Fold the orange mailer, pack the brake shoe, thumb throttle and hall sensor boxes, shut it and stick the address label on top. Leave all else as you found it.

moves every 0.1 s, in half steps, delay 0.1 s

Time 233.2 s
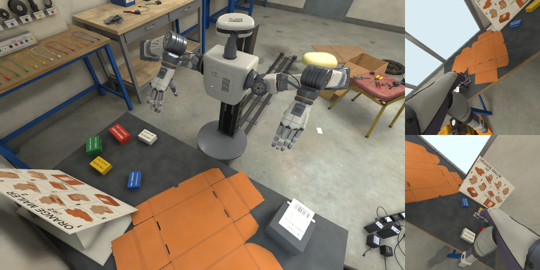C550 R466628402500600500445500417096t515488623i521606624m504606625r487607622l472604602e436616484 L577635364500600500555500583096t515512623i521394624m504394625r487393622l472396602e650620430

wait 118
R500498500 L500498500
R500490500e500490500 L500490500e500490500
R500476500e500476500 L500476500e500476500
R500462500e500462500 L500462500e500462500
R500452500e500454500 L500452500e500454500
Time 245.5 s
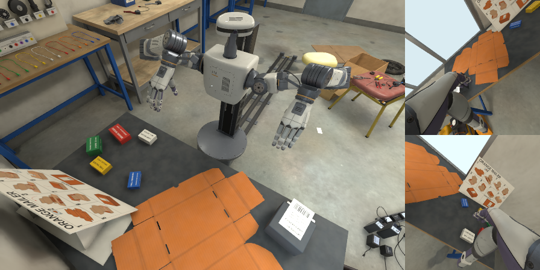C550 R466626402500600500445500417096t515488623i521606624m504606625r487607622l472604602e436614484 L577633363500600500555500583096t515512623i521394624m504394625r487393622l472396602e650618430

R500444500e503448500 L500444500e497448500
R500446500e503450500 L500446500e499448502
R500448500e503450500 L500448500e499450502
R500454500e500454500 L500454500e500454500
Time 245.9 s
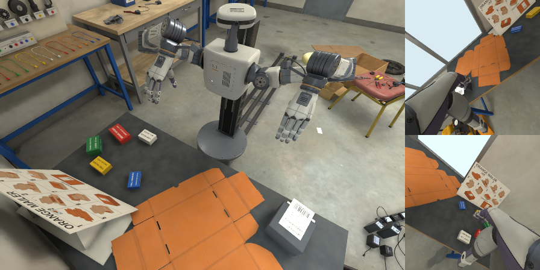C550 R466616402500600500445500417096t515488623i521606624m504606625r487607622l472604602e436604483 L577622363500600500555500584096t515512623i521394624m504394625r487393622l472396602e650607430

R500454500e500454500 L500454500e500454500
R500454500e500454500 L500454500e500454500
R500458500e500456500 L500458500e500456500
R500458500e500456500 L500456500e500456500
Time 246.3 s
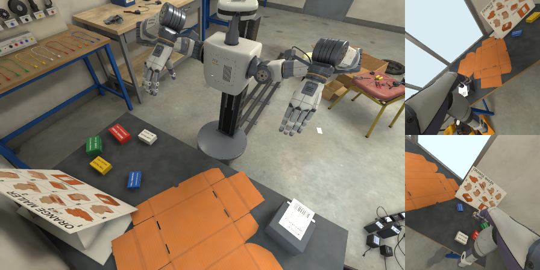C550 R466606402500600500445500417096t515488623i521606624m504606625r487607622l472604602e437595483 L577613363500600500555500583096t515512623i521394624m504394625r487393622l472396602e650598430

R500456500e500456500 L500456500e500456500
R500456500e500456500 L500456500e500456500
R500458500e500458500 L500458500e500458500
R500460500e500460500 L500460500e500460500
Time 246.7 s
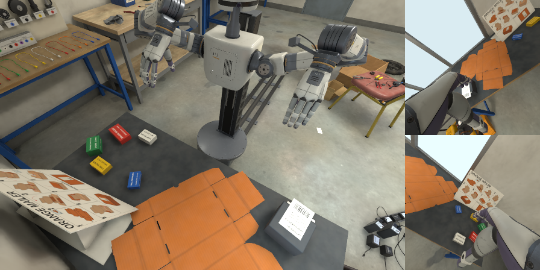C550 R466597402500600500445500417096t515488623i521606624m504606625r487607622l472604602e437586484 L577604363500600500555500583096t515512623i521394624m504394625r487393622l472396602e650589430

R500460500e500460500 L500460500e500460500
R500458500e500458500 L500460500e500460500
R500458500e500458500 L500458500e500458500
R500464500e497462500 L500464500e503462500
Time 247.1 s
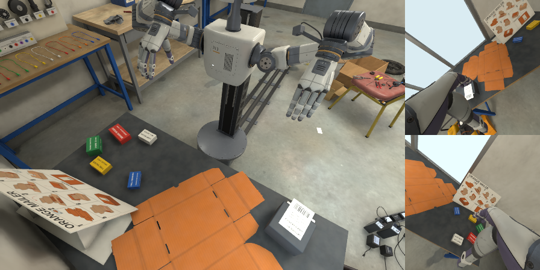C550 R466589402500600500445500417096t515488623i521606624m504606625r487607622l472604602e437578484 L577596363500600500555500583096t515512623i521394624m504394625r487393622l472396602e650581430

R500474500e493466500 L500474500e504468498
R500488500 L500488500
hold
hold
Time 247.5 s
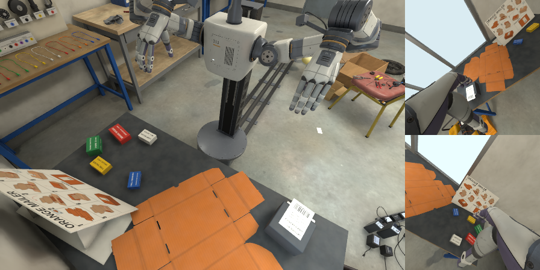C550 R466584402500600500445500417096t515488623i521606624m504606625r487607622l472604602e436571484 L577590364500600500555500583096t515512623i521394624m504394625r487393622l472396602e650575430

hold
hold
hold
hold
B502500506
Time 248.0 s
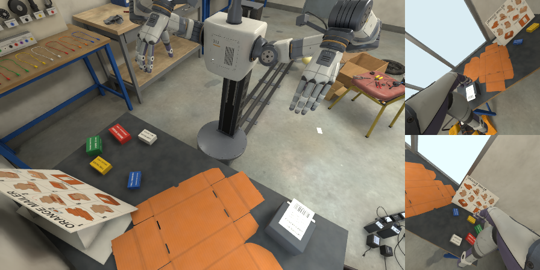C550 R466584402500600500445500417096t515488623i521606624m504606625r487607622l472604602e436572484 L577590364500600500555500583096t515512623i521394624m504394625r487393622l472396602e650575430

B508500521
B515500539
B520500554
B523499562
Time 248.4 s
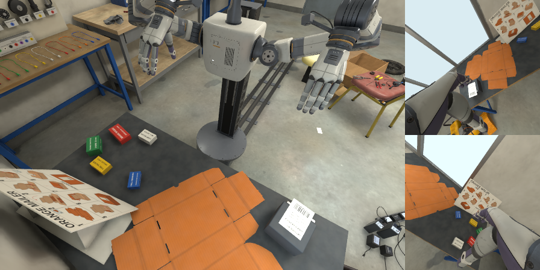C550 R471583395500600500450500413096t515488623i521606624m504606625r487607622l472604602e436572475 L584590364500600500550500587096t515512623i521394624m504394625r487393622l472396602e653575434

B524498562
B522497558
B517496546
B510498530
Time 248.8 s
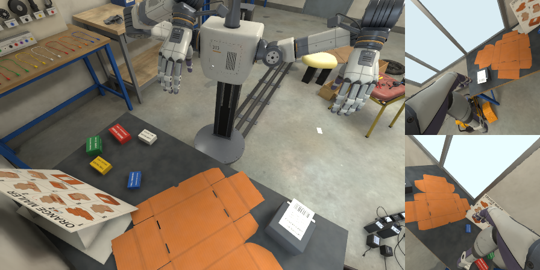C550 R489584374500600500466500406096t515488623i521606624m504606625r487607622l472604602e440572447 L606591363500600500534500594096t515512623i521394624m504394625r487393622l472396602e661575446

hold
hold
hold
hold
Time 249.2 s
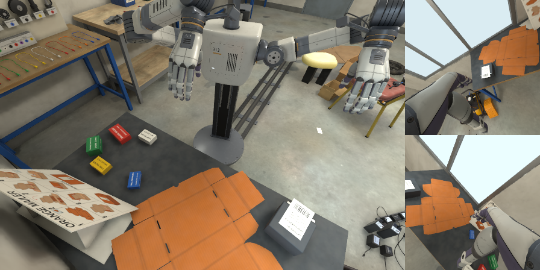C550 R495584369500600500472500404096t515488623i521606624m504606625r487607622l472604602e442572439 L612591365500600500528500596096t515512623i521394624m504394625r487393622l472396602e663575450

hold
hold
hold
hold
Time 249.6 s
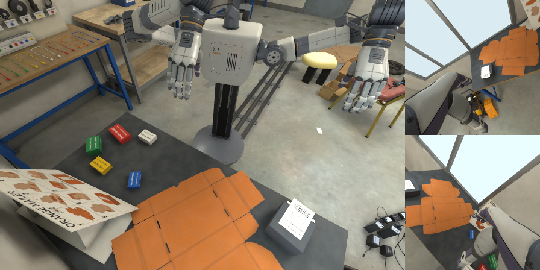C550 R494584370500600500471500404096t515488623i521606624m504606625r487607622l472604602e442572439 L612590365500600500529500596096t515512623i521394624m504394625r487393622l472396602e663575450

hold
hold
hold
hold
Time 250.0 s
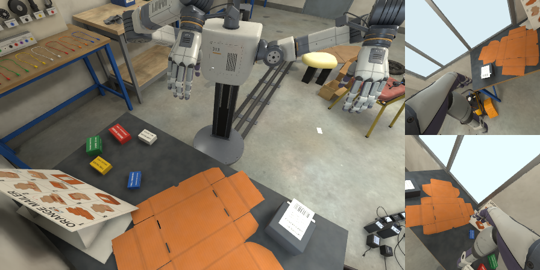C550 R494584370500600500471500404096t515488623i521606624m504606625r487607622l472604602e442572439 L612590365500600500529500596096t515512623i521394624m504394625r487393622l472396602e663575450

hold
hold
hold
hold
hold
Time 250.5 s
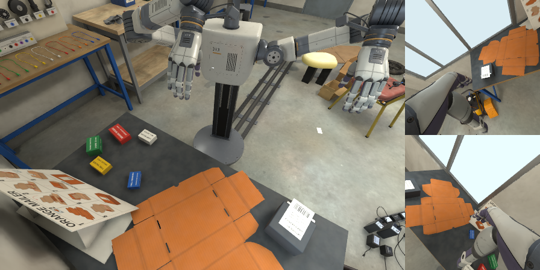C550 R495584370500600500471500404096t515488623i521606624m504606625r487607622l472604602e442572439 L612590365500600500529500596096t515512623i521394624m504394625r487393622l472396602e663575450

hold
hold
hold
hold
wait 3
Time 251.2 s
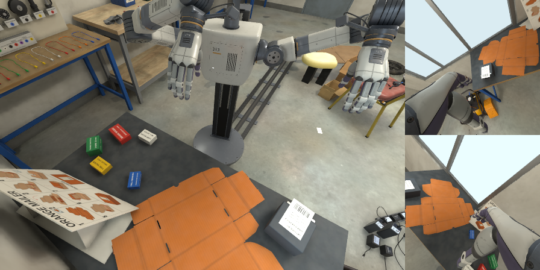C550 R495584370500600500471500404096t515488623i521606624m504606625r487607622l472604602e442572439 L612590365500600500529500596096t515512623i521394624m504394625r487393622l472396602e663575450

R503502500500500497500
R510504497499500492500
R519510494499500484500
R529514491500500476500e494510498
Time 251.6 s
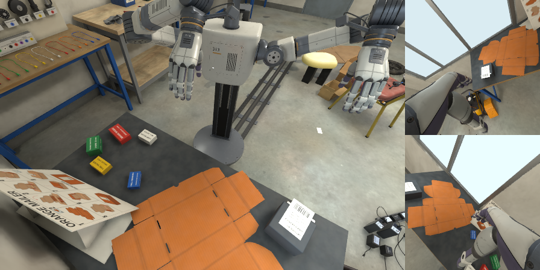C550 R496584369504600499471501404096t515488623i521606624m504606625r487607622l472604602e442572439 L612590365500600500529500596096t515512623i521394624m504394625r487393622l472396602e663575450

R539518491500502466500e491510499
R547516492502504457500e487516498
R558516495503504448500e484526496
R565512495506506437500e482530494
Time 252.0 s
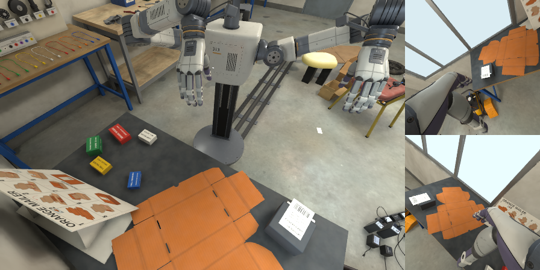C550 R505587368528596500471508405096t515488623i521606624m504606625r487607622l472604602e440575438 L612590365500600500529500596096t515512623i521394624m504394625r487393622l472396602e663575450

R571506497511510429500e481534496
R574496499518514420500e481536496
R572486503524516412500e478540496
R568472505532518405500e474546498
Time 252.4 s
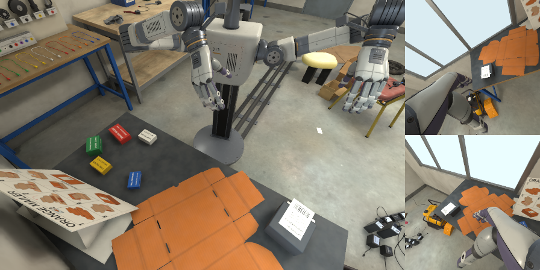C550 R521587367571571504474531409096t515488623i521606624m504606625r487607622l472604602e437581437 L612590365500600500529500596096t515512623i521394624m504394625r487393622l472396602e663575450

R558458505541520399500e473550500
R543446499550522393500e474550501
R523440492560524390500e472554505
R499434484567524386500e475552504
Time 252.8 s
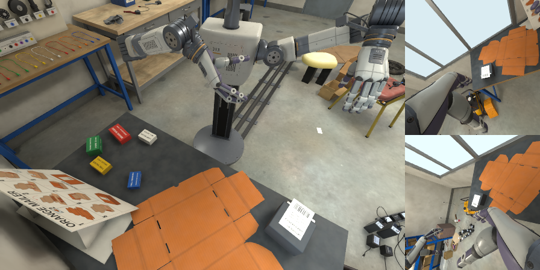C550 R533576368600507502497567426096t515488623i521606624m504606625r487607622l472604602e432590437 L612590365500600500529500596096t515512623i521394624m504394625r487393622l472396602e663575450

R476434475577522383500e471556509
R450440464584520380500e473556510
R428454453588516378500e475560511
R408474443589514377500e475562514
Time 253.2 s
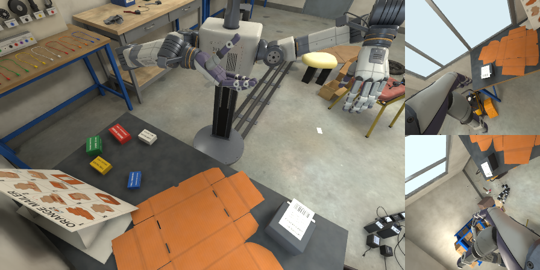C550 R527561361574439472551579464096t515488623i521606624m504606625r487607622l472604602e427600439 L612590365500600500529500596096t515512623i521394624m504394625r487393622l472396602e663575450

R394498436590512378500e477562515
R380524433589512379500
R376550436585512379500
R374576442582514379500e483556520
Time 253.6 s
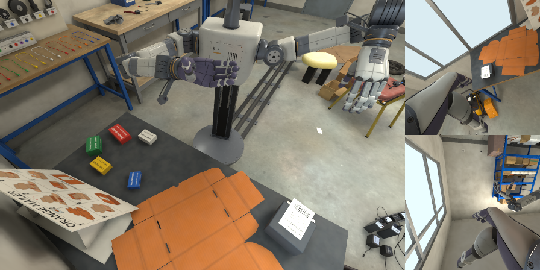C550 R503561347512435425596526493096t515488623i521606624m504606625r487607622l472604602e422611442 L612590365500600500529500596096t515512623i521394624m504394625r487393622l472396602e663575450

R379598450578514381500e480548525
R385612461570516385500e484544523
R393626474566520388500e486548522
R405632488560524396500e488544523
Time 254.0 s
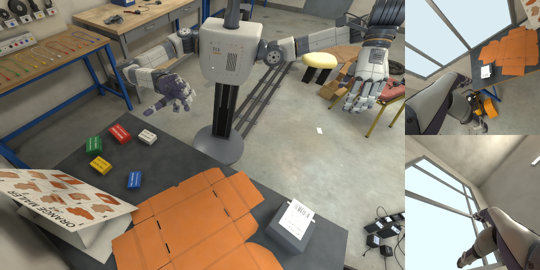C550 R477583337470491405585453477096t515488623i521606624m504606625r487607622l472604602e419621446 L612590365500600500529500596096t515512623i521394624m504394625r487393622l472396602e663575450

R418634500555526404500e488536523
R429634510550530410500e488530523
R442624520545530421500e490526520
R450616528540530430500e490524520
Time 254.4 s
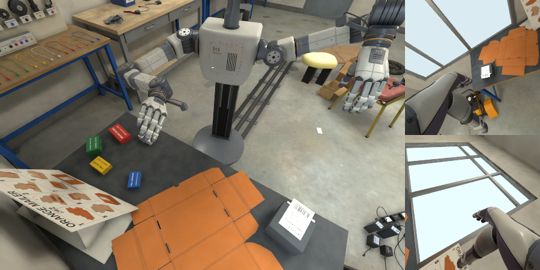C550 R461612338467547418536426443096t515488623i521606624m504606625r487607622l472604602e416629451 L612590365500600500529500596096t515512623i521394624m504394625r487393622l472396602e663575450

R458602531535530441500e493520517
R467592533532530449500e494518515
R475576531525526459500e496514512
R482562529521522468500e497512510
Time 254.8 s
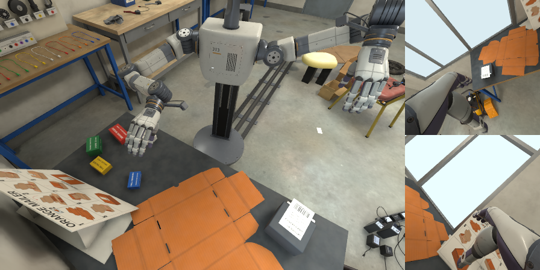C550 R454633345478576439493436423096t515488623i521606624m504606625r487607622l472604602e414634455 L612590365500600500529500596096t515512623i521394624m504394625r487393622l472396602e663575450

R485548524518518476500e496508509
R491532516512512484500
R496518509507506490500
hold
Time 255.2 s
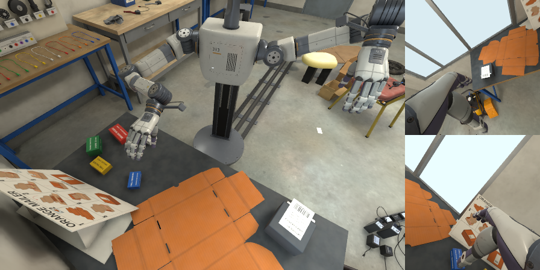C550 R451642349484584449476446419096t515488623i521606624m504606625r487607622l472604602e414636457 L612590365500600500529500596096t515512623i521394624m504394625r487393622l472396602e663575450

hold
R500500500
hold
hold
L501502498
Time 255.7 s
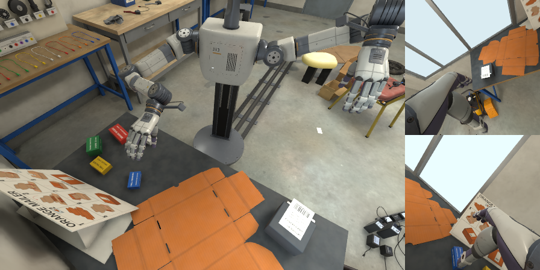C550 R451643350485585449475447419096t515488623i521606624m504606625r487607622l472604602e414636457 L612590365500600500529500596096t515512623i521394624m504394625r487393622l472396602e663575450

L507504497500498503500
L518512496501496506500
L530520492501494508500
L539532486502492511500e519542501
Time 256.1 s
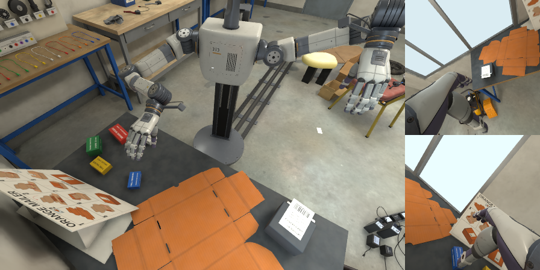C550 R451643350485585449475447419096t515488623i521606624m504606625r487607622l472604602e414636457 L614592365498600500527500596096t515512623i521394624m504394625r487393622l472396602e663577450

L544544483502490514500e520550502
L545558478503488517500e523566499
L540570475505490521500e521582488
L528584468506492522500e517592480
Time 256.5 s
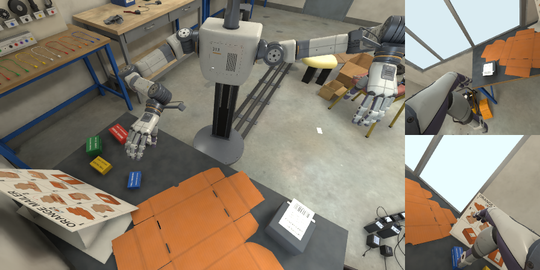C550 R451643350485585449475447419096t515488623i521606624m504606625r487607622l472604602e414636457 L622601361487599501520501598096t515512623i521394624m504394625r487393622l472396602e668587450

L512594462508494520500e508594469
L489602457509498521500e497600456
Re500502500 L462606453510502520500e487602446
L431606448510508517500e475598435
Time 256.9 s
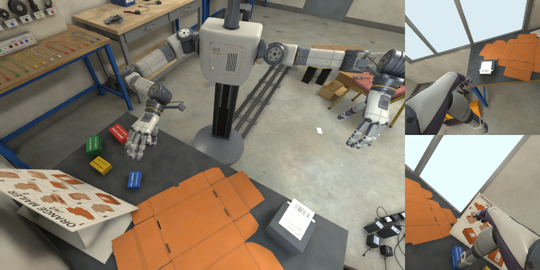C550 R451643350485585449475447419096t515488623i521606624m504606625r487607622l472604602e414636457 L622620354472596507517498598096t515512623i521394624m504394625r487393622l472396602e669606444

L399596445507514515500e458590418
L368590447507518510500e444582410
L346572453505522506500e431564404
L329554460502526501500e419544400
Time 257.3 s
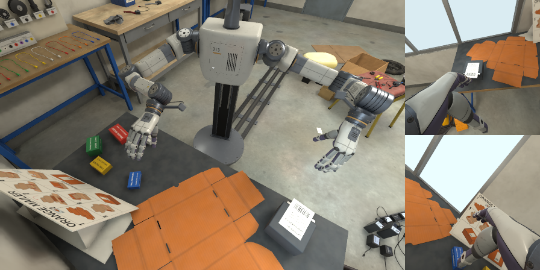C550 R451643349484585449475447419096t515488623i521606624m504606625r487607622l472604602e414636457 L601639343464592516527494596096t515512623i521394624m504394625r487393622l472396602e662625429

L319536471496528495500e411526401
L315520483491530491500e405512407
L317508494488530489500e403492413
L326498503486530485500e401480421
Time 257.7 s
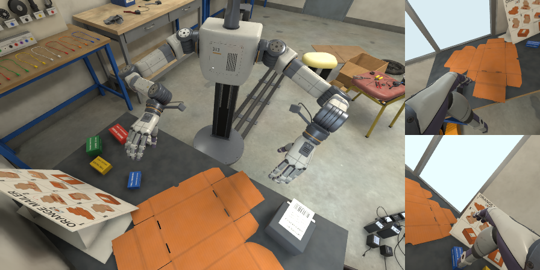C550 R451643349484585449475447419096t515488623i521606624m504606625r487607622l472604602e414636457 L565645339471594520546495589096t515512623i521394624m504394625r487393622l472396602e644631409

L337490511483528483500e404466431
L355484516481526482500e406464442
L374482520481524482500e417458455
L392484520480520483500e427456465
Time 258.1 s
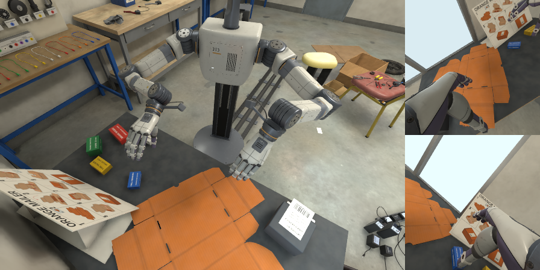C550 R451643349484585449475447419096t515488623i521606624m504606625r487607622l472604602e414636457 L534643340486598514562498579096t515512623i521394624m504394625r487393622l472396602e625625395

L410486519482516484500e435460473
L431486517485514487500e445466480
L451488514489510492500e462472488
R500500500 L469494509492506494500
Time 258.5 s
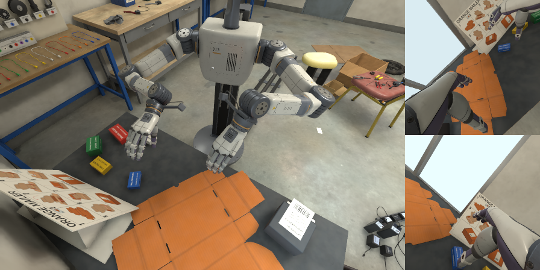C550 R451643350485585449475447419096t515488623i521606624m504606625r487607622l472604602e414636457 L518641344498600503570499571096t515512623i521394624m504394625r487393622l472396602e611617389

L484496506
L494498501498502499500
hold
hold
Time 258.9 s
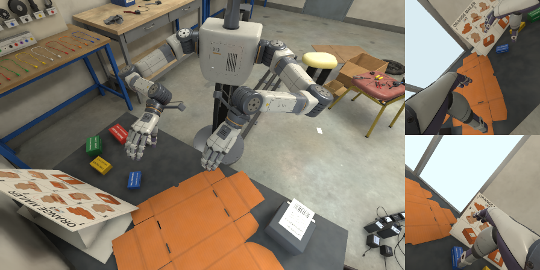C550 R451643350485585449475447419096t515488623i521606624m504606625r487607622l472604602e414636457 L515640345500600500572500570096t515512623i521394624m504394625r487393622l472396602e607615388

hold
hold
R496516485493502503500t500505501i500495501m500495500r500495500l500497502 L491522496t500496501i500505501m500505500r500505500l500503502
R493532468489502505500 L483542493
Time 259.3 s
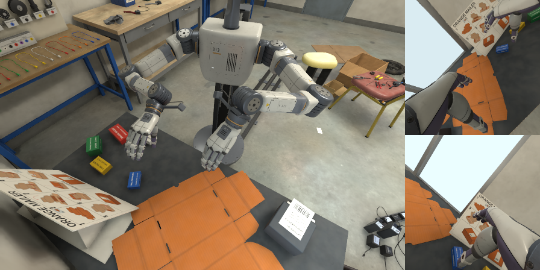C550 R451643349484585449475447419096t515488623i521605624m504606625r487607622l472604602e414636457 L515640344500600500572500570096t515512623i521395624m504394625r487393622l472396602e607615388

R493546458486500505500t500505501i500493501m500495500r500495500l500497502 L475556490t500496501i500507501m500505500r500505500l500503502
R492544457486500505500t500506500i500495500m500495500r500495500l500496502 L477554488t500494500i500505500m500505500r500505500l500504502
R490544459485500504500t500506500i500495500m500495500r500495500 L475554490t500494500i500505500m500505500r500505500
R492540460485500504500t500505500i500496500m500495500r500495500l500497501e520526492 L477552491t500495500i500504500m500505500r500505500l500503501
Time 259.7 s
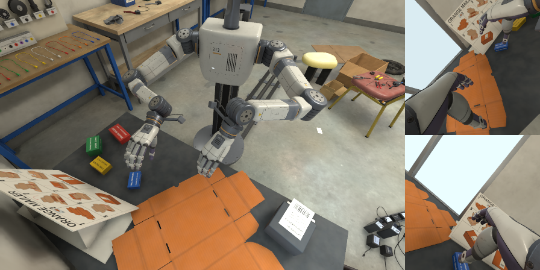C550 R449651341481579442476439424086t515496624i521596626m504599625r488599622l472599605e417642456 L510651343500600500572500570087t515504624i521404626m504401625r488401622l472401605e604619388

R489540460488500503500t500505500i500495500m500495500r500495500e519522491 L478552489t500495500i500505500m500505500r500505500
R490540459488500503500t500506500i500495500m500495500r500495500e523524489 L478552489t500494500i500504500m500505500r500505500
R489542457489500505500t500506500i500496500m500495500r500495500l501490503e525524486 L478554489t500495500i500504500m500505500r500505500l501510503
R489538457490500503500t500505500i500495500m500495500r500495500l501485503 L477552491t500495500i500504500m500505500r500505500l501515503
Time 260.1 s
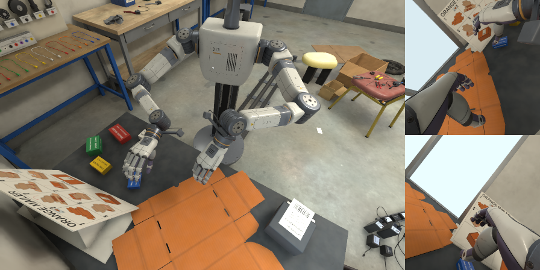C550 R447659333479573435478432430073t515503624i521590625m504592625r488592622l472597606e421647454 L506661340500600500572500570074t515498624i521409625m504408625r488408622l472403606e600624388

R486534461t500505500i500496500m500495500r500495500 L480550490t500495500i500504500m500505500r500505500
R486528465497500500500t500505500i500496500m500495500r500495500l500492501 L481542492t500495500i500504500m500505500r500505500l500508501
R489518475t500505500i500495500m500495500r500495500l500493501 L487530493t500495500i500505500m500505500r500505500l500507500
R493510485t500504500i500495500m500495500r500495500l500494500 L492518497t500495500i500505500m500505500r500505500l500506500
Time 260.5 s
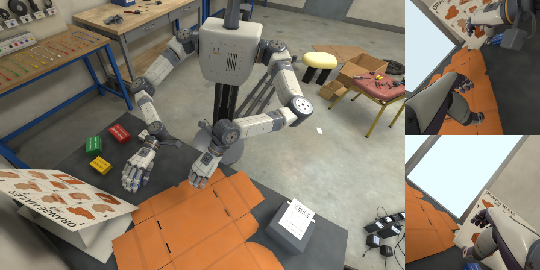C550 R445665325479571433479430432061t515509624i521585625m504586625r488586622l473581609e426650451 L502670339500600500572500570062t515492624i521414625m504414625r488414622l473419609e596629388

R497502493t500504500i500495500m500495500r500495500l500496500 Lt500495500i500505500m500505500r500505500l500505500
Rt500504500i500495500m500495500r500495500l500496500 Lt500496500i500505500m500505500r500505500l500506500
Rt500504500i500495500m500495500r500495500l500495500 L500500500t500496500i500505500m500505500r500505500l500506500
Rt500504500i500495500m500495500r500495500 Lt500496500i500505500m500505500r500505500l500505500
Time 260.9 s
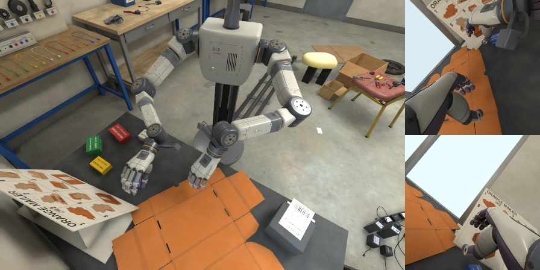C550 R444666323479571433479429432050t515514624i521578626m504580625r488579622l473574609e427650450 L501672339500600500572500570050t515486624i521421626m504421625r488420622l473428609e594630388

Rt500504500i500495500m500495500r500495500l500495500 Lt500496500i500505500m500505500r500505500l500505500
Rt500504500i500495500m500495500r500495500l500495500 Lt500496500i500505500m500505500r500505500l500505500
Rt500504500i500495500m500495500r500495500l500495500 Lt500496500i500505500m500505500r500505500l500505500
Rt500504500i500494500m500495500r500495500l500495500 Lt500496500i500505500m500505500r500505500l500505500
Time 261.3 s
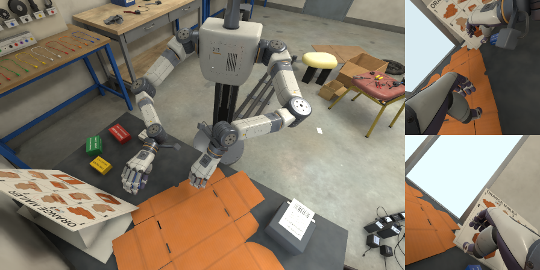C550 R444666323479571433479429432038t515519624i521572626m504573625r488573622l472567609e427650450 L501672338500600500572500570039t515481624i521427626m504427625r488427622l472434609e594630388

Rt500504500i500494500m500495500r500495500l500495500 Lt500495500i500506500m500505500r500505500l500505500
Rt500504500i500494500m500495500r500495500l500495500 Lt500495500i500506500m500505500r500505500l500505500
Rt500505500i500494500m500495500r500495500l500495500 Lt500495500i500506500m500505500r500505500l500505500
Rt500505500i500494500m500495500r500495500l500495500 Lt500495500i500506500m500505500r500505500l500505500
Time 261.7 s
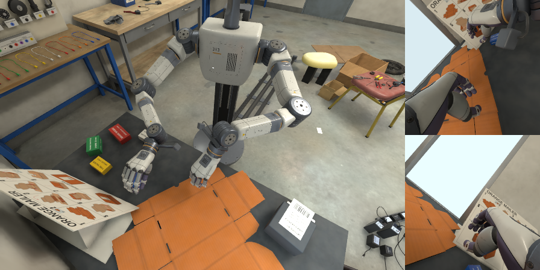C550 R444666323479571433479429432027t515524624i521564626m504567625r488567622l472561609e427650450 L501672338500600500572500570026t515476624i521435626m504433625r488433622l472441609e594630388

Rt500505500i500494500m500495500r500495500l500495500 Lt500495500i500506500m500505500r500505500l500505500
Rt500505500i500494500m500495500r500495500l500495500 Lt500495500i500506500m500505500r500505500l500504500
Rt499505500i500494500m500495500r500495500l500496500 Lt499495500i500506500m500505500r500505500
Rt499505500i500494500m500495500r500495500 Lt499495500i500506500m500505500r500505500
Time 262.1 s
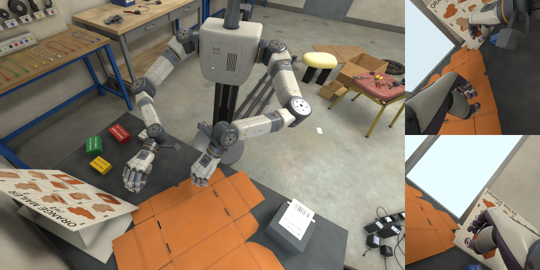C550 R444666323479571433479429432013t516530624i521557626m504560625r488560622l472555609e427650450 L501672338500600500572500570014t516470624i521442626m504440625r488440622l472446609e594630388

Rt500505500i500494500m500495500r500495500 Lt500495500i500506500m500505500r500505500
Rt500505500m500495500r500495500 Lt500495500m500505500r500505500
Rt500505500m500495500r500495500 Lt500495500i500503499m500505500r500505500
Rt500505500m500496500 Lt500495500m500504500r500504500
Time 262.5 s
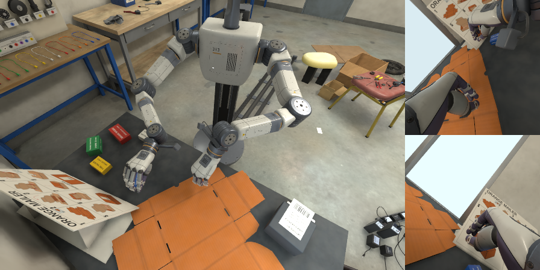C550 R444666324479571433479429432001t515536625i521551626m504554626r488554622l472553609e427650450 L501672338500600500572500570001t515464625i521448626m504446626r488446622l472447609e594630388

Rt500506500 Lt500494500
Rt500505498i500497499m500498499 Lt500495498i500503499m500501499
R495508489t502520492i499489495m500494497 L498510499500498500500t502480492i499511496m500506497e500498500
R486524468t503525488i499486493m500493496 L494532498t504473487i498516493m500508496e496508502
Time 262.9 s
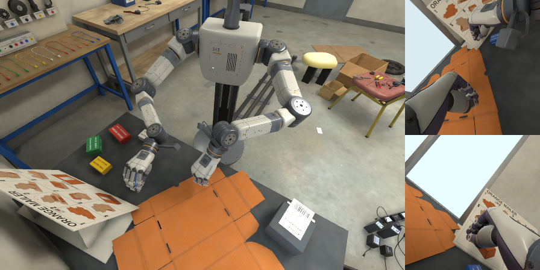C550 R444666323479571433479429432000t515541624i521551626m504550625r488551622l472553609e427650450 L501672338500600500572500570000t515459624i521449626m504450625r488449622l472447609e594630388

R481534452t503518493i499489496m500496498 L492546497500498500500t503482493i499511496m500505498
R481532452t501507497i499495498m500499499 L495546496t501493498i497505498m500501500
R484524464t500499500i498499499m500501500 L498532499t500506502i496498501m500499501
R489516477t500499500 L502522501t501505501i499500500
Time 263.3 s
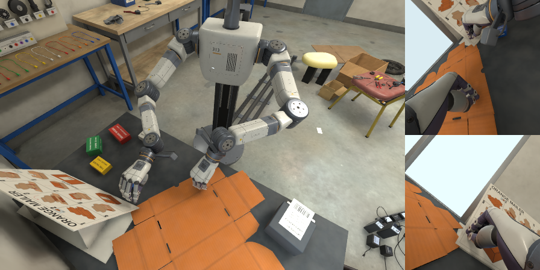C550 R440672315479571433479430432000t514543623i522549625m504549624r488551622l472553609e433651445 L500680338500600500571500571000t514452622i522450626m504451625r488449622l472447609e593632389

R495510486 L500516503t501504500
R497508490m500499500 L502518501m500499500
R496508492t501503499i500501500 L500518500
L502518501t500503500i501500500
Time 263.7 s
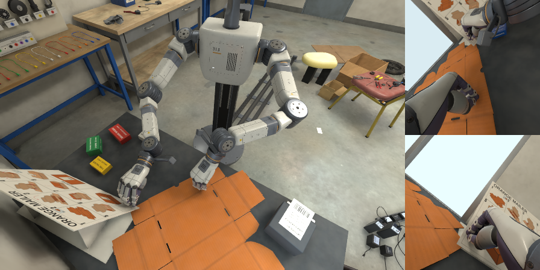C550 R439673312479571433479429432000t513540624i521548625m504550625r488551622l472553609e436651442 L500681338499600499571501571000t513454621i522451625m504451624r488449622l472447609e593634389

Li501499500m499498501
hold
Li501498501
R500502497
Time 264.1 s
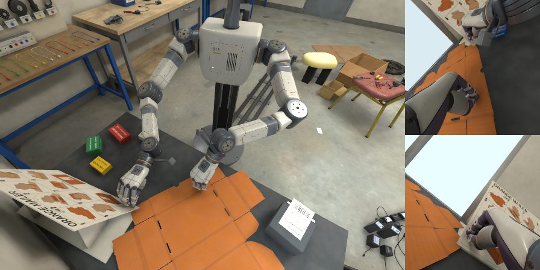C550 R439674312479571433479429433000t513540624i521548625m504549625r488551622l472553609e437651442 L500681338499600499571501571000t513455621i523451625m503451624r488449622l472447609e593634389

Li501497501
Lt499503500m499497501
Rt501503499
Ri501502500 Lm500497502
Lm500498502
hold
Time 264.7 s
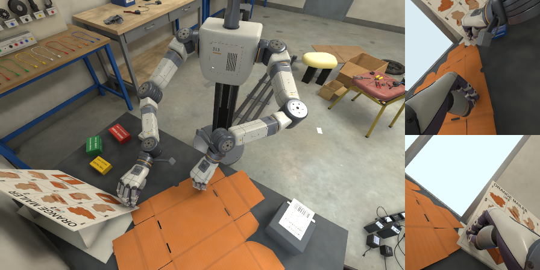C550 R439674312478571433479429432000t513540624i522548625m504549625r488551622l472553609e437651442 L500681338499600499571501571000t513456620i523452625m503451624r488449622l472447609e593634389

hold
R498504496 L503522500
R496506495 L503526500
R495508494 L503528500
R495508494 L503532500t500502501
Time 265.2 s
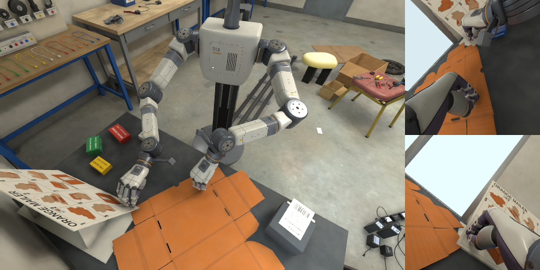C550 R439674312478571433479429433000t513540624i522548625m504549625r488551622l472553609e437651442 L499681338499600499571502571000t513457620i523452625m503452624r488449622l472447609e593634389

R495510494t501502499 L504534501m499496502
R493512493 L504534501
R493512490
R491514491
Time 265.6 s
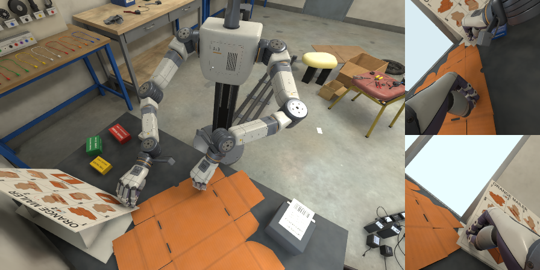C550 R438674312479570432479429433000t513540624i522548625m504549624r488551622l472553609e437651441 L499681338498600499571502571000t513457621i523452625m503452624r488449622l472447609e593634389

R491514491 L503534500
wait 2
R490516490 L503540500
R488516489 L503546500
R485518489 L503552500
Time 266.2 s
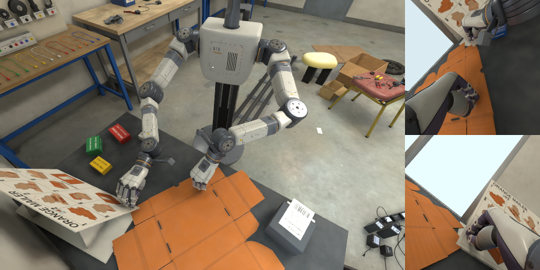C550 R438674312479570432479429433000t513539624i522547624m504548624r488551621l472553609e438651441 L499681338498600498571503571000t513457621i523452625m503452624r488449622l472447609e593634389

R482520487 L503556500
R481522486 L504560501
R476524485i501504501 L504562501i501495502
R473526483i501505501m500502501
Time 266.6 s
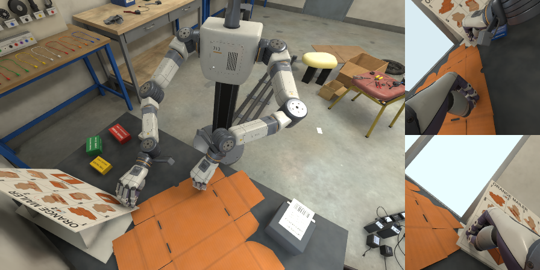C550 R438674311479570432479429433000t513539624i522546624m504547624r488550621l472553609e438651441 L499681338497600497571504571000t513458621i523453624m503452624r488449622l472447609e593635389

R470528483t500503498 L504564501t500502500
R468532482
R465534480
R462534480t501504499
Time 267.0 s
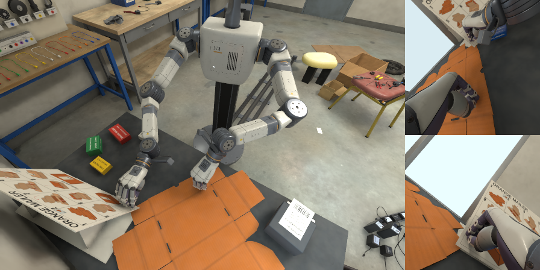C550 R438674311480570431480428433000t513537623i522545624m504546623r488548620l472553609e439651440 L499681338497600497571504570000t513458621i522452625m503451624r488449622l472447609e593635389

R459536478
R456538478 L502564497
R455540477t501505499i502509503
Rt502513496i501505501m500502502 Lt500500501i501497501m500499502
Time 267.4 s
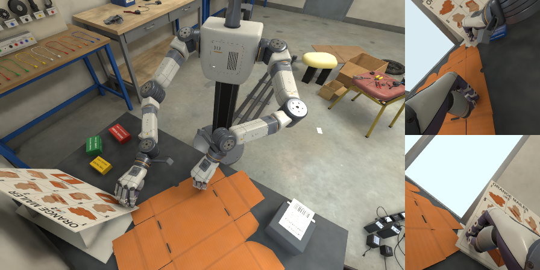C550 R438673311480570431480428433000t512536623i521543623m504545622r488547620l472553609e439650440 L500681338497600497571505570000t512459621i522451625m503450624r488449622l472447609e593635389

Rt505530487i500496497m500498500
Rt508544474i499487491m501494497 Lt502484493i500506497m500503499
Rt508546473i498487491 Lt503478489i500509495m500505498
Lt502488495i500505498m500502500
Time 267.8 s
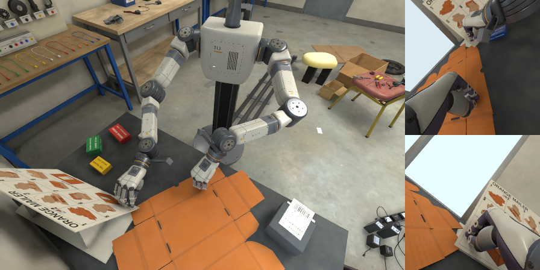C550 R437673311480570431480429433000t513541622i522542623m504544622r488547620l472553609e439650440 L500681338497600496571505570000t513457621i523451625m503450624r488449622l472447609e593635389

Rt509539475i499485490 L504564498507502493500t500501501i499499501m501500501
Ri499484490 L512562494507504493500t499511504i499493503m501498502
L516564484507506493500t499510504
L519564474507508493500
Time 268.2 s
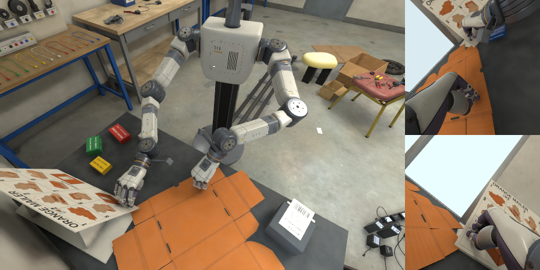C550 R437673311480570431480429433000t512544622i520544622m503546622r488547620l472553609e440650440 L500681339496600497572505569000t514450618i523453625m503450624r488449622l472447609e594635389

Rt509539476i498483490 L520564465506508492500t498509503
R462538480 L522564462507508490500i501496502
L525564462507508490500t498509502
Rt509535478i498484491m502493497 L526564460504508491500t497509502i501496501
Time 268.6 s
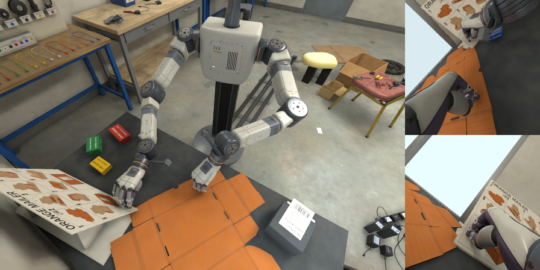C550 R435674310479570431480428433000t512546622i521544623m503547622r488548620l472553609e440650439 L500681336495600498577505564000t514451618i524452625m503451624r488449622l472447609e593635389

Rt508530482i498485492m502494498 L528566458504508491500i501496501
L528566458505508489500
R482530484503502500500t507528483i498485492 L528566461504506488500m500498501
L525566466503504490500i500497501
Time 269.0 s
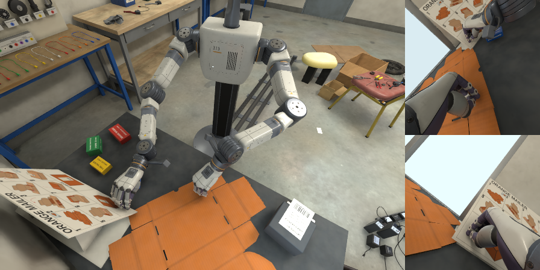C550 R434675310479570432479428433000t513548621i521546624m503548623r488549620l472553609e440650439 L502681332495600499581505559000t514455618i525450625m503451624r488449622l472447609e592635389

Rt507530481i498483491m502492496 L524566470503502490500i499498501
R489524485t508531480i498482490 Li499498501m500499501
Rt507529482i498483491 Li499498501
Rt504522487i499488494m498495498 Lt498501501i498499501
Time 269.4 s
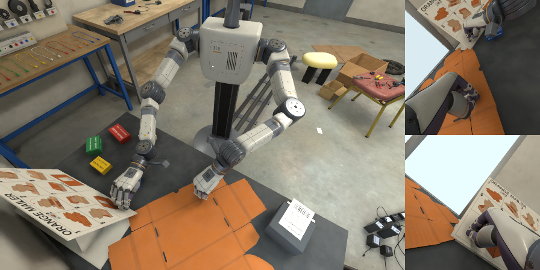C550 R432676310478570432479428433000t514548622i521547624m506548623r488549621l472553609e440650439 L502681329495600499583505556000t512458619i524452625m504451624r488449622l472447609e591635389

Rt502514492i500492497m497497500 Lm500499501
R491518486t502506496i502497499m497500501e496494499 L519564484
R486494502503504500500t502497499i503502501m499503502e471490513 L512564487504502491500i499499501
R476472520503510500500t500494500i501504501m499504503e450488528 L505564489504504491500t499500500
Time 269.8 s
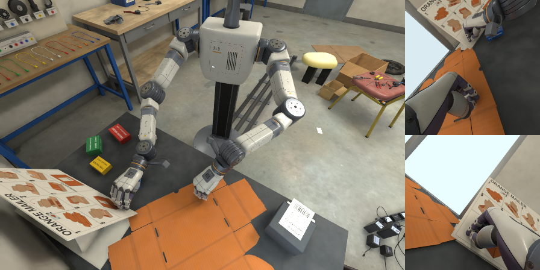C550 R433676310478570432479429433000t513548621i523546624m503548623r488549621l472553609e440650439 L502681329495600498583505556000t512459620i522452625m504452624r488449622l472447609e591635389

R461474531501514498500t499495501e449494533 L507562490
R441494531500520500500i501503501m499503502e463500530
R426510528502524501500 L511560491503500492500t502482493i500503498m500501500
R421510524503524500500t501505498i500497500m500498499 Lt505467484i499512494m500505498
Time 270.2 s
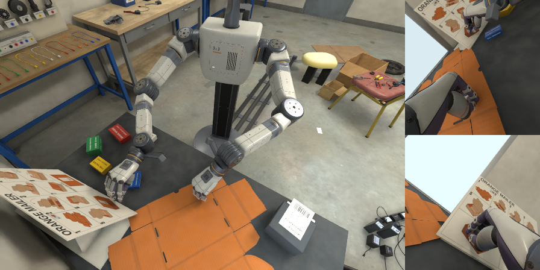C550 R425670317472570434472429436000t512543621i524550625m502552626r488551622l472553609e431649445 L501681329497600499584503554000t511461620i521456623m504453623r488449622l472447609e589634389

R415512522503516500500t504523489i498487495m501493496 Lt507459476i498516490m501508496
R411516517t507536478i496479489m502488493 Lt508461477
R436520500t506530481i496484491 L513560492
R468520487t504515491i498492494m502494496 Lt509464478
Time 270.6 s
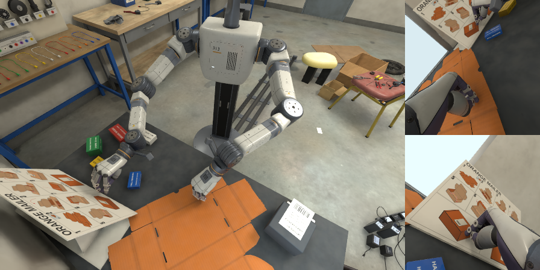C550 R409671324465570438465429439000t513555616i523543623m502549625r488551622l472553609e426649450 L501681329497600499584503554000t511454620i520458622m503453622r488449622l472447609e589634389

R492520477t503505498i502495497m502496498 L516560502504498495500
R492520477t503497503i505501500m502497499 L517560507504496495500
R489520477t501489507i504506502m502499500 L519560508
R487520481t498483509i502510503m500502502 L520562510505498494500e515514503
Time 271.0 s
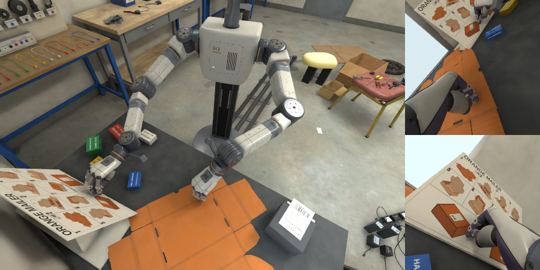C550 R404673322465570438465429439000t514558616i523542621m503549624r488551622l472553609e428649448 L501681329497600498583504556000t511451620i520456623m502451623r488449622l472447609e590634389

R486524478t497484507 L521562508t508473483i499514492m502510496
R483528476t499500500i500499499m500499500 L523562506t506480489i500511495m502509498
R478532472t502515490i498490495m501495498 L520562502t504488494i501507497m502506499
R477536471t505523483i498485493m501493496 L518564498t503496497i503504499m502504500
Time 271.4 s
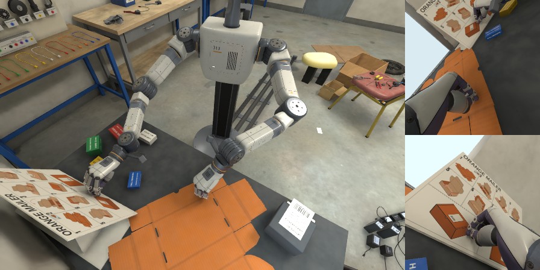C550 R403672321465570438466428439000t514556618i523545621m503546623r488551622l472553609e429649447 L503681331496600497583505556000t511450620i519453624m501448624r488449622l472447609e592634389

R477536471i499485492 L515564496t502504500i503499500m502502501
R475536472i501485492 Lt500506501i500496502m501501502
hold
Lt500504501i501497501
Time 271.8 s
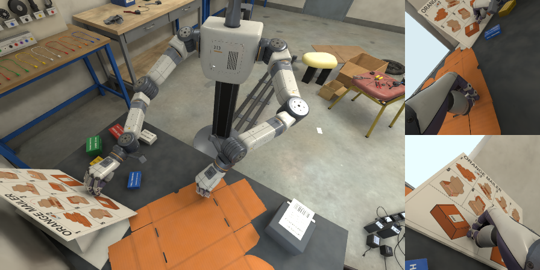C550 R403672321465570437466428439000t512557616i520543621m503545622r488550621l472553609e430649446 L504681331496600497583505556000t512453620i523453624m503449624r488449622l472447609e594634389

Rt507523485m502494497
Rt507519488i500488494m502496498r500502500l500501500 L505554494t500506502i501495502m499498502r500498500l500498501
R479532475t505503499i500500499m501503501r500506500l500505500 L501538498t499516503i502486504m499489503r499490501l498491501
Rt502482506i501514503m500512502r499511501l500507500 L498518499t499526503i502475504m498479503r499480500l498482501
Rt501475508i501517504m500513502r499511501l500509500 L495498496t501525502i502475503m499482502r500483500l501481500
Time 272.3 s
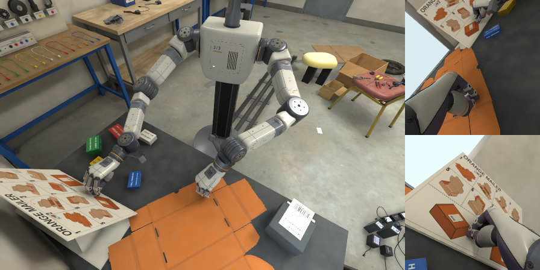C550 R403672321465569437466428439000t514557616i520543621m504546622r488552621l472555609e430649446 L505681332498600497583504556000t512459621i523451625m502447625r487446622l471444610e594634389

Rt502470509i501519505m500513503r500510501l500507500 L505474494505496496500t501515500i501476500m500484500r501490499l501488499
R491520486t501473510i501518506m500514505r500510502 L535446493504488498500t502506500i500483495m501487498r501493500l502492499
Rt500473509i502518506r500511503 L563432491500482500500i498491497m502494499r500495500
Ri502518507m499513506r499511504 L574444487499482502500t501500501i498499499m502499500e566470504
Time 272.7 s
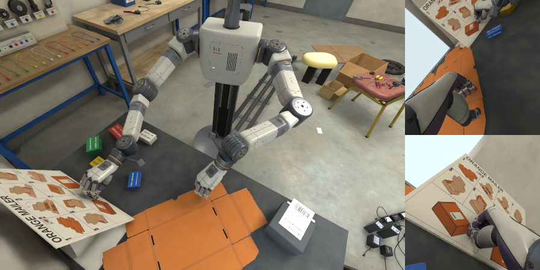C550 R402674319464570438466429439000t514557615i521545619m504549620r488557619l472564609e430648445 L508675332500600500581500559043t513482623i524424627m502424626r488428622l472425610e597630388

Rt499473509i503518508r499512504 L580466481499486502500i498504500m501503500e570474509
Rt499474508m499513506r499512504 L584484476499492502500t501499501e570488516
Rt498474508i504518508m500516507r499513504 L591500472499496504500e571502521
Rt498474507m499515506r498514505 L595512470499498504500t501499501e570508526
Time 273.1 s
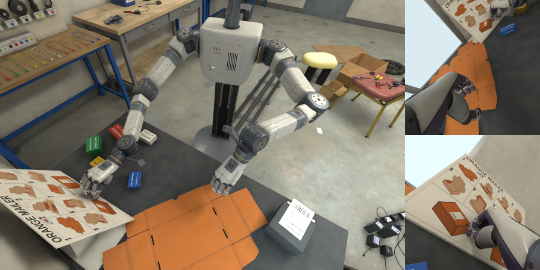C550 R402674319464570438466429439000t514556614i521545621m504550620r488559619l472564609e431648445 L526665329498600498574503567043t514482624i521424626m503424625r487425622l472422609e615626391

Rt497475507i504519508m499514506r498514505 L597522469496498505500
Rt497475506i505519507m499513505r498514505 L593526471496500505500
Rt496477506i505518506m499512505r498515505 L585534475498500503500
Ri505523506 L572542483499500502500
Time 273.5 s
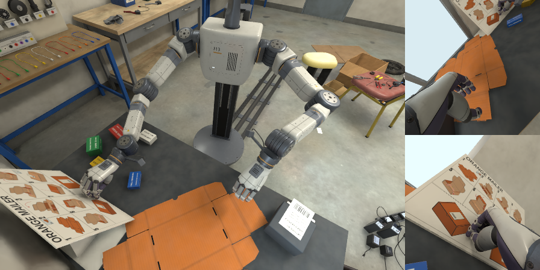C550 R402674319464570438465429439000t514552614i521543623m504552622r488561620l472564609e430649445 L543668325495600495573507568042t514482625i521424625m503424625r487425622l472422609e625628396

Rt497481506i505527506m499511504r498515505 L551542490499500502500
R488518489t496481507i505531505 L529532494
Ri505535504r498516505 L512518494
Rt496480507i506530505m499511504
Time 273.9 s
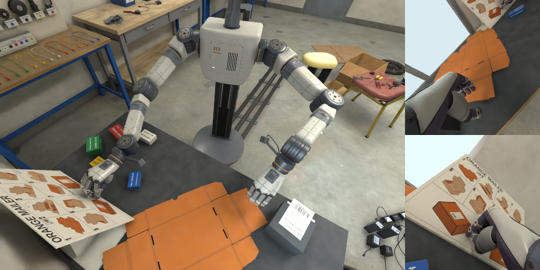C550 R402674319464570438466429439000t513551613i521544623m503552622r488561621l472564609e430649446 L555674323493600494573509567042t514482625i521424625m503424625r487425622l472422609e632631400

Rt496482506i506524506
Rt500493503i503521505m499508503
Rt501497502i501522504m500509503
Rt502499502i500524504m500509503
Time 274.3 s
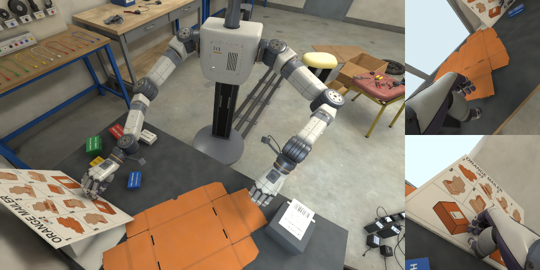C550 R403674320464570438466429439010t509531621i523554623m503557623r488563622l472564609e430649446 L556674323493600494573509567042t514482625i521424625m503424625r487425622l472422609e633631401

Rt503501502i499524504m501510504
Ri498524504m501510504
Rt502501501i496524504m501510504
Ri496524504m501511504
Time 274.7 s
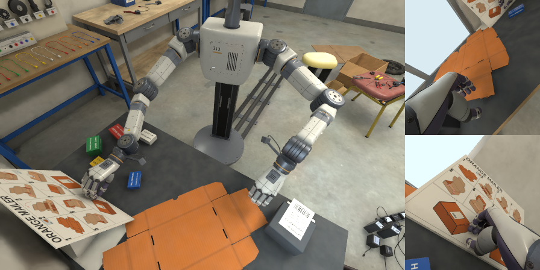C550 R403674320464570438466429439013t512530624i521558623m504559624r487564622l472564609e430649446 L556674323493600494573509567042t514482625i521424625m503424625r487425622l472422609e633631401

Rt501501500i497524504r499513502
Ri498525504m500511504r499512502 L495510489
Rt501500500i498525504 L492512487
Ri499526504m500511504r499510502 L491514486
Rt502500501m500512505r499509502 L491512486
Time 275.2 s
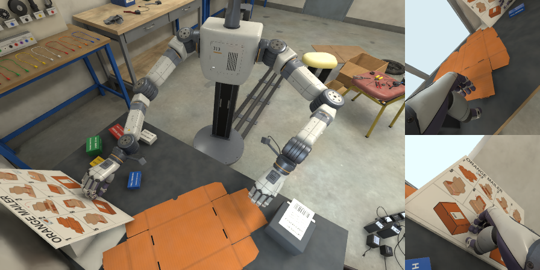C550 R403674320464570438466428439014t514531624i519559623m505561624r487566622l472564609e430649446 L556675323493600494573509567042t514482625i521424625m503424625r487425622l472422609e632631400

Ri499527505r500508502
Ri500528504
Rt500501500i501529504m499513505r500507502
Ri501530504r499505501
Ri501530504r499504501
R484516484i502530504m498513505r499503501
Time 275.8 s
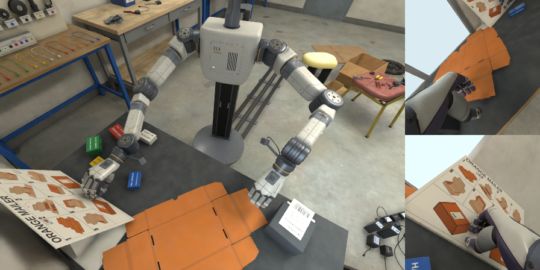C550 R403674320465570438466428439014t515531625i519559624m505561624r487567623l472564609e430649446 L555675322493600494573509567042t514482625i521424625m503424625r487425622l472422609e631631400

R489514487r500502501e500490493
R493512490m498513505r500500501
R494510491i503529503r500498500 L496508492
R493508490m499512504r500495498
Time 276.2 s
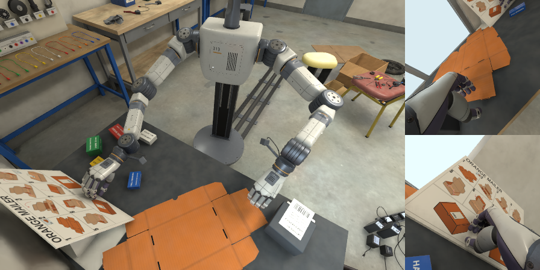C550 R403674321465570438466429439017t515531625i520562625m504563626r487569624l472564609e428648447 L555675322493600494573509567042t514482625i521424625m503424625r487425622l472422609e632631400

Ri503526502r501495498
Rm500509503
Ri502523502m500508502
Ri502522502m500507502r500499500
Ri502521502
Ri502521501m500505501
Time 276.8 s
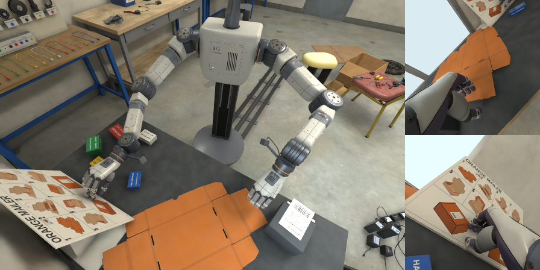C550 R404673321465570438466429439019t515531625i522565627m504566627r488563622l472564609e428649448 L555675322493600494573509567042t514482625i521424625m503424625r487425622l472422609e632631400

Ri502520501m500504501 L498504496
R492512487m500503500 L500504497
Ri501519502
Rm500502501
Ri501518502m500501501
Rm500500501
Ri501517502m500499500
Ri500517502m500499500 Lt501505500i499493501m501508496r500503499l500501500
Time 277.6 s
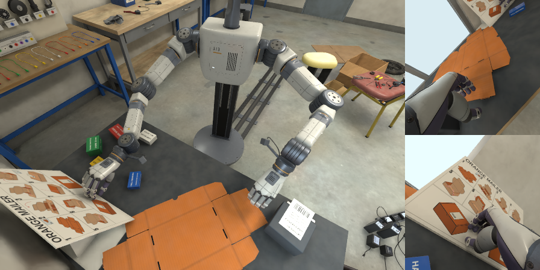C550 R403673321465570438466429439019t515531625i521565626m504566627r488563622l472564609e428648448 L555675322493600494573509567042t514482625i521424625m503424625r487425622l472422609e632631400

Ri500516502m500498500 Lt500516501i497483501m501524481r501518490l502511498
Rm500498499 Lt500525499i495476499m502528466r502532471l505528487
Ri501516502m500498499 Lt500524498i495478497m502519461r502529454l506536466
Ri501515502 Lm502508471r502515461l503524456
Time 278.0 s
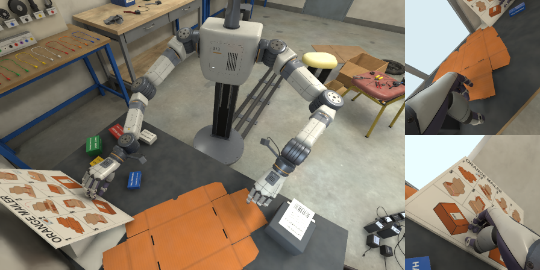C550 R404673321465570438466429439018t515531625i521564626m504564626r488563622l472564609e428648448 L556675322493600494573509567059t515502625i517403626m505452597r489453600l476445601e632631400

Lm500503488r501503480
Ri501515502 Lm500501494l500501488
Ri501514502m500499500 Lt500501500r500499495l501499495
L497504493t500487501i500509502
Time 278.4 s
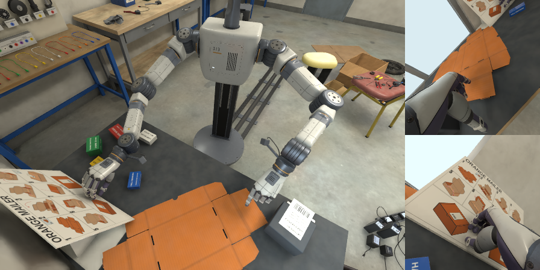C550 R403673321465570438466429439017t515531625i521564626m504563626r488563622l472564609e428648448 L556675322493600494573509567071t515512623i515394624m506457576r490461570l478462562e632631400

L497508488500502500500t500489501i500512502
Ri501514502 L494510484t501487501i500513501
L496512482501502498500t500494499i500511493
Ri501513503 L496510482501502498500t500497497i500511488
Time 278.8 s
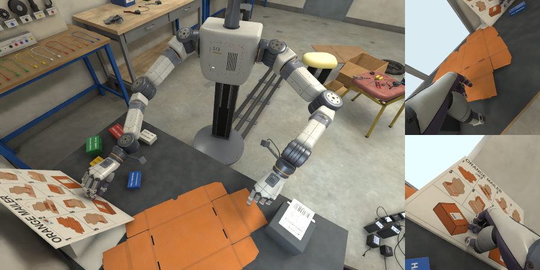C550 R403673321465570438466429439017t515531625i521564625m504562626r488563622l472564609e428648448 L555676321493600494574509567050t515498625i515409625m506457575r490460566l479461559e631631400

L496510482500502500500t500494493i501511484
L496510482500504500500t501489485i501509489
Ri500513502 L496512482t500490484i500503494
L496512482t500492492i500500499
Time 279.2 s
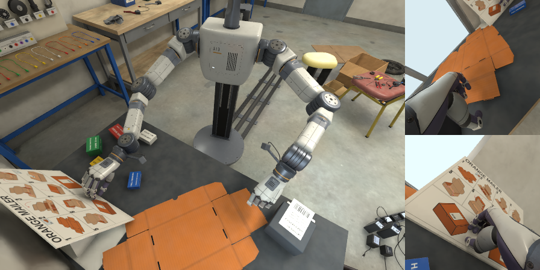C550 R403673321465570438466428439016t515531625i521563626m504562626r488563622l472564609e428648448 L555677318493600494575509565032t516487614i516424608m506457575r490460566l479461559e629632399

L496510482500502500500t499492499i501509497m500500498r500500498l500500499
L496510482t500498498i500502500m500500499r500500499l500501500
L494512484500504500500t501494497i501506498m500500499r500500499l500500499
Ri501512502 L496512482t500502498i499496501m500500501r500500501l500500501
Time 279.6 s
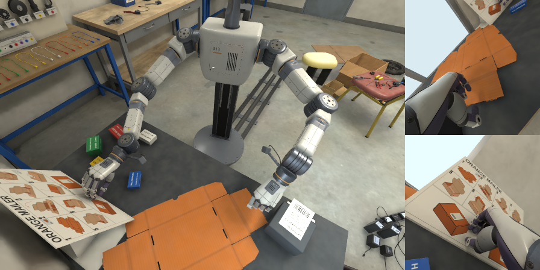C550 R403673321465570438466428439016t515531625i521563626m504562626r488563622l472564609e428648448 L555678315493600494576509564023t516480608i517428607m506457573r490460565l479461559e626633397

Ri501512501 L496510482t500502499
L496508485501502498500t500503500
L495506489
hold
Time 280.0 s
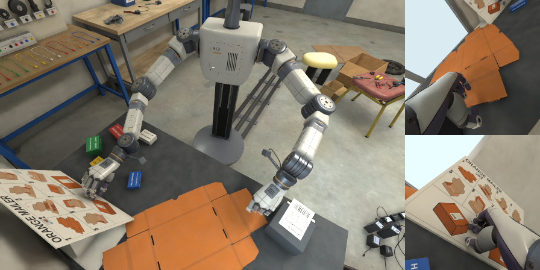C550 R403673320465570438466429439016t515531625i521563625m504562626r488563622l472564609e428648447 L554680313493600495577509563025t516481606i516425607m506457574r490460566l479461560e623634396

L499504494
Ri501511503
hold
Ri501510503
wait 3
Ri500510502
hold
L497504498
hold
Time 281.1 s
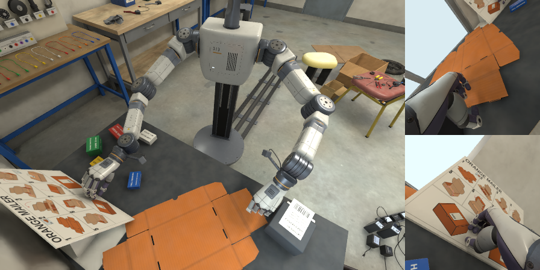C550 R403673321465570438466428439016t515531625i521563626m504562626r488563622l472564609e428648447 L554680313493600494577509563026t516481607i516425607m506457574r490460566l479461560e623634396

hold
hold
L496518495e500498500
L495534496
L495538496
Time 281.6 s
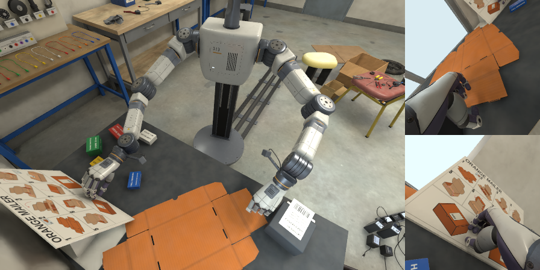C550 R403673321465570438466428439016t515531625i521563626m504562626r488563622l472564609e428648447 L554681313493600494577509563026t516481607i516425607m506457574r490460566l479461560e623633396

L494532495
L485520489
Ri501509502 L475508487500500500500
L478494489
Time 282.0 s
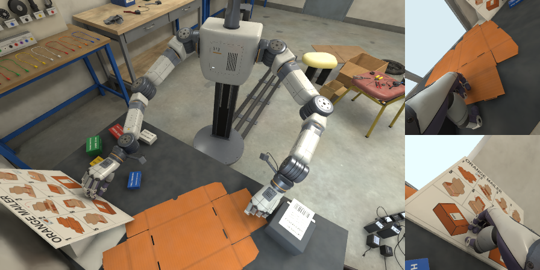C550 R403673321465570438466428439016t515531625i521563626m504562626r488563622l472564609e428648447 L553685313493600494577509563026t516481606i516425607m506457574r490460566l479461560e621635396

L489478492
L489464492
L484458491
L479458488
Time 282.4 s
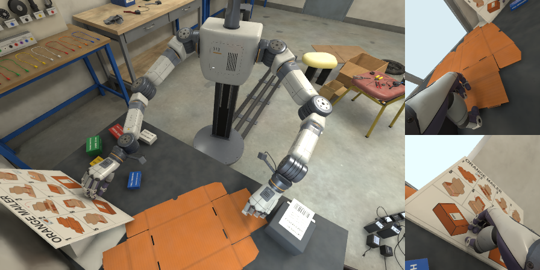C550 R403673321465570438466428439016t515531625i521562626m504562626r488563622l472564609e428648447 L551681312493600494577509563026t516482607i516425607m506457574r490460566l479461560e619634395

Ri500509501 L474460484
L468464482
L462470480
L458476480
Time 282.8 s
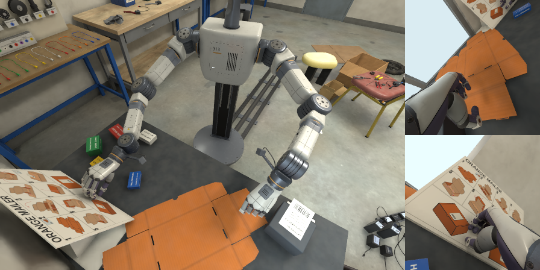C550 R403673320465570438466429439016t515531625i521563625m504562626r488563622l472564609e428648447 L546673310493600494577509563026t516482607i516425607m506457574r490460566l479461560e616630392

L461480479
L484470488
L515464503
Ri501508503 L555478523e568490519
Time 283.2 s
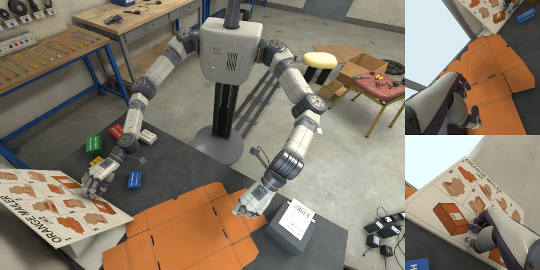C550 R403673320465570438466428439016t515531625i521563625m504562626r488563622l472564609e428648447 L540667307493600494577509563026t516482607i516425607m506457574r490460566l479461560e609627390

L578504532e588496529
L560516523e564502524
hold
L497504498
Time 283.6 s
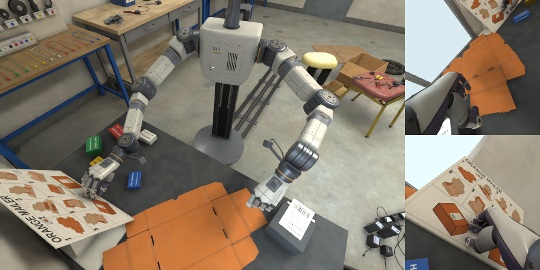C550 R403673321465570438466428439016t515531625i521563626m504562626r488563622l472564609e428648447 L552665312493600494577509563026t516482607i516425607m506457574r490460566l479461560e622626394

L496504495
hold
hold
hold
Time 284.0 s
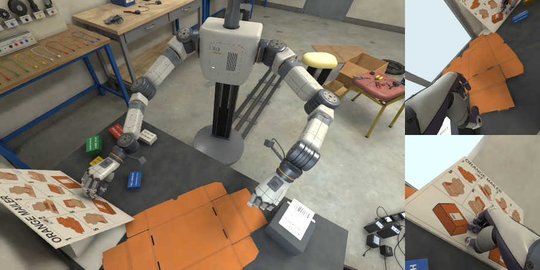C550 R403673320465570438466428439016t515531625i521562626m504562626r488563622l472564609e428648447 L552665312493600494577509563026t516482607i516425607m506457574r490460566l479461560e623626394

Lt501502504i500497506m500500504r500500501
Lt502509512i500487514m499499520r500502512l501501504
Lt501520516i502477515m498478541r498492537l501500525
Lt498525512i504476509m498445544r497454553l497477545
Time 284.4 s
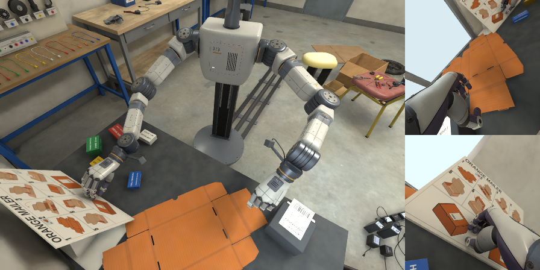C550 R403673320465570438466428439016t515531625i521562626m504562626r488563622l472564609e428648447 L552665312493600494577509563037t518488616i516414619m505457589r490462575l479462563e623626394

Ri500509502 Lt498519504i505486502m499447527r495436539l491442538
Lt498511499i503495499m500462507r499447514l493442516
Lm500484500r501476499l496461496
Ri500509501 Lr502491498l500485494
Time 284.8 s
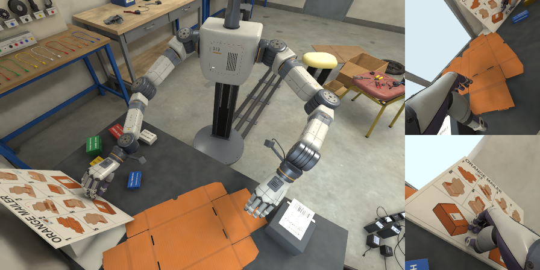C550 R403673320465570438466428439016t515531625i521562626m504562626r488563622l472564609e428648447 L552665312493600494577509563096t515511623i521398625m504398626r486399623l472406607e623626394

Lr501496499l500494497
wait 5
Ri501508503
hold
hold
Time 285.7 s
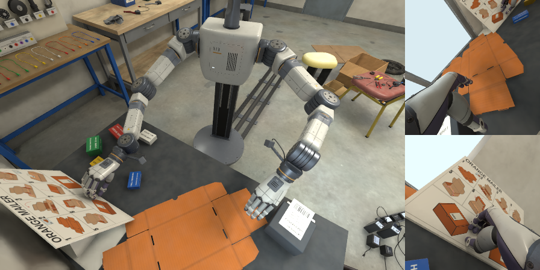C550 R403673320465570438466429439016t515531625i521563625m504562626r488563622l472564609e428648447 L552665312493600494577509563096t515512623i521398626m504394626r488394621l471396602e623626394

Ri501508502
hold
hold
hold
hold
hold
Ri500508502
Ri500508501
hold
hold
hold
Ri500508502
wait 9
Ri501507503
hold
hold
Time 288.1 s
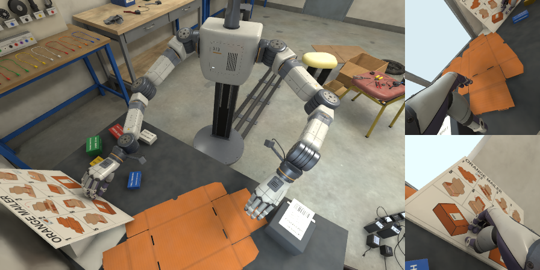C550 R403673320465570438466428439016t515531625i521562626m504562626r488563622l472564609e428648447 L552665312493600494577509563096t515512623i521398625m504394626r488394621l471396602e623626394

hold
hold
Ri501509501
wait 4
Ri500508502
hold
hold
hold
Lm500506500r500501501
Li498496498m500531494r500521501l501508504
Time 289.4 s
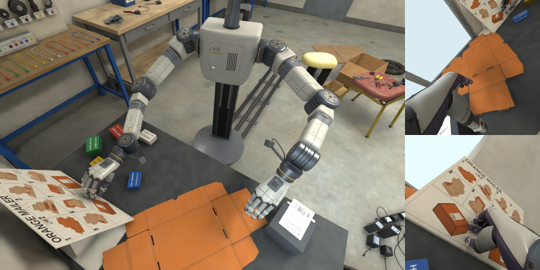C550 R403673320465570438466428439016t515531625i521562625m504562626r488563622l472564609e428648447 L552665312493600494577509563096t515512623i521398625m504394626r488394621l471396602e623626394

Li496496498m501554474r501553486l504535506
Li495496498m502549456r502559460l507560486
Lm502527461r502538447l506552460
Lr501513466l502525454
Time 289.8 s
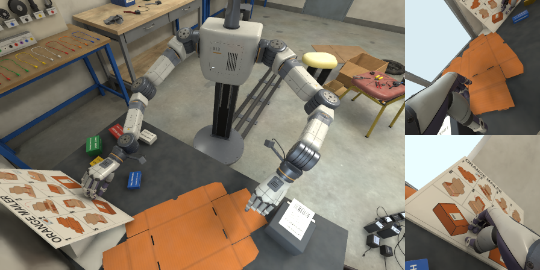C550 R403673320465570438466428439016t515531625i521562625m504562626r488563622l472564609e428648447 L552665312493600494577509563074t515512623i517398625m505449599r488448605l476436606e623626394

Lm500502493r501502488l501504475
Lm500500495r500500498l501499491
Lr500500498l500499497
Lt500496501i500503500r500499495l500499497
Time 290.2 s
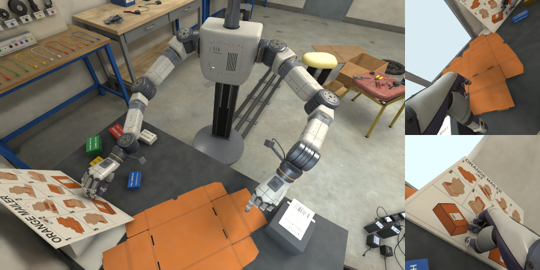C550 R403673320465570438466428439016t515531625i521562625m504562626r488563622l472564609e428648447 L552665312493600494577509563070t515512623i515398625m506457577r490460571l479462562e623626394

L500518497t500484501i500512501
R495514494 L506536499t500483498r500500498
L508544499t500487495i500507498
R496512495 L507536497t500489488i500507489
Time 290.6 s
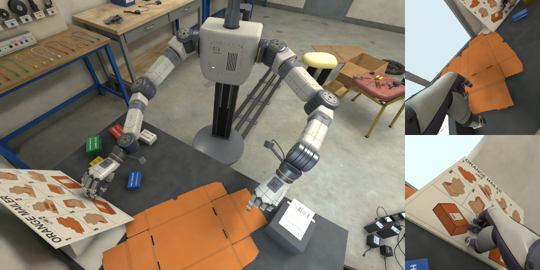C550 R403673320465570438466428439016t515531625i521562625m504562626r488563622l472564609e428648447 L553667313493600494577509563050t515498624i515409626m506456575r490460566l479461560e623627395

L502526497t501490485i501511482
R496512495 L501522498t501492490i501510485
R498512496i500508501 L500520497t500495494i500503492
R498510496 L500518497t499500500i499499500
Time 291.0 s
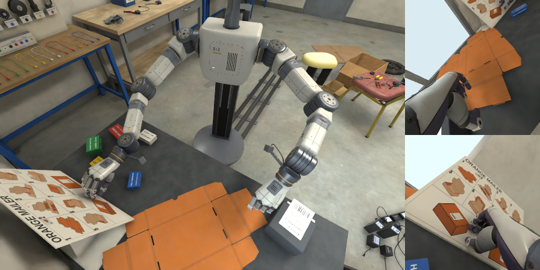C550 R403673321465570438466429439016t515531625i521563626m504562626r488563622l472564609e428648448 L554673313493600494577509563030t516485609i516422609m506456575r490460566l479461560e624630396

Ri500507501 L498514496t500499499i500502500
R497508498 L498512496t500498499
Ri501506502 L498512499
R498506499i501505502 L498512499
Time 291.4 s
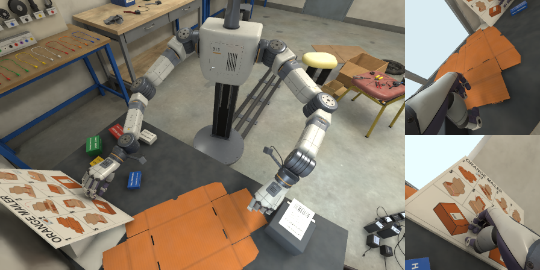C550 R403673321465570438466429439017t515531625i521564625m504562626r488563622l472564609e428648448 L554675313493600494577509563027t516483607i516424608m506456575r490460566l479461560e624631396

L498512499
R500506497i501504501 L498512496
L500512497
R501504498i500503501 L498512499
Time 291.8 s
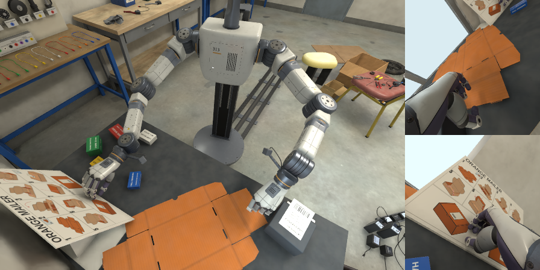C550 R403673321465570438465429439017t515531625i521564626m504562626r488563622l472564609e427648448 L554677313493600494577509563026t516481606i516425608m506456575r490460566l479461560e624632396

L498510499
Ri500502500 L498510499
R501504498 L500510497
Ri500501500 L500512497
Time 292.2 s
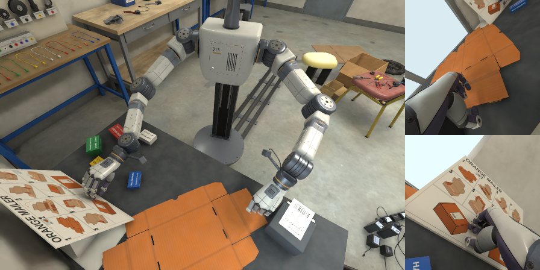C550 R404673321465570438465429439017t515531625i521565626m504562626r488563622l472564609e427648448 L554679313493600494577509563026t516481606i516425608m506456575r490460566l479461560e623633396

R502502501 L498520499
Ri500499500 L500532500
L500534500
Ri500497500 L500528500
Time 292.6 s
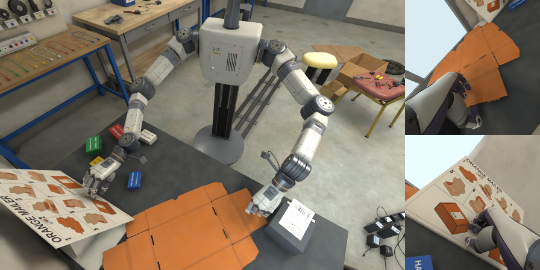C550 R404674321465571439465429438017t515531625i521565626m504562626r488563622l472564609e427649449 L554683312493600495577509563026t516481606i516425608m506456575r490460566l479461560e623634396

Ri500498500 L498514499
hold
Ri500499499 Lt501500500
hold
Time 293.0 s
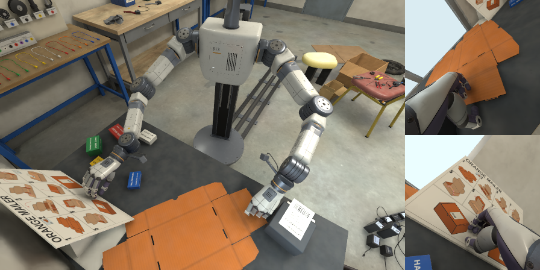C550 R404673322465571439465429439016t515531625i521563626m504562626r488563622l472564609e427648449 L554685312493600494577509563026t515481606i516425608m506456575r490460566l479461560e622636396

hold
R500502497
hold
hold
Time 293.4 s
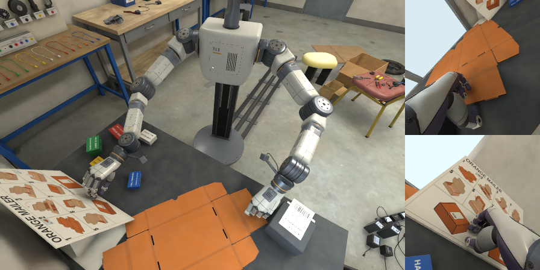C550 R404673321465571439465429438016t515531625i521562625m504562626r488563622l472564609e427648449 L554685312493600494577509563025t516481606i516425608m506456575r490460566l479461560e622635396

hold
Lt501501501
hold
hold
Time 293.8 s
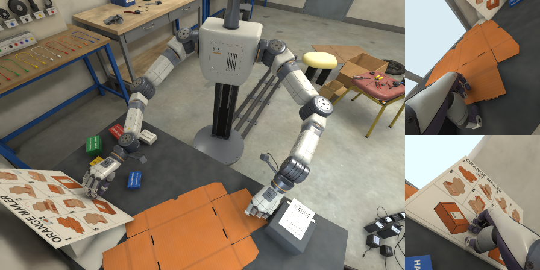C550 R404673321465571439465429438016t515531625i521562625m504562626r488563622l472564609e427648448 L554685312493600494577509563026t516481606i516425608m506456575r490460566l479461560e622635396

hold
hold
Li500499500
hold
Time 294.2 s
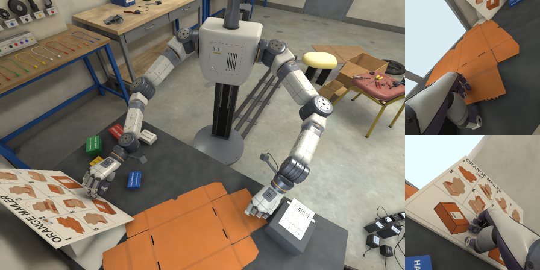C550 R404673321465571439465429438016t515531625i521562625m504562626r488563622l472564609e427648448 L554685312493600494577509563026t516481606i516425608m506456575r490460566l479461560e622635396

hold
hold
hold
Li500501500
hold
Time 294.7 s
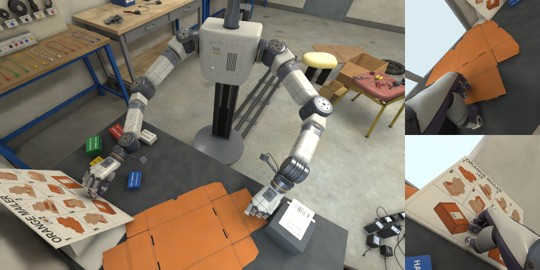C550 R404673321465571439465429438016t515531625i521562625m504562626r488563622l472564609e427648448 L554685312493600494577509563026t516481606i516424608m506456575r490460566l479461560e622635396

hold
L492512497
L486512495
L480512493t501500501
L481512492
L485512494
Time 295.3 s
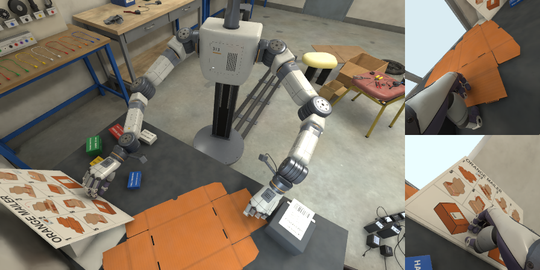C550 R404673321465571439465429438016t515531625i521562625m504562626r488563622l472564609e427648448 L552685312493600495577509563026t516482606i516425608m506456575r490460566l479461560e620635395

L488510496
L492504497
L494496498t502499501
L494482498
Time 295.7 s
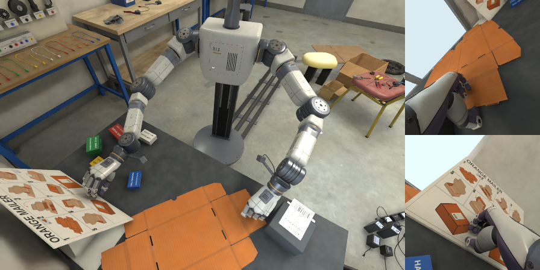C550 R404673321465571439465429438016t515531625i521562625m504562626r488563622l472564609e427648448 L550685311494600495577508563026t516482607i516425608m506456575r490460566l479461560e618635395

L494470498
L494464498t501498499
L492468497e499478494
L492480497e498484496
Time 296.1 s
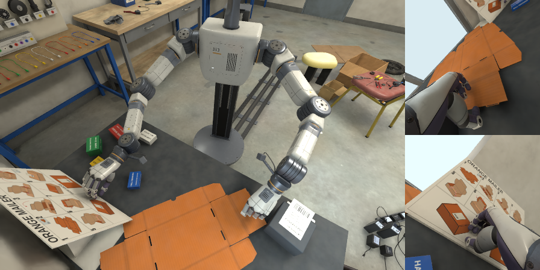C550 R404674321465571439465429438016t515531625i521562625m504562626r488563622l472564609e427648448 L549681310493600495577509563027t517482608i516425608m506456575r490460566l479461560e618634394

Lt499500500
L500500500
hold
hold
hold
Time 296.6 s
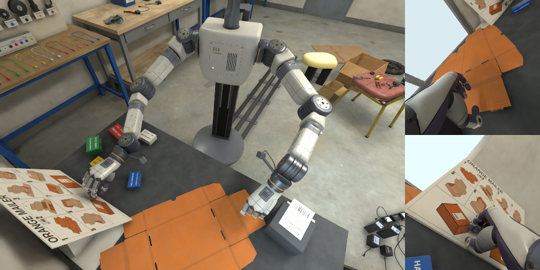C550 R404674321465571439465429438016t515531625i521562625m504562626r488563622l472564609e427648448 L548678310493600495577509563025t517481607i516425608m506456575r490460566l479461560e618632394

hold
L502498501
L502496504
hold
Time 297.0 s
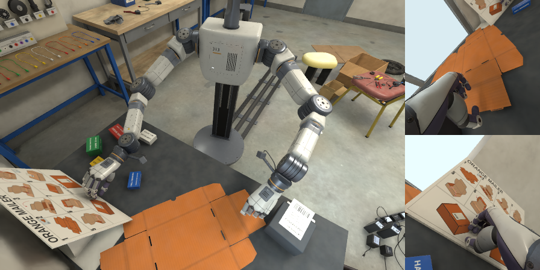C550 R404674321465571439465429438016t515531625i521562625m504562626r488563622l472564609e427648448 L549678310493600495577509563025t517481607i516425608m506456575r490460566l479461560e618632394

hold
hold
hold
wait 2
R496504495 L512508501
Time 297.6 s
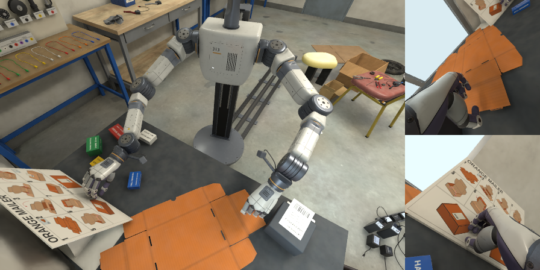C550 R404674321465571439465429438016t515531625i521562625m504562626r488563622l472564609e427648448 L549678311493600495577509563025t517481607i516425608m506456575r490460566l479461560e619631394

R491508491 L522518504
R493508490 L524530505
R493508493 L514536505500502500500
R491510491i500502501m500501500 L504538501
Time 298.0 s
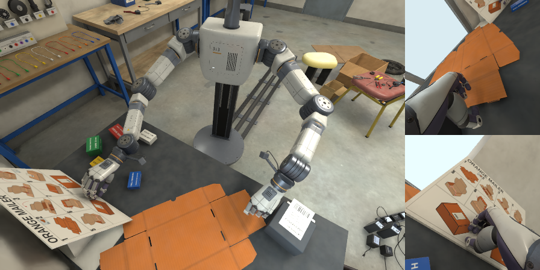C550 R403674320465570438466429439014t515531625i521560624m504561625r488563622l472564609e428648447 L552681311493600494577509563025t517481607i516425608m506456575r490460566l479461560e621633395

R490512490i500503501m500502500 L500530497
Ri500505502 L497520498
Rm500504501
Ri500508503
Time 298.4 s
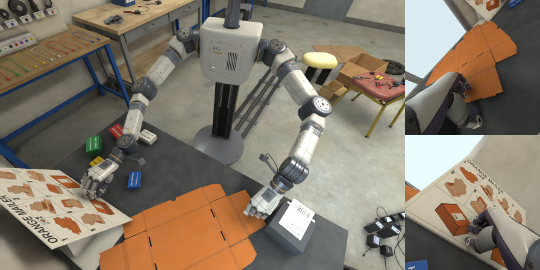C550 R403674319465570438466429439013t515531625i521558624m504561624r488563622l472564609e429648446 L553685312493600494578509562025t516481607i516425607m506456575r490460566l479461560e620635396

Ri500509503m500504502
Ri501510503 Li500499500
Ri501511503 L495510494t500501499
Ri501511503m500504502 L490510490
Ri501512503 L484510488t500501500
Ri501513503 L482508487t501501500
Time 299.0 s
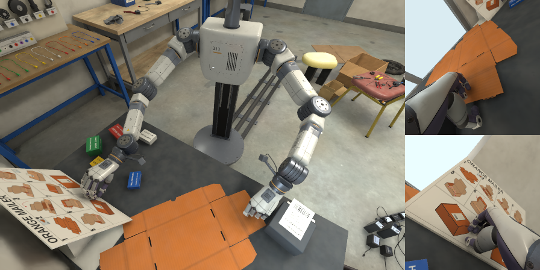C550 R403674320465570438466429439013t515531625i521558625m504562625r488563622l472564609e429648446 L552685311493600494578509562026t516482606i516425607m506456575r490460566l479461560e619635395

Ri501514503m499504502 L481508489t500500501
L483510490i500500501
Ri500515503 L486510492t501500500
Ri500516503 L489508492t501500500
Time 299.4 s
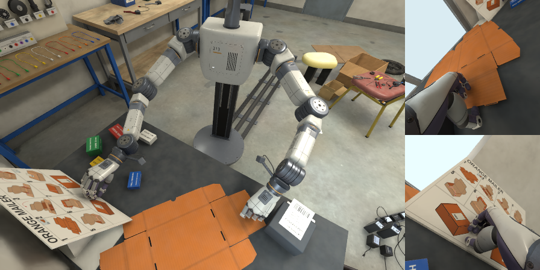C550 R403674320465570438466429439014t515531625i521559625m504562625r488563622l472564609e429648446 L549685310493600494578509562026t516482607i516425608m506456575r490460566l479461560e616635394

R491514491i501516503m500504503
Ri501517503 Lt500499500
Ri501517503
hold
Ri501516503 Lt500498500
hold
Ri501517503 L492504494t501498499
Ri501517502m500504501 L492498494t501497499
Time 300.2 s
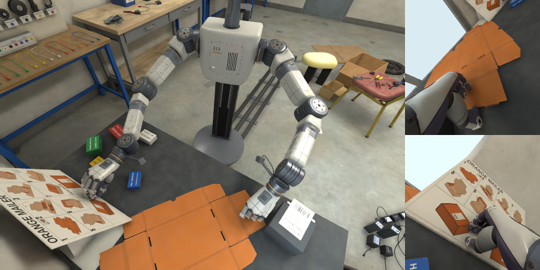C550 R403674320465570438466429439015t515532625i521561625m504562626r488563622l472564609e429648447 L549685310493600494578509562027t516483607i516425608m506456575r490460566l479461560e615635394

L494488495
L492480494
Ri500517503 L490470493
Ri500518503 L487464493
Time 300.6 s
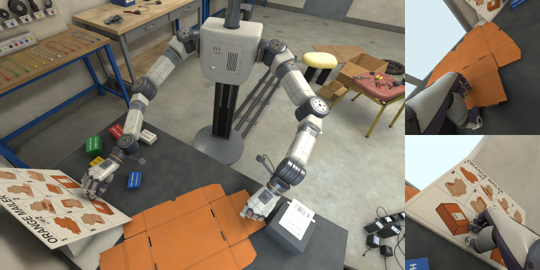C550 R403674320465570438466429439015t515532625i521561624m504562625r488563622l472564609e429648447 L549683310493600494578509562027t516482607i516425608m506456575r490460566l479461560e616635394

L487472493t501497498
hold
Lt501497498
Ri501518504
hold
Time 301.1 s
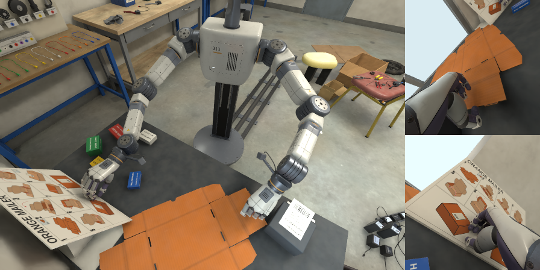C550 R403674320465570438466429439016t515532625i521562624m504563625r488563622l472564609e429648447 L549679309493600494578509562026t516481607i516425608m506456575r490460566l479461560e616633393

L487490493
Ri501519503 L480478490t502498498
L472466487
Rm500502501 L466466485
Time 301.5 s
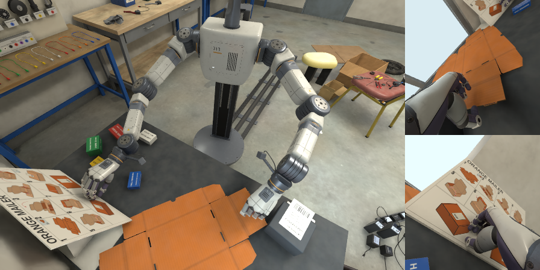C550 R403674320465570438466429439016t515532625i521562626m504564626r488563622l472564609e429648447 L548676309493600494578509562025t515480606i516425608m506456575r490460566l479461560e615632393

Rm499501501 L463470483t502499499
Rm499500501 L460476484t503500499e468480487
Rm500498500 L460480484e467480488
Ri501508500m501497499 L456484486t504501500e459480485
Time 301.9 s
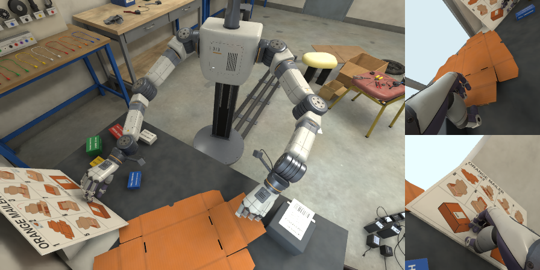C550 R402675319465570438466429439021t515532625i521571628m503565627r488563622l472564609e429648446 L542670306493600494578509562024t515480605i516425608m506456575r490460566l479461560e610629390

Ri501506500m501498498 L467478491t504501500e473484490
Ri501503500 L490462500
Ri501502500 L524460522t504502500
Ri501500500 L555476550t504502500
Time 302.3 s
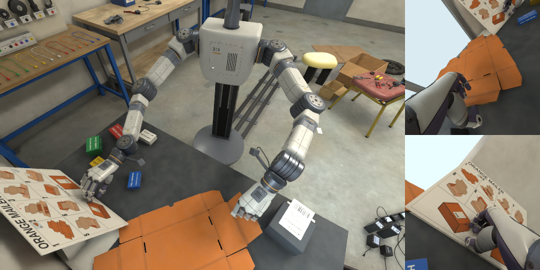C550 R402675319465570438466429439021t515531625i522572627m504563625r488563622l472564609e429648446 L539664305493600495578509562025t518480606i516425608m506456575r490460566l479461560e606625389

Ri500496500 L560496553t501501500
Ri500495500 L535504533t497501501
Ri499494499 L507502510t496500501
Ri499494499
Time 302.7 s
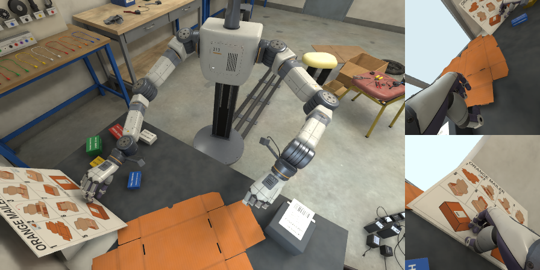C550 R402675319465571439465429439019t515531625i522568627m504563625r488563622l472564609e430648446 L548663313493600494578509562026t518482606i516425608m506456574r490460566l479461560e621626393

Ri499496499
Ri500497499
hold
Lt500501502i500498503m500500502
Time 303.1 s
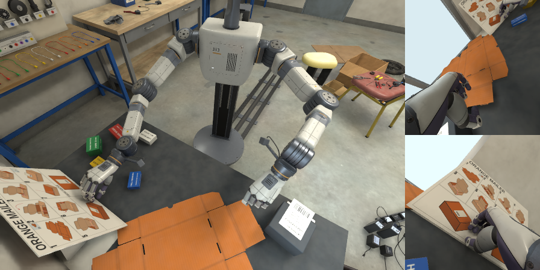C550 R402676319465571439465429438016t515531625i521562625m504563625r488563622l472564609e430648446 L548663313493600494578509562026t516481607i516425608m506456574r490460566l479461560e621626393

Lt501506510i500491512m500498516r500501506l501501502
L500500500t502517516i502480516m499484537r499495532l502504516
Lt501525513i503475511m498451545r496465553l498486542
Lt499523506i505485504m499443531r497439545l493451544
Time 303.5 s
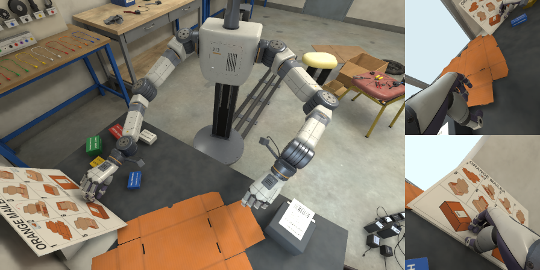C550 R402676319465571439465429438016t515531625i521562625m504563625r488563622l472564609e430648446 L548663313493600495578509562051t518494621i517407624m505448605r490460590l480465572e621626393

Lt498512500i503494499m500462510r499445520l492438523
Lt498505499i502498499m500481500r501471502l494455501
Lr501486498l499478493
hold
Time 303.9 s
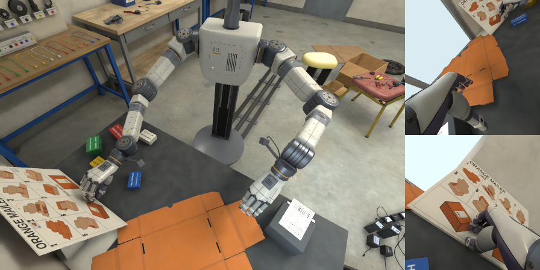C550 R402676319465571439465429438016t515531625i521562625m504563625r488563622l472564609e430648446 L548663313493600495578509562096t516511623i521399626m504396625r488399623l471402605e621626393

Lr500496499l501496498
hold
hold
hold
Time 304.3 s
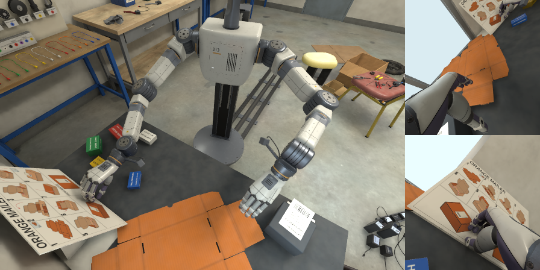C550 R402676319465571439465429438016t515531625i521562625m504563625r488563622l472564609e430648446 L548663313493600495578509562096t515512623i521399626m504394625r488393622l472396602e621626393

Ri500501500
hold
hold
hold
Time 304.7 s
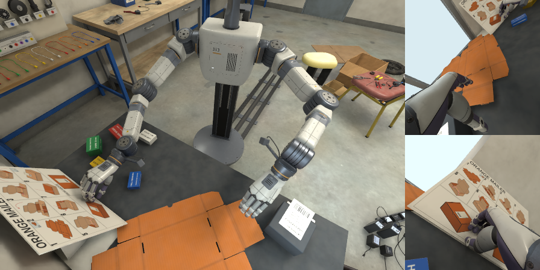C550 R402675319465571439465429438016t515531625i521562625m504563625r488563622l472564609e430648446 L548663313493600495578509562096t515512623i521399626m504394625r488393622l472396602e621626393

hold
hold
hold
hold
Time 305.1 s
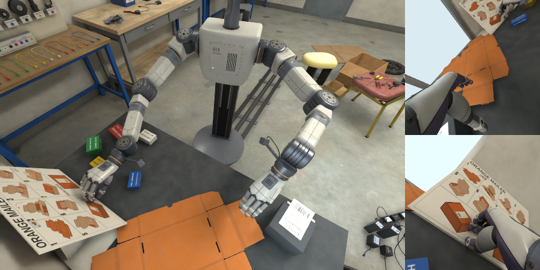C550 R402676319465571439465429438016t515531625i521562625m504563625r488563622l472564609e430648446 L548663313493600495578509562096t515512623i521399626m504394625r488393622l472396602e621626393

hold
hold
hold
hold
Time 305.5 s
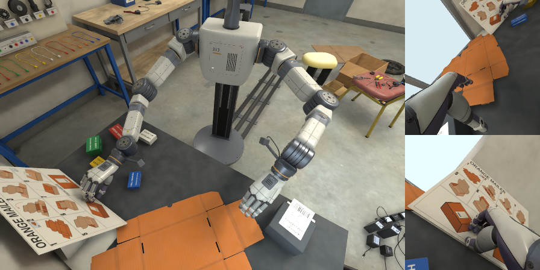C550 R402676319465571439465429438016t515531625i521562625m504563625r488563622l472564609e430648446 L548663313493600495578509562096t515512623i521399626m504394625r488393622l472396602e621626393

hold
hold
hold
hold
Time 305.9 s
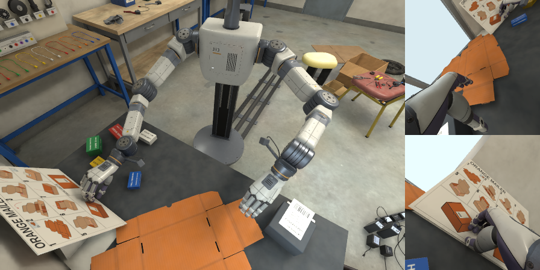C550 R402676319465571439465429438016t515531625i521562625m504563625r488563622l472564609e430648446 L548663313493600495578509562096t515512623i521399626m504394625r488393622l472396602e621626393

hold
hold
hold
hold
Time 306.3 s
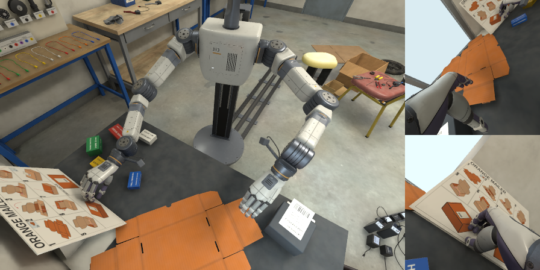C550 R402676319465571439465429438016t515531625i521562625m504563625r488563622l472564609e430648446 L548663313493600495578509562096t515512623i521399626m504394625r488393622l472396602e621626393

hold
hold
hold
hold
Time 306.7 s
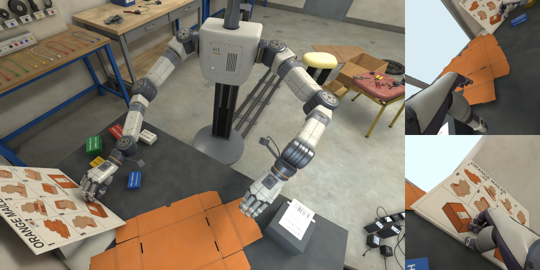C550 R402676319465571439465429438016t515531625i521562625m504563625r488563622l472564609e430648446 L548663313493600495578509562096t515512623i521399626m504394625r488393622l472396602e621626393

hold
hold
hold
hold
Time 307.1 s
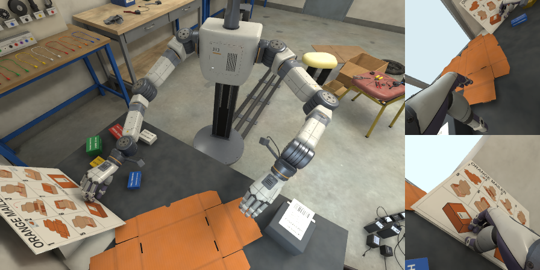C550 R402676319465571439465429438016t515531625i521562625m504563625r488563622l472564609e430648446 L548663313493600495578509562096t515512623i521399626m504394625r488393622l472396602e621626393

hold
hold
hold
hold
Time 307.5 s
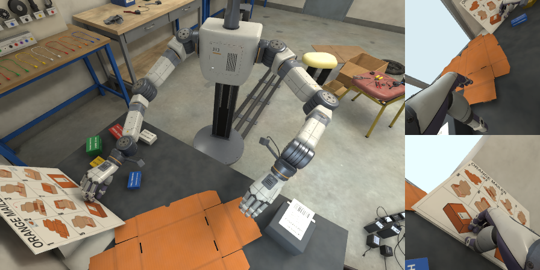C550 R402676319465571439465429438016t515531625i521562625m504563625r488563622l472564609e430648446 L548663313493600495578509562096t515512623i521399626m504394625r488393622l472396602e621626393

hold
hold
hold
hold
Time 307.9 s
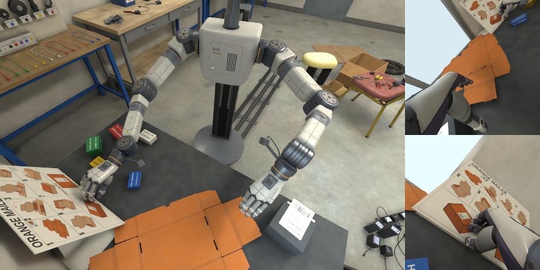C550 R402676319465571439465429438016t515531625i521562625m504563625r488563622l472564609e430648446 L548663313493600495578509562096t515512623i521399626m504394625r488393622l472396602e621626393

hold
hold
hold
hold
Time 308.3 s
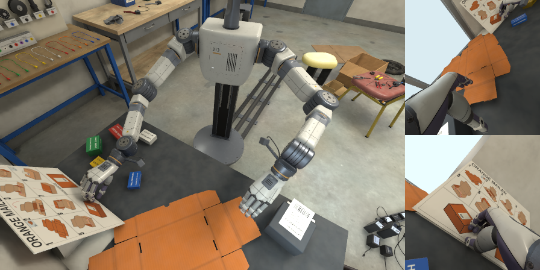C550 R402676319465571439465429438016t515531625i521562625m504563625r488563622l472564609e430648446 L548663313493600495578509562096t515512623i521399626m504394625r488393622l472396602e621626393

hold
hold
hold
hold
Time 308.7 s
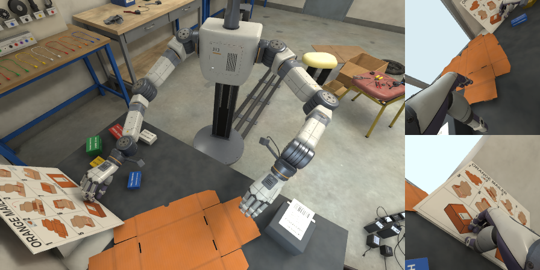C550 R402676319465571439465429438016t515531625i521562625m504563625r488563622l472564609e430648446 L548663313493600495578509562096t515512623i521399626m504394625r488393622l472396602e621626393

hold
hold
hold
hold
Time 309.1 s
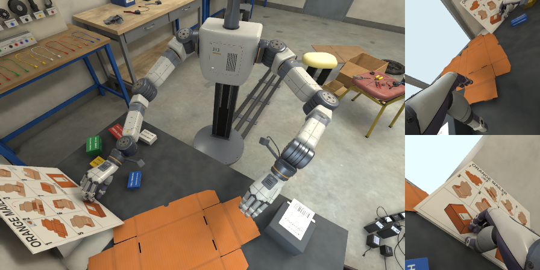C550 R402676319465571439465429438016t515531625i521562625m504563625r488563622l472564609e430648446 L548663313493600495578509562096t515512623i521399626m504394625r488393622l472396602e621626393

hold
hold
hold
hold
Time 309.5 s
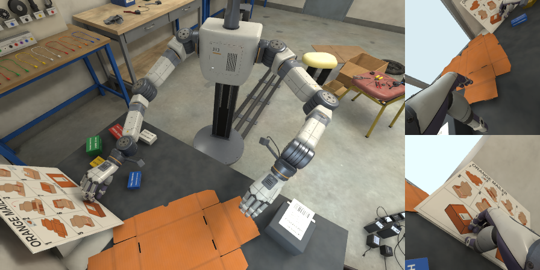C550 R402676319465571439465429438016t515531625i521562625m504563625r488563622l472564609e430648446 L548663313493600495578509562096t515512623i521399626m504394625r488393622l472396602e621626393

hold
hold
hold
hold
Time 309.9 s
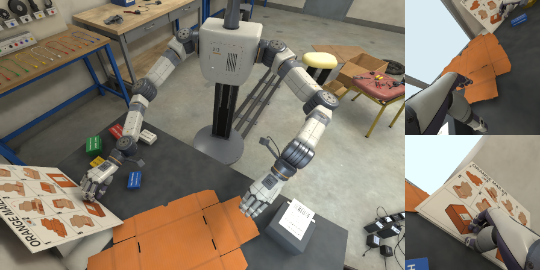C550 R402676319465571439465429438016t515531625i521562625m504563625r488563622l472564609e430648446 L548663313493600495578509562096t515512623i521399626m504394625r488393622l472396602e621626393

hold
hold
hold
hold
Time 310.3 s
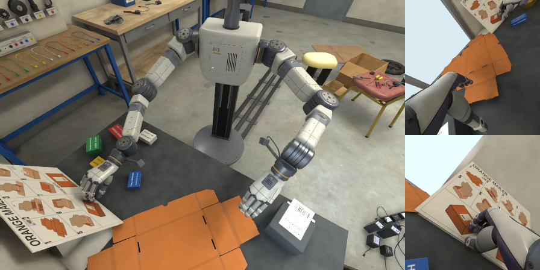C550 R402676319465571439465429438016t515531625i521562625m504563625r488563622l472564609e430648446 L548663313493600495578509562096t515512623i521399626m504394625r488393622l472396602e621626393

hold
hold
hold
hold
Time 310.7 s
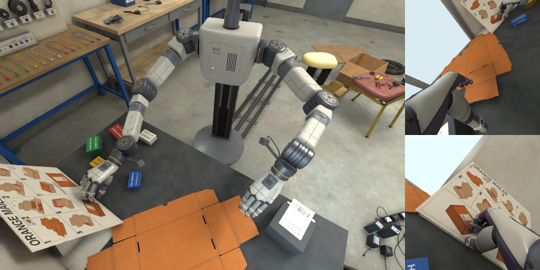C550 R402676319465571439465429438016t515531625i521562625m504563625r488563622l472564609e430648446 L548663313493600495578509562096t515512623i521399626m504394625r488393622l472396602e621626393

hold
hold
hold
hold
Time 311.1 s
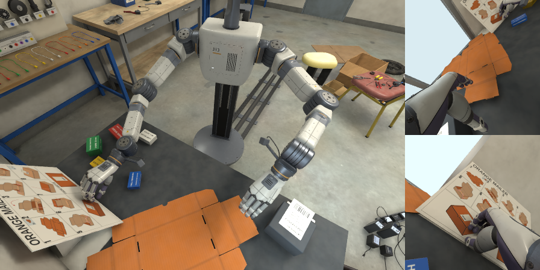C550 R402676319465571439465429438016t515531625i521562625m504563625r488563622l472564609e430648446 L548663313493600495578509562096t515512623i521399626m504394625r488393622l472396602e621626393

hold
hold
hold
hold
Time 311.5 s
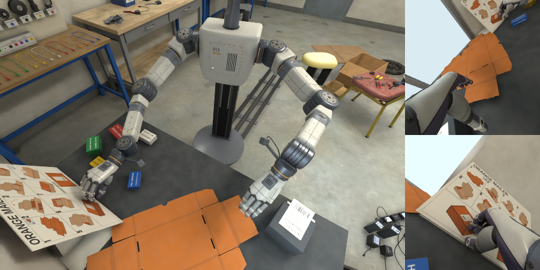C550 R402676319465571439465429438016t515531625i521562625m504563625r488563622l472564609e430648446 L548663313493600495578509562096t515512623i521399626m504394625r488393622l472396602e621626393

hold
hold
hold
hold
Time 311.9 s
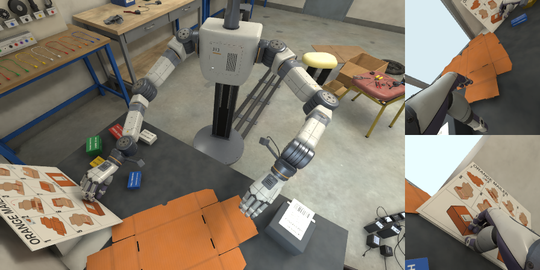C550 R402676319465571439465429438016t515531625i521562625m504563625r488563622l472564609e430648446 L548663313493600495578509562096t515512623i521399626m504394625r488393622l472396602e621626393

hold
hold
hold
hold
hold
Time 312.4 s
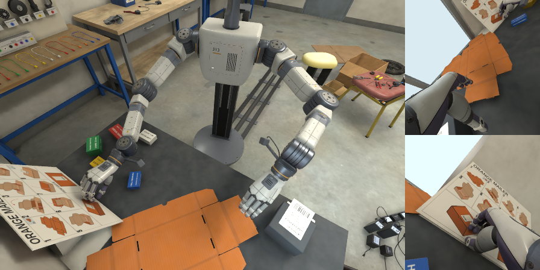C550 R402676319465571439465429438016t515531625i521562625m504563625r488563622l472564609e430648446 L548663313493600495578509562096t515512623i521399626m504394625r488393622l472396602e621626393

hold
hold
hold
hold
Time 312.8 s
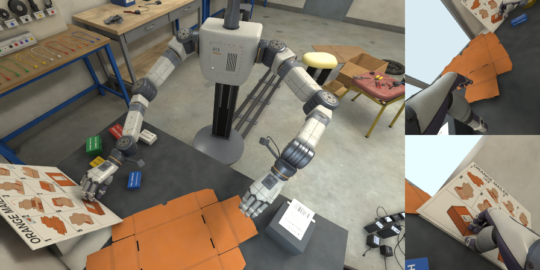C550 R402676319465571439465429438016t515531625i521562625m504563625r488563622l472564609e430648446 L548663313493600495578509562096t515512623i521399626m504394625r488393622l472396602e621626393

hold
hold
hold
hold
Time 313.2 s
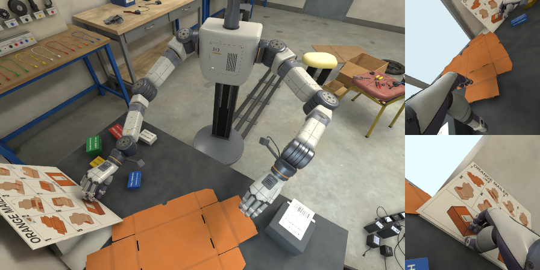C550 R402676319465571439465429438016t515531625i521562625m504563625r488563622l472564609e430648446 L548663313493600495578509562096t515512623i521399626m504394625r488393622l472396602e621626393

hold
hold
hold
hold
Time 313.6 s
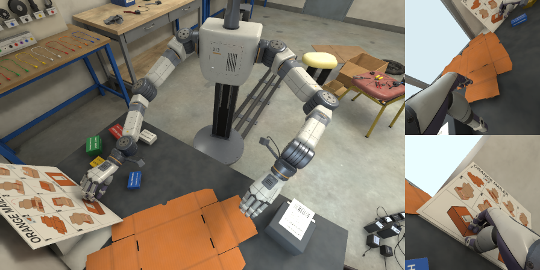C550 R402676319465571439465429438016t515531625i521562625m504563625r488563622l472564609e430648446 L548663313493600495578509562096t515512623i521399626m504394625r488393622l472396602e621626393

hold
hold
hold
hold
hold
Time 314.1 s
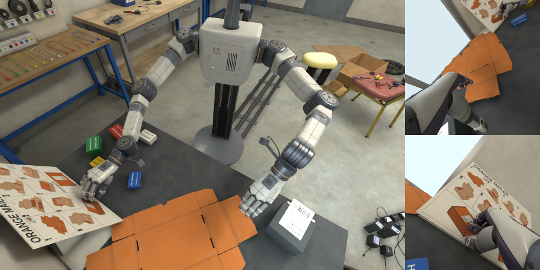C550 R402676319465571439465429438016t515531625i521562625m504563625r488563622l472564609e430648446 L548663313493600495578509562096t515512623i521399626m504394625r488393622l472396602e621626393

hold
hold
hold
hold
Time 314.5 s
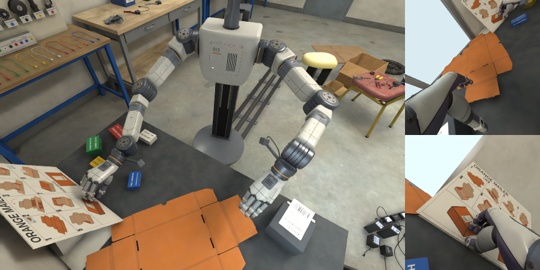C550 R402676319465571439465429438016t515531625i521562625m504563625r488563622l472564609e430648446 L548663313493600495578509562096t515512623i521399626m504394625r488393622l472396602e621626393

hold
hold
hold
hold
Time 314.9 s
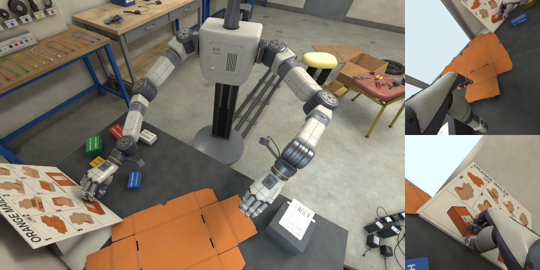C550 R402676319465571439465429438016t515531625i521562625m504563625r488563622l472564609e430648446 L548663313493600495578509562096t515512623i521399626m504394625r488393622l472396602e621626393

hold
hold
hold
hold
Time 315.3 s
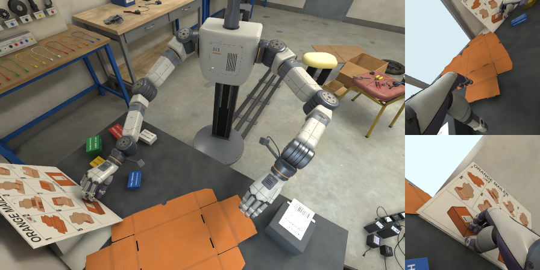C550 R402676319465571439465429438016t515531625i521562625m504563625r488563622l472564609e430648446 L548663313493600495578509562096t515512623i521399626m504394625r488393622l472396602e621626393

hold
hold
hold
hold
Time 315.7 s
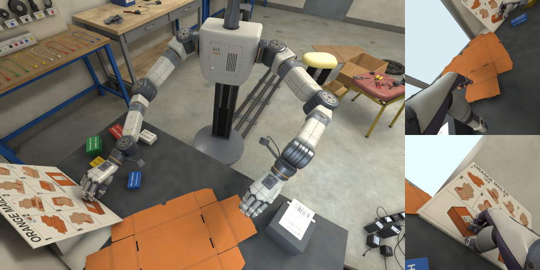C550 R402676319465571439465429438016t515531625i521562625m504563625r488563622l472564609e430648446 L548663313493600495578509562096t515512623i521399626m504394625r488393622l472396602e621626393

hold
hold
hold
hold
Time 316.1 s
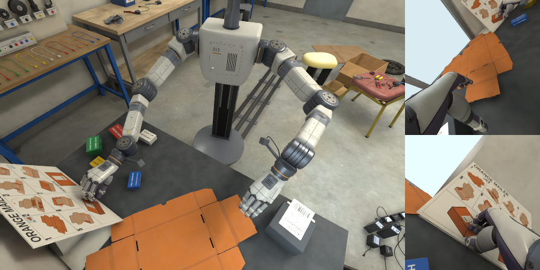C550 R402676319465571439465429438016t515531625i521562625m504563625r488563622l472564609e430648446 L548663313493600495578509562096t515512623i521399626m504394625r488393622l472396602e621626393

hold
hold
hold
hold
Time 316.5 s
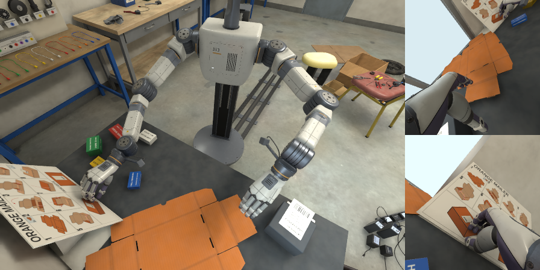C550 R402676319465571439465429438016t515531625i521562625m504563625r488563622l472564609e430648446 L548663313493600495578509562096t515512623i521399626m504394625r488393622l472396602e621626393

hold
hold
hold
R480494508500502500500 L494502501494500508500t500497501i500500499m500504500r500504500l500502501
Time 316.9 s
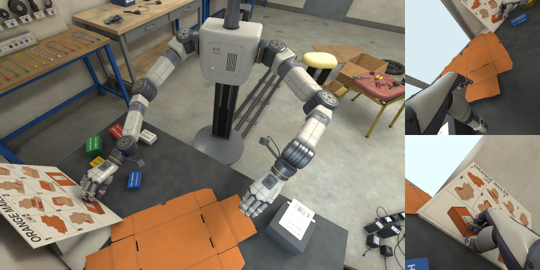C550 R402676319465571439465429438016t515531625i521562625m504563625r488563622l472564609e430648446 L548663313493600494578509562096t515512623i521399626m504394625r488393622l472396602e621626393

R461488516 L489504502487502518500t500489501i500509499m500513500r500512500l500509504
R453484518500504500500 L488506503484504523500i500508499l500508504
R462486515i500500501 L488504503484504523500t500488500i500507499m500512500r500511500
R470490511500504500500 L488504503485502521500t499489500i500510500m500512500r500511500l501510504
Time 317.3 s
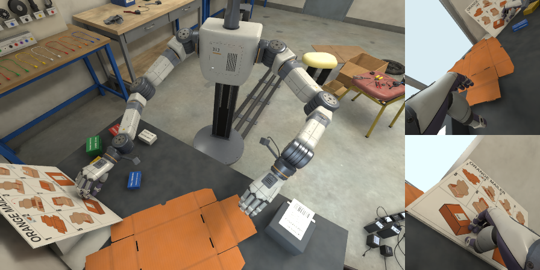C550 R396674321464571439465429439016t515531625i521562625m504563625r488563622l472564609e427647448 L546663313484598488577520560081t516503624i521408626m504405625r488404622l472403606e624629396

R473494510 L488506503485502521500t499487500i500512500m500512500r500511500l501520503
R479496505i500501500 L488508503485502521500t500487500i500511500m500512500r500511500
R483498503 L489512505484504523500t500489500i500511500m500511500r500512500l500510500
R491502499i500502500 L494516505484502523500t500491500i500505500m500505500r500506500e518534523
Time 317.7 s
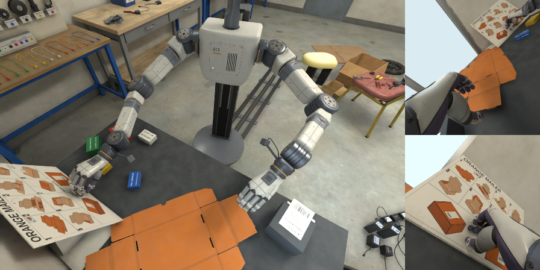C550 R391672323463571440464429440015t515531625i521561625m504563625r488563622l472564609e425646449 L543664314470593478574538556053t515488624i521420626m504420625r488417622l473422610e628635399

R495504496i500503500 L498520506484502523500t500498500i500505500m500504500r500506500l500501500e517536524
R496506495 L504524505484500523500t500497500
R495506494i500504501 L507530507485500521500i500504500
Ri500505501 L510530507486500519500t501488498i500507498m500503499
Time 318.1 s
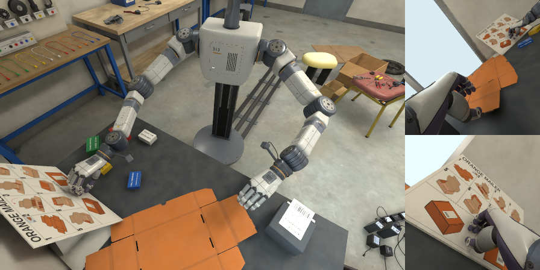C550 R390672323463570440464429440014t515531625i521560624m504562625r488563622l472564609e425646449 L542667315455584468568555549038t515481624i521427626m504427625r488426622l473425610e631642404

R495508494i500506502 L508530506487500518500t500499500i500499500m499500500
R495510494m499501502 L505530504488500516500m500499500
R493510493i500508503m499502502 L503530502491500513500
R493512493 L500526500493500510500
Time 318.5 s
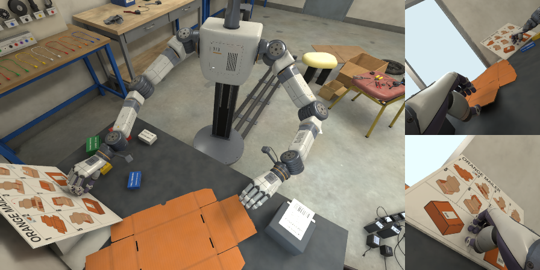C550 R390671323463570439464429440013t515531625i521558624m504561624r488563622l472564609e426646448 L543672316445574461560567544033t515477624i521429625m504428625r488427622l473425609e631654410

R491514491i500510503m500504502 L497522498495500506500
Ri500511503m500505502 L495516496
Ri501513503m500506503 L496512495
Ri501514503 L496508495500500500500
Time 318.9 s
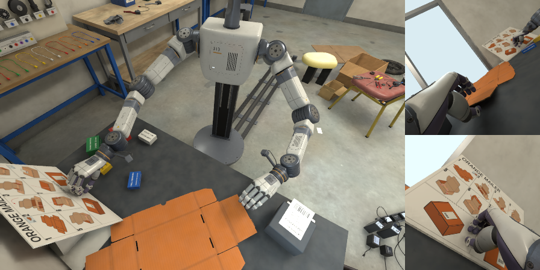C550 R390671323463570439464429440012t515532625i521557624m504559624r488563622l472564609e426646448 L544675317441569458556572541036t515478624i521428626m504427625r488427622l473425609e628661414

Ri501515503m500507503
Ri501515504
R493514490i500516504m500508503
R493514490i500517504
Ri501518504m499508504
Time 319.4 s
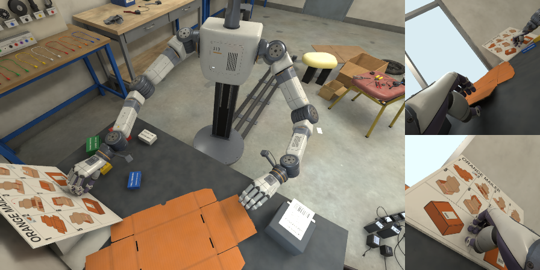C550 R390671323463570439464429440013t515532625i521558624m504560625r488563622l472564609e426646448 L544676317441569458556572541036t515478624i521428626m504427625r488427622l473425609e627662414

Ri501519504m499509504
hold
Ri501520503
Ri501521503m500509503
Rm500510503
Ri501521503 L496508492
Ri501522504 L494510491
L493510490
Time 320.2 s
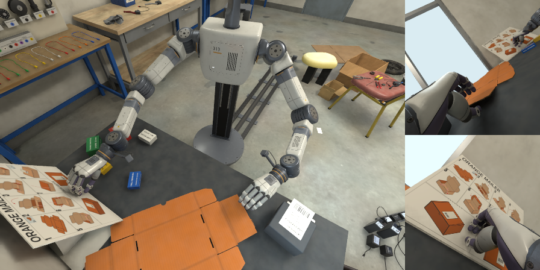C550 R390671323463570439464429440014t515532625i521560624m504562625r488563622l472564609e426646448 L544676316441569458556572541036t515478624i521428626m504427625r488427622l473425609e627662414

Ri501523504m499510504
hold
Ri502524503
hold
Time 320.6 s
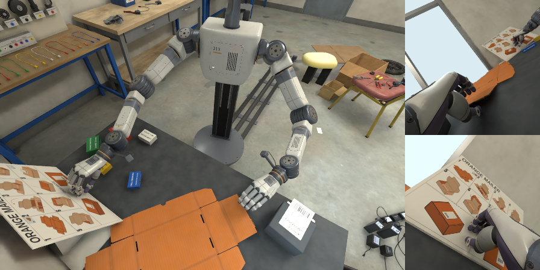C550 R390671323463570439464429440016t515532625i521561626m504564626r488563622l472564609e426646448 L543676316441569458556572541036t515478624i521428626m504427625r488427622l473425609e626662414

R489516487501502498500
Rm500506502
Ri501519501
Ri501517501m500504501
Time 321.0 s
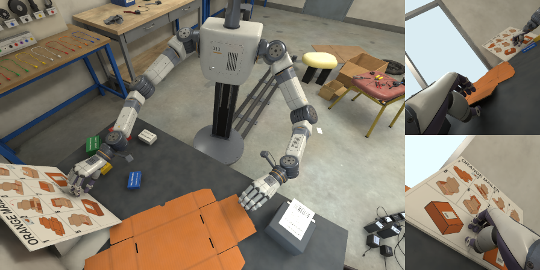C550 R390671323463570439464428441020t515532625i522567627m504566627r488563622l472564609e426646448 L543677316441569458556572541036t515478624i521428626m504427625r488427622l473425609e626662414

Ri501515501m500502501 L496504495
Ri501514502
Ri500513502m500501501
Ri500512502m500500501
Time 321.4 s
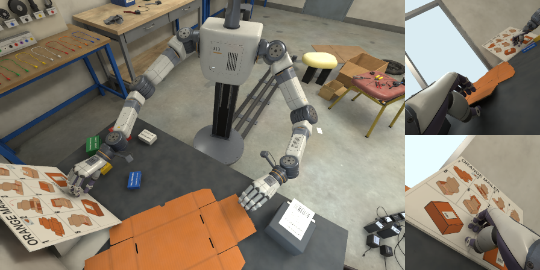C550 R390671322463569439464428441020t515531625i522567626m504566626r488563622l472564609e427646447 L543676316441569458556572541036t515478624i521428626m504427625r488427622l473425609e626662414

Ri500511502
Ri500511502m500499500
Ri500510502m500499500 L489506492
L474508488500498500500
Ri500509501m500498499 L462508485
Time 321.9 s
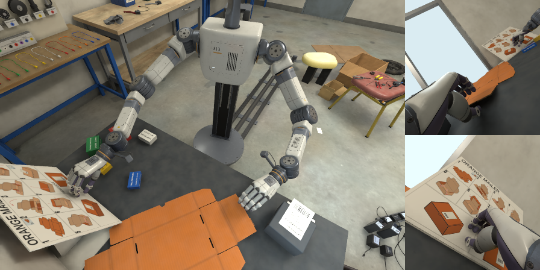C550 R390671322463569438464428441019t515531625i521566626m504565627r488563622l472564609e427646447 L543677316441569458556572541036t515478624i521428626m504427625r488427622l473425609e626662414

Ri500508501 L458506482501498498500
L461504482500498500500
R490518493i501507502 L469500485498500503500
L478500489496500505500
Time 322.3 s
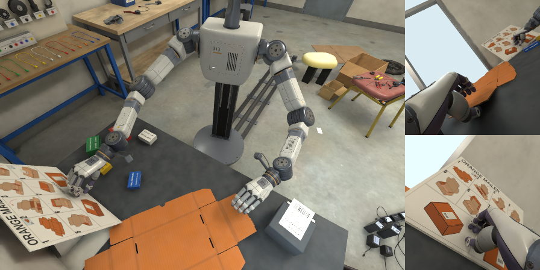C550 R390671322463569438464428441018t515531625i521565626m504563626r488563622l472564609e427646447 L536677313442569457555573541036t515479624i521428626m504427625r488427622l473425609e621663411

Ri500506502 Le491504499
Ri500506501
Ri500506501
Ri500505501
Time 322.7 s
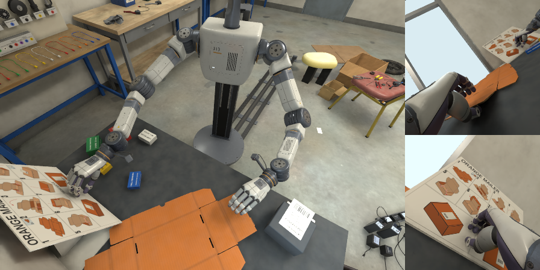C550 R390671322463569438464428441017t515531625i521565626m504563626r488563622l472564609e427646447 L534676313440567456553575540036t515479624i521428626m504427625r488427622l473425609e618664410

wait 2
Ri500504501
L495504496
Ri500503501
hold
Ri500503501
Ri500502501
L497504498500500500500t500495500i500506500m500504500r500506500l500504500
L496504499498500503500
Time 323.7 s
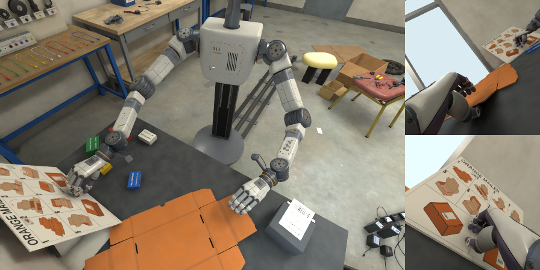C550 R390671322463569438464428441017t515531625i521564626m504563626r488563622l472564609e427646447 L533676313440567456553575540036t515479624i521428626m504427625r488427622l473425609e618664411

Ri500502501 L495504504496500505500t500495500i500506500m500504501r500506499l500504500
L493504503t500495500i500506500m500504500r500506500l500505500
Ri500501501 L496500499499500502500t500496500i500506500m500505500r500505500l500505500
Ri500501500 Lt500495500i500507500m500505500r500505500l500505500
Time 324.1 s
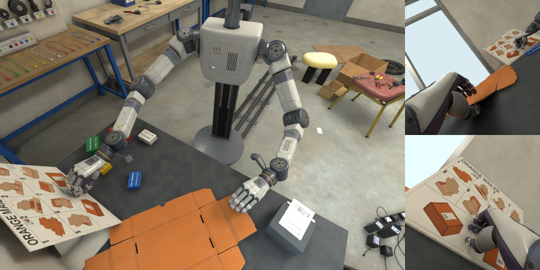C550 R390671322463569438464428441017t515531625i521564626m504563626r488563622l472564609e427646447 L533676314438564454551577539024t515473625i521435626m504432626r488435622l473430610e618666412

L496502495t500495500i500507500m500505500r500506500l500505500
Ri500501500 Lt500495500i500507500m500505500r500505500l500506500
Ri500501500 Lt500495500i500507500m500505500r500505500l500506500
L498504496t501500500i500506499m500505500r500506500l500506500
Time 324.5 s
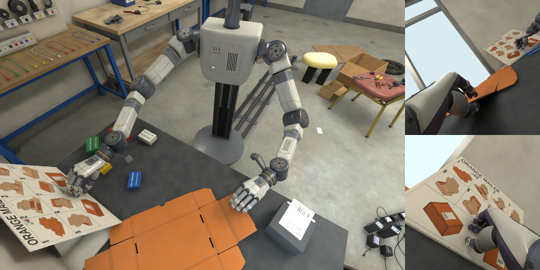C550 R390671322463569438464428441017t515531625i521563625m504563626r488563622l472564609e427646447 L533675314438564454551577538011t515468625i521444626m504439625r488442622l472437610e618666412

Lt500501500m500505500r500505500l500506500
Ri500501501 Lm500505500r500504500l500506500
Lm500505500
Ri500500501 Lt501490498i500504499m500502499r500505499l501505500
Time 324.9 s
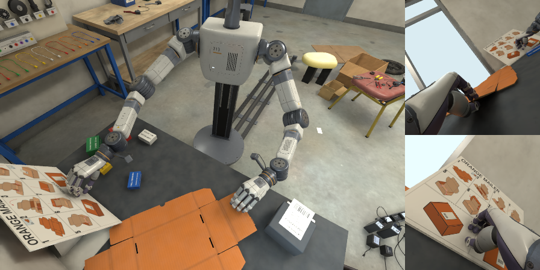C550 R389671322463570438464428441016t515531625i521563625m504562625r488563622l472564609e427646447 L533675314438564454551577538005t515468625i521449625m504445626r488448622l472445610e618666412

Lt503472489i499513494m500505496
Lt506459478i498521489m500508494r501507497
Lt506458475i497523487m501509495r502510495
Ri500502501 Lt507458475i497524486m501510495l500502499
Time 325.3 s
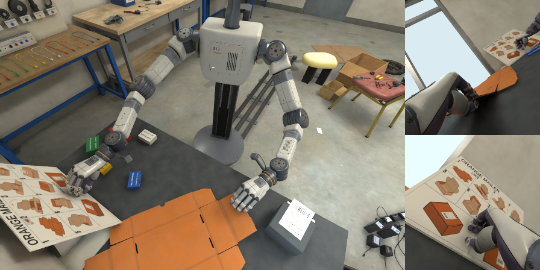C550 R389671322463570439464428441015t515531625i521561625m504562625r488563622l472564609e427646447 L533675314438564454551577538000t515463624i521451625m504449624r487448623l473450610e618666412

Li497525486l501503499
Ri500503501
hold
R492520494 L500504497500500503500
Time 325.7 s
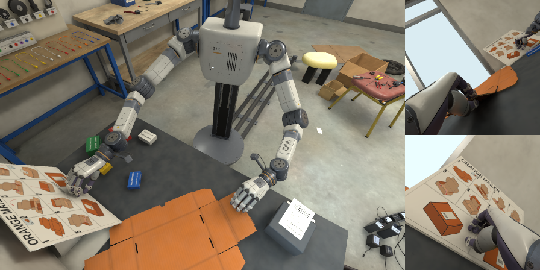C550 R389671322463570439464428441015t515531625i521561625m504562625r488563622l472564609e427646447 L533675314438563454551577537000t515463624i521451625m504449624r487449622l473450610e617667412

R488522489 L506506499496500509500
R485526487i500504501 L510506500495498511500
R482530484 L514506498
R482534484i500507502 L517504497
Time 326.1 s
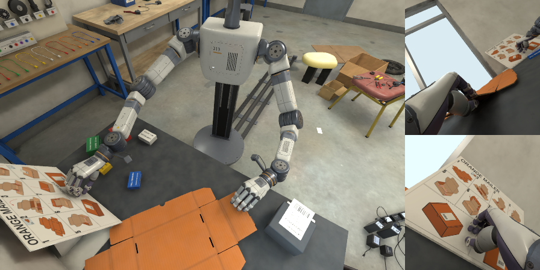C550 R389670321463569438464428441012t515531625i521558624m504559624r488563622l472564609e428645446 L533675314434558452547582534000t515463624i521451625m504449624r487449622l473451610e614670415

R481538486i500510503m500505502 L522508496
R481540486i500512504m500507503 L523508502504496498500t506458474i497525486r501508496
Ri500514505m500509504r500503501 L521508508504492498500
Ri500517506m500511505r499505502 L520508520504488498500
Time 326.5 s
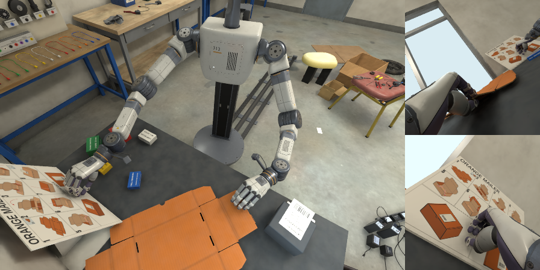C550 R389670320463569437464427442008t515532625i521554622m504555622r488559620l472564609e430645444 L534675316434557451546582533000t515461623i521449626m504448625r487448623l473451610e614672416

Ri500520506m500513506 L516510529505486496500
Ri500523507m500516507r499507503 L511508540505484496500e577482526
Ri500526507m500518508r499509503 L504510545505484496500e585466519
Ri501529507m500519508r499510503 L501512543504482498500e586452508
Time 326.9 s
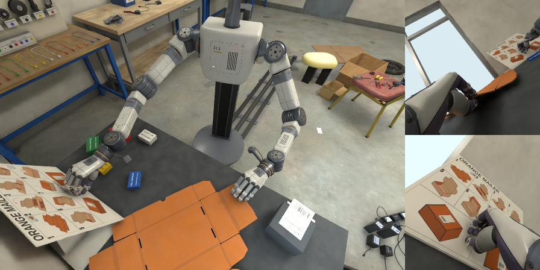C550 R389670321463569438464427442007t515531625i520551621m505555621r488558620l472564609e430645444 L534674324438557446544582536000t515461623i521448626m504447625r486447623l473450610e621673421

Ri501531507m499521508r499510503 L501510536504484498500e576440493
Ri501532507m499522509r499510503 L505512524506488499500e563442488
Ri501533506m499523508r500510503 Le544456490
Ri502534505m499523508
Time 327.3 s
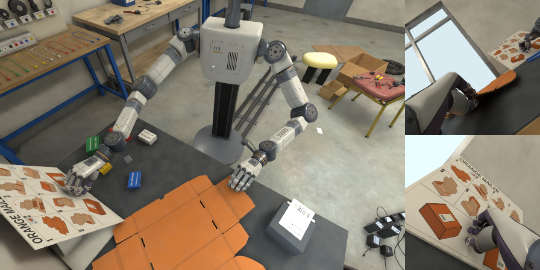C550 R389670321463569438464427441009t515531625i520554623m505558623r487563621l472564609e430645444 L532674332442556441540583540000t515461623i521448626m504447625r486447623l473450610e631667421

Ri502534505m498523508r500508503
Ri502534504m498523508
Ri502533504m498522508
Rm498522507r499505502
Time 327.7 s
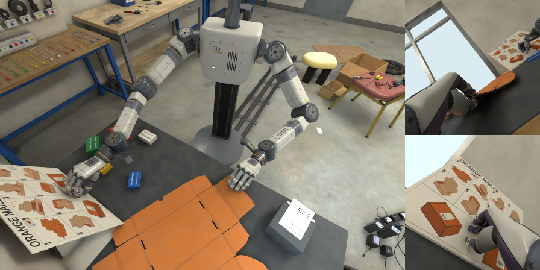C550 R390670320463569438464427441013t515531625i521559624m504561624r488565622l472564609e430646444 L532675332442557442540582540000t516460623i521448626m504446625r486447623l474450610e632666421

Ri502532503m498522507r499504502
Ri502532503m498522507r499502501
Ri502533503 L518510488
Ri502533502r500501501
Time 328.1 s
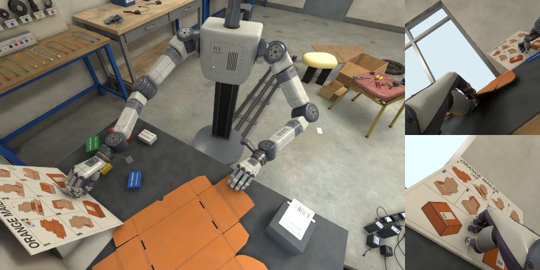C550 R390670321463568437465427441015t515531625i521560625m504562625r487566623l472564609e430646444 L532674332442557442540582540000t516460623i522447626m504446625r486447623l474450610e632666421

Rr500500501
Ri503534502m498521507
Rr500499500
Rm497521507r500499500
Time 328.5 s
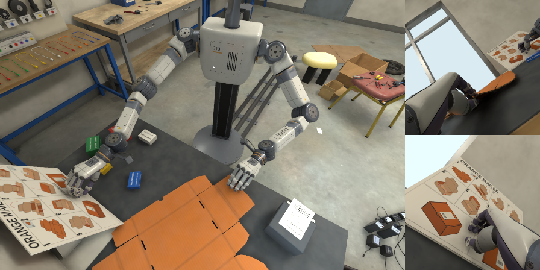C550 R390670321462568437465427441015t515531625i521561625m504562625r487566623l472564609e430646444 L532675332442557442540582540000t516460623i522447626m504446625r486447623l474450610e632666421

Rr500499499
Rr500498499
hold
hold
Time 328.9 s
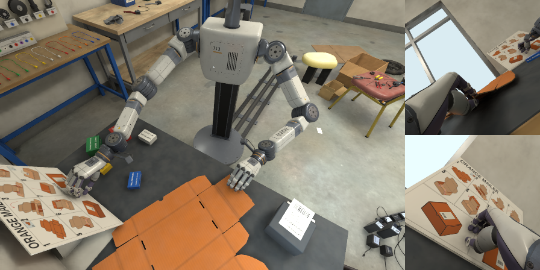C550 R390670321463568437465427441015t515531625i521561625m504562625r487564622l472564609e430646444 L532675332442557442540582540000t516460623i522447626m504446625r486447623l474450610e632666421

R471538486 L511508505504492498500
R472538487 L499508532504484498500e544448487
R473536490m498521507 L492510556507480497500e539452491
Ri502532502 L484512567507478497500e524474498
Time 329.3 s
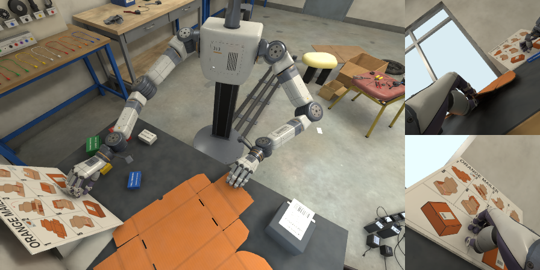C550 R390670321463568437465427441016t515531625i521563625m503563625r487563622l472564609e429646445 L530674337445556438538583541000t516460623i522447626m504446625r486447623l473450610e634662419

Rm499520506 L486510557507480497500e513488502
Ri501528502 L492512539507486497500
R474540481i501525502 L508510499507496497500
Ri501523502m500518505 L526510460506508499500
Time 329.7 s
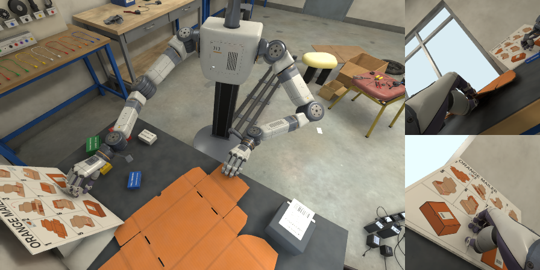C550 R390670322463568437465427442020t515531625i522568626m503564626r487563622l472564609e428646446 L527674346452556433534583545000t516460623i522447626m504446625r486447623l473450610e635661419

Ri501521501 L541508426506516499500
Ri500518501m500515504 L548506406504520498500
Ri500515501m500513504 L542506404504520498500
Ri499513501m499511504 L537510411505516496500
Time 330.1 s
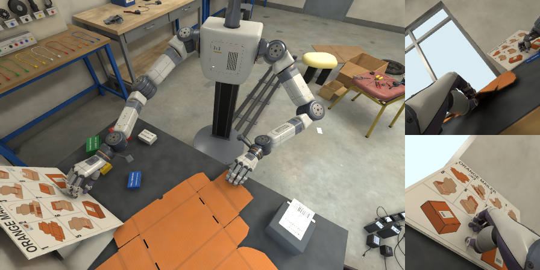C550 R390669321463567436465426442024t515531625i522573628m504568627r487563622l472564609e429646445 L531674336443557441540582540000t518461623i522448626m504448624r486449622l474451609e635660419

Ri499509500m499509503 L534514411507512497500e425578525
Ri499506500m499507503 L530518418506508499500e431552507
Ri499502500m499506503 L519516440504506501500e457520494
Ri499501500m500506503 L508510471503500500500
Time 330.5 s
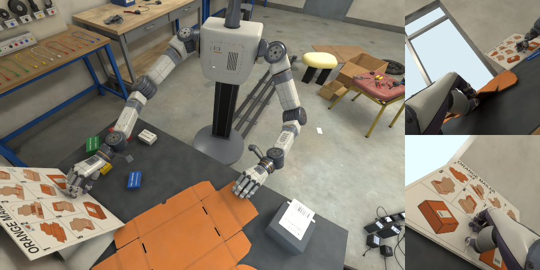C550 R390669321463567436465426443023t515531625i522573627m504567627r487563622l472564609e429646445 L536675324438558448545581537000t518461623i521449626m504448624r486449622l474451609e622674423

Ri499500500m500506502 L498508506503488500500
Ri499500500 L486506537503482500500
Ri499500501m500509503 L481506550504484501500t505460475i497526486r503509496l501503499e601404472
Ri499501501m499509503 L482510549504486501500e583400464
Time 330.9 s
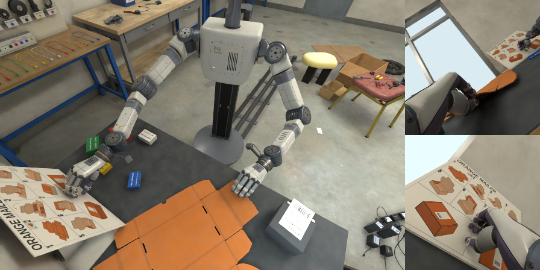C550 R390669321462567436465426442017t515531625i521566625m504562626r487563622l472564609e429646445 L535673327441557443542582538000t517461623i521449626m504448625r486448623l472450610e626671423

L485520541506486499500e550428475
Ri500505502 L480516542506486499500l503503498e528454485
L472512556506482499500
Ri501509504m500513505 L465512569507480500500
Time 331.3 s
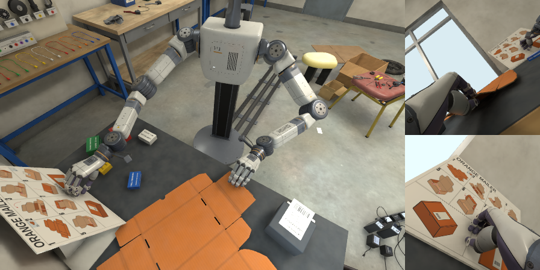C550 R389669321462568437464427442012t515532625i520558623m504560624r487563622l472564609e429645445 L533674337447557437538582542000t517461623i521449626m504447625r488447623l473450610e637658418

Ri501512505 L466514557507484500500
Ri501514505m500516506
Ri501517505m499517507 L497512483506504499500
Ri501519505m499517507 L515510444506514499500
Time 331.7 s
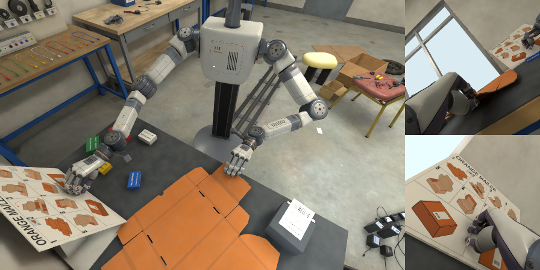C550 R389669321463568437464427442011t515532625i521555624m504560623r487563622l472564609e429645445 L529675346452557434535582545000t518461623i521449626m504447625r488447623l474450609e637657417

Ri501519504m499516507 L532506415504520501500t506460475l501502499
Ri501518503m499515506 L535504410504522501500t504460475r501508496l499501500e495514506
Ri501518503 L532506415506516499500e477542518
Ri501516503 L524514426507510497500e451576531
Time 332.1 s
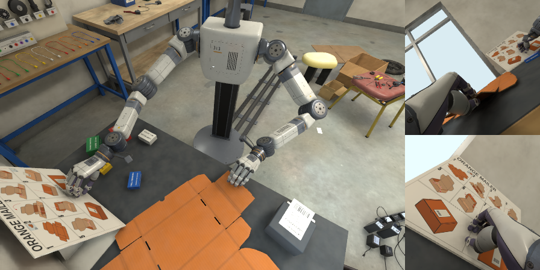C550 R390670321463569437464427441016t515532625i521561625m504564625r487563622l472564609e430645444 L533674334442557441541582539000t519462624i521450626m504449624r488449622l475451609e636658418

Ri501516503 L522514435506506499500e438582534
Rm499513506 L520510438503506502500r501506497l500502499
Ri501516502m499512505 L515510444503506502500
L513510451503504500500
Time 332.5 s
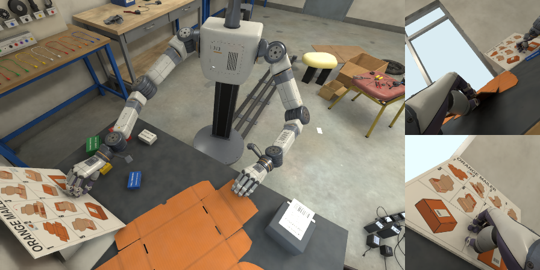C550 R390670321463568437464427442016t515532625i521561626m504564626r487563622l472564609e429646445 L535674326438558447544581537000t519462624i521450625m504449624r488449622l474451609e625672423

Ri501517502m499512505 L512508457503502500500
L508508469
Rm499512506 Lr500505497l502502499
hold
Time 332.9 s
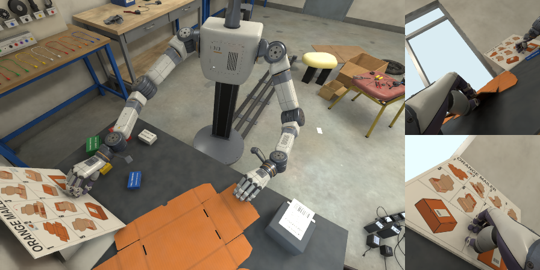C550 R390670321462568437465427441016t515532625i521562625m504563625r487563622l472564609e429646445 L537675322437558449546581536000t519462624i521450626m504449624r488449622l474451609e620674422

Ri500517503m499512506
hold
Ll501501499
L501508486
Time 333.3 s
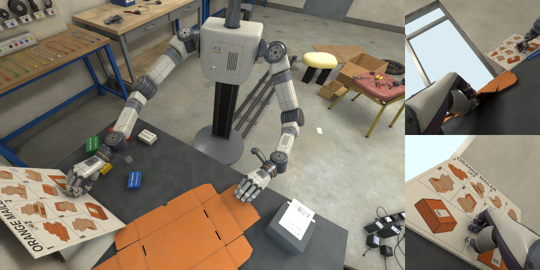C550 R390670321462568437465427441015t515532625i521562625m504562625r487563622l472564609e429646445 L537675321437558448545582536000t518461624i521450626m504448624r487448621l475451609e619674422

hold
Ri500518503
Ll500500499
hold
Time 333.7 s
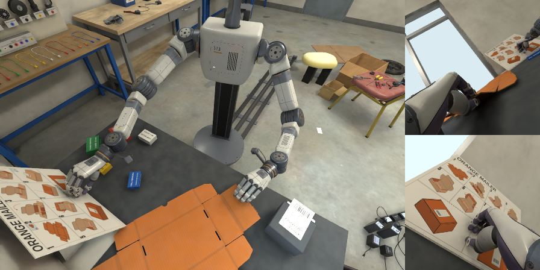C550 R390670321462568437465427441016t515532625i521562625m504562625r487563622l472564609e429646445 L537675321437558448545582536000t518461624i521450626m504448624r487448621l475450608e619674422

hold
Ri501518503m499512505 Li497526486l500499500
R479534488 L498510489
R487520493e494490498 L494510495503496500500m501511494l498498501
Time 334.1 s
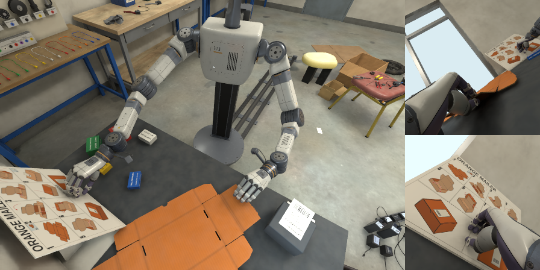C550 R390670321463568437465427441016t515532625i521562625m504563625r487563622l472564609e429646445 L537675321437558448545582536000t518461624i521449626m504448624r487448621l475449608e619674422

R497508498e483488510 L486508505503492500500
R501500506 L484506518503490500500
R513496507i501514502 L483502530503492500500
R532500496i500508501m499506502 L485502531503494500500
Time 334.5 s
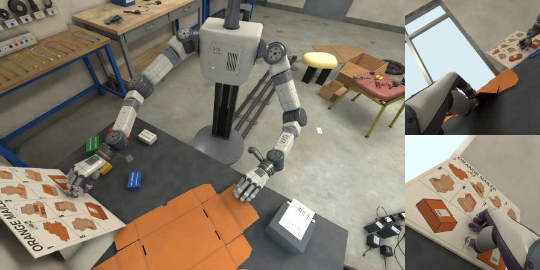C550 R391669322462570439463428440024t515532625i521573628m503569629r487563622l472564609e425645448 L536675323440558445544581539000t517461624i521450625m506448624r487447622l473447609e623673423

R552508483i500497500 L487502525502494501500
R562510476i499487498m500499500 L492502519502494501500t506459475l500501500
R560510472i500486498m501492497 L494502518502494501500
R559508463i500490498m501490496 L497500518502494501500
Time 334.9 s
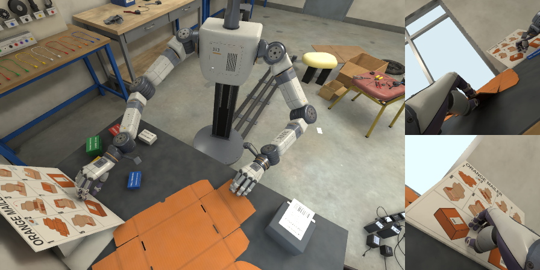C550 R400670319463571440463429440024t515531625i521569627m503572630r487563622l472564609e428646446 L533675328442559444542581540000t518461624i521450625m506448624r487447622l473447609e630667421

R550510457m501492496 L496504516502494501500e524458480
R525512466 L499504509e512474487
R498518479 Lt506459474m499512493l501502499
R481522492
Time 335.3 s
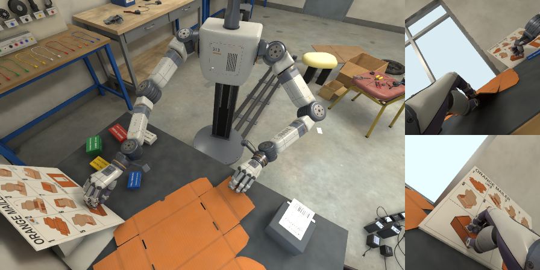C550 R408672312463570440463429440015t515531625i521560625m504562625r487563622l472564609e437646439 L533675331443558442541581541000t518461624i521450626m506448624r487447622l473447609e635659417

R474534496i500503501
R466540495i500505501m500502501
R464546496 Lt507459475r502507497l499500500
Ri500508503m500505503
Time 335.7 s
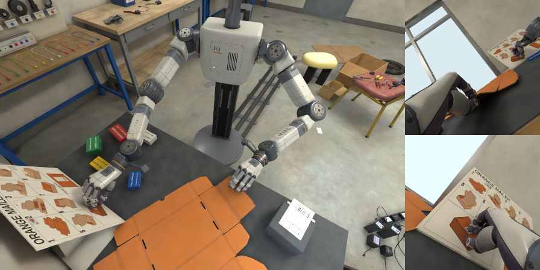C550 R407672311463569437465427441011t515532625i521556623m504559623r487562621l472564609e439645437 L533675331443557442540582541000t518461624i521449626m506448624r487447622l474448608e635659417

Ri500510504
R468546499i500512504m499507504
Ri500514505m499508505r500502501
Ri500515505m499509505
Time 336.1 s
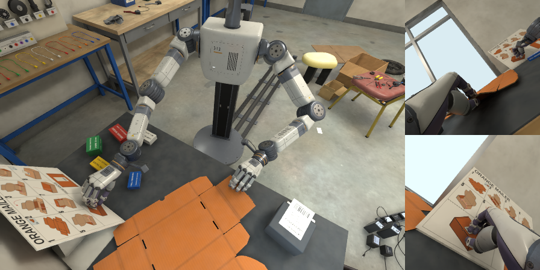C550 R407672311463568437465427441010t515532625i521556623m504558623r487562621l472564609e440645436 L533674331443557441540582541000t519461624i521449626m506448624r488447622l473448609e635659417

Ri500516505m499510505r500502501 Lm499513492l501501500
Ri500517505m499510505
R464546496i500518505m499511505 L496510505504496498500m500512493
R462546495i500519504m499511505 L498510520504492498500t507459474m503510494
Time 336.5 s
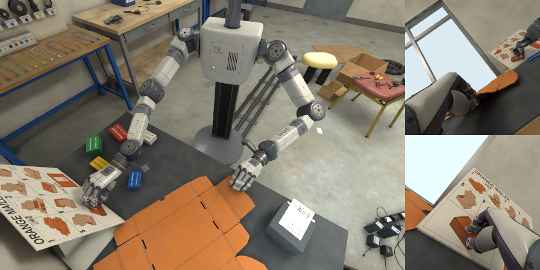C550 R407672312463568437465427441011t515532625i521557624m504559624r487563622l472564609e440645437 L533674331443557441540582541000t518461624i521450626m501447624r488447622l473449609e635659417

R457548494i500521504m499512505 L492512541506488499500
R456550493i500523505m499514506 L483514562507484497500t504460475m504512494l499501500
Ri500527506m499517507 L475514568507482497500
R491520486501500498500i501531508m499521509 L492512470503506500500
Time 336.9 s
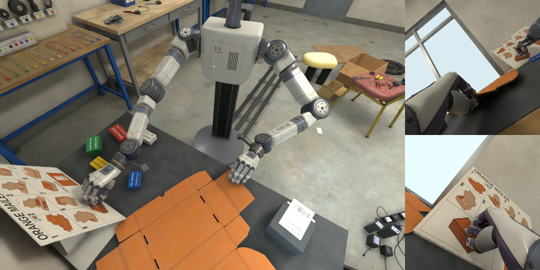C550 R406671313463568437465427442006t515531625i520551621m504553621r488558620l472564609e440645437 L533673339448556435535583543000t515460623i521447626m504445626r488445623l473449609e637655416

Rt500501500i501533508m499523510r499507503
R488520479i501531506m499521508
Ri501524502m499515505r500499500
hold
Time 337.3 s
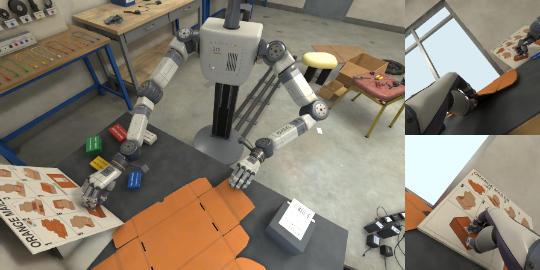C550 R408671311464568436465426442018t515532625i520565628m504565627r487565623l472564609e438646438 L533674333446556437537583542000t513460623i521448626m505446625r488446622l473450609e637656416

L493506503504500498500r501507497l500501500
Ri501513500m500509502r500499499
Ri501512500m500508502
R480522490i501510500m500507502 L497506500503498500500
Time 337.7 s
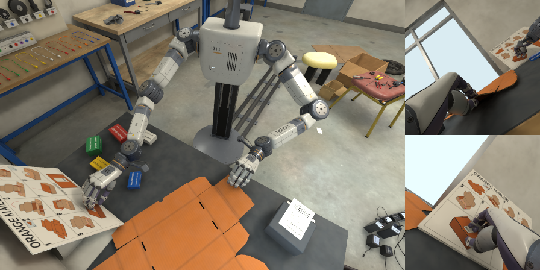C550 R407671312463567436465426442021t515532625i521570627m504567627r487562622l472564609e439646438 L532674335446556438537583543000t514460623i521448626m505447625r488446622l473450609e637656416

R476528492i501508501m500506502 L495504514501494498500
R470534493i501507501 L489504532501492498500
R466540495i501506501m499506502 L484506546503488500500
R466546495507502497500i501506502m499507502 L488510538
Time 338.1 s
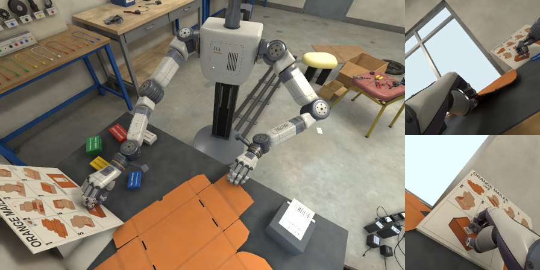C550 R407671311463566435466425443017t515532625i521566625m504563626r487562621l472564609e439646437 L531673338449555435535583543000t514460623i521448626m505446625r488446622l473451609e637655416

Ri501508503 L499512502504502498500
L511512461504514498500
Ri500509504 L520508435504520498500
Ri500508503 L526506423503520500500e488532516
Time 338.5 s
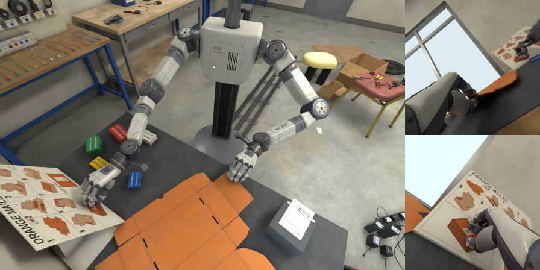C550 R407671312464566434466425443017t515532625i522565625m504563626r487562621l472564609e439646437 L532674338446555436536583542000t514460623i522448626m505446625r488446622l473451609e637656416

L525508434504514498500e484538518
Ri499503501m500504502 L524512446505508496500e489516505
Ri499502501m500503502 L517510448502504497500e503468475
Ri499501501m500503502 L517510448502504497500e512438459
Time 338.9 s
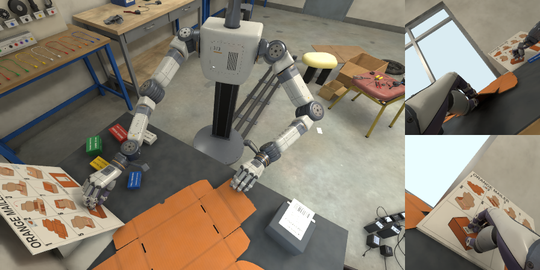C550 R408671311465566434467425443018t515532625i522566627m504565626r487562621l472564609e440646437 L535674330440556443540583539000t516460623i522448626m505447625r488447622l473451609e634661418

Ri498501501m500503502 L517508448501504498500e510432458
Ri498502500 L511508461e506460477
Ri498502500 L502510484503496500500
L495510504504490498500
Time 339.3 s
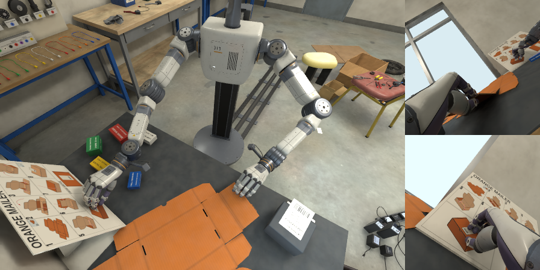C550 R409670311465566433467425443015t515532625i522562626m505561625r487562621l472564609e440646437 L536674326438556444541583537000t516460623i522449626m505447625r488447622l473451609e635651412

Ri498504501 L489508515501490498500e502548538
Rm499507504 L488506521501490498500e514504515
L484506533501486498500e524470498
Rm499507504 L481510548504482498500
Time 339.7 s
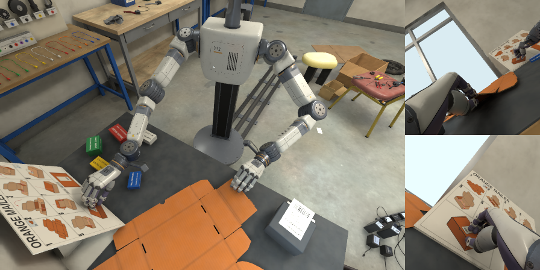C550 R407671311464566434467425443014t515532625i520561625m504561624r487562621l472564609e440645437 L534673331442555440539583540000t515460623i522448626m505447625r488447622l473451609e636658417

Ri500506502 L480512555504480498500
L479512554504482498500
Rm499509505 L483514537505490496500
Ri501511504 L494512498505502496500
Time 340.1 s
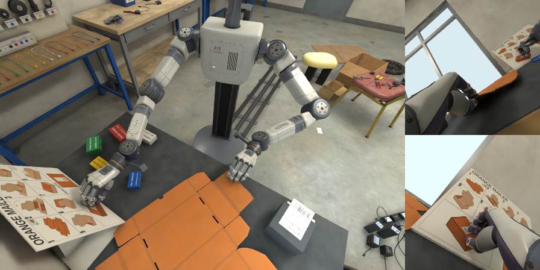C550 R405671312463566435466425443010t515532625i520556623m504557623r487562621l472564609e440645437 L532673341450555433533584544000t514460623i521448626m505446625r488446622l473451609e637655416

Rm499513506 L506510460504512498500
Ri501514505m499515506 L516510437504518498500
Ri502514504m499514506 L521510426504520498500
Ri502513503m499513505 L523510430504516498500e490514503
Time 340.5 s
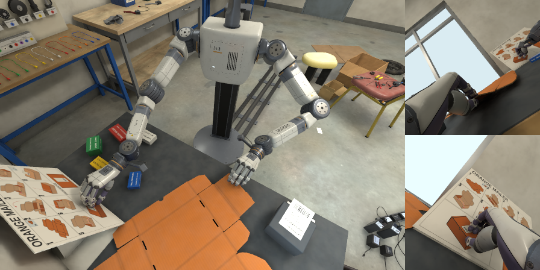C550 R406671311464567435466425443014t515532625i520561625m504561625r487562621l472564609e440645437 L533674335444555438537583541000t515460623i522448626m505447625r488446622l473451609e637655416

L523510438502512497500e495490486
L521510436501508498500e500456466
L518510444504506498500
Rm499512505 L508510469504500498500t505460475i497526486l500501500
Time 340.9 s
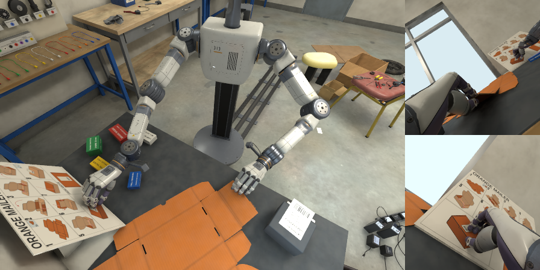C550 R408671312464567435466425443013t515532625i521560625m504560625r487562621l472564609e440646437 L536674327439556444541583538000t516460623i522449626m505447625r488447622l473451609e636654414

L497510498502492497500e501534526
Ri500513503m499514506 L491510516501488498500e501554543
Ri500514503 L491510516503490500500e503542537
Rm499515506 L495510504e503520520
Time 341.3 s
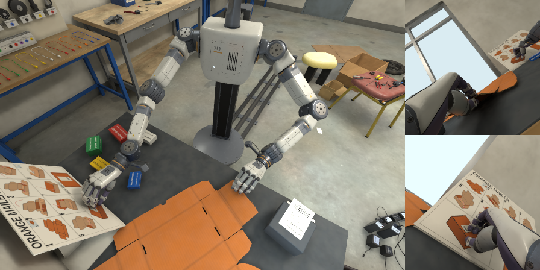C550 R407671311464567435466425443013t515532625i521560625m504560625r487562621l472564609e440646437 L535674330441556442540583539000t515460623i521448626m505447625r488447622l473451609e636657416

Ri500514503
hold
hold
Ri500513502m500514505 L499508509501492498500
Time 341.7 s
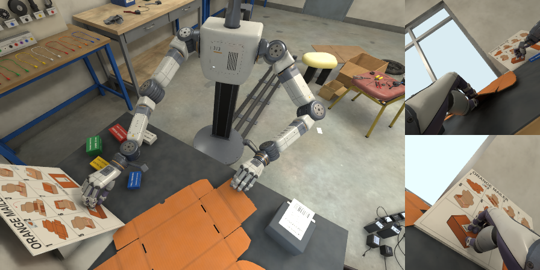C550 R407671312464567435466425443014t515532625i521561626m504562625r487562621l472564609e440646437 L535674331442556441539583540000t515460623i521448626m505447625r488447622l473451609e635660418

R469540495 L494508533501486498500
R470540498i500513502 L490510552502480497500
L484512563504480498500
R471540496i500513503 L479510566505482496500
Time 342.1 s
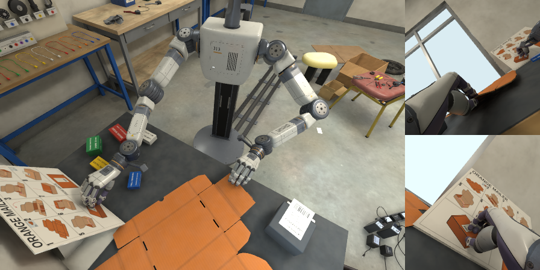C550 R406671312463566435466425443014t515532625i521561624m504561625r487562621l472564609e439646438 L533673338447555435535584542000t514460623i521447626m505446626r488445622l473451609e638657417

R471542492i500515504 L479512554505486496500
Ri500519505 L495512504505502496500
Ri500522506m499521508 L514514456506516499500
Ri500524506m499522508 L521510436506518499500
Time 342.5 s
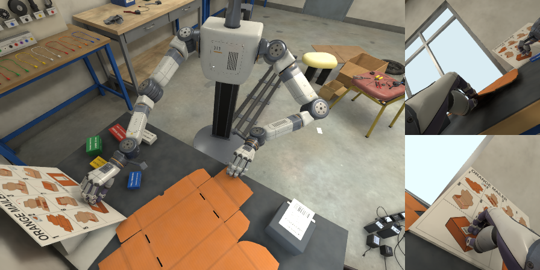C550 R405671314464567435466425443009t515532625i521555623m504557623r487562621l472564609e438647439 L532673344451555433533583544000t513460623i521448626m505446626r488445622l473452609e638657418

Ri501524505m499522507 L519510442504514498500
Ri501522504m499521507 L518506454504510498500
Ri501521503 L520506458504510498500
L523506458501508498500e497514510
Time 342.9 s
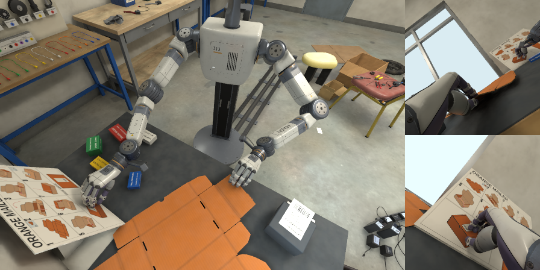C550 R406672312464567435466426442017t515532625i521563626m504565626r487562621l472564609e438646438 L534674335444555439537583541000t515460623i521447626m505446626r488446622l473452609e638657418

Ri501517502m499514505 L526508454502508497500
Ri501516502m499513505 L529508447502506497500
Ri501514502m498512505 L528508437504506498500e509440460
Rm498512506 L527508435504508498500e507422449
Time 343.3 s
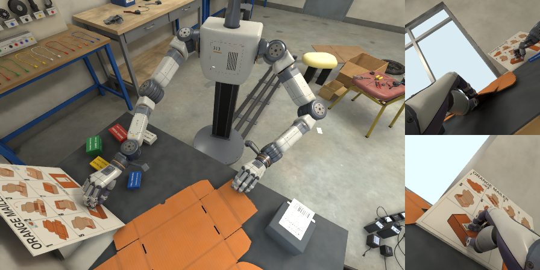C550 R407672312464567435467425442018t515532625i521564626m505565626r487562621l472564609e439646438 L536674329440556443540583538000t515460623i521448626m505447625r488447622l473452609e636658417

Ri500514502m498512506 L521508451e505446466
L509508484502496497500e508498506
Rm497514506 L496510512502488497500e507552542
L493508527501488498500e503572557
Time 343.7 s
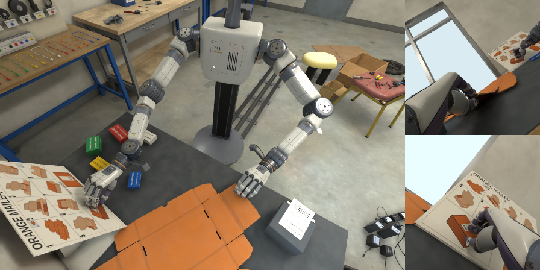C550 R408671312465567434467425442015t515532625i521562626m504562625r487562621l472564609e439646438 L538674326439556444541583538000t515460623i521448626m505447625r488447622l473452609e636650412

L492506529501488498500e511540540
Ri500515502 L495504524501488498500e519496514
L498508523502488497500e524472498
Ri500513501m499512505 L501510523504488498500
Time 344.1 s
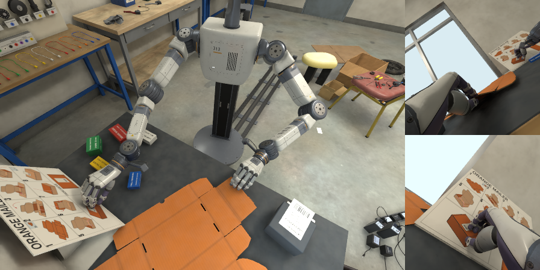C550 R406672312464567435467425442017t515532625i521564626m503564626r487562621l472564609e439646438 L534674333442555440538583540000t515460623i521448626m505446625r488446622l473452609e637658418

Ri500512501 L498510526504488498500
Ri499512502m499512505 L493508534504488498500
L480508555504484498500
Ri499513503m500514506 L474510567505482496500
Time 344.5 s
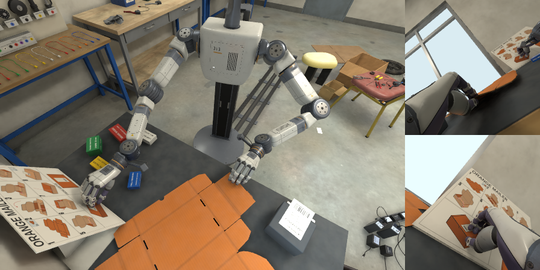C550 R406671313463566435466425443014t515532625i521561624m503560625r487562621l472564609e438647438 L533673338447555435534584543000t514460623i521447626m505445626r488445622l473452609e638656417

L487512528505494496500
Ri500518505m500519507 L509512470505512496500
Ri500520505m500521507 L520512438504518498500
Ri500520505m500521507 L522510439504516498500
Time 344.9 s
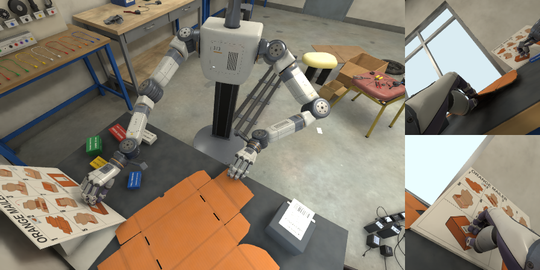C550 R406671313464567435466426443012t515532625i521559624m504559625r487562621l472564609e438647439 L533673341448555435534583543000t514460623i521447626m505446626r488445622l473452609e639656417

Ri500518504m500519506 L520508448504512498500
L521506454504510498500
Ri501514502 L524506453502510497500e498508506
Rm499513504 L528508444502508497500e499490492
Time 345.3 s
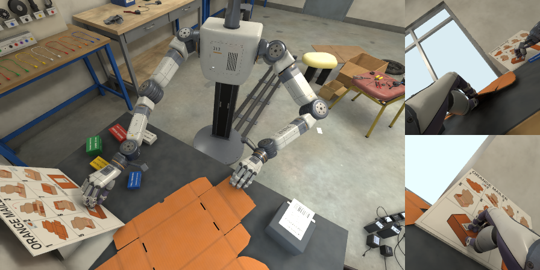C550 R406672312464567435466425443018t515532625i521565627m504565627r487562621l472564609e438647438 L534674333442556441538583540000t515460623i521447626m505446625r488447622l473452609e637657417

Ri500512501 L530510435504508498500e502456470
Ri500512501m498512505 L526510433504508498500e502432452
Ri500512501m498513505 L519508442501508498500e501442461
L510506473502498497500e503496500
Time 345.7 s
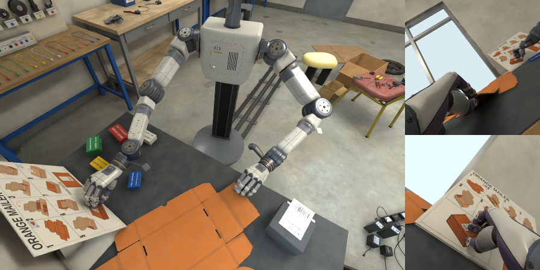C550 R408672312465567434467425442015t515532625i521563626m505562625r487562621l472564609e439647438 L538674325438556445542583537000t516460623i521448626m505447625r488447622l473452609e636651413

L499508502504492498500e503550537
Ri499513503 L492510519504488498500e490592565
L482506524501490498500e464620580
L487504525501490498500e434638598
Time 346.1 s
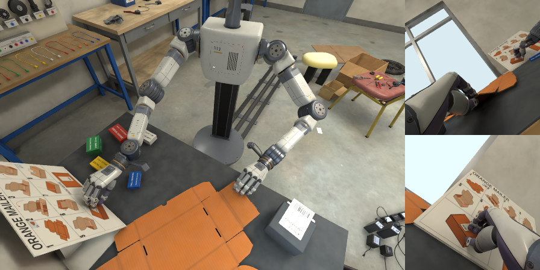C550 R407672312464567435467425442015t515532625i521563625m504561625r487562621l472564609e439646438 L536674328440556443540583539000t515460623i521448626m505447625r488447622l473452609e635658417

Ri499511502m498515506 L495508521501488498500e421624596
Rm499514505 L502514518504488498500e422596587
Ri499509502m499513505 L502512518504486498500t507461475r500506497l500501500
Ri499508502m499513505 L499510522504488498500
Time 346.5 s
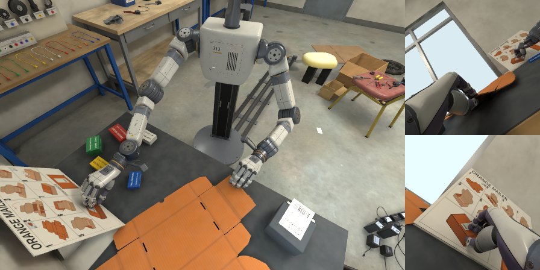C550 R406672312464567435466425443017t515532625i521565626m503564626r487562621l472564609e439646438 L534674335443556439538583541000t515460623i521447626m505446626r488446622l473452609e621681434

Rm499513505 L496510529504488498500
Ri500507502m500512505 L487508545501484498500
Ri500507501m500512504 L477508562504478498500
L496506526504490498500
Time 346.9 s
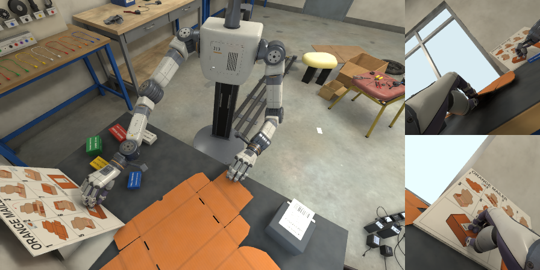C550 R406672312463567435466425443016t515532625i521563626m504563626r487562621l472564609e439646438 L531674342449555434534583543000t515460623i521447626m505446626r487446622l473452609e607691447

L519508470504506498500
Ri500509502 L533510445502512497500
L528508461
Rm499512505
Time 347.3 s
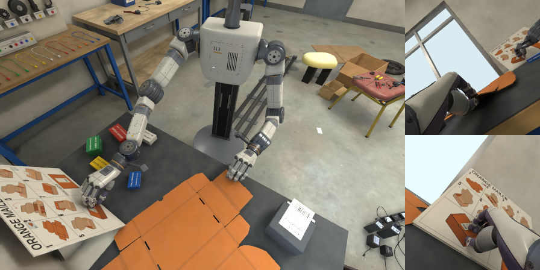C550 R406672312464567435466425442016t515532625i521563625m504562625r487562621l472564609e439646438 L532674341447556436535583543000t517460623i521447626m505446625r487446621l473452609e608691447

Ri500507502
hold
L513508492504496498500
R467538498m499512506 L510508507504492498500
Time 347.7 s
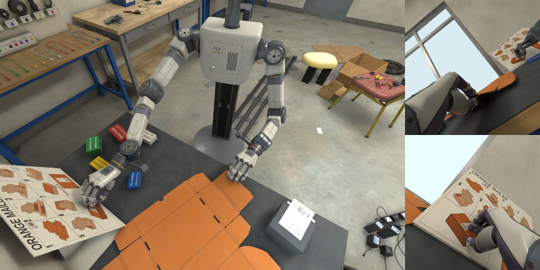C550 R406672312464567435466425442015t515532625i521563625m504562625r487562621l472564609e439646438 L532674341447556436536583543000t517460623i521447626m505446625r487446621l473452609e610690445

R464538499 L503506527504488498500
R463538500i501506502 L495506551504482498500
L501506543
Rm498515506 L522508494504500498500
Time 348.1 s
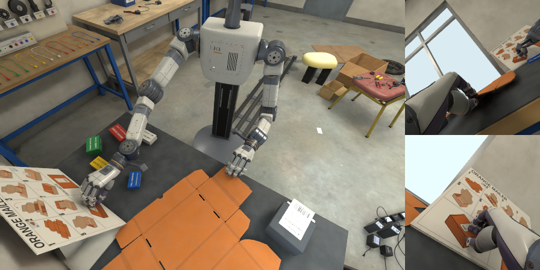C550 R406671312464566435466425443011t515532625i521558624m504558624r487562621l472564609e438646438 L531674347451555432532583545000t516460623i521447626m505445626r487446622l473452609e601695454

Ri500512504m498517507 L540508440502514497500
Ri500513504m498518507 L550508413502518497500
Rm498516506 L549504415504518498500
Rm499517506 L537500425503514500500
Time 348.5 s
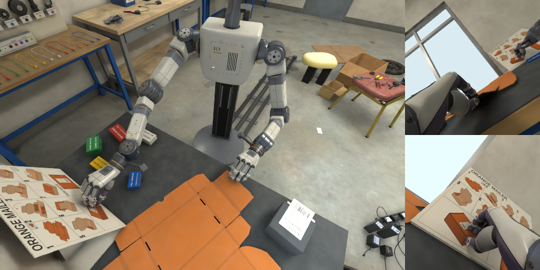C550 R406672312464567435466426442013t515532625i521560626m504560625r487562621l472564609e438646438 L535674339445556438537583542000t519460623i521447626m505446625r487447621l473452609e614689445

Ri500511502m499517505 L528504434504510498500
R472534495 L523510445504508498500e586356402
L523510448504506498500e555370417
L522510449504506498500e528398437
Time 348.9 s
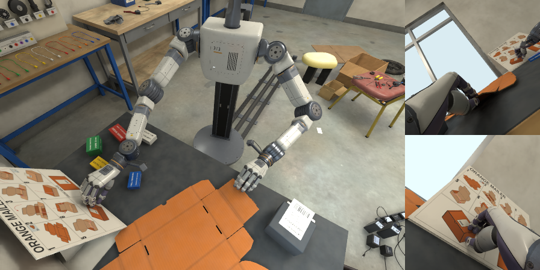C550 R405672313464567435466426442014t515532625i521562626m504562626r487562621l472564609e438646438 L539674330440556442540583538000t518460623i521448626m505446625r487447621l473452609e635664422

L518508461504504498500e512444467
L509508487504498498500
Rm500516505 L499510512504492498500
L491508526504490498500
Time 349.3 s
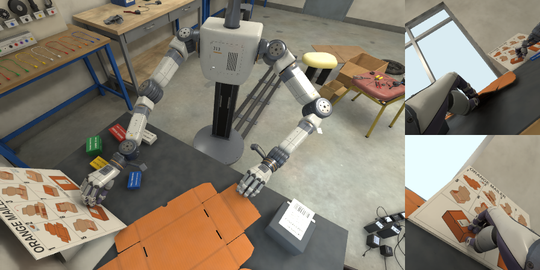C550 R405672313464567435466426442014t515532625i521561625m504562625r487562621l472564609e438647438 L540674326439556444541583538000t518460623i521447626m505446625r487446621l473452609e638652414

Ri499511502 L488504531503490500500
L490506535501488498500
L489512546504484498500
L486514557504480498500
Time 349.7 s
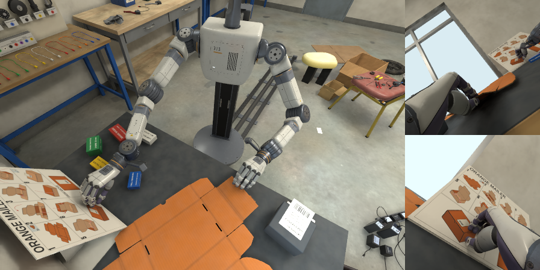C550 R405673313464567435466426442015t515532625i521561625m504562625r487562621l472564609e438647438 L537673334442555440538583540000t518460623i521447626m505446625r487447621l473452609e629675430

Ri500511502m499516505 L478512568504476498500
L471510578504472498500i497529485m500513493
L480508562504476498500
Ri501512503m499517506 L494508533
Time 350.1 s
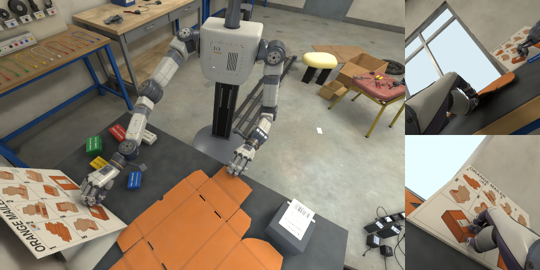C550 R405672313464567435466426442014t515532625i520561624m504561624r487562621l472564609e438647439 L531674349452555432532583545000t518460623i521447626m507446626r487446622l473452609e601695455

hold
Ri501513504
hold
Ri501513504
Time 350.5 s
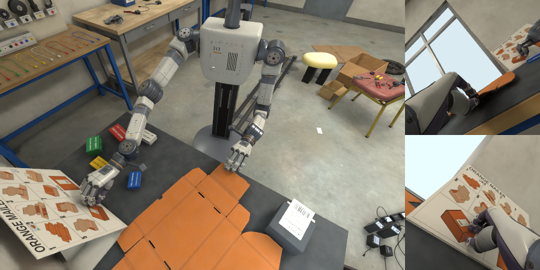C550 R405672313464567435466426442014t515532625i521560625m504561625r487562621l472564609e438647439 L530674351454555431531583546000t518459623i522447627m507445626r487446622l473452609e594696462

Ri501514503m499517506
L513506492
L528506458504508498500
L545506421504520498500e629460393
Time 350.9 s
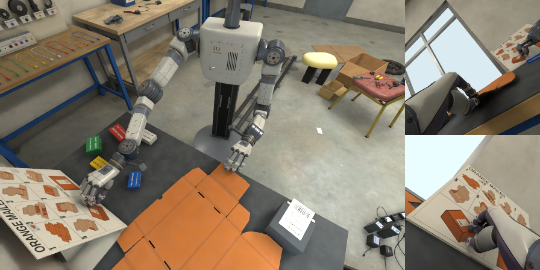C550 R405672313464567435466426442014t515532625i521561625m504562625r487562621l472564609e438647439 L530674350453555431531583546000t518459623i522447627m507446626r487446622l473452609e594696462

Ri501514503 L553506410504520498500e635444385
L546506420504514498500e608440405
Rm498518507 L529506432501510498500e590434419
Ri501518504m498520508 L524506436501510498500e590422419
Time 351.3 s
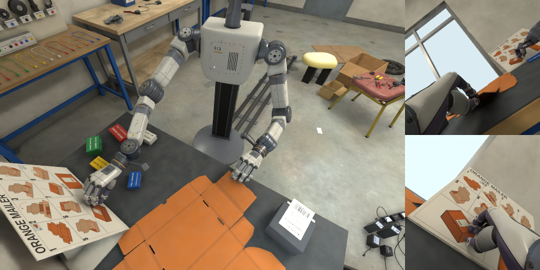C550 R407672313465567435466426442012t515532625i521558625m504559624r487561621l472564609e438647438 L536674339445556439537583542000t519460623i522448626m507447625r487447621l473452609e615688443

Ri501519503 L525512434504508498500e567428430
Rm498522508r500502501 L525514432504506498500e531454451
Ri500521503r500503502 L518512434501504498500e490490473
Ri500522504m497525509r500505503 L511510437501504498500e467508484
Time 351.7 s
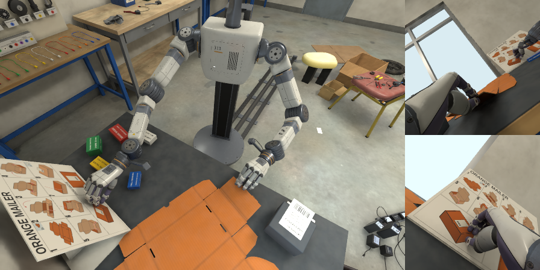C550 R409671313465567435467426442010t515532625i521558624m504556623r488558620l472564609e439647438 L540673331440556443541583538000t520460623i522448626m507447625r487447621l473452609e627676430

Ri500522504m497527509r499507503 L511512437503504500500e461510482
Ri500517502m498524506r499505502 L506512440503508500500e464504479
R490522490503500500500t500501500i500505501m499517504r500499500l500499500 L492510497501498498500e509498504
Ri500503501m499515504r500497499
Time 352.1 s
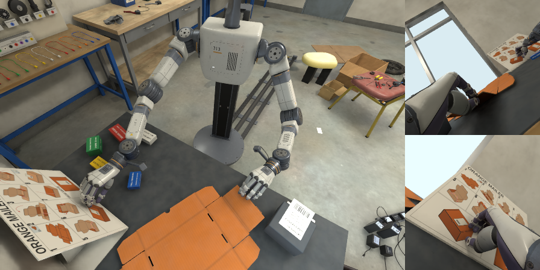C550 R405672314463567435466425443020t515532625i521569627m503566627r487564623l472564609e437647439 L542674323438556445542583536000t519459623i521448626m507447625r487447621l473452609e621677427

Ri501500501m500514504
Ri501499501m500513504 L497506493503498500500
R489520487i501498500m500512504
Ri500498500m500511504
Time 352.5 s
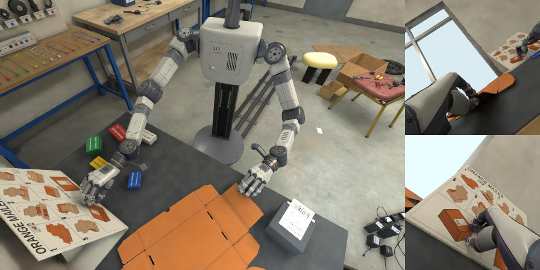C550 R405672313462566435466425443018t515533625i521567627m503565627r487561622l472563609e437647439 L541674326440556443542583538000t519459623i521448626m507447625r487447621l473452609e624677428

R491520491i500497499m500510503 L495504494504500498500
R497514498i500497499m500510503 L493494493506500495500
R502504504i500496499m500509503 L493484493510500490500e554432460
R508494513501498498500i500497499m500507503 L496474495511500488500e558418453
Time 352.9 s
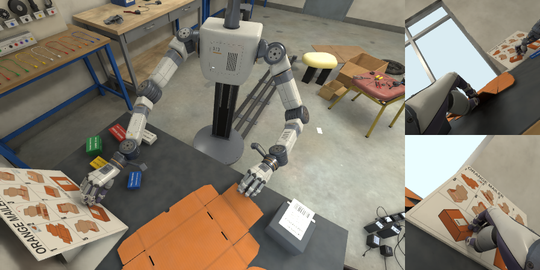C550 R405672314462567436466426442017t515533625i521563626m503567628r487561622l472563609e436648441 L540672325442560445545580540000t519459623i521448626m507447625r487447621l473452609e630670424

R514480522500498500500m500504502 L498466499512502487500e535442466
R518468533502496501500m500496499 L500458500513500485500e505476479
R523458544505490504500m501490496 L498452499516500482500e487492481
R523456551509482504500m501491496 L496450495516500482500
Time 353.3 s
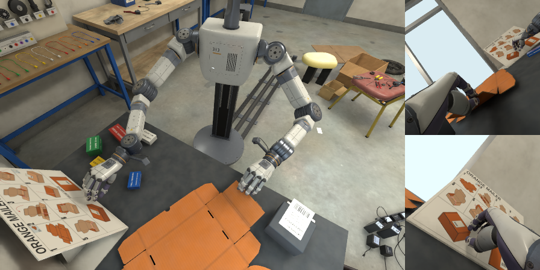C550 R408667318463567436467426441017t515533625i521561625m504569629r487561622l472563609e430649446 L540666325448569450552572545000t519459623i521448626m507447625r487447621l473452609e634663419

R521456557512474504500m500494497 L496452492516500482500
R522452562516470504500 L496452492514502481500
R522452565519466504500 L497452493514502481500
R525452565519466504500 L497452493514502481500
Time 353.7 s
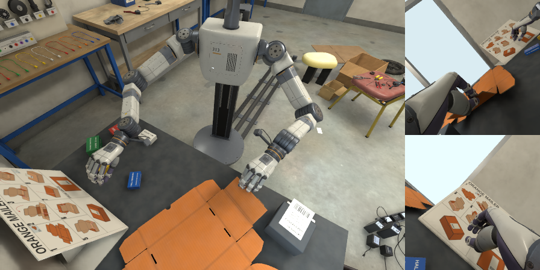C550 R413658330472572436481431431013t515533625i521561625m504561625r487561622l472563609e416644458 L540657324457580457561560551000t519459623i521448626m507447625r487448621l473452609e631658413

R530462564519466504500e442420560 L497454493514502481500
R536474560519466504500 L497454493514504481500
R542488558520464502500 L502454494513504482500
R547498554520466502500 L504454495513504482500
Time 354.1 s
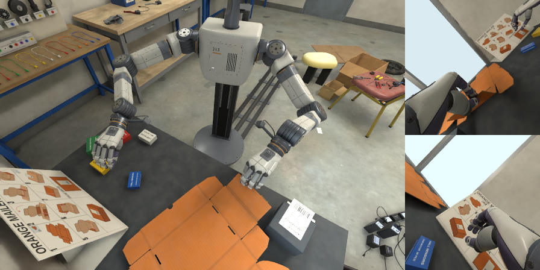C550 R420652342483579441500440420013t515533625i521561625m504561625r487561622l472563609e405629469 L540648323467588466570547554000t519459623i521448626m507448625r488449621l473452609e628650405

R550502551519466504500 L508456496510506483500t504462476r501503499
R551504549519466504500 L511458498510506483500
R551506549519466504500 L516466502508508486500
R553506550519466504500 L520472502508508489500
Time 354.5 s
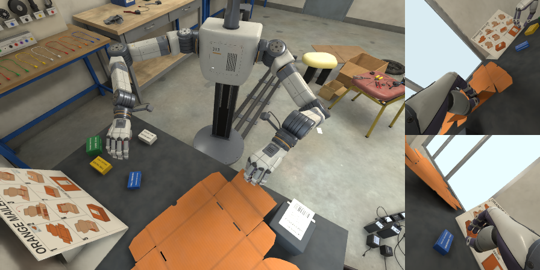C550 R430653353494586449521451415013t515533625i521561625m504561625r487561622l472563609e401618475 L542640323477593473576535554000t519459623i521448626m507448625r488449621l473452609e624641399

R553506550519466504500 L524482505506508492500
R554504549519466504500 L526486504504508495500
R554506549519466504500 L527492507501510496500
R554506549519466504500e499486504 L530494507501510498500
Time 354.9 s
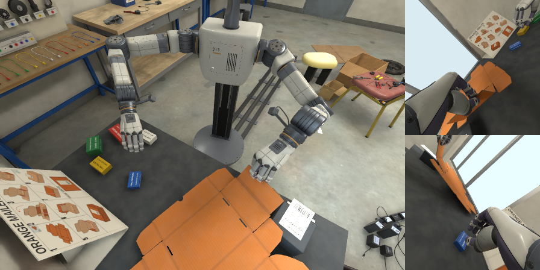C550 R441654363501592460542463417013t515533625i521561625m504561625r487561622l472563609e400611478 L547636324479595477581530550000t519459623i521447626m507448625r488450620l473452609e625637398

R554506549519466504500e501488498 L529496508501508498500t504462475i497529484m498510494r500501500
R554504549519466504500 L529498508501508498500
R555506550519466504500 L529498508501510498500
R555506550519466504500 L531498508501510498500
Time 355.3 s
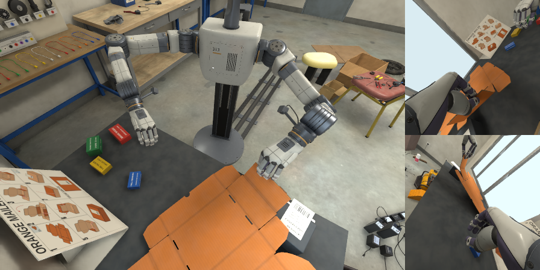C550 R451655373506596473561475425013t515533625i521561625m504561625r487561622l472563609e400609478 L552635326479595478584529545000t520459623i521447626m506448625r488450621l473452609e628636400

R555508547519468504500 L530500509501510498500
R553506546519468504500 L529500508501510498500
R550506543518468503500 L527500507500510500500
R544506539515472503500 L524500508500508500500
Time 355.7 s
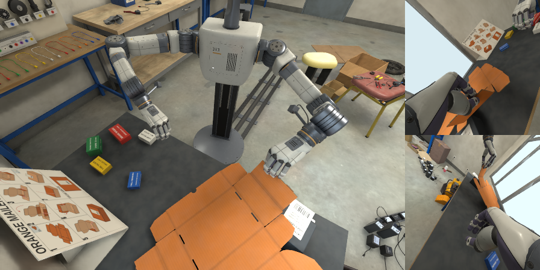C550 R462657383508599487577486438013t515533625i521561625m504561625r487561622l472563609e401609475 L558635327478596480588528539000t520458623i521447626m506449624r488451620l473452609e631636401

R532506531512480504500 L518500506501506498500
R519502518509488501500 L510500503
Lt503463476i497531483m499509495
R502500501 Lr500503499
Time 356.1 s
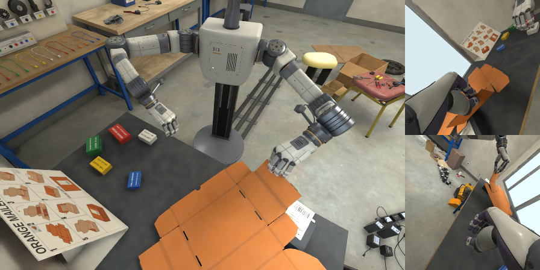C550 R468657389507600495585491448013t515533625i521561625m504561625r487561622l472563609e402609472 L562635328478596481589528536000t520458622i521447627m505449624r488451620l473452609e633636403

hold
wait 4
L502498504
L504496505
hold
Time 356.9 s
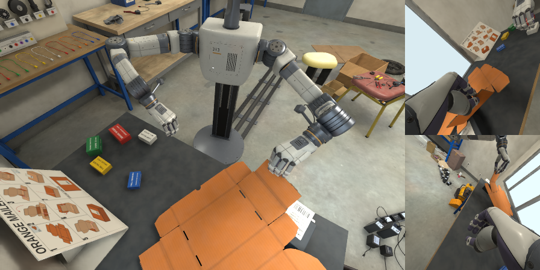C550 R468657389507600495585491448013t515533625i521561625m504561625r487561622l472563609e402609472 L562635328478596481589528536000t520458623i521447626m503449624r488452620l473452609e633636403

hold
Lt502463477m502509495
hold
hold
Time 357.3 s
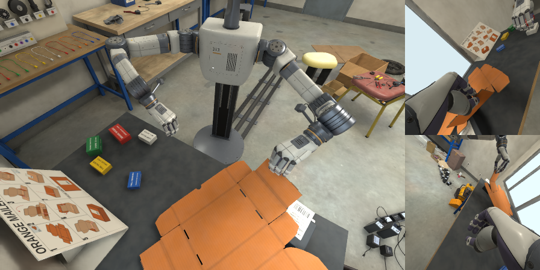C550 R468657389507600495585491448013t515533625i521561625m504561625r487561622l472563609e402609472 L562635329478596481589528536000t520459623i521447626m504449624r488452620l473452609e634636403

L503490502501504498500m500507496
L509476504504510495500
L513468507505514494500
L515470511505516494500
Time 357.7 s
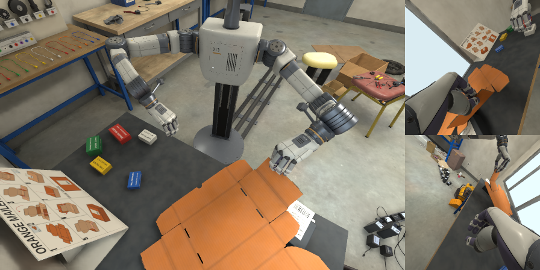C550 R468657389507600495585491448013t515533625i521561625m504561625r487561622l472563609e402609472 L563633329478596482590527534000t520458623i521447627m506449624r488452620l473452609e633634402

L519478514504516495500
L523484516502518497500
L523490516501518498500
L520494517501518498500t500463477i497532482m499506497r500502499
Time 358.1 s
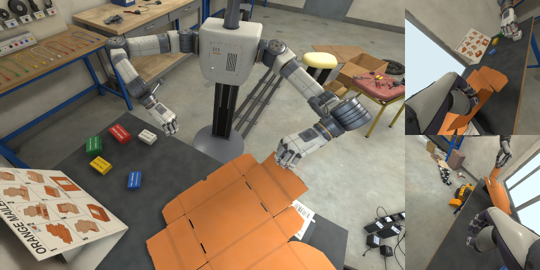C550 R468657389507600495585491448013t515533625i521561625m504561625r487561622l472563609e402609472 L567628332480597487595523522000t520458623i521446627m506449624r488453620l473452609e633631401

L518498516501518498500
L518500516501518498500
L517500514501518498500
L515500513500518500500
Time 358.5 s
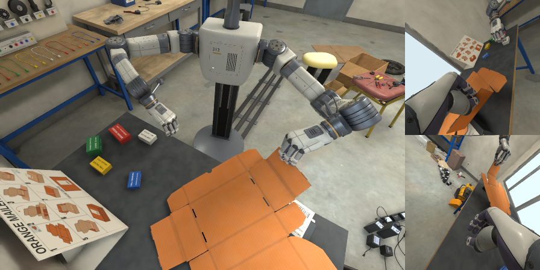C550 R468657389507600495585491448013t515533625i521561625m504561625r487561622l472563609e402609472 L570627335479597489597522512000t520458623i521446627m504450624r488454619l473452609e633630401

L515500511500520500500
L513500512501518498500
L512500511501518498500
L510500510501518498500t499464477
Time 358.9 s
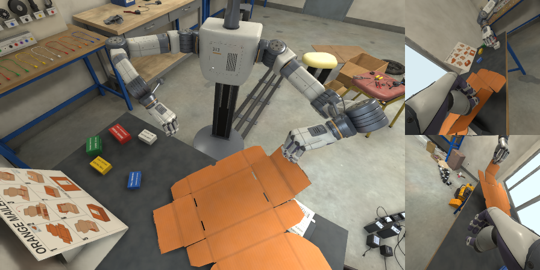C550 R468657389507600495585491448013t515533625i521561625m504561625r487561622l472563609e402609472 L573627338478597492597523500000t520458623i521446627m504450623r488455619l473452609e633630401

L509500509501518498500
L505498506503518500500
L505500506500518500500
L505500506500520500500
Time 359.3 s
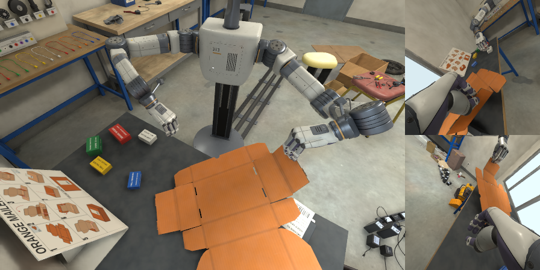C550 R468657389507600495585491448013t515533625i521561625m504561625r487561622l472563609e402609472 L575627340477597495597522489000t520458622i521446627m504450623r488455619l473452609e632629400

L505500506500518500500
L504500505501518498500t498464477i497533481
L500500503501518498500e489486492
Re501494498 L499500504501518498500
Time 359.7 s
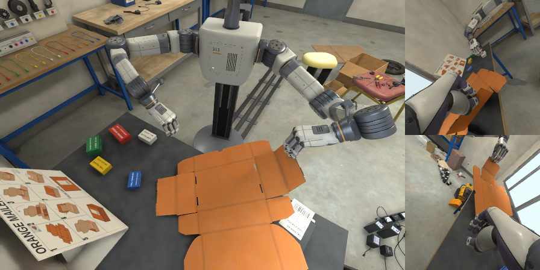C550 R468657389507600495585491448013t515533625i521561625m504561625r487561622l472563609e402609472 L576627341476597497595523477000t520458622i521446627m504450623r488455619l473452609e630628398

L499500504501518498500e493480493
L496500505500518500500
L496500505500518500500e492484494
L495500504500516500500
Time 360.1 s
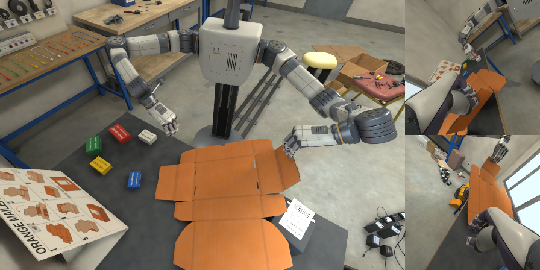C550 R468657389507600495585491448013t515533625i521561625m504561625r487561622l472563609e402608472 L576627342476597500591522466000t520458622i521446627m504450623r488455619l473452609e628625397

L493498503501512498500e492484494
L496500502501508498500
L499500502
hold
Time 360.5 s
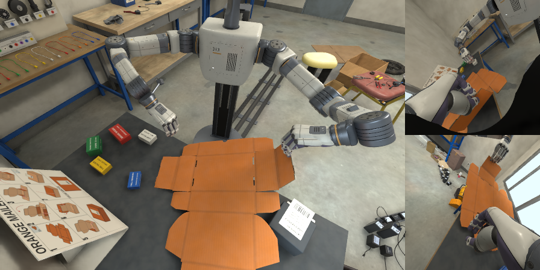C550 R468658389507600495585491448013t515533625i521561625m504561625r487561622l472563609e402608472 L575627342477597503588522458000t520458622i521446627m504450623r488455619l473452609e627622395

L500500500500502500500
Lt497464477
hold
hold
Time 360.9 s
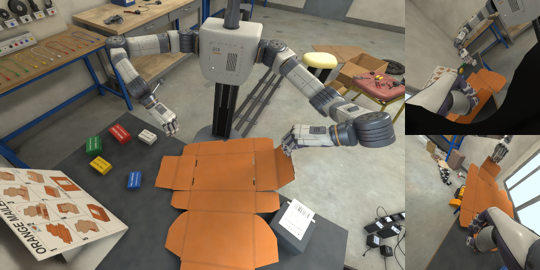C550 R468657389507600495585491448013t515533625i521561625m504561625r487561622l472563609e402608472 L575627342476597503587523457000t519458622i521446627m504450623r488455619l473452609e626622395

L497516490500508500500e492492497
L493532483500516503500e483490493
L491546479501518506500e477494491
L490548483500516507500
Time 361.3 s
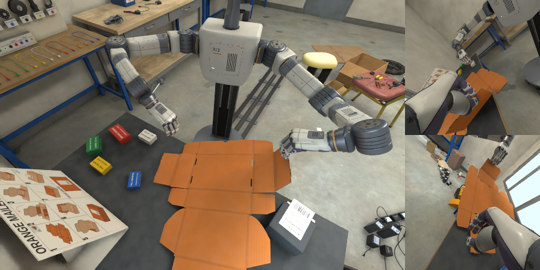C550 R468658389507600495585491448013t515533625i521561625m504561625r487561622l472563609e402609472 L574631340475597504584524452000t519458623i521446627m504450624r488455619l473452609e625621394

L487550491500514507500
L488554496500510507500
L487554501499508509500
L488556503500506510500
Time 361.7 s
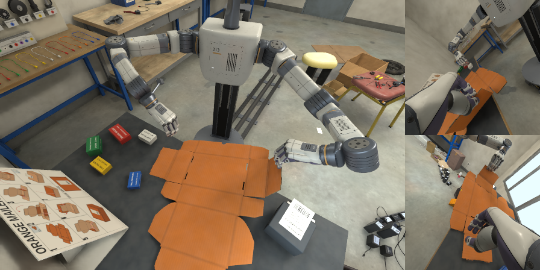C550 R468657389507600495585491448013t515533625i521561625m504561625r487561622l472563609e402608472 L571642338470595506579529445000t519458623i521446627m504450624r488455619l473452609e621624393

L489556505500504510500
L491554506502502511500t496464477i497534480m501505498
L494554508502502511500
L494554508502502511500
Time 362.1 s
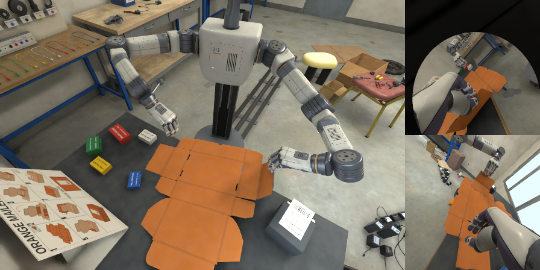C550 R468657389507600495585491448013t515533625i521561625m504561625r487561622l472563609e402608472 L569654340461592508574536443000t519458623i521446626m505450624r488454619l473452609e621633395

L494554508502500511500m500504498e506530512
L495550506502500511500e505524511
L499544504502500511500
L502536504503502510500
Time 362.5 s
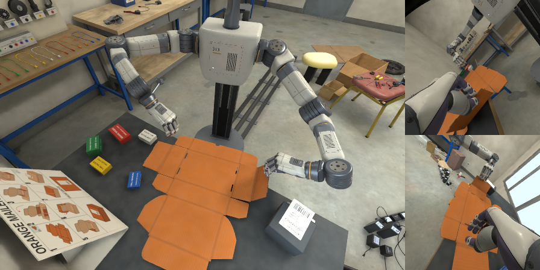C550 R468657389507600495585491448013t515533625i521561625m504561625r487561622l472563609e402608472 L568663341455589509571542444000t519458623i521446626m505450624r488454619l473452609e622637397

L502528501501500508500
L503522500503500507500
L502514501
L502510501502502501500
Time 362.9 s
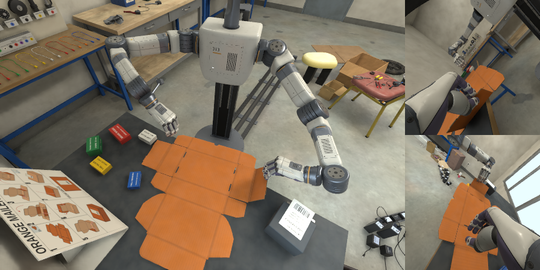C550 R468657389507600495585491448013t515533625i521561625m504561625r487561622l472563609e402608472 L568668341449585510568548445000t519459623i521446627m505450624r488454619l473452609e621641398

hold
hold
hold
L500502500500500500500
hold
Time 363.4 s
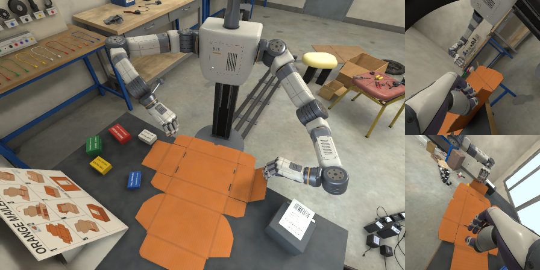C550 R468657389507600495585491448013t515533625i521561625m504561625r487561622l472563609e402608472 L568668341449585511568548445000t519459623i521446627m505450624r488454619l473452609e621641398

hold
L499500502498498499500
L500500503500496497500
L500500503500494497500
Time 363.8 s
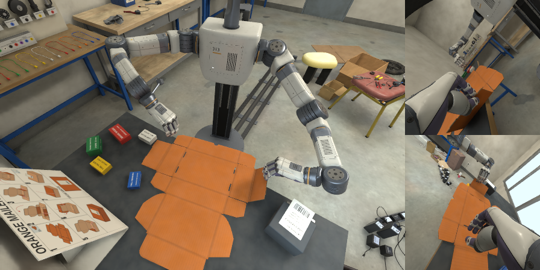C550 R468657389507600495585491448013t515533625i521561625m504561625r487561622l472563609e402608472 L568668341448585510568548445000t519459623i521446627m505450624r488454619l473452609e621641398

L500500503500494500500
L500500503500494500500
L500502503500496500500
hold
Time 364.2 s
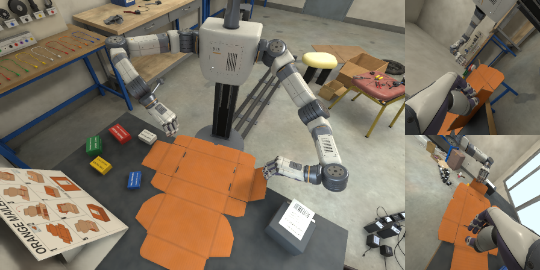C550 R468657389507600495585491448013t515533625i521561625m504561625r487561622l472563609e402608472 L568668342448585508571548448000t519459623i521447626m505449624r488454620l473452609e624642400

L502502501500498500500t496464478r501502499
hold
hold
L500500500
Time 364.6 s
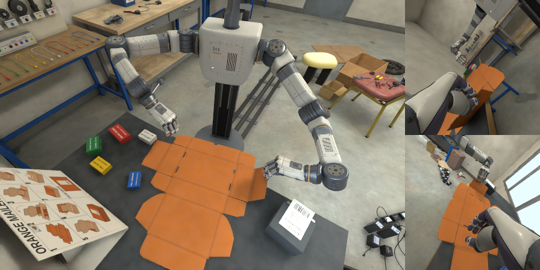C550 R468657389507600495585491448013t515533625i521561625m504561625r487561622l472563609e402608472 L569668342447585507571548449000t518459623i521447626m505449624r488454620l473452609e625643401

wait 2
Lt497480491i499518492m500502499r500501499
Lt500500499i500501500m500501500r500501500
Lt500502500i501498500m500498500r500498500l500498500
Lt501503500i501496500m500496500r500495500l499496500
Lt499508500i501487500m500488500r500488501l499488500
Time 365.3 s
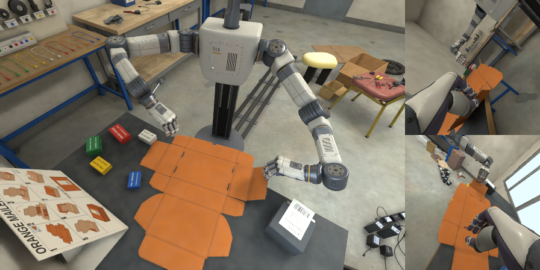C550 R468657389507600495585491448013t515533625i521561625m504561625r487561622l472563609e402608472 L569669342448585507571548449000t519462623i520445627m505449624r488454619l473452609e625643401

Lt497515500i501479499m500485501r500484501l499479501
Lt496517500i501485497m499487501r500488501l500483501
Lt496513500i501495498r499489501l500490500
Lt498503500r499493501l501496500
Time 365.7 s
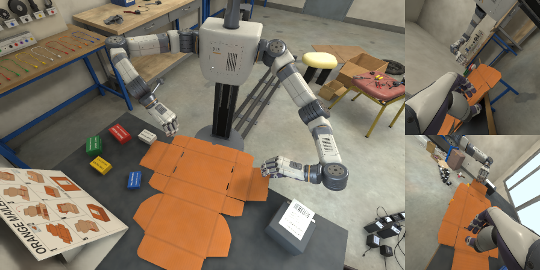C550 R468657389507600495585491448013t515533625i521561625m504561625r487561622l472563609e402608472 L569669342448585507571548449031t516477624i521429625m505434625r488438620l472433610e625643401

Lt499497501i500502501
Lt500495501
L500498500t500495500i500501500
Lr500499500
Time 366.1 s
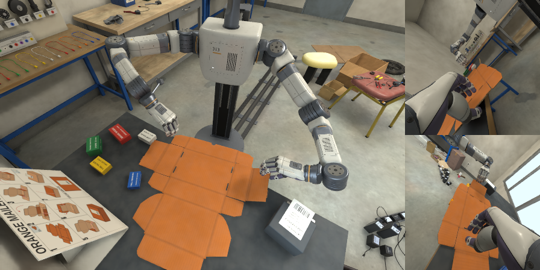C550 R468657389507600495585491448013t515533625i521561625m504561625r487561622l472563609e402608472 L569669342448585507571548449034t515480625i521430626m504431625r487431621l473429610e625643401

L503494500t500497500
L507490497
L511482495
L513472499500498497500
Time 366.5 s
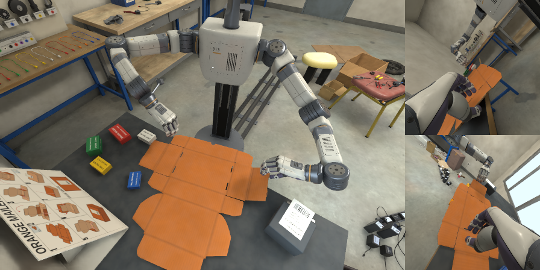C550 R468657389507600495585491448013t515533625i521561625m504561625r487561622l472563609e402608472 L569667342448585507571548449031t515477625i521431625m504431625r487430621l473429610e625642401

L515462503500492493500t500499500
L509462511502486487500
L498470523504482481500
L487484532504480478500e551490529
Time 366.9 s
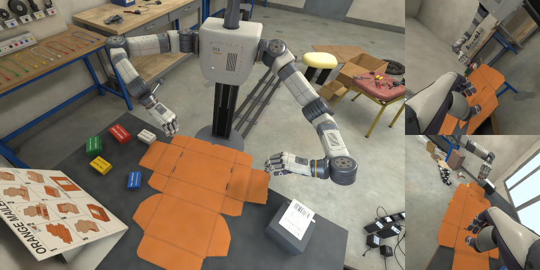C550 R468657389507600495585491448013t515533625i521561625m504561625r487561622l472563609e402608472 L572661342452587505576545453029t515475625i521431625m504431625r487430621l473429610e630640402

L479492536505476476500
L476496537505476476500
L475496538505476476500
L475498538505474476500
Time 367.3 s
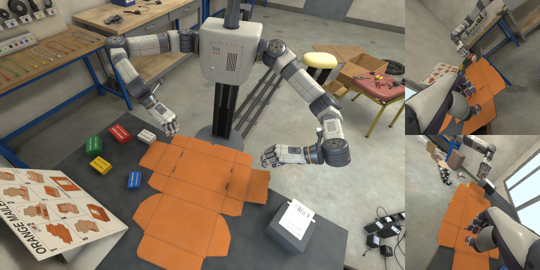C550 R468657389507600495585491448013t515533625i521561625m504561625r487561622l472563609e402608472 L569659349466594501589532467029t515475625i521431625m504431625r487430621l473429610e639638408

L475498538506474475500
L476496537506476475500
L474496536504476474500
L479496529502480480500
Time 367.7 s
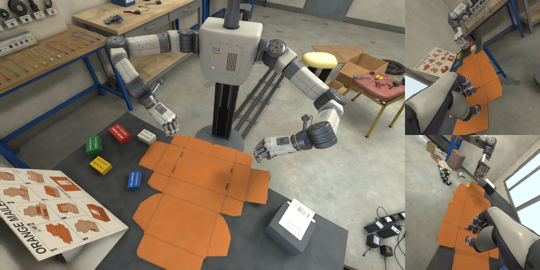C550 R468657389507600495585491448013t515533625i521561625m504561625r487561622l472563609e402608472 L565659356483599500597516484029t515475625i521431625m504431625r487430621l473429610e644635410

hold
L499500504501496498500
hold
hold
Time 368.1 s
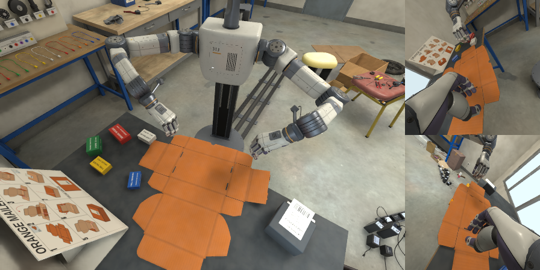C550 R468657389507600495585491448013t515533625i521561625m504561625r487561622l472563609e402608472 L562658360493600500599507493029t515475625i521431625m504431625r487430621l473429610e645634411

hold
Lt500504501i500495502m500504498r500501500
Lt500515502i498483503m501517486r501511495l501505498
Lt500527500i496472500m501524469r502528475l505523488
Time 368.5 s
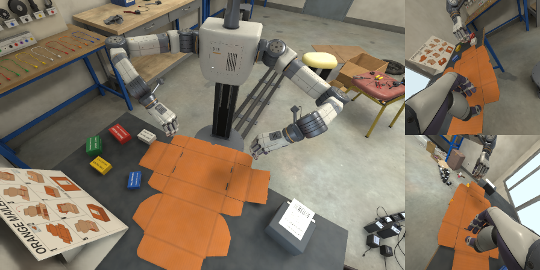C550 R468657389507600495585491448013t515533625i521561625m504561625r487561622l472563609e402608472 L562658360492600501599508493032t515478625i521427627m504434624r487431621l473429609e645634411

Lt500530497i495472496m502520461r502527459l507532469
Lt500522497i496482496m501506470r502514456l504522459
Lm501501485r501503475l501507466
Lm500501494l500501485
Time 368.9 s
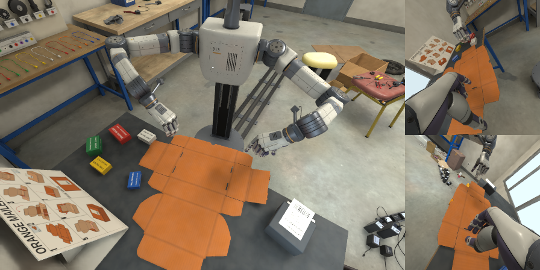C550 R468657389507600495585491448013t515533625i521561625m504561625r487561622l472563609e402608472 L562658360492600501599508493070t515511623i516395624m506456581r490460573l479462571e645634411

Lm500500495r500500498l500500497
Lr500499496l500500497
Rt500495501i500507502m500497498r500499499 Ll500500498
Rt499482502i498521503m501486485r501489492l502495498 Lr500500498l500500498
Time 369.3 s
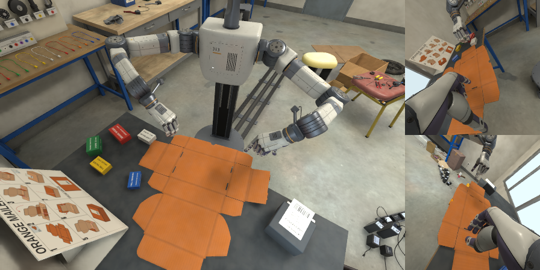C550 R468657389507600495585491448013t515533625i521561625m504561625r487561622l472563609e402608472 L562658360492600501599508493071t515512623i515395624m506456575r490460567l479461561e645634411

Rt500467501i496535500m502481466r502478474l506481487
Rt501463497i495535496m502488458r503480458l508475469
Rt501473496m501498468r501493460l505483459
Ri498510497r500500477l501496467
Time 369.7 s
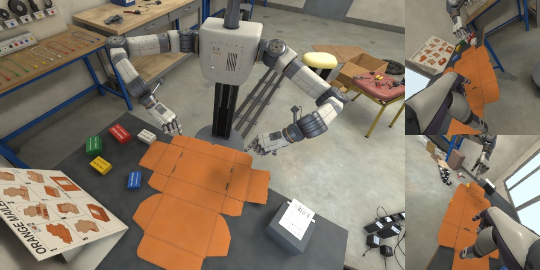C550 R468657389507600495585491448059t515497625i517600625m506542583r490538584l479539585e402608472 L562658360492600501599508493072t515512623i515395624m506456575r490460566l478461560e645634411

Rr500502489
hold
Rr500501497
Rl500500499
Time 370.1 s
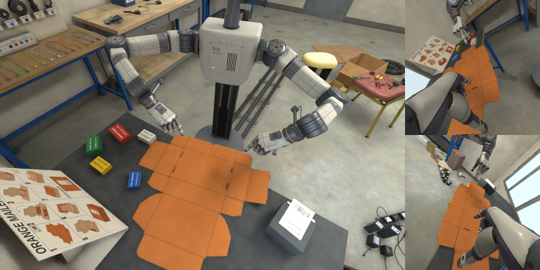C550 R468657389507600495585491448072t515488623i515606624m506543575r490540567l479539560e402608472 L562658360492600501599508493072t515512623i515395624m506456575r490460566l478461560e645634411

R502504501t500515501i500483500 L497504500t500485501i500511501
R505512506500502500500t500517499i500482498 L496510502t500484500
R507518510t500514496i500485493 L495516504t500487497i500513499
R509520511500504500500t500510490i501487484 L496520505t500491492i500513488
R507520510t501511485i501489487 L496520505t501488485i501514483
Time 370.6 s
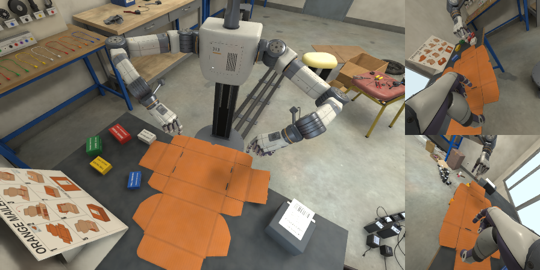C550 R469659390507600495584491447045t515505622i516586621m506543575r490540566l479539560e402609472 L562660361492600501599508493049t515496623i515407625m506456575r490460566l478461560e645634411

R507520507500502500500t501511487i500497492 L496518505t501489486i501510486
R505518506500502500500t500506493i500498498 L496516502t500496497i500501500
R504516505t500503497 L497516500t500487494i501512495m500500497r500500497l501499498
R504514505t500502500i501495499m500500499r500500499l500500499 L497516500t500496497i499500503m500500499r500500499l500500499
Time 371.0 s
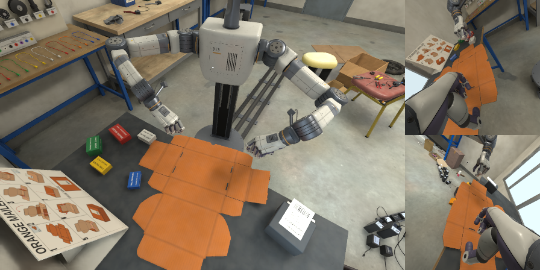C550 R470663392507600495583491445028t516517607i516577608m506543575r490540566l479539560e401610473 L561664361492600501599508493030t516484609i516422610m506456575r490460566l478461560e645636412

R503516502t500501500i500499500l501500500 L499514502t501489494i501508500m500500498r500500498l500500498
R503516502500502500500l501500500 L498514503t500505500i500496499m500500502r500500501l500500501
R503516502 L499516502
R504516505 L497516500
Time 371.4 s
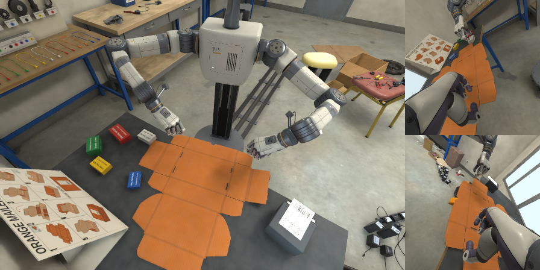C550 R471666392507600495583491445025t516519607i516574608m506544574r490540566l479539559e401611473 L561667362492600501599508493017t516475605i517429610m506456573r490460564l479461558e645637412

R504516505 L497514500r500500501
R502516504500502500500 L498514503
R503514502 L499514502
R502514501 L499514502
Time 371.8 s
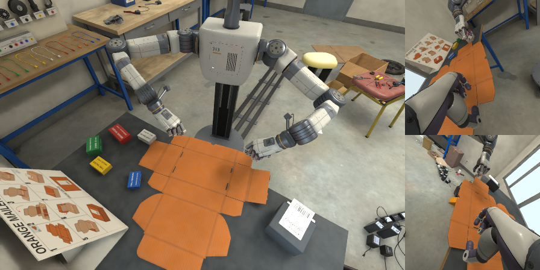C550 R472669393507600495582491444025t516519607i516575608m506543574r490540566l479539559e401612473 L560670362492600501599508493026t516481606i516425608m506456575r490460566l479461560e645638412

R502514501 L498514499
R500514500 L499514502
R501512498e501494496 L500514500
R501512498e501496496 L500512500e501496498
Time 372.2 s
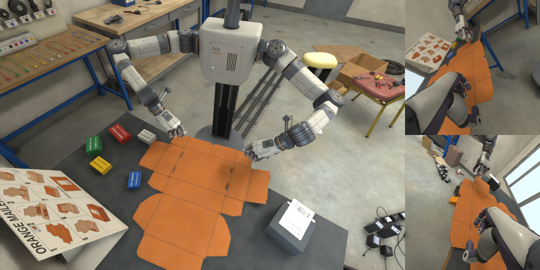C550 R472672393507600495582491444025t516519607i516575608m506543574r490540566l479539559e401613473 L560673362492600501599508493026t516481606i516425608m506456575r490460566l479461560e645639413

R501510498 L500512500
R500510500 L500508500
R500506500 L499506502
hold
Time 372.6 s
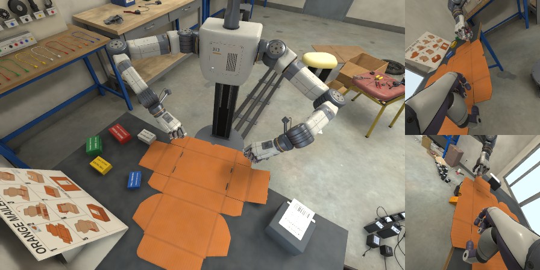C550 R472674393507600495582491444025t516519607i516575608m506543574r490540566l479539559e402613473 L560675362492600501599508493026t516481606i516425608m506456575r490460566l479461560e645639413

hold
hold
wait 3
R487522498 L487520498
R474544496500498500500 L474540498500502503500
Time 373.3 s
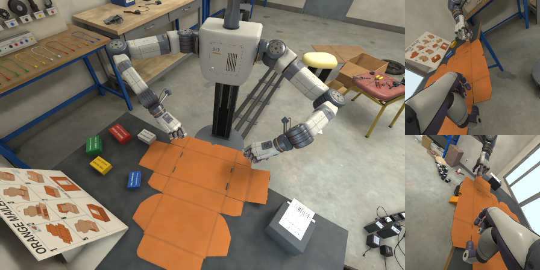C550 R472675393507600495582491444025t516519607i516575608m506543574r490540566l479539559e402613473 L560675362492600501599508493026t516481606i516425608m506456575r490460566l479461560e645639413

R475554497 L476550500
R490546497 L490544497
R500534500 L500534500
R502522501 L502524501
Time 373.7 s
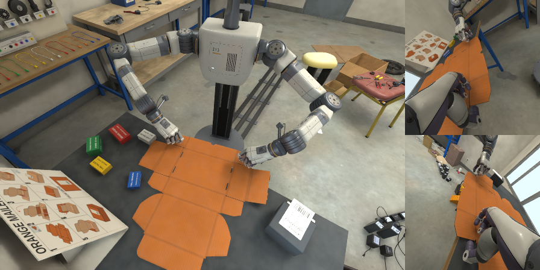C550 R468684392507600495583491444025t516519607i516575608m506543574r490540566l479539559e402618473 L556683362491600501599509492026t516481606i516425608m506456575r490460566l479461560e642643412

R500510500 L500512500
hold
hold
Rt500499501
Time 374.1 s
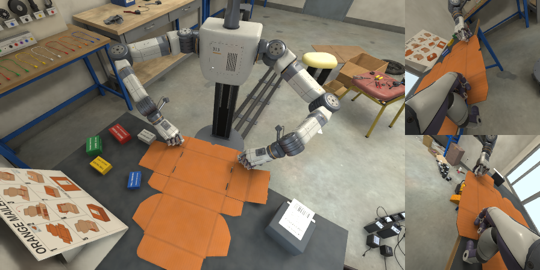C550 R469686392507600495583491444025t516519606i516575608m506544574r490540566l479539559e402619473 L556686362491600501599509492026t516481606i517425607m506456575r490460566l479461560e642644413

hold
Ri500501500 Li499500500
Rt500499501
L500502497
hold
Rt500498501 L500502497
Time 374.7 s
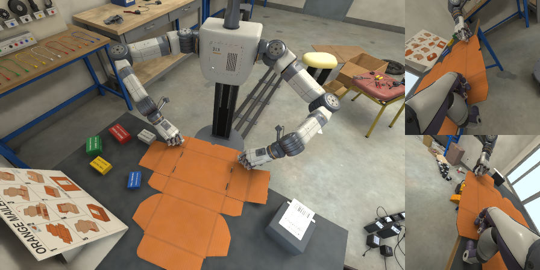C550 R469686392507600495583492444026t516519606i516576608m506543574r490540566l479539559e402619473 L556687362491600501599509492026t516481606i516425607m506456575r490460566l479461560e642644413

hold
hold
R503508500 L497498500501500513500
R507506497i500499500 L494496501502500524500
R516506494 L486496505502498521500
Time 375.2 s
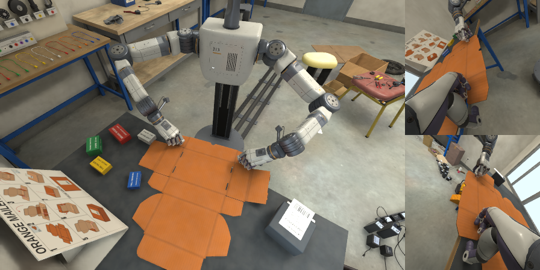C550 R469685392507600495583492444027t516518606i516576608m506544574r490540566l479539559e402619472 L556686362488599501599512492026t516481606i516425607m506456575r490460566l479461560e642644413

R523504492 L478496506500500507500
R516490494 L481486506499500487500
R508476499t501501500e501482496 L489472502499500477500
R507464497t501503499e500476497 L489462502500500480500
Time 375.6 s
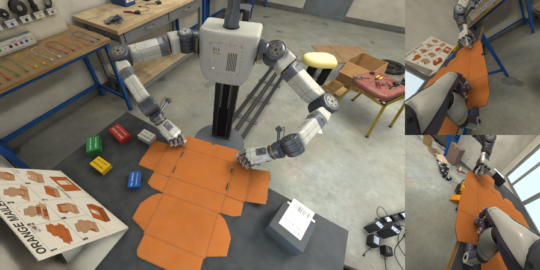C550 R471685391506600496583492444029t515515608i516575608m506543574r490540566l479539559e403618470 L553685363483598501598517493027t516483607i516425608m506456575r490460566l479461560e643645414

R511460498t501504498e500480497 L488462506t501498499e490482483
R518460496t501504498 L485464507t501497499e494482488
R522460494t501504498 L480464508
R526466492t501504498 L474466508t501497499
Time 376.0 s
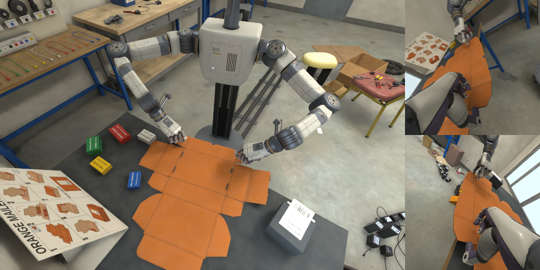C550 R473678391507600495583491444027t516517607i516575608m506543574r490540566l479539559e403614470 L552678363491600501599509493027t516483607i516425608m506456575r490460566l479461560e641642410

R526468492 L474470508t501497499
R506470499496500495500 L497472500501500506500
R480478508493500490500 L523478492501500513500t501498499
R461506514488500482500t500499501 L542504486500500520500
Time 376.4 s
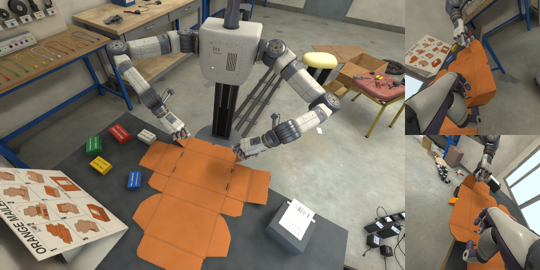C550 R476671390508600494583490445024t517520605i516575608m506543574r490540566l479539559e403612469 L548671365490600501599510492025t516481606i516425608m506456575r490460566l479461560e639640409

R461538516486500478500 L539538491501500526500t500501500
R476562510484500474500t499498501 L525564493503500530500t499502501
R496566499485500477500 L504568498502500528500
R525544489496500492500e507524487 L475544507500500510500
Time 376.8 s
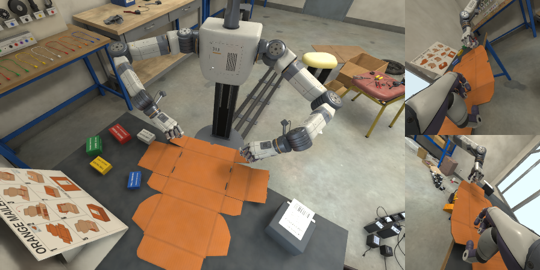C550 R470676392522597485580474446025t517519606i516575608m506543574r490540566l479539559e400620479 L555676363474597502596526493025t517481606i516425608m506456575r490460566l479461560e645643415

R546512484506500509500e515476444 L452512515498500489500
R550476482512500518500e517450436 L449478515499500477500
R541460485512500521500e519440440 L459460512499500477500
R539452486509500514500e518450451 L462450512499498484500e477474466
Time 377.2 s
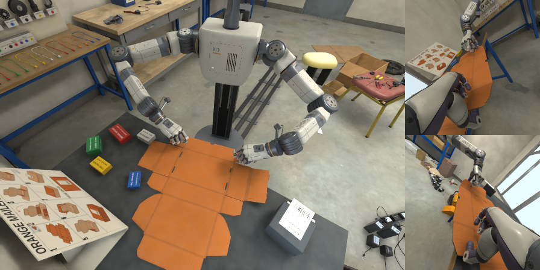C550 R477680389521597487581475446026t516518607i516575608m506543574r490540566l479539559e402620472 L548681365476597502597524492026t516482606i516425608m506456575r490460566l479461560e642646414

R545458486504502508500 L453458518
R554470480502510501500 L443470518500490497500
R563488474500520500500 L433488518500480500500
R560510472500530500500 L435510515500470500500
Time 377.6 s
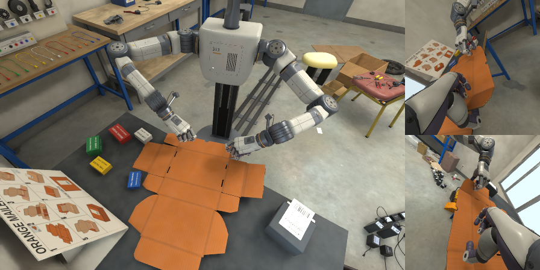C550 R486672386514599490581483443026t516518607i516575608m506543574r490540566l479539559e406612463 L539672368483599501598517495026t516482607i516425608m506456575r490460566l479461560e637643408

R556528474500536500500 L442526512500464500500
R538542481502538501500 L458542507500462497500t500499500
R523546485503536502500 L472544502499466494500
R510542490502524504500 L486542499501478496500
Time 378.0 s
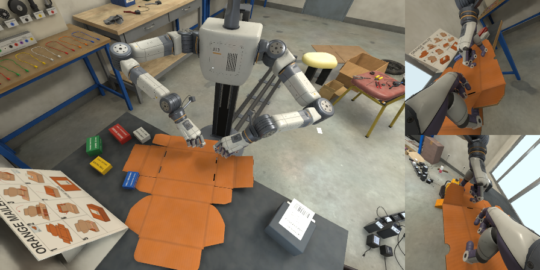C550 R496677381511599489566484427026t516518607i516575608m506543574r490540566l479539559e412609453 L527677370484599498597516517026t516482607i516425608m506456575r490460566l479461560e632646406

R505534494 L492536501
R501522498 L499526502
L499510502
R499490502 L503490500t500501500
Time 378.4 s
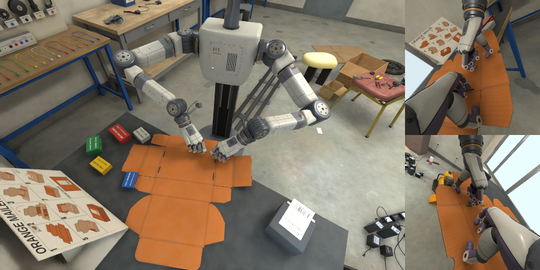C550 R498684380508599489559486420026t516518607i516575608m506543574r490540566l479539559e414616450 L525684370486599497595514527026t516481607i516425608m506456575r490460566l479461560e631649407

R496472502500498500500 L506472499500502500500
R493458507498486496500e489458512 L511458498498512503500e504490498
R486454512496474495500 L517452500498526506500e514474495
R471454516498470499500 L531454498499532502500
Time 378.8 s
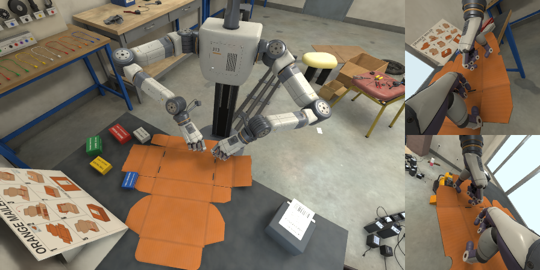C550 R497679381509599489561485422026t516518607i516575608m506543574r490540566l479539559e413612452 L526679370486599496596515524026t516482607i516425608m506456575r490460566l479461560e632648407

R459460520504472505500 L546458491501530496500
R456474523509478509500 L547476492502522487500
R461490526513482512500 L548490495503516482500
R466500527514486515500 L546502498502512480500
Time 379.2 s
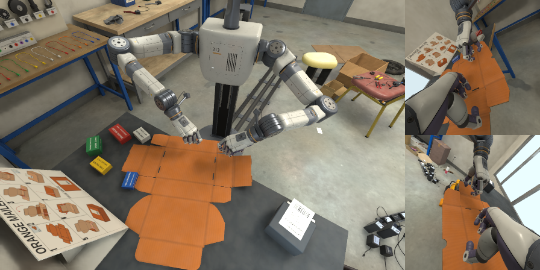C550 R490672384509599491575488435026t516518607i516575608m506543574r490540566l479539559e410603457 L534671369487599499599513505026t516482607i516425608m506456575r490460566l479461560e635642406

R466502523511490515500 L543502499501510481500
R478502514507494510500 L527502500501506486500
hold
R499502502
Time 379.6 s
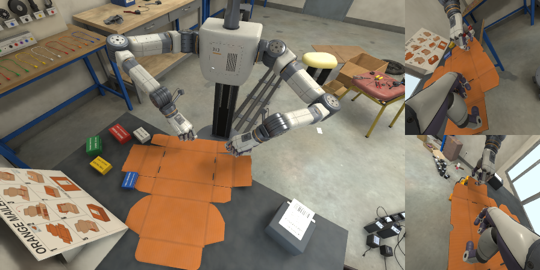C550 R484672389501600499580499440026t516518607i516575608m506543574r490540566l479539559e408602460 L542672369499600500600501498026t516482607i516425608m506456575r490460566l479461560e636639405

hold
hold
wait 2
L499500502
hold
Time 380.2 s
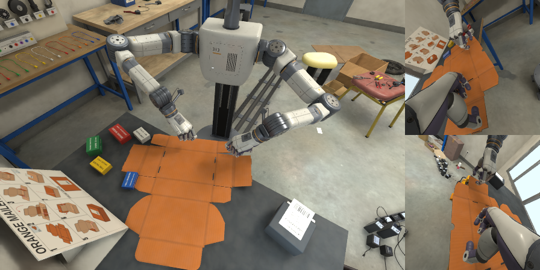C550 R483672389500600500580500440026t516518607i516575608m506543574r490540566l479539559e409602460 L543672369501600500600499498026t516482607i516425608m506456575r490460566l479461560e636638405

hold
hold
R460498501498492496500 L490498510499496504500
R420496502496484492500e469526554 L479498522500490510500
R393496504495482489500 L472496529499488512500e512504511
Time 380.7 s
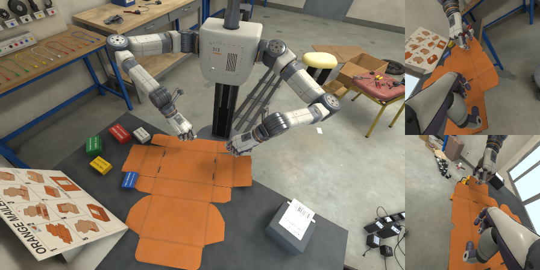C550 R482672389501600500581499442026t516518607i516575608m506543574r490540566l479539559e408603461 L542672369499600500600501499026t516482607i516425608m506456575r490460566l479461560e636639405

R396496504495480489500 L472494529499488512500
R402496503494480491500 L476496527499490512500
R404502503494480491500 L478504526499490512500
R417506502494484491500 L486506519500490510500
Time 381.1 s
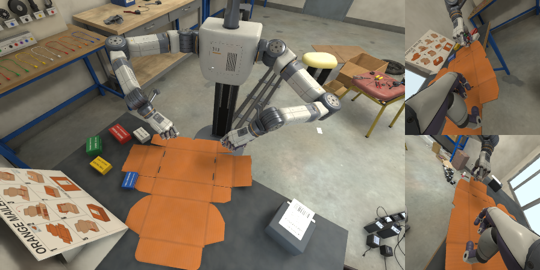C550 R461671390508600496588491453026t516518607i516575608m506543574r490540566l479539559e401610473 L536671375491600499599509507026t516482607i516425608m506456575r490460566l479461560e638640407

R433514504496488492500 L492514514500492510500
R454522502497494493500 L501520508499496509500
R472524502498496496500 L508526503498498506500
R486520499 L510520500499500504500
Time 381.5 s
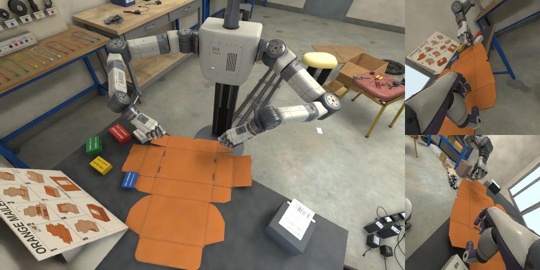C550 R447673391514599494591484461026t516518607i516575608m506543574r490540566l479539559e400615478 L534673378485599498598515512026t516482607i516425608m506456575r490460566l479461560e640642410

R493512500498500499500 L506512499
R497506500
hold
R500500500
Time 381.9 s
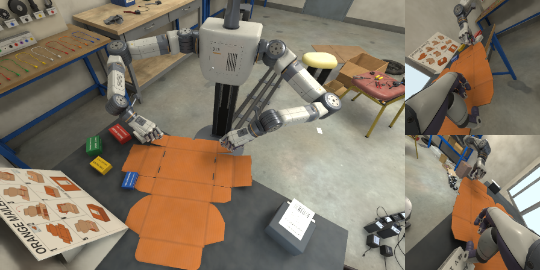C550 R445676391516598493591483462026t516518607i516575608m506543574r490540566l479539559e400617478 L535676378483599498598517512026t516482607i516425608m506456575r490460566l479461560e642643412

hold
hold
R502514484500490500500 L492514487500510500500
R505530472500482500500 L488530476500518500500
R506540475501484498500 L488540476
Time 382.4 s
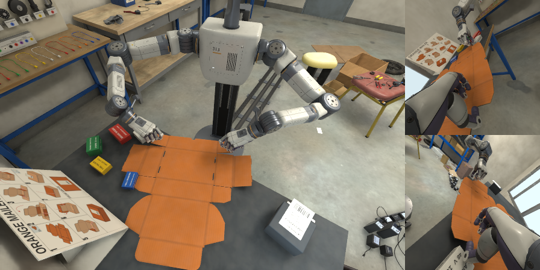C550 R446678389516598493592483466026t516518607i516575608m506543574r490540566l479539559e400617477 L534677377483599498598517508026t516482607i516425608m506456575r490460566l479461560e641643411

R504540488 L493538490
R497540500e504508491 L494524498
R494536505e501508498 L490510500500500500500
R507510497497504493500t500497500 L481500499500498503500
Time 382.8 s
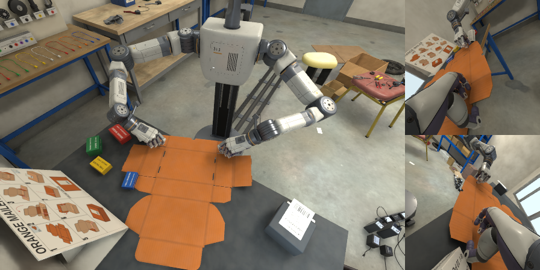C550 R447683387515599495594484470025t516519606i516575608m506543574r490540566l479539559e403620470 L533684375483598499598517504026t516482607i516425608m506456575r490460566l479461560e638646410

R522496496497508493500 L479496502499492504500
R530488497495512489500 L479490502499488512500
R524484495495514486500t501500500 L479486502498488516500
R512490497495510489500t500501500 L483490500499492512500t500499500
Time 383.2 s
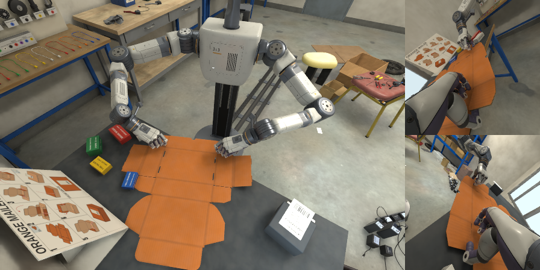C550 R451682386522597491590477464027t516517606i516575608m506543574r490540566l479539559e402621472 L528682375476597498597524510027t516482607i516425608m506456575r490460566l479461560e637648411

Rt500501500
hold
hold
hold
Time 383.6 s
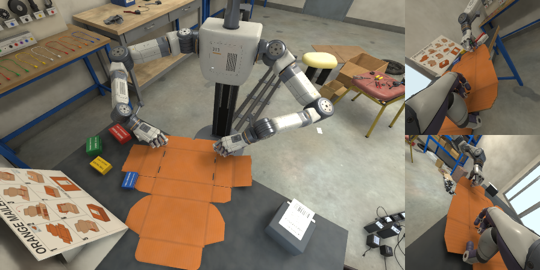C550 R452681385524597490589474462026t516518606i516575608m506543574r490540566l479539559e402622473 L527682375474597497596526512026t516481607i516425608m506456575r490460566l479461560e637649411

hold
R485492504502490504500
R473484507505480511500
R467490508503472512500
R473506510503472512500
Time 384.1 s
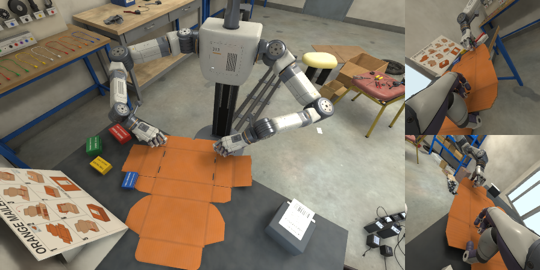C550 R449680386521597493592477468026t516518606i516575608m506543574r490540566l479539559e402621472 L527682375474597497596526511026t516481607i516425608m506456575r490460566l479461560e637649411

R483526507503482510500
R493534503503492507500e507504487 L500498500
R500526500e504500491
R506510499500500500500e501498498
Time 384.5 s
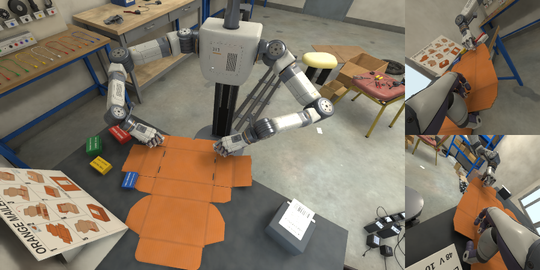C550 R445684388515599497597484480026t516518606i516575608m506543574r490540566l479539559e404621468 L527682375474597497596526512026t516481607i516425608m506456575r490460566l479461560e637649411

R515502496498508496500
R522500494499516492500 L500500500
R525496493498520489500 Lt501500500
R522492494497520488500
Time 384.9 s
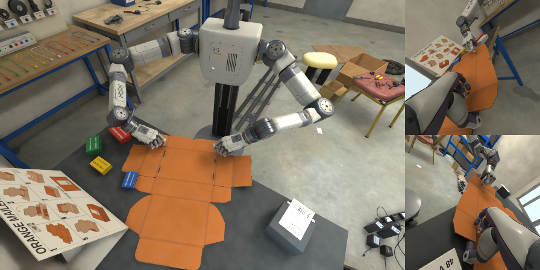C550 R448685387517598495595482476026t516518606i516575608m506543574r490540566l479539559e404621469 L527681375474597497596526511026t516481607i516425608m506456575r490460566l479461560e637649411

R516486494495518489500
R514480495496516492500
R508486496498510496500
Lt499500500
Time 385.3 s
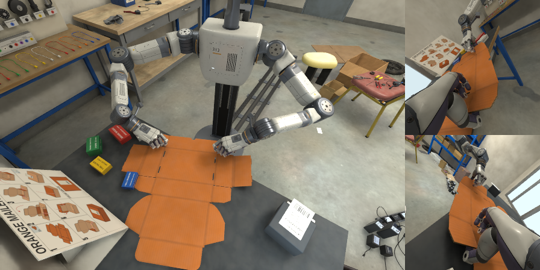C550 R452682386523597491590475464026t516518606i516575608m506543574r490540566l479539559e402622472 L527681375474597497596526512026t517481607i516425608m506456575r490460566l479461560e637649411

hold
hold
R513480499503500510500 L486480502501500491500
R527460497506500516500 L473460503503500482500
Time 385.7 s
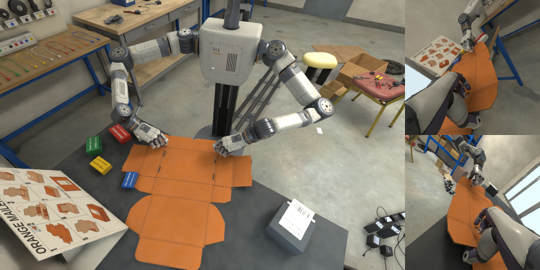C550 R452681385523597490589475463026t516518606i516575608m506543574r490540566l479539559e402622473 L527681375475597497596525512026t516481607i516425608m506456575r490460566l479461560e637649411

R542450493505500514500 L459450505501500486500
R549458493504502505500e507470480 L451460507500498493500t501500500
R561472490502510501500e508474479 L438472507500490497500
R567488486500520500500e507474480 L432486503500480500500
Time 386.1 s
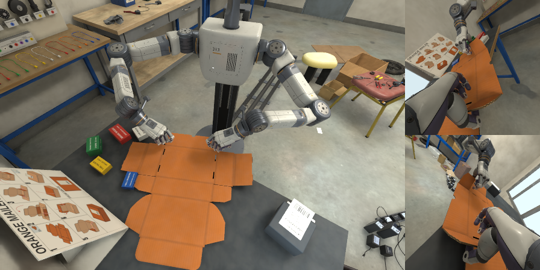C550 R460673384516598493590482461026t516518607i516575608m506543574r490540566l479539559e403616470 L519673376483598498598517513026t516482607i516425608m506456575r490460566l479461560e629646404

R565510485500530500500 L432508503500470500500
R559526483500536500500t501502499 L438526500500464500500t500498499
R542540486502538504500m500500501 L457542498500462497500t500499499
R524544490504534505500 L475548497502464494500t500499499
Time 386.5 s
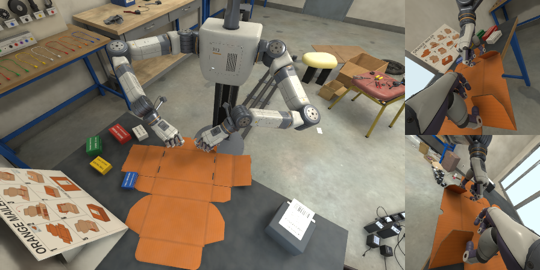C550 R472676381514599491581484443026t516518606i516575608m506544574r490540566l479539559e405611466 L506675376484599495593517532026t516482607i516425608m506456575r490460566l479461560e617649400

R514542495502522504500 L487546498501476496500
R507536497 L494536498
R503524500500502500500 L497524500
L497510500500500500500
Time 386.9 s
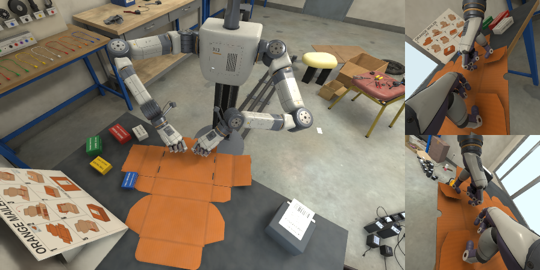C550 R475683380510599491573486433025t517519606i516575608m506544575r490540566l479539559e407608461 L504683376487599494588514545025t517481606i516425608m506456575r490460566l479461560e612655401

R499496502 L500494500
R496480499500498500500t500499501 L504478498500502500500
R489462502497486498500 L510460500498514503500t501501500e519472491
R484452508496474495500 L516452504498526506500
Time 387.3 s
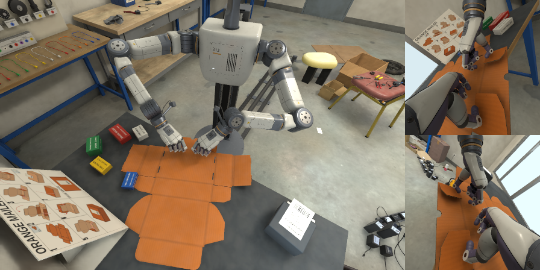C550 R474681380510599491574486434025t516519606i516575608m506544575r490540566l479539559e407608462 L504681376487599494589514544025t516481606i516425608m506456575r490460566l479461560e612654401

R469452515500468497500 L533452506499532502500
R458460517503470502500e490502520 L545460506502530494500e526476499
R454476523506478509500 L552476510504524488500e534464497
R458490531508484516500 L549492521506516485500
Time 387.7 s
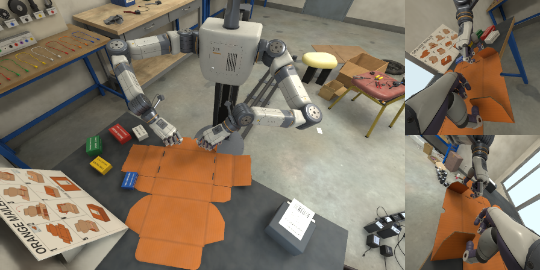C550 R468672383512599493585486450026t516518607i516575608m506544575r490540566l479539559e404611467 L511672377487599496596513526026t517482606i516425608m506456575r490460566l479461560e618648400

R464500536510488517500 L545500523506510482500
R471502531508492516500 L537502524504508484500
R478502521505496511500 L527502514504506488500
R486502512504496505500 L514502508
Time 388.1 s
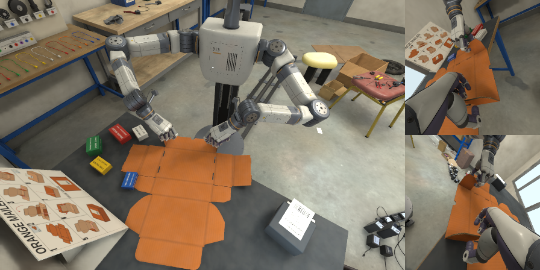C550 R461672390502600499590498456026t516519607i516575608m506544575r490540566l479539559e403608470 L520672382498600500598502519026t517482606i516425608m506456575r490460566l479461560e623642400

R494500505503498502500 L506500502501502496500
L502500501
hold
hold
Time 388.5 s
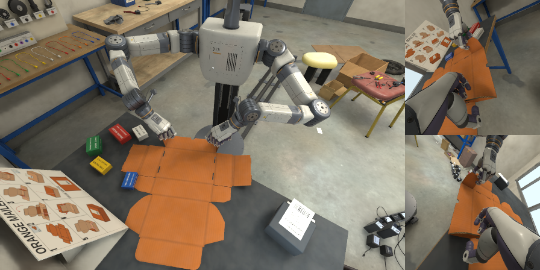C550 R459672391500600500590500457026t516518607i516575608m506544575r490540566l479539559e403607471 L521672382500600500599500517026t517482606i516425608m506456575r490460566l479461560e624642399

hold
R500502500t501505499i501495500 L499502502t500496500i501505500
R499502502 L498502503
R498502503i501495500 Li501505500
Ri500495500 Lt500498500i500505500
R500502500i500495500 L500502500i500505500
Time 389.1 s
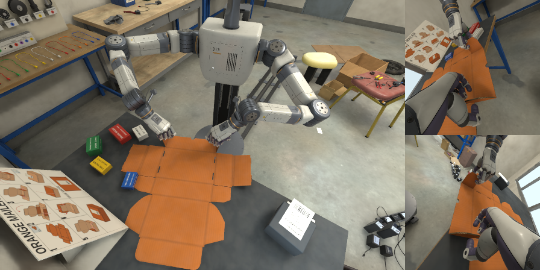C550 R459672391500600500590500457018t517523606i517569608m506544575r490540566l479539559e402607471 L521672383500600500599500517019t517478606i517430608m506456575r490460566l479461560e624642399

Rt500503500i500495500 Lt500497500i500505500
Ri500495500 Lt501496500i501505500
Rt500504500i500495500 Lt501496500i501505500
R500502500t501504500i501495500 L500502500t501496500i501505500
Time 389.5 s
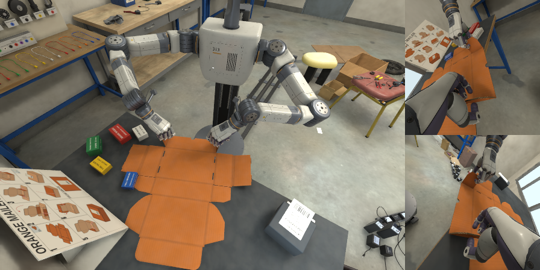C550 R459672391500600500590500457012t517526606i518563608m506544575r490540566l479539559e402607471 L521672383500600500599500517013t517474606i518436608m506456575r490460566l479461560e624642399

Rt501504500i501495500 Lt500497500i500505500
Rt500504500i500495500 L500502500t500497500i500505500
Rt500504500i500495500 Lt500496500i500505500
R500502500t500498500i501495500 Lt500496500i501505500
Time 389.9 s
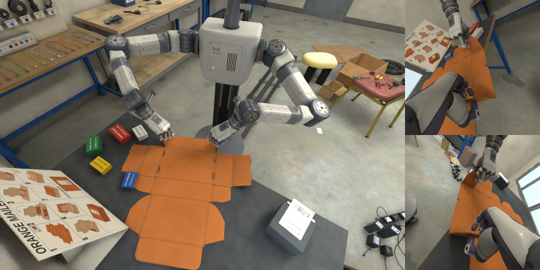C550 R459673391500600500590500457005t518531606i518557608m506544575r490540566l479539559e402607471 L521673383500600500599500517005t518470606i518442608m506456575r490460566l479461560e624642400

Ri501495500 L501502498t500501500i501505500
R508502499500502500500t500502500i500499499m500500499 L507502493t500500499i500501499
R518500496500504500500t500506499i500498498m500500498r500500499l500500499 L517502487500502500500t500497498i500502498m500500498r500500499l500500499
R533500492500506500500t501509497i501496496m500500497r500500497l500500497 L531500478500506500500t501493498i501504497m500500497r500500497l500500497
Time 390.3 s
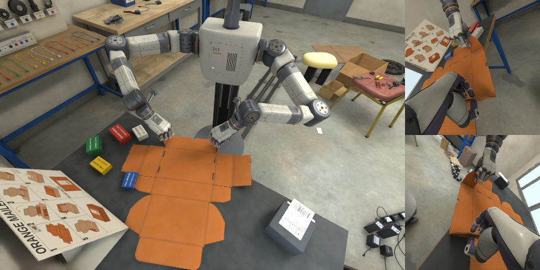C550 R460673391500600500590500456003t517530607i519553608m506544574r490540566l479539559e403607470 L522673382501600500599499517002t517469606i519447608m506456575r490460566l479461560e624642400

R547500490500508500500t501509496i501495496m500500497 L544500470500510500500t501492497i501505497m500500497l501500497
R558500485500510500500i501496498m500500497r500500497l501500497e517484466 L551498463502512501500m500500497r500500497l501499497
R562498483500512500500m500500497r500500497l501501498e520476465 L555500461500512503500t501492497i500504499m500500497r500500497l501499498
R561500484500512500500m500500497l501501498 L554500460499510502500m500500497r500500497l500500498
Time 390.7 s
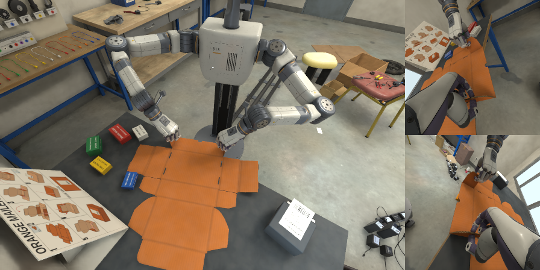C550 R469673388500600500587500451000t517534606i520550605m506546572r490540562l479539556e405606466 L531673376500600500599500510000t517466606i520450605m506454572r490460562l479460556e629640402

R554500487498512499500m500500497r500500497l500500498 L547500465500508500500i501504498m500500497r500500497l500500498e526488512
R541500490498510499500m500500497l500500498 L534500473501506498500m500500497r500500497l500500498e514488508
R525500493r500501497l500500498 L523502482500504500500m500500497l500499498e513490507
R512500497m500500497l500501498 L513502492500504500500m500500497r500499498l500499498e505500504
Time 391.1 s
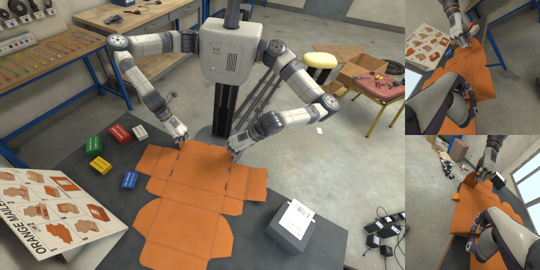C550 R479673386500600500584500445000t517534607i520550605m506548571r490540559l479540553e409602459 L539673369500600500600500504000t517466607i520450606m506453569r491460559l479460553e635638404

R507500497500502500500m500500497 L506502495m500500497e502500501
Rr500501499l500501499 L502502497l500499499
Rm500499498l500501499 Lt502491496i501506497m500501498r499499499l500499499
Rt501505496r499501499
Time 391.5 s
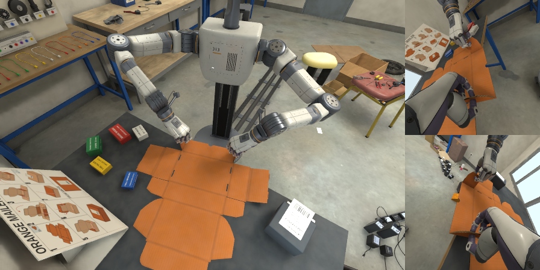C550 R480673386500600500583500445000t517534607i520550605m506549568r490541557l478541551e410601458 L540673368500600500600500503000t517465606i520450606m506453566r491459557l478459552e635638405

Rr499501499
Ri500497498m500499499r500501499 Li497506497m500501498r500498499
Rm500499499r500501499
Rm500499499
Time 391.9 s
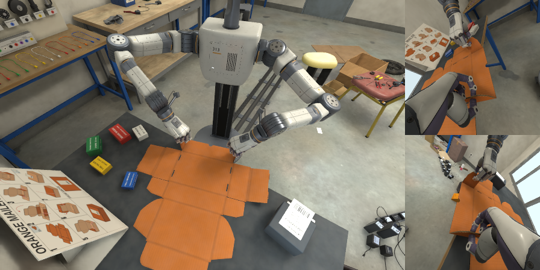C550 R480673386500600500583500445000t517535606i520550606m506548566r490542556l478542551e410601458 L540673368500600500600500503000t518464606i523450606m506454564r490458556l478458551e635638405

Rm500499499
hold
Rt501502499i500498499 Lt501496498i498505497
R500498497t500499500i500499500m500500501 L500500500t500500499i500501500
R500496497t500498500i500502500 L500498503500498500500t500502500i500498500
Rt500495501i500504500 L500496503t500504501i501496500
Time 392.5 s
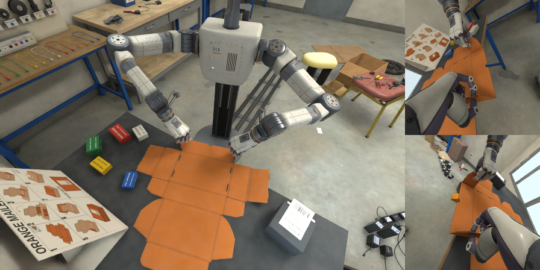C550 R480673386500600500583500445000t517534607i520551606m506547565r490543556l478542551e410601458 L541673368500600500600500503000t518465607i524451607m506455563r490457556l478458551e635638405

R500494500t500490499i499514500m500500502r500499502l500499501 L500494500t500510500i502488501m500501503r500501502l500501501
R500492500t498485500i497522501m500498504r500498506l501497503 L500492500t499518501i499476501m500501506r500503503l500500503
R500486500t499490500i497518502m500497505r500499504l501498505 L498486499t499512501i496479501m500500506r500501505l500501503
R500478500t500495500m500498505 L500476500t499505499i494488500m500500506r500501503l501502506
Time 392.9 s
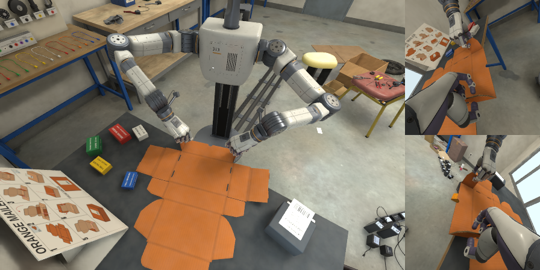C550 R480672385500600500583500444017t516523606i518565606m506546568r490541558l478540552e410601458 L541672369500600500600500504015t517476607i525437608m506456566r490458558l478459552e635638405

R500466500m500499504r500499505l500500502 L500466500i494497500m500501505r500500502
R502456501r500499505l500500502 L500456500m500501504r500500502l500500503
R486460485496502495500 L504460478499498504500i497500500r500500502l500500502
R458472455491508486500r500500502l500500502 L512472439498492516500r500500502
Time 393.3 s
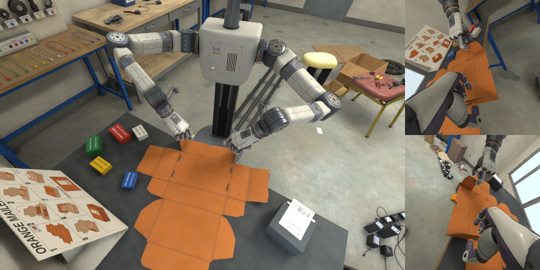C550 R480666385500600500583500444026t516518606i516575608m506544574r490540564l478539556e410598459 L541666369500600500600500504025t516481606i518425608m506456573r490459562l478460558e635636404

R435486429487512481500 L515486407498490523500r500500502
R431496418486510482500l500500502 L516496396496490522500r500500502
R438504416485506489500e505536486 L512504395493494517500r500500502
R445516416487500498500l501500501e517532470 L508514400491500509500
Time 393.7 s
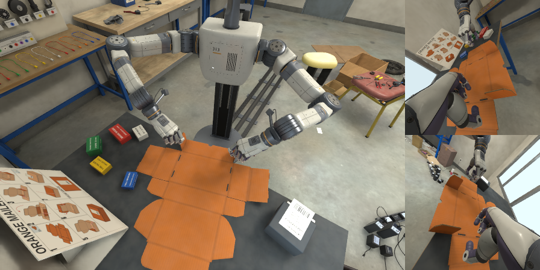C550 R470661373510599492579487440026t516518606i516575608m506544574r490540566l478539558e407605461 L543661353487599498599513510025t516481606i516425608m506456574r490459564l478461559e634636403

R450524415488494506500e529528452 L501526402487506501500
R454536413492488514500 L495534400483510493500
R459544414492486519500 L490544404482512487500
R460550415492488519500 L489548406482512487500
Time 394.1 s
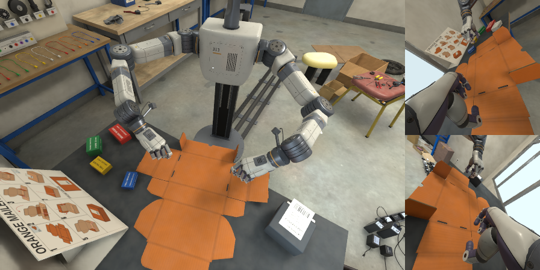C550 R460666356508599485581485444026t516518606i516575608m506544574r490540566l479539559e413611452 L543666333485598491599516506025t516481606i516425608m506456574r490459565l478461559e624638398

R465550423490492517500 L489552416483510490500e422490471
R471550430488496513500 L488552427482506494500e430494477
R481542447490498510500 L491544444485502497500e446496486
R487530466493498507500 L494530464490500497500
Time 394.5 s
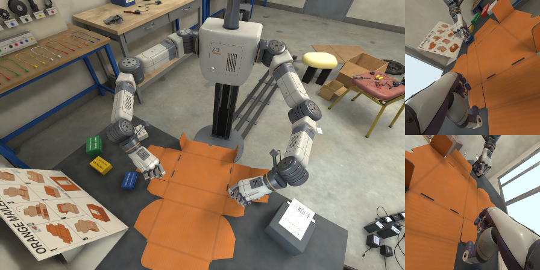C550 R452676340499598479586491450026t516518606i516575608m506544574r490540566l479539559e425619440 L541676316490598482600510497025t516481606i516425608m506456574r490459565l478461559e608636392

R493516483 L496514482494500498500
L497504493
hold
hold
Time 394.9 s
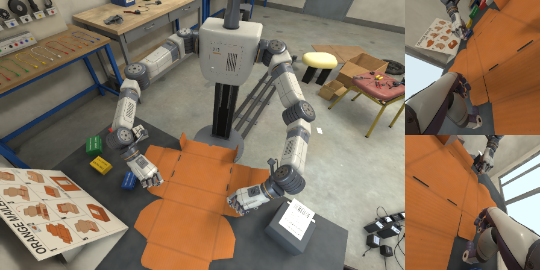C550 R450680335496597476587492451026t516518606i516575608m506544574r490540566l479539559e430622436 L540680310491597477600508497025t516481606i516425608m506456574r490459565l478461559e602636391

hold
hold
R502510497 L502510501
R505520494 L502520501500498500500
R505532494500498500500 L500532500
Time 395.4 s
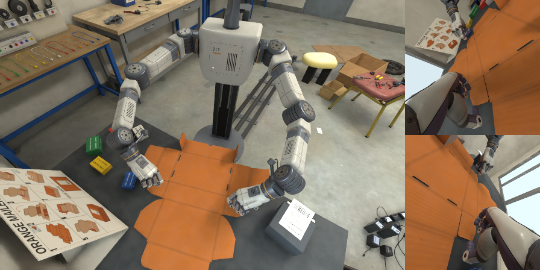C550 R450680335496597476587492451026t516518606i516575608m506544574r490540566l479539559e430622436 L540680310491597477600508497025t516481606i516425608m506456574r490459565l478461559e602636391

R506532495 L497534500
R514524495 L485524504
R524506495 L475506507
R521492495i500501500 L479492505i500499500
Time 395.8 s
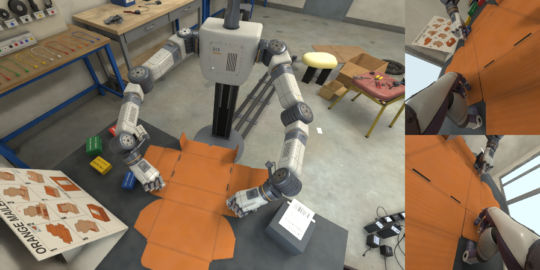C550 R452685334496597476587492452026t516518606i516574607m506544574r490540566l479539559e433625434 L539685311491597477600509498025t516481606i516425607m506456574r490459565l478461559e601639391

R510476497 L492476501
R510464497t501502499e492472501 L489462502
R514456498t501503499 L486456505
R520458497 L481458506
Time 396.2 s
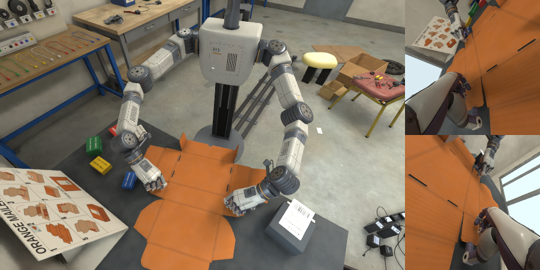C550 R454682334496597476587492452028t516516607i516575607m506544574r490540566l479539559e433623434 L537682311492597477600508498027t516483607i516425607m506456574r490459565l478461559e601638391

R524462495t501504498 L475462507t501498499
R530466492500500500500 L471466506t501497499
R530468492498500499500t502504498 L471468506
R508472499496498495500 L493472503501502506500t501497499
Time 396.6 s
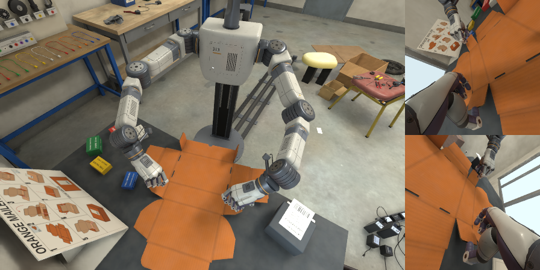C550 R457674333495597475587492452027t516518607i516575607m506544574r490540566l479539559e432618434 L534674312492597476600508498027t516483607i516425607m506456574r490459565l478461559e601635390

R481482506495498489500 L521480495501502513500t502497499
R457510511494498488500t501500500 L543508489499502514500t501499500
R458540514492496487500t499498501 L543542492499504514500t500501500
R471570509495496489500 L529572494500504510500
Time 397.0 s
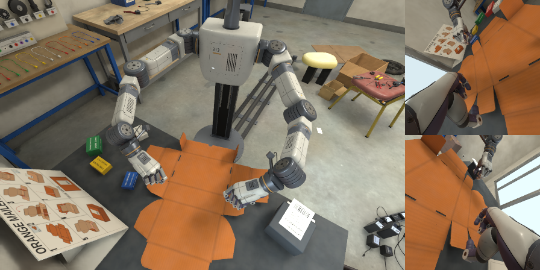C550 R455671333501596472587486453024t517521605i516575607m506544574r490540566l479539559e429619436 L536670311485596477599514496024t517480606i516425607m506456574r490459565l478461559e603635390

R489582502497498493500e514546501 L510580497501502508500
R511558495 L487558501
R522524494498500499500 L479524505
R529498494497500498500 L471498509498502503500
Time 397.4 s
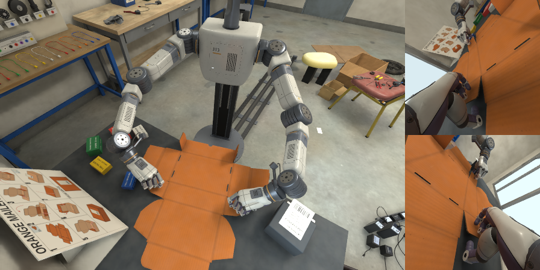C550 R452684334506595470587480455026t516519606i516575607m506544574r490540566l479539559e431628436 L539684311479595478598520495025t517481606i516425607m506456574r490459565l478461559e602641392

R529494494496498495500 L473494510498502506500e500502500
R525486493496498492500 L476488505500502507500
R518484496 L483484503501500506500
R508488499 L490486503
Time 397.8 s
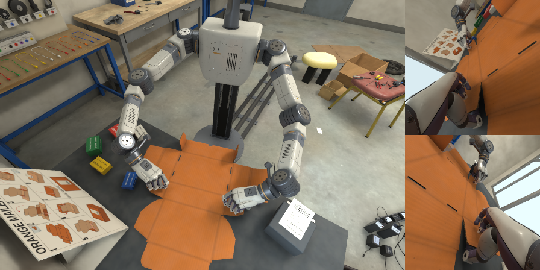C550 R458683333510594468587476457026t516519606i516575607m506544574r490540566l479539559e432628436 L533683312475594477597524494025t517481606i516425607m506456574r490459565l478461559e601642392

R503494500
Lt501500500
L500500500
Lt500500501
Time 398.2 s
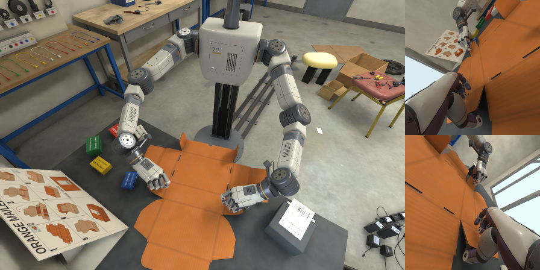C550 R459682333511594468587475457026t516519606i516575607m506544574r490540566l479539559e432628435 L532681313475594477597525494026t517481606i516425607m506456574r490459565l478461559e601642392

hold
Lt499500500
hold
R507488497502500504500 L494490501501500496500
R519470494506504512500 L482470504499496487500
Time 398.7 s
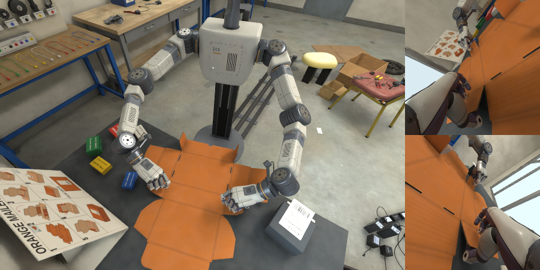C550 R459681333510594468587476457026t516519606i516575607m506544574r490540566l479539559e432628435 L532681313475594477597524494026t516481606i516425607m506456574r490459565l478461559e601642392

R533454492508504513500 L465454507499496484500
R544454490 L455452512
R553464484500506503500 L445464515501494496500
R562480478499514502500e517470483 L435478515500486500500
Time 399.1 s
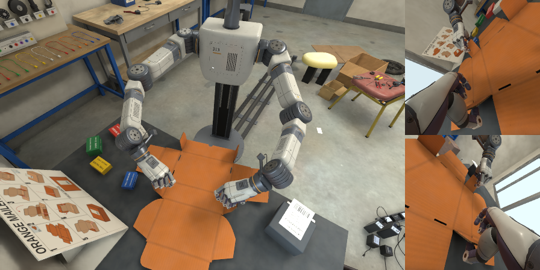C550 R465674331504596471587483454026t516518606i516575607m506544574r490540566l479539559e433622433 L526674314483596477598517496026t516482606i516425607m506456574r490459565l478461559e600638391

R565496475500526500500 L430498511500476500500
R562516476500534500500 L434518509500468500500
R550534479502538501500 L448536504501462498500
R533548485504538505500 L464546501501460496500
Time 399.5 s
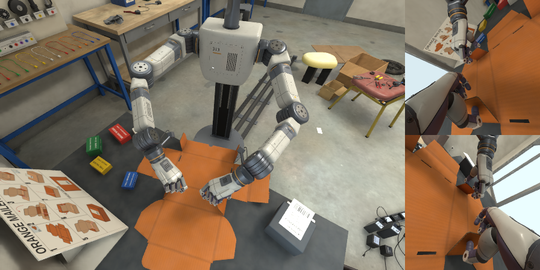C550 R477674326498596471577483439026t516519606i516575607m506544574r490540566l479539559e437617430 L513674316488596475598516513026t516482606i516425607m506456574r490459565l478461559e596638390

R515548489504530505500 L480546498502468494500e492506501
R507542493 L491542499e494504501
R502528497500506500500 L496530499e496506502
R501518498 L497518500e498508503
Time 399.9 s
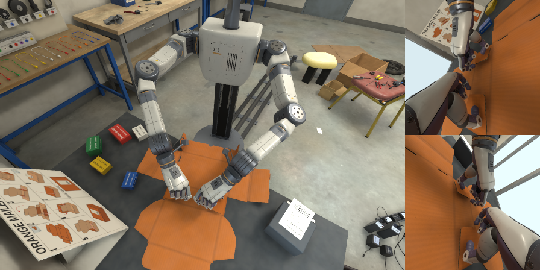C550 R480682324491596474567487427026t516519606i516575607m506544574r490540566l479539559e443615427 L510682316495596474594513530026t516481606i516425607m506456574r490459565l478461559e594640391

R490490503495498496500t500499501 L508492499497502508500t500500501
R469456509487494488500t501499501 L530458492492506519500
R442426515478494482500e414492551 L558426485488506526500t501501501
R426414523477494481500e410502561 L575414485490506527500
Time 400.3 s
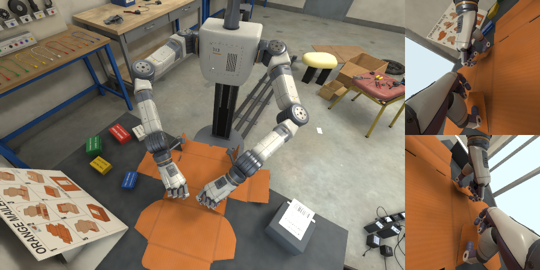C550 R477678325496595469567479429026t516518607i516576607m506544574r490540566l479539559e439615429 L513678315487595471594521528025t516481607i516425607m506456574r490459565l478461559e598641391

R422420525483492486500e425506559 L581420484493508520500
R424428524491490491500 L577428482497510510500t500500499
R436452528501488498500 L554446500506512499500
R444484543513486502500 L528470533519516491500
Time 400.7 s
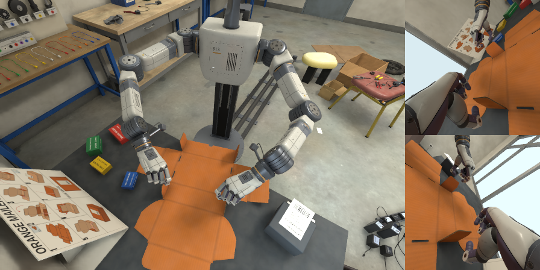C550 R463662330506591459568467435026t516518607i516576607m506544574r490540566l479539559e424615441 L527662312475591468592533522026t516482607i516425607m506456574r490459565l478461559e611639394

R453510558519482504500 L504488562525520486500
R456520564521480505500 L496496574529520484500
R457522563523480506500 L489500573527520483500
R457522563523482506500e483492517 L480506572524522480500
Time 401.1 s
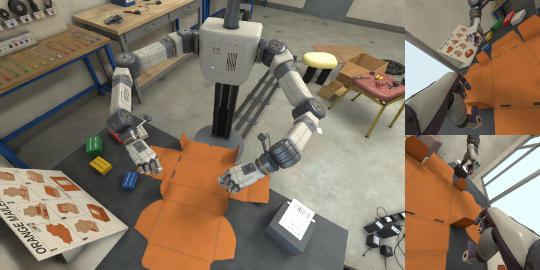C550 R453664341507596471577476440026t516518607i516576607m506544574r490540566l479539559e418616447 L529660325480597486597521514026t516481606i516425607m506456574r490459565l478461559e613635393

R458524561521482505500 L463516572518524478500
R458526561519484504500 L447522570511526478500
R460534560519486504500 L436538565507524480500
R461538554516490502500 L435552552503520485500
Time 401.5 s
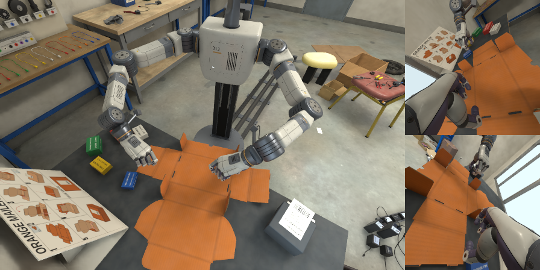C550 R445669354506599485584487447026t516518607i516576607m506544574r490540566l479539559e414615451 L522663339494600499600506499026t516481606i516425607m506456574r490459565l478461559e608633391

R468544548513492499500 L445566539503514490500
R472548542511496498500 L457576526e470526501
R479542532508498499500e491512516 L468566517500502497500
R486528519 L483544507
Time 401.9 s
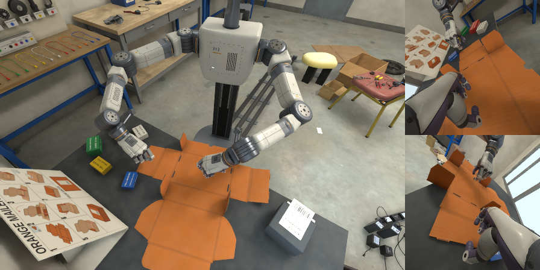C550 R439678364507600494586491450026t516518607i516576607m506544574r490540566l479539559e411619455 L512677347500600501600500491026t516481606i516425607m506456574r490459565l478461559e599637391

R494510508501500498500 L489520505
R499504504 L498510503
hold
hold
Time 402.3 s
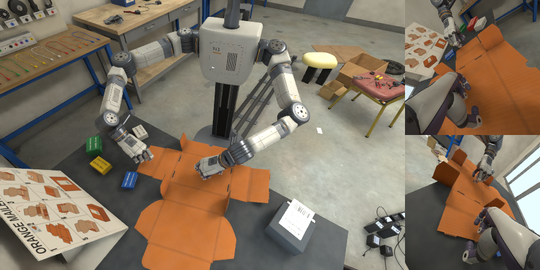C550 R438680366508600495586491450026t516518607i516576607m506544574r490540566l479539559e410620457 L510681348500600500600500491026t516481606i516425607m506456574r490459565l478461559e598639391

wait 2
R502514497 L501518498
R505528494 L502536497
R505534494 L502546497
R504526495 L502540497
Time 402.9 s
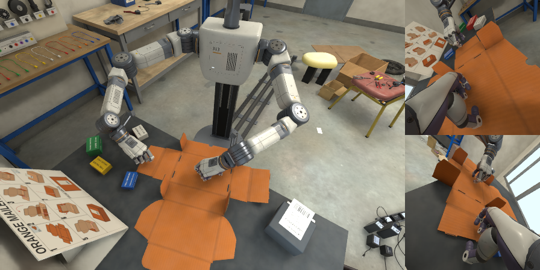C550 R438683366508600495586491450026t516518607i516576607m506544574r490540566l479539559e411621456 L510684347500600500600500491026t516481606i516425607m506456574r490459565l478461559e598641392

R512514497 L503534500
R521506491 Lt500501501
R518494488 Lt500500501i500501501
R509478491 Lt500497500i500504500m500500498r500500499l501500499
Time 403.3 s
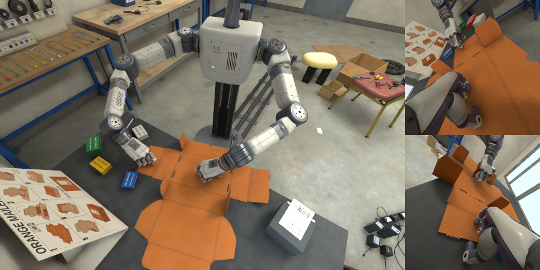C550 R440685365507600495586491450026t516518607i516576607m506544574r490540566l479539559e412623455 L510685347500600499600500491025t516481606i516425606m506456574r490459565l478461559e597641392

R507462493t500501499e496474499 Lt500494499i501506499m500500497r500500497l501500497
R513456492 Li501505500m500500497
R521456488t500502498 Lt500496500i500502501m500500497r500500497l501500497
R529460487 Lt500499501i500499502m500500497r500500497
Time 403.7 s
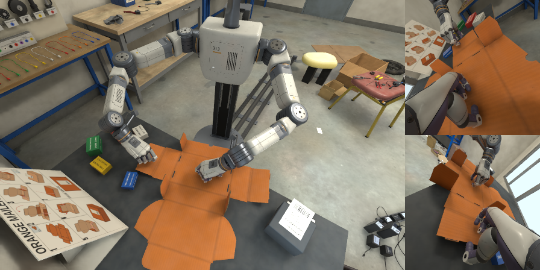C550 R442679365507600495586491450028t516517607i516576607m506544574r490540566l479539559e411619455 L511686347501600499600499492021t517479605i517430605m506456571r490459563l479460557e597641392

R535464486 Li500498502m500500497l500500498
R542468483t501503499 Lt500501501i499497502m500500497r500499498l500499499
R546474481t502503499 Li499496502m500500499r500499500
R544478483 Lm500500501l500500501
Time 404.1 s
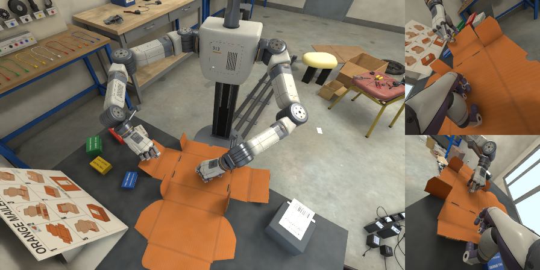C550 R448671363507600495586491450027t516518606i516576607m506544574r490540566l479539559e412615454 L511686347500600499600500492020t517478605i517430605m506456567r490459560l479460554e597641392

R526474492e502478494 Lt500502501m500500503r500500502l500501502
R504468501 Li499496502m500500503
R492472504 L500532500m500500503r500501502l500500502
R492482501
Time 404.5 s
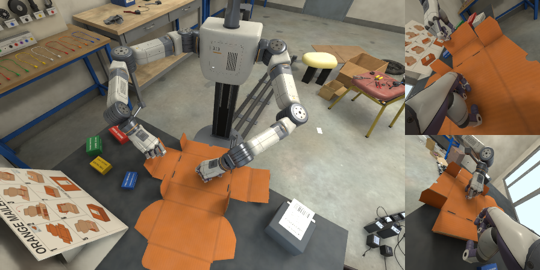C550 R453665362507600495586491450025t517520606i516576607m506544574r490540566l479539559e413611453 L510686347500600499600500491020t517479605i517430605m506456570r490459562l479461556e597642392

Rt500499500 Li499496502r500500502
Rt499499501 Lt500502501m500500501
Rt499499501 Ll500500501
hold
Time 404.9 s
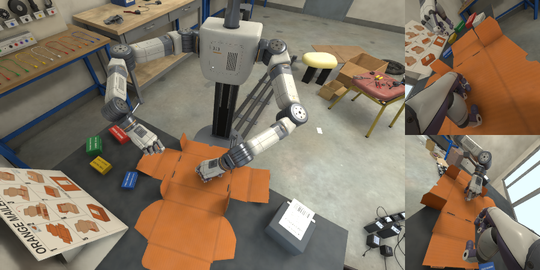C550 R452662363508600495586491450025t517519606i516576607m506544574r490540566l479539559e412610454 L510686347500600499600500491021t516479605i517429605m506456572r491459564l479460557e597642392

Rt500499500
Lm500500501
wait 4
R497506493
R497508490
hold
hold
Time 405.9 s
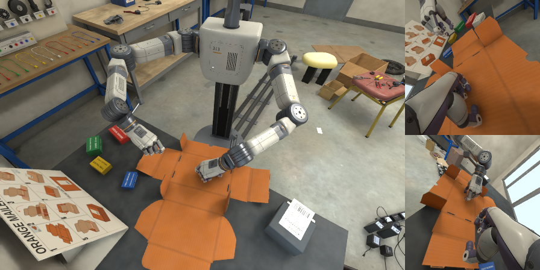C550 R452662363508600495586491450026t517518606i516576607m506544574r490540566l479539559e412611453 L510686347500600499600500491021t516479605i517429605m506456573r491459564l478460558e597642392

hold
R508500526495492506500t500505500i500495500
R521496560490486510500
R530494578486482512500i500495500e459480567
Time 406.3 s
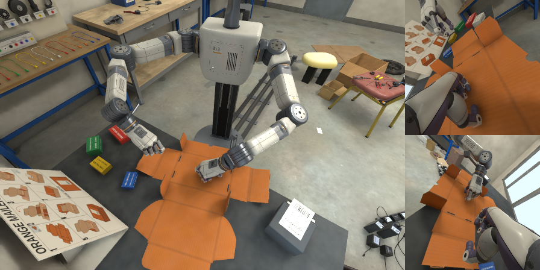C550 R453662364506600494587492452025t516519606i516574607m506544574r490540566l479539559e411610454 L510686347500600499600500491021t516479605i517429605m506456573r491459564l478460558e597641392

R530496578485484511500i500495500e464478568
R535500572483482513500i500495500
R539506570485482511500t501502500i501495500
R542510565485480511500t501503500i501495500
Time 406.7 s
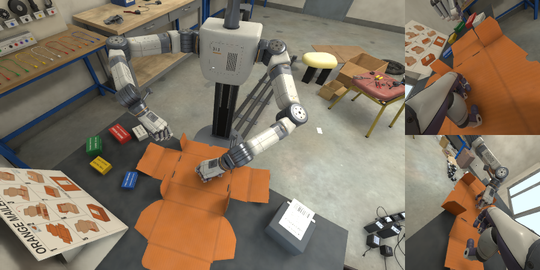C550 R459661380499599483593495463017t517523606i517567608m506544574r490540566l479539559e404607468 L510686347500600499600500491021t516479605i517429606m506456573r491459564l478460558e597642392

R546516560483480510500t501504500i501495500
R550522553483480507500t500504500i500495500
R552528547483480507500t500504500i500495500e492500521
R553534536484482506500t500504500i500495500
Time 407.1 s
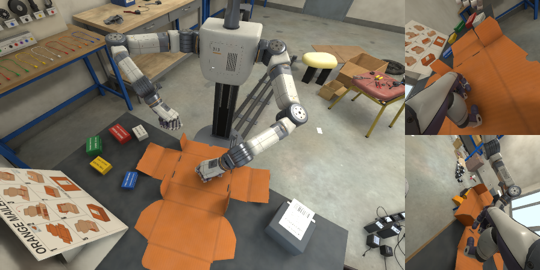C550 R468663393494595470597498476010t517528606i518561608m506544574r490540566l479539559e401607475 L510686347500600499600500491021t516479605i517429606m506456573r491459564l478460558e597642392

R555540523484484506500t500504500i501495500
R557552509483484503500t500504500i501495500
R554556500484486501500t500504500i500495500
R534544490t500504500i500495500
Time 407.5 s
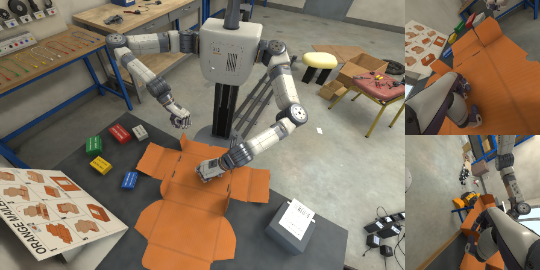C550 R479670398495591458599500488002t517533607i519555608m506544574r490540566l479539559e401608474 L510686347500600499600500491021t516479605i517429606m506456573r491459564l478460558e597642392

R512526484497496500500t500504500
R495512479t500504500
R494506481t500503500
R492502480t500504499
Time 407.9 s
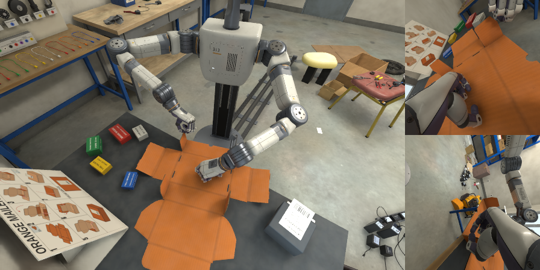C550 R484676396496589454600500492000t517538607i519551608m506544574r490540566l479539559e403611470 L510686347500600499600500491021t516479605i517429606m506456573r491459564l478460558e597642392

R494500478t500505499
R493494475t501506496i501494496m500500499r500500499l500500499
R493484473t501502499i501497498m500500497r500500497l500500497
R491476469t501509494i502489492m500500497
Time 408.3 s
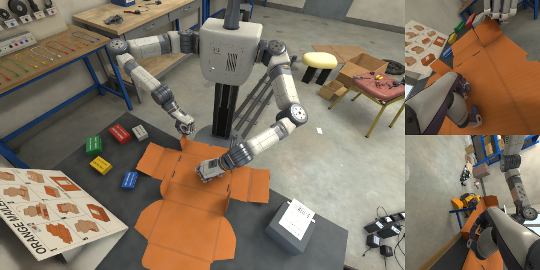C550 R483675394496589455600500492000t518541606i519552608m506544574r490540566l479539559e403611469 L510686347500600499600500491021t516479605i517429606m506456573r491459564l478460558e597642392

R491474461500502500500t501512493i503488491m500500497r500500497l501500497
R490474453500506500500t502520486i504481484m500500497r500500497e507482483
R490474446500510500500t503522483i505478481m500500497r500500497l501501498
R489478440500514500500m500500497r500500497l500500498
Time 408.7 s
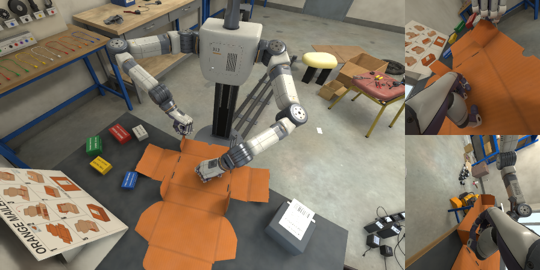C550 R482670388496589455600500491000t518541605i519551607m506544570r490540562l479539556e404609466 L510686347500600499600500491022t516479605i517428606m506456573r491459564l478460558e597642392

R488488437500514500500m500500497r500500497l500500498
R486496433500514500500m500500497l500500498
R484506434502514501500i505479482m500500497r500501498l500501498
R482518436502514501500e521498468
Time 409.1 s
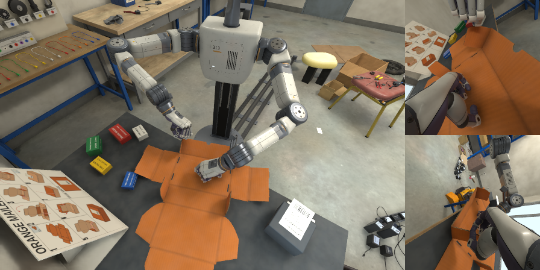C550 R480664378492589455598500482000t518542605i520550607m506544566r490540559l479540553e407607461 L510686347500600499600500491022t515478605i517427606m506456573r491459564l478460558e597641392

R482528440502514501500m500501498l500501499
R483534448502512501500r499501499l500501499
R485538459502510501500
R489534477r500501499
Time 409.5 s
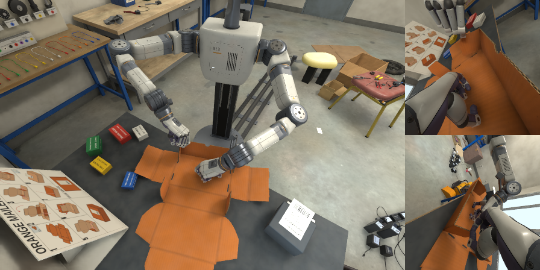C550 R478664367488589455596500473000t518542605i519551607m506545563r490541557l478541551e411607456 L510686347500600499600500491021t515478605i517427606m506456573r491459564l478460558e597642392

R491530491t503518487i504482486m500501498r500501498l500501498
Rt502514490i503486489m500501497r500501498
Rt502509494i503490493r500501498l500501498
Rt501504497i502495496m500501498r500501498l500501498
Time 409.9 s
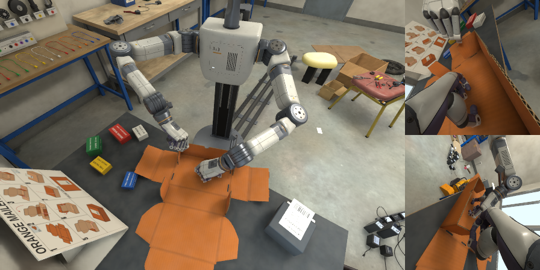C550 R477666364487588455596499471000t518542605i519551607m506546561r490542555l478542550e412607454 L510686347500600499600500491022t515478605i517427606m506456573r491459564l478460558e597642392

R495512494t500499500i501499500m500501498r500501498
R492484484502504501500t500497501i500501501m500499502r499501501l500500501
R488466462499510502500m500498505r499500504l501498504
R482464433496520502500t500499500m500498506r500499505l501498505e524470473
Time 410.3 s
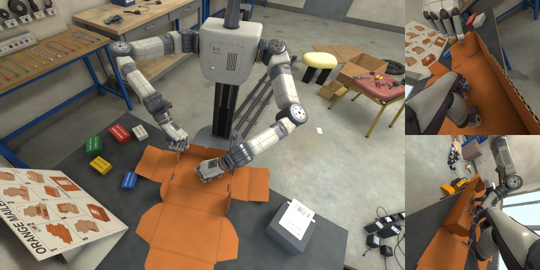C550 R476665364486589456595500470000t518540605i521551607m506546559r490543553l478543548e412607454 L510686347500600499600500491022t515479605i517427606m506456573r491459564l478460558e597642392

R478480410496524502500t501508495i501492494m500499505r500499504l501498504
R473490394496526502500t502518488i503484487
R471500390497522500500t503520486i505482485m500501499r500501498l500501499
R469504389500514500500t503514490i504487490m500500497l500501498
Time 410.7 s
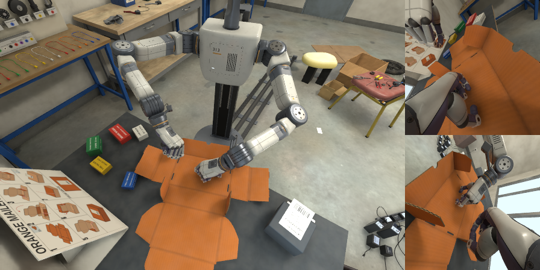C550 R471659348479588457590500457000t518540604i520550606m506544566r490542559l478540553e418604447 L510686347500600499600500491022t515479605i517427606m506456573r491459564l478460558e597642392

R468508391500508500500t502510494i503491494m500500497l500501498e565528441
R467512392503504500500t501505497i502495497m500500497r500501498l500501498e579534438
R470520402t500500499i501499499m500501497r500501498l500501498e589536438
R477536419t500497501i500502501r500501498
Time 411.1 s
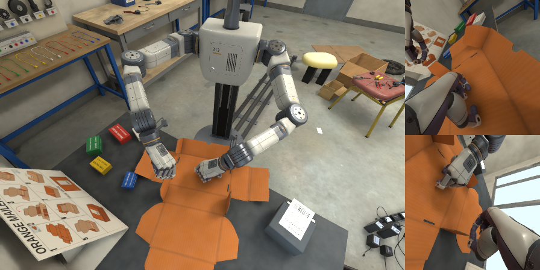C550 R465659328476588459587500450000t518541604i520551606m506544563r490543556l478542551e431609434 L510686347500600499600500491022t515479605i517427606m506456573r491459564l478460558e597642392

R481548437500500500500m500500502r500500501l501499501
R487572456t500498501m500499504r500499503l501498503
R493586475t501508495i501492494m500499505r500498504l501498504
R499568494t502518488i503484487
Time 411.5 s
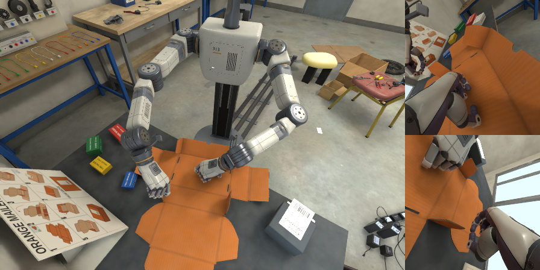C550 R461667315477588460587500450000t518538605i521552607m506545563r490543556l478541551e449618424 L510686347500600499600500491022t515479605i517427606m506456573r491459564l478460558e597642392

R501534508500500500500t503522485i505481485m500501500r499500500l500501500
R503510517t503518488i504485489m500500497r500501497l500501498
R504506518t502513491i503489492m500500497
R507496517t501508494i502492495m500500497l500501498
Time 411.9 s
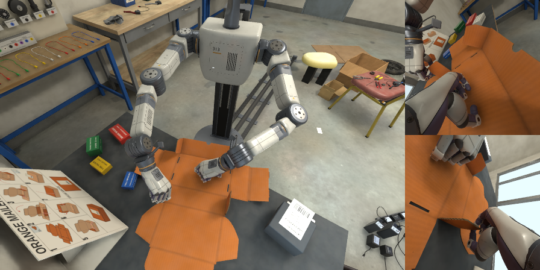C550 R461675317477588459587500450000t518540604i520551606m507545564r490542558l478541552e448622426 L510686347500600499600500491022t515479605i517427606m506456573r491459564l478460558e597642392

R508490520t501503497i502496498m500501497r500501498l500501498
R507482525t500498500i501501501r499501498
R509478529500498500500t500497500i500502501m500501500e452466525
R514476535499498502500m500500503r500499502l501499502e449460530
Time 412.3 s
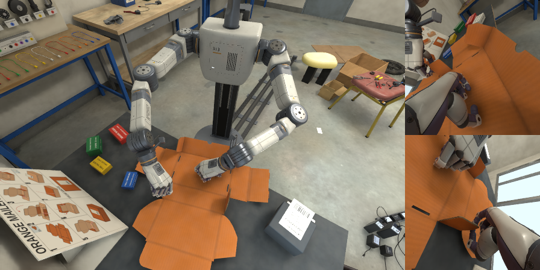C550 R462672321476588459586500450000t518540604i521551607m507545561r490543555l478542550e440620429 L510686347500600499600500491022t516479605i517428606m506456573r491459564l478460558e597642392

R517476542t501508495i501491493m500499505r500499504l501498504
R519482548t503518489i504481485r500499503l501499503
R519488553500500500500t503522486i506479482m500500501l500500501
R520496554t502517490i504484488m500500497r500501497l500501498
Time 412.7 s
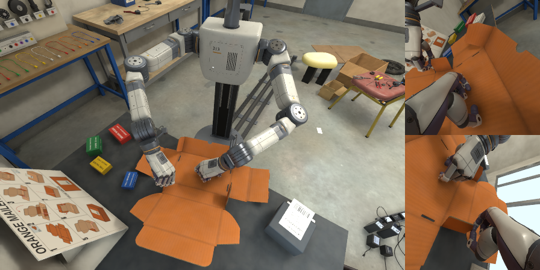C550 R465666328476587458587500450000t518541603i519552606m507544565r490542558l478541553e430612435 L510686347500600499600500491022t516479605i517428606m506456573r491459564l478460558e597642392

R520506554t501512492i503488491
R518514550502498501500t501507495i503492494m500500497l500501498e471480526
R515522548t500502498i501496498m500501497r500501498l500501498e475482524
R512526541500500500500t500497501i501501501r500501498e480484520
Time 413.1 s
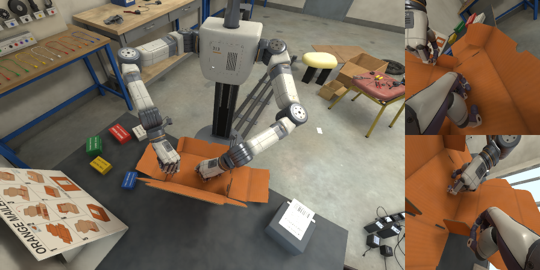C550 R469665339476587457587500450000t518542604i519551606m507544562r490543556l478542551e423607441 L510686347500600499600500491022t516479605i517428606m506456573r491459564l478460558e597641392

R508528533500500500500t499496501i500502501m500501501r500500499l501500500e483490520
R505534521i500502501m500499504r500499502l501499502e491500509
R502538511m500499505r500498504l501498504e495510504
R500532503t501508495i501494497m500499505r500499504e497514500
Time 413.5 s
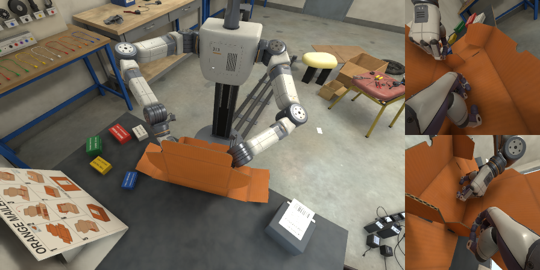C550 R471668347476586456587499450000t517538604i520552605m507545562r490543555l478542550e420605445 L510686347500600499600500491022t516479605i517427606m506456573r491459564l478460558e597642392

Rt503518489i503486492e500510500
Rt503520487i503485490m500500499r500501499l500501499
Rt502515492i502488494m500500497r500501497l500501498
Rt502510495i502492496
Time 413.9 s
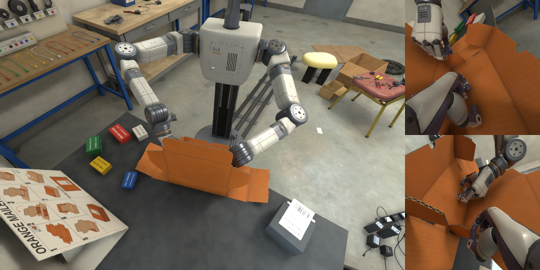C550 R472668348476586455587498450000t517540602i520550604m507544566r490542558l478541553e419605445 L510686347500600499600500491022t516479605i517427606m506456573r491459564l478460558e597642392

Rt501506498i501496499m500500497r500501498l500501498 L504508498r500500501
Rt501501500i501500501r499501498l500501498 L506464499504500501500t500504502i499497502m500500501l501501501e512478497
Rt500498502i500503503m500501498r499501498 L510422507505502504500i499496502r500501502
Ri499503504m500501501r500499501l501500501 L516390516504502508500t500503500m500500501
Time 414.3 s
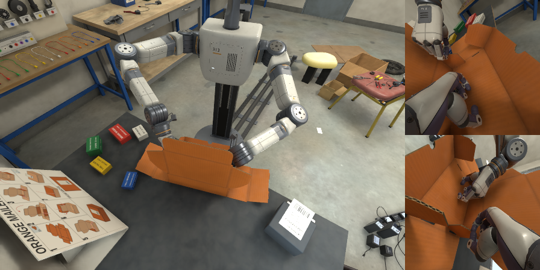C550 R472668347476586455587498451000t517540602i521551603m507544562r490544555l478542550e419605445 L511684348500600500600500491024t516481606i516425607m506456573r491459565l479461558e598641391

R494528498m500500503r500498503l501499503 L524400532505504511500t500502500l500500501
Rm500499505r500498504l501498504 L536412543508506516500
Ri499502505r500499503 L551434556510506520500
Rm500500503r500500502 L564458566512508524500e596514535
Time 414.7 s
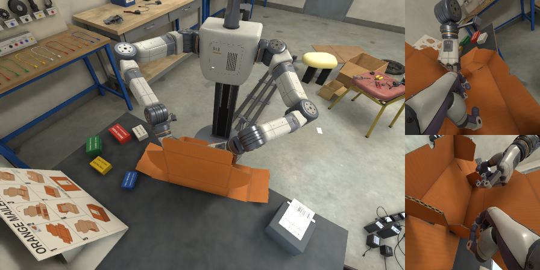C550 R472669347476586456587498451000t517538604i520550602m507544565r490542558l478541552e419605445 L515663354493600503599507489029t516484607i516423608m506456574r491460566l479461560e607636391

Rl500500501 L573482573512508524500e604522548
Rm500500501r500500501 L580496577513510527500e609526561
Rt500502500 L583506580515510528500
L586512579516508529500
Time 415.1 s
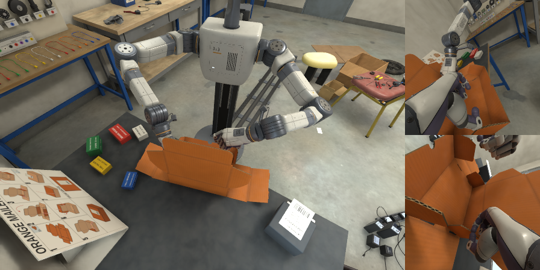C550 R472669347476586456587498451000t517537604i520550603m507544568r490542560l478540554e419605445 L529657369477597510596525485029t516484607i516423608m506456574r491460566l479461560e627639400

L588518573516506529500
Ri499502504 L590526570516506529500
L571526551514506522500
Rt501502500 L538516525
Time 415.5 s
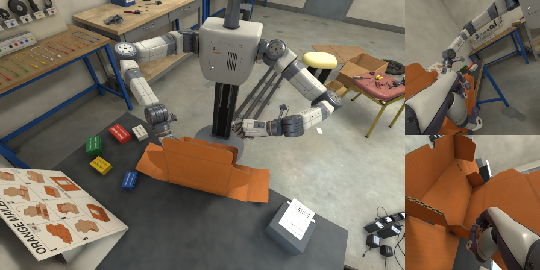C550 R472669347476586456587498451000t517537605i520550603m507544568r490542560l478540554e419605445 L546659385459589521588544484029t516484607i516423608m506456574r491460566l479461560e648643418

hold
Rt501503500i500501504 L498504496503500500500
hold
Rt500503500
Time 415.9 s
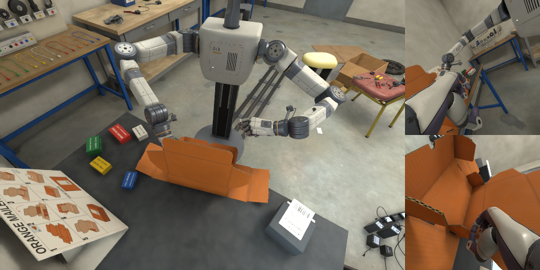C550 R472669347476586456587498451000t518537605i520550603m507544568r490542560l478540554e419605445 L551660389455586524586549484029t516484607i516423608m506456574r491460566l479461560e652642423

Lt513493503i500493502m500500506r499500501
Lt538475502i501471507m499490532r499502514l500501504
Lt550455491i503448498m497447550r496476546l496492529
Ri499500504 Lt538441475i507448487m498403527r492425547l488458543
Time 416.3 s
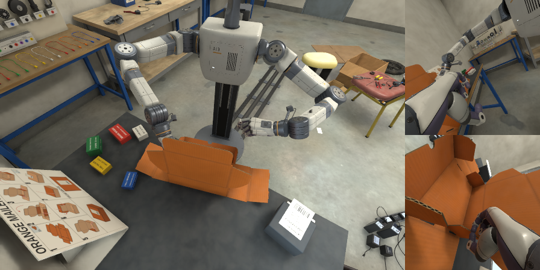C550 R472668347476586456587498451000t517538605i521550603m507544568r490542560l478540554e419605445 L551661389455586524586549484027t533476611i516411613m506456587r490462571l479461561e652642423

Lt507440467i509467484m500405492r493396510l479425523
Lt487456474i508486489m501445476r496423483l485428494
Lt485477486
Rt501504499 Lt491492495m500496495r500492492l500487489
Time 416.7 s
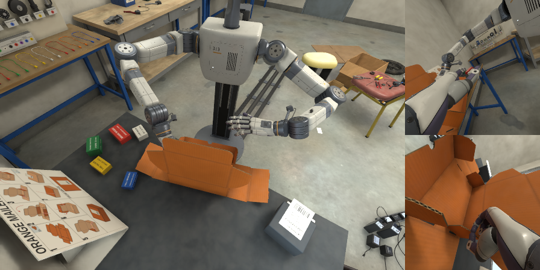C550 R472668347476586456587498451000t517537606i520549603m507544568r490542560l478540554e419605445 L551661389455586524586549484035t566405579i525358599m504351607r482363605l460391597e652642423

L497508493t495497499m500498497l501496496
L497532490t497499501m500499499
L495560486l500499499e492520501
Ri499500503 L494576484e489524502
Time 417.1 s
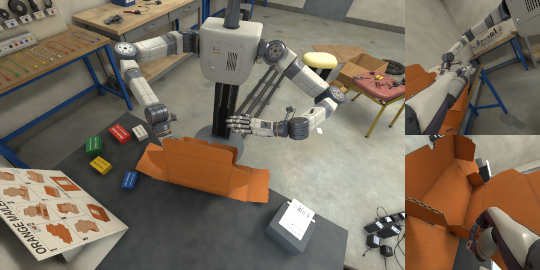C550 R472668347476586456587498451000t517537606i520549603m507544568r490542560l478540554e419605445 L551662389455586524586549484030t556396574i527357597m504346601r482355597l460378586e652643423

Rt500504500 L494578481m500499499e486526499
L493562475500500500500t500500499m500499498
L492546467
L489524457
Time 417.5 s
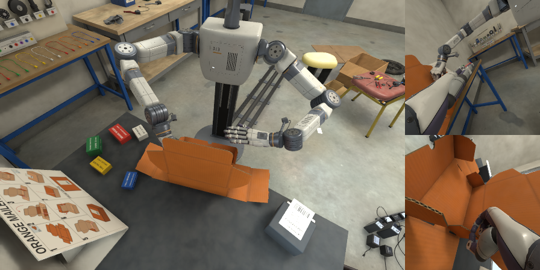C550 R472668347476586456587498451000t517537606i520549603m507544568r490542560l478540554e419605445 L550676386455586525585549484030t555396575i527357597m504346602r482355597l460377585e649648423

L487510453m500499498
L486502451m500498497
L486500451
Ri500499503 L488504452m500497497
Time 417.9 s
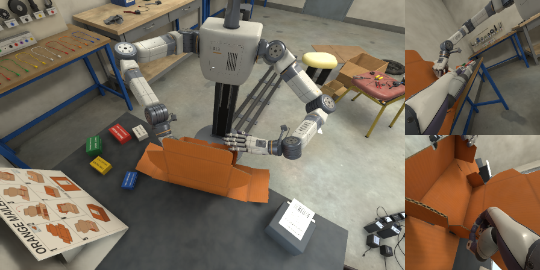C550 R472668347476586456587498451000t517537606i520549603m507544568r490542560l478540554e419605445 L548679378455586524585550484028t555396574i527357597m504349605r482355597l461377585e643651418

L487510453
L487514453
L485518452m500498498
L483516441m500499499l499501501e456500466
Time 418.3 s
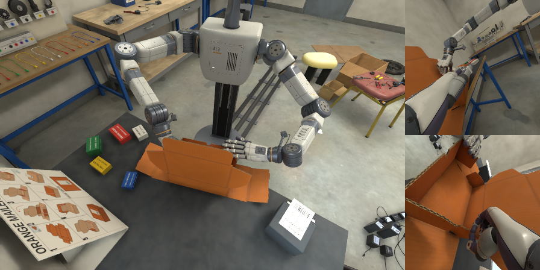C550 R472668347476586455587498451000t517537607i520549604m507544568r490542560l478540554e419605445 L545679369454586524585550484030t555396574i527357597m504346602r482355597l461377584e636653413

L479512426m500499499e443494456
L478508418498500499500
L477506419494500501500m500501500
L480508429489500502500m500502502
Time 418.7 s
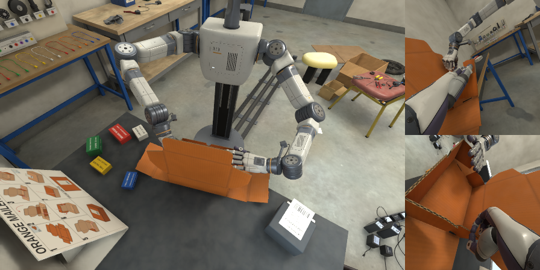C550 R472668347476586456587498451000t517537607i520549604m507544568r490542560l478540554e419605445 L542681356454586524585550483030t555396574i527357597m505345600r482355597l460377585e625653406

L484512439486500502500t502501501m500501501
L489518457489498502500
L493522475t498500502
L497522490501500498500
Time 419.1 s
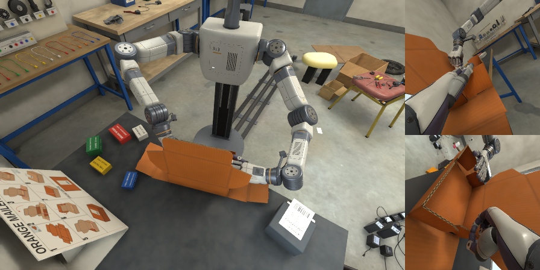C550 R472668347476586455587498451000t517537607i520549604m507544568r490542560l478540554e419605445 L539682345452586517584550479030t560397572i527357597m505346602r482355597l460378585e615651400

L500520500505500496500t495500503
Lt496500504
Lt497501504
hold
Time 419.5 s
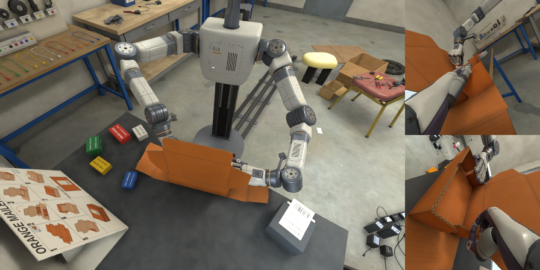C550 R472668347476586455587498451000t517537607i520549604m507544568r490542560l478540554e419605445 L539683345453586519584550481028t554395572i527357597m505346602r482355597l460378585e614651400

Lt500502504
Lt501503504
R488510499i499501503m500500501r500500501l501500501 L498514499501500498500
R485474504506500499500t501500499i499506504m500499503r500500502l501499502 L496516499t502503504
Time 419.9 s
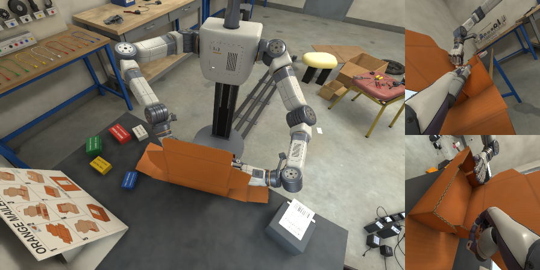C550 R472668347476586455587498451000t517537607i520549604m507544568r490542560l478540554e419605445 L539683345453586519584550481028t552394574i527357597m505346602r482355597l460378585e614651400

R476446510506498492500t500496500i498510503m499499505r500500503l501498503 Lt504504504
R467434518507494483500t500494501i498511502m499500505l500498503 L498518503500500497500t504504504
R457448533512492477500t500495500m500500502r500500502l500500502 Lt504504504l501501501
R446464540515490472500m500500502r500500502 L498520506502500497500
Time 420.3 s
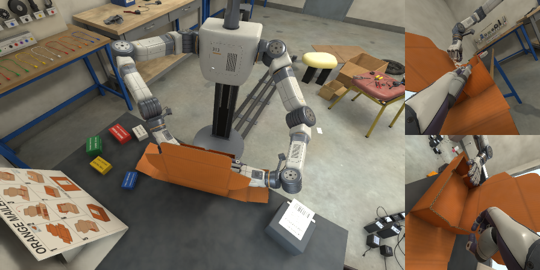C550 R468660350481589459588496452002t517534607i518559608m506543573r490542563l479538557e416604449 L538683344453586520584551482029t553395574i527357597m505346602r482355597l460377584e614651400

R440476543518490468500m500500501l500501501 L498522506l501501502
R436480545519490467500r500499501l500500501 L498524506t504504503l500500501
R437480546517488466500r500499501 L499524504501502496500t504504503l500501502
R440480546517488466500e480524535 L499526504t505504503
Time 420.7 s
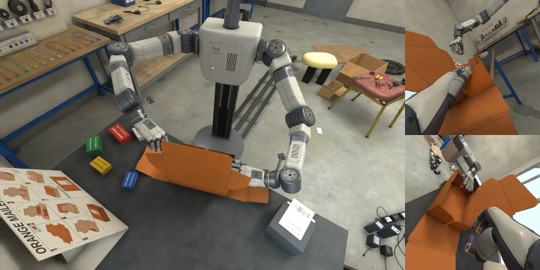C550 R458654359503595468588483457006t518532606i518562608m506543574r490541565l478539559e408610459 L538683345452585521584551483029t553395574i527357597m505346602r482355597l460375583e613652400

R438480544517488466500e485514528 L498526506t503503504l500502503
R437480543519490467500 L498528506504500495500t504503504
R451486534515492472500 Lt504504504l499503504
R474494516 Lt505505505
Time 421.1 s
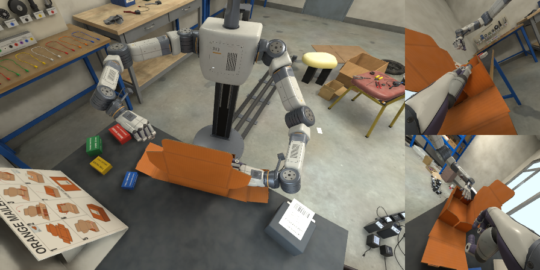C550 R446649370527594480586467461006t518532606i518562608m506543574r490541566l478539559e405614466 L537683345452585522584551482029t554395574i527357597m505346602r482355597l461374581e613651400

Ll498504505
Lt506505504l498504505
L502530504t505505504l498505505
R501504496
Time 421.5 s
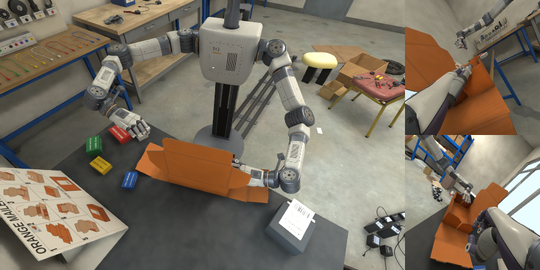C550 R443648372534593483584462461006t518532606i518562608m506543574r490541566l478539559e404615467 L537683345452585522584552483029t555396574i527357597m505346602r482355597l461375582e613652400

Lt506505504l497504504
Lt505505505l498505504
Rt500500501i500500501 L502528504
Rt500495507i499507509m500500508r500499503l501500501 Lt505505505l499505505
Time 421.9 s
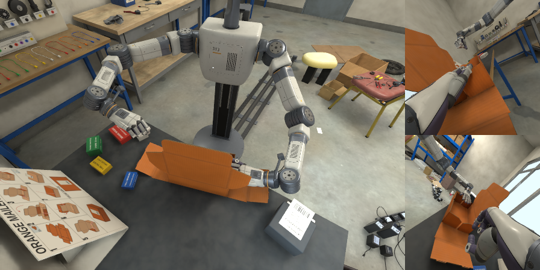C550 R443648372534593484584462461006t518532606i518562608m506543574r490541566l478539559e404615467 L537683345452585522584551483029t556396574i527357597m505346602r482355597l460377585e612652400

Rt500481516i498522516m499507527r500498518l502496509 Ll498502502
Rt501465516i501535514m497533545r498519546l500506534
Rt500467509i501532505m499557539r496554551l495535547 Lt504506505
Rt498476501i504518499m499554520r498558533l490564531 Ll499501502
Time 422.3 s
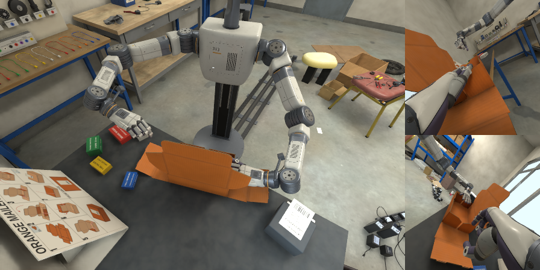C550 R443648372534593484584462461042t518512623i517587625m505552605r490540590l480535574e404615467 L537683345452585522584551483029t556396574i527357597m505346602r482355597l459378585e612652400

Rt497489498i504507498r500541508l492554508 Lt505506505
Rm500511500r501521498l499527494 Lt508507505l500502503
Ri501501500m500503500r500511498l501511495 Lt510507504l500504505
Lt503504505
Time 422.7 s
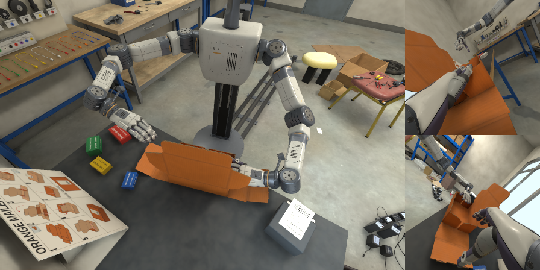C550 R443648372534593484584462461096t515489623i521605624m504605625r488601622l471598605e404615467 L537683345452585522584552483030t556397574i527357597m505346602r482355597l459376584e612651400

Rt500499500 Ll500504505
Lt500503506l500504505
Lt500504505
Lt502505505l499503503
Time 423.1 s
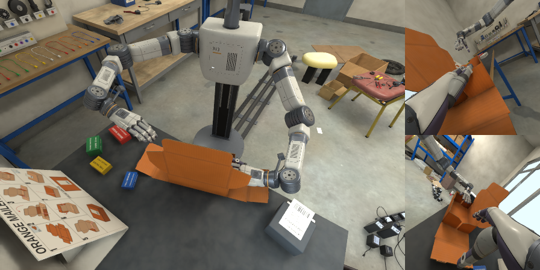C550 R444648373534593483584462461096t515487623i521606624m504606625r487607621l472604602e404615467 L537683345452585522584552483030t556397574i527357597m505346602r482355597l461377585e613652400

Lt502504505l499504504
Lt501503505
R498504496t500505501i500495501m500494500r500493500l500496502 Lt504504504
R491508496500500497500t500512501i500488501m500488500r500487500l501492504 Lt501503504l498503503
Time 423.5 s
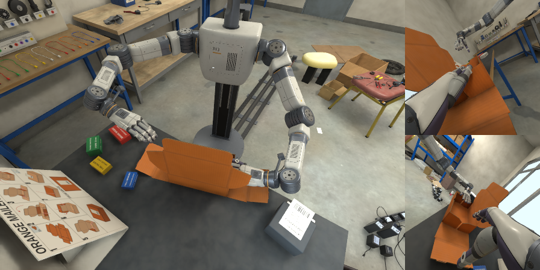C550 R443648372534593484584462461096t515488623i521606624m504606625r487607621l472604602e404615467 L537683345452585522584552483029t553396575i527357597m505346602r482355597l461378586e613652400

R481514496501502496500t500513501i500486501m500488500r500488500 Lt500503504
R475518497499502494500t500513500i500489500m500488500r500488500
R476518500498504496500t500512500i500489500m500488500r500487500l500490504 Lt501502504l498503503
R478520499498504496500t500512500i500489500m500488500r500488500l500480503
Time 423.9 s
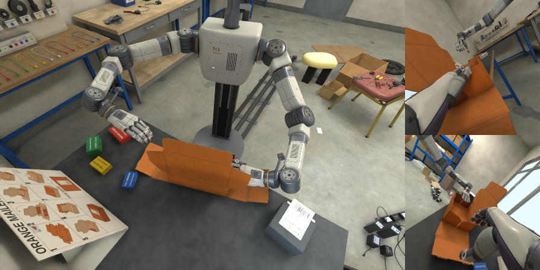C550 R441650373536592483583460461074t515502624i521590626m504592625r488592621l473597606e404617467 L537683345452585522584552483029t550396575i527357597m505346602r482355597l461378586e613652400

R480520498t500512500i500489500m500488500r500488500 Lt500502504l498503503
R482522497500502497500t500511500i500488500m500488500r500488500l500489500 Lt500502503
R484522496500502497500t500509500i500488500m500488500r500488500l500490500
R485524497500502497500t500509500i500487500m500488500r500488500l500489500 Lt501503503
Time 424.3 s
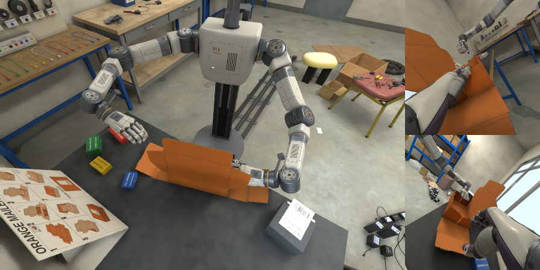C550 R437653373537591481581458459044t515517624i521576626m504576626r488575622l473576609e404619469 L537683345452585522584552482028t550395575i527357597m505346602r482355597l460378586e613652400

R484526498500502497500t500510500i500494500m500494500r500495500l500494500e501522506
R484524498t500509500i500495500m500494500r500495500l500496500 Lt501502503l498502502
R484524498501504498500t501509498i500492498m500496499
R488524496t500503500i500498500m500497500r500498500 Lt502502503
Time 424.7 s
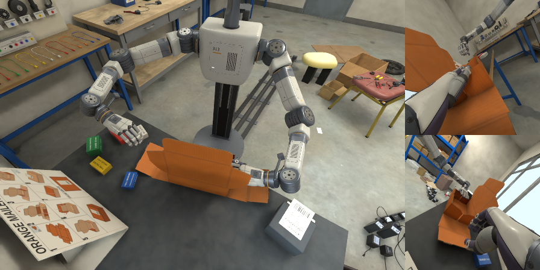C550 R433657374539590480580456458021t515529625i521565626m504565626r488565622l472567610e404623470 L537683345452585521584551482028t549395574i527357597m505346602r482355597l460378585e613652400

R490526497500502500500t501510497i500494498m500497499 Ll499503503
R491528499t499497500i500502500m499500500
R491528499500502500500t499497501m500501500 Lt501503504
R492528497i500504501 Ll499503504
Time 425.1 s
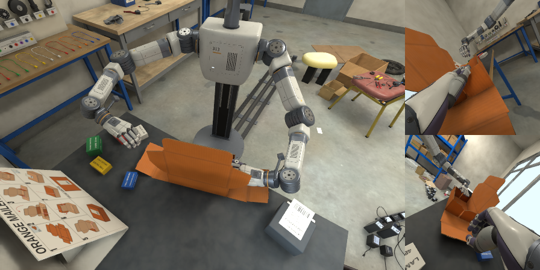C550 R431662374539590479579456457009t516536623i521558624m504561625r488563622l472565610e404625470 L537684345452585522584551482028t549394574i527357597m505346602r482355597l460377585e613652400

R494528495502502501500 Ll500503504
R498530496 Ll500503504
R498530496500502503500 Lt501502504
R497530498500502503500 Ll499503503
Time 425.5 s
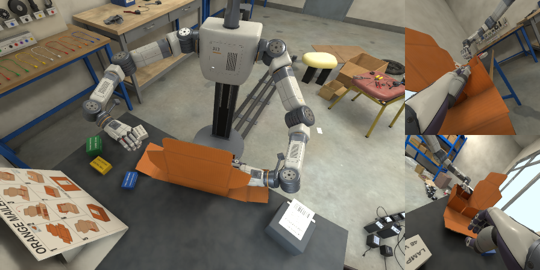C550 R430667374538590479579456456016t515531624i521562625m504563625r488563622l472565610e404627470 L537683345452585521584551482028t549395574i527357597m505346602r482355597l460377585e613652400

R495530496 Ll499504504
R495530496503500502500 Lt501503503
R498530496503500502500
R501530496502500504500 Lt501503503
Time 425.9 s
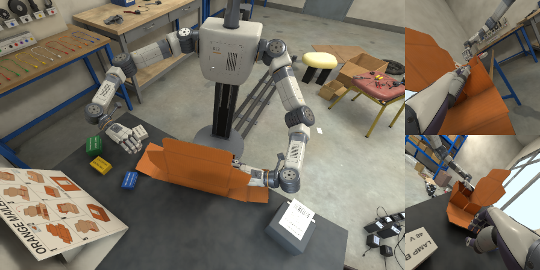C550 R429672374537591479579458455016t515531624i521562625m504563625r488563622l472565610e404629470 L537683345452585521584551482028t549394574i527357597m505346602r482355597l460377585e613652400

R501530496e501500498 Lt500502504
R501528496502500504500e502502494
R501524496e502504497 Lt499501504
R501518496 Lt499502504
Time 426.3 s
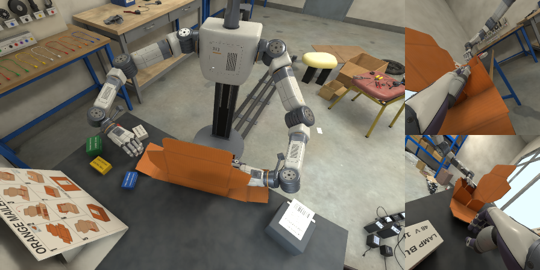C550 R429678374535592480580460455016t515531624i521562625m504563625r488563622l472565610e405630470 L537683345452585522584551482028t549394574i527357597m505346602r482355597l460377585e613652400

R499512494 Lt501503503
hold
R501504496 Lt503504504
Lt503503504l498502503
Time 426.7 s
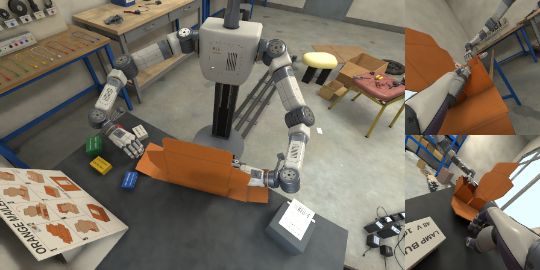C550 R430680374534592480580461455016t515531624i521562625m504563625r488563622l472565610e405631469 L537684345452585521584551482028t549394574i527357597m505346602r482355597l460377585e613652400

R500504497 Lt502503504
Lt501502504
Ll499503504
Ll499504505
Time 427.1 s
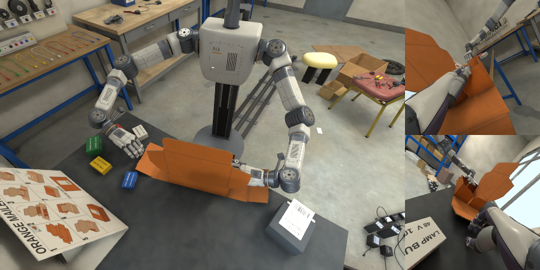C550 R430680374534592480580461455016t515532624i521562625m504563625r488563622l472565610e405631469 L537683345452585521584552482028t549395575i527357597m505346602r482355597l460375583e613652400

Rt501499500 Lt501503503
Lt500502503
Lt502503503l499505505
Lt502502503
R502504497
Lt501502503l499504504
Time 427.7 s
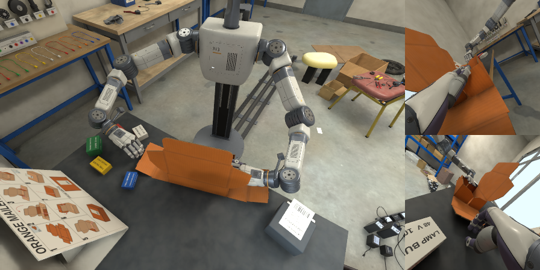C550 R430680374534592480580461455016t515532624i521562625m504563625r488563622l472565610e405631469 L537683345452585521584552482028t549394574i527357597m505346602r482355597l460377585e613652400

Rt500499500 Ll499504504
Lt501503504l499504504
hold
Ll499503503
R504502495501500498500t500485500i500513500m500512500r500511500l500511500
R509502494499500494500t500473499i500520500m500520500r500515500l500517500 Ll499502503
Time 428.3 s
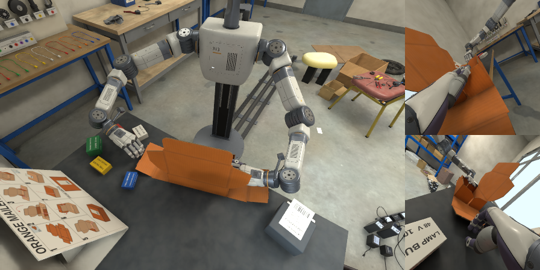C550 R430680374534592480580461455016t515531624i521562625m504563625r488563622l472565610e405631469 L537684345452585521584551482027t549394574i527357597m505346602r482355597l460379586e613652400

R517496493495500489500t500471499i500517500l500515500e503516507
R525492493492498484500t500475498i500514500m500512500r500511500l501509499e505530504
R534488490490494480500t500483498i500512500m500509500l500505499e510538503 Ll499503503
R539484486489492477500t501491499i500511500m500508501e515540496
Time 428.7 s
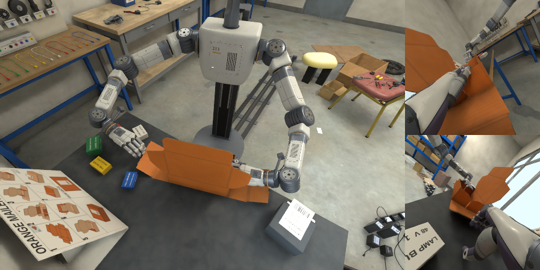C550 R431677374540589477577454456057t515506623i521577625m504579625r487579622l472583610e405633470 L537683345452585521584551482028t549395575i527357597m505346602r482355597l460377585e613652400

R541480485491494481500t500502501i500508500m500506501e515536493
R538476485493494485500t500511502e514528491
R537478487495494489500t499512502i501501500m500501500e514524488
R538482485495492489500i501500500e517522483 Ll500503503
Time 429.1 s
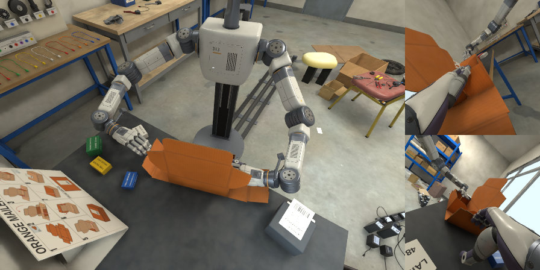C550 R439672372552581473572441463070t515502623i521588625m504587625r487583622l472585609e408640470 L537683345452585521584551482028t549394574i527357597m505346602r482355597l460377585e613652400

R538484485495490489500t500504500i501499500m501498500
R542482483497488490500t500502500i500499500m501498500
R547482482497488493500i500500501m500497500
R551482480498490496500i501500501
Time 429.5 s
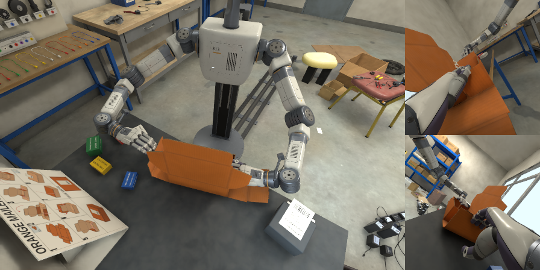C550 R447668370560576474570435469059t515510624i521584625m504586625r487583622l472585609e411643466 L537683345452585522584551483028t550395574i527357597m505346602r482355597l460378586e613652400

R561482477500490497500m500498500 Lt500502504
R574482472501488498500m500499500
R582490468502486501500e529494452 Ll500502503
R582504468501484506500i500502500e532488449
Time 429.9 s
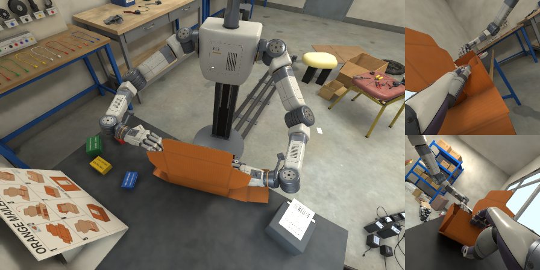C550 R458663367563574478570433475057t515511624i521582626m504583625r487583622l472585609e415644460 L537684345452585522584551483028t550394574i527357597m505346602r482355597l460378585e613652400

R572512475503488512500e525488459
R558512488506494522500 Ll499503504
R550510496507498527500i500499499
R544508500508500530500 Lt501503504l499503503
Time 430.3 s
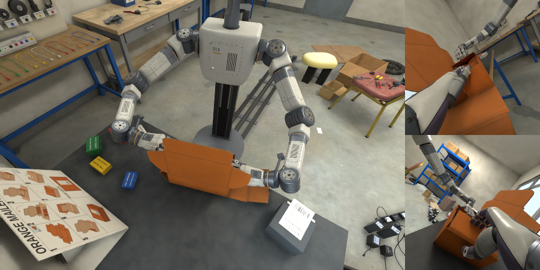C550 R474664363557581485578441480058t515511624i521584626m504583625r487583622l472585609e420640451 L537683345452585521584552482028t550394575i527357597m505346602r482355597l460375583e613652400

R538514498508500530500m500499500 Lt502503503l499504505
R525516496508500530500 Ll499505506
R516520494509500529500t501503500 Lt501502502l499505505
R512522494509500529500t501504500
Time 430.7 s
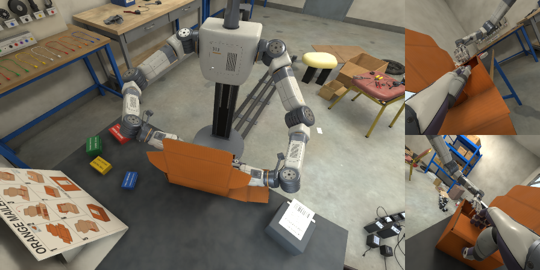C550 R479666363541590488588457477060t514508624i521583625m504583625r487583622l472585609e420636449 L537683345452585521584552482028t550395575i527357597m505346602r482355597l460376584e613652400

R510524493509500529500 Lt501501502
R510524493508500530500m500499501e511466478 Lt500501502l499505505
R507520493507500525500t501504500 Lt499500502l499504504
Rt501505501 Lt499500501l499505504
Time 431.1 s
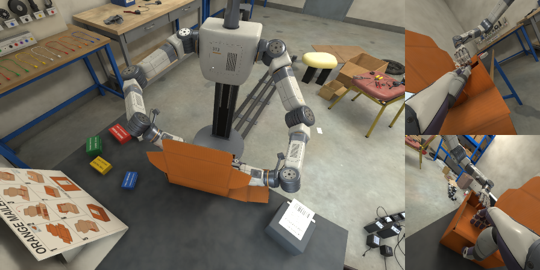C550 R481670363522597494594477475059t515509624i521583625m504583625r487583622l472585609e421630445 L537683345452585520584552482028t550395575i527357597m505346602r482355597l460377585e613652400

Lt501501501
Rt501505500 Lt500501501l500504503
Rm501500500 Lt503502501l500504502
Rt500504500i500497501m500498500r500494500l500493500 Lt502502501l500503502
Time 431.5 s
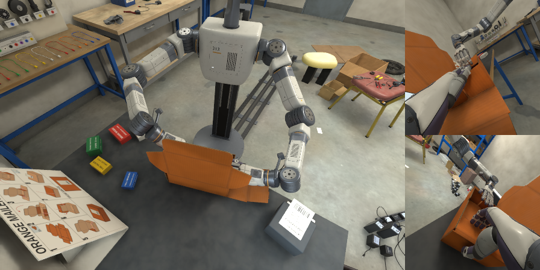C550 R481670363517598495595483475058t515510625i521583625m504583626r487583622l472585609e422628444 L537683345452585520584552481028t550395575i527357597m505346602r482355597l459377585e613652400

Rt500506499i500495500m500497499 Lt501501502l500501500
Rt500506500 Ll500501500
Rt500508500m500496500r500497500l500498500 Lt500502504l500501500
R501510496502500504500m500497500 Lt501503504l500501500
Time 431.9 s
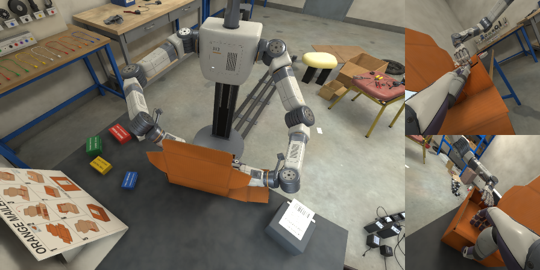C550 R481671363517599495595483475056t515510624i521580625m504582625r487578622l472579609e422628444 L537684345452585522584551483027t551393572i527357597m505346602r482355597l460377584e613652400

R504516495503500512500 Ll500502502
R504520495506500516500 Lt504505505l500502503
R501520496506500516500 Lt502504506
R498520496506500516500t500510499i500496500m500497500r500498500l500498500 L502522501t501504506
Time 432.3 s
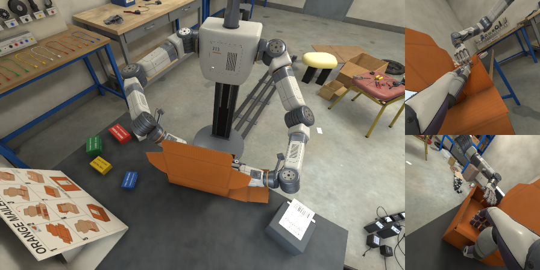C550 R481672363510599497596489475052t515512625i521578625m504580625r487576622l472578609e423627443 L537684345453585522584551483027t551394572i527357597m505346602r482355597l460378584e612652400

R495518496504500515500t501510499i500495500m500496500r500497500l500497500 L502520501t500503506l499502503
R495514496503500510500t501510499i499493500m500495500r500496500l500496500 L503518502l499500501
R494512498502500504500t500511498i499492499m500494499r500496500l500496500 L502516504t499503505l499501502
R494510498t500512498i500492499m500494499r500496500l500496500 L500514503504500495500t502504505
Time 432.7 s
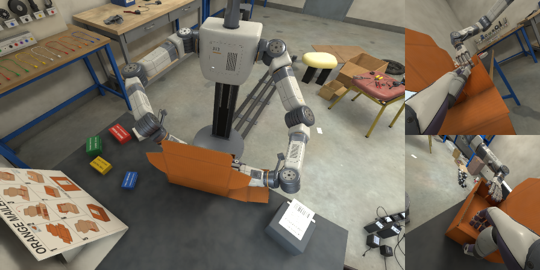C550 R480675363501600499597499475043t515518624i521575625m504576625r488573622l472575609e425625441 L537683345453585522584551483028t551395574i527357597m505346602r482355597l460377584e613651400

R493510500t500513498i500492499m500495499r500496500 L500512503l500502503
R494508498t501513498i500492499m500496500l501497500 L500510503l500503504
R494508498t501513498i500492499m500496500r500497500l501497500 L502508501502500497500
R496506499t501513497i500491498m500495499r500496500l500497500 L502506501t500502502
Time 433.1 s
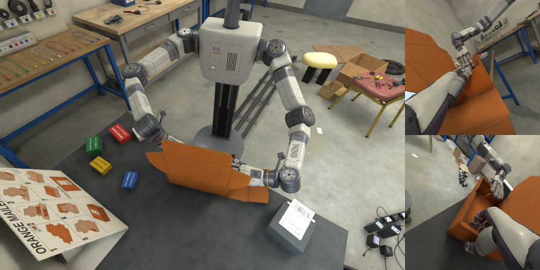C550 R478676364500600500597500475030t515525623i521569625m504570624r487569622l472571609e424626442 L537683346454586523585550484030t552396577i527357597m505346602r482355597l460377585e613651400

R496506499t501514497i500491498m500495499r500496500l500497500 L502506501l500502502
R496504499t501514497i499491498m500495499r500496500l500497500 L500506503t501500500
R496504499t501515496i499491498l500497500 Lt501501501l501501501
R496506499t501516495i499489497m500495499r500496499l500497500 Lt500500501
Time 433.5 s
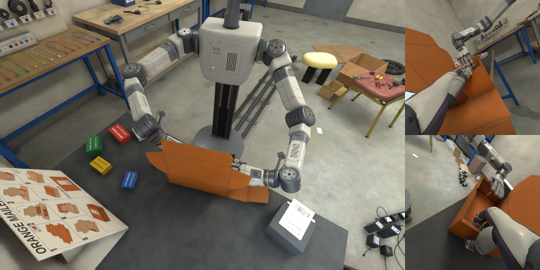C550 R477677364500600500597500475021t516529623i521565624m504566624r487565622l472567609e424626442 L537682346454586523585550484031t552397578i527357597m505346602r482355597l460379587e613651400

R493508500t501517495i500488497m500494499r500495498 L502506501t498499500l501500500
Rt501518495i500487497l500498500 Lt498499499
R491508499t501519494i500486496m500493498 Lt500499498l500499500
Rt501521493i499485495m500492497l500498500 Lt501499498
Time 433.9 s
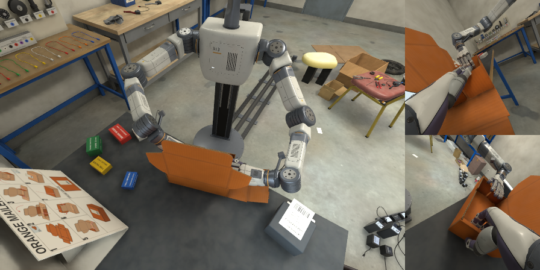C550 R477676364501600500597499475020t515530623i521565625m504565625r487564622l472564609e423626442 L538682346454586524585550484030t551396577i527357597m505346602r482355597l461378586e613651400

R492510501t501522493i499484495m501491497 Lt501499498
R492510501t502523492i499483495 Lt500499498l500502502
R490510500 Ll500503503
R488510499506500499500t502524491i500483494m500491497r501495498 Lt499499499l500502502
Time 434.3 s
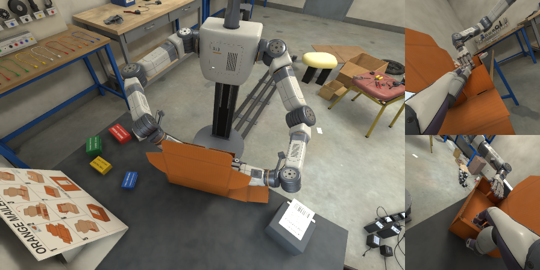C550 R477676364501600499597499475018t515531623i521564625m504564624r487564622l472562609e423626443 L538682346454586523585550484028t553395574i527357597m505346602r482355597l460377585e613651400

R488508499511500495500 Lt499500500l500500499
R490508497514502491500t502525490i499481493m500489496l500498500
R490508497515502489500 Lt497500501
R492508497519502487500t502524490i498482493m500490497l500498500 Lt496499501
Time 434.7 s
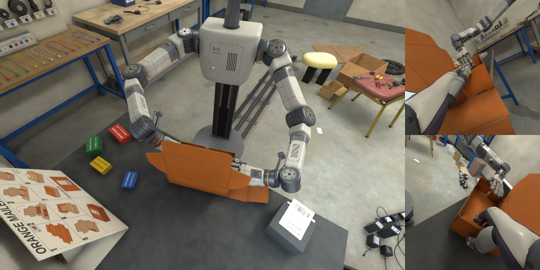C550 R475677364504600505597497475009t516536622i522560624m504561624r488561620l472561609e424627441 L538683346454586524585550484028t552395573i527357597m505346602r482355597l460378585e613651400

R495506496521500485500t502522490i499483493m500491497r500499500l500498500 Ll500499499
R494506495523502482500t502523489i499481492m501490496l501498500
R492506494527504480500t503525489i499481492m501490496r500498500 Lt499500501
R492508494528504481500t503526488i499480491m501489496l501498500 Lt500501502
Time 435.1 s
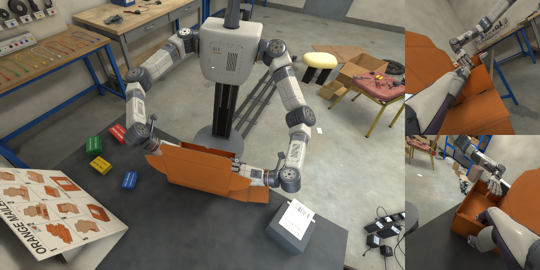C550 R475677364514597517596491473003t515539621i520558624m504558623r488560620l472559609e429629438 L538682346454586524585550484027t550394573i527357597m505346602r482355597l460377584e613651400

R493508493527504483500t504527487i502479491l500498499
R495508496521504488500t504528486i500478490m501488495r500497499l499497499 Lt501502502
R496508499t503530485i497479490 Lt501502502
Rt504532483l499498500
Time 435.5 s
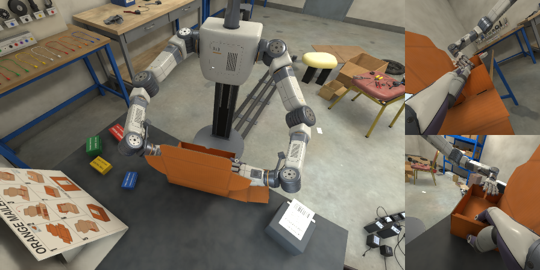C550 R475677364526591533594484470003t515538622i523556625m505556623r488558620l473559609e439630432 L538682346454586524585550484028t551394574i527357597m505346602r482355597l460376584e613651400

Lt500501502l500500501
Rt504534482i496479489m500489495r500498500l500498500 Lt499500501
R496510499t503530485i497482491m500490495 Ll500502502
R496520499t502523490i497486494m500492497r500499500 L499508502501500498500l500502502
R494528501t500515495i496490496m499494498 Ll500502503
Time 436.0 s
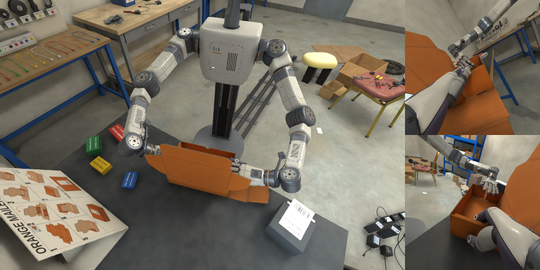C550 R475677364525591533594485470003t516538623i525556625m505556623r488558620l473559609e439630432 L538682346454586524585550484028t550395575i527357597m505346602r482355597l460376584e613651399

R494536501t499510497i495492497m499496498
R494542501t501511496i498494498m500498500r500500501
R493544500t501509497i499495498m500499500r500501501l500499500 Ll500503504
R493546500t500508497i500496498 Ll500504505
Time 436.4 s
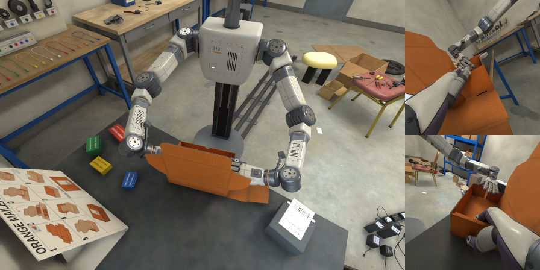C550 R475678364525591532594484470005t516536623i521556625m504556624r488558621l472558609e440631431 L538682346454586523585550484028t549395575i527357597m505346602r482355597l460376584e613651399

R494546501t499507498i499497499m500499500r500499500 L500510497t503500500l500504505
R493546503t499506498r500499500 Ll500501500
Lt505501499l500500499
Ll500499498
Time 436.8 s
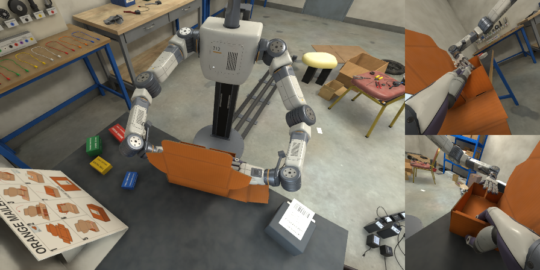C550 R475679363525593529594484471006t518536623i521556624m504557624r488557621l472558609e440632432 L538682346454586523585550484028t552395575i527357597m505346602r482355597l460379588e613651400

Rt498506499m500501500 Lt503501500
Ri500498500 Lt502501500l500499499
Lt502501500
R494536505t498506498 L496512492500500500500l500499499
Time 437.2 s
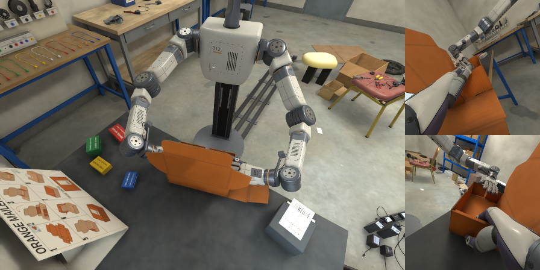C550 R475680363525593527594483471007t517535624i520556625m504557624r488557621l472557609e439632432 L538682347455586524585550484029t555396574i527357597m505346602r482355597l460378586e613651400

R494532505 L496522492497500500500
R494530505 L492526494
R492528504 L488524496t500501502
R492528504518504496500 L484520498l500501501
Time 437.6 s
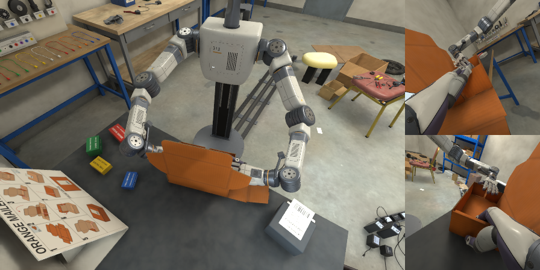C550 R475679363525593528594484471007t517535624i520556625m504557624r488557621l472557609e439632432 L538683346453586523585550484028t556395572i527357597m505346602r482355597l460376584e613652400

Rt499507498i500497499m500498500 L484514498
L487504501502500497500t502502504e504496495
Rt500507498e513504492 L490488500505500496500t502503504l499501502
L497462498l500501502
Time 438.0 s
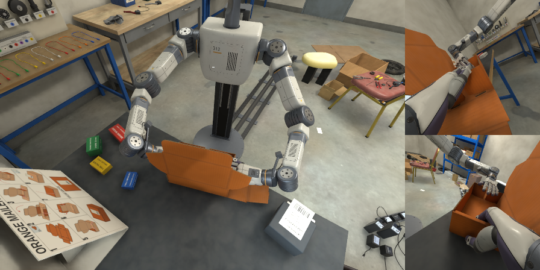C550 R475679363525593529594484471006t516535624i520556625m504556625r488557621l471557609e439632432 L536683347454586523585550484029t556395573i527357597m505346602r482355597l460377584e612652400

R492528504 L505432494500500497500t497500501l500501501
L521418491497496498500t499499499
L537422487495494496500l500499499
L554434483492492494500e553460506
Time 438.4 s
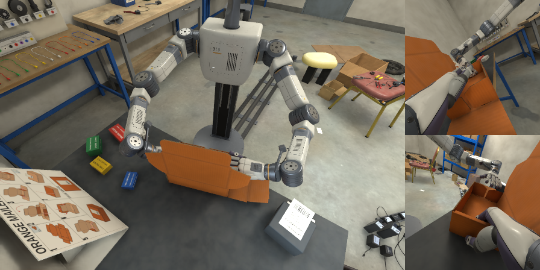C550 R475679363525593528594483471006t516535624i521556625m504556625r488557621l472558609e438631432 L537671347455586523586549484030t555397576i527357597m505346602r482355597l460378586e617647399

L568440480490490493500t500499499
L576446481490488490500
L577450482490488490500
L578448480489488492500
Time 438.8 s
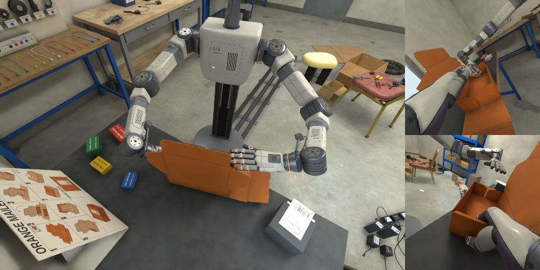C550 R475679363525593528594483470006t516535624i520556625m504556625r488557621l472558609e438631432 L550658344458590514589544487030t556396574i527357597m505346602r482355597l460377585e628640401

L578448480489488492500t501500500
L556464484492490494500t500501500
L525484489t501500500
Lt495498500
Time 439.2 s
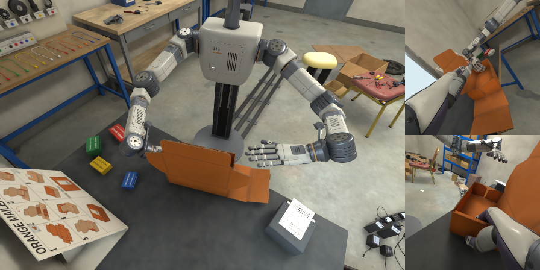C550 R475679363525593528594483470006t516535624i520556625m504556625r488557621l472558609e438631432 L566648341462592503592538491030t557397574i527357597m505346602r482355597l460377585e637634404

L496504492t498499500
Lt497499500
Lt502501501i500501501
Lt516513507i499506507m500504504r500501501
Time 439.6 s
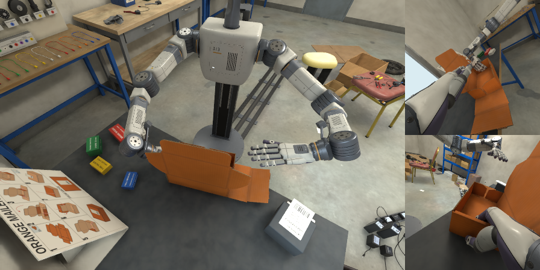C550 R475679363525593528594483471006t516535624i521556625m504556625r488557621l472558609e438631432 L566647341462593503592538492029t554396574i527357597m505346602r482355597l460377585e637634404

L496506495501500498500t524539524i497518517m500516513r501508508l501502502
Lt508568540i495527521m499533520r503519516l504506507
Lt469586542i496526517m499534516r504529519l508512512
Lt441578525i497520511m500529509r504526514l509513512
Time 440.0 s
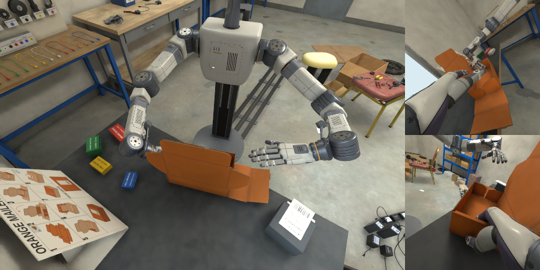C550 R475679363525593528594483470006t516535624i521556625m504556625r488557621l472558609e438631432 L566647341463593503592537492048t577433599i524374614m504365616r484364606l462379588e637634404

Lt451548507r502518508l506509507
Lt472523497l503505504
Ll502504503
L499504492t496491500i500508501m500509500r500510500l502508505
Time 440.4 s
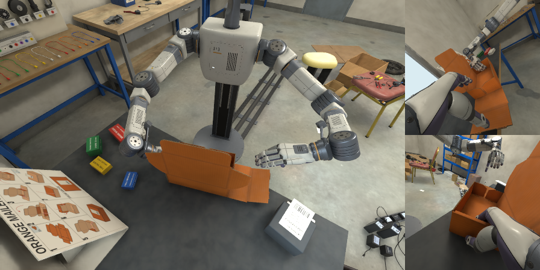C550 R475679363525593528594483471006t516535624i521556625m504556625r488557621l472558609e438631432 L566647341463593503592537492096t519509624i521396625m504393625r487392621l470394601e637634404

L507510487500498503500t499483501i500512500m500512500r500513500l502510505
L513516482501498506500t500484501i500509500m500512500r500512500l501509504
L517520480501496506500t500487500i500505498m500512500r500512500l500507503
L516520482501498506500t500487500i500508499m500512500r500512500l500511503
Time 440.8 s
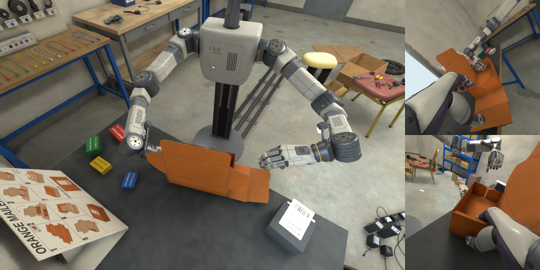C550 R475679363525593528594483471006t516535624i521556625m504556625r488557621l472558609e438631432 L568648340461592503592539493074t515496624i521408626m504405625r487405621l472404606e637635405

L514520483502498504500t500487500i500511500m500512500r500512500l500518502
L514522483502498504500t500489500i500512500m500512500r500512500
L513524485t500491500i500512500m500512500r500512500l500511500
L512526487502496501500t500492500i500512500m500512500r500512500l500512500
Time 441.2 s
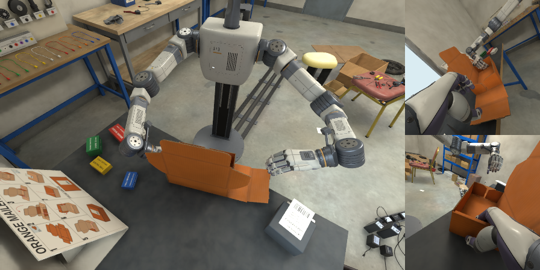C550 R475679363525592528594483470006t516535624i521556625m504556625r488557621l472558609e438631432 L572652337458591502590542494046t515481624i521420625m504421625r487420622l472422609e637636405

L511524485502496501500t500491500i501512500m500512500r500512500l500511500
L511524485t500500499i500501500m500501500r500505500l500503500e505498504
L509524487500498503500t501486496i500508498m500504498r500505500l501502500e505500504
L510526490t500497500i500505500m500504500
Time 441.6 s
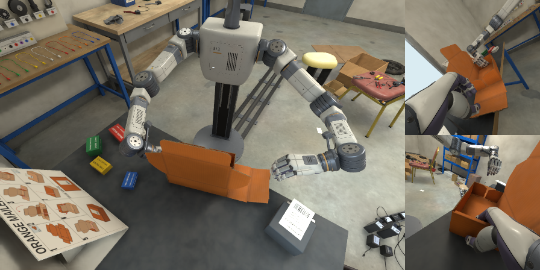C550 R475679363525593528594483470006t516535624i521556625m504556625r488557621l472558609e438631432 L574656336457590502590544496024t515472624i521432626m504434625r487434622l472434609e638637406

L508528489500498500500t500500501i500504500m500504500l500502500
L508528489500498500500t500502501m500499500
L504528491t502482494i500510497m500505498
L503528492501498498500t500498500i500501500m500501500
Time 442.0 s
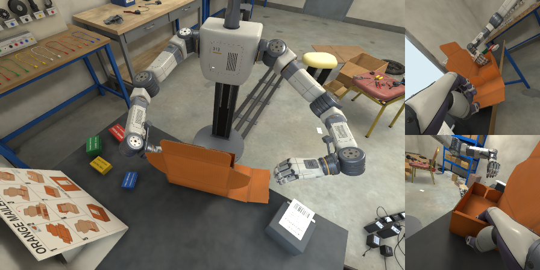C550 R475679363525592528594483470006t516535624i521556625m504556625r488557621l472558609e438631432 L577661334455590501589545498016t515468624i521437625m504436625r487437622l472435609e638639407

L503528492t501490497i500505498m500504499
L503532492t499510503i500495501m500499501
L500532493501498498500
L500532493i500496502
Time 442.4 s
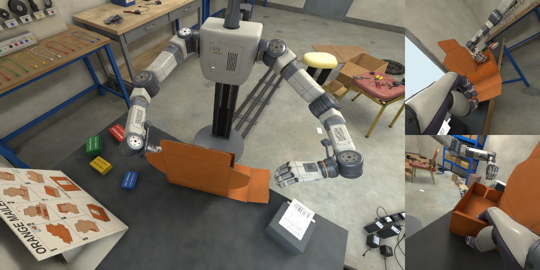C550 R475679363525593528594483470006t516535624i521556625m504556625r488557621l472558609e438631432 L578665334456590501590544498004t516460622i521442624m504439624r487437622l472435609e638640407

L500530493500498497500
L501532496501500496500
L501530496501500496500
L499530494
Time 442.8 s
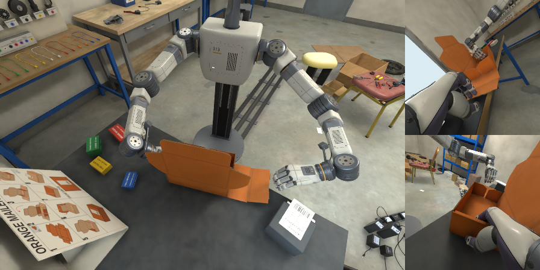C550 R475679363525593528594483470006t516535624i520556625m504556625r488557621l472558609e438631432 L579671334457590500590543499015t515468624i521437626m504438625r487437622l472435609e637641408

L497530493500500497500
L496530495501500496500
L496530495
L496526495
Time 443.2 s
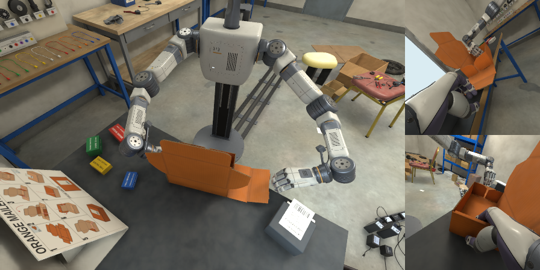C550 R475679363525593528594483470006t516535624i521556625m504556625r488557621l472558609e438631432 L579676334459591500591541499015t515468624i521438626m504438625r487437622l472435609e637643408

L496520495501500498500
L496512495
hold
hold
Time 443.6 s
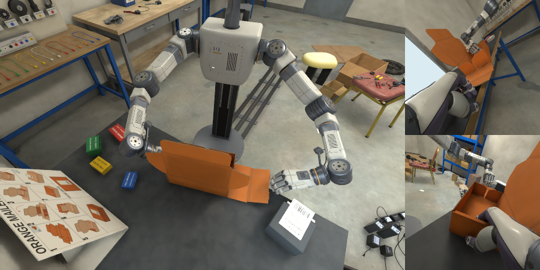C550 R475679363525593528594483470006t516535624i521556625m504556625r488557621l472558609e438631432 L579679334460592500592540499015t515468624i521438626m504438625r487437622l472435609e636644408

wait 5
L496506492
L495508489
L494508491501500498500
hold
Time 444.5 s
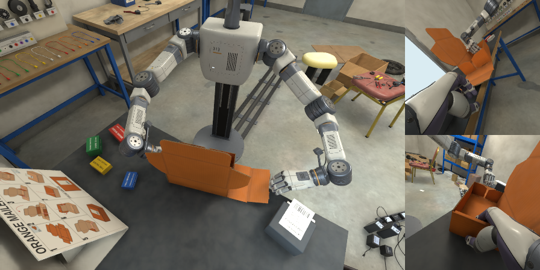C550 R475679363525592528594483470006t516535624i521556625m504556625r488557621l472558609e438631432 L578680333460592500592540499015t515468624i521438626m504438625r487437622l472435609e635644407

hold
L499504494
hold
L494502498499500502500t500512500i500488500m500487500r500489500l500489500
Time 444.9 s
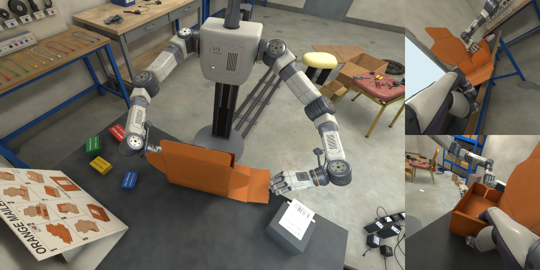C550 R475679363525592528594483470006t516535624i520556625m504556625r488557621l472558609e438631432 L578680333461592501592539499015t515468624i521438626m504438625r487437622l472435609e635644407

L486500505499498504500t500521500i500480500m500479500r501485500l500485500
L480494508502500511500m500486501l500486500
Rt500508498i500497499 L471488506502504518500i500488500m500483501r500489500l501492500
L464484506501506523500i500492499m500487500l501494500
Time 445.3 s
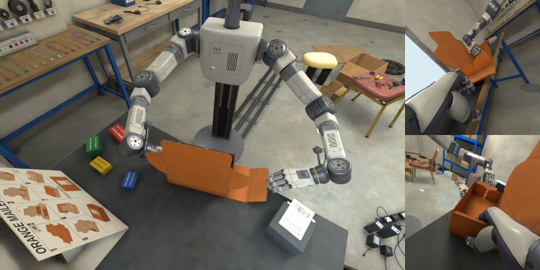C550 R475679363525593528594484470007t516534624i520556625m504556625r488557621l472558609e438631432 L577677334455590500590545500049t515487624i521422626m504424625r488423622l472420610e637645409

L461482506502506524500i500493499m500487500e491510499
L461480506502506521500i500499500
L462480505502506514500i500502500
L459482505502508511500m500499500
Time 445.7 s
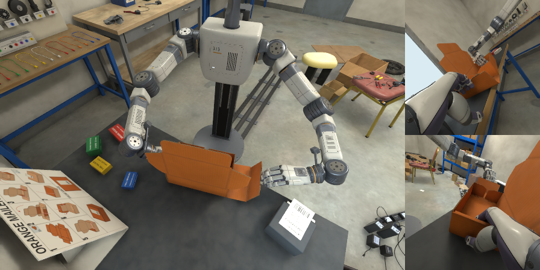C550 R475679363525592529594484470007t516534624i521556625m504556625r488557621l472558609e438631432 L570672336442581502581558497061t515489624i521415625m504411625r488417622l473415610e635647409

L459484505502510511500m501501500
L459484505502510511500m501502500
L456482503501510508500m501502501
L450482504501512506500m501502501
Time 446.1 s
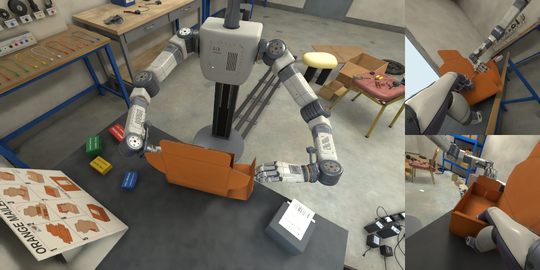C550 R475679363525592528594483470007t516534624i521556625m504556625r488557621l472558609e438631432 L562668339436576506576564493059t515489624i521417625m504414625r488417622l473415610e632649408

L447482506501512506500i500500501m500502501
L437484509500512503500
L423486511502512501500m500502500e467500481
L413494511501514498500i501498500e458498477
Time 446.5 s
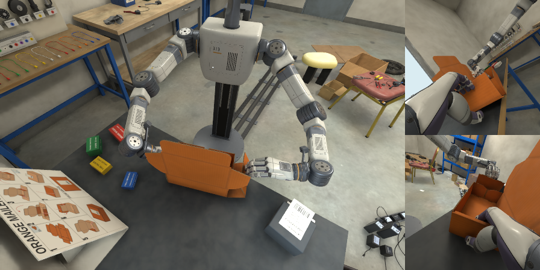C550 R475679363525592528594483470007t516534624i521556625m504556625r488557621l472558609e438631432 L552663341434574512573567487057t515489624i520419626m504416626r488417622l473415610e626649405

L413504511499514494500i501498500e454496474
L426512513497512488500i501498500
L443514518495506479500i500499500
L454512519493502473500i500501500
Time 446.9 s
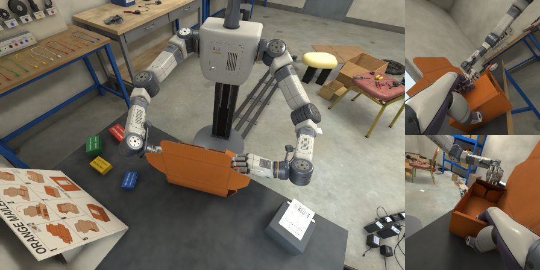C550 R475679363525592529594483470007t516534624i521556625m504556625r488557621l472558609e438631432 L536663345439578516575563480058t515490624i521417626m504417626r488417622l473415610e618649400

L460512521492500470500i500501500m500501500
L467514515492500470500
L478518506494500471500m500501499
L487520498494500471500
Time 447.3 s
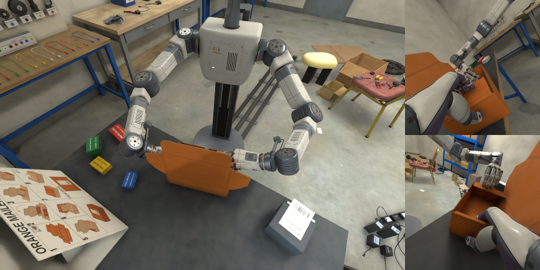C550 R475679363525592529594484470007t516534624i521556625m504556625r488557621l472558609e438631432 L530665349456589511586545476057t515490624i521417626m504417625r488417622l473415610e618646399

L488522496492500470500
L488522496492500470500
L490522497492500470500m500500501
L491518496495500476500
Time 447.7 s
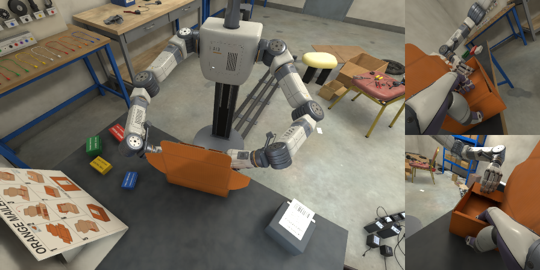C550 R475679363525592529594483470007t516534624i521556625m504556625r488557621l472558609e438631432 L529669350475597506593526475057t515490624i521417626m504417624r488417622l473415610e616642396

Le496482492
hold
hold
hold
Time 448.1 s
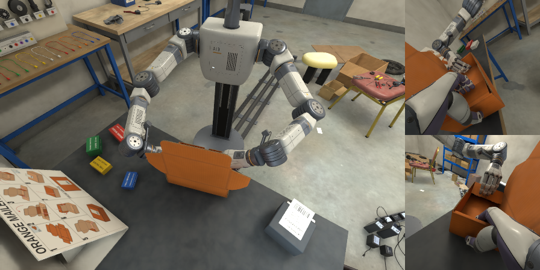C550 R475679363525592529594483470007t516534624i521556625m504556625r488557621l472558609e438631432 L528670350483598505595518474058t515490624i521417626m504417625r488417622l473415610e614638394

L496512495499500492500t500494500i500505500r500505500l500503500
L496518495496500485500
L498520496496500482500t500499500i499500500r500505500l500505499
L499520494496500482500t500493500i500502500m500502500
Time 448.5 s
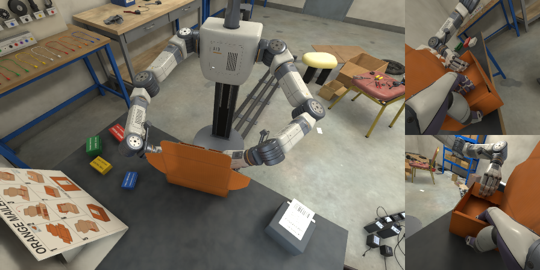C550 R475679363525592529594483470007t516534624i521556625m504556625r488557621l472558609e438631432 L529672350489599503596511474054t515488624i521420626m504417625r488421622l473418610e614638394

L502520494497500483500t500492500i500503500m500503500r500502500l500503500
L502518494498500486500r500502500
L503516492499500492500t500494499i500505499m500503499r500503500l500503500
L502514494t501494499i500506499m500504499r500503500l500503500
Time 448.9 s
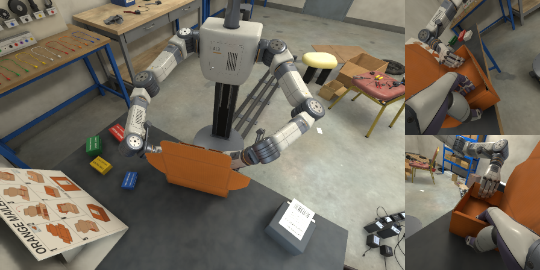C550 R475679363525592529594483470007t516534624i521556625m504556625r488557621l472558609e438631432 L530674349499600500596501474047t515482624i521421626m504420625r488424622l473422609e612636393

L505514494r500503500l500503500
L506512492t500495500i500505500m500503500
L506510492t500495500i500505500l500502500
L506508492t500495499i500505499m500503500r500502499l500502500
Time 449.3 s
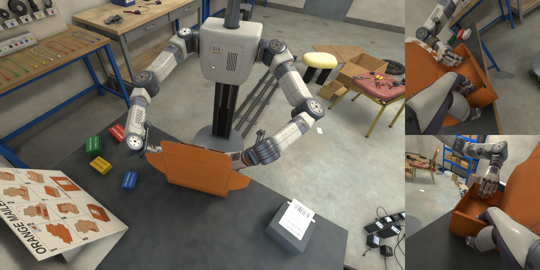C550 R475679363525592529594483470007t516534624i521556625m504556625r488557621l472558609e438631432 L531676349499600500596501474039t515478624i521424625m504424625r488426622l473425609e612636393

L505508494i500506499m500503500l500503500
L505506494t500496499m500503500r500502500
L505506494t500496500i500506500m500503500l500502500
L506506492t500496500i500506500m500503500
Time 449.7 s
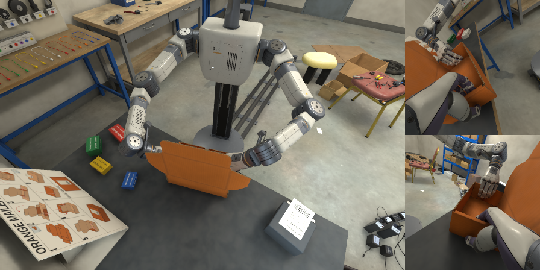C550 R475679363525592529594483470006t516535624i521556625m504556625r488557621l472558609e438631432 L532676349499600500596501474032t515474623i521427625m504426625r488428621l473428609e613637393

L505508494t501496499i500507499m500504499r500501500l500502500
L505508494t501493499m500504500r500502500l500503500
Lt501492499i500506499m500504500
L502504494t500493499i500506499r500502500l500502500
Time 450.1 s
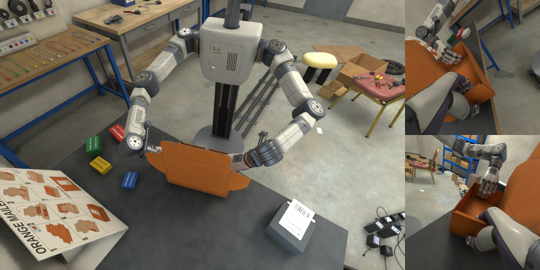C550 R475679363525592528594483470006t516535624i521556625m504556625r488557621l472558609e438631432 L533677348499600500596501474024t516469623i521430625m504430625r488430622l473431609e614637394

Lt500492498i499509499m500505499l500502500
L502506494t501491497i499510498m500506498r500503499l500502500
Lt501489497i500511497m500507498l500502500
L502506494501500498500t501488496i500511497l500502500
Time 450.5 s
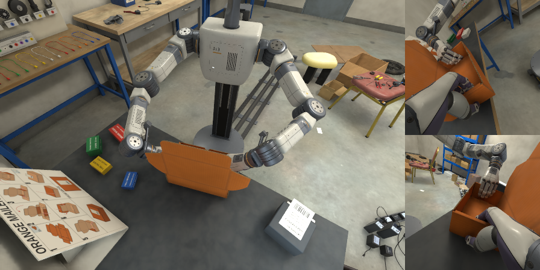C550 R475679363525592528594483470006t516535624i521556625m504556625r488557621l472558609e438631432 L533677348499600500596501474021t515467623i521432625m504431625r487431621l472434609e614637394

L503504492506500499500t501487496i500511497m500507498
L504504491513500499500t501486496i499512497
L504506491519500501500t502485495
L505506489522498501500t502485495i500513497m501508498l500501500
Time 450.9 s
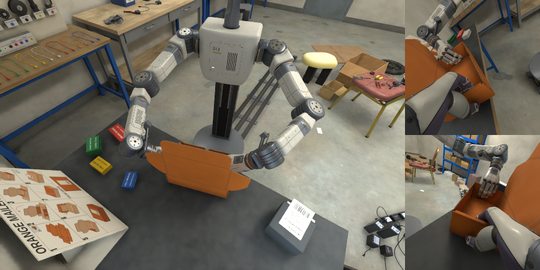C550 R475679363525592528594483470006t516535624i521556625m504556625r488557621l472558609e438631432 L534677348499600505596502473020t515467623i521432625m504431625r487431621l472435609e613637393

L505506489525498503500t502484494i500514496
L505506489528498503500t502482494i500515496m501510498l500502500
L505508489530496502500t502481493i499516496m500510497
L505510489533496502500t503479492r500503500l499503499
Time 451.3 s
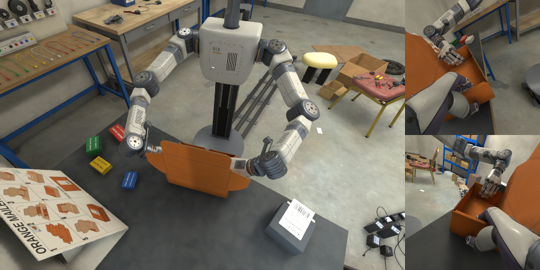C550 R475679363525592529594483471006t516535624i521556625m504556625r488557621l472558609e438631432 L534676348496598521596509475019t515466623i521433625m504431626r487431621l473433610e607637392

L505510489536494501500t503478491i499517495m500511496l499504499
L505512489534494500500t504476491m501512496
L504512491523496499500
Lt504474489i500517494r501505499l498505500
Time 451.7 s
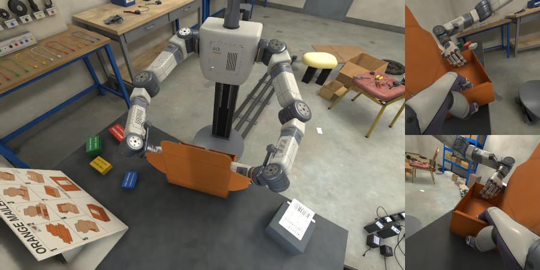C550 R475679363525592529594483471006t516535624i521556625m504556625r488557621l472558609e438631432 L534676348493591541596517480018t514467623i521434625m504432625r487430622l473431609e598637390

Lt505473488
Lt505472488i499517494m500512496
L505510494t505471487i499518494
hold
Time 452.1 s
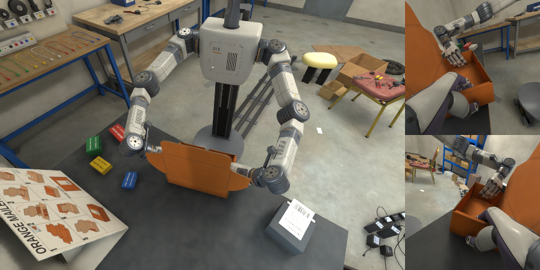C550 R475679363525592529594483471006t516535624i521556625m504556625r488557621l472558609e438631432 L534676348493591542596517479018t515466623i521435625m504432625r488431621l473431610e596636390

Lt506469485i500519493m500513495r500505499l498506499
hold
Lt506467484i499521492m501514495
Lt506466483r500505499l497505500
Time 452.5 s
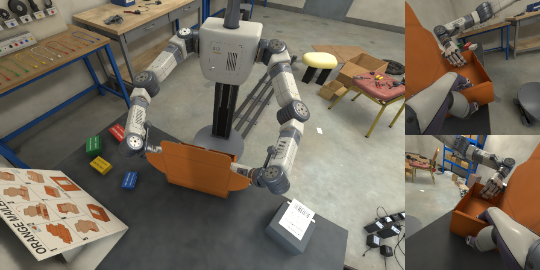C550 R475679363525592529594483471006t516535624i521556625m504556625r488557621l472558609e438631432 L534676348493591542596517479015t515465623i522436625m504434625r488432621l473433609e596636390

hold
Lt506466482i498520492m500512495r500504500l498505500
Lt507465481i498521492l500506499
Lt507464480m500512496l500506499
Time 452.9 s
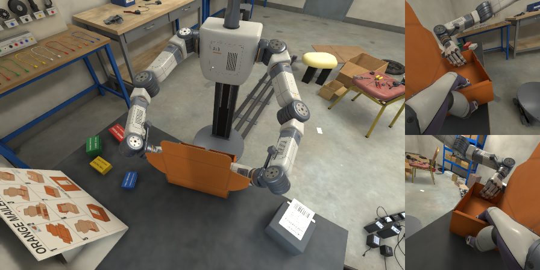C550 R475679363525592529594483470006t516535624i521556625m504556625r488557621l472558609e438631432 L534676348494591542597516480009t515463623i520439624m504438624r488436621l471435609e596636390

Lt508463479i501520492r500504499l500506499
Lt508463477i501520491
Lt508463477r500504499l501504500
Ri500496499m500498500
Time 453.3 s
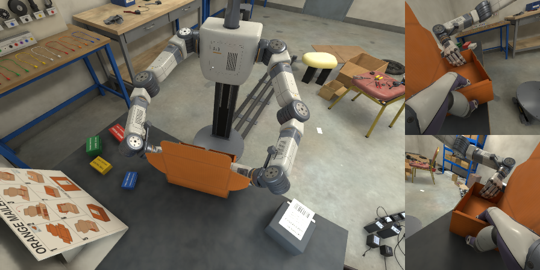C550 R475679363525592529594483470006t516535624i521556625m504556625r488557621l472558609e438631432 L535677348495591542596515479005t515462622i521442624m504441623r488439620l471439609e596636390

hold
Rm500498499 Li500518492r500503499l500504499
hold
L497508493
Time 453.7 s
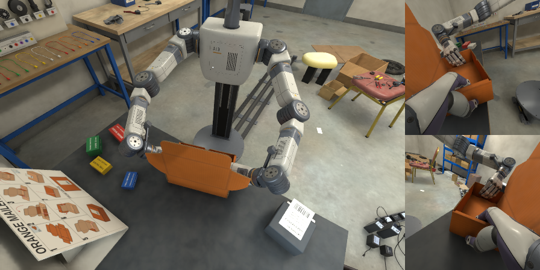C550 R475679363525592529594483470006t516535624i521556625m504556625r488557621l471558609e438631432 L535677348495591541596515478003t516461622i523443624m504442623r488441620l471441609e596636390

Lt506464479i497516493l501502500
hold
hold
L497516493t505467481i497515493l500502500
L497526493t503473487i497511496m500504498r500501500l500501500
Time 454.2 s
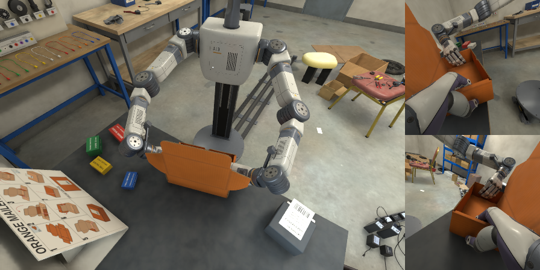C550 R475679363525592529594484470006t516535624i521556625m504556625r488557621l471558609e438631432 L535677348495591541596515478003t516461622i523443624m504442623r487441620l472440609e596636390

L499534494t502481492i498507498m500502499r500500501
L499540494t501487495i499504499m500501500r500499501
L499544494t500490496m500500501
L499548494t499492498i499503499m500499501r500501500
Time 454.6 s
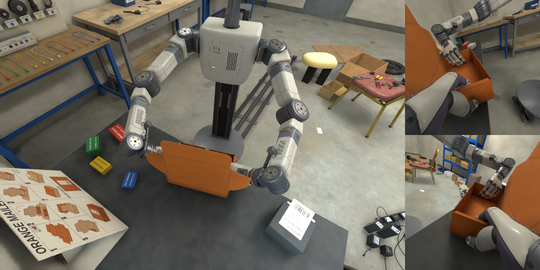C550 R475679363525592529594484470006t515535624i521556625m504556625r488557621l471557609e439631432 L535678347495591540596516477004t518461622i521442624m504442623r487441621l473440609e595636390

L501546496t498493498i500502499
L501544496t498493498i500501499m500499500
L502542497t498494498m500499500
Li500499500
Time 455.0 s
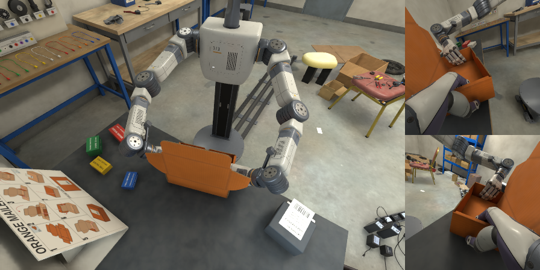C550 R475679363525592529594484470006t515535624i521556625m504556625r488557621l471557609e440631431 L534679347493593537596516477007t518464623i521443624m504441624r487442621l472441609e596637390

Lt498494498m500499500l501500500
hold
Lt498494498
R494528501t500504499i500498499m500499500l501500500 Lt498496499i500499501m500499500r500498500l500499500
R494526501512504497500t499500500i500499500m500499500l499500500 L504536498t498503500i500493501m500494501r500493501l500496500
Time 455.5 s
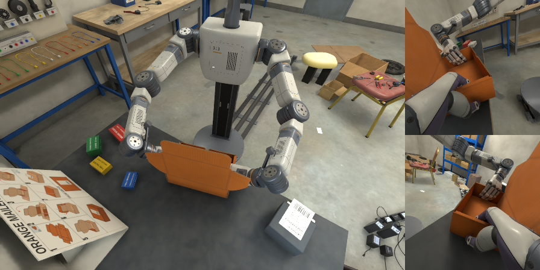C550 R475679363525592529594484470006t515535624i521556625m504556625r488557621l471557609e439631431 L534679347493593536596516478009t518465623i521442624m504440624r487442621l472441609e597638390

R496524499t500498500i500502500m500502500r500502500l500502500 L506530499t498510501i500488501m500490501r500489501l501492500
Rt500496500i500504500m500505500r500505500l500503500 L506524499t498512501i500488501m500490501r500489500l500489500
R494520501t500490500i500513500m500512500r500510500l502512500 L506518499t499510501r500492500
R494518501t500487500i500515500m500514500r500513500l502516500 L504514498r500496500l501492500
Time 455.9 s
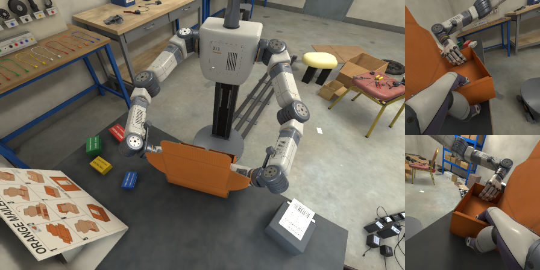C550 R475679363526592529594483470013t515531624i521559625m504560625r488561621l469560609e439631432 L534679347493593537596516478031t515476624i521430625m504429625r487430622l472431609e597638390

R494512501t500492500i500511500l503515500 L504508498t500502500l501492499
R494504501511504498500l503512499 L504502498l502493499
R496482502508504499500i500501500l504508498 L504480498
R497448500503502500500l504504499 L501446498503498500500e518474496
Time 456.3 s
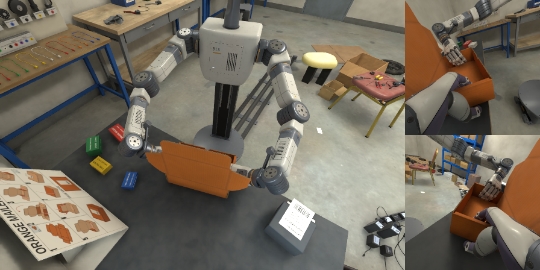C550 R475678363526591531594484469036t514522624i521573626m504572625r487572621l472579609e438631432 L534678347494591540597516479036t515479624i521428625m504428626r487427622l473422609e597637390

R500418500493502500500 L499418502493498503500l501500500
R504408505483502503500l499497501 L500410507484498506500l499503501
R501428508480500503500l498495501 L501428508481500506500l499504501
R499454504485500504500l499495501 L500454503486500505500
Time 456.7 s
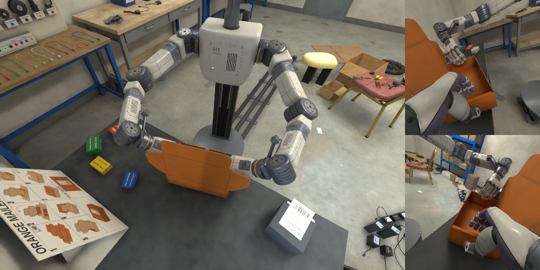C550 R475663364525594525594484469036t514521624i521573625m504572625r488573621l474580609e432625435 L534663347492594534597516479036t515479624i521428625m504428626r487427622l473423609e603632390

R500480500l499496500 L500480500493500503500
R500494497497500500500
L500500500
hold
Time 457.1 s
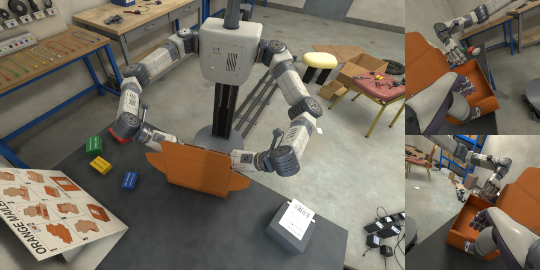C550 R475659363523595520594483470036t514521624i521573625m504572625r488573621l472574609e428623438 L534659347490595529596516479036t515479624i521428625m504428626r487427622l472425609e606631390

hold
hold
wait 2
R502500501 L500500503
R502498504 L502498504
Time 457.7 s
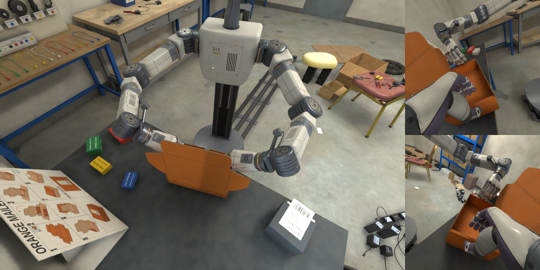C550 R475659364523595520594483470036t514521624i521573625m504572625r488573621l472574609e428623438 L534659347490595529596516479036t515479624i521428625m504428626r487427622l472425609e606631390

hold
hold
hold
R498488499t501494500i500506500m500506500r500506500l500507500e497484500 Lt500494500i500506500m500507500r500506500l500505500
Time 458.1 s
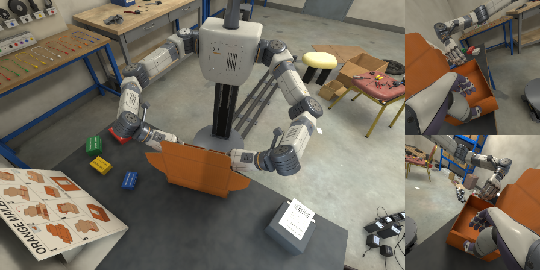C550 R475659364523595520594483470036t514521624i521573625m504572625r488573621l472574609e427623438 L535658348490595529596516479036t515479624i521428625m504428626r487427622l472425609e607631390

R493474503502504501500t501482500i500518500m500518500r500516501l501515500e490480507 L500500500500498500500t500488500i500512500m500513500r500512500l500511500
R469476515502522504500t500480500i500519500m500520500r500518501l501516499e458488534 L508488496501490498500t500488500i500513500m500513500r500512500l500511500
R445490529503542507500r500514500e425494574 L519474491502480497500t500491500i500506500m500506500r500506500l500508500
R428500539503554510500l500505498e413494593 L524466488501474496500t500496500i500504500m500503500r500504500l500506500
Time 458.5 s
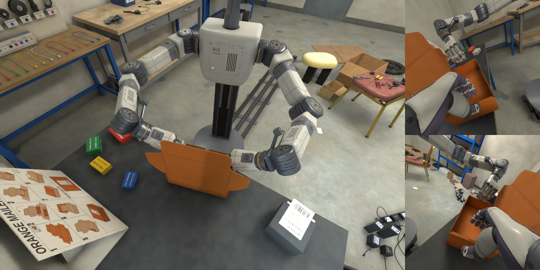C550 R473655365523595519592485465067t515506625i521588626m504588625r487587622l473589609e424620440 L535658347490595530597516481015t515469624i521439626m504439626r487438622l472434610e608631390

R426502541503556510500l499503499e420486600 L521466488501472496500t500499499i500503499m500502499
R428504539503558510500 L525466486504472495500t501491497i500507498m500504498
R427504536503558510500 L525468486504472495500t500499500i500501500m500501500e534480507
R427502536503558510500 L524468488504472495500i500498501
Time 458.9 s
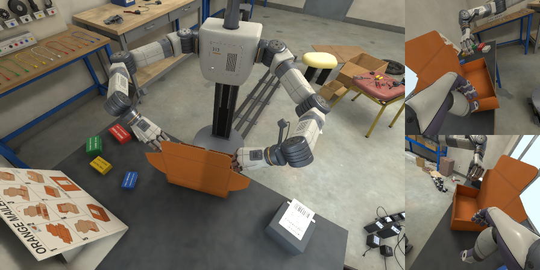C550 R458656372523597512573491432078t515500624i521593626m504594625r487594622l472595607e408618459 L539651345488595529599513500004t515463623i521444625m504443625r487442622l472440610e615628392

R426502538503556510500 L522468486502472497500
R428504539503556510500 L522468486502472497500i500499500
R427504536502556511500 L523466485502472494500
R428504535503556512500 L523466485502474494500
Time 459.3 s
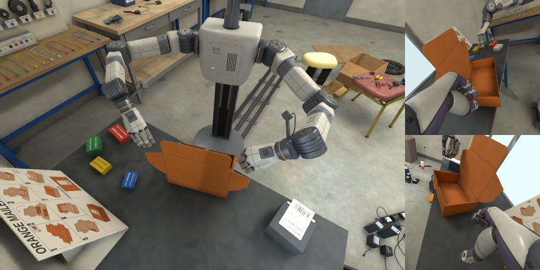C550 R444656380520598506541497409078t515500624i521593626m504594625r487594622l472595607e400614477 L544645342485595528598510519005t515463624i521443626m504443626r487442622l472440610e621625393

R427504536505558511500 L521464485502474494500
R426504538503558510500 L517464483501474496500
R426504538503558510500 L514460481499474494500
R427502536503556510500e497488542 L511460478499476494500
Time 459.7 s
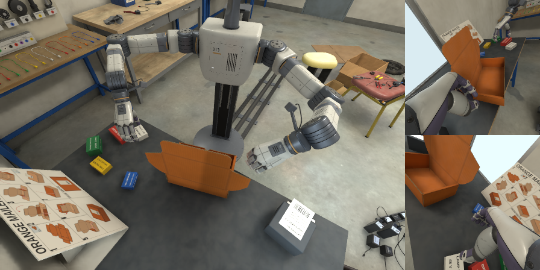C550 R429657387514599501503500400078t515500624i521593626m504594625r487594622l472595607e397612490 L548637339483595526593506537005t515464624i521443625m504443626r487442622l472440610e625621394

R427504536505558511500 L509458474497478493500
R427504536505558511500 L504456474497478493500
R430506536505556511500 L503454472497478493500
R435514532503552510500 L501454471497480493500
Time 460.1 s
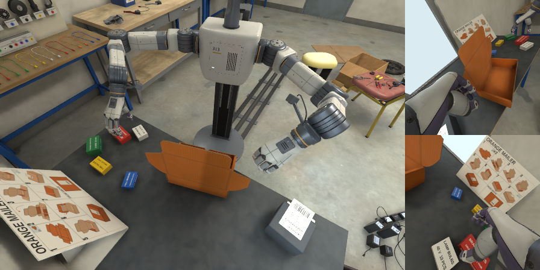C550 R414658394507600499464501407078t515500624i521593626m504594625r487594622l472595607e396611498 L550629334484596522586503551005t515464624i521443625m504443626r487442622l472440610e624615394

R443526528503546510500 L501454471495480494500
R458544521503534507500 L499456474495482494500
R473554513502520504500 L499462477496484495500
R488548506502510501500 L500474483498488496500
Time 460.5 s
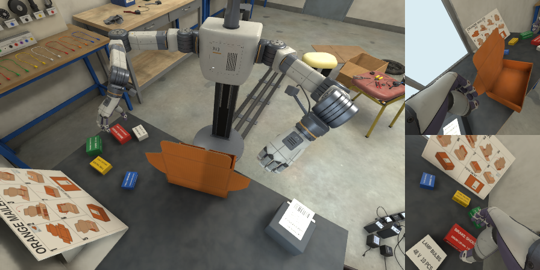C550 R402662400501600499437500422078t515500624i521593626m504594625r487594622l472595607e396612500 L550620328485597518578501563005t515464624i521443625m504443626r487442622l472440610e621609392

R494530501502504501500 L500486490
L501494496498498499500
hold
R502500501
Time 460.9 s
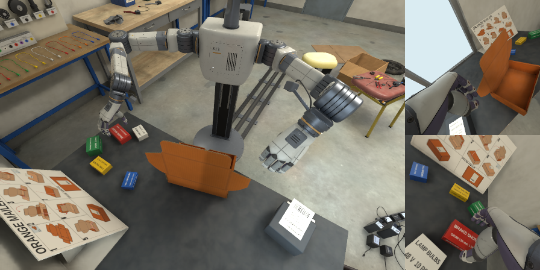C550 R400669401500600500433500426078t515500624i521593626m504594625r487594622l472595607e396613500 L550616326486598516574500567005t515464624i521443625m504443626r487442622l472440610e619606392

L500500500
hold
hold
R503532500t500506500i500496500m500495500r500496500l501496502
R504558501
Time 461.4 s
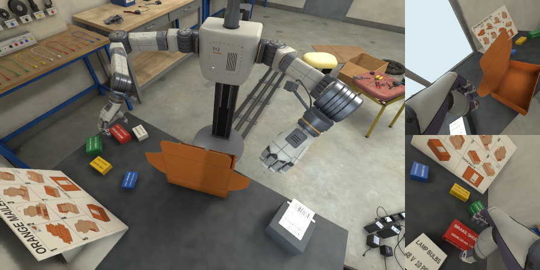C550 R401669401500600500433500425078t515500624i521593626m504593625r487594622l472595607e396614500 L550616326486598515574500567005t515464624i521443625m504443626r487442622l472440610e619606392

R504562501500502500500t500506500i500496500m500495500r500496500l500496501
R501542498t500505500i500496500m500495500r500495500l500493501
R501520498t500505500i500496500m500495500l500493501
R500506500t500505500i500496500m500495500r500495500l500494500
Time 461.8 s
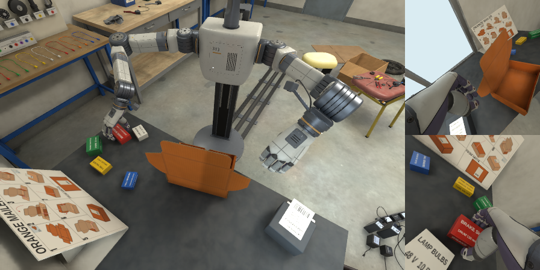C550 R401679401500600500433500426065t515507624i521588626m504587625r488588622l473588609e396616499 L550616325486598515574500567005t515464624i521443625m504443626r487442622l472440610e619606392

Rt500505500i500496500m500495500r500495500l500496500
Rt500504500i500495500m500495500r500495500l500496500
Rt500504500i500495500m500495500r500495500l500495500
Rt500499500i500495500m500501500r500495500
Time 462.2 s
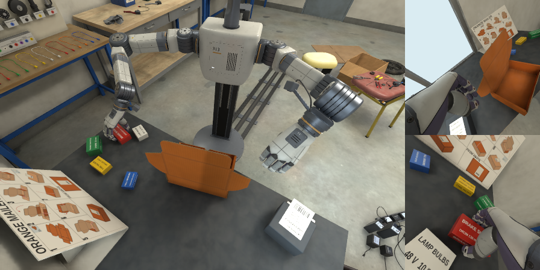C550 R401680401500600500433500426054t515513624i521582626m504582625r488582622l473581609e396616499 L550616326486598515574500567005t515464624i521443625m504443626r487442622l472440610e619606392

Rt500504500i500499500m500499500r500495500l500501500
Rt500512499i500497499m500498499r500499500l500501500
Rt501519498i500494499m500496499r500498500l500499500
Rt501519497i500493499m500496499l500499500
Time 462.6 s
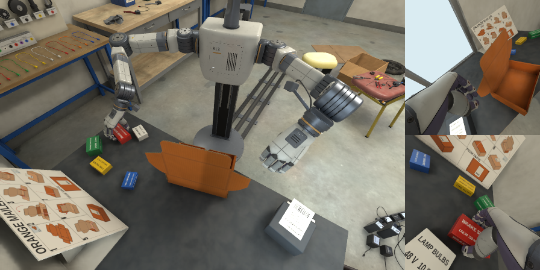C550 R401680401500600500433500426052t515513624i521580625m504580625r487579622l472579609e396616499 L550616326486598515574500567005t515464624i521443625m504443626r487442622l472440610e619606392

R500500500t500519497i500490499m500494499r500497499
Rt500518497
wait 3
R500498500
hold
hold
R507460497500498500500t499518497e498482499
R516424492500496500500 Le503494502
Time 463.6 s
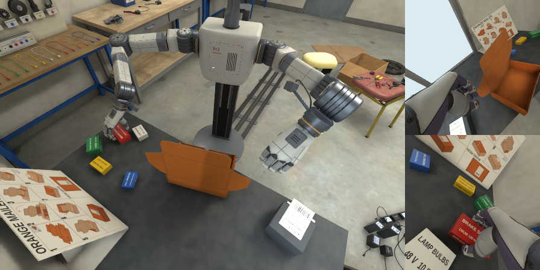C550 R401680401500600500433500426051t516514624i521580625m504580625r487579622l472579609e396616499 L550616326486598515574500567005t515464624i521443625m504443626r487442622l472440610e619606392

R536414481499494502500
R559436473500490500500
R582458461500486500500
R597474451500482500500
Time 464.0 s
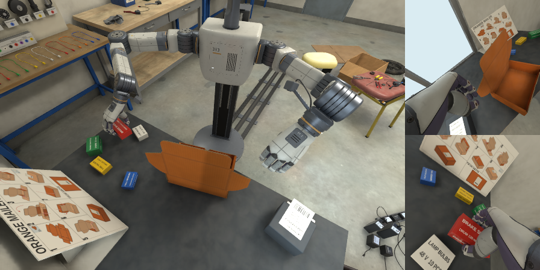C550 R408666398500600500436500423051t516514624i521580625m504580625r487579622l472579609e396612496 L550616326486598515574500567005t515464624i521443625m504443626r487442622l472440610e619605392

R603482449500482500500
R605484450500482500500t498518497e518490420 Le502500501
R607484451500482500500e524488416
R605482450500482500500e528488417 Le502496501
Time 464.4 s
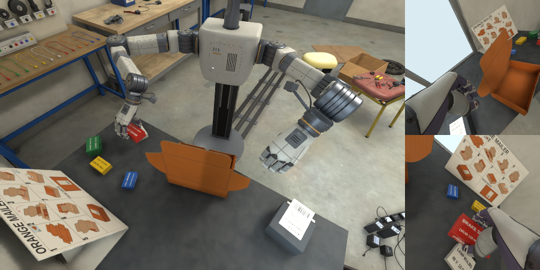C550 R427662388500600500445500416051t515514624i521580625m504580625r487579622l472579609e399611482 L550616325486598515574500567005t515464624i521443625m504443626r487442622l472440610e619605392

R602482450500482500500e532492417
R602484450500482500500e540492418 Le497506498
R604484452500482500500e545490417
R607488451500484500500e548494419
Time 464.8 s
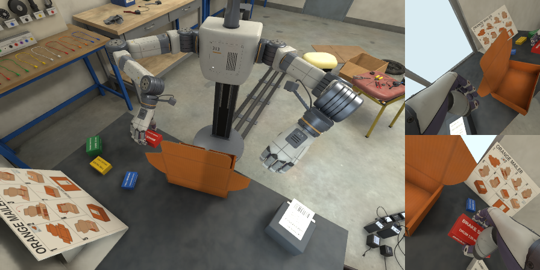C550 R448659378500600500456500410051t515514624i521580625m504580625r487580621l472579609e405609465 L550616325486598515574500567005t515464624i521443625m504443626r487442622l472440610e620604392

R606488448498488499500e557492418
R605494450498490499500e562492421
R605496450500492500500
R604496452500494500500
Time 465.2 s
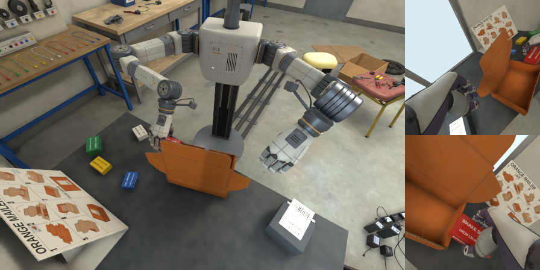C550 R469657368500600500465500406051t515514624i521580625m504580625r487580621l472579609e416608448 L550616326486598516574500567005t515464624i521443625m504443626r487442622l472440610e619606392

R605498450500496500500
R605500450498496499500e584498435
R606498448498496499500
R604498452500494500500
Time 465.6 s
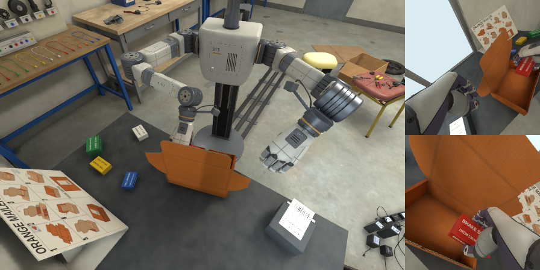C550 R490657358500600500468500405051t515514624i521580625m504580625r487580621l472579609e432608434 L550616325486598515574500567005t515464624i521443625m504443626r487442622l472440610e619605392

R603504453500494500500
R592514458
R573536467497496500500e571518473
R549558476e550524482
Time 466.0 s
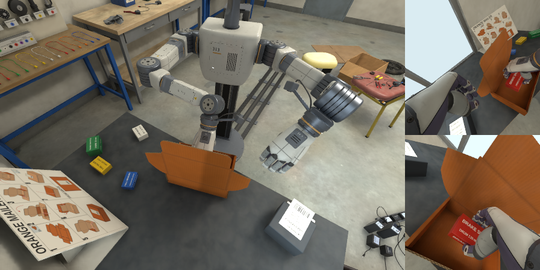C550 R510658348500600501471501404051t515514624i521580625m504580625r487580621l472579609e451609424 L550616325486598515575500567005t515464624i521443625m504443626r487442622l472440610e619605392

R524576488
R508582496
R500572500
R499554502
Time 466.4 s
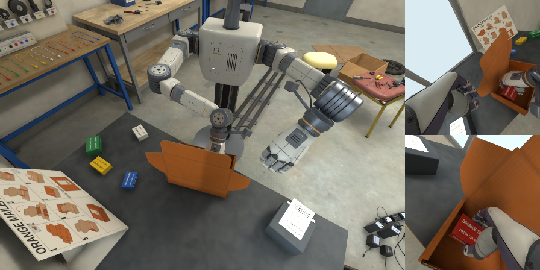C550 R517672345500600500473500404051t515514624i521580625m504580625r487580621l472579609e458616421 L550616325486598515574500567005t515464624i521443625m504443626r487442622l472440610e619606392

R499528502
hold
hold
hold
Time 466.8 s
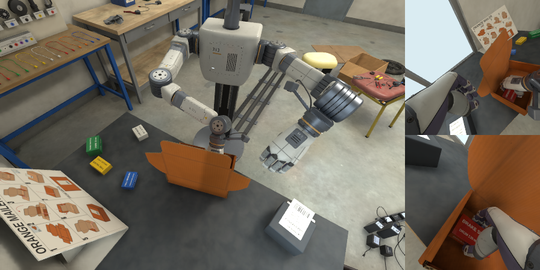C550 R517679345500600500473500404051t515514624i521580625m504580625r487580621l472579609e459620422 L550616325486598515574500567005t515464624i521443625m504443626r487442622l472440610e619606392

hold
R500500500t499514499i500493500m501496500r501498500
Rt500505500i500498500m500499500r500499500
Rt500499500i500501500m500501500r500501500l500501500
Rt500497500i500503500m500503500r500503500l500503500
Rt500496500i500505500m500505500r500505500l500506500
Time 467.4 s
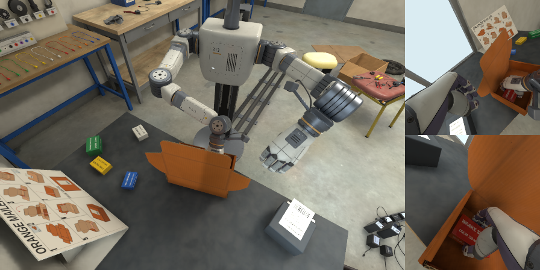C550 R516679345500600500473500404054t515512625i521581625m504581625r487580622l472580609e458620422 L550616326486598515574500567005t515464624i521443625m504443626r487442622l472440610e619606392

Rt500490500i500510500m500509500r500510500l501509500
Rt500492500i500507500m500507500
hold
Rt500499500l499503499
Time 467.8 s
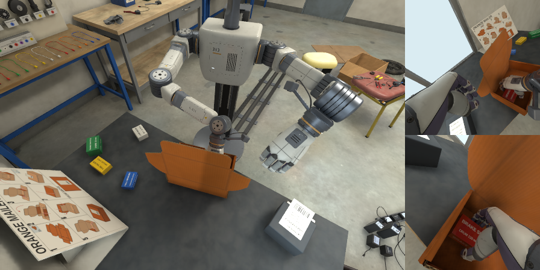C550 R516679345500600500473500404072t515503625i521590625m504590625r487590622l473589609e458620422 L550616326486598515574500567005t515464624i521443625m504443626r487442622l472440610e619606392

Rl499503499
hold
R500498500
hold
R500494500
R500484500
R500448500e496466499
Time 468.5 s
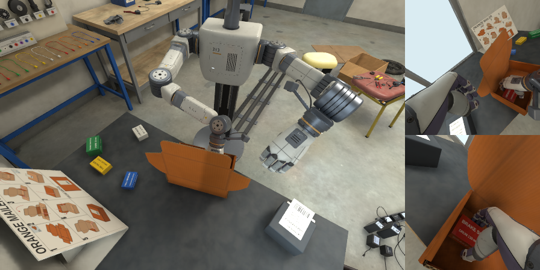C550 R517679345500600500473500404072t515503625i521590625m504590625r487591622l472592608e458620422 L550616326486598515574500567005t515464624i521443625m504443626r487442622l472440610e619606392

R496414502e490448500
R483404510500504500500
R466422523500508500500
R443448535500512500500
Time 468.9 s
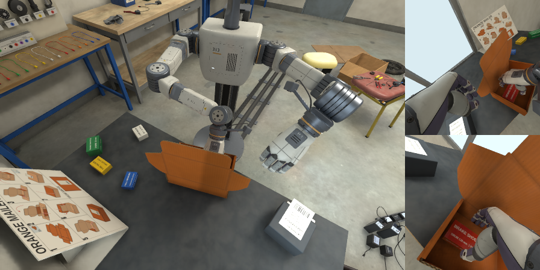C550 R515665346500600499472499404072t515503625i521590625m504590625r487591622l472592608e456612422 L550616326486598515574500567005t515464624i521443625m504443626r487442622l472440610e619606392

R423470545503514500500
R409486555503518500500e415484540
R403492559500520500500
R401494562500520500500
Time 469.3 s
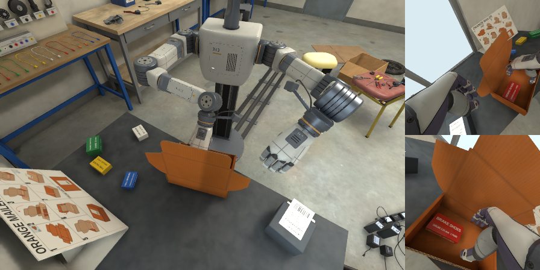C550 R502657354500600500463500407072t515503625i521590625m504590625r487591622l472592608e443608427 L550616325486598515574500567005t515464624i521443625m504443626r487442622l472440610e619606392

R403494563502520501500
R402494560503520500500e423494558
R402496560503520500500e428490562
R401498562502520501500
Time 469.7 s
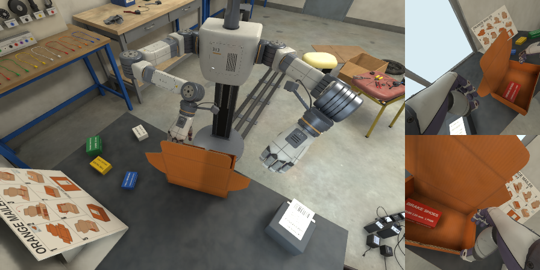C550 R482656367500600499450499413072t515503625i521590625m504590625r487591622l472592608e427607438 L550616326486598515574500567005t515464624i521443625m504443626r487442622l472440610e619606392

R404500561502520501500
R401500562500520500500
R402504560500520500500
R401506562502520501500e445504583
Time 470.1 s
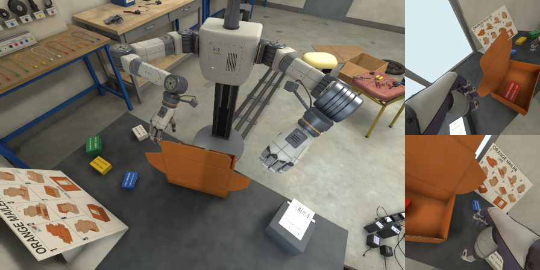C550 R460656381500600499437500422072t515503625i521590625m504590625r487591622l472592608e410608456 L550616326486598515574500567005t515464624i521443625m504443626r487442622l472440610e619606392

R402508560502520501500e451502585
R402508560502520501500e457500587
R405510560500520500500e464504588
R410516556501518498500
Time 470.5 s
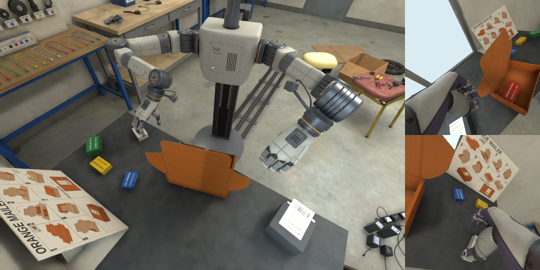C550 R443657391500600500428500430072t515503625i521590625m504590625r487591622l472592608e403608469 L550616326486598515574500567005t515464624i521443625m504443626r487442622l472440610e619606392

R422528550501516498500
R445546535502512501500
R469558519
R486550509502504501500
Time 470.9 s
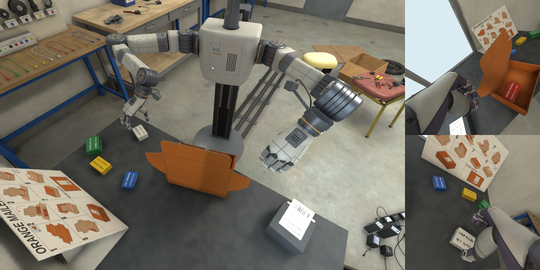C550 R428662401500600500421500439072t515503625i521590625m504590625r487591622l472592608e398611484 L550616326486598515574500567005t515464624i521443625m504443626r487442622l472440610e619606392

R492532504500502500500
hold
hold
hold
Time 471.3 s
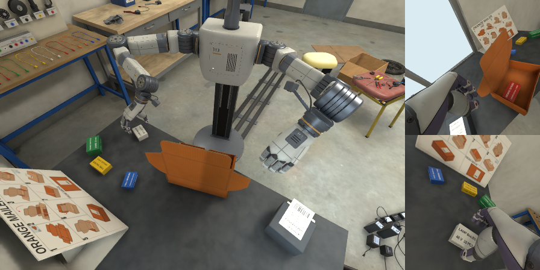C550 R426670403500600500420500440072t515503625i521590625m504590625r487591622l472592608e398613486 L550616325486598515574500567005t515464624i521443625m504443626r487442622l472440610e619606392

hold
hold
R500530500500502500500t500504500i500495500m500495500r500495500l500495501
R502558501l500495501
R502562501i500495500m500495500r500495500l500496500e503512490
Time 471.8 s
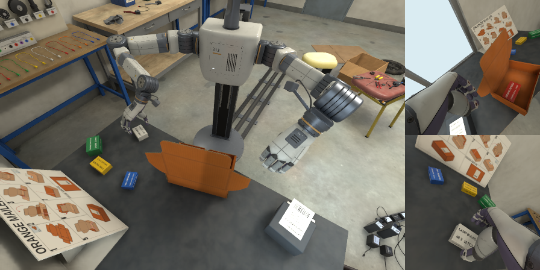C550 R426671402500600500420500440070t515504625i521589625m504589625r487590622l473590609e398614486 L550616326486598515574500567005t515464624i521443625m504443626r487442622l472440610e619606392

R500542500t500503500i500495500m500495500r500495500l499500499e502504494
R500520500t500503500i500495500m500495500r500495500l499502498e500506500
Rt500504500i500495500m500495500r500495500l499503498e501502498
Rt500504500i500495500m500495500r500495500
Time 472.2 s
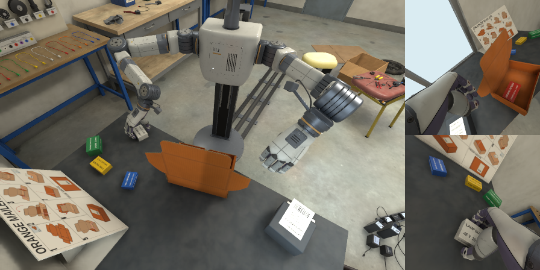C550 R426680403500600500420500441058t515509625i521581625m504581625r487582622l473584610e398616485 L550616326486598515575500567005t515464624i521443625m504443626r487442622l472440610e619606392

Rt500504500i500495500m500495500r500495500l500497500
Rt500504500i500495500m500495500r500495500l500495500
Rt500504500i500495500m500495500r500495500l500495500
Rt500500499i500495500m500499500r500495500l500496500
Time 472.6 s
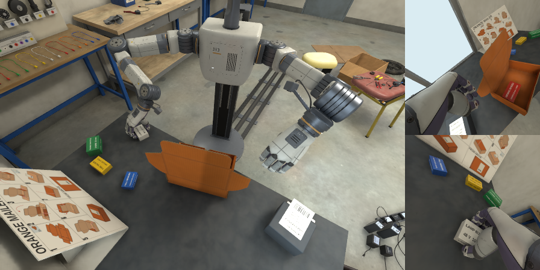C550 R426680403500600500419500441049t515512625i521576626m504576625r487576622l473582609e398616484 L550616326486598515575500567005t515464624i521443625m504443626r487442622l472440610e619606392

Rt500505500i500498500r500495500l500492500
Rt501513499i500496499m500498499r500499500
Rt501520498i500494499m500496499r500498500
Ri500492498
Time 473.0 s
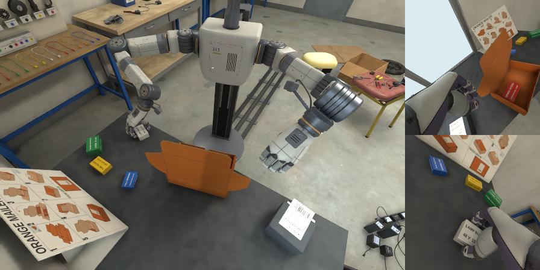C550 R426680403500600500419500441047t515513625i521574626m504575625r487573622l473573609e398616484 L550616326486598515574500567005t515464624i521443625m504443626r487442622l472440610e619606392

Rt500519497i500489498m500494499r500497499
hold
R506496495500494500500t499519497
R518488488500484500500
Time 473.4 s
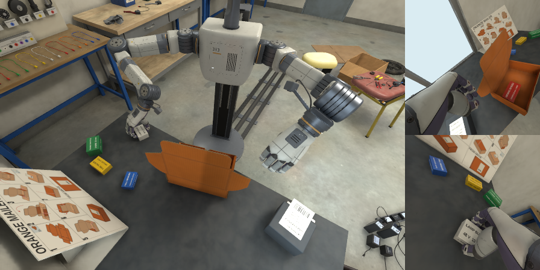C550 R426680403500600500420500441045t516514625i521574625m504574625r487573622l473573609e398616484 L550616326486598515574500567005t515464624i521443625m504443626r487442622l472440610e619606392

R530484482500472500500
R537490480500466500500
R538498478500464500500
R535502479500466500500
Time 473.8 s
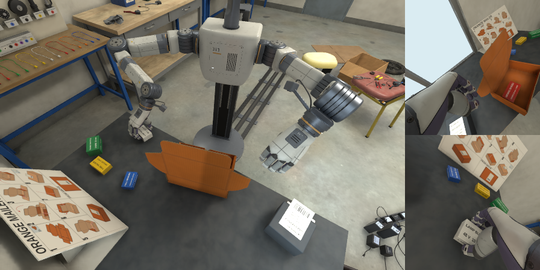C550 R432678399500600500432500426045t516514625i521574625m504574625r487573622l473573609e398615483 L550616326486598515574500567005t515464624i521443625m504443626r487442622l472440610e619606392

R527506483500472500500
R517510490498482499500
R508510496
R503506500
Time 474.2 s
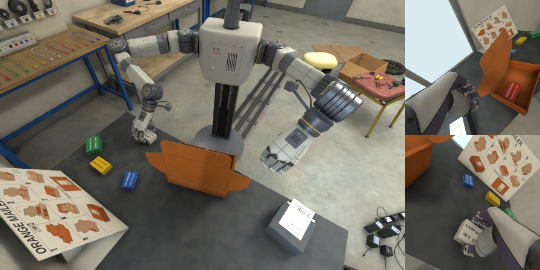C550 R437680396500600500446500416045t516514625i521574625m504574625r487573622l473573609e399616482 L550616325486598515574500567005t515464624i521443625m504443626r487442622l472440610e619606392

R500502500500500500500
Rt498519497
hold
Rt498514498i500492499m500496499r501498500
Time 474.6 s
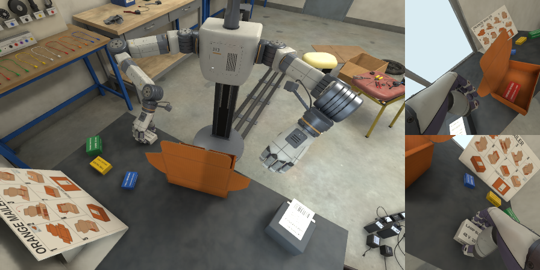C550 R437680396500600500446500416045t515514625i521574625m504574625r487573622l473573609e399616482 L550616326486598515574500567005t515464624i521443625m504443626r487442622l472440610e619606392

Rt500505500i500498500m500499500r500499500
R500498500t501499500i500501500m500501500r500501500l500501500
Rt501497500i500503500m500503500r500503500l500504500
Rt500496500i500505500m500505500r500505500l500506500
Rt500485499i500518499m500518499r500516500l500517499
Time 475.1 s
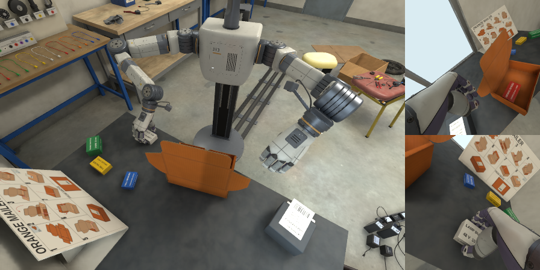C550 R437680396500600500446500416050t516511625i521576626m504576625r487576622l473575609e399616482 L550616326486598515574500567005t515464624i521443625m504443626r487442622l472440610e619606392

Rt500489500i500516500m500516500r500517500l500516499
Rt500494500
Rl500503499
Rl500502499
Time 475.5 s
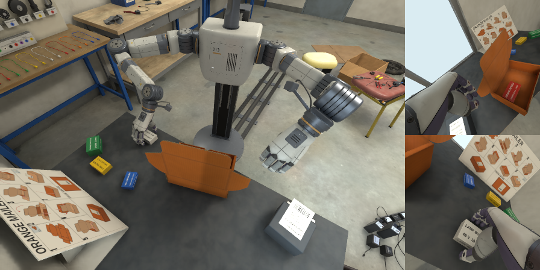C550 R437680396500600500446500416078t515500625i521593626m504593625r487593622l473592608e399616482 L550616326486598515574500567005t515464624i521443625m504443626r487442622l472440610e619606392

hold
hold
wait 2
R500498500
R500494500
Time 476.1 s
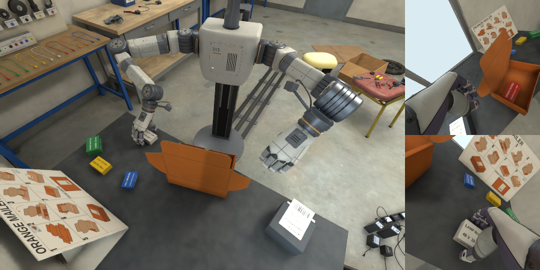C550 R437680396500600500446500416078t515500625i521593626m504593625r487593622l472594607e399616482 L550616326486598515574500567005t515464624i521443625m504443626r487442622l472440610e619606392

R498486499
R490462497500504500500
R475438494500508500500
R452438488500514500500
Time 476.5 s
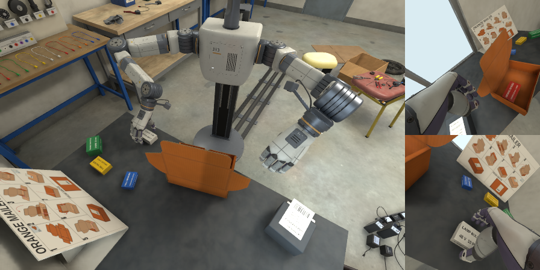C550 R435675396500600500444500417078t515500625i521593626m504593625r487593622l472594607e399615482 L550616325486598515574500567005t515464624i521443625m504443626r487442622l472440610e619606392

R431456483500520500500
R412476478500526500500e498486506
R398486474500530500500e499490502
R394492473500532500500e502494497
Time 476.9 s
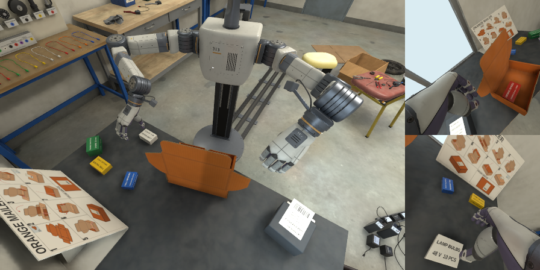C550 R421667392500600500433500426078t515500625i521593626m504593625r487593622l472594607e398612484 L550616326486598515575500567005t515464624i521443625m504443626r487442622l472440610e619605392

R395494474500532500500e503498492
R394492473502532501500e504494484
R397492472500530503500
R395492471499530502500
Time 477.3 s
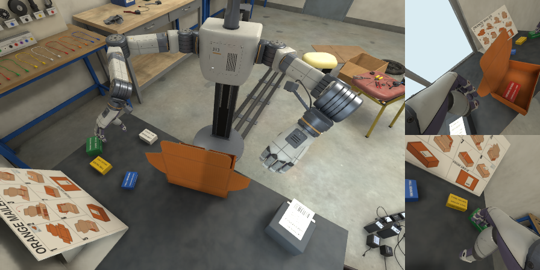C550 R400665387501600501418501442078t515500625i521593626m504593625r487593622l472594607e398611483 L550616326486598515574500567005t515464624i521443625m504443626r487442622l472440610e619606392

R400494475499530502500
R412504478499528502500
R431512483499522502500
R455512487499514502500
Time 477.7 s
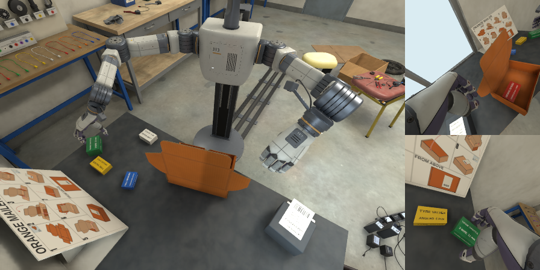C550 R379666382500600500408500461078t515500625i521593626m504593625r487593622l472594607e401612475 L550616326486598515574500567005t515464624i521443625m504443626r487442622l472440610e619606392

R473506493
R490504497500502500500
R497502500500502500500
hold
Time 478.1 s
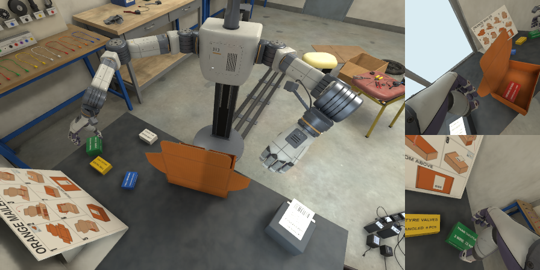C550 R376666381500600500407500464078t515500625i521593626m504593625r487593622l472594607e401612474 L550616326486598515574500567005t515464624i521443625m504443626r487442622l472440610e619606392

hold
hold
R501534498t500503500i500496500m500495500r500496500l500489502
R503566500500502500500e503518492
R503568500t500503500i500496500m500495500r500496500l500491501e504518488
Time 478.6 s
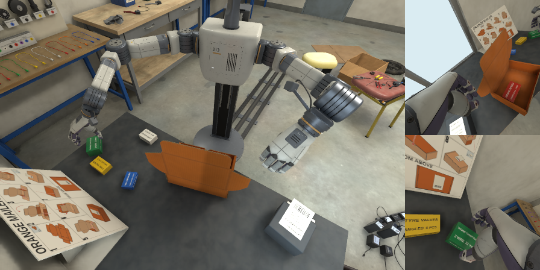C550 R376668381500600500407500464076t515501625i521592626m504592625r487592622l473591608e401613474 L550616326486598515574500567005t515464624i521443625m504443626r487442622l472440610e619606392

R501544498t499503500i500496500m500495500r500496500l500494500
R500520500t499503500i500496500m500495500r500496500l500494500
Rt500503500i500496500m500495500r500495500l500494500
Rt500503500i500496500m500495500r500495500l500499500
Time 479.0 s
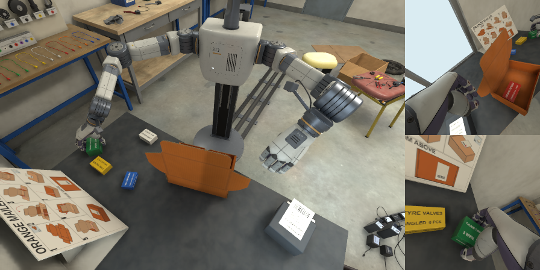C550 R376678381500600500406500465066t515505625i521586626m504585625r487587622l473579609e402616472 L550616325486598516574500567005t515464624i521443625m504443626r487442622l472440610e619606392

Rt500503500i500496500m500495500r500495500l500501500
Rt500503500i500496500m500495500r500495500
Rt500504500i500495500m500495500r500495500
Rt500504500i500495500m500499500r500495500
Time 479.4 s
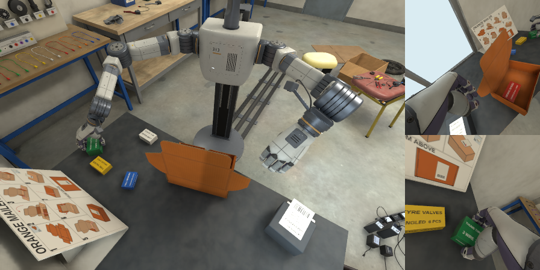C550 R376678381500600500406500465057t515508625i521581626m504579626r487580622l473578609e402616472 L550616326486598515574500567005t515464624i521443625m504443626r487442622l472440610e619606392

Rt500504500i500495500r500495500
Rt500499500i500498500r500494500
Rt500506499i500497499m500497499r500499500l500499500
Rt500514499i500494499m500495499r500498499
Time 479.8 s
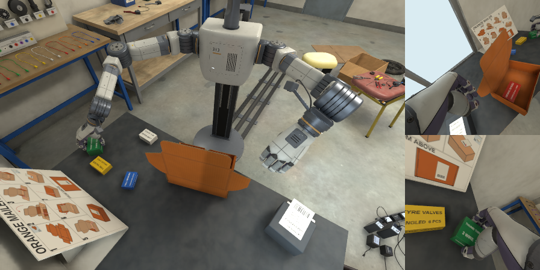C550 R376678381500600500406500465053t515509625i521577626m504578626r487575622l473578609e402616472 L550616326486598515574500567005t515464624i521443625m504443626r487442622l472440610e619606392

Rt501520498i500492499m500494499r500497499l500498500
Rr500497499
Rt500519498i500489499m501493499
Rl500499500
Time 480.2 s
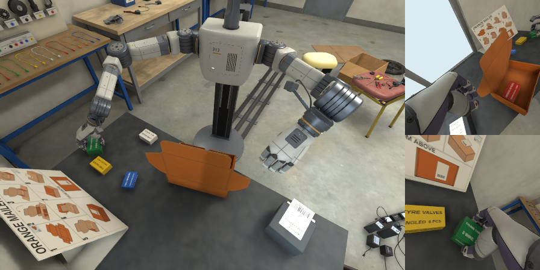C550 R376679381500600500406500465050t516511625i521577625m504576625r487575622l473577609e402616472 L550616326486598515574500567005t515464624i521443625m504443626r487442622l472440610e619606392

Rr501498500
Rl500499500
hold
hold
R507462497
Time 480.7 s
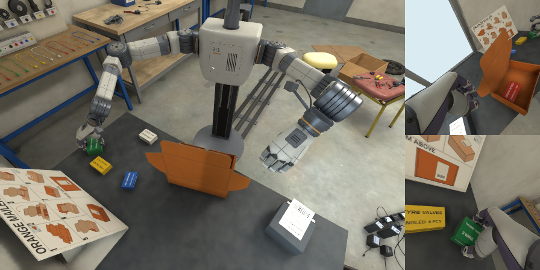C550 R376678381500600500406500465050t516511625i521576626m504575626r488575622l473576609e402616472 L550616326486598515574500567005t515464624i521443625m504443626r487442622l472440610e619606392

R518426496500496500500
R541414490500490500500
R565438488502484501500
R590462481500476500500e503482492
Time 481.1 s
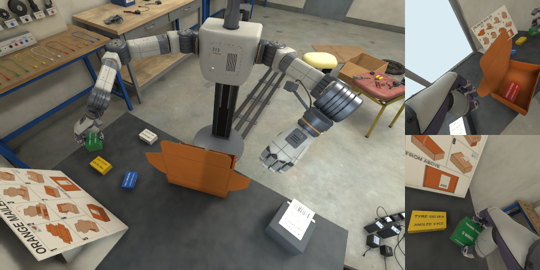C550 R384665379500600500409500459050t516511625i521576626m504575626r488575622l473576609e401612473 L550616326486598515574500567005t515464624i521443625m504443626r487442622l472440610e619606392

R602480478500472500500e504484491
R611486476500470500500
R615488477500470500500
R616486475501470498500
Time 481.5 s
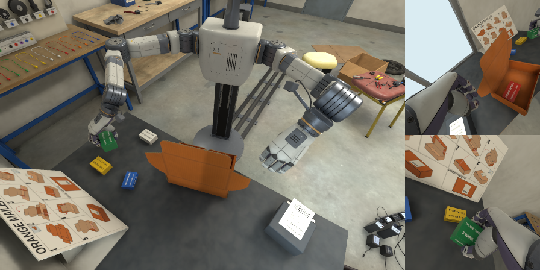C550 R402662375499600500417499444050t516511625i521576626m504575626r488575622l473576609e402610471 L550616326486598515575500567005t515464624i521443625m504443626r487442622l472440610e619605392

R614486476501470498500e517494463
R614486476501470498500e519486464
R614488476500470500500
R615488477500470500500
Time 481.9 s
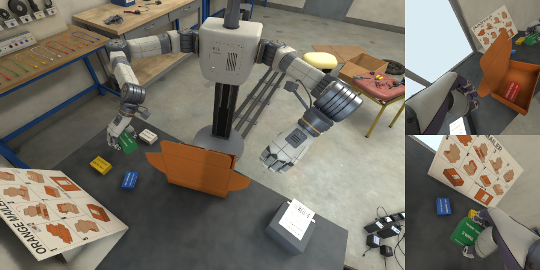C550 R425659370500600500430500428050t516511625i521576626m504575626r488575622l473576609e405608465 L550616326486598515574500567005t515464624i521443625m504443626r487442622l472440610e619605392

R614484476500470500500
R614486476500472500500
R614488476501472498500e537488448
R616490473500472497500
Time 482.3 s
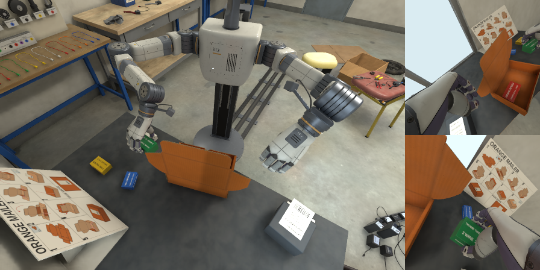C550 R448657366499600500446500416050t516511625i521576626m504575626r488575622l473576609e411608456 L550616326486598515574500567005t515464624i521443625m504443626r487442622l472440610e619606392

R613492470498474499500
R612496467500478500500
R610498463500480500500e562494438
R605504464500482500500
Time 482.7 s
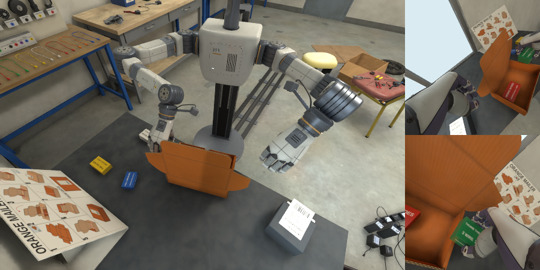C550 R470655359500600500461500408050t516511625i521576626m504575626r488575622l473576609e420607444 L550616326486598515574500567005t515464624i521443625m504443626r487442622l472440610e619606392

R595514467500482500500
R578536475498486499500
R553558481498492499500
R526578492e518534486
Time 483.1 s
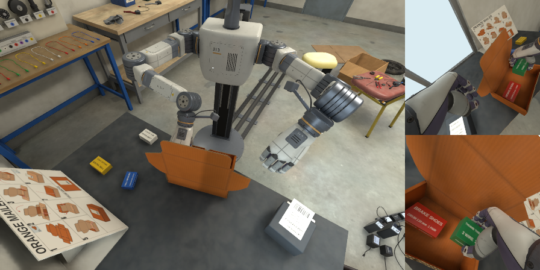C550 R488660353500600500471500404050t516511625i521576626m504575626r488575622l473576609e432608434 L550616326486598515574500567005t515464624i521443625m504443626r487442622l472440610e619606392

R510582497500498500500
R502570501
R502554501
R500528500
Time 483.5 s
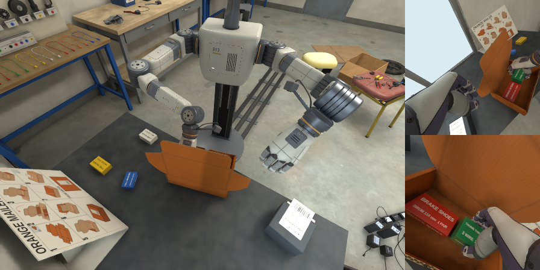C550 R490675353500600500473500404050t516511625i521576626m504575626r488575622l473576609e435615432 L550616325486598515574500567005t515464624i521443625m504443626r487442622l472440610e619606392

R500510500
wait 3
Rt500510499i500495499m500497499r500499500l500499500
Rt501500500i500499500m500499500r500499500l499500500
Rt500498500i500502500m500502500r500502500l500503500
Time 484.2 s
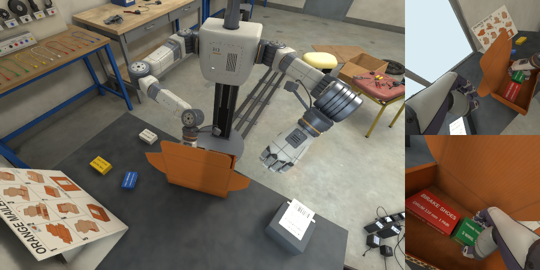C550 R490678353500600500473500404050t516511625i521576626m504576626r488575622l473575609e435617432 L550616326486598515574500567005t515464624i521443625m504443626r487442622l472440610e619606392

Rt500496500i500504500m500504500r500505500l500505500
Rt499492500i500513500m500514500r500514500l501512500
Rt499480498i500523499m500523499r500519500l500519497
Rt500487499r500518499l500516496
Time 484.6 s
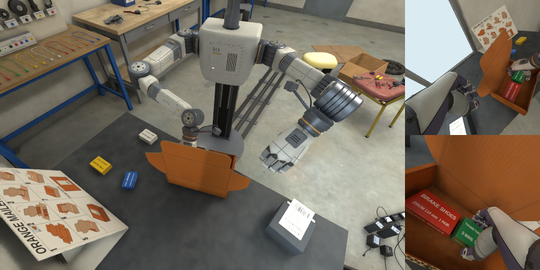C550 R490677353500600500473500404068t515503625i522586626m504586626r488585622l473586609e435617432 L550616326486598515574500567005t515464624i521443625m504443626r487442622l472440610e619606392

Ri500509499m500510499r500512499
Rt500500501m500503500l500505498
Rt500501501
hold
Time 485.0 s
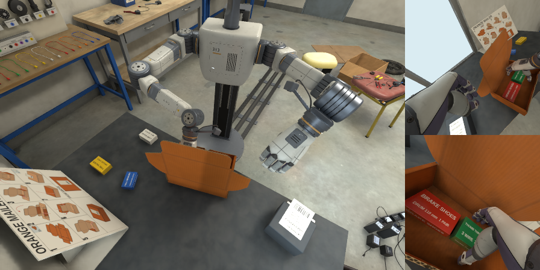C550 R490677353500600500473500404094t515492624i522600625m504601625r488601621l473600605e435617432 L550616326486598515574500567005t515464624i521443625m504443626r487442622l472440610e619606392

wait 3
R500496500
R500492500
R499466502 L491492499498500499500
R498430503 L477476498497504498500
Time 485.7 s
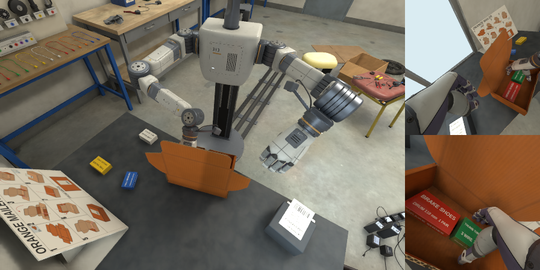C550 R490676353500600500472500404093t515493625i522600625m504601625r488601621l473600604e435617432 L550616325486598515574500567005t515464624i521443625m504443626r487442622l472440610e619606392

R487408511 L463464500495506494500
R469414519e469448522 L459460502495506494500
R443436528 L457460501494506495500
R421458534 L458460500494506495500
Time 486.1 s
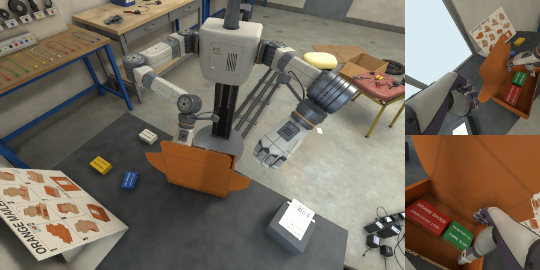C550 R486660355500600500473500404093t515493625i522600625m504601625r488601621l473600604e431610434 L543610325490599513577500564005t515464624i521443625m504443626r487442622l472440610e613601390

R403478539 L458464500494506495500
R391488538500496500500 L456468500494506495500
R389496534500494500500e432498577 L454474502495506496500
R390502529501490498500 L453476503497504498500e460472498
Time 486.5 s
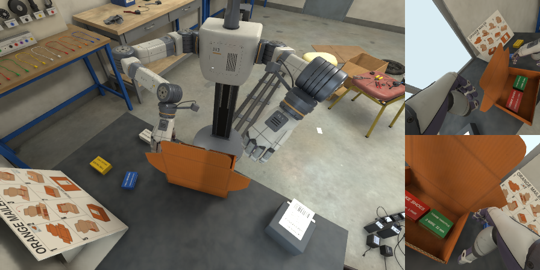C550 R467656362500600500474499403093t515493625i522600625m504601625r488601621l473600604e418607446 L535603325493599509579500561005t515464624i521443625m504443626r487442622l472440610e604596389

R393506514501488498500 L453484503497502498500e462476498
R397508492500488500500 L452488505497502498500
R406514467500488500500 L449498505
R414516441500486500500 L448500504
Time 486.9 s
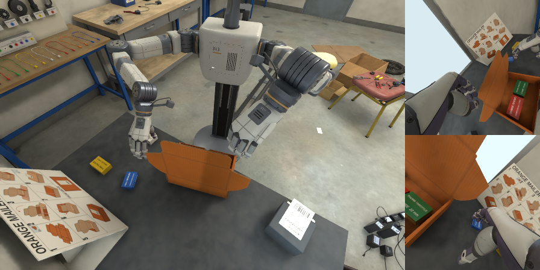C550 R446657364500600500482500402093t515493625i522600625m504601625r488601621l473600604e408607459 L526599326495600507581500559005t515464624i521443625m504443626r487442622l472440610e596592389

R426524425500486500500 L445504505
R439534417499488502500 L445504507
R455544418499490502500 L448504507
R474552427 L452504505
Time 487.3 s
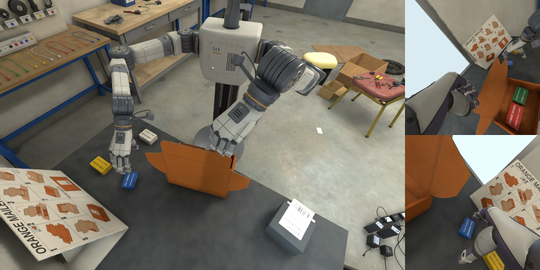C550 R432662349500600500491500400093t515493625i522600625m504601625r488601621l473600604e411611455 L515600327495600507581500559005t515464624i521443625m504443626r487442622l472440610e588591389

R488550442499496502500 L462504505
R495536462 L475502504
R500518480 L489500502
hold
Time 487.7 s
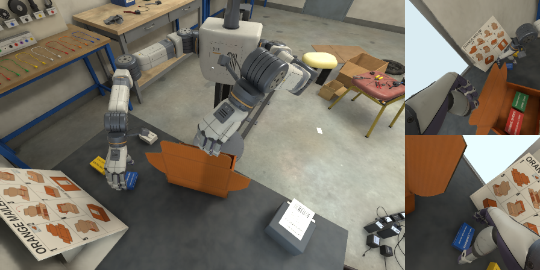C550 R429671339500600501493501400093t515493625i522600625m504601625r488601621l473600604e419617445 L508601328495600507581500559005t515464624i521443625m504443626r487442622l472440610e582590389

hold
R500500500
L500500500
hold
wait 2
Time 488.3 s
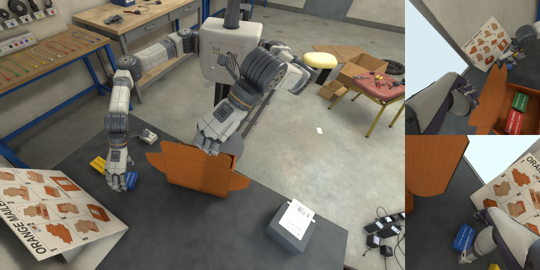C550 R429671339500600500493500400093t515493625i522600625m504601625r488601621l473600604e419617445 L508601328495600507581500559005t515464624i521443625m504443626r487442622l472440610e582590389

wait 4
R501526498t500504500i499494500m500495500r500494500l500497502 L498516496
R503550500500502500500 L497534493
R503556500t500503499i500494500m500495500r500494500l500496502 L499538494
R501540498t500503499i500494500m500495500r500494500l500495502 L500530503
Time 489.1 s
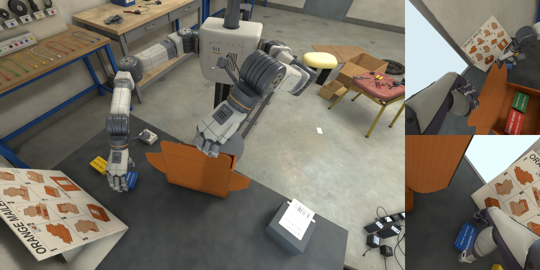C550 R429675339500600500493500400084t515497625i521595625m504597625r488596621l473597606e420620444 L508603328495600507581500559005t515464624i521443625m504443626r487442622l472440610e582592389

R500520500t500504500i500494500m500495500r500494500e502504497 L505520514
Rt500506500i500494500m500495500r500494500l500496501 L506520522e534512497
Rt500507500i500494500m500495500r500494500l500492501 L509526521i500498501e532516496
Ri500494500m500495500r500495500l500492501 L509534519e534520497
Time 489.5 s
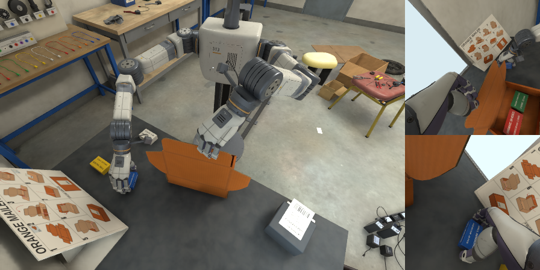C550 R429680339500600500492500400073t515501624i521588625m504591625r488589621l473591608e421621444 L508607330494600506581501559004t515464624i521446624m504443626r487442622l472440610e587595388

Rt500501500i500499500m500495500r500495500l499493501 L510542520498500499500i500495502
Rm500495500r500500501l499495500 L513552519494500498500i500493503
Rm500495500r500501500l500495500 L516564522490500500500i500489504
Rt499505500i500498500m499500500r500499500l500500499 L518578520487498501500i501487505
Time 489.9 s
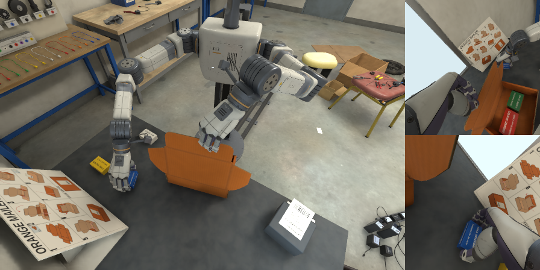C550 R429680339500600500492500400068t516502624i521585625m504585625r488585622l472581609e420621444 L508608336492600503581505558002t515464624i521451622m504443626r487442622l472440610e594598387

Rt500513500i500494500m500499500r500499500l500502500 L519592518483498500500i501484506
Rt500519500i500491500m500497500r500498500 L514580522479500505500i501487504
Rt501520500i500490500m500495500 L507564525479500505500i500491502
Rt501520499i500489499m500493499r500497500l500499500 L502556518479500505500
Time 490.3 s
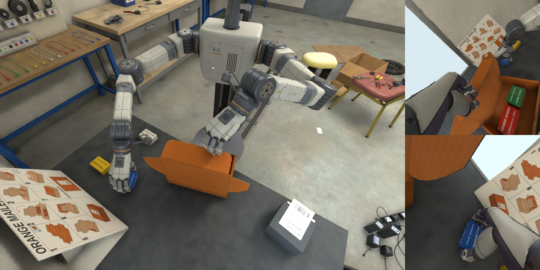C550 R429681338500600500492500400065t515504624i521585625m504585625r488585622l472582609e420621444 L512621340490599491580513558007t515464624i521440627m504443626r487442622l472440610e607607388

L499548504482500504500i500497500
L498544496486500502500e523518506
Rt500519499 L499528494492500501500i500500499e512506504
Li500501499m500499500e506502502
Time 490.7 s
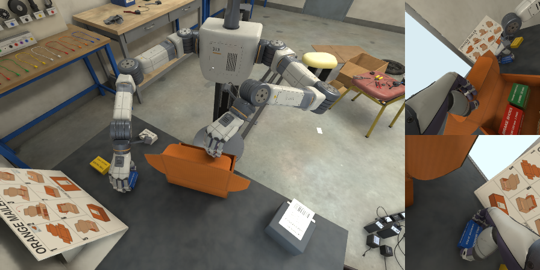C550 R429680339500600500492500400064t516505624i521584625m504585625r488585622l472581609e420622444 L512630342486597478580524556009t515464624i521437627m504443625r487442622l472440610e613613390

L500506497i500503499
Li500505499
Lm500498501
hold
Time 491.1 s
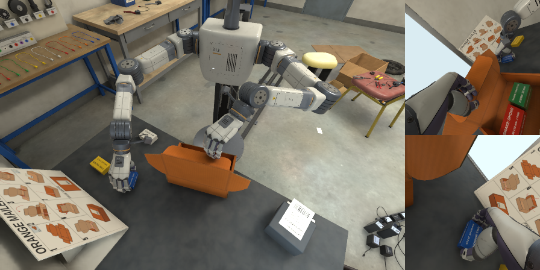C550 R429680339500600500492500400064t516505624i521584625m504584625r488585622l472581609e420622444 L512631342486596476580525555007t515464624i521440626m504444625r487442621l472440610e614613390

Li500501500
R500504497
Lm499497501
hold
hold
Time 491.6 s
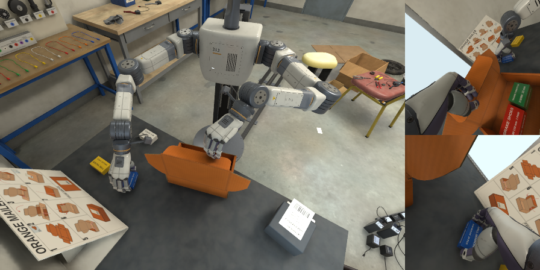C550 R429680339500600500492500400064t516505624i521584625m504584625r488585622l472581609e421622444 L512631342486596476580525555006t515464624i521442625m504443625r487442622l472440610e614613390

R503468510500502500500 L501490496508500499500t500512500i500488500m500485501r500487500l500489500
R508432523 L499472494515500496500t500523500i500477500m500470500r499472499l501482500
R514416542498504499500e460452542 L499458494518500496500m500469499r501474499l500482500
R522428562500506500500e457454550 L501456496516500494500m501477499r501489499l500487499
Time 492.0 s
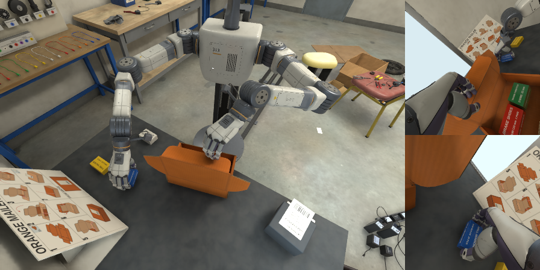C550 R430675340500600500491500400064t516505624i521584625m504584625r488585622l472581609e418619446 L512629342487597481580521556030t515475625i521431626m503430625r487428622l472430610e613611389

R535444577500510500500e456462554 L504456491516500494500i500496500m501494500r501500500
R550456581501512498500 L504456488516500494500i500498500m500506501r500503501
R563470577501512498500 L507458483518500496500m500510501
R571474569503512500500 L510456483517498497500
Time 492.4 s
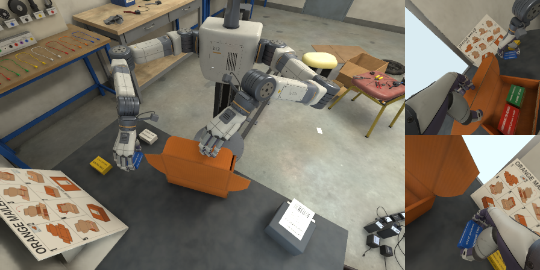C550 R436662355500600499485499401064t516505624i521584625m504584625r488585622l472581609e410611457 L512620341491599492581512558056t515487624i521419625m504412625r488418621l472417609e607605388

R581482548503512500500 L517460480515496496500
R592486527503512500500e520484472 L521464478514494498500
R602496502501510498500e536486447 L524472473514490501500e484482501
R609498482500508500500e551488433 L527478473514488501500
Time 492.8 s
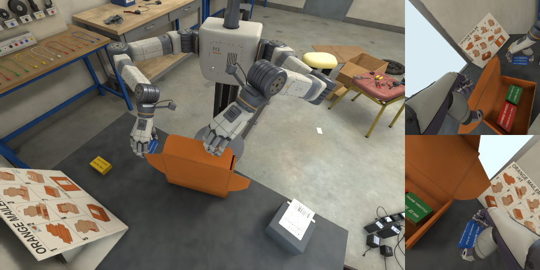C550 R452658365500600500477500403064t516505624i521584625m504584625r488585622l472581609e409609458 L515612337493600503579504561053t515487624i521419625m504419625r488418622l472417609e602600388

R610498471500506500500 L533480472513484502500
R609502468 L535492476512482504500
R606500466 L539494474513478507500
R606500463e579494431 L540500475513476507500
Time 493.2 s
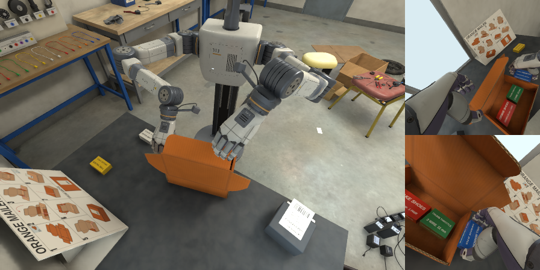C550 R473658360500600500473500404064t516505624i521584625m504584625r488585622l472581609e421607444 L521608332490599512573499569053t515487624i521419625m504419625r488418622l472417609e601598388

R606500463 L543504474513476507500
R606500463 L542506476511476505500
R605502464 L540510475510476507500
R603502463 L536512474511478508500
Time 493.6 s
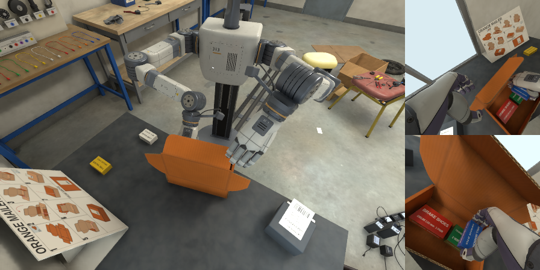C550 R494658353500600500473500404064t516505624i521584625m504584625r488585622l472581609e437607431 L529608328483597518561495579053t515487624i521419625m504419625r488418622l472417609e605598389

R592514468e587504462 L534518473511480508500
R576528473 L534522473510480507500
R550544482 L531528473509480509500
R530554489 L527532473507482510500
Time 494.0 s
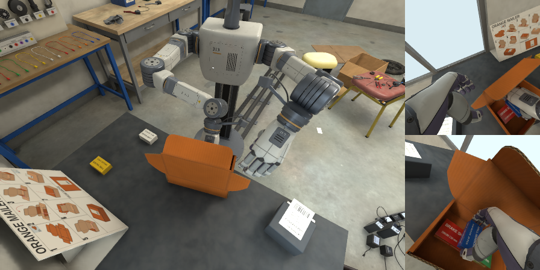C550 R513661346500600500473500404064t516505624i521584625m504584625r488585622l472581609e454609423 L536611322475594522549492587053t515487624i521419625m504419625r488418622l472417609e608600389

R511554495 L525538469507484510500
R503546500 L522538469507486510500
R498528499t499520499i499490500m501494499 L516526482505490506500
hold
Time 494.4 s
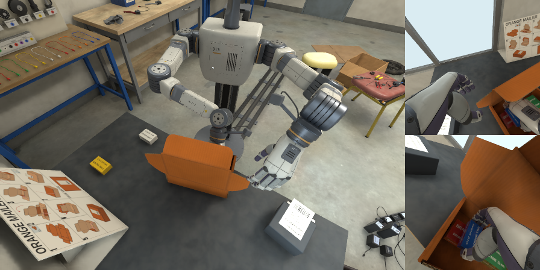C550 R517671345500600500473500404064t516505624i521584625m504584625r488585622l472581609e458615421 L541618317466591524539490591053t515487624i521419625m504419625r488418622l472417609e611605389

L500500500
R499500502
hold
Rt500510500i500495500m500497500r500499500
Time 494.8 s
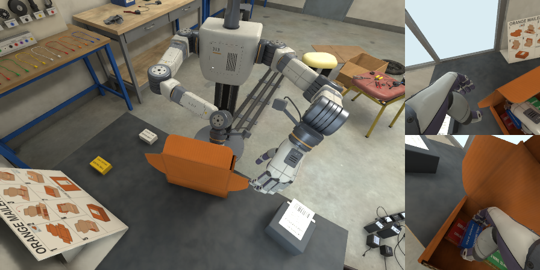C550 R517672345500600500473500404064t515505624i520584625m504585625r488585622l472581609e458615421 L542620316465590524537490592053t515487624i521419625m504419625r488418622l472417609e611606389

Rt501500500i500500501m500499500r500499500
Rt500498500i500502500m500502500r500502500l500502500
Rt500496500i500504500m500504500r500505500l500504500
Rt499494500i500509499m500510500r500510500l500512499
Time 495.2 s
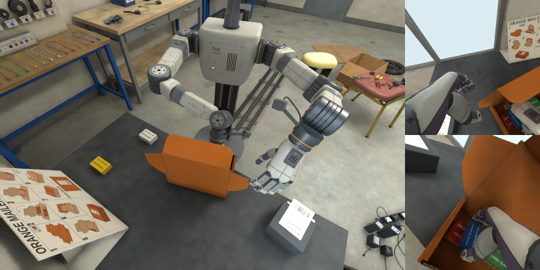C550 R516672345500600500473500404069t516502624i520586626m504586625r488586622l472582609e458615421 L542620316465590524537490592053t515487624i521419625m504419625r488418622l472417609e611606389

Rm500508500l500511498
Rt500499500
Rl500503499
Rt500502500
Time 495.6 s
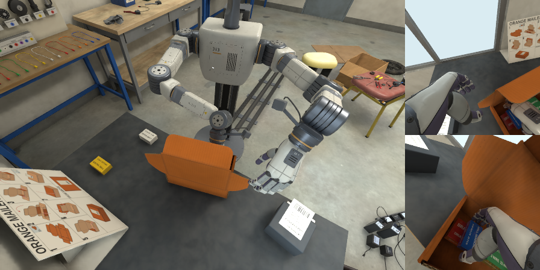C550 R516672345500600500473500404082t515498624i521594625m504595625r488595622l473591608e458615421 L542620316465590524537490592053t515487624i521419625m504419625r488418622l472417609e611606389

hold
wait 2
R500496500
R500492500
R502472501
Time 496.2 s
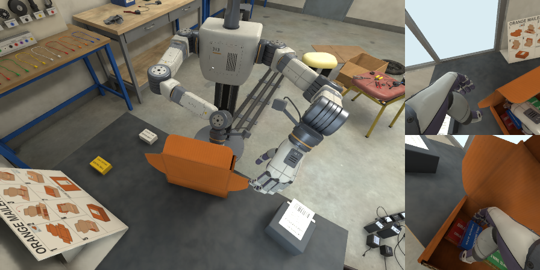C550 R516672345500600500473500404080t515499624i521594625m504595625r488595622l472595607e458615421 L542620316465590524537490592053t515487624i521419625m504419625r488418622l472417609e611606389

R501442506e497464500 Le500500500
R503436507e497458500
R501462506
hold
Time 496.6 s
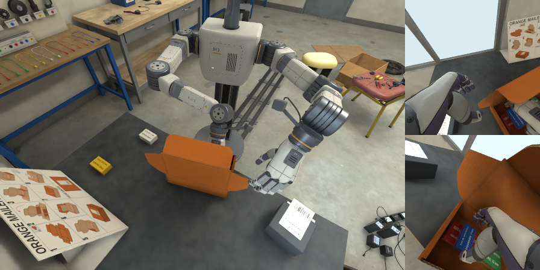C550 R517663346500600500473500404080t515499624i521594625m504595625r488595622l472595607e457610421 L542620316465590524537490592053t515487624i521419625m504419625r488418622l472417609e611606389

hold
hold
R469476512500500497500t500507500i500492500m500494500r500495500l500495502
R437454526500500493500t500513500i500486500m500488500r500489500l500489502
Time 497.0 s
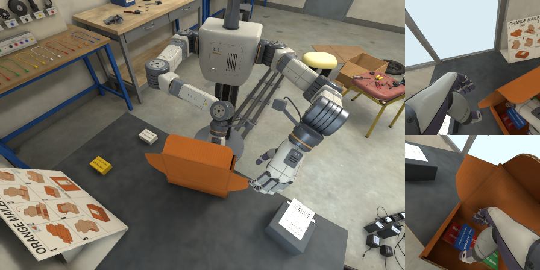C550 R517662346500600500473500404080t515499624i521594625m504595625r488595622l472595607e457609422 L542620316465590524537490592053t515487624i521419625m504419625r488418622l472417609e611606389

R408448535499500487500t500512500m500488500r500489500l500489502
R396462538501500486500t500505500m500495500r500496500
R390474537499500484500r500496500e390496564
R390478537500500483500t500505500i500497500m500499500 Le503496502
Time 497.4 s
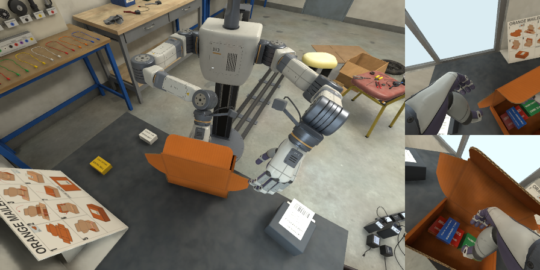C550 R501653352507600499473501404055t515511624i520581625m504583625r488584622l472583609e440607429 L541619316465590524537490592053t515487624i521419625m504419625r488418622l472417609e611606389

R390478537500500483500t500502500i501500500m500498500
R388476535500498483500t500505500i500497501m500497500
R393470532500498483500t500499500i500501500m500499500
R401456525500498483500 L500502500
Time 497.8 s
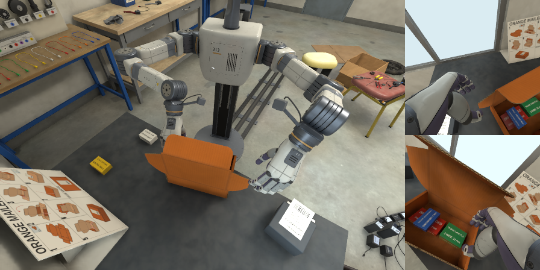C550 R480649359518598499473504404051t515514624i521579625m504581625r488582622l472583609e420608444 L542619316465590524537490592053t515487624i521419625m504419625r488418622l472417609e611605389

R415438512501498481500i500502500
R426422503502498480500
R437412492501498478500e486476522
R446416479502498480500
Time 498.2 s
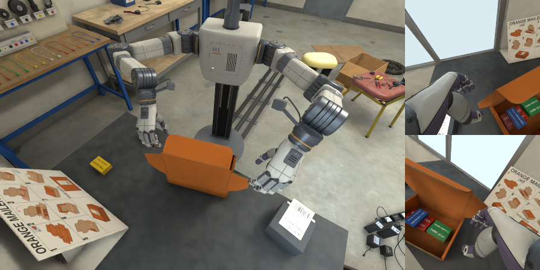C550 R463637362531595499475507403053t515513624i521581625m504581625r488582622l472583609e410607456 L542620316465590524537490592053t515487624i521419625m504419625r488418622l472417609e612605389

R458432455502496484500
R471450435500494490500
R482468416499492494500
R492482413497492498500
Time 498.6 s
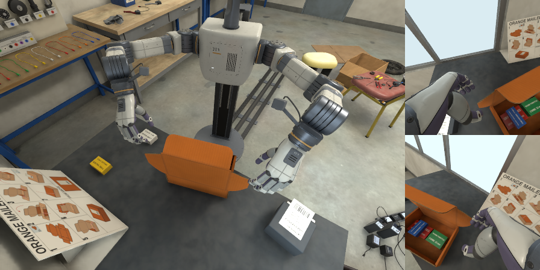C550 R454623355542591501479511403053t515513624i521581626m504581625r488582622l472583609e413603453 L541620316465590524537490592053t515487624i521419625m504419625r488418622l472417609e612605389

R496492433
R499496460497498500500
hold
hold
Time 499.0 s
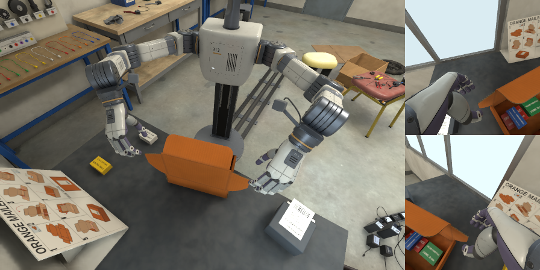C550 R453620341543590502483510402053t515513624i521581626m504581625r488582622l472583609e423602442 L542620315465590524537490592053t515487624i521419625m504419625r488418622l472417609e611605389

hold
hold
hold
R504514491t500505500i500495500m500495500r500495500l500496500 L491516496499500502500t500495500i500505500m500505500r500505500l500506500
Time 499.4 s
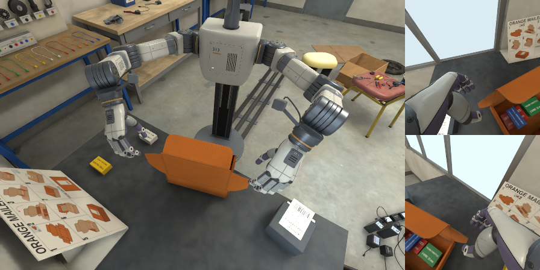C550 R453620341543590501483509402053t515513624i521581626m504581625r488582622l472583609e423602442 L542620316465590524537490592053t515487624i521419625m504419625r488418622l472417609e612605389

R510528483503500500500 L480532493
R516538484t500505500i500495500m500495500r500495500l500496500 L476542495i500505500m500505500r500505500l500506500
R520540492t500504500i500495500m500495500r500495500l500496500e500514500 L482542502500502500500t500496500i500505500m500505500r500505500l500506500
R519540501t500504500i500495500m500495500r500495500l500496500e492512504 L483540510i500505500m500505500r500505500l500506500
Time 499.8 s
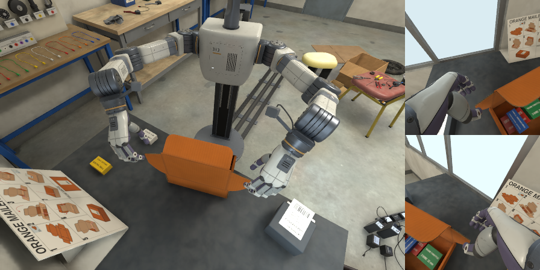C550 R455626339543590503483511402042t515518624i521575626m504575625r488576622l472579609e425604440 L538626315464590524538490592043t515482624i521424625m504424625r488424622l472424609e610608389

R516534504t500504500i500494500m500495500r500494500l500496500 L486534512t500496500i500505500m500505500r500506500l501506500
R515530503t500504500i500494500m500495500r500494500l500496500 L487530511t500496500i500505500m500505500r500506500l501505500
R513530499t500504500i500494500m500495500r500494500l500495500 L491528506t500496500i500505500m500505500r500506500l500505500
R510522497t500504500i500494500m500495500r500494500l500495500 L492522504t500496500i500505500m500505500r500506500l500505500
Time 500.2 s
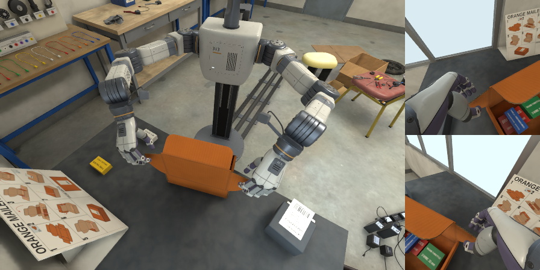C550 R458632339543590502483511402030t515523624i521568626m504569626r488568622l472573609e424606441 L535632317464590524538491592032t515478624i521431625m504431625r488431622l473432609e612612389

R507514500t500504500i500494500m500495500r500494500l500495500 L495514504t500496500i500505500m500505500r500506500l500505500
R504508501t499504500i500494500m500495500r500494500l500495500 L496508502t500495500i500505500m500505500r500506500l500505500
R502504501t499505500i500494500m500495500r500494500l500495500 Lt500495500i500505500m500505500r500506500l500505500
Rt500505500i500494500m500495500r500494500l500495500 L499504502t499495500i500505500m500505500r500506500l500505500
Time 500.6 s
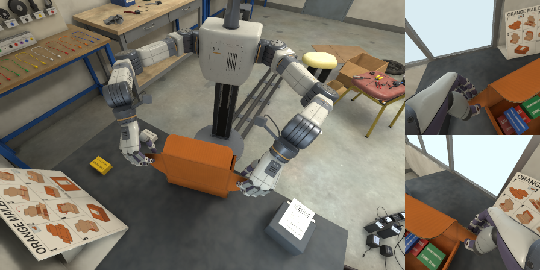C550 R459635339543590502483511402018t515528624i521560626m504562626r488561622l472567609e424608441 L534635318464590524538491592020t516473624i521437626m504438625r488439622l472438609e612613389

Rt500505500i500494500m500494500r500494500l500494500 L500502500t499495500i500505500m500505500r500506500l500505500
Rt500505500i500493500m500494500r500494500l500494500 Lt500495500i500506500m500505500r500506500l500505500
R502500501t500505500m500494500r500495499l500494500 Lt500495500i500506500m500505500r500505499l500505500
Rt500505500m500494500l500494500 Lt500495500i500506500m500505500
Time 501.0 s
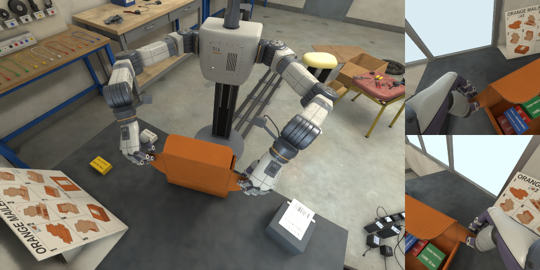C550 R460635339543590502483511402005t515534625i521553626m504555626r488553622l472559609e424608440 L534636317464590524538491592007t515466624i521444626m504444625r488447622l472445609e612614389

Rt500505500l500494500 Lt500495500i500505500m500505500
Rt500504499i500495498m500499499r500496500l500492500 Lt500498500i500502500m499500500r500503500l500503500
Rt501509497i500492497m500499498 Lt501494498i499504498m500500499r500504500l500504500
Rt502514494i499489496m500498497 Lt501488496i499507497m500501499
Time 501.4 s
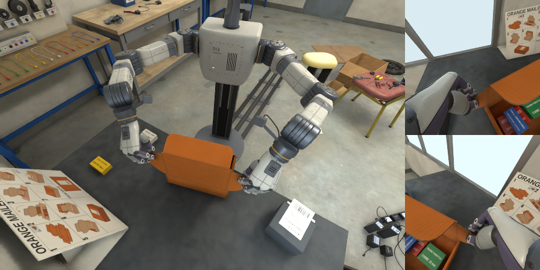C550 R460635339543590502483511402000t515536625i521551626m504551626r487549622l472551610e424608441 L534635318464590524538491592001t515464625i521448626m504448625r488450621l472448609e612614389

Rt502515494 Lt502485494i499508496m500503498
R500500500t501515495i499489496m500497499r501498499 Lm500502499r500502499
Rm500498500 Lt501485495i500509497m500503499
Lr501503499
R502498501
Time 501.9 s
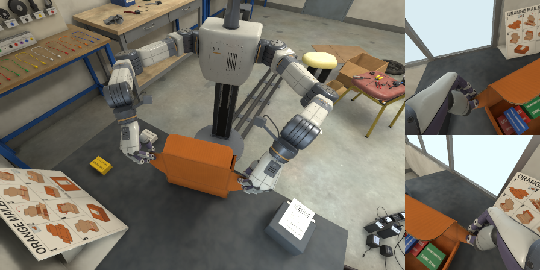C550 R460636339543590502483511402000t515537624i522550626m504550624r488548622l472549610e424608441 L534636318464590524538491592000t515462624i521448625m504449624r487451622l472451609e612614389

hold
hold
R500498500
hold
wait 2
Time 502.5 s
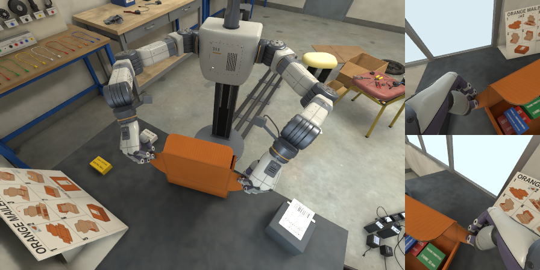C550 R460635339543590502483511402000t515536625i522550626m504550624r488548622l472549610e423608441 L534636317464590524538491592000t515463624i522449626m504449624r488451622l472451609e612614389

R503498507498514499500m500499500 L501500506500486503500
R505498511498528496500 L502500511500472503500
R505498514498534496500 L502500514502466504500
R506498512499534494500 L501500516501466506500
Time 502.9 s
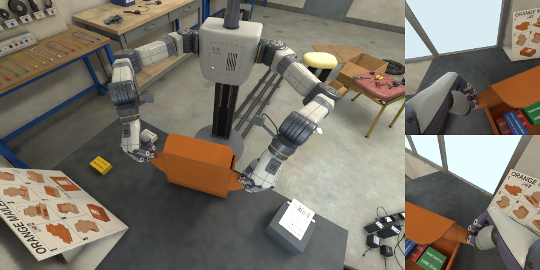C550 R460635340544590496472510405000t515536625i522549625m504550625r488549622l472549610e421608443 L535635318461590520527491596000t515463625i522449626m504449624r488451622l472451609e615614390

R506500512499534494500 L501500513501464506500
R509500511499536494500e489490512 L501500513501464506500e523494506
R508500513499536494500e491488513 L499498514502464504500e514492508
R511498513499536494500t503516494i498492497m500499500r500496498e495486506 L498500516501464506500i498506497r500505497e513492502
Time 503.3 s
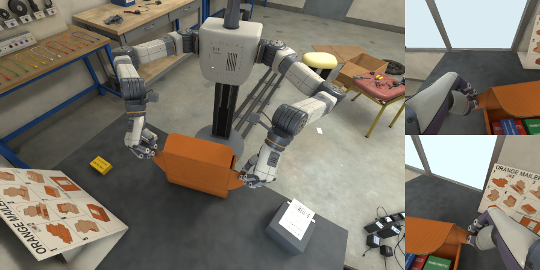C550 R461635342545588485450510414000t514536625i522549625m504551625r488550622l472549610e418607446 L535635320454588510504491600000t514463625i522450625m504449625r488450622l472451609e620614392

R512500511496536495500 L496500516501464506500
R515498511496536495500 L494500515500464507500
R517500510496536495500 L493500517500464507500
R519500511495536494500 L492500519499462509500
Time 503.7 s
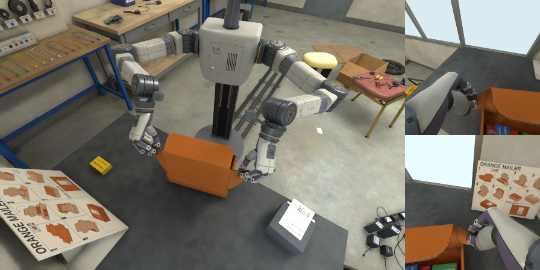C550 R462635344542586472431511428000t514536624i521549625m504551625r487550622l472549610e417605447 L535635323450586498480491597000t514463624i520449625m504449625r487451621l472451609e622613393

R519500511495536494500 L490500517500464507500
R522500511495538494500 L486500519500464507500t503486495i500508497r501503499
R535502510494538495500t505516494 L477500525497462508500
R549504511491536496500e531490471 L465502534493462510500
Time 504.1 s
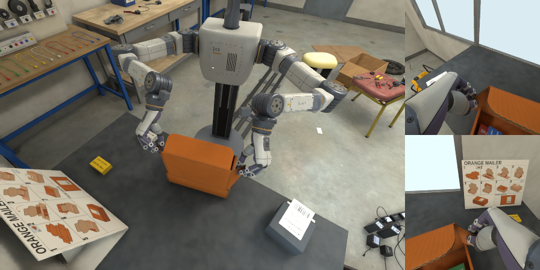C550 R465635346536584459415511448000t514537624i521550626m504551625r487549621l472549610e419604446 L533635326448584484457490589000t514462624i521447626m504449624r487452621l472451609e621613392

R554506514490526497500 L461506541491474509500e473500490
R556510518488512499500t502514495i498487495r500500501 L463512545490488507500t501487495r500499501
R550520526478504499500t499514495m500498498r500501501 L472520549482498512500t498488496m501501500
R544528534470500501500 L480528552476502517500
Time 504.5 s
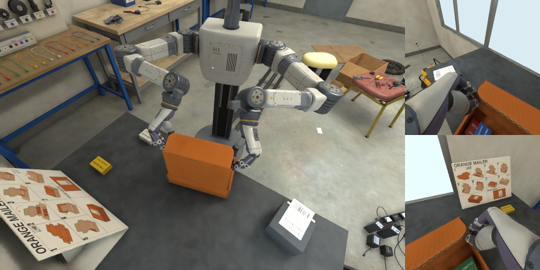C550 R473635349529579446408508462001t520538624i520557627m504550625r488547621l472549610e423603442 L529636333448579469442493581001t519461624i521441628m504449625r488454621l472451609e617613391

R534532532471496499500t496513496r500499500 L484532546476504517500t494489496i499517495
R528532525474494498500 L486532537479506515500t497486495m500504498
R523532519478494496500t494513496 L487532528483506513500
R523534516480494498500 L487532525483508513500
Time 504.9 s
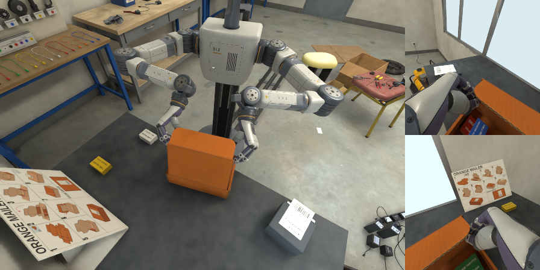C550 R476639355527567430407499463003t521537625i519559628m504551625r488546621l472549610e420609444 L529639340441567455440502580004t521462624i520438628m504447626r488453621l472451609e622620393

R523536516480492500500t493513495 L490536525482510512500
R522540518480490503500t496515495 L491540523480512510500
R520544517479488505500e491560516 L492544524481512509500e520530517
R517542517478488504500e490574520 L494542523480512508500e522528518
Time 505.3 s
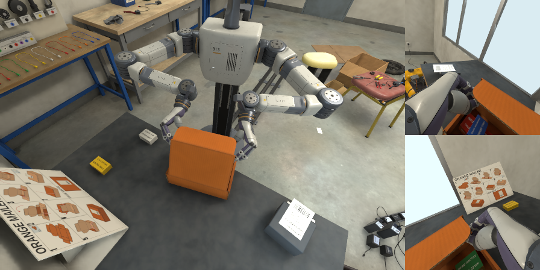C550 R478643360526556421407492463004t520536625i519560628m504551625r488546621l472549610e418615446 L530644345436555447441509580004t521461624i520436629m504448626r488453621l472451609e627626396

R513538517479486505500e488572526 L496538522481514506500e522528521
R508536516483484507500e487564532 L499536519480516503500m500502499r500501500e526524522
R507536515484482508500e485560538 L500536517482518502500
R505538514483482510500e487560542 L501536516481520499500
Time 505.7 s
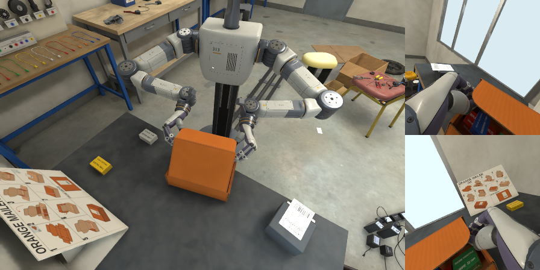C550 R478649363529546416410482459004t520536625i520560628m504551624r488546621l472549610e415628451 L532649348431545443445519581004t521462624i520436629m504448625r488454621l472451609e632631400

R502544514484478516500e485554548 L505542514479524495500
R499550514485476521500e479536549 L506548512476526492500
R500540510491480516500 L503538510483520493500
Rt499516494
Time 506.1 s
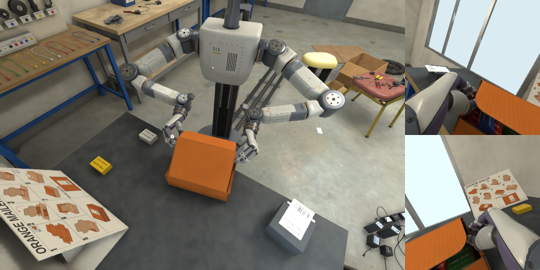C550 R478656367534539415418467452005t519535625i520559628m504551625r488546621l472549610e412638460 L534656351426539445456533583005t520462625i520436629m504448625r488454621l472451609e638634405

hold
hold
R500504500504494501500t499513496i500486496m500499500 L496502499502508497500t498489496i500516496m500501499
R496502502506494502500t499504499i500495499 L500498500505508496500t499496499i500506499m500501500
R496500502506494502500t500499500i500501500m500501500r500501500l500501500 Lt500501500i500499500m500499500r500499500l500499500
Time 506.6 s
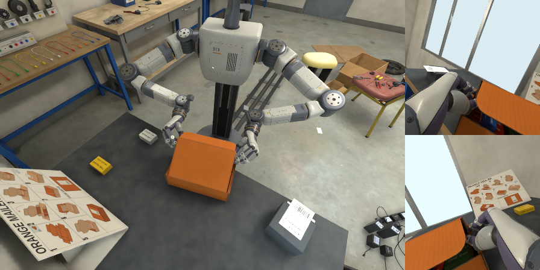C550 R478657367536539415420466451005t520535625i520559628m504550624r488546621l472549610e411638463 L535657351425539446458535584005t520462625i520436629m504448625r488454621l472451609e640635407

R499500502t499497500i499503500m500504500r500504500l500504500 L498498503502504497500t500503500i499496500m500497500r500496500l500496500
R500500503t499495500i499506500m500506500r500506500l500505500 L498498503t500505500i499492500m500495500r500494500l500495500
R500500503t497490499i499514499m500514501r499517501l499515500 L499498502t497512499i500488498m500487500r500482501l499485500
R500500503t496493499i501511497r500516501l500516500 L499498502t496508499i501494495r500483501l500488500
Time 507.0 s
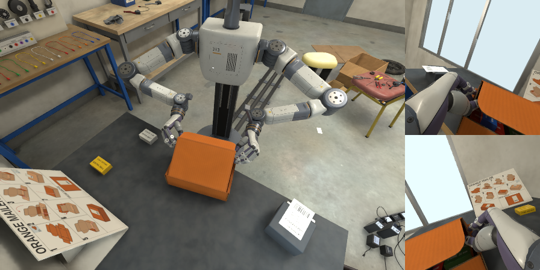C550 R477656368538541417421467448011t520531625i519561628m504553624r488549621l472552609e410637464 L535657351424541449460534585011t520466625i519434629m504445625r488450621l472448609e641633408

R500498503502502501500t496499499i502509497r500512500l500511500 L500498503501500498500t496504500i502497494l500491500
R499496504508510506500i502498498m500503500l501506500 L503496502504490491500i502499496l501494500
R496494505516520509500t499503500i501495500l500502500 L506492502509480484500t499499500i501502499
R496492505522526511500 L506492502512474479500t499499500i500506502
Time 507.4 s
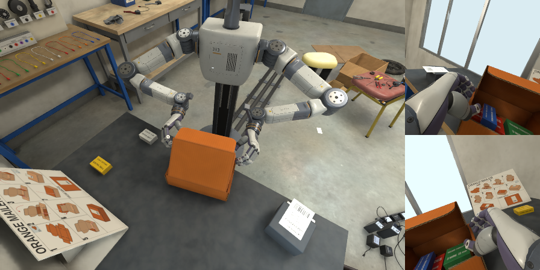C550 R477656369535543417420467449027t515526624i521572626m504565625r487566621l472567610e410637463 L535657352426543448460534585028t516473625i521427623m504434625r488434622l472434609e641633407

R495492504523526512500i500497500 L506494502514474478500i500506502
R496492505523526512500e529486452 L504494501514474478500i500505501
R496492505523526512500e533484450 L504492501514474478500
R498492503523528512500e537486448 L504492501514472478500
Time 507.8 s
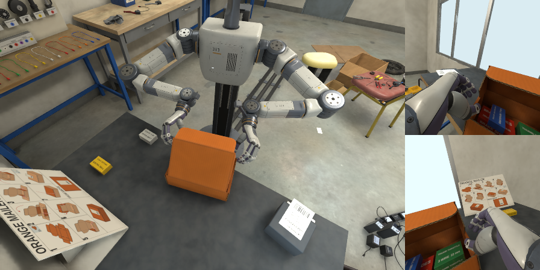C550 R475655370517558420415468459023t515528624i521566625m504566625r487566621l472568610e415635455 L537656352443557441450533580024t515472625i521433625m504434625r488434622l472432609e634632402

R496494502522526511500 L504494501514474478500
R493492503523518509500 L507492497514482481500e465482477
R489488502523508509500 L511488495514492481500
R483484500521496508500 L516484492513504482500
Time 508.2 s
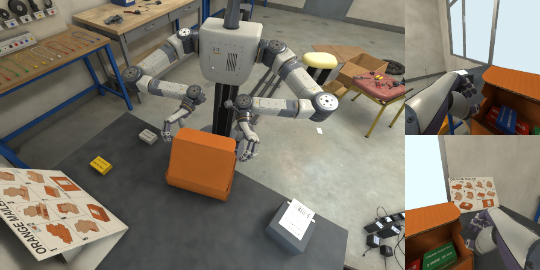C550 R474654371500570429411467468023t515528624i521566625m504566625r487566621l472568610e421632446 L539655352463570439442534574023t515472625i521434625m504434625r488434622l472432609e625630396

R478484499520484507500 L517482490513516485500
R474480498519476504500 L521480485515524486500
R474480498519472501500 L521480485515528489500
R475480497516472502500 L521480485514528491500
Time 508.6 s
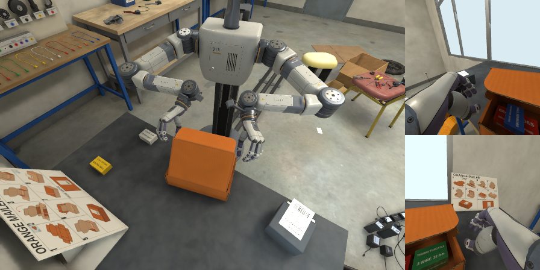C550 R470652371502580440416469456023t515528624i521566625m504566625r487566621l472568610e417627449 L542652350467579449452532582023t515472625i521434625m504434625r488434622l472432609e629624397

R477482498514474501500e468468538 L519482487511526491500
R484486498510482500500 L513488489509518494500
R491492499506490499500 L507492493505512496500
R496498499503494500500
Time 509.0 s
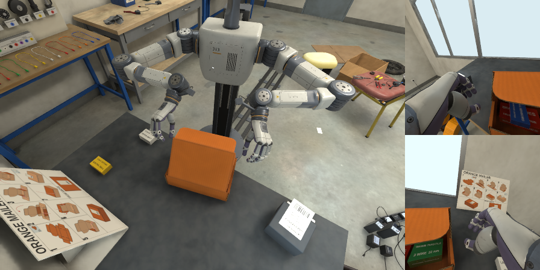C550 R466648371511585449425474440023t515528624i521566625m504566625r487566621l472568610e410622457 L546648348464585462469528591023t515472625i521434625m504434625r488434622l472432609e638619402

hold
R500500500
hold
hold
R498470499507490507500t500488500i500512500m500512500r500512500l500512500 L491510479508504506500
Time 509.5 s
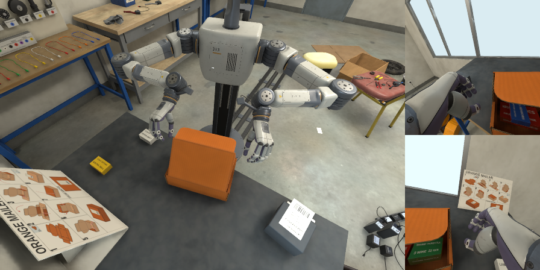C550 R466648371512586451426474437023t515528624i521566625m504566625r487566621l472568610e410621458 L546648348464586464471527592023t515472625i521434625m504434625r488434622l472432609e639619402

R498438496515478513500t500482500i500519500m500518500r500513501l499518500 L482518457515510513500e497502498
R499422492517470517500t500484500r500514500l500515499 L477520444518514516500e494502495
R505428489519468518500m500508500r500509500 L475520442518514516500e489502492
R517442487516468519500i500502500 L474520447517514514500e485502489
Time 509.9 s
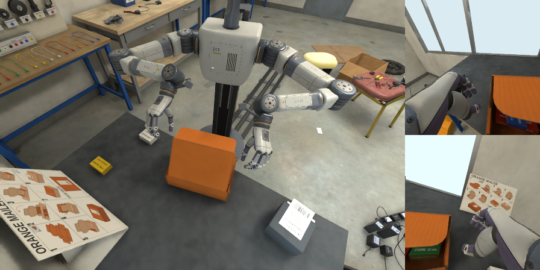C550 R465638371511590459437475427055t515512625i521583626m504582625r487579622l472585610e409615458 L543651341456586473475517595023t515472625i521434625m504434625r488434622l472432609e638619402

R527450483513468519500 L475522450517512514500
R537462480512468518500 L479522458513510512500
R544468477510468520500 L483522466512508511500
R548472478510468520500 L485522477507506507500
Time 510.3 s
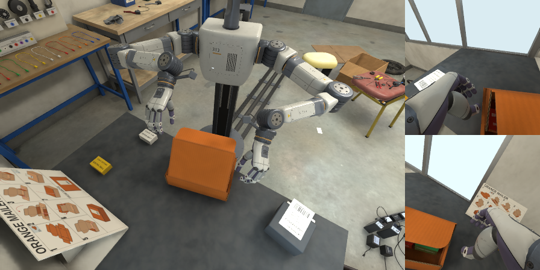C550 R470628368507595470458476413061t515509625i521585626m504584625r487584622l472586609e412607454 L538655332447584487482504598023t515472625i521434625m504434625r488434622l472432609e634620399

R551474477509470519500e533468465 L487522488504504505500
R558480475507474517500e538472461 L488522496
R569488473505480514500e548476453 L492522501
R584500469504488508500e559486446 L494522501
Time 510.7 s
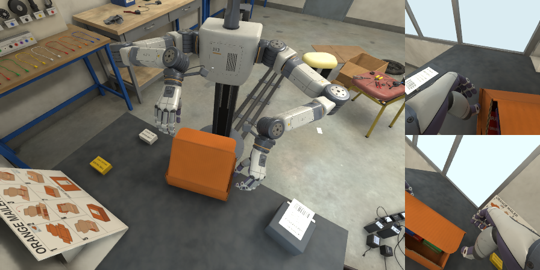C550 R480623363499597477480478405061t515509625i521585626m504584625r487584622l472586609e419601446 L534659329443582492486500599023t515472625i521434625m504434625r488434622l472432609e632622398

R595510467502494504500e569492441 L497522500
R599524465e578500440 L497522500
R591536467e571508450 L497526500
R557540472
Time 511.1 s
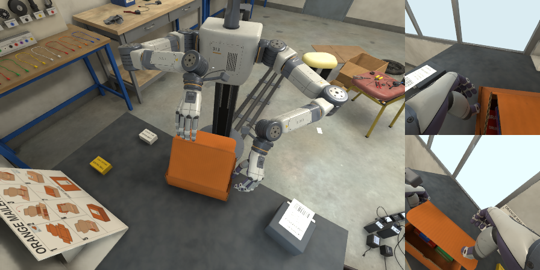C550 R498625357496598479487479403061t515509625i521585626m504584625r487584622l472586609e432599435 L534662330443582491485500599022t516472624i521434625m504434625r488434622l472432609e631624398

R520540482 L496524499t497501500
R499540494
R496546505 Lt495501500
R501566513498500499500 Lt495502501
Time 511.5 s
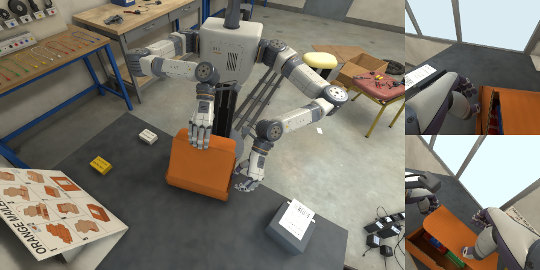C550 R505632354496598479486479403060t515509625i521585626m504584625r487584622l472586609e438602430 L534663330442581492486500599022t518471624i521434625m504434625r488434622l472432609e631624398

R502582514496500499500 Lt495503501
R500576503494498501500e489534505 Lt494503501
R497556488494498501500
R494542481497500500500 Lt493504501
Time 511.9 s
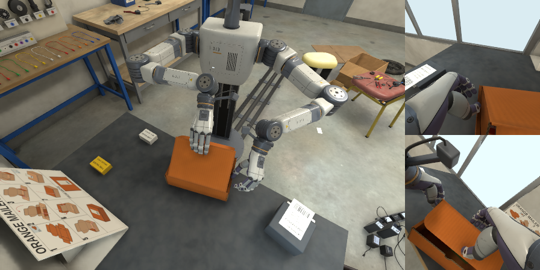C550 R506645357496597476487476404061t515509625i521585626m504584625r487584622l472586609e436609431 L534662330442581492486500599021t517471624i521434625m504434625r488434622l472432609e631624398

R494540481t499502500
R494538484
R495534486t500505500i500498500m500499500r500495500l500495500 Lt493505501
R496532492497500500500t500509500i500496500m500498500 Lt492505501
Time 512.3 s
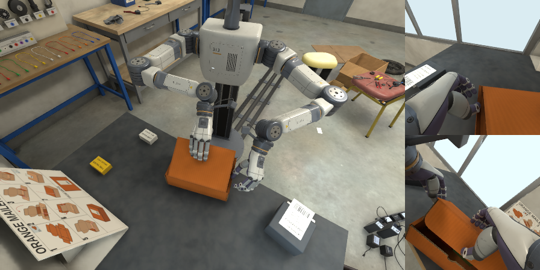C550 R505652355496597475487475404063t515507624i521585626m504585625r487584622l472586609e436613431 L534662330442581492486500599021t517471624i521434625m504434625r488434622l472432609e631624398

R498532496494500501500
R499530502 Lt492506501
R501528506503500500500
R505526521m500497500 Lt492507500
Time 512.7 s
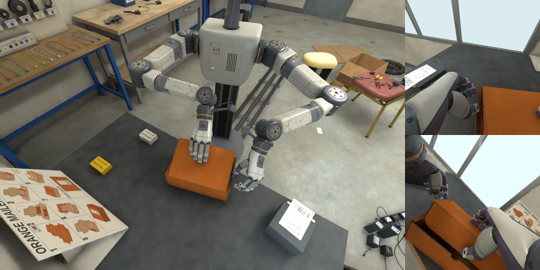C550 R505656355496596471487471405061t516508625i521584625m504584625r487580622l472581609e436616431 L534662330442581491486500599021t516470624i521434625m504434625r488434622l472432609e631624398

R510524534506500499500e495504504
R510526534508500499500t499506500m501494499 Lt491507500
R506524522511500498500t500505500i500496500m500496500r500499500l500499500
R503526510513500499500t500495500i500501500m501500500r500505500l501503500 Lt491506501
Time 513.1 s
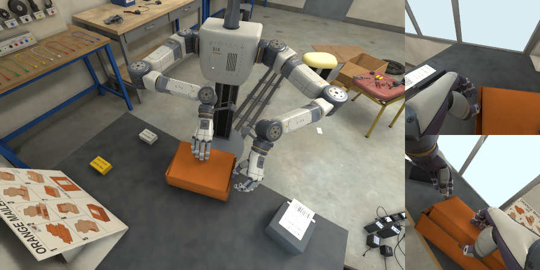C550 R507660361496596473487473405054t515514625i521583626m504585625r487580622l472581609e435617432 L534662330442581492486500599022t516472624i521434625m504434625r488434622l472432609e631624398

R502520501513500499500i500503500 Lt491507501
R501518498
R501516496m500499500l500502500
Rl499502500
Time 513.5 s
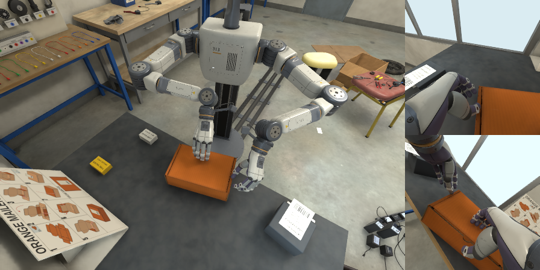C550 R508663363497598480487480403060t515510625i521585626m504586625r487584622l473584609e436619431 L534662330442581492485500599022t515471624i521434625m504434625r488434622l472432609e631624398

hold
Ri500499500m500498501
hold
Lt490508501
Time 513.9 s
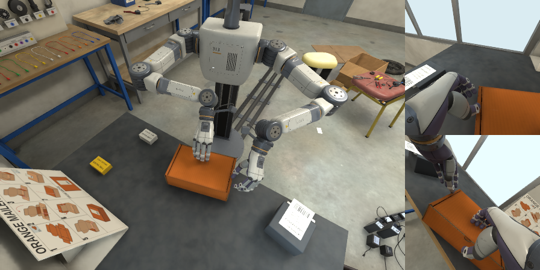C550 R508664363497598480487480403060t515510625i521584626m504585625r487584622l472586609e436619431 L534662330442581491485500599022t515472624i521434625m504434625r488434622l472432609e631624398

Rm500498500
R498494496t500509500i500491500m500490500r500491500l500489500 L502512497t490509501i500499500l500499500
R494468495503496500500t500511500i500488500m500488500r500488500l500487500 L515480496498502496500
R485446494504490501500t500511500i500488500m500487500r500488500l500488500 L529452494494504495500
R474444496504482501500t500510500i500487500m500487500r500487500l500487500e470460518 L545438496484508496500t500502500
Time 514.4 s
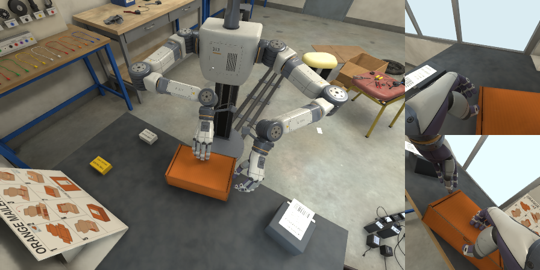C550 R507662363497598481487481403045t515516625i521576626m504577626r487577622l472577609e436618432 L535662329443582492486500599028t509477625i521434625m504434625r488434622l472431609e632623398

R465458497506476502500t500510500i500487500m500487500r500487500l500487500 L558452498477512494500t507495499
R457476494509472501500t500511500i500494500m500492500r500494500l500495500 L571476497474514491500t508494499e558486542
R453486491510468503500t500510499i500494499m500494499r500494499l500496500 L579490493470516491500t506495499e563488550
R450492491510468503500t500508497i500493498 L582500492467518491500
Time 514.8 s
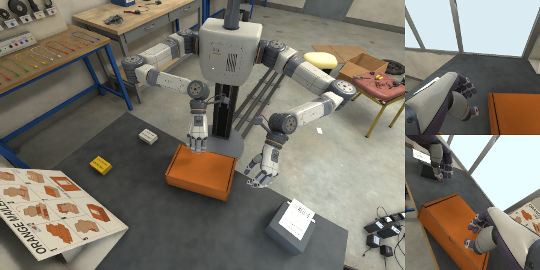C550 R501653362498599485502485401018t515529625i521562626m504562626r487562622l472563609e429612436 L546652328446583485493514599026t512475625i521433625m504434625r488434622l472431609e641620404

R449492493510466503500t500502500i500497500r500497500 L582500495467520491500
R451490492509468501500t500507498i499497499m500498499 L580498496467518491500
R451490492509468501500t502519493i499492497m501495498 L580498496467518491500
R451492492510466503500t500500501i500499500m501500500 L581500494468518489500
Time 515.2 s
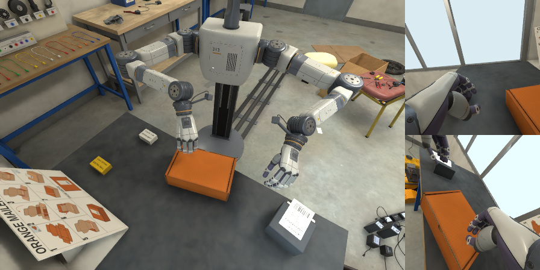C550 R491652360499600492525492403006t515536623i521557625m504558625r487559622l472561609e422610442 L562651326449581473507536593024t515473624i521433625m504434625r488434622l472431609e653619415

R450490491510466503500t501504499i500497500m500499500 L583498494468518489500
R453490491510466503500t499491503i500503501m499502501 L583498494467518491500
R450490491510466503500 L582498495467518491500
R451492492510466503500m500502501 L582498492467518491500
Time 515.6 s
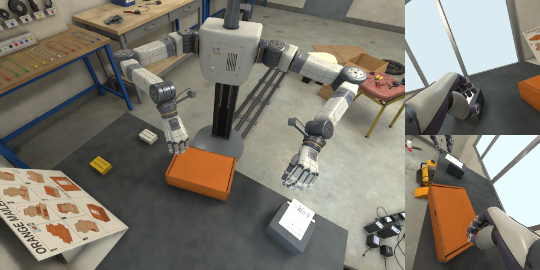C550 R481650359499600499546499411000t516542622i521555625m504557624r487559622l472561609e419610445 L578651325450577461521555581024t515473624i521433625m504434625r488434622l472431609e660617425

R450492491510466503500t500498501 L582498492465518490500
R451492492510466503500 L581498494467518491500
R451492492510466503500 L573508494469518492500
R454492492510468503500 L560520489471516496500
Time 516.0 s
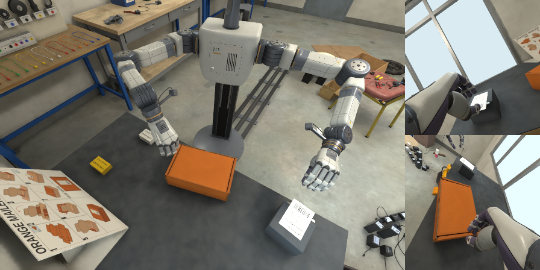C550 R471648358497600505565506425008t515535625i521558625m504558625r487559622l472561609e420611444 L594650323450570450534570563024t515473624i521433625m504434625r488434622l472431609e664613431

R453492491510468503500 L538538481470512501500
R453492491510466503500 L508556471471508509500
R459492492508470503500 L491562469476502512500
R476496495 L491542479
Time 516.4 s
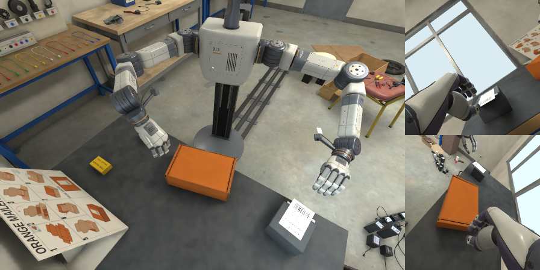C550 R462646356494599511581512442008t515536625i521558625m504559625r487559622l472561609e424610440 L603656319445559441539581544024t515473624i521433625m504434625r488434622l472431609e662616427

R493498500502494501500 L496514492
hold
R500498503 L499498504500500500500
hold
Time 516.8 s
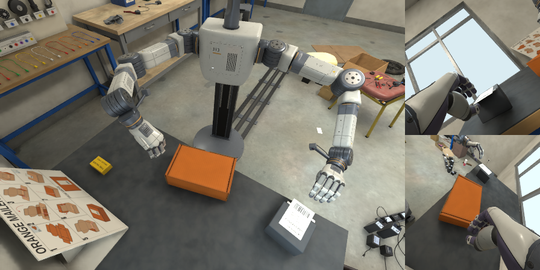C550 R459645356492599513585513449008t515536625i521558625m504559625r487559622l472561609e427610438 L601661317443553438536585539024t515473624i521433625m504434625r488434622l472431609e659620423

hold
hold
L486514485498500503500
L472524470494500505500
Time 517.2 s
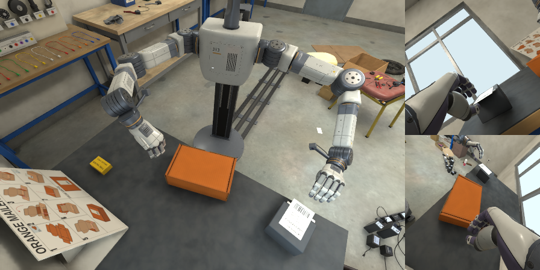C550 R459645356492599513585513449008t515536625i521558625m504559625r487559622l472561609e427610438 L601661316443553438536585539024t515473624i521433625m504434625r488434622l472431609e659620423

L462524460
L465514460
L471502469
L476500478
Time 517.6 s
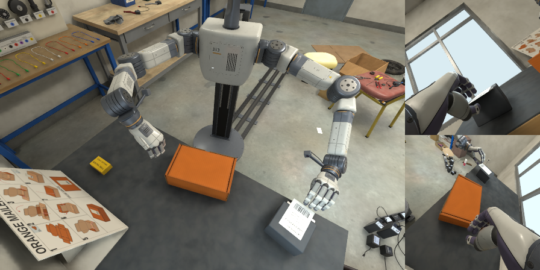C550 R459646356492599513585514449008t515536625i521558625m504559625r487559622l472561609e427610438 L595665310441550436534587537024t515473624i521433625m504434625r488434622l472431609e652624416

L487498488
hold
hold
L500500500
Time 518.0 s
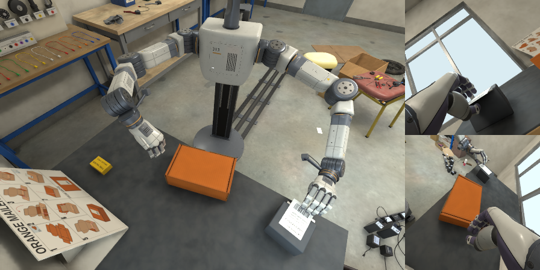C550 R459645356492599513585513449008t515536625i521558625m504559625r487559622l472561609e427610438 L592665307441550436534587537024t515473624i521433625m504434625r488434622l472431609e650625413

hold
Lt500496500i500504500m500505500r500506500l500505500
hold
Lt500496500i500504500m500505500r500506500l500505500
Lt500497500i500504500m500505500r500506500l500505500
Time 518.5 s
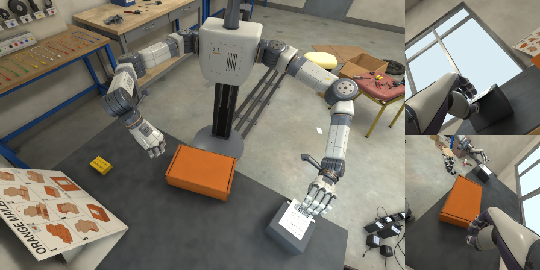C550 R459645356492599513585513449008t515536625i521558625m504559625r487559622l472561609e427610438 L592665307441550436534587537016t515469624i521437625m504439625r488439622l472436609e650625413

Lt500497500i500504500m500505500r500506500l500505500
Lt500497500i500504500m500505500r500506500l500505500
Lt500496500i500504500m500505500r500506499l500505500
Lt500496500i500504500m500505500l500505500
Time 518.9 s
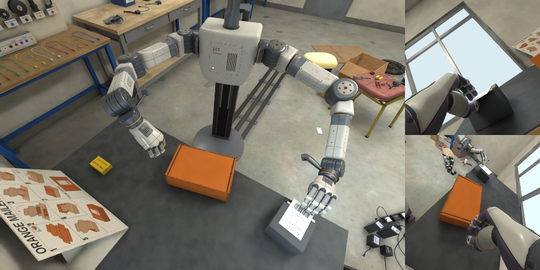C550 R459645356492599513585513449008t515536625i521558625m504559625r487559622l472561609e427610438 L592665307441550436534587537008t515466624i521442625m504445625r488446622l472442609e650625413

Lt500496500i500504500m500504500r500502500l501505500
Lt500496500i500505500m500501500
Lt500495500i500505500
Lt500497499i499501500m501503499r500504500l500504500
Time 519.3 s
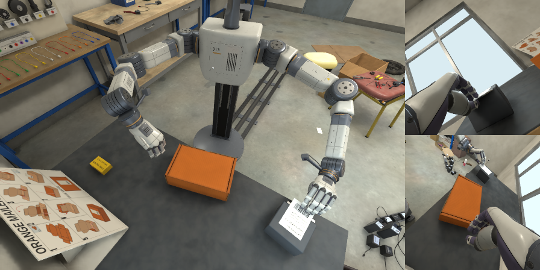C550 R459645356492599513585513449008t515536625i521558625m504559625r487559622l472561609e427610438 L592664307441550436534587537001t515463625i521447626m503447626r488449622l473447609e650625413

Lt501493497i499502498m501505498
Lt501487495i499505497m501506497r500503499
Lt501485494r501503498
Lt501486495r501504498
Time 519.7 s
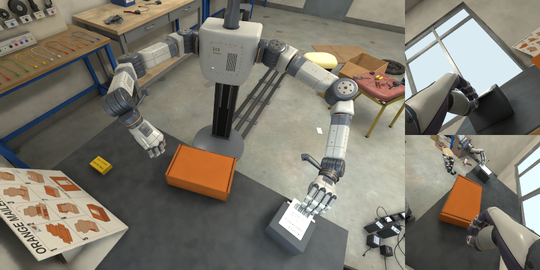C550 R459645356492599513585513449008t515536625i521558625m504559625r487559622l472561609e427610438 L592664307441550436534587537000t515462624i521448624m504448626r487450622l472451609e650625413

Lr501503498
hold
hold
L502492501t501488496m500506498
L503480502
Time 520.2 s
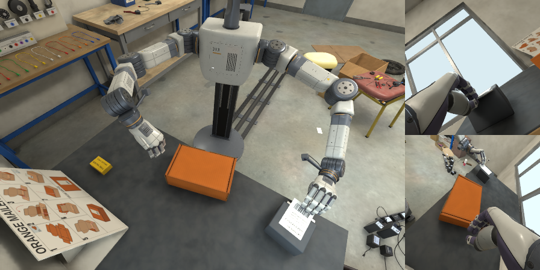C550 R459645356492599513585513449008t515536625i521558625m504559625r487559622l472561609e427610438 L592664307441550436534587537000t515461624i521448624m504448626r488450622l473451609e650625413

L510464510
L516448519
L525428530i500505498m500505497r499500500
L521414535
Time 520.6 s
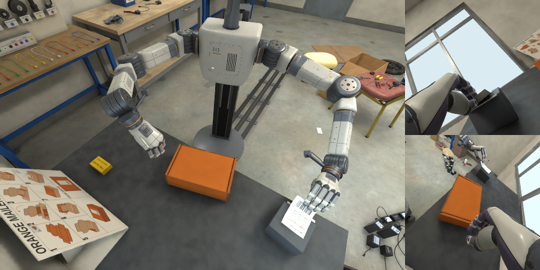C550 R459646356492599513585513449008t515536625i521558625m504559625r487559622l472561609e427610438 L593659308442550436534586537000t515459623i521447625m504449626r488453620l473451609e653622416

L505422538500498500500
L476440540500494500500
L444464541499490502500
L418480542499490502500e508504513
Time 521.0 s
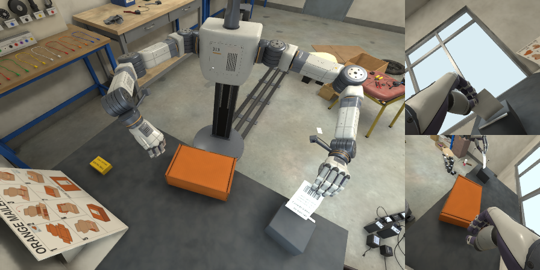C550 R459645356492599513585513449008t515536625i521558625m504559625r487559622l472561609e427610438 L594644316443550435533587538000t515459623i521447625m504450625r487452621l473451609e661617426

L406494541500490500500
L406498538500490500500
L407500537500488500500
L401498537500488500500
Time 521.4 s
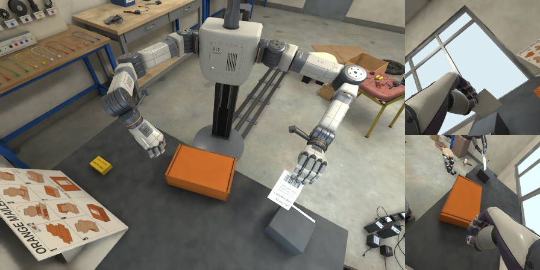C550 R459645356492599513585513449008t515536625i521558625m504559625r487559622l472561609e427610438 L578641324447550431530587540000t515459623i521447625m504450625r487452621l473451609e661618427

L400498539500486500500
L394500542501486498500
L396500541501486498500
L394500542501486498500
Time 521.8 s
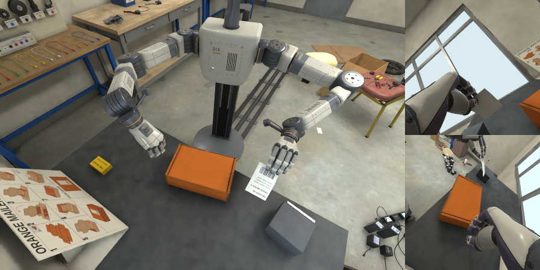C550 R459645356492599513585514449008t515536625i521558625m504559625r487559622l472561609e427610438 L558640331453549427526587542000t515459623i521447625m504450625r487452621l473451609e656621419

L396500541501484498500e430512430
L392498543500486500500e413514425
Re498492503 L392496543498486499500e402516427
L391496542498486499500
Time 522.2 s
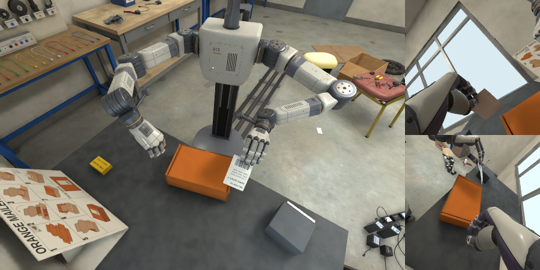C550 R459645356492599513585514449008t515536625i521558625m504559625r487559622l472561609e427610438 L537640340461550423522586545000t515459623i521447625m504450625r487452621l473451609e642623405

L392496543500486500500
L394498542500486500500
L392498543500486500500e364524456
L391498542500486500500e360528468
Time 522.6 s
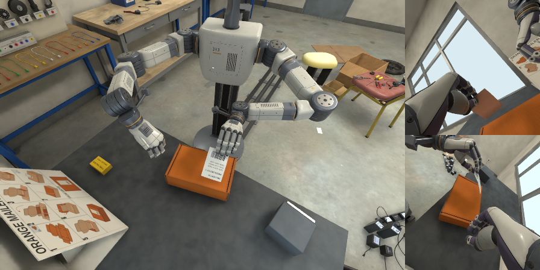C550 R459645356492599513585514449008t515536625i521558625m504559625r487559622l472561609e427609438 L516640348469550419518587547000t515459623i521447625m504450625r487452621l473451609e619629393

L414498534500488500500e388528484
L454500519e439520496
Le483508500
Lt500491497r501500500
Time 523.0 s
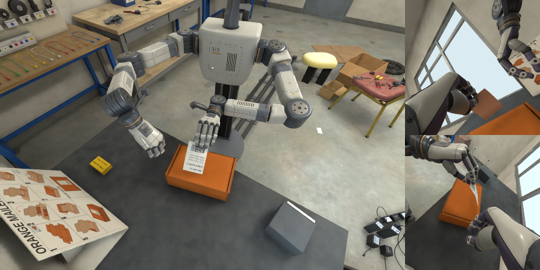C550 R458646356492599513585513449008t515536625i521558625m504559625r487559622l472561609e427609438 L500639355475550417514586548000t515459623i521447625m504450625r487452621l473451609e597634389

hold
R505502496 L500504500
R534510480 L498524499e501528508
R570520461 L498544496e502546514
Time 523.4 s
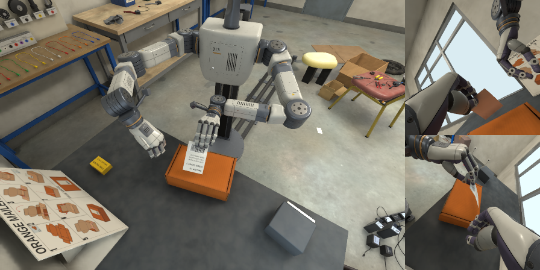C550 R459645356492599513585513449008t515536625i521558625m504559625r487559622l472561609e427609438 L500639355475550417514587548000t515459623i521447625m504450625r488452621l473451609e597634389

R592530451 L501552498e504546515
R594534455 L505544504
R592538461 L504542515
R589538465 L503542520
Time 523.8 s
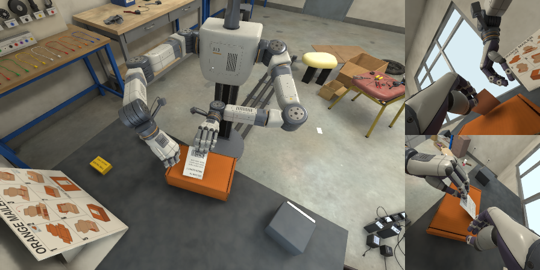C550 R475651348492599513585514449008t515535625i521558625m504559625r487559622l472561609e439610429 L500648355475550417514586548000t515459623i521447625m504450625r488452621l473451609e598642392

R579536468 L505544521
R564534472 L506540516
R540532479 L505534514
R519530487 L501524508
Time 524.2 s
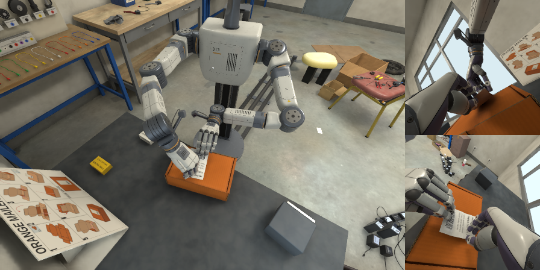C550 R491658341492599513585514449008t515535625i521558625m504559625r487559622l472561609e453613423 L501657359475550417514587548000t515459623i521447625m504450625r488452621l473451609e598647394

R506522495 L501514506
R501514498 L499506502
R500510500 L500502500
hold
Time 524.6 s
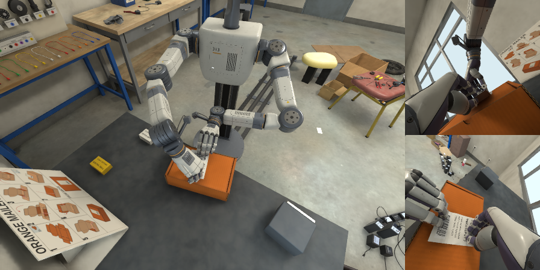C550 R494662339492599512585513449006t515536625i521557625m504557624r487559622l472561609e457615422 L501660360475550417514587548000t515459623i521448624m504449626r488452621l473451609e599649395

Ri501502501m500503502
R497508500m500504502
hold
Ri500503501m499505502
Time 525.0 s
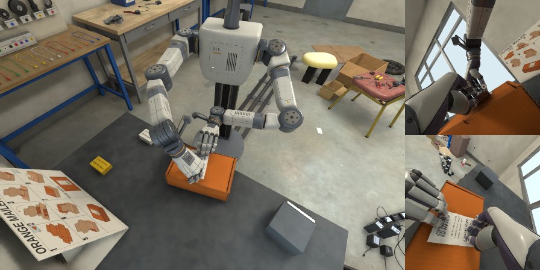C550 R494662339492599512585513449006t515535625i521557625m504556624r487559622l472561609e457615422 L501660360475550417514587548000t515460624i521448624m504449626r488452621l473451609e599649395

hold
Ri500504502m499505503 L500502497
Rm500505503
hold
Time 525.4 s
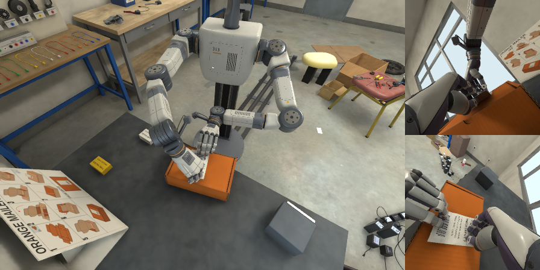C550 R494662339492599512585513449006t515535625i521557625m504557624r487559622l472561609e457615422 L501660360475550417514587548000t515459624i521448624m504449626r488452621l473451609e598649395

Ri501504501m500506503
hold
Ri501505501
Lt500495498i500503499m500503498
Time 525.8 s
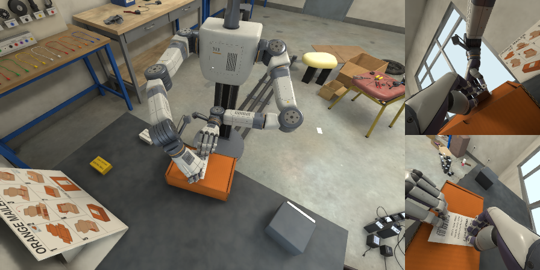C550 R493662339492599512585513449007t515535625i521557626m504557625r487559622l472561609e457615422 L501660360475550417514587548000t515459624i521448624m504449626r488452621l473451609e599649395

L500500497t501500500i500501500m500501500
Rm500507503 Lt500502500i500498500m500498500r500498500l500498500
Lt500504500i500495500m500496500r500495500l500496500
Ri500505501 Lt500509500i500491500m500488500r500488501l499486501
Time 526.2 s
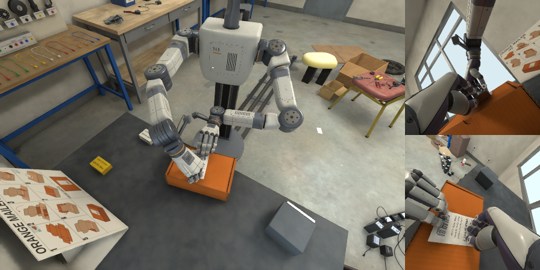C550 R493662339492599512585513449007t515535625i521558626m504557625r487559622l472561609e457615422 L501660360475550417514587548000t515461624i521448625m503448626r488451621l473451609e598649395

Lt500510501m500490500r500488501l500488500
Ri499504500 Lt500509501i500495501
Rm499507503 Lt500507500r500496500l501495499
Rm499508503 Ll500497500
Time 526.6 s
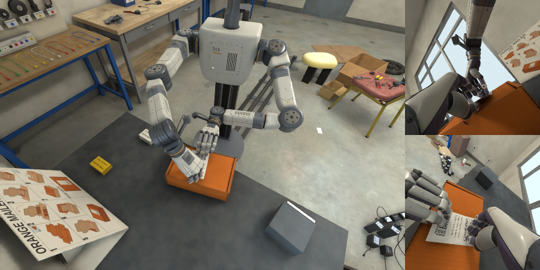C550 R493662339492599512585513449008t515535625i521559625m504558625r487559622l472561609e457615422 L501660360475550417514587548017t515470624i521439625m503437625r488439622l472438609e598649395

L501500498i500499500
L500500500t499504501
Ri501501501 L500500500
L500500500
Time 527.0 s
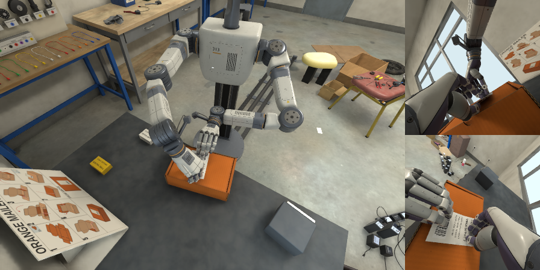C550 R493662339492599512585513449008t515535625i520560625m504557625r487559622l472561609e457615422 L501659360475550417514587548020t516473624i521437625m503437625r488437622l472435609e598649395

L500498500t499502501
Ri501500501m500508504 Lt499501500
Lt499500500
Lt499499500
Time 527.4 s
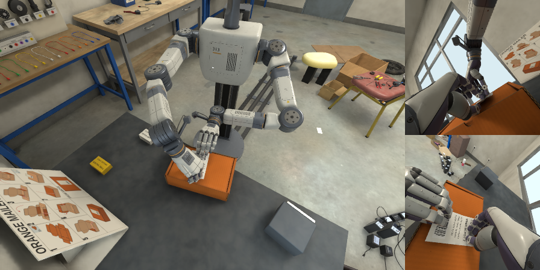C550 R493662339492599512585513448008t515535625i521559626m504558625r487559622l472561609e457615422 L501659360475550417514587548022t515474625i521437625m503437625r488437622l472435609e598648395

Lt499498500
hold
Ri499500500 Lt499498500
Ri499500499m500509503
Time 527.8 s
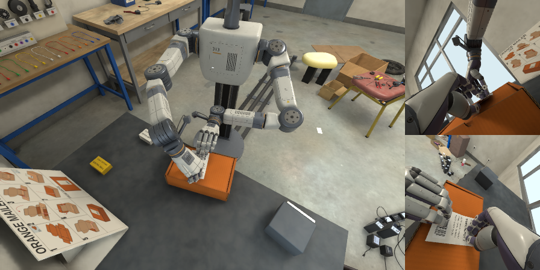C550 R493661339492599512585513448008t515535625i522559626m504558625r487559622l472561609e457615422 L501659360475550417514587548020t515472625i521437625m503437625r488437622l472435609e598648395

R500512500 L509502511t499499499e506496499
L520500527t499499499e514498501
R497510498 L548496525e544494504
R497510498m499509504 L579490507e580484508
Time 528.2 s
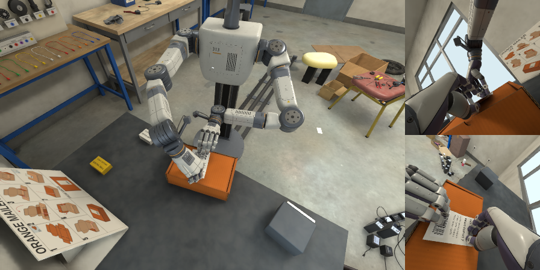C550 R494662339492599512585513449008t515535625i521558625m504558625r487559622l472561609e457615422 L503659362475550417514587548018t515471624i521437625m503437625r488437622l472435609e600648395

R498510499 L600496478e603472515
R499510504 L597506461
R503510520 L566516466t501500500
R508510537e446502517 L530522482
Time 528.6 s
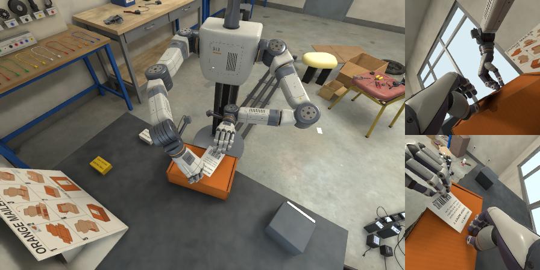C550 R494662339492599512585513449008t515535625i521559625m504559625r487559622l472561609e457615422 L520658360475550417514587548018t514470624i521437625m503437625r488437622l472435609e617644398

R513512554e435506525 L507518493
R514512559i500499500m500507504e437510529
R517512562m500505504e443512528 Lt500505502
R518514560e450504525
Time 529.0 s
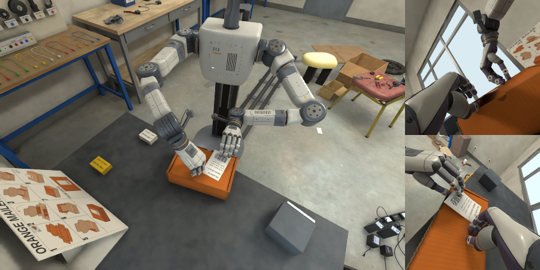C550 R496662348492599511585513448009t515535625i521559625m504561626r487559622l472561609e445616426 L524660358475550417514587548015t515467623i521437625m503437625r488437622l472435609e622643399

R517514559m500504502e454502526 Lt500506502
R515514555m500504502e463506520 L500506497t499507501e498500499
R512514545 Lt499508501
R507512535 Lt499509501
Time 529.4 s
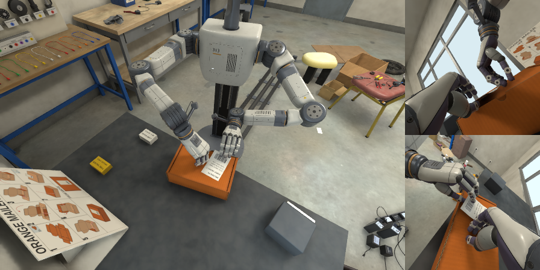C550 R500662359492599511585513448008t515535625i521558625m504560626r487559622l472561609e437616431 L524660358475550417514587548014t516467624i521437625m503437625r488437622l472435609e622644399

R504512522 Lt499509501
Rm501504502
Lt499510502
Rm501504502 Lt499511502
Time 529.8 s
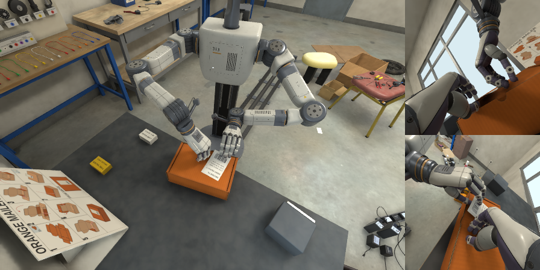C550 R501662363492599511585513448008t515535625i521558625m504559626r487559622l472561609e434616432 L524660358475550417514587548015t516468624i521437625m503437625r488437622l472435609e622643399

hold
Rm500504502 Lt498512501
R496500505t500491499i500510500m500514501r500509500l500509500 L501500496t499522500i500491500m501491500r499490500l500490500
R489476505t500479500i500521500m500528500r501517500l500518500 L506478495t499538498i500479500m501483500r499478500l498479500
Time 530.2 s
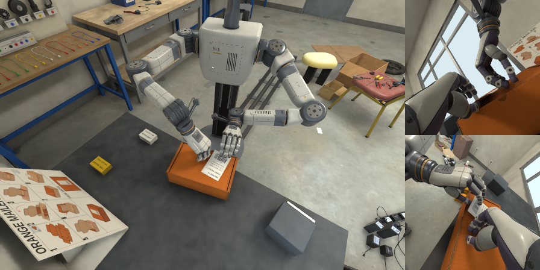C550 R501662363492599511585513448008t515535625i521558625m504559626r487559622l472561609e434616432 L524660358475550417514587548016t515468624i521437625m503437625r488437622l472435609e622643399

R478452504t500476500i500524500m500530499r500522500l501521501 L513462492t499541497m500483500l499481500
R465440504t500483500l500516500 L525458489501500498500t498535495m500488500r500489500l501490499
R453446508m500502499r500510500l500508499 L535462486504500498500t497524495
R444456509m500496500l500503499 L540464482t498514496l501499500
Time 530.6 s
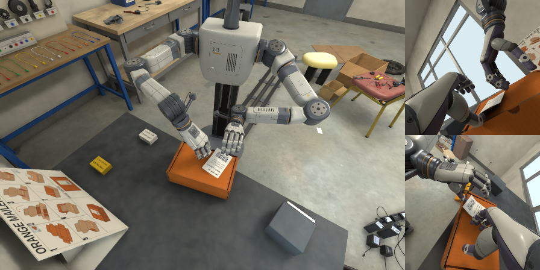C550 R497655364492599513585513449058t515512625i521582625m504589625r487581622l472584610e432613434 L527653356475550417514586548068t517500623i521417625m504418626r487416622l472414609e625640399

R437462509m500495501 L542464479503500500500t499504499
R433464508 L548466475503500500500t501496501
R430466509e469478527 L551470473504500498500t500491501e552460523
R430466509 L553472471504500498500t500489501e551458525
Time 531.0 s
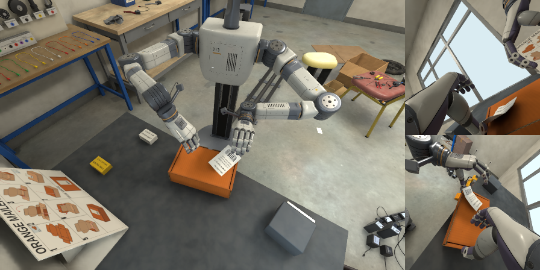C550 R485647366492599513585513449060t515509624i521584625m504585625r488585622l472586609e426610438 L535647352475553419515585550080t515512620i521416625m504416626r487415622l472413609e634633402

R430466509 L551472473504500498500t499492501
R430466509 L553472474506500499500t499495501
R430466509 L551472473t499497501
R430466509 L551472473504500498500t499497500
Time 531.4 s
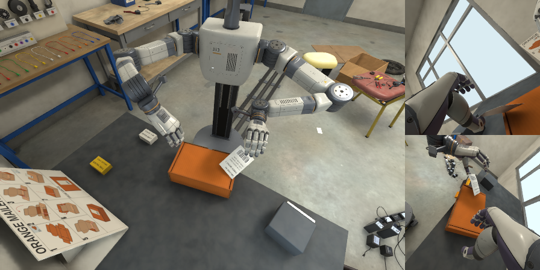C550 R471640367492599513585513449060t515509624i521584625m504584626r488585622l472586609e421607444 L546641347476555420516583553069t515501622i521416625m504416626r487415622l472413609e644626408

R441472510 L546476477504500498500
R466484505 L527486487t500497500
Lt500497500
Lt500497501
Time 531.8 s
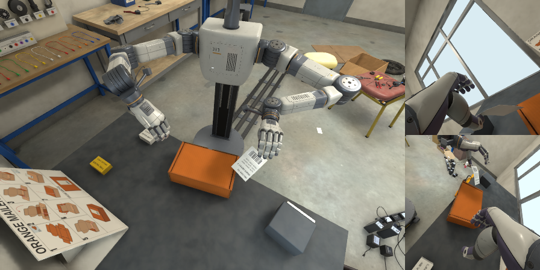C550 R459634369492599513585513449060t515509624i521584625m504584626r488585622l472586609e417605447 L554637343476558422517582555066t514497622i521416625m504416626r487415622l472413609e651621413

Lt500498501
hold
Lt500498500
Lt501498500
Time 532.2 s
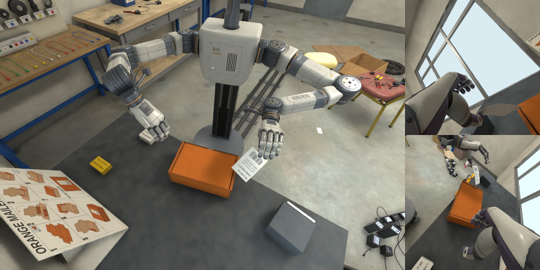C550 R459634369492599513585513449060t515509624i521584625m504584626r488585622l472586609e418605447 L554637342476558422516582555063t514494623i521416625m504416626r487415622l472413609e651621413

L499500502t501498500
Lt501498500
hold
Lt500499501
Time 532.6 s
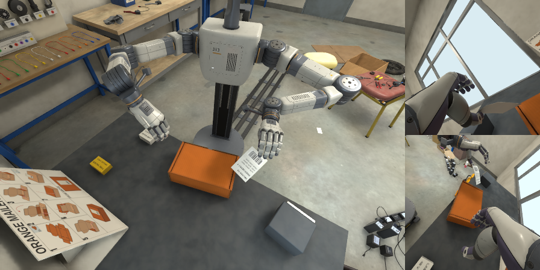C550 R459634369492599513585513449060t515509624i521584625m504584626r488585622l472586609e418605447 L554637343476558422516582555060t515491623i521416625m504416626r487415622l472413609e651621413

hold
hold
hold
hold
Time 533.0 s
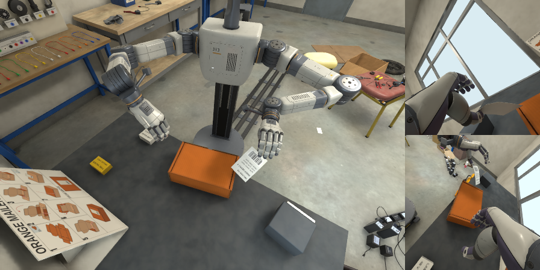C550 R459634369492599513585513449060t515509624i521584625m504584626r488585622l472586609e418605447 L554637343476558422516582555059t515491624i521416625m504416626r487415622l472413609e651621413

Lt500501500
hold
hold
hold
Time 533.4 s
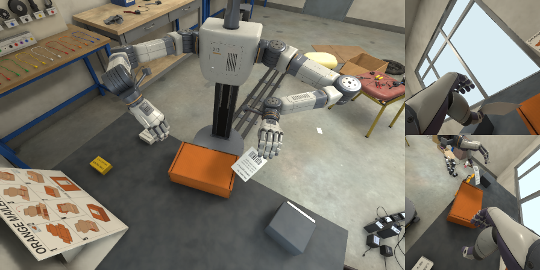C550 R459634369492599513585513449060t515509624i521584625m504584626r488585622l472586609e418605447 L554637343476558422516582555059t515491624i521416625m504416626r487415622l472413609e651621413

hold
R500504493t500505500i500495500m500495500r500496500l500495500 L476498505496494499500t500501501
R502510487t500512500i500488500m500488500r500488500l500488500 L453494510491488499500
R504514484t500512500i500488500m500488500r500488500l500488500 L436494513490484497500t500501500
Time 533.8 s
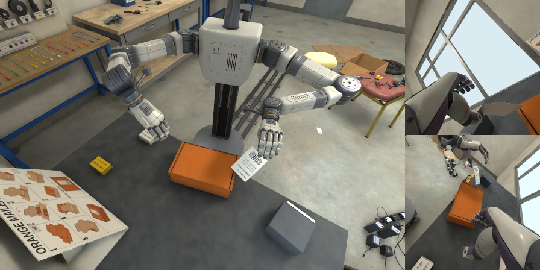C550 R459634369492599513585513449058t515510624i521583625m504583626r488584622l473585609e418605447 L553636343478557421516582555060t515492624i521416625m504416626r487415622l472413609e649622412

R504514484t500511500i500488500m500487500r500488499l500489500 L436494510491482496500
R507512483t500510500i500489500m500487500r500487499l500488500 L435494512491482496500e410518440
R506512485t500510500i500488500m500488499r500487500l500488500 L436494513491484499500e407518448
R506514485t500510500i500495500m500494499r500495500l500495500 L438496514490484497500e407518455
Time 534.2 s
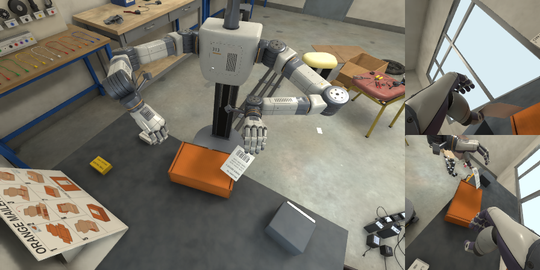C550 R460637365492599513585514449027t515525625i521567625m504566626r488568621l472569609e420606444 L541635345488552415512585551061t515493624i521416625m504416626r487415622l472413609e633627400

R504514484t500504500i500495500m500497500r500496500l500497500 L438500514491484496500e403530464
R504512484t500504500 L436502513492482494500e401544473
R504512484t501507498i500495499m500497500l500498500 L436504513494482495500e401554483
R506512485t500501500i500499500m500499500 L438506514494482495500e403554491
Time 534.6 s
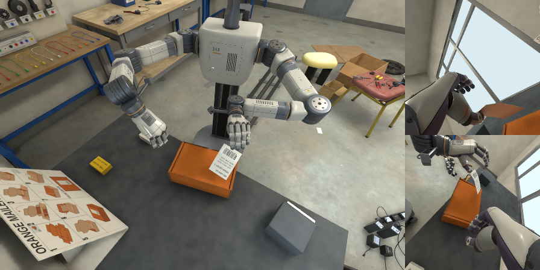C550 R461639362492599513585513449011t515533625i521559626m504559626r488560622l472562609e422607442 L529634348499546411508588546061t515493624i521416625m504416626r487415622l472413609e614632393

R506512485t499500500 L438508514492482494500e402552499
R506512485t499498501 L438510514492482494500e405550505
R504512484 L436510513492482494500e406546511
R504514484 L436510513492484494500e406542518
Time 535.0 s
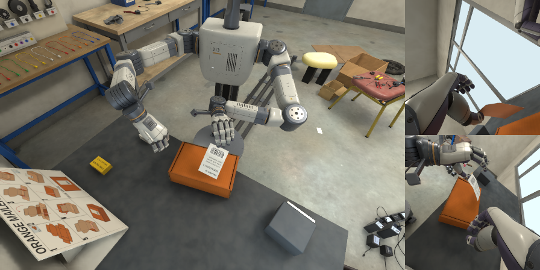C550 R463642359492599513585513449008t515535624i521558625m504558625r488559622l473561609e425608439 L517636351512542410506590543061t515493624i521416625m504416626r487415622l472413609e595643392

R504514484 L438510514492484494500t500499500e409540523
R506512485 L442510515494484495500e416536528
R504510488 L451508514495486496500e427532529
R504506491 L464504509495490496500e449524523
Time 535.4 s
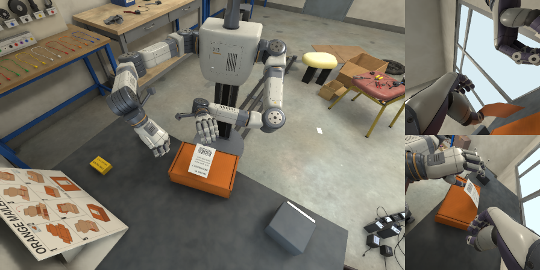C550 R463644356492599513585513449008t515535625i521558625m504558625r488559622l473561609e428609437 L505637353524537410504592539061t515492624i521416625m504416626r487415622l472413609e577651396

R504504495 L479504505e470520518
L493502500
L498502499499500502500
hold
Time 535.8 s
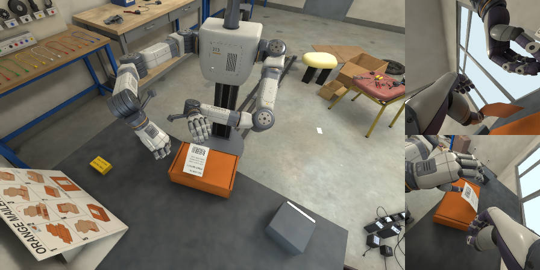C550 R464645354492599513585513449008t515535625i521558625m504558625r488559622l473561609e429609436 L500638355529535411504593537061t515492624i521416625m504416626r487415622l472413609e570655400

hold
hold
hold
R500500500
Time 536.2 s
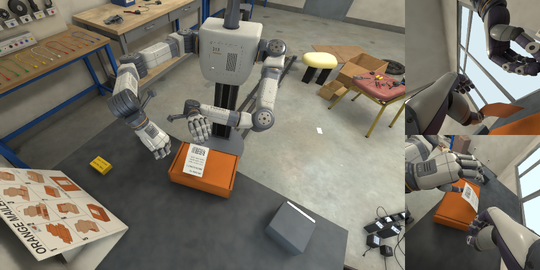C550 R464645354492599513585513449008t515535625i521558625m504558625r488559622l473561609e429609436 L500638355529534411503593537061t515492624i521416625m504416626r487415622l472413609e570655400

R506502495 L500506500
R519506487 L502518501497502498500t500501500e508524513
R535510479 L503530502495504496500e511540523
R546516474 L505534504e511546530
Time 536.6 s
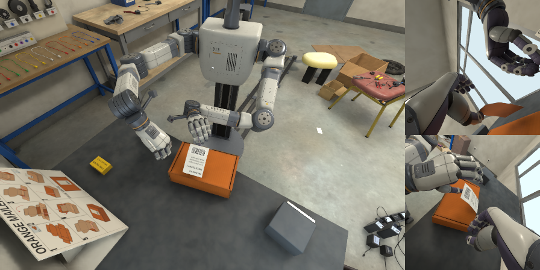C550 R465646353492599513585513449008t515535625i521558625m504558625r488559622l473561609e431609435 L500639355528533410504593536061t515492624i521416625m504416626r487415622l472413609e570656401

R551520473 L504536508e506540529
R551522473 L504540515e505538528
R548524475 L504542518e505540531
R545526478 L504538515e505536531
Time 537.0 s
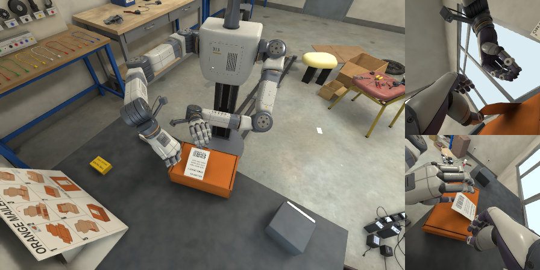C550 R475649348492599513585514449008t515535625i521558625m504558625r488559622l473561609e438610430 L501647356527532409505594535061t515493624i521416625m504416626r487415622l472413609e572665407

R537522482 L503530510
R528516488 L501520506t500499500
R517510493 L500512503
L500506500
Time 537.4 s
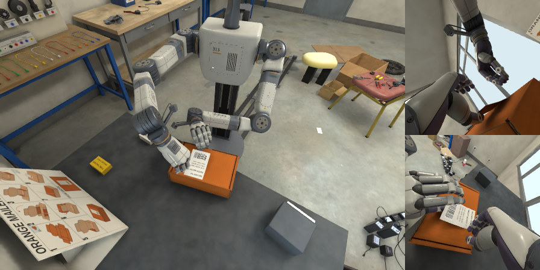C550 R483654345492599513585514449008t515535625i521558625m504558625r488559622l473561609e445612426 L502653359527532409505594535061t515493624i521416625m504416626r487415622l472413609e573670411

R504502498
hold
hold
hold
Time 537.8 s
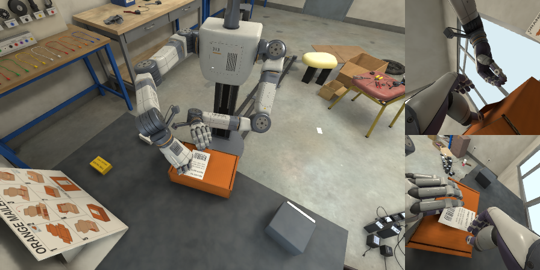C550 R484654344492599513585513449008t515535625i521558625m504558625r488559622l473561609e446612426 L502654359527532409505594534061t515492624i521416625m504416626r487415622l472413609e573670411

hold
hold
R519512494
R539526486
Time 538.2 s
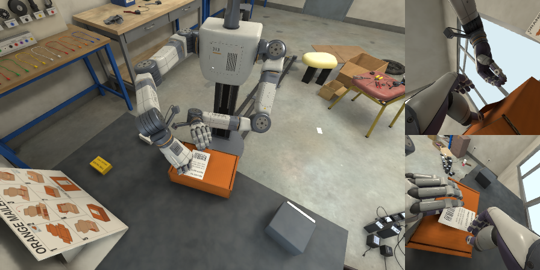C550 R484654344492599513585513449008t515535625i521558625m504558625r488559622l473561609e446612426 L502654359527532409505594535061t515492624i521416625m504416626r487415622l472413609e573670411

R546534484 Lt501500500
R535532489
R522526494
R512520497 Lt500501500
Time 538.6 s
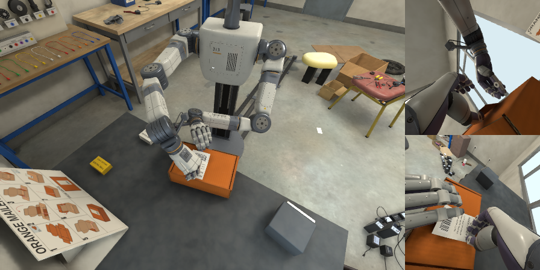C550 R492661341492599513585514449008t515535625i521558625m504558625r488559622l473561609e452615423 L502654358527532409505594535061t516492624i521416625m504416626r487415622l472413609e573670411

R504512498
R502512501
Ri500502500m499503501 Lt499500500
Lt499500500
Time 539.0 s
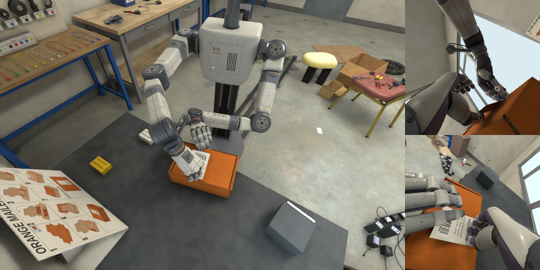C550 R493662341492599512585513449006t515535625i521556625m504556624r488559622l473561609e454616423 L502654359527532409505594534061t516493624i521416625m504416626r487415622l472413609e573670411

Ri501503501m499505502
R499510502i501504502 Lt499500500
R500510507m500506503e489496502
R502510511e483498507
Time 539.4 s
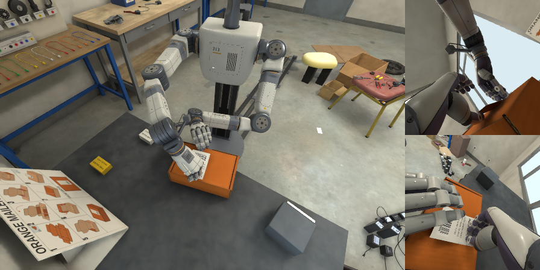C550 R493662341492599512585513449006t515535625i521556625m504556624r488559622l473561609e453616423 L502654359527532409505594534061t515492624i521416625m504416626r487415622l472413609e573670411

R504512515i501505501m500506503 Lt499500500
R504512515i501505501
R503512512
hold
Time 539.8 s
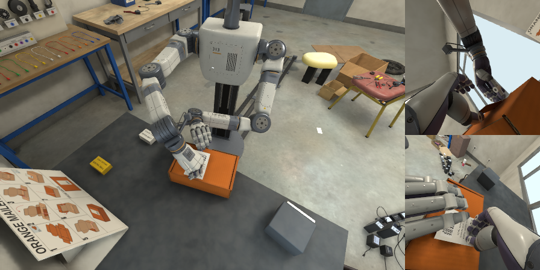C550 R494662343492599512585513448008t515535625i521558625m504558625r488559622l473561609e450615424 L501654359527532409505594534061t515492624i521416625m504416626r487415622l472413609e573670411

Ri500504501
Rm500505503
Rm500506503
hold
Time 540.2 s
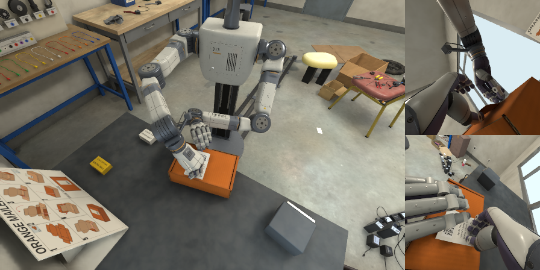C550 R494662344492599512585513448008t515535625i521559625m504558625r488559622l473561609e449615424 L501654359527532409505594534061t515493624i521416625m504416626r487415622l472413609e573670411

hold
Lt498500500
hold
Rm500506504 L501500498
Lt500498500
Lt501498500
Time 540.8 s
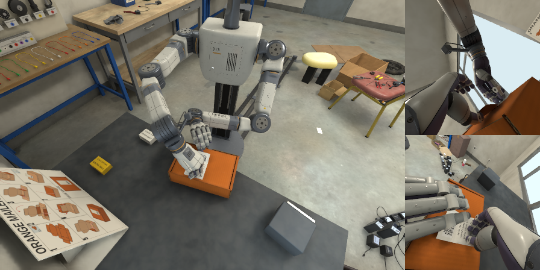C550 R494662344492599512585513448009t515535625i521559625m504558625r488559622l473561609e449615424 L502654359527532409505594534061t514493624i521416625m504416626r487415622l472413609e573670411

Ri500502501m501507504 L500502497
hold
hold
Ri500501501 L503502510
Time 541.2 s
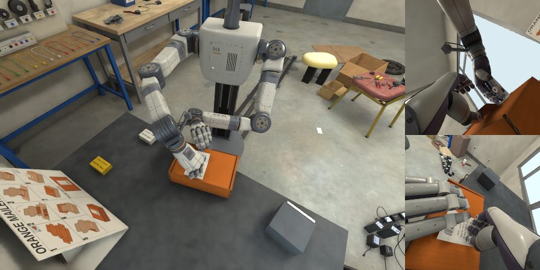C550 R494662344492599512585513448009t515535625i521560626m504557625r488559622l473561609e449615424 L502654359527532409505594534060t514491624i521416625m504416626r487415622l472413609e573670411

Rm500508503 L508500523
R499514504i500501500 L513498534502502501500e513520517
R501514506m499508503 L521494532504506501500e525528523
R501514506 L540490516510514503500
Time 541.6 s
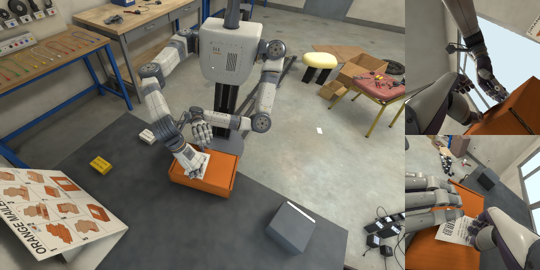C550 R494661344492599512585513448009t515535625i521559626m505558625r488559622l473561609e449615424 L503653363527532409505594535059t514491624i521416625m504416626r487415622l472413609e574672413

R501514506i501500500 L559484493515524506500
R501514506 L573486471520530510500
R503514507 L575492458522532511500
R501512508 L566504456521532508500e622474492
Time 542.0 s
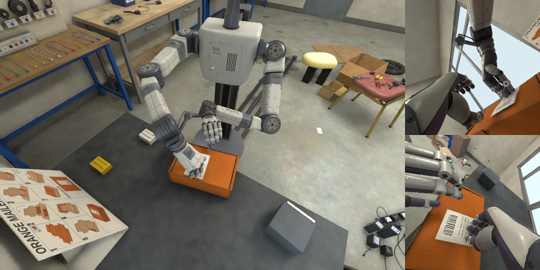C550 R494662344492599511585513448009t515535625i522559626m504558625r488559622l473561609e448615425 L513651363512542410507590543059t514491624i521416625m504416626r487415622l472413609e590675414

R502512511 L554512460521532508500
R501512513i499500500 L535518469519528508500
R501512513 L520522480517524507500
R502514514 L507520490513518507500
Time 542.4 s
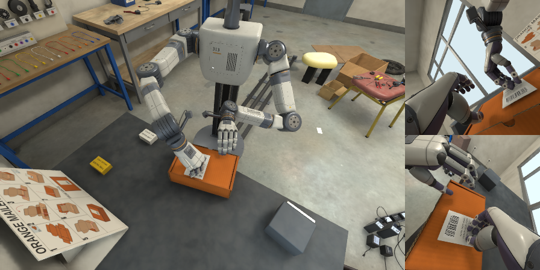C550 R495662346492599511585513448009t515535625i521559626m504559625r488559622l473561609e447615425 L523653355491555417513584553059t514491624i521416625m504416626r487415622l472413609e611670413

R501514513 L501514496508512503500
Rm501506503 L500508497
Lt501501500
R500514503 L500504497
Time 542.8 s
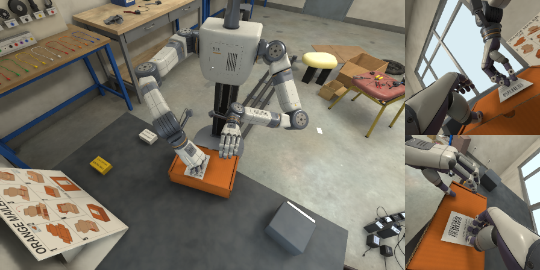C550 R495662347492599511585513448009t515535625i521558625m504559626r488559622l473561609e445616426 L523656354482559421516581557058t514489624i521416625m504416626r487415622l472413609e617668414

Lt501502500
hold
Ri501501500m500505503 Lt501503500
hold
R500514507 L500504497t501504500
R501514516m499505503 L500508497
R504514522 Lt501505500
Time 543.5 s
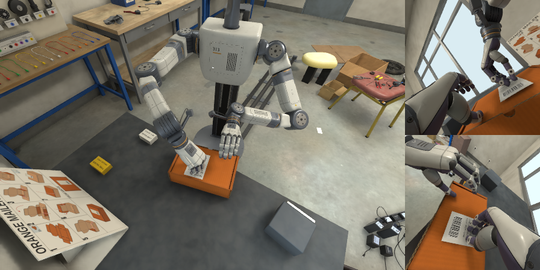C550 R495662348492599511585513448008t515535625i521558625m504559625r488559622l473561609e445616426 L524656354482559421516581557057t515489624i521416625m504416626r487415622l472413609e617668414

R505514524
R505514524m500506503 L498508496
R505514524 Lt501507500
R505514524 Lt501508500
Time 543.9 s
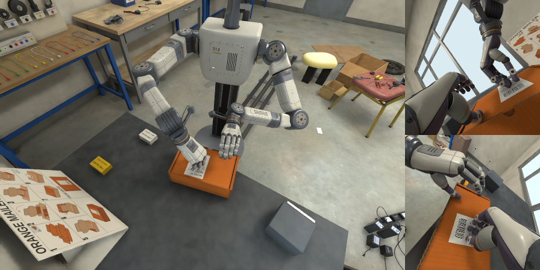C550 R497662353492599511585513448009t515535625i522559625m504558625r488559622l473561609e441616428 L524656355482559421516581557056t515488624i521416625m504416626r487415622l472413609e617668414

R505512524
R504512525 Lt501509500
R505512524
R504512522 Lt501510500
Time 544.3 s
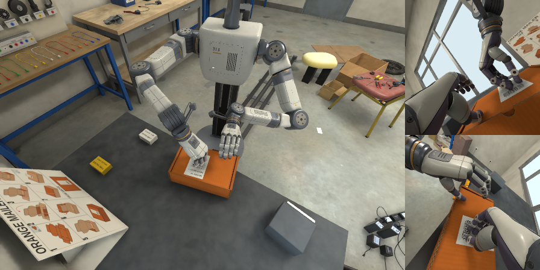C550 R498662357492599511585513448009t515535625i522559625m504558625r488559622l473561609e438617430 L524656355482559421516581557056t515488624i521416625m504416626r487415622l472413609e617668414

R505512521 Lt501511500
R505512521m501506503e487498508
R504512518 Lt501511500
R501512516 Lt502512500
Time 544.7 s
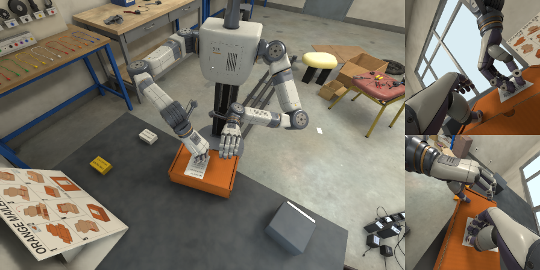C550 R499662361492599511585513448009t515535625i522559625m504558625r488559622l473561609e435616432 L524656355482559421516581557057t515488624i521416625m504416626r487415622l472413609e617668414

R501512513
R502512511 Lt502512500
Rm500506503 Lt502513500
R499512504
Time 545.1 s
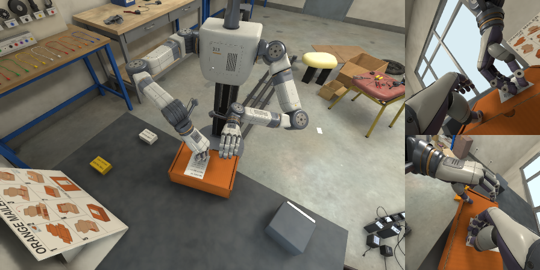C550 R500662362492599511585513448009t515535625i522559625m505558625r488559622l473561609e434616432 L524656355482559421516581557057t515489625i521416625m504416626r487415622l472413609e617668414

Rm499506502 Lt502513499
Lt502514499
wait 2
R492484501t500494500i499506500m500512503r500506500l500506500 L502486497502502501500t501514499
R482458504t500483500i499518500m500526502r500513500l500513500 L508464496t502515499
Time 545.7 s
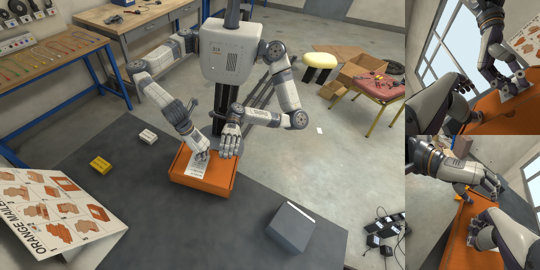C550 R500662363492599512585513449010t515535625i522559625m504559625r488559622l473561609e434616433 L524656354482559421516581557058t515489625i521416625m504416626r487415622l472413609e617668414

R469442505t500476500i500524500m501531499r500519500l500522500 L519450494502502501500t501512498
R460444508m500515498 L529452494t499496500
R449452510m500502499r500513500 L540456492500502500500t498489501
R440458508m500496500l500505499e470478525 L543464489t499489501
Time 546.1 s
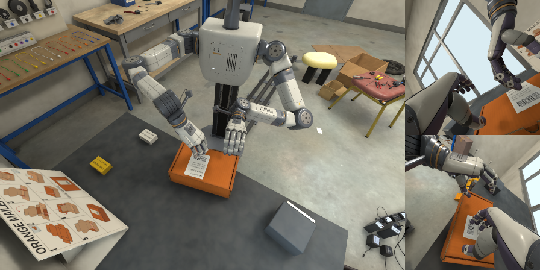C550 R493652364492599512585513449059t514512625i521583625m504589626r488579622l472583610e431612435 L528647353481560422516580558068t516500624i521416625m504416626r487415622l472413609e620664411

R434464509m500497500e469476527 L548466485502502501500
R433466508l500502500 L551472485
R437470509 L549474486502502501500e548478519
R444472509 L545482488e534504532
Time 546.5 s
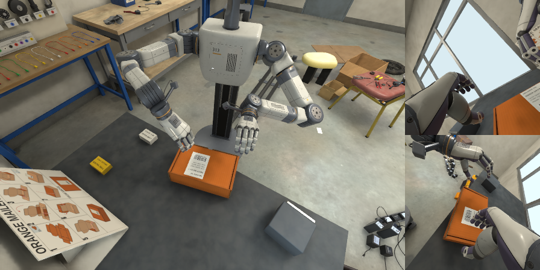C550 R480644366492599513585513449060t514510625i521584625m504585626r488585622l472587609e425608440 L537641350479560423516580558060t515491625i521416625m504416626r487415622l472413609e630658412

R445472507 L536490491499500502500e532492521
R440470508 L521496495
R445474507
R468486504
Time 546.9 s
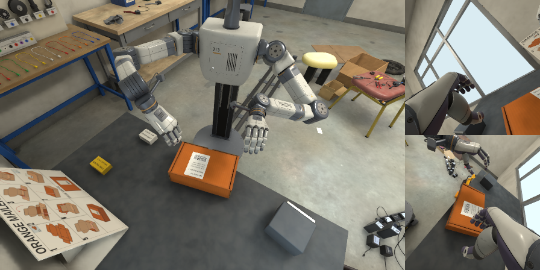C550 R469639368492599512585513449060t514510625i521584625m504585626r488585622l473587609e420606444 L544639349479560423516580558060t515491625i521416625m504416626r487415622l472413609e636656415

R490496500
hold
hold
R492490501500502500500 L503486492497492500500
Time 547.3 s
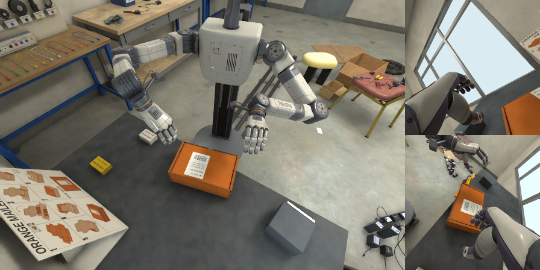C550 R466637368492599513585513449060t514510625i521584625m504585626r488585622l473587609e419605445 L543639349479560423516580558060t515491625i521416625m504416626r487415622l472413609e636656415

R482480504 L506470485494484501500
R476472505500502500500 L507458480493480500500
R479472505 L507458480493480500500
R482474504 L508462481494482501500
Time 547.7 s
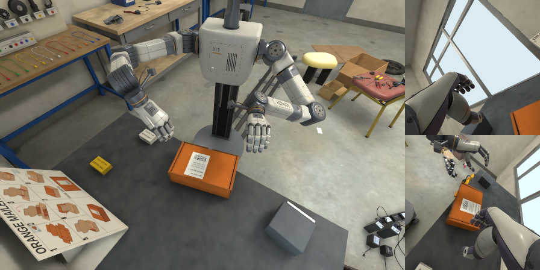C550 R463633369492599513584513448060t514510625i521584625m504585626r488585622l473587609e419604446 L545632346487557419510582556060t515491625i521416625m504416626r487415622l472413609e632656412

R485478504502502501500 L507468483494484501500
R489484502 L505476489496488502500
R493490503 L502486494497492500500
hold
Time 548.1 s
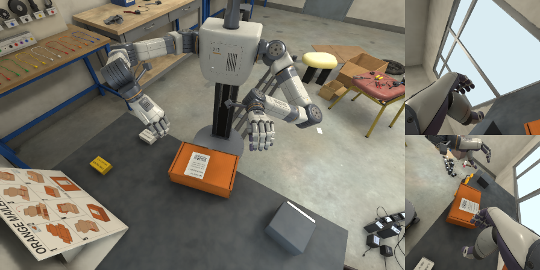C550 R460629369492599513584514447060t514510625i521584625m504585626r488585622l473587609e418602447 L546627343494555416504584554060t515491625i521416625m504416626r487415622l472413609e626656408

hold
hold
hold
L500500500
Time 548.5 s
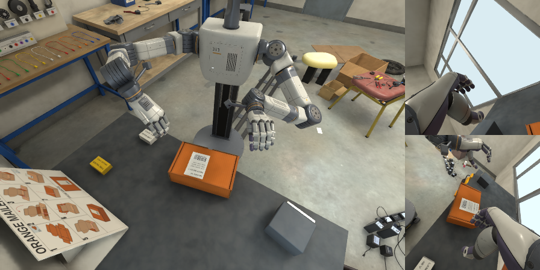C550 R460629370492599513584514447060t514510625i521584625m504585626r488585622l473587609e418602447 L546626343495554416503584554060t515491625i521416625m504416626r487415622l472413609e625656408

hold
hold
hold
hold
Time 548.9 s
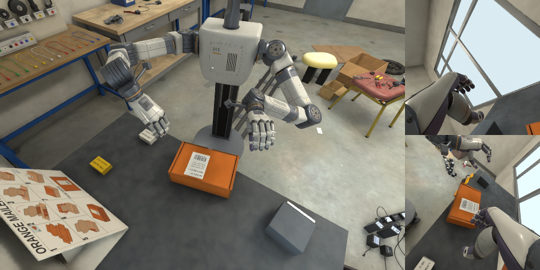C550 R460629370492599513584514447060t514510625i521584625m504585626r488585622l473587609e418602447 L546626343495554416504584554060t515491625i521416625m504416626r487415622l472413609e625656408

done
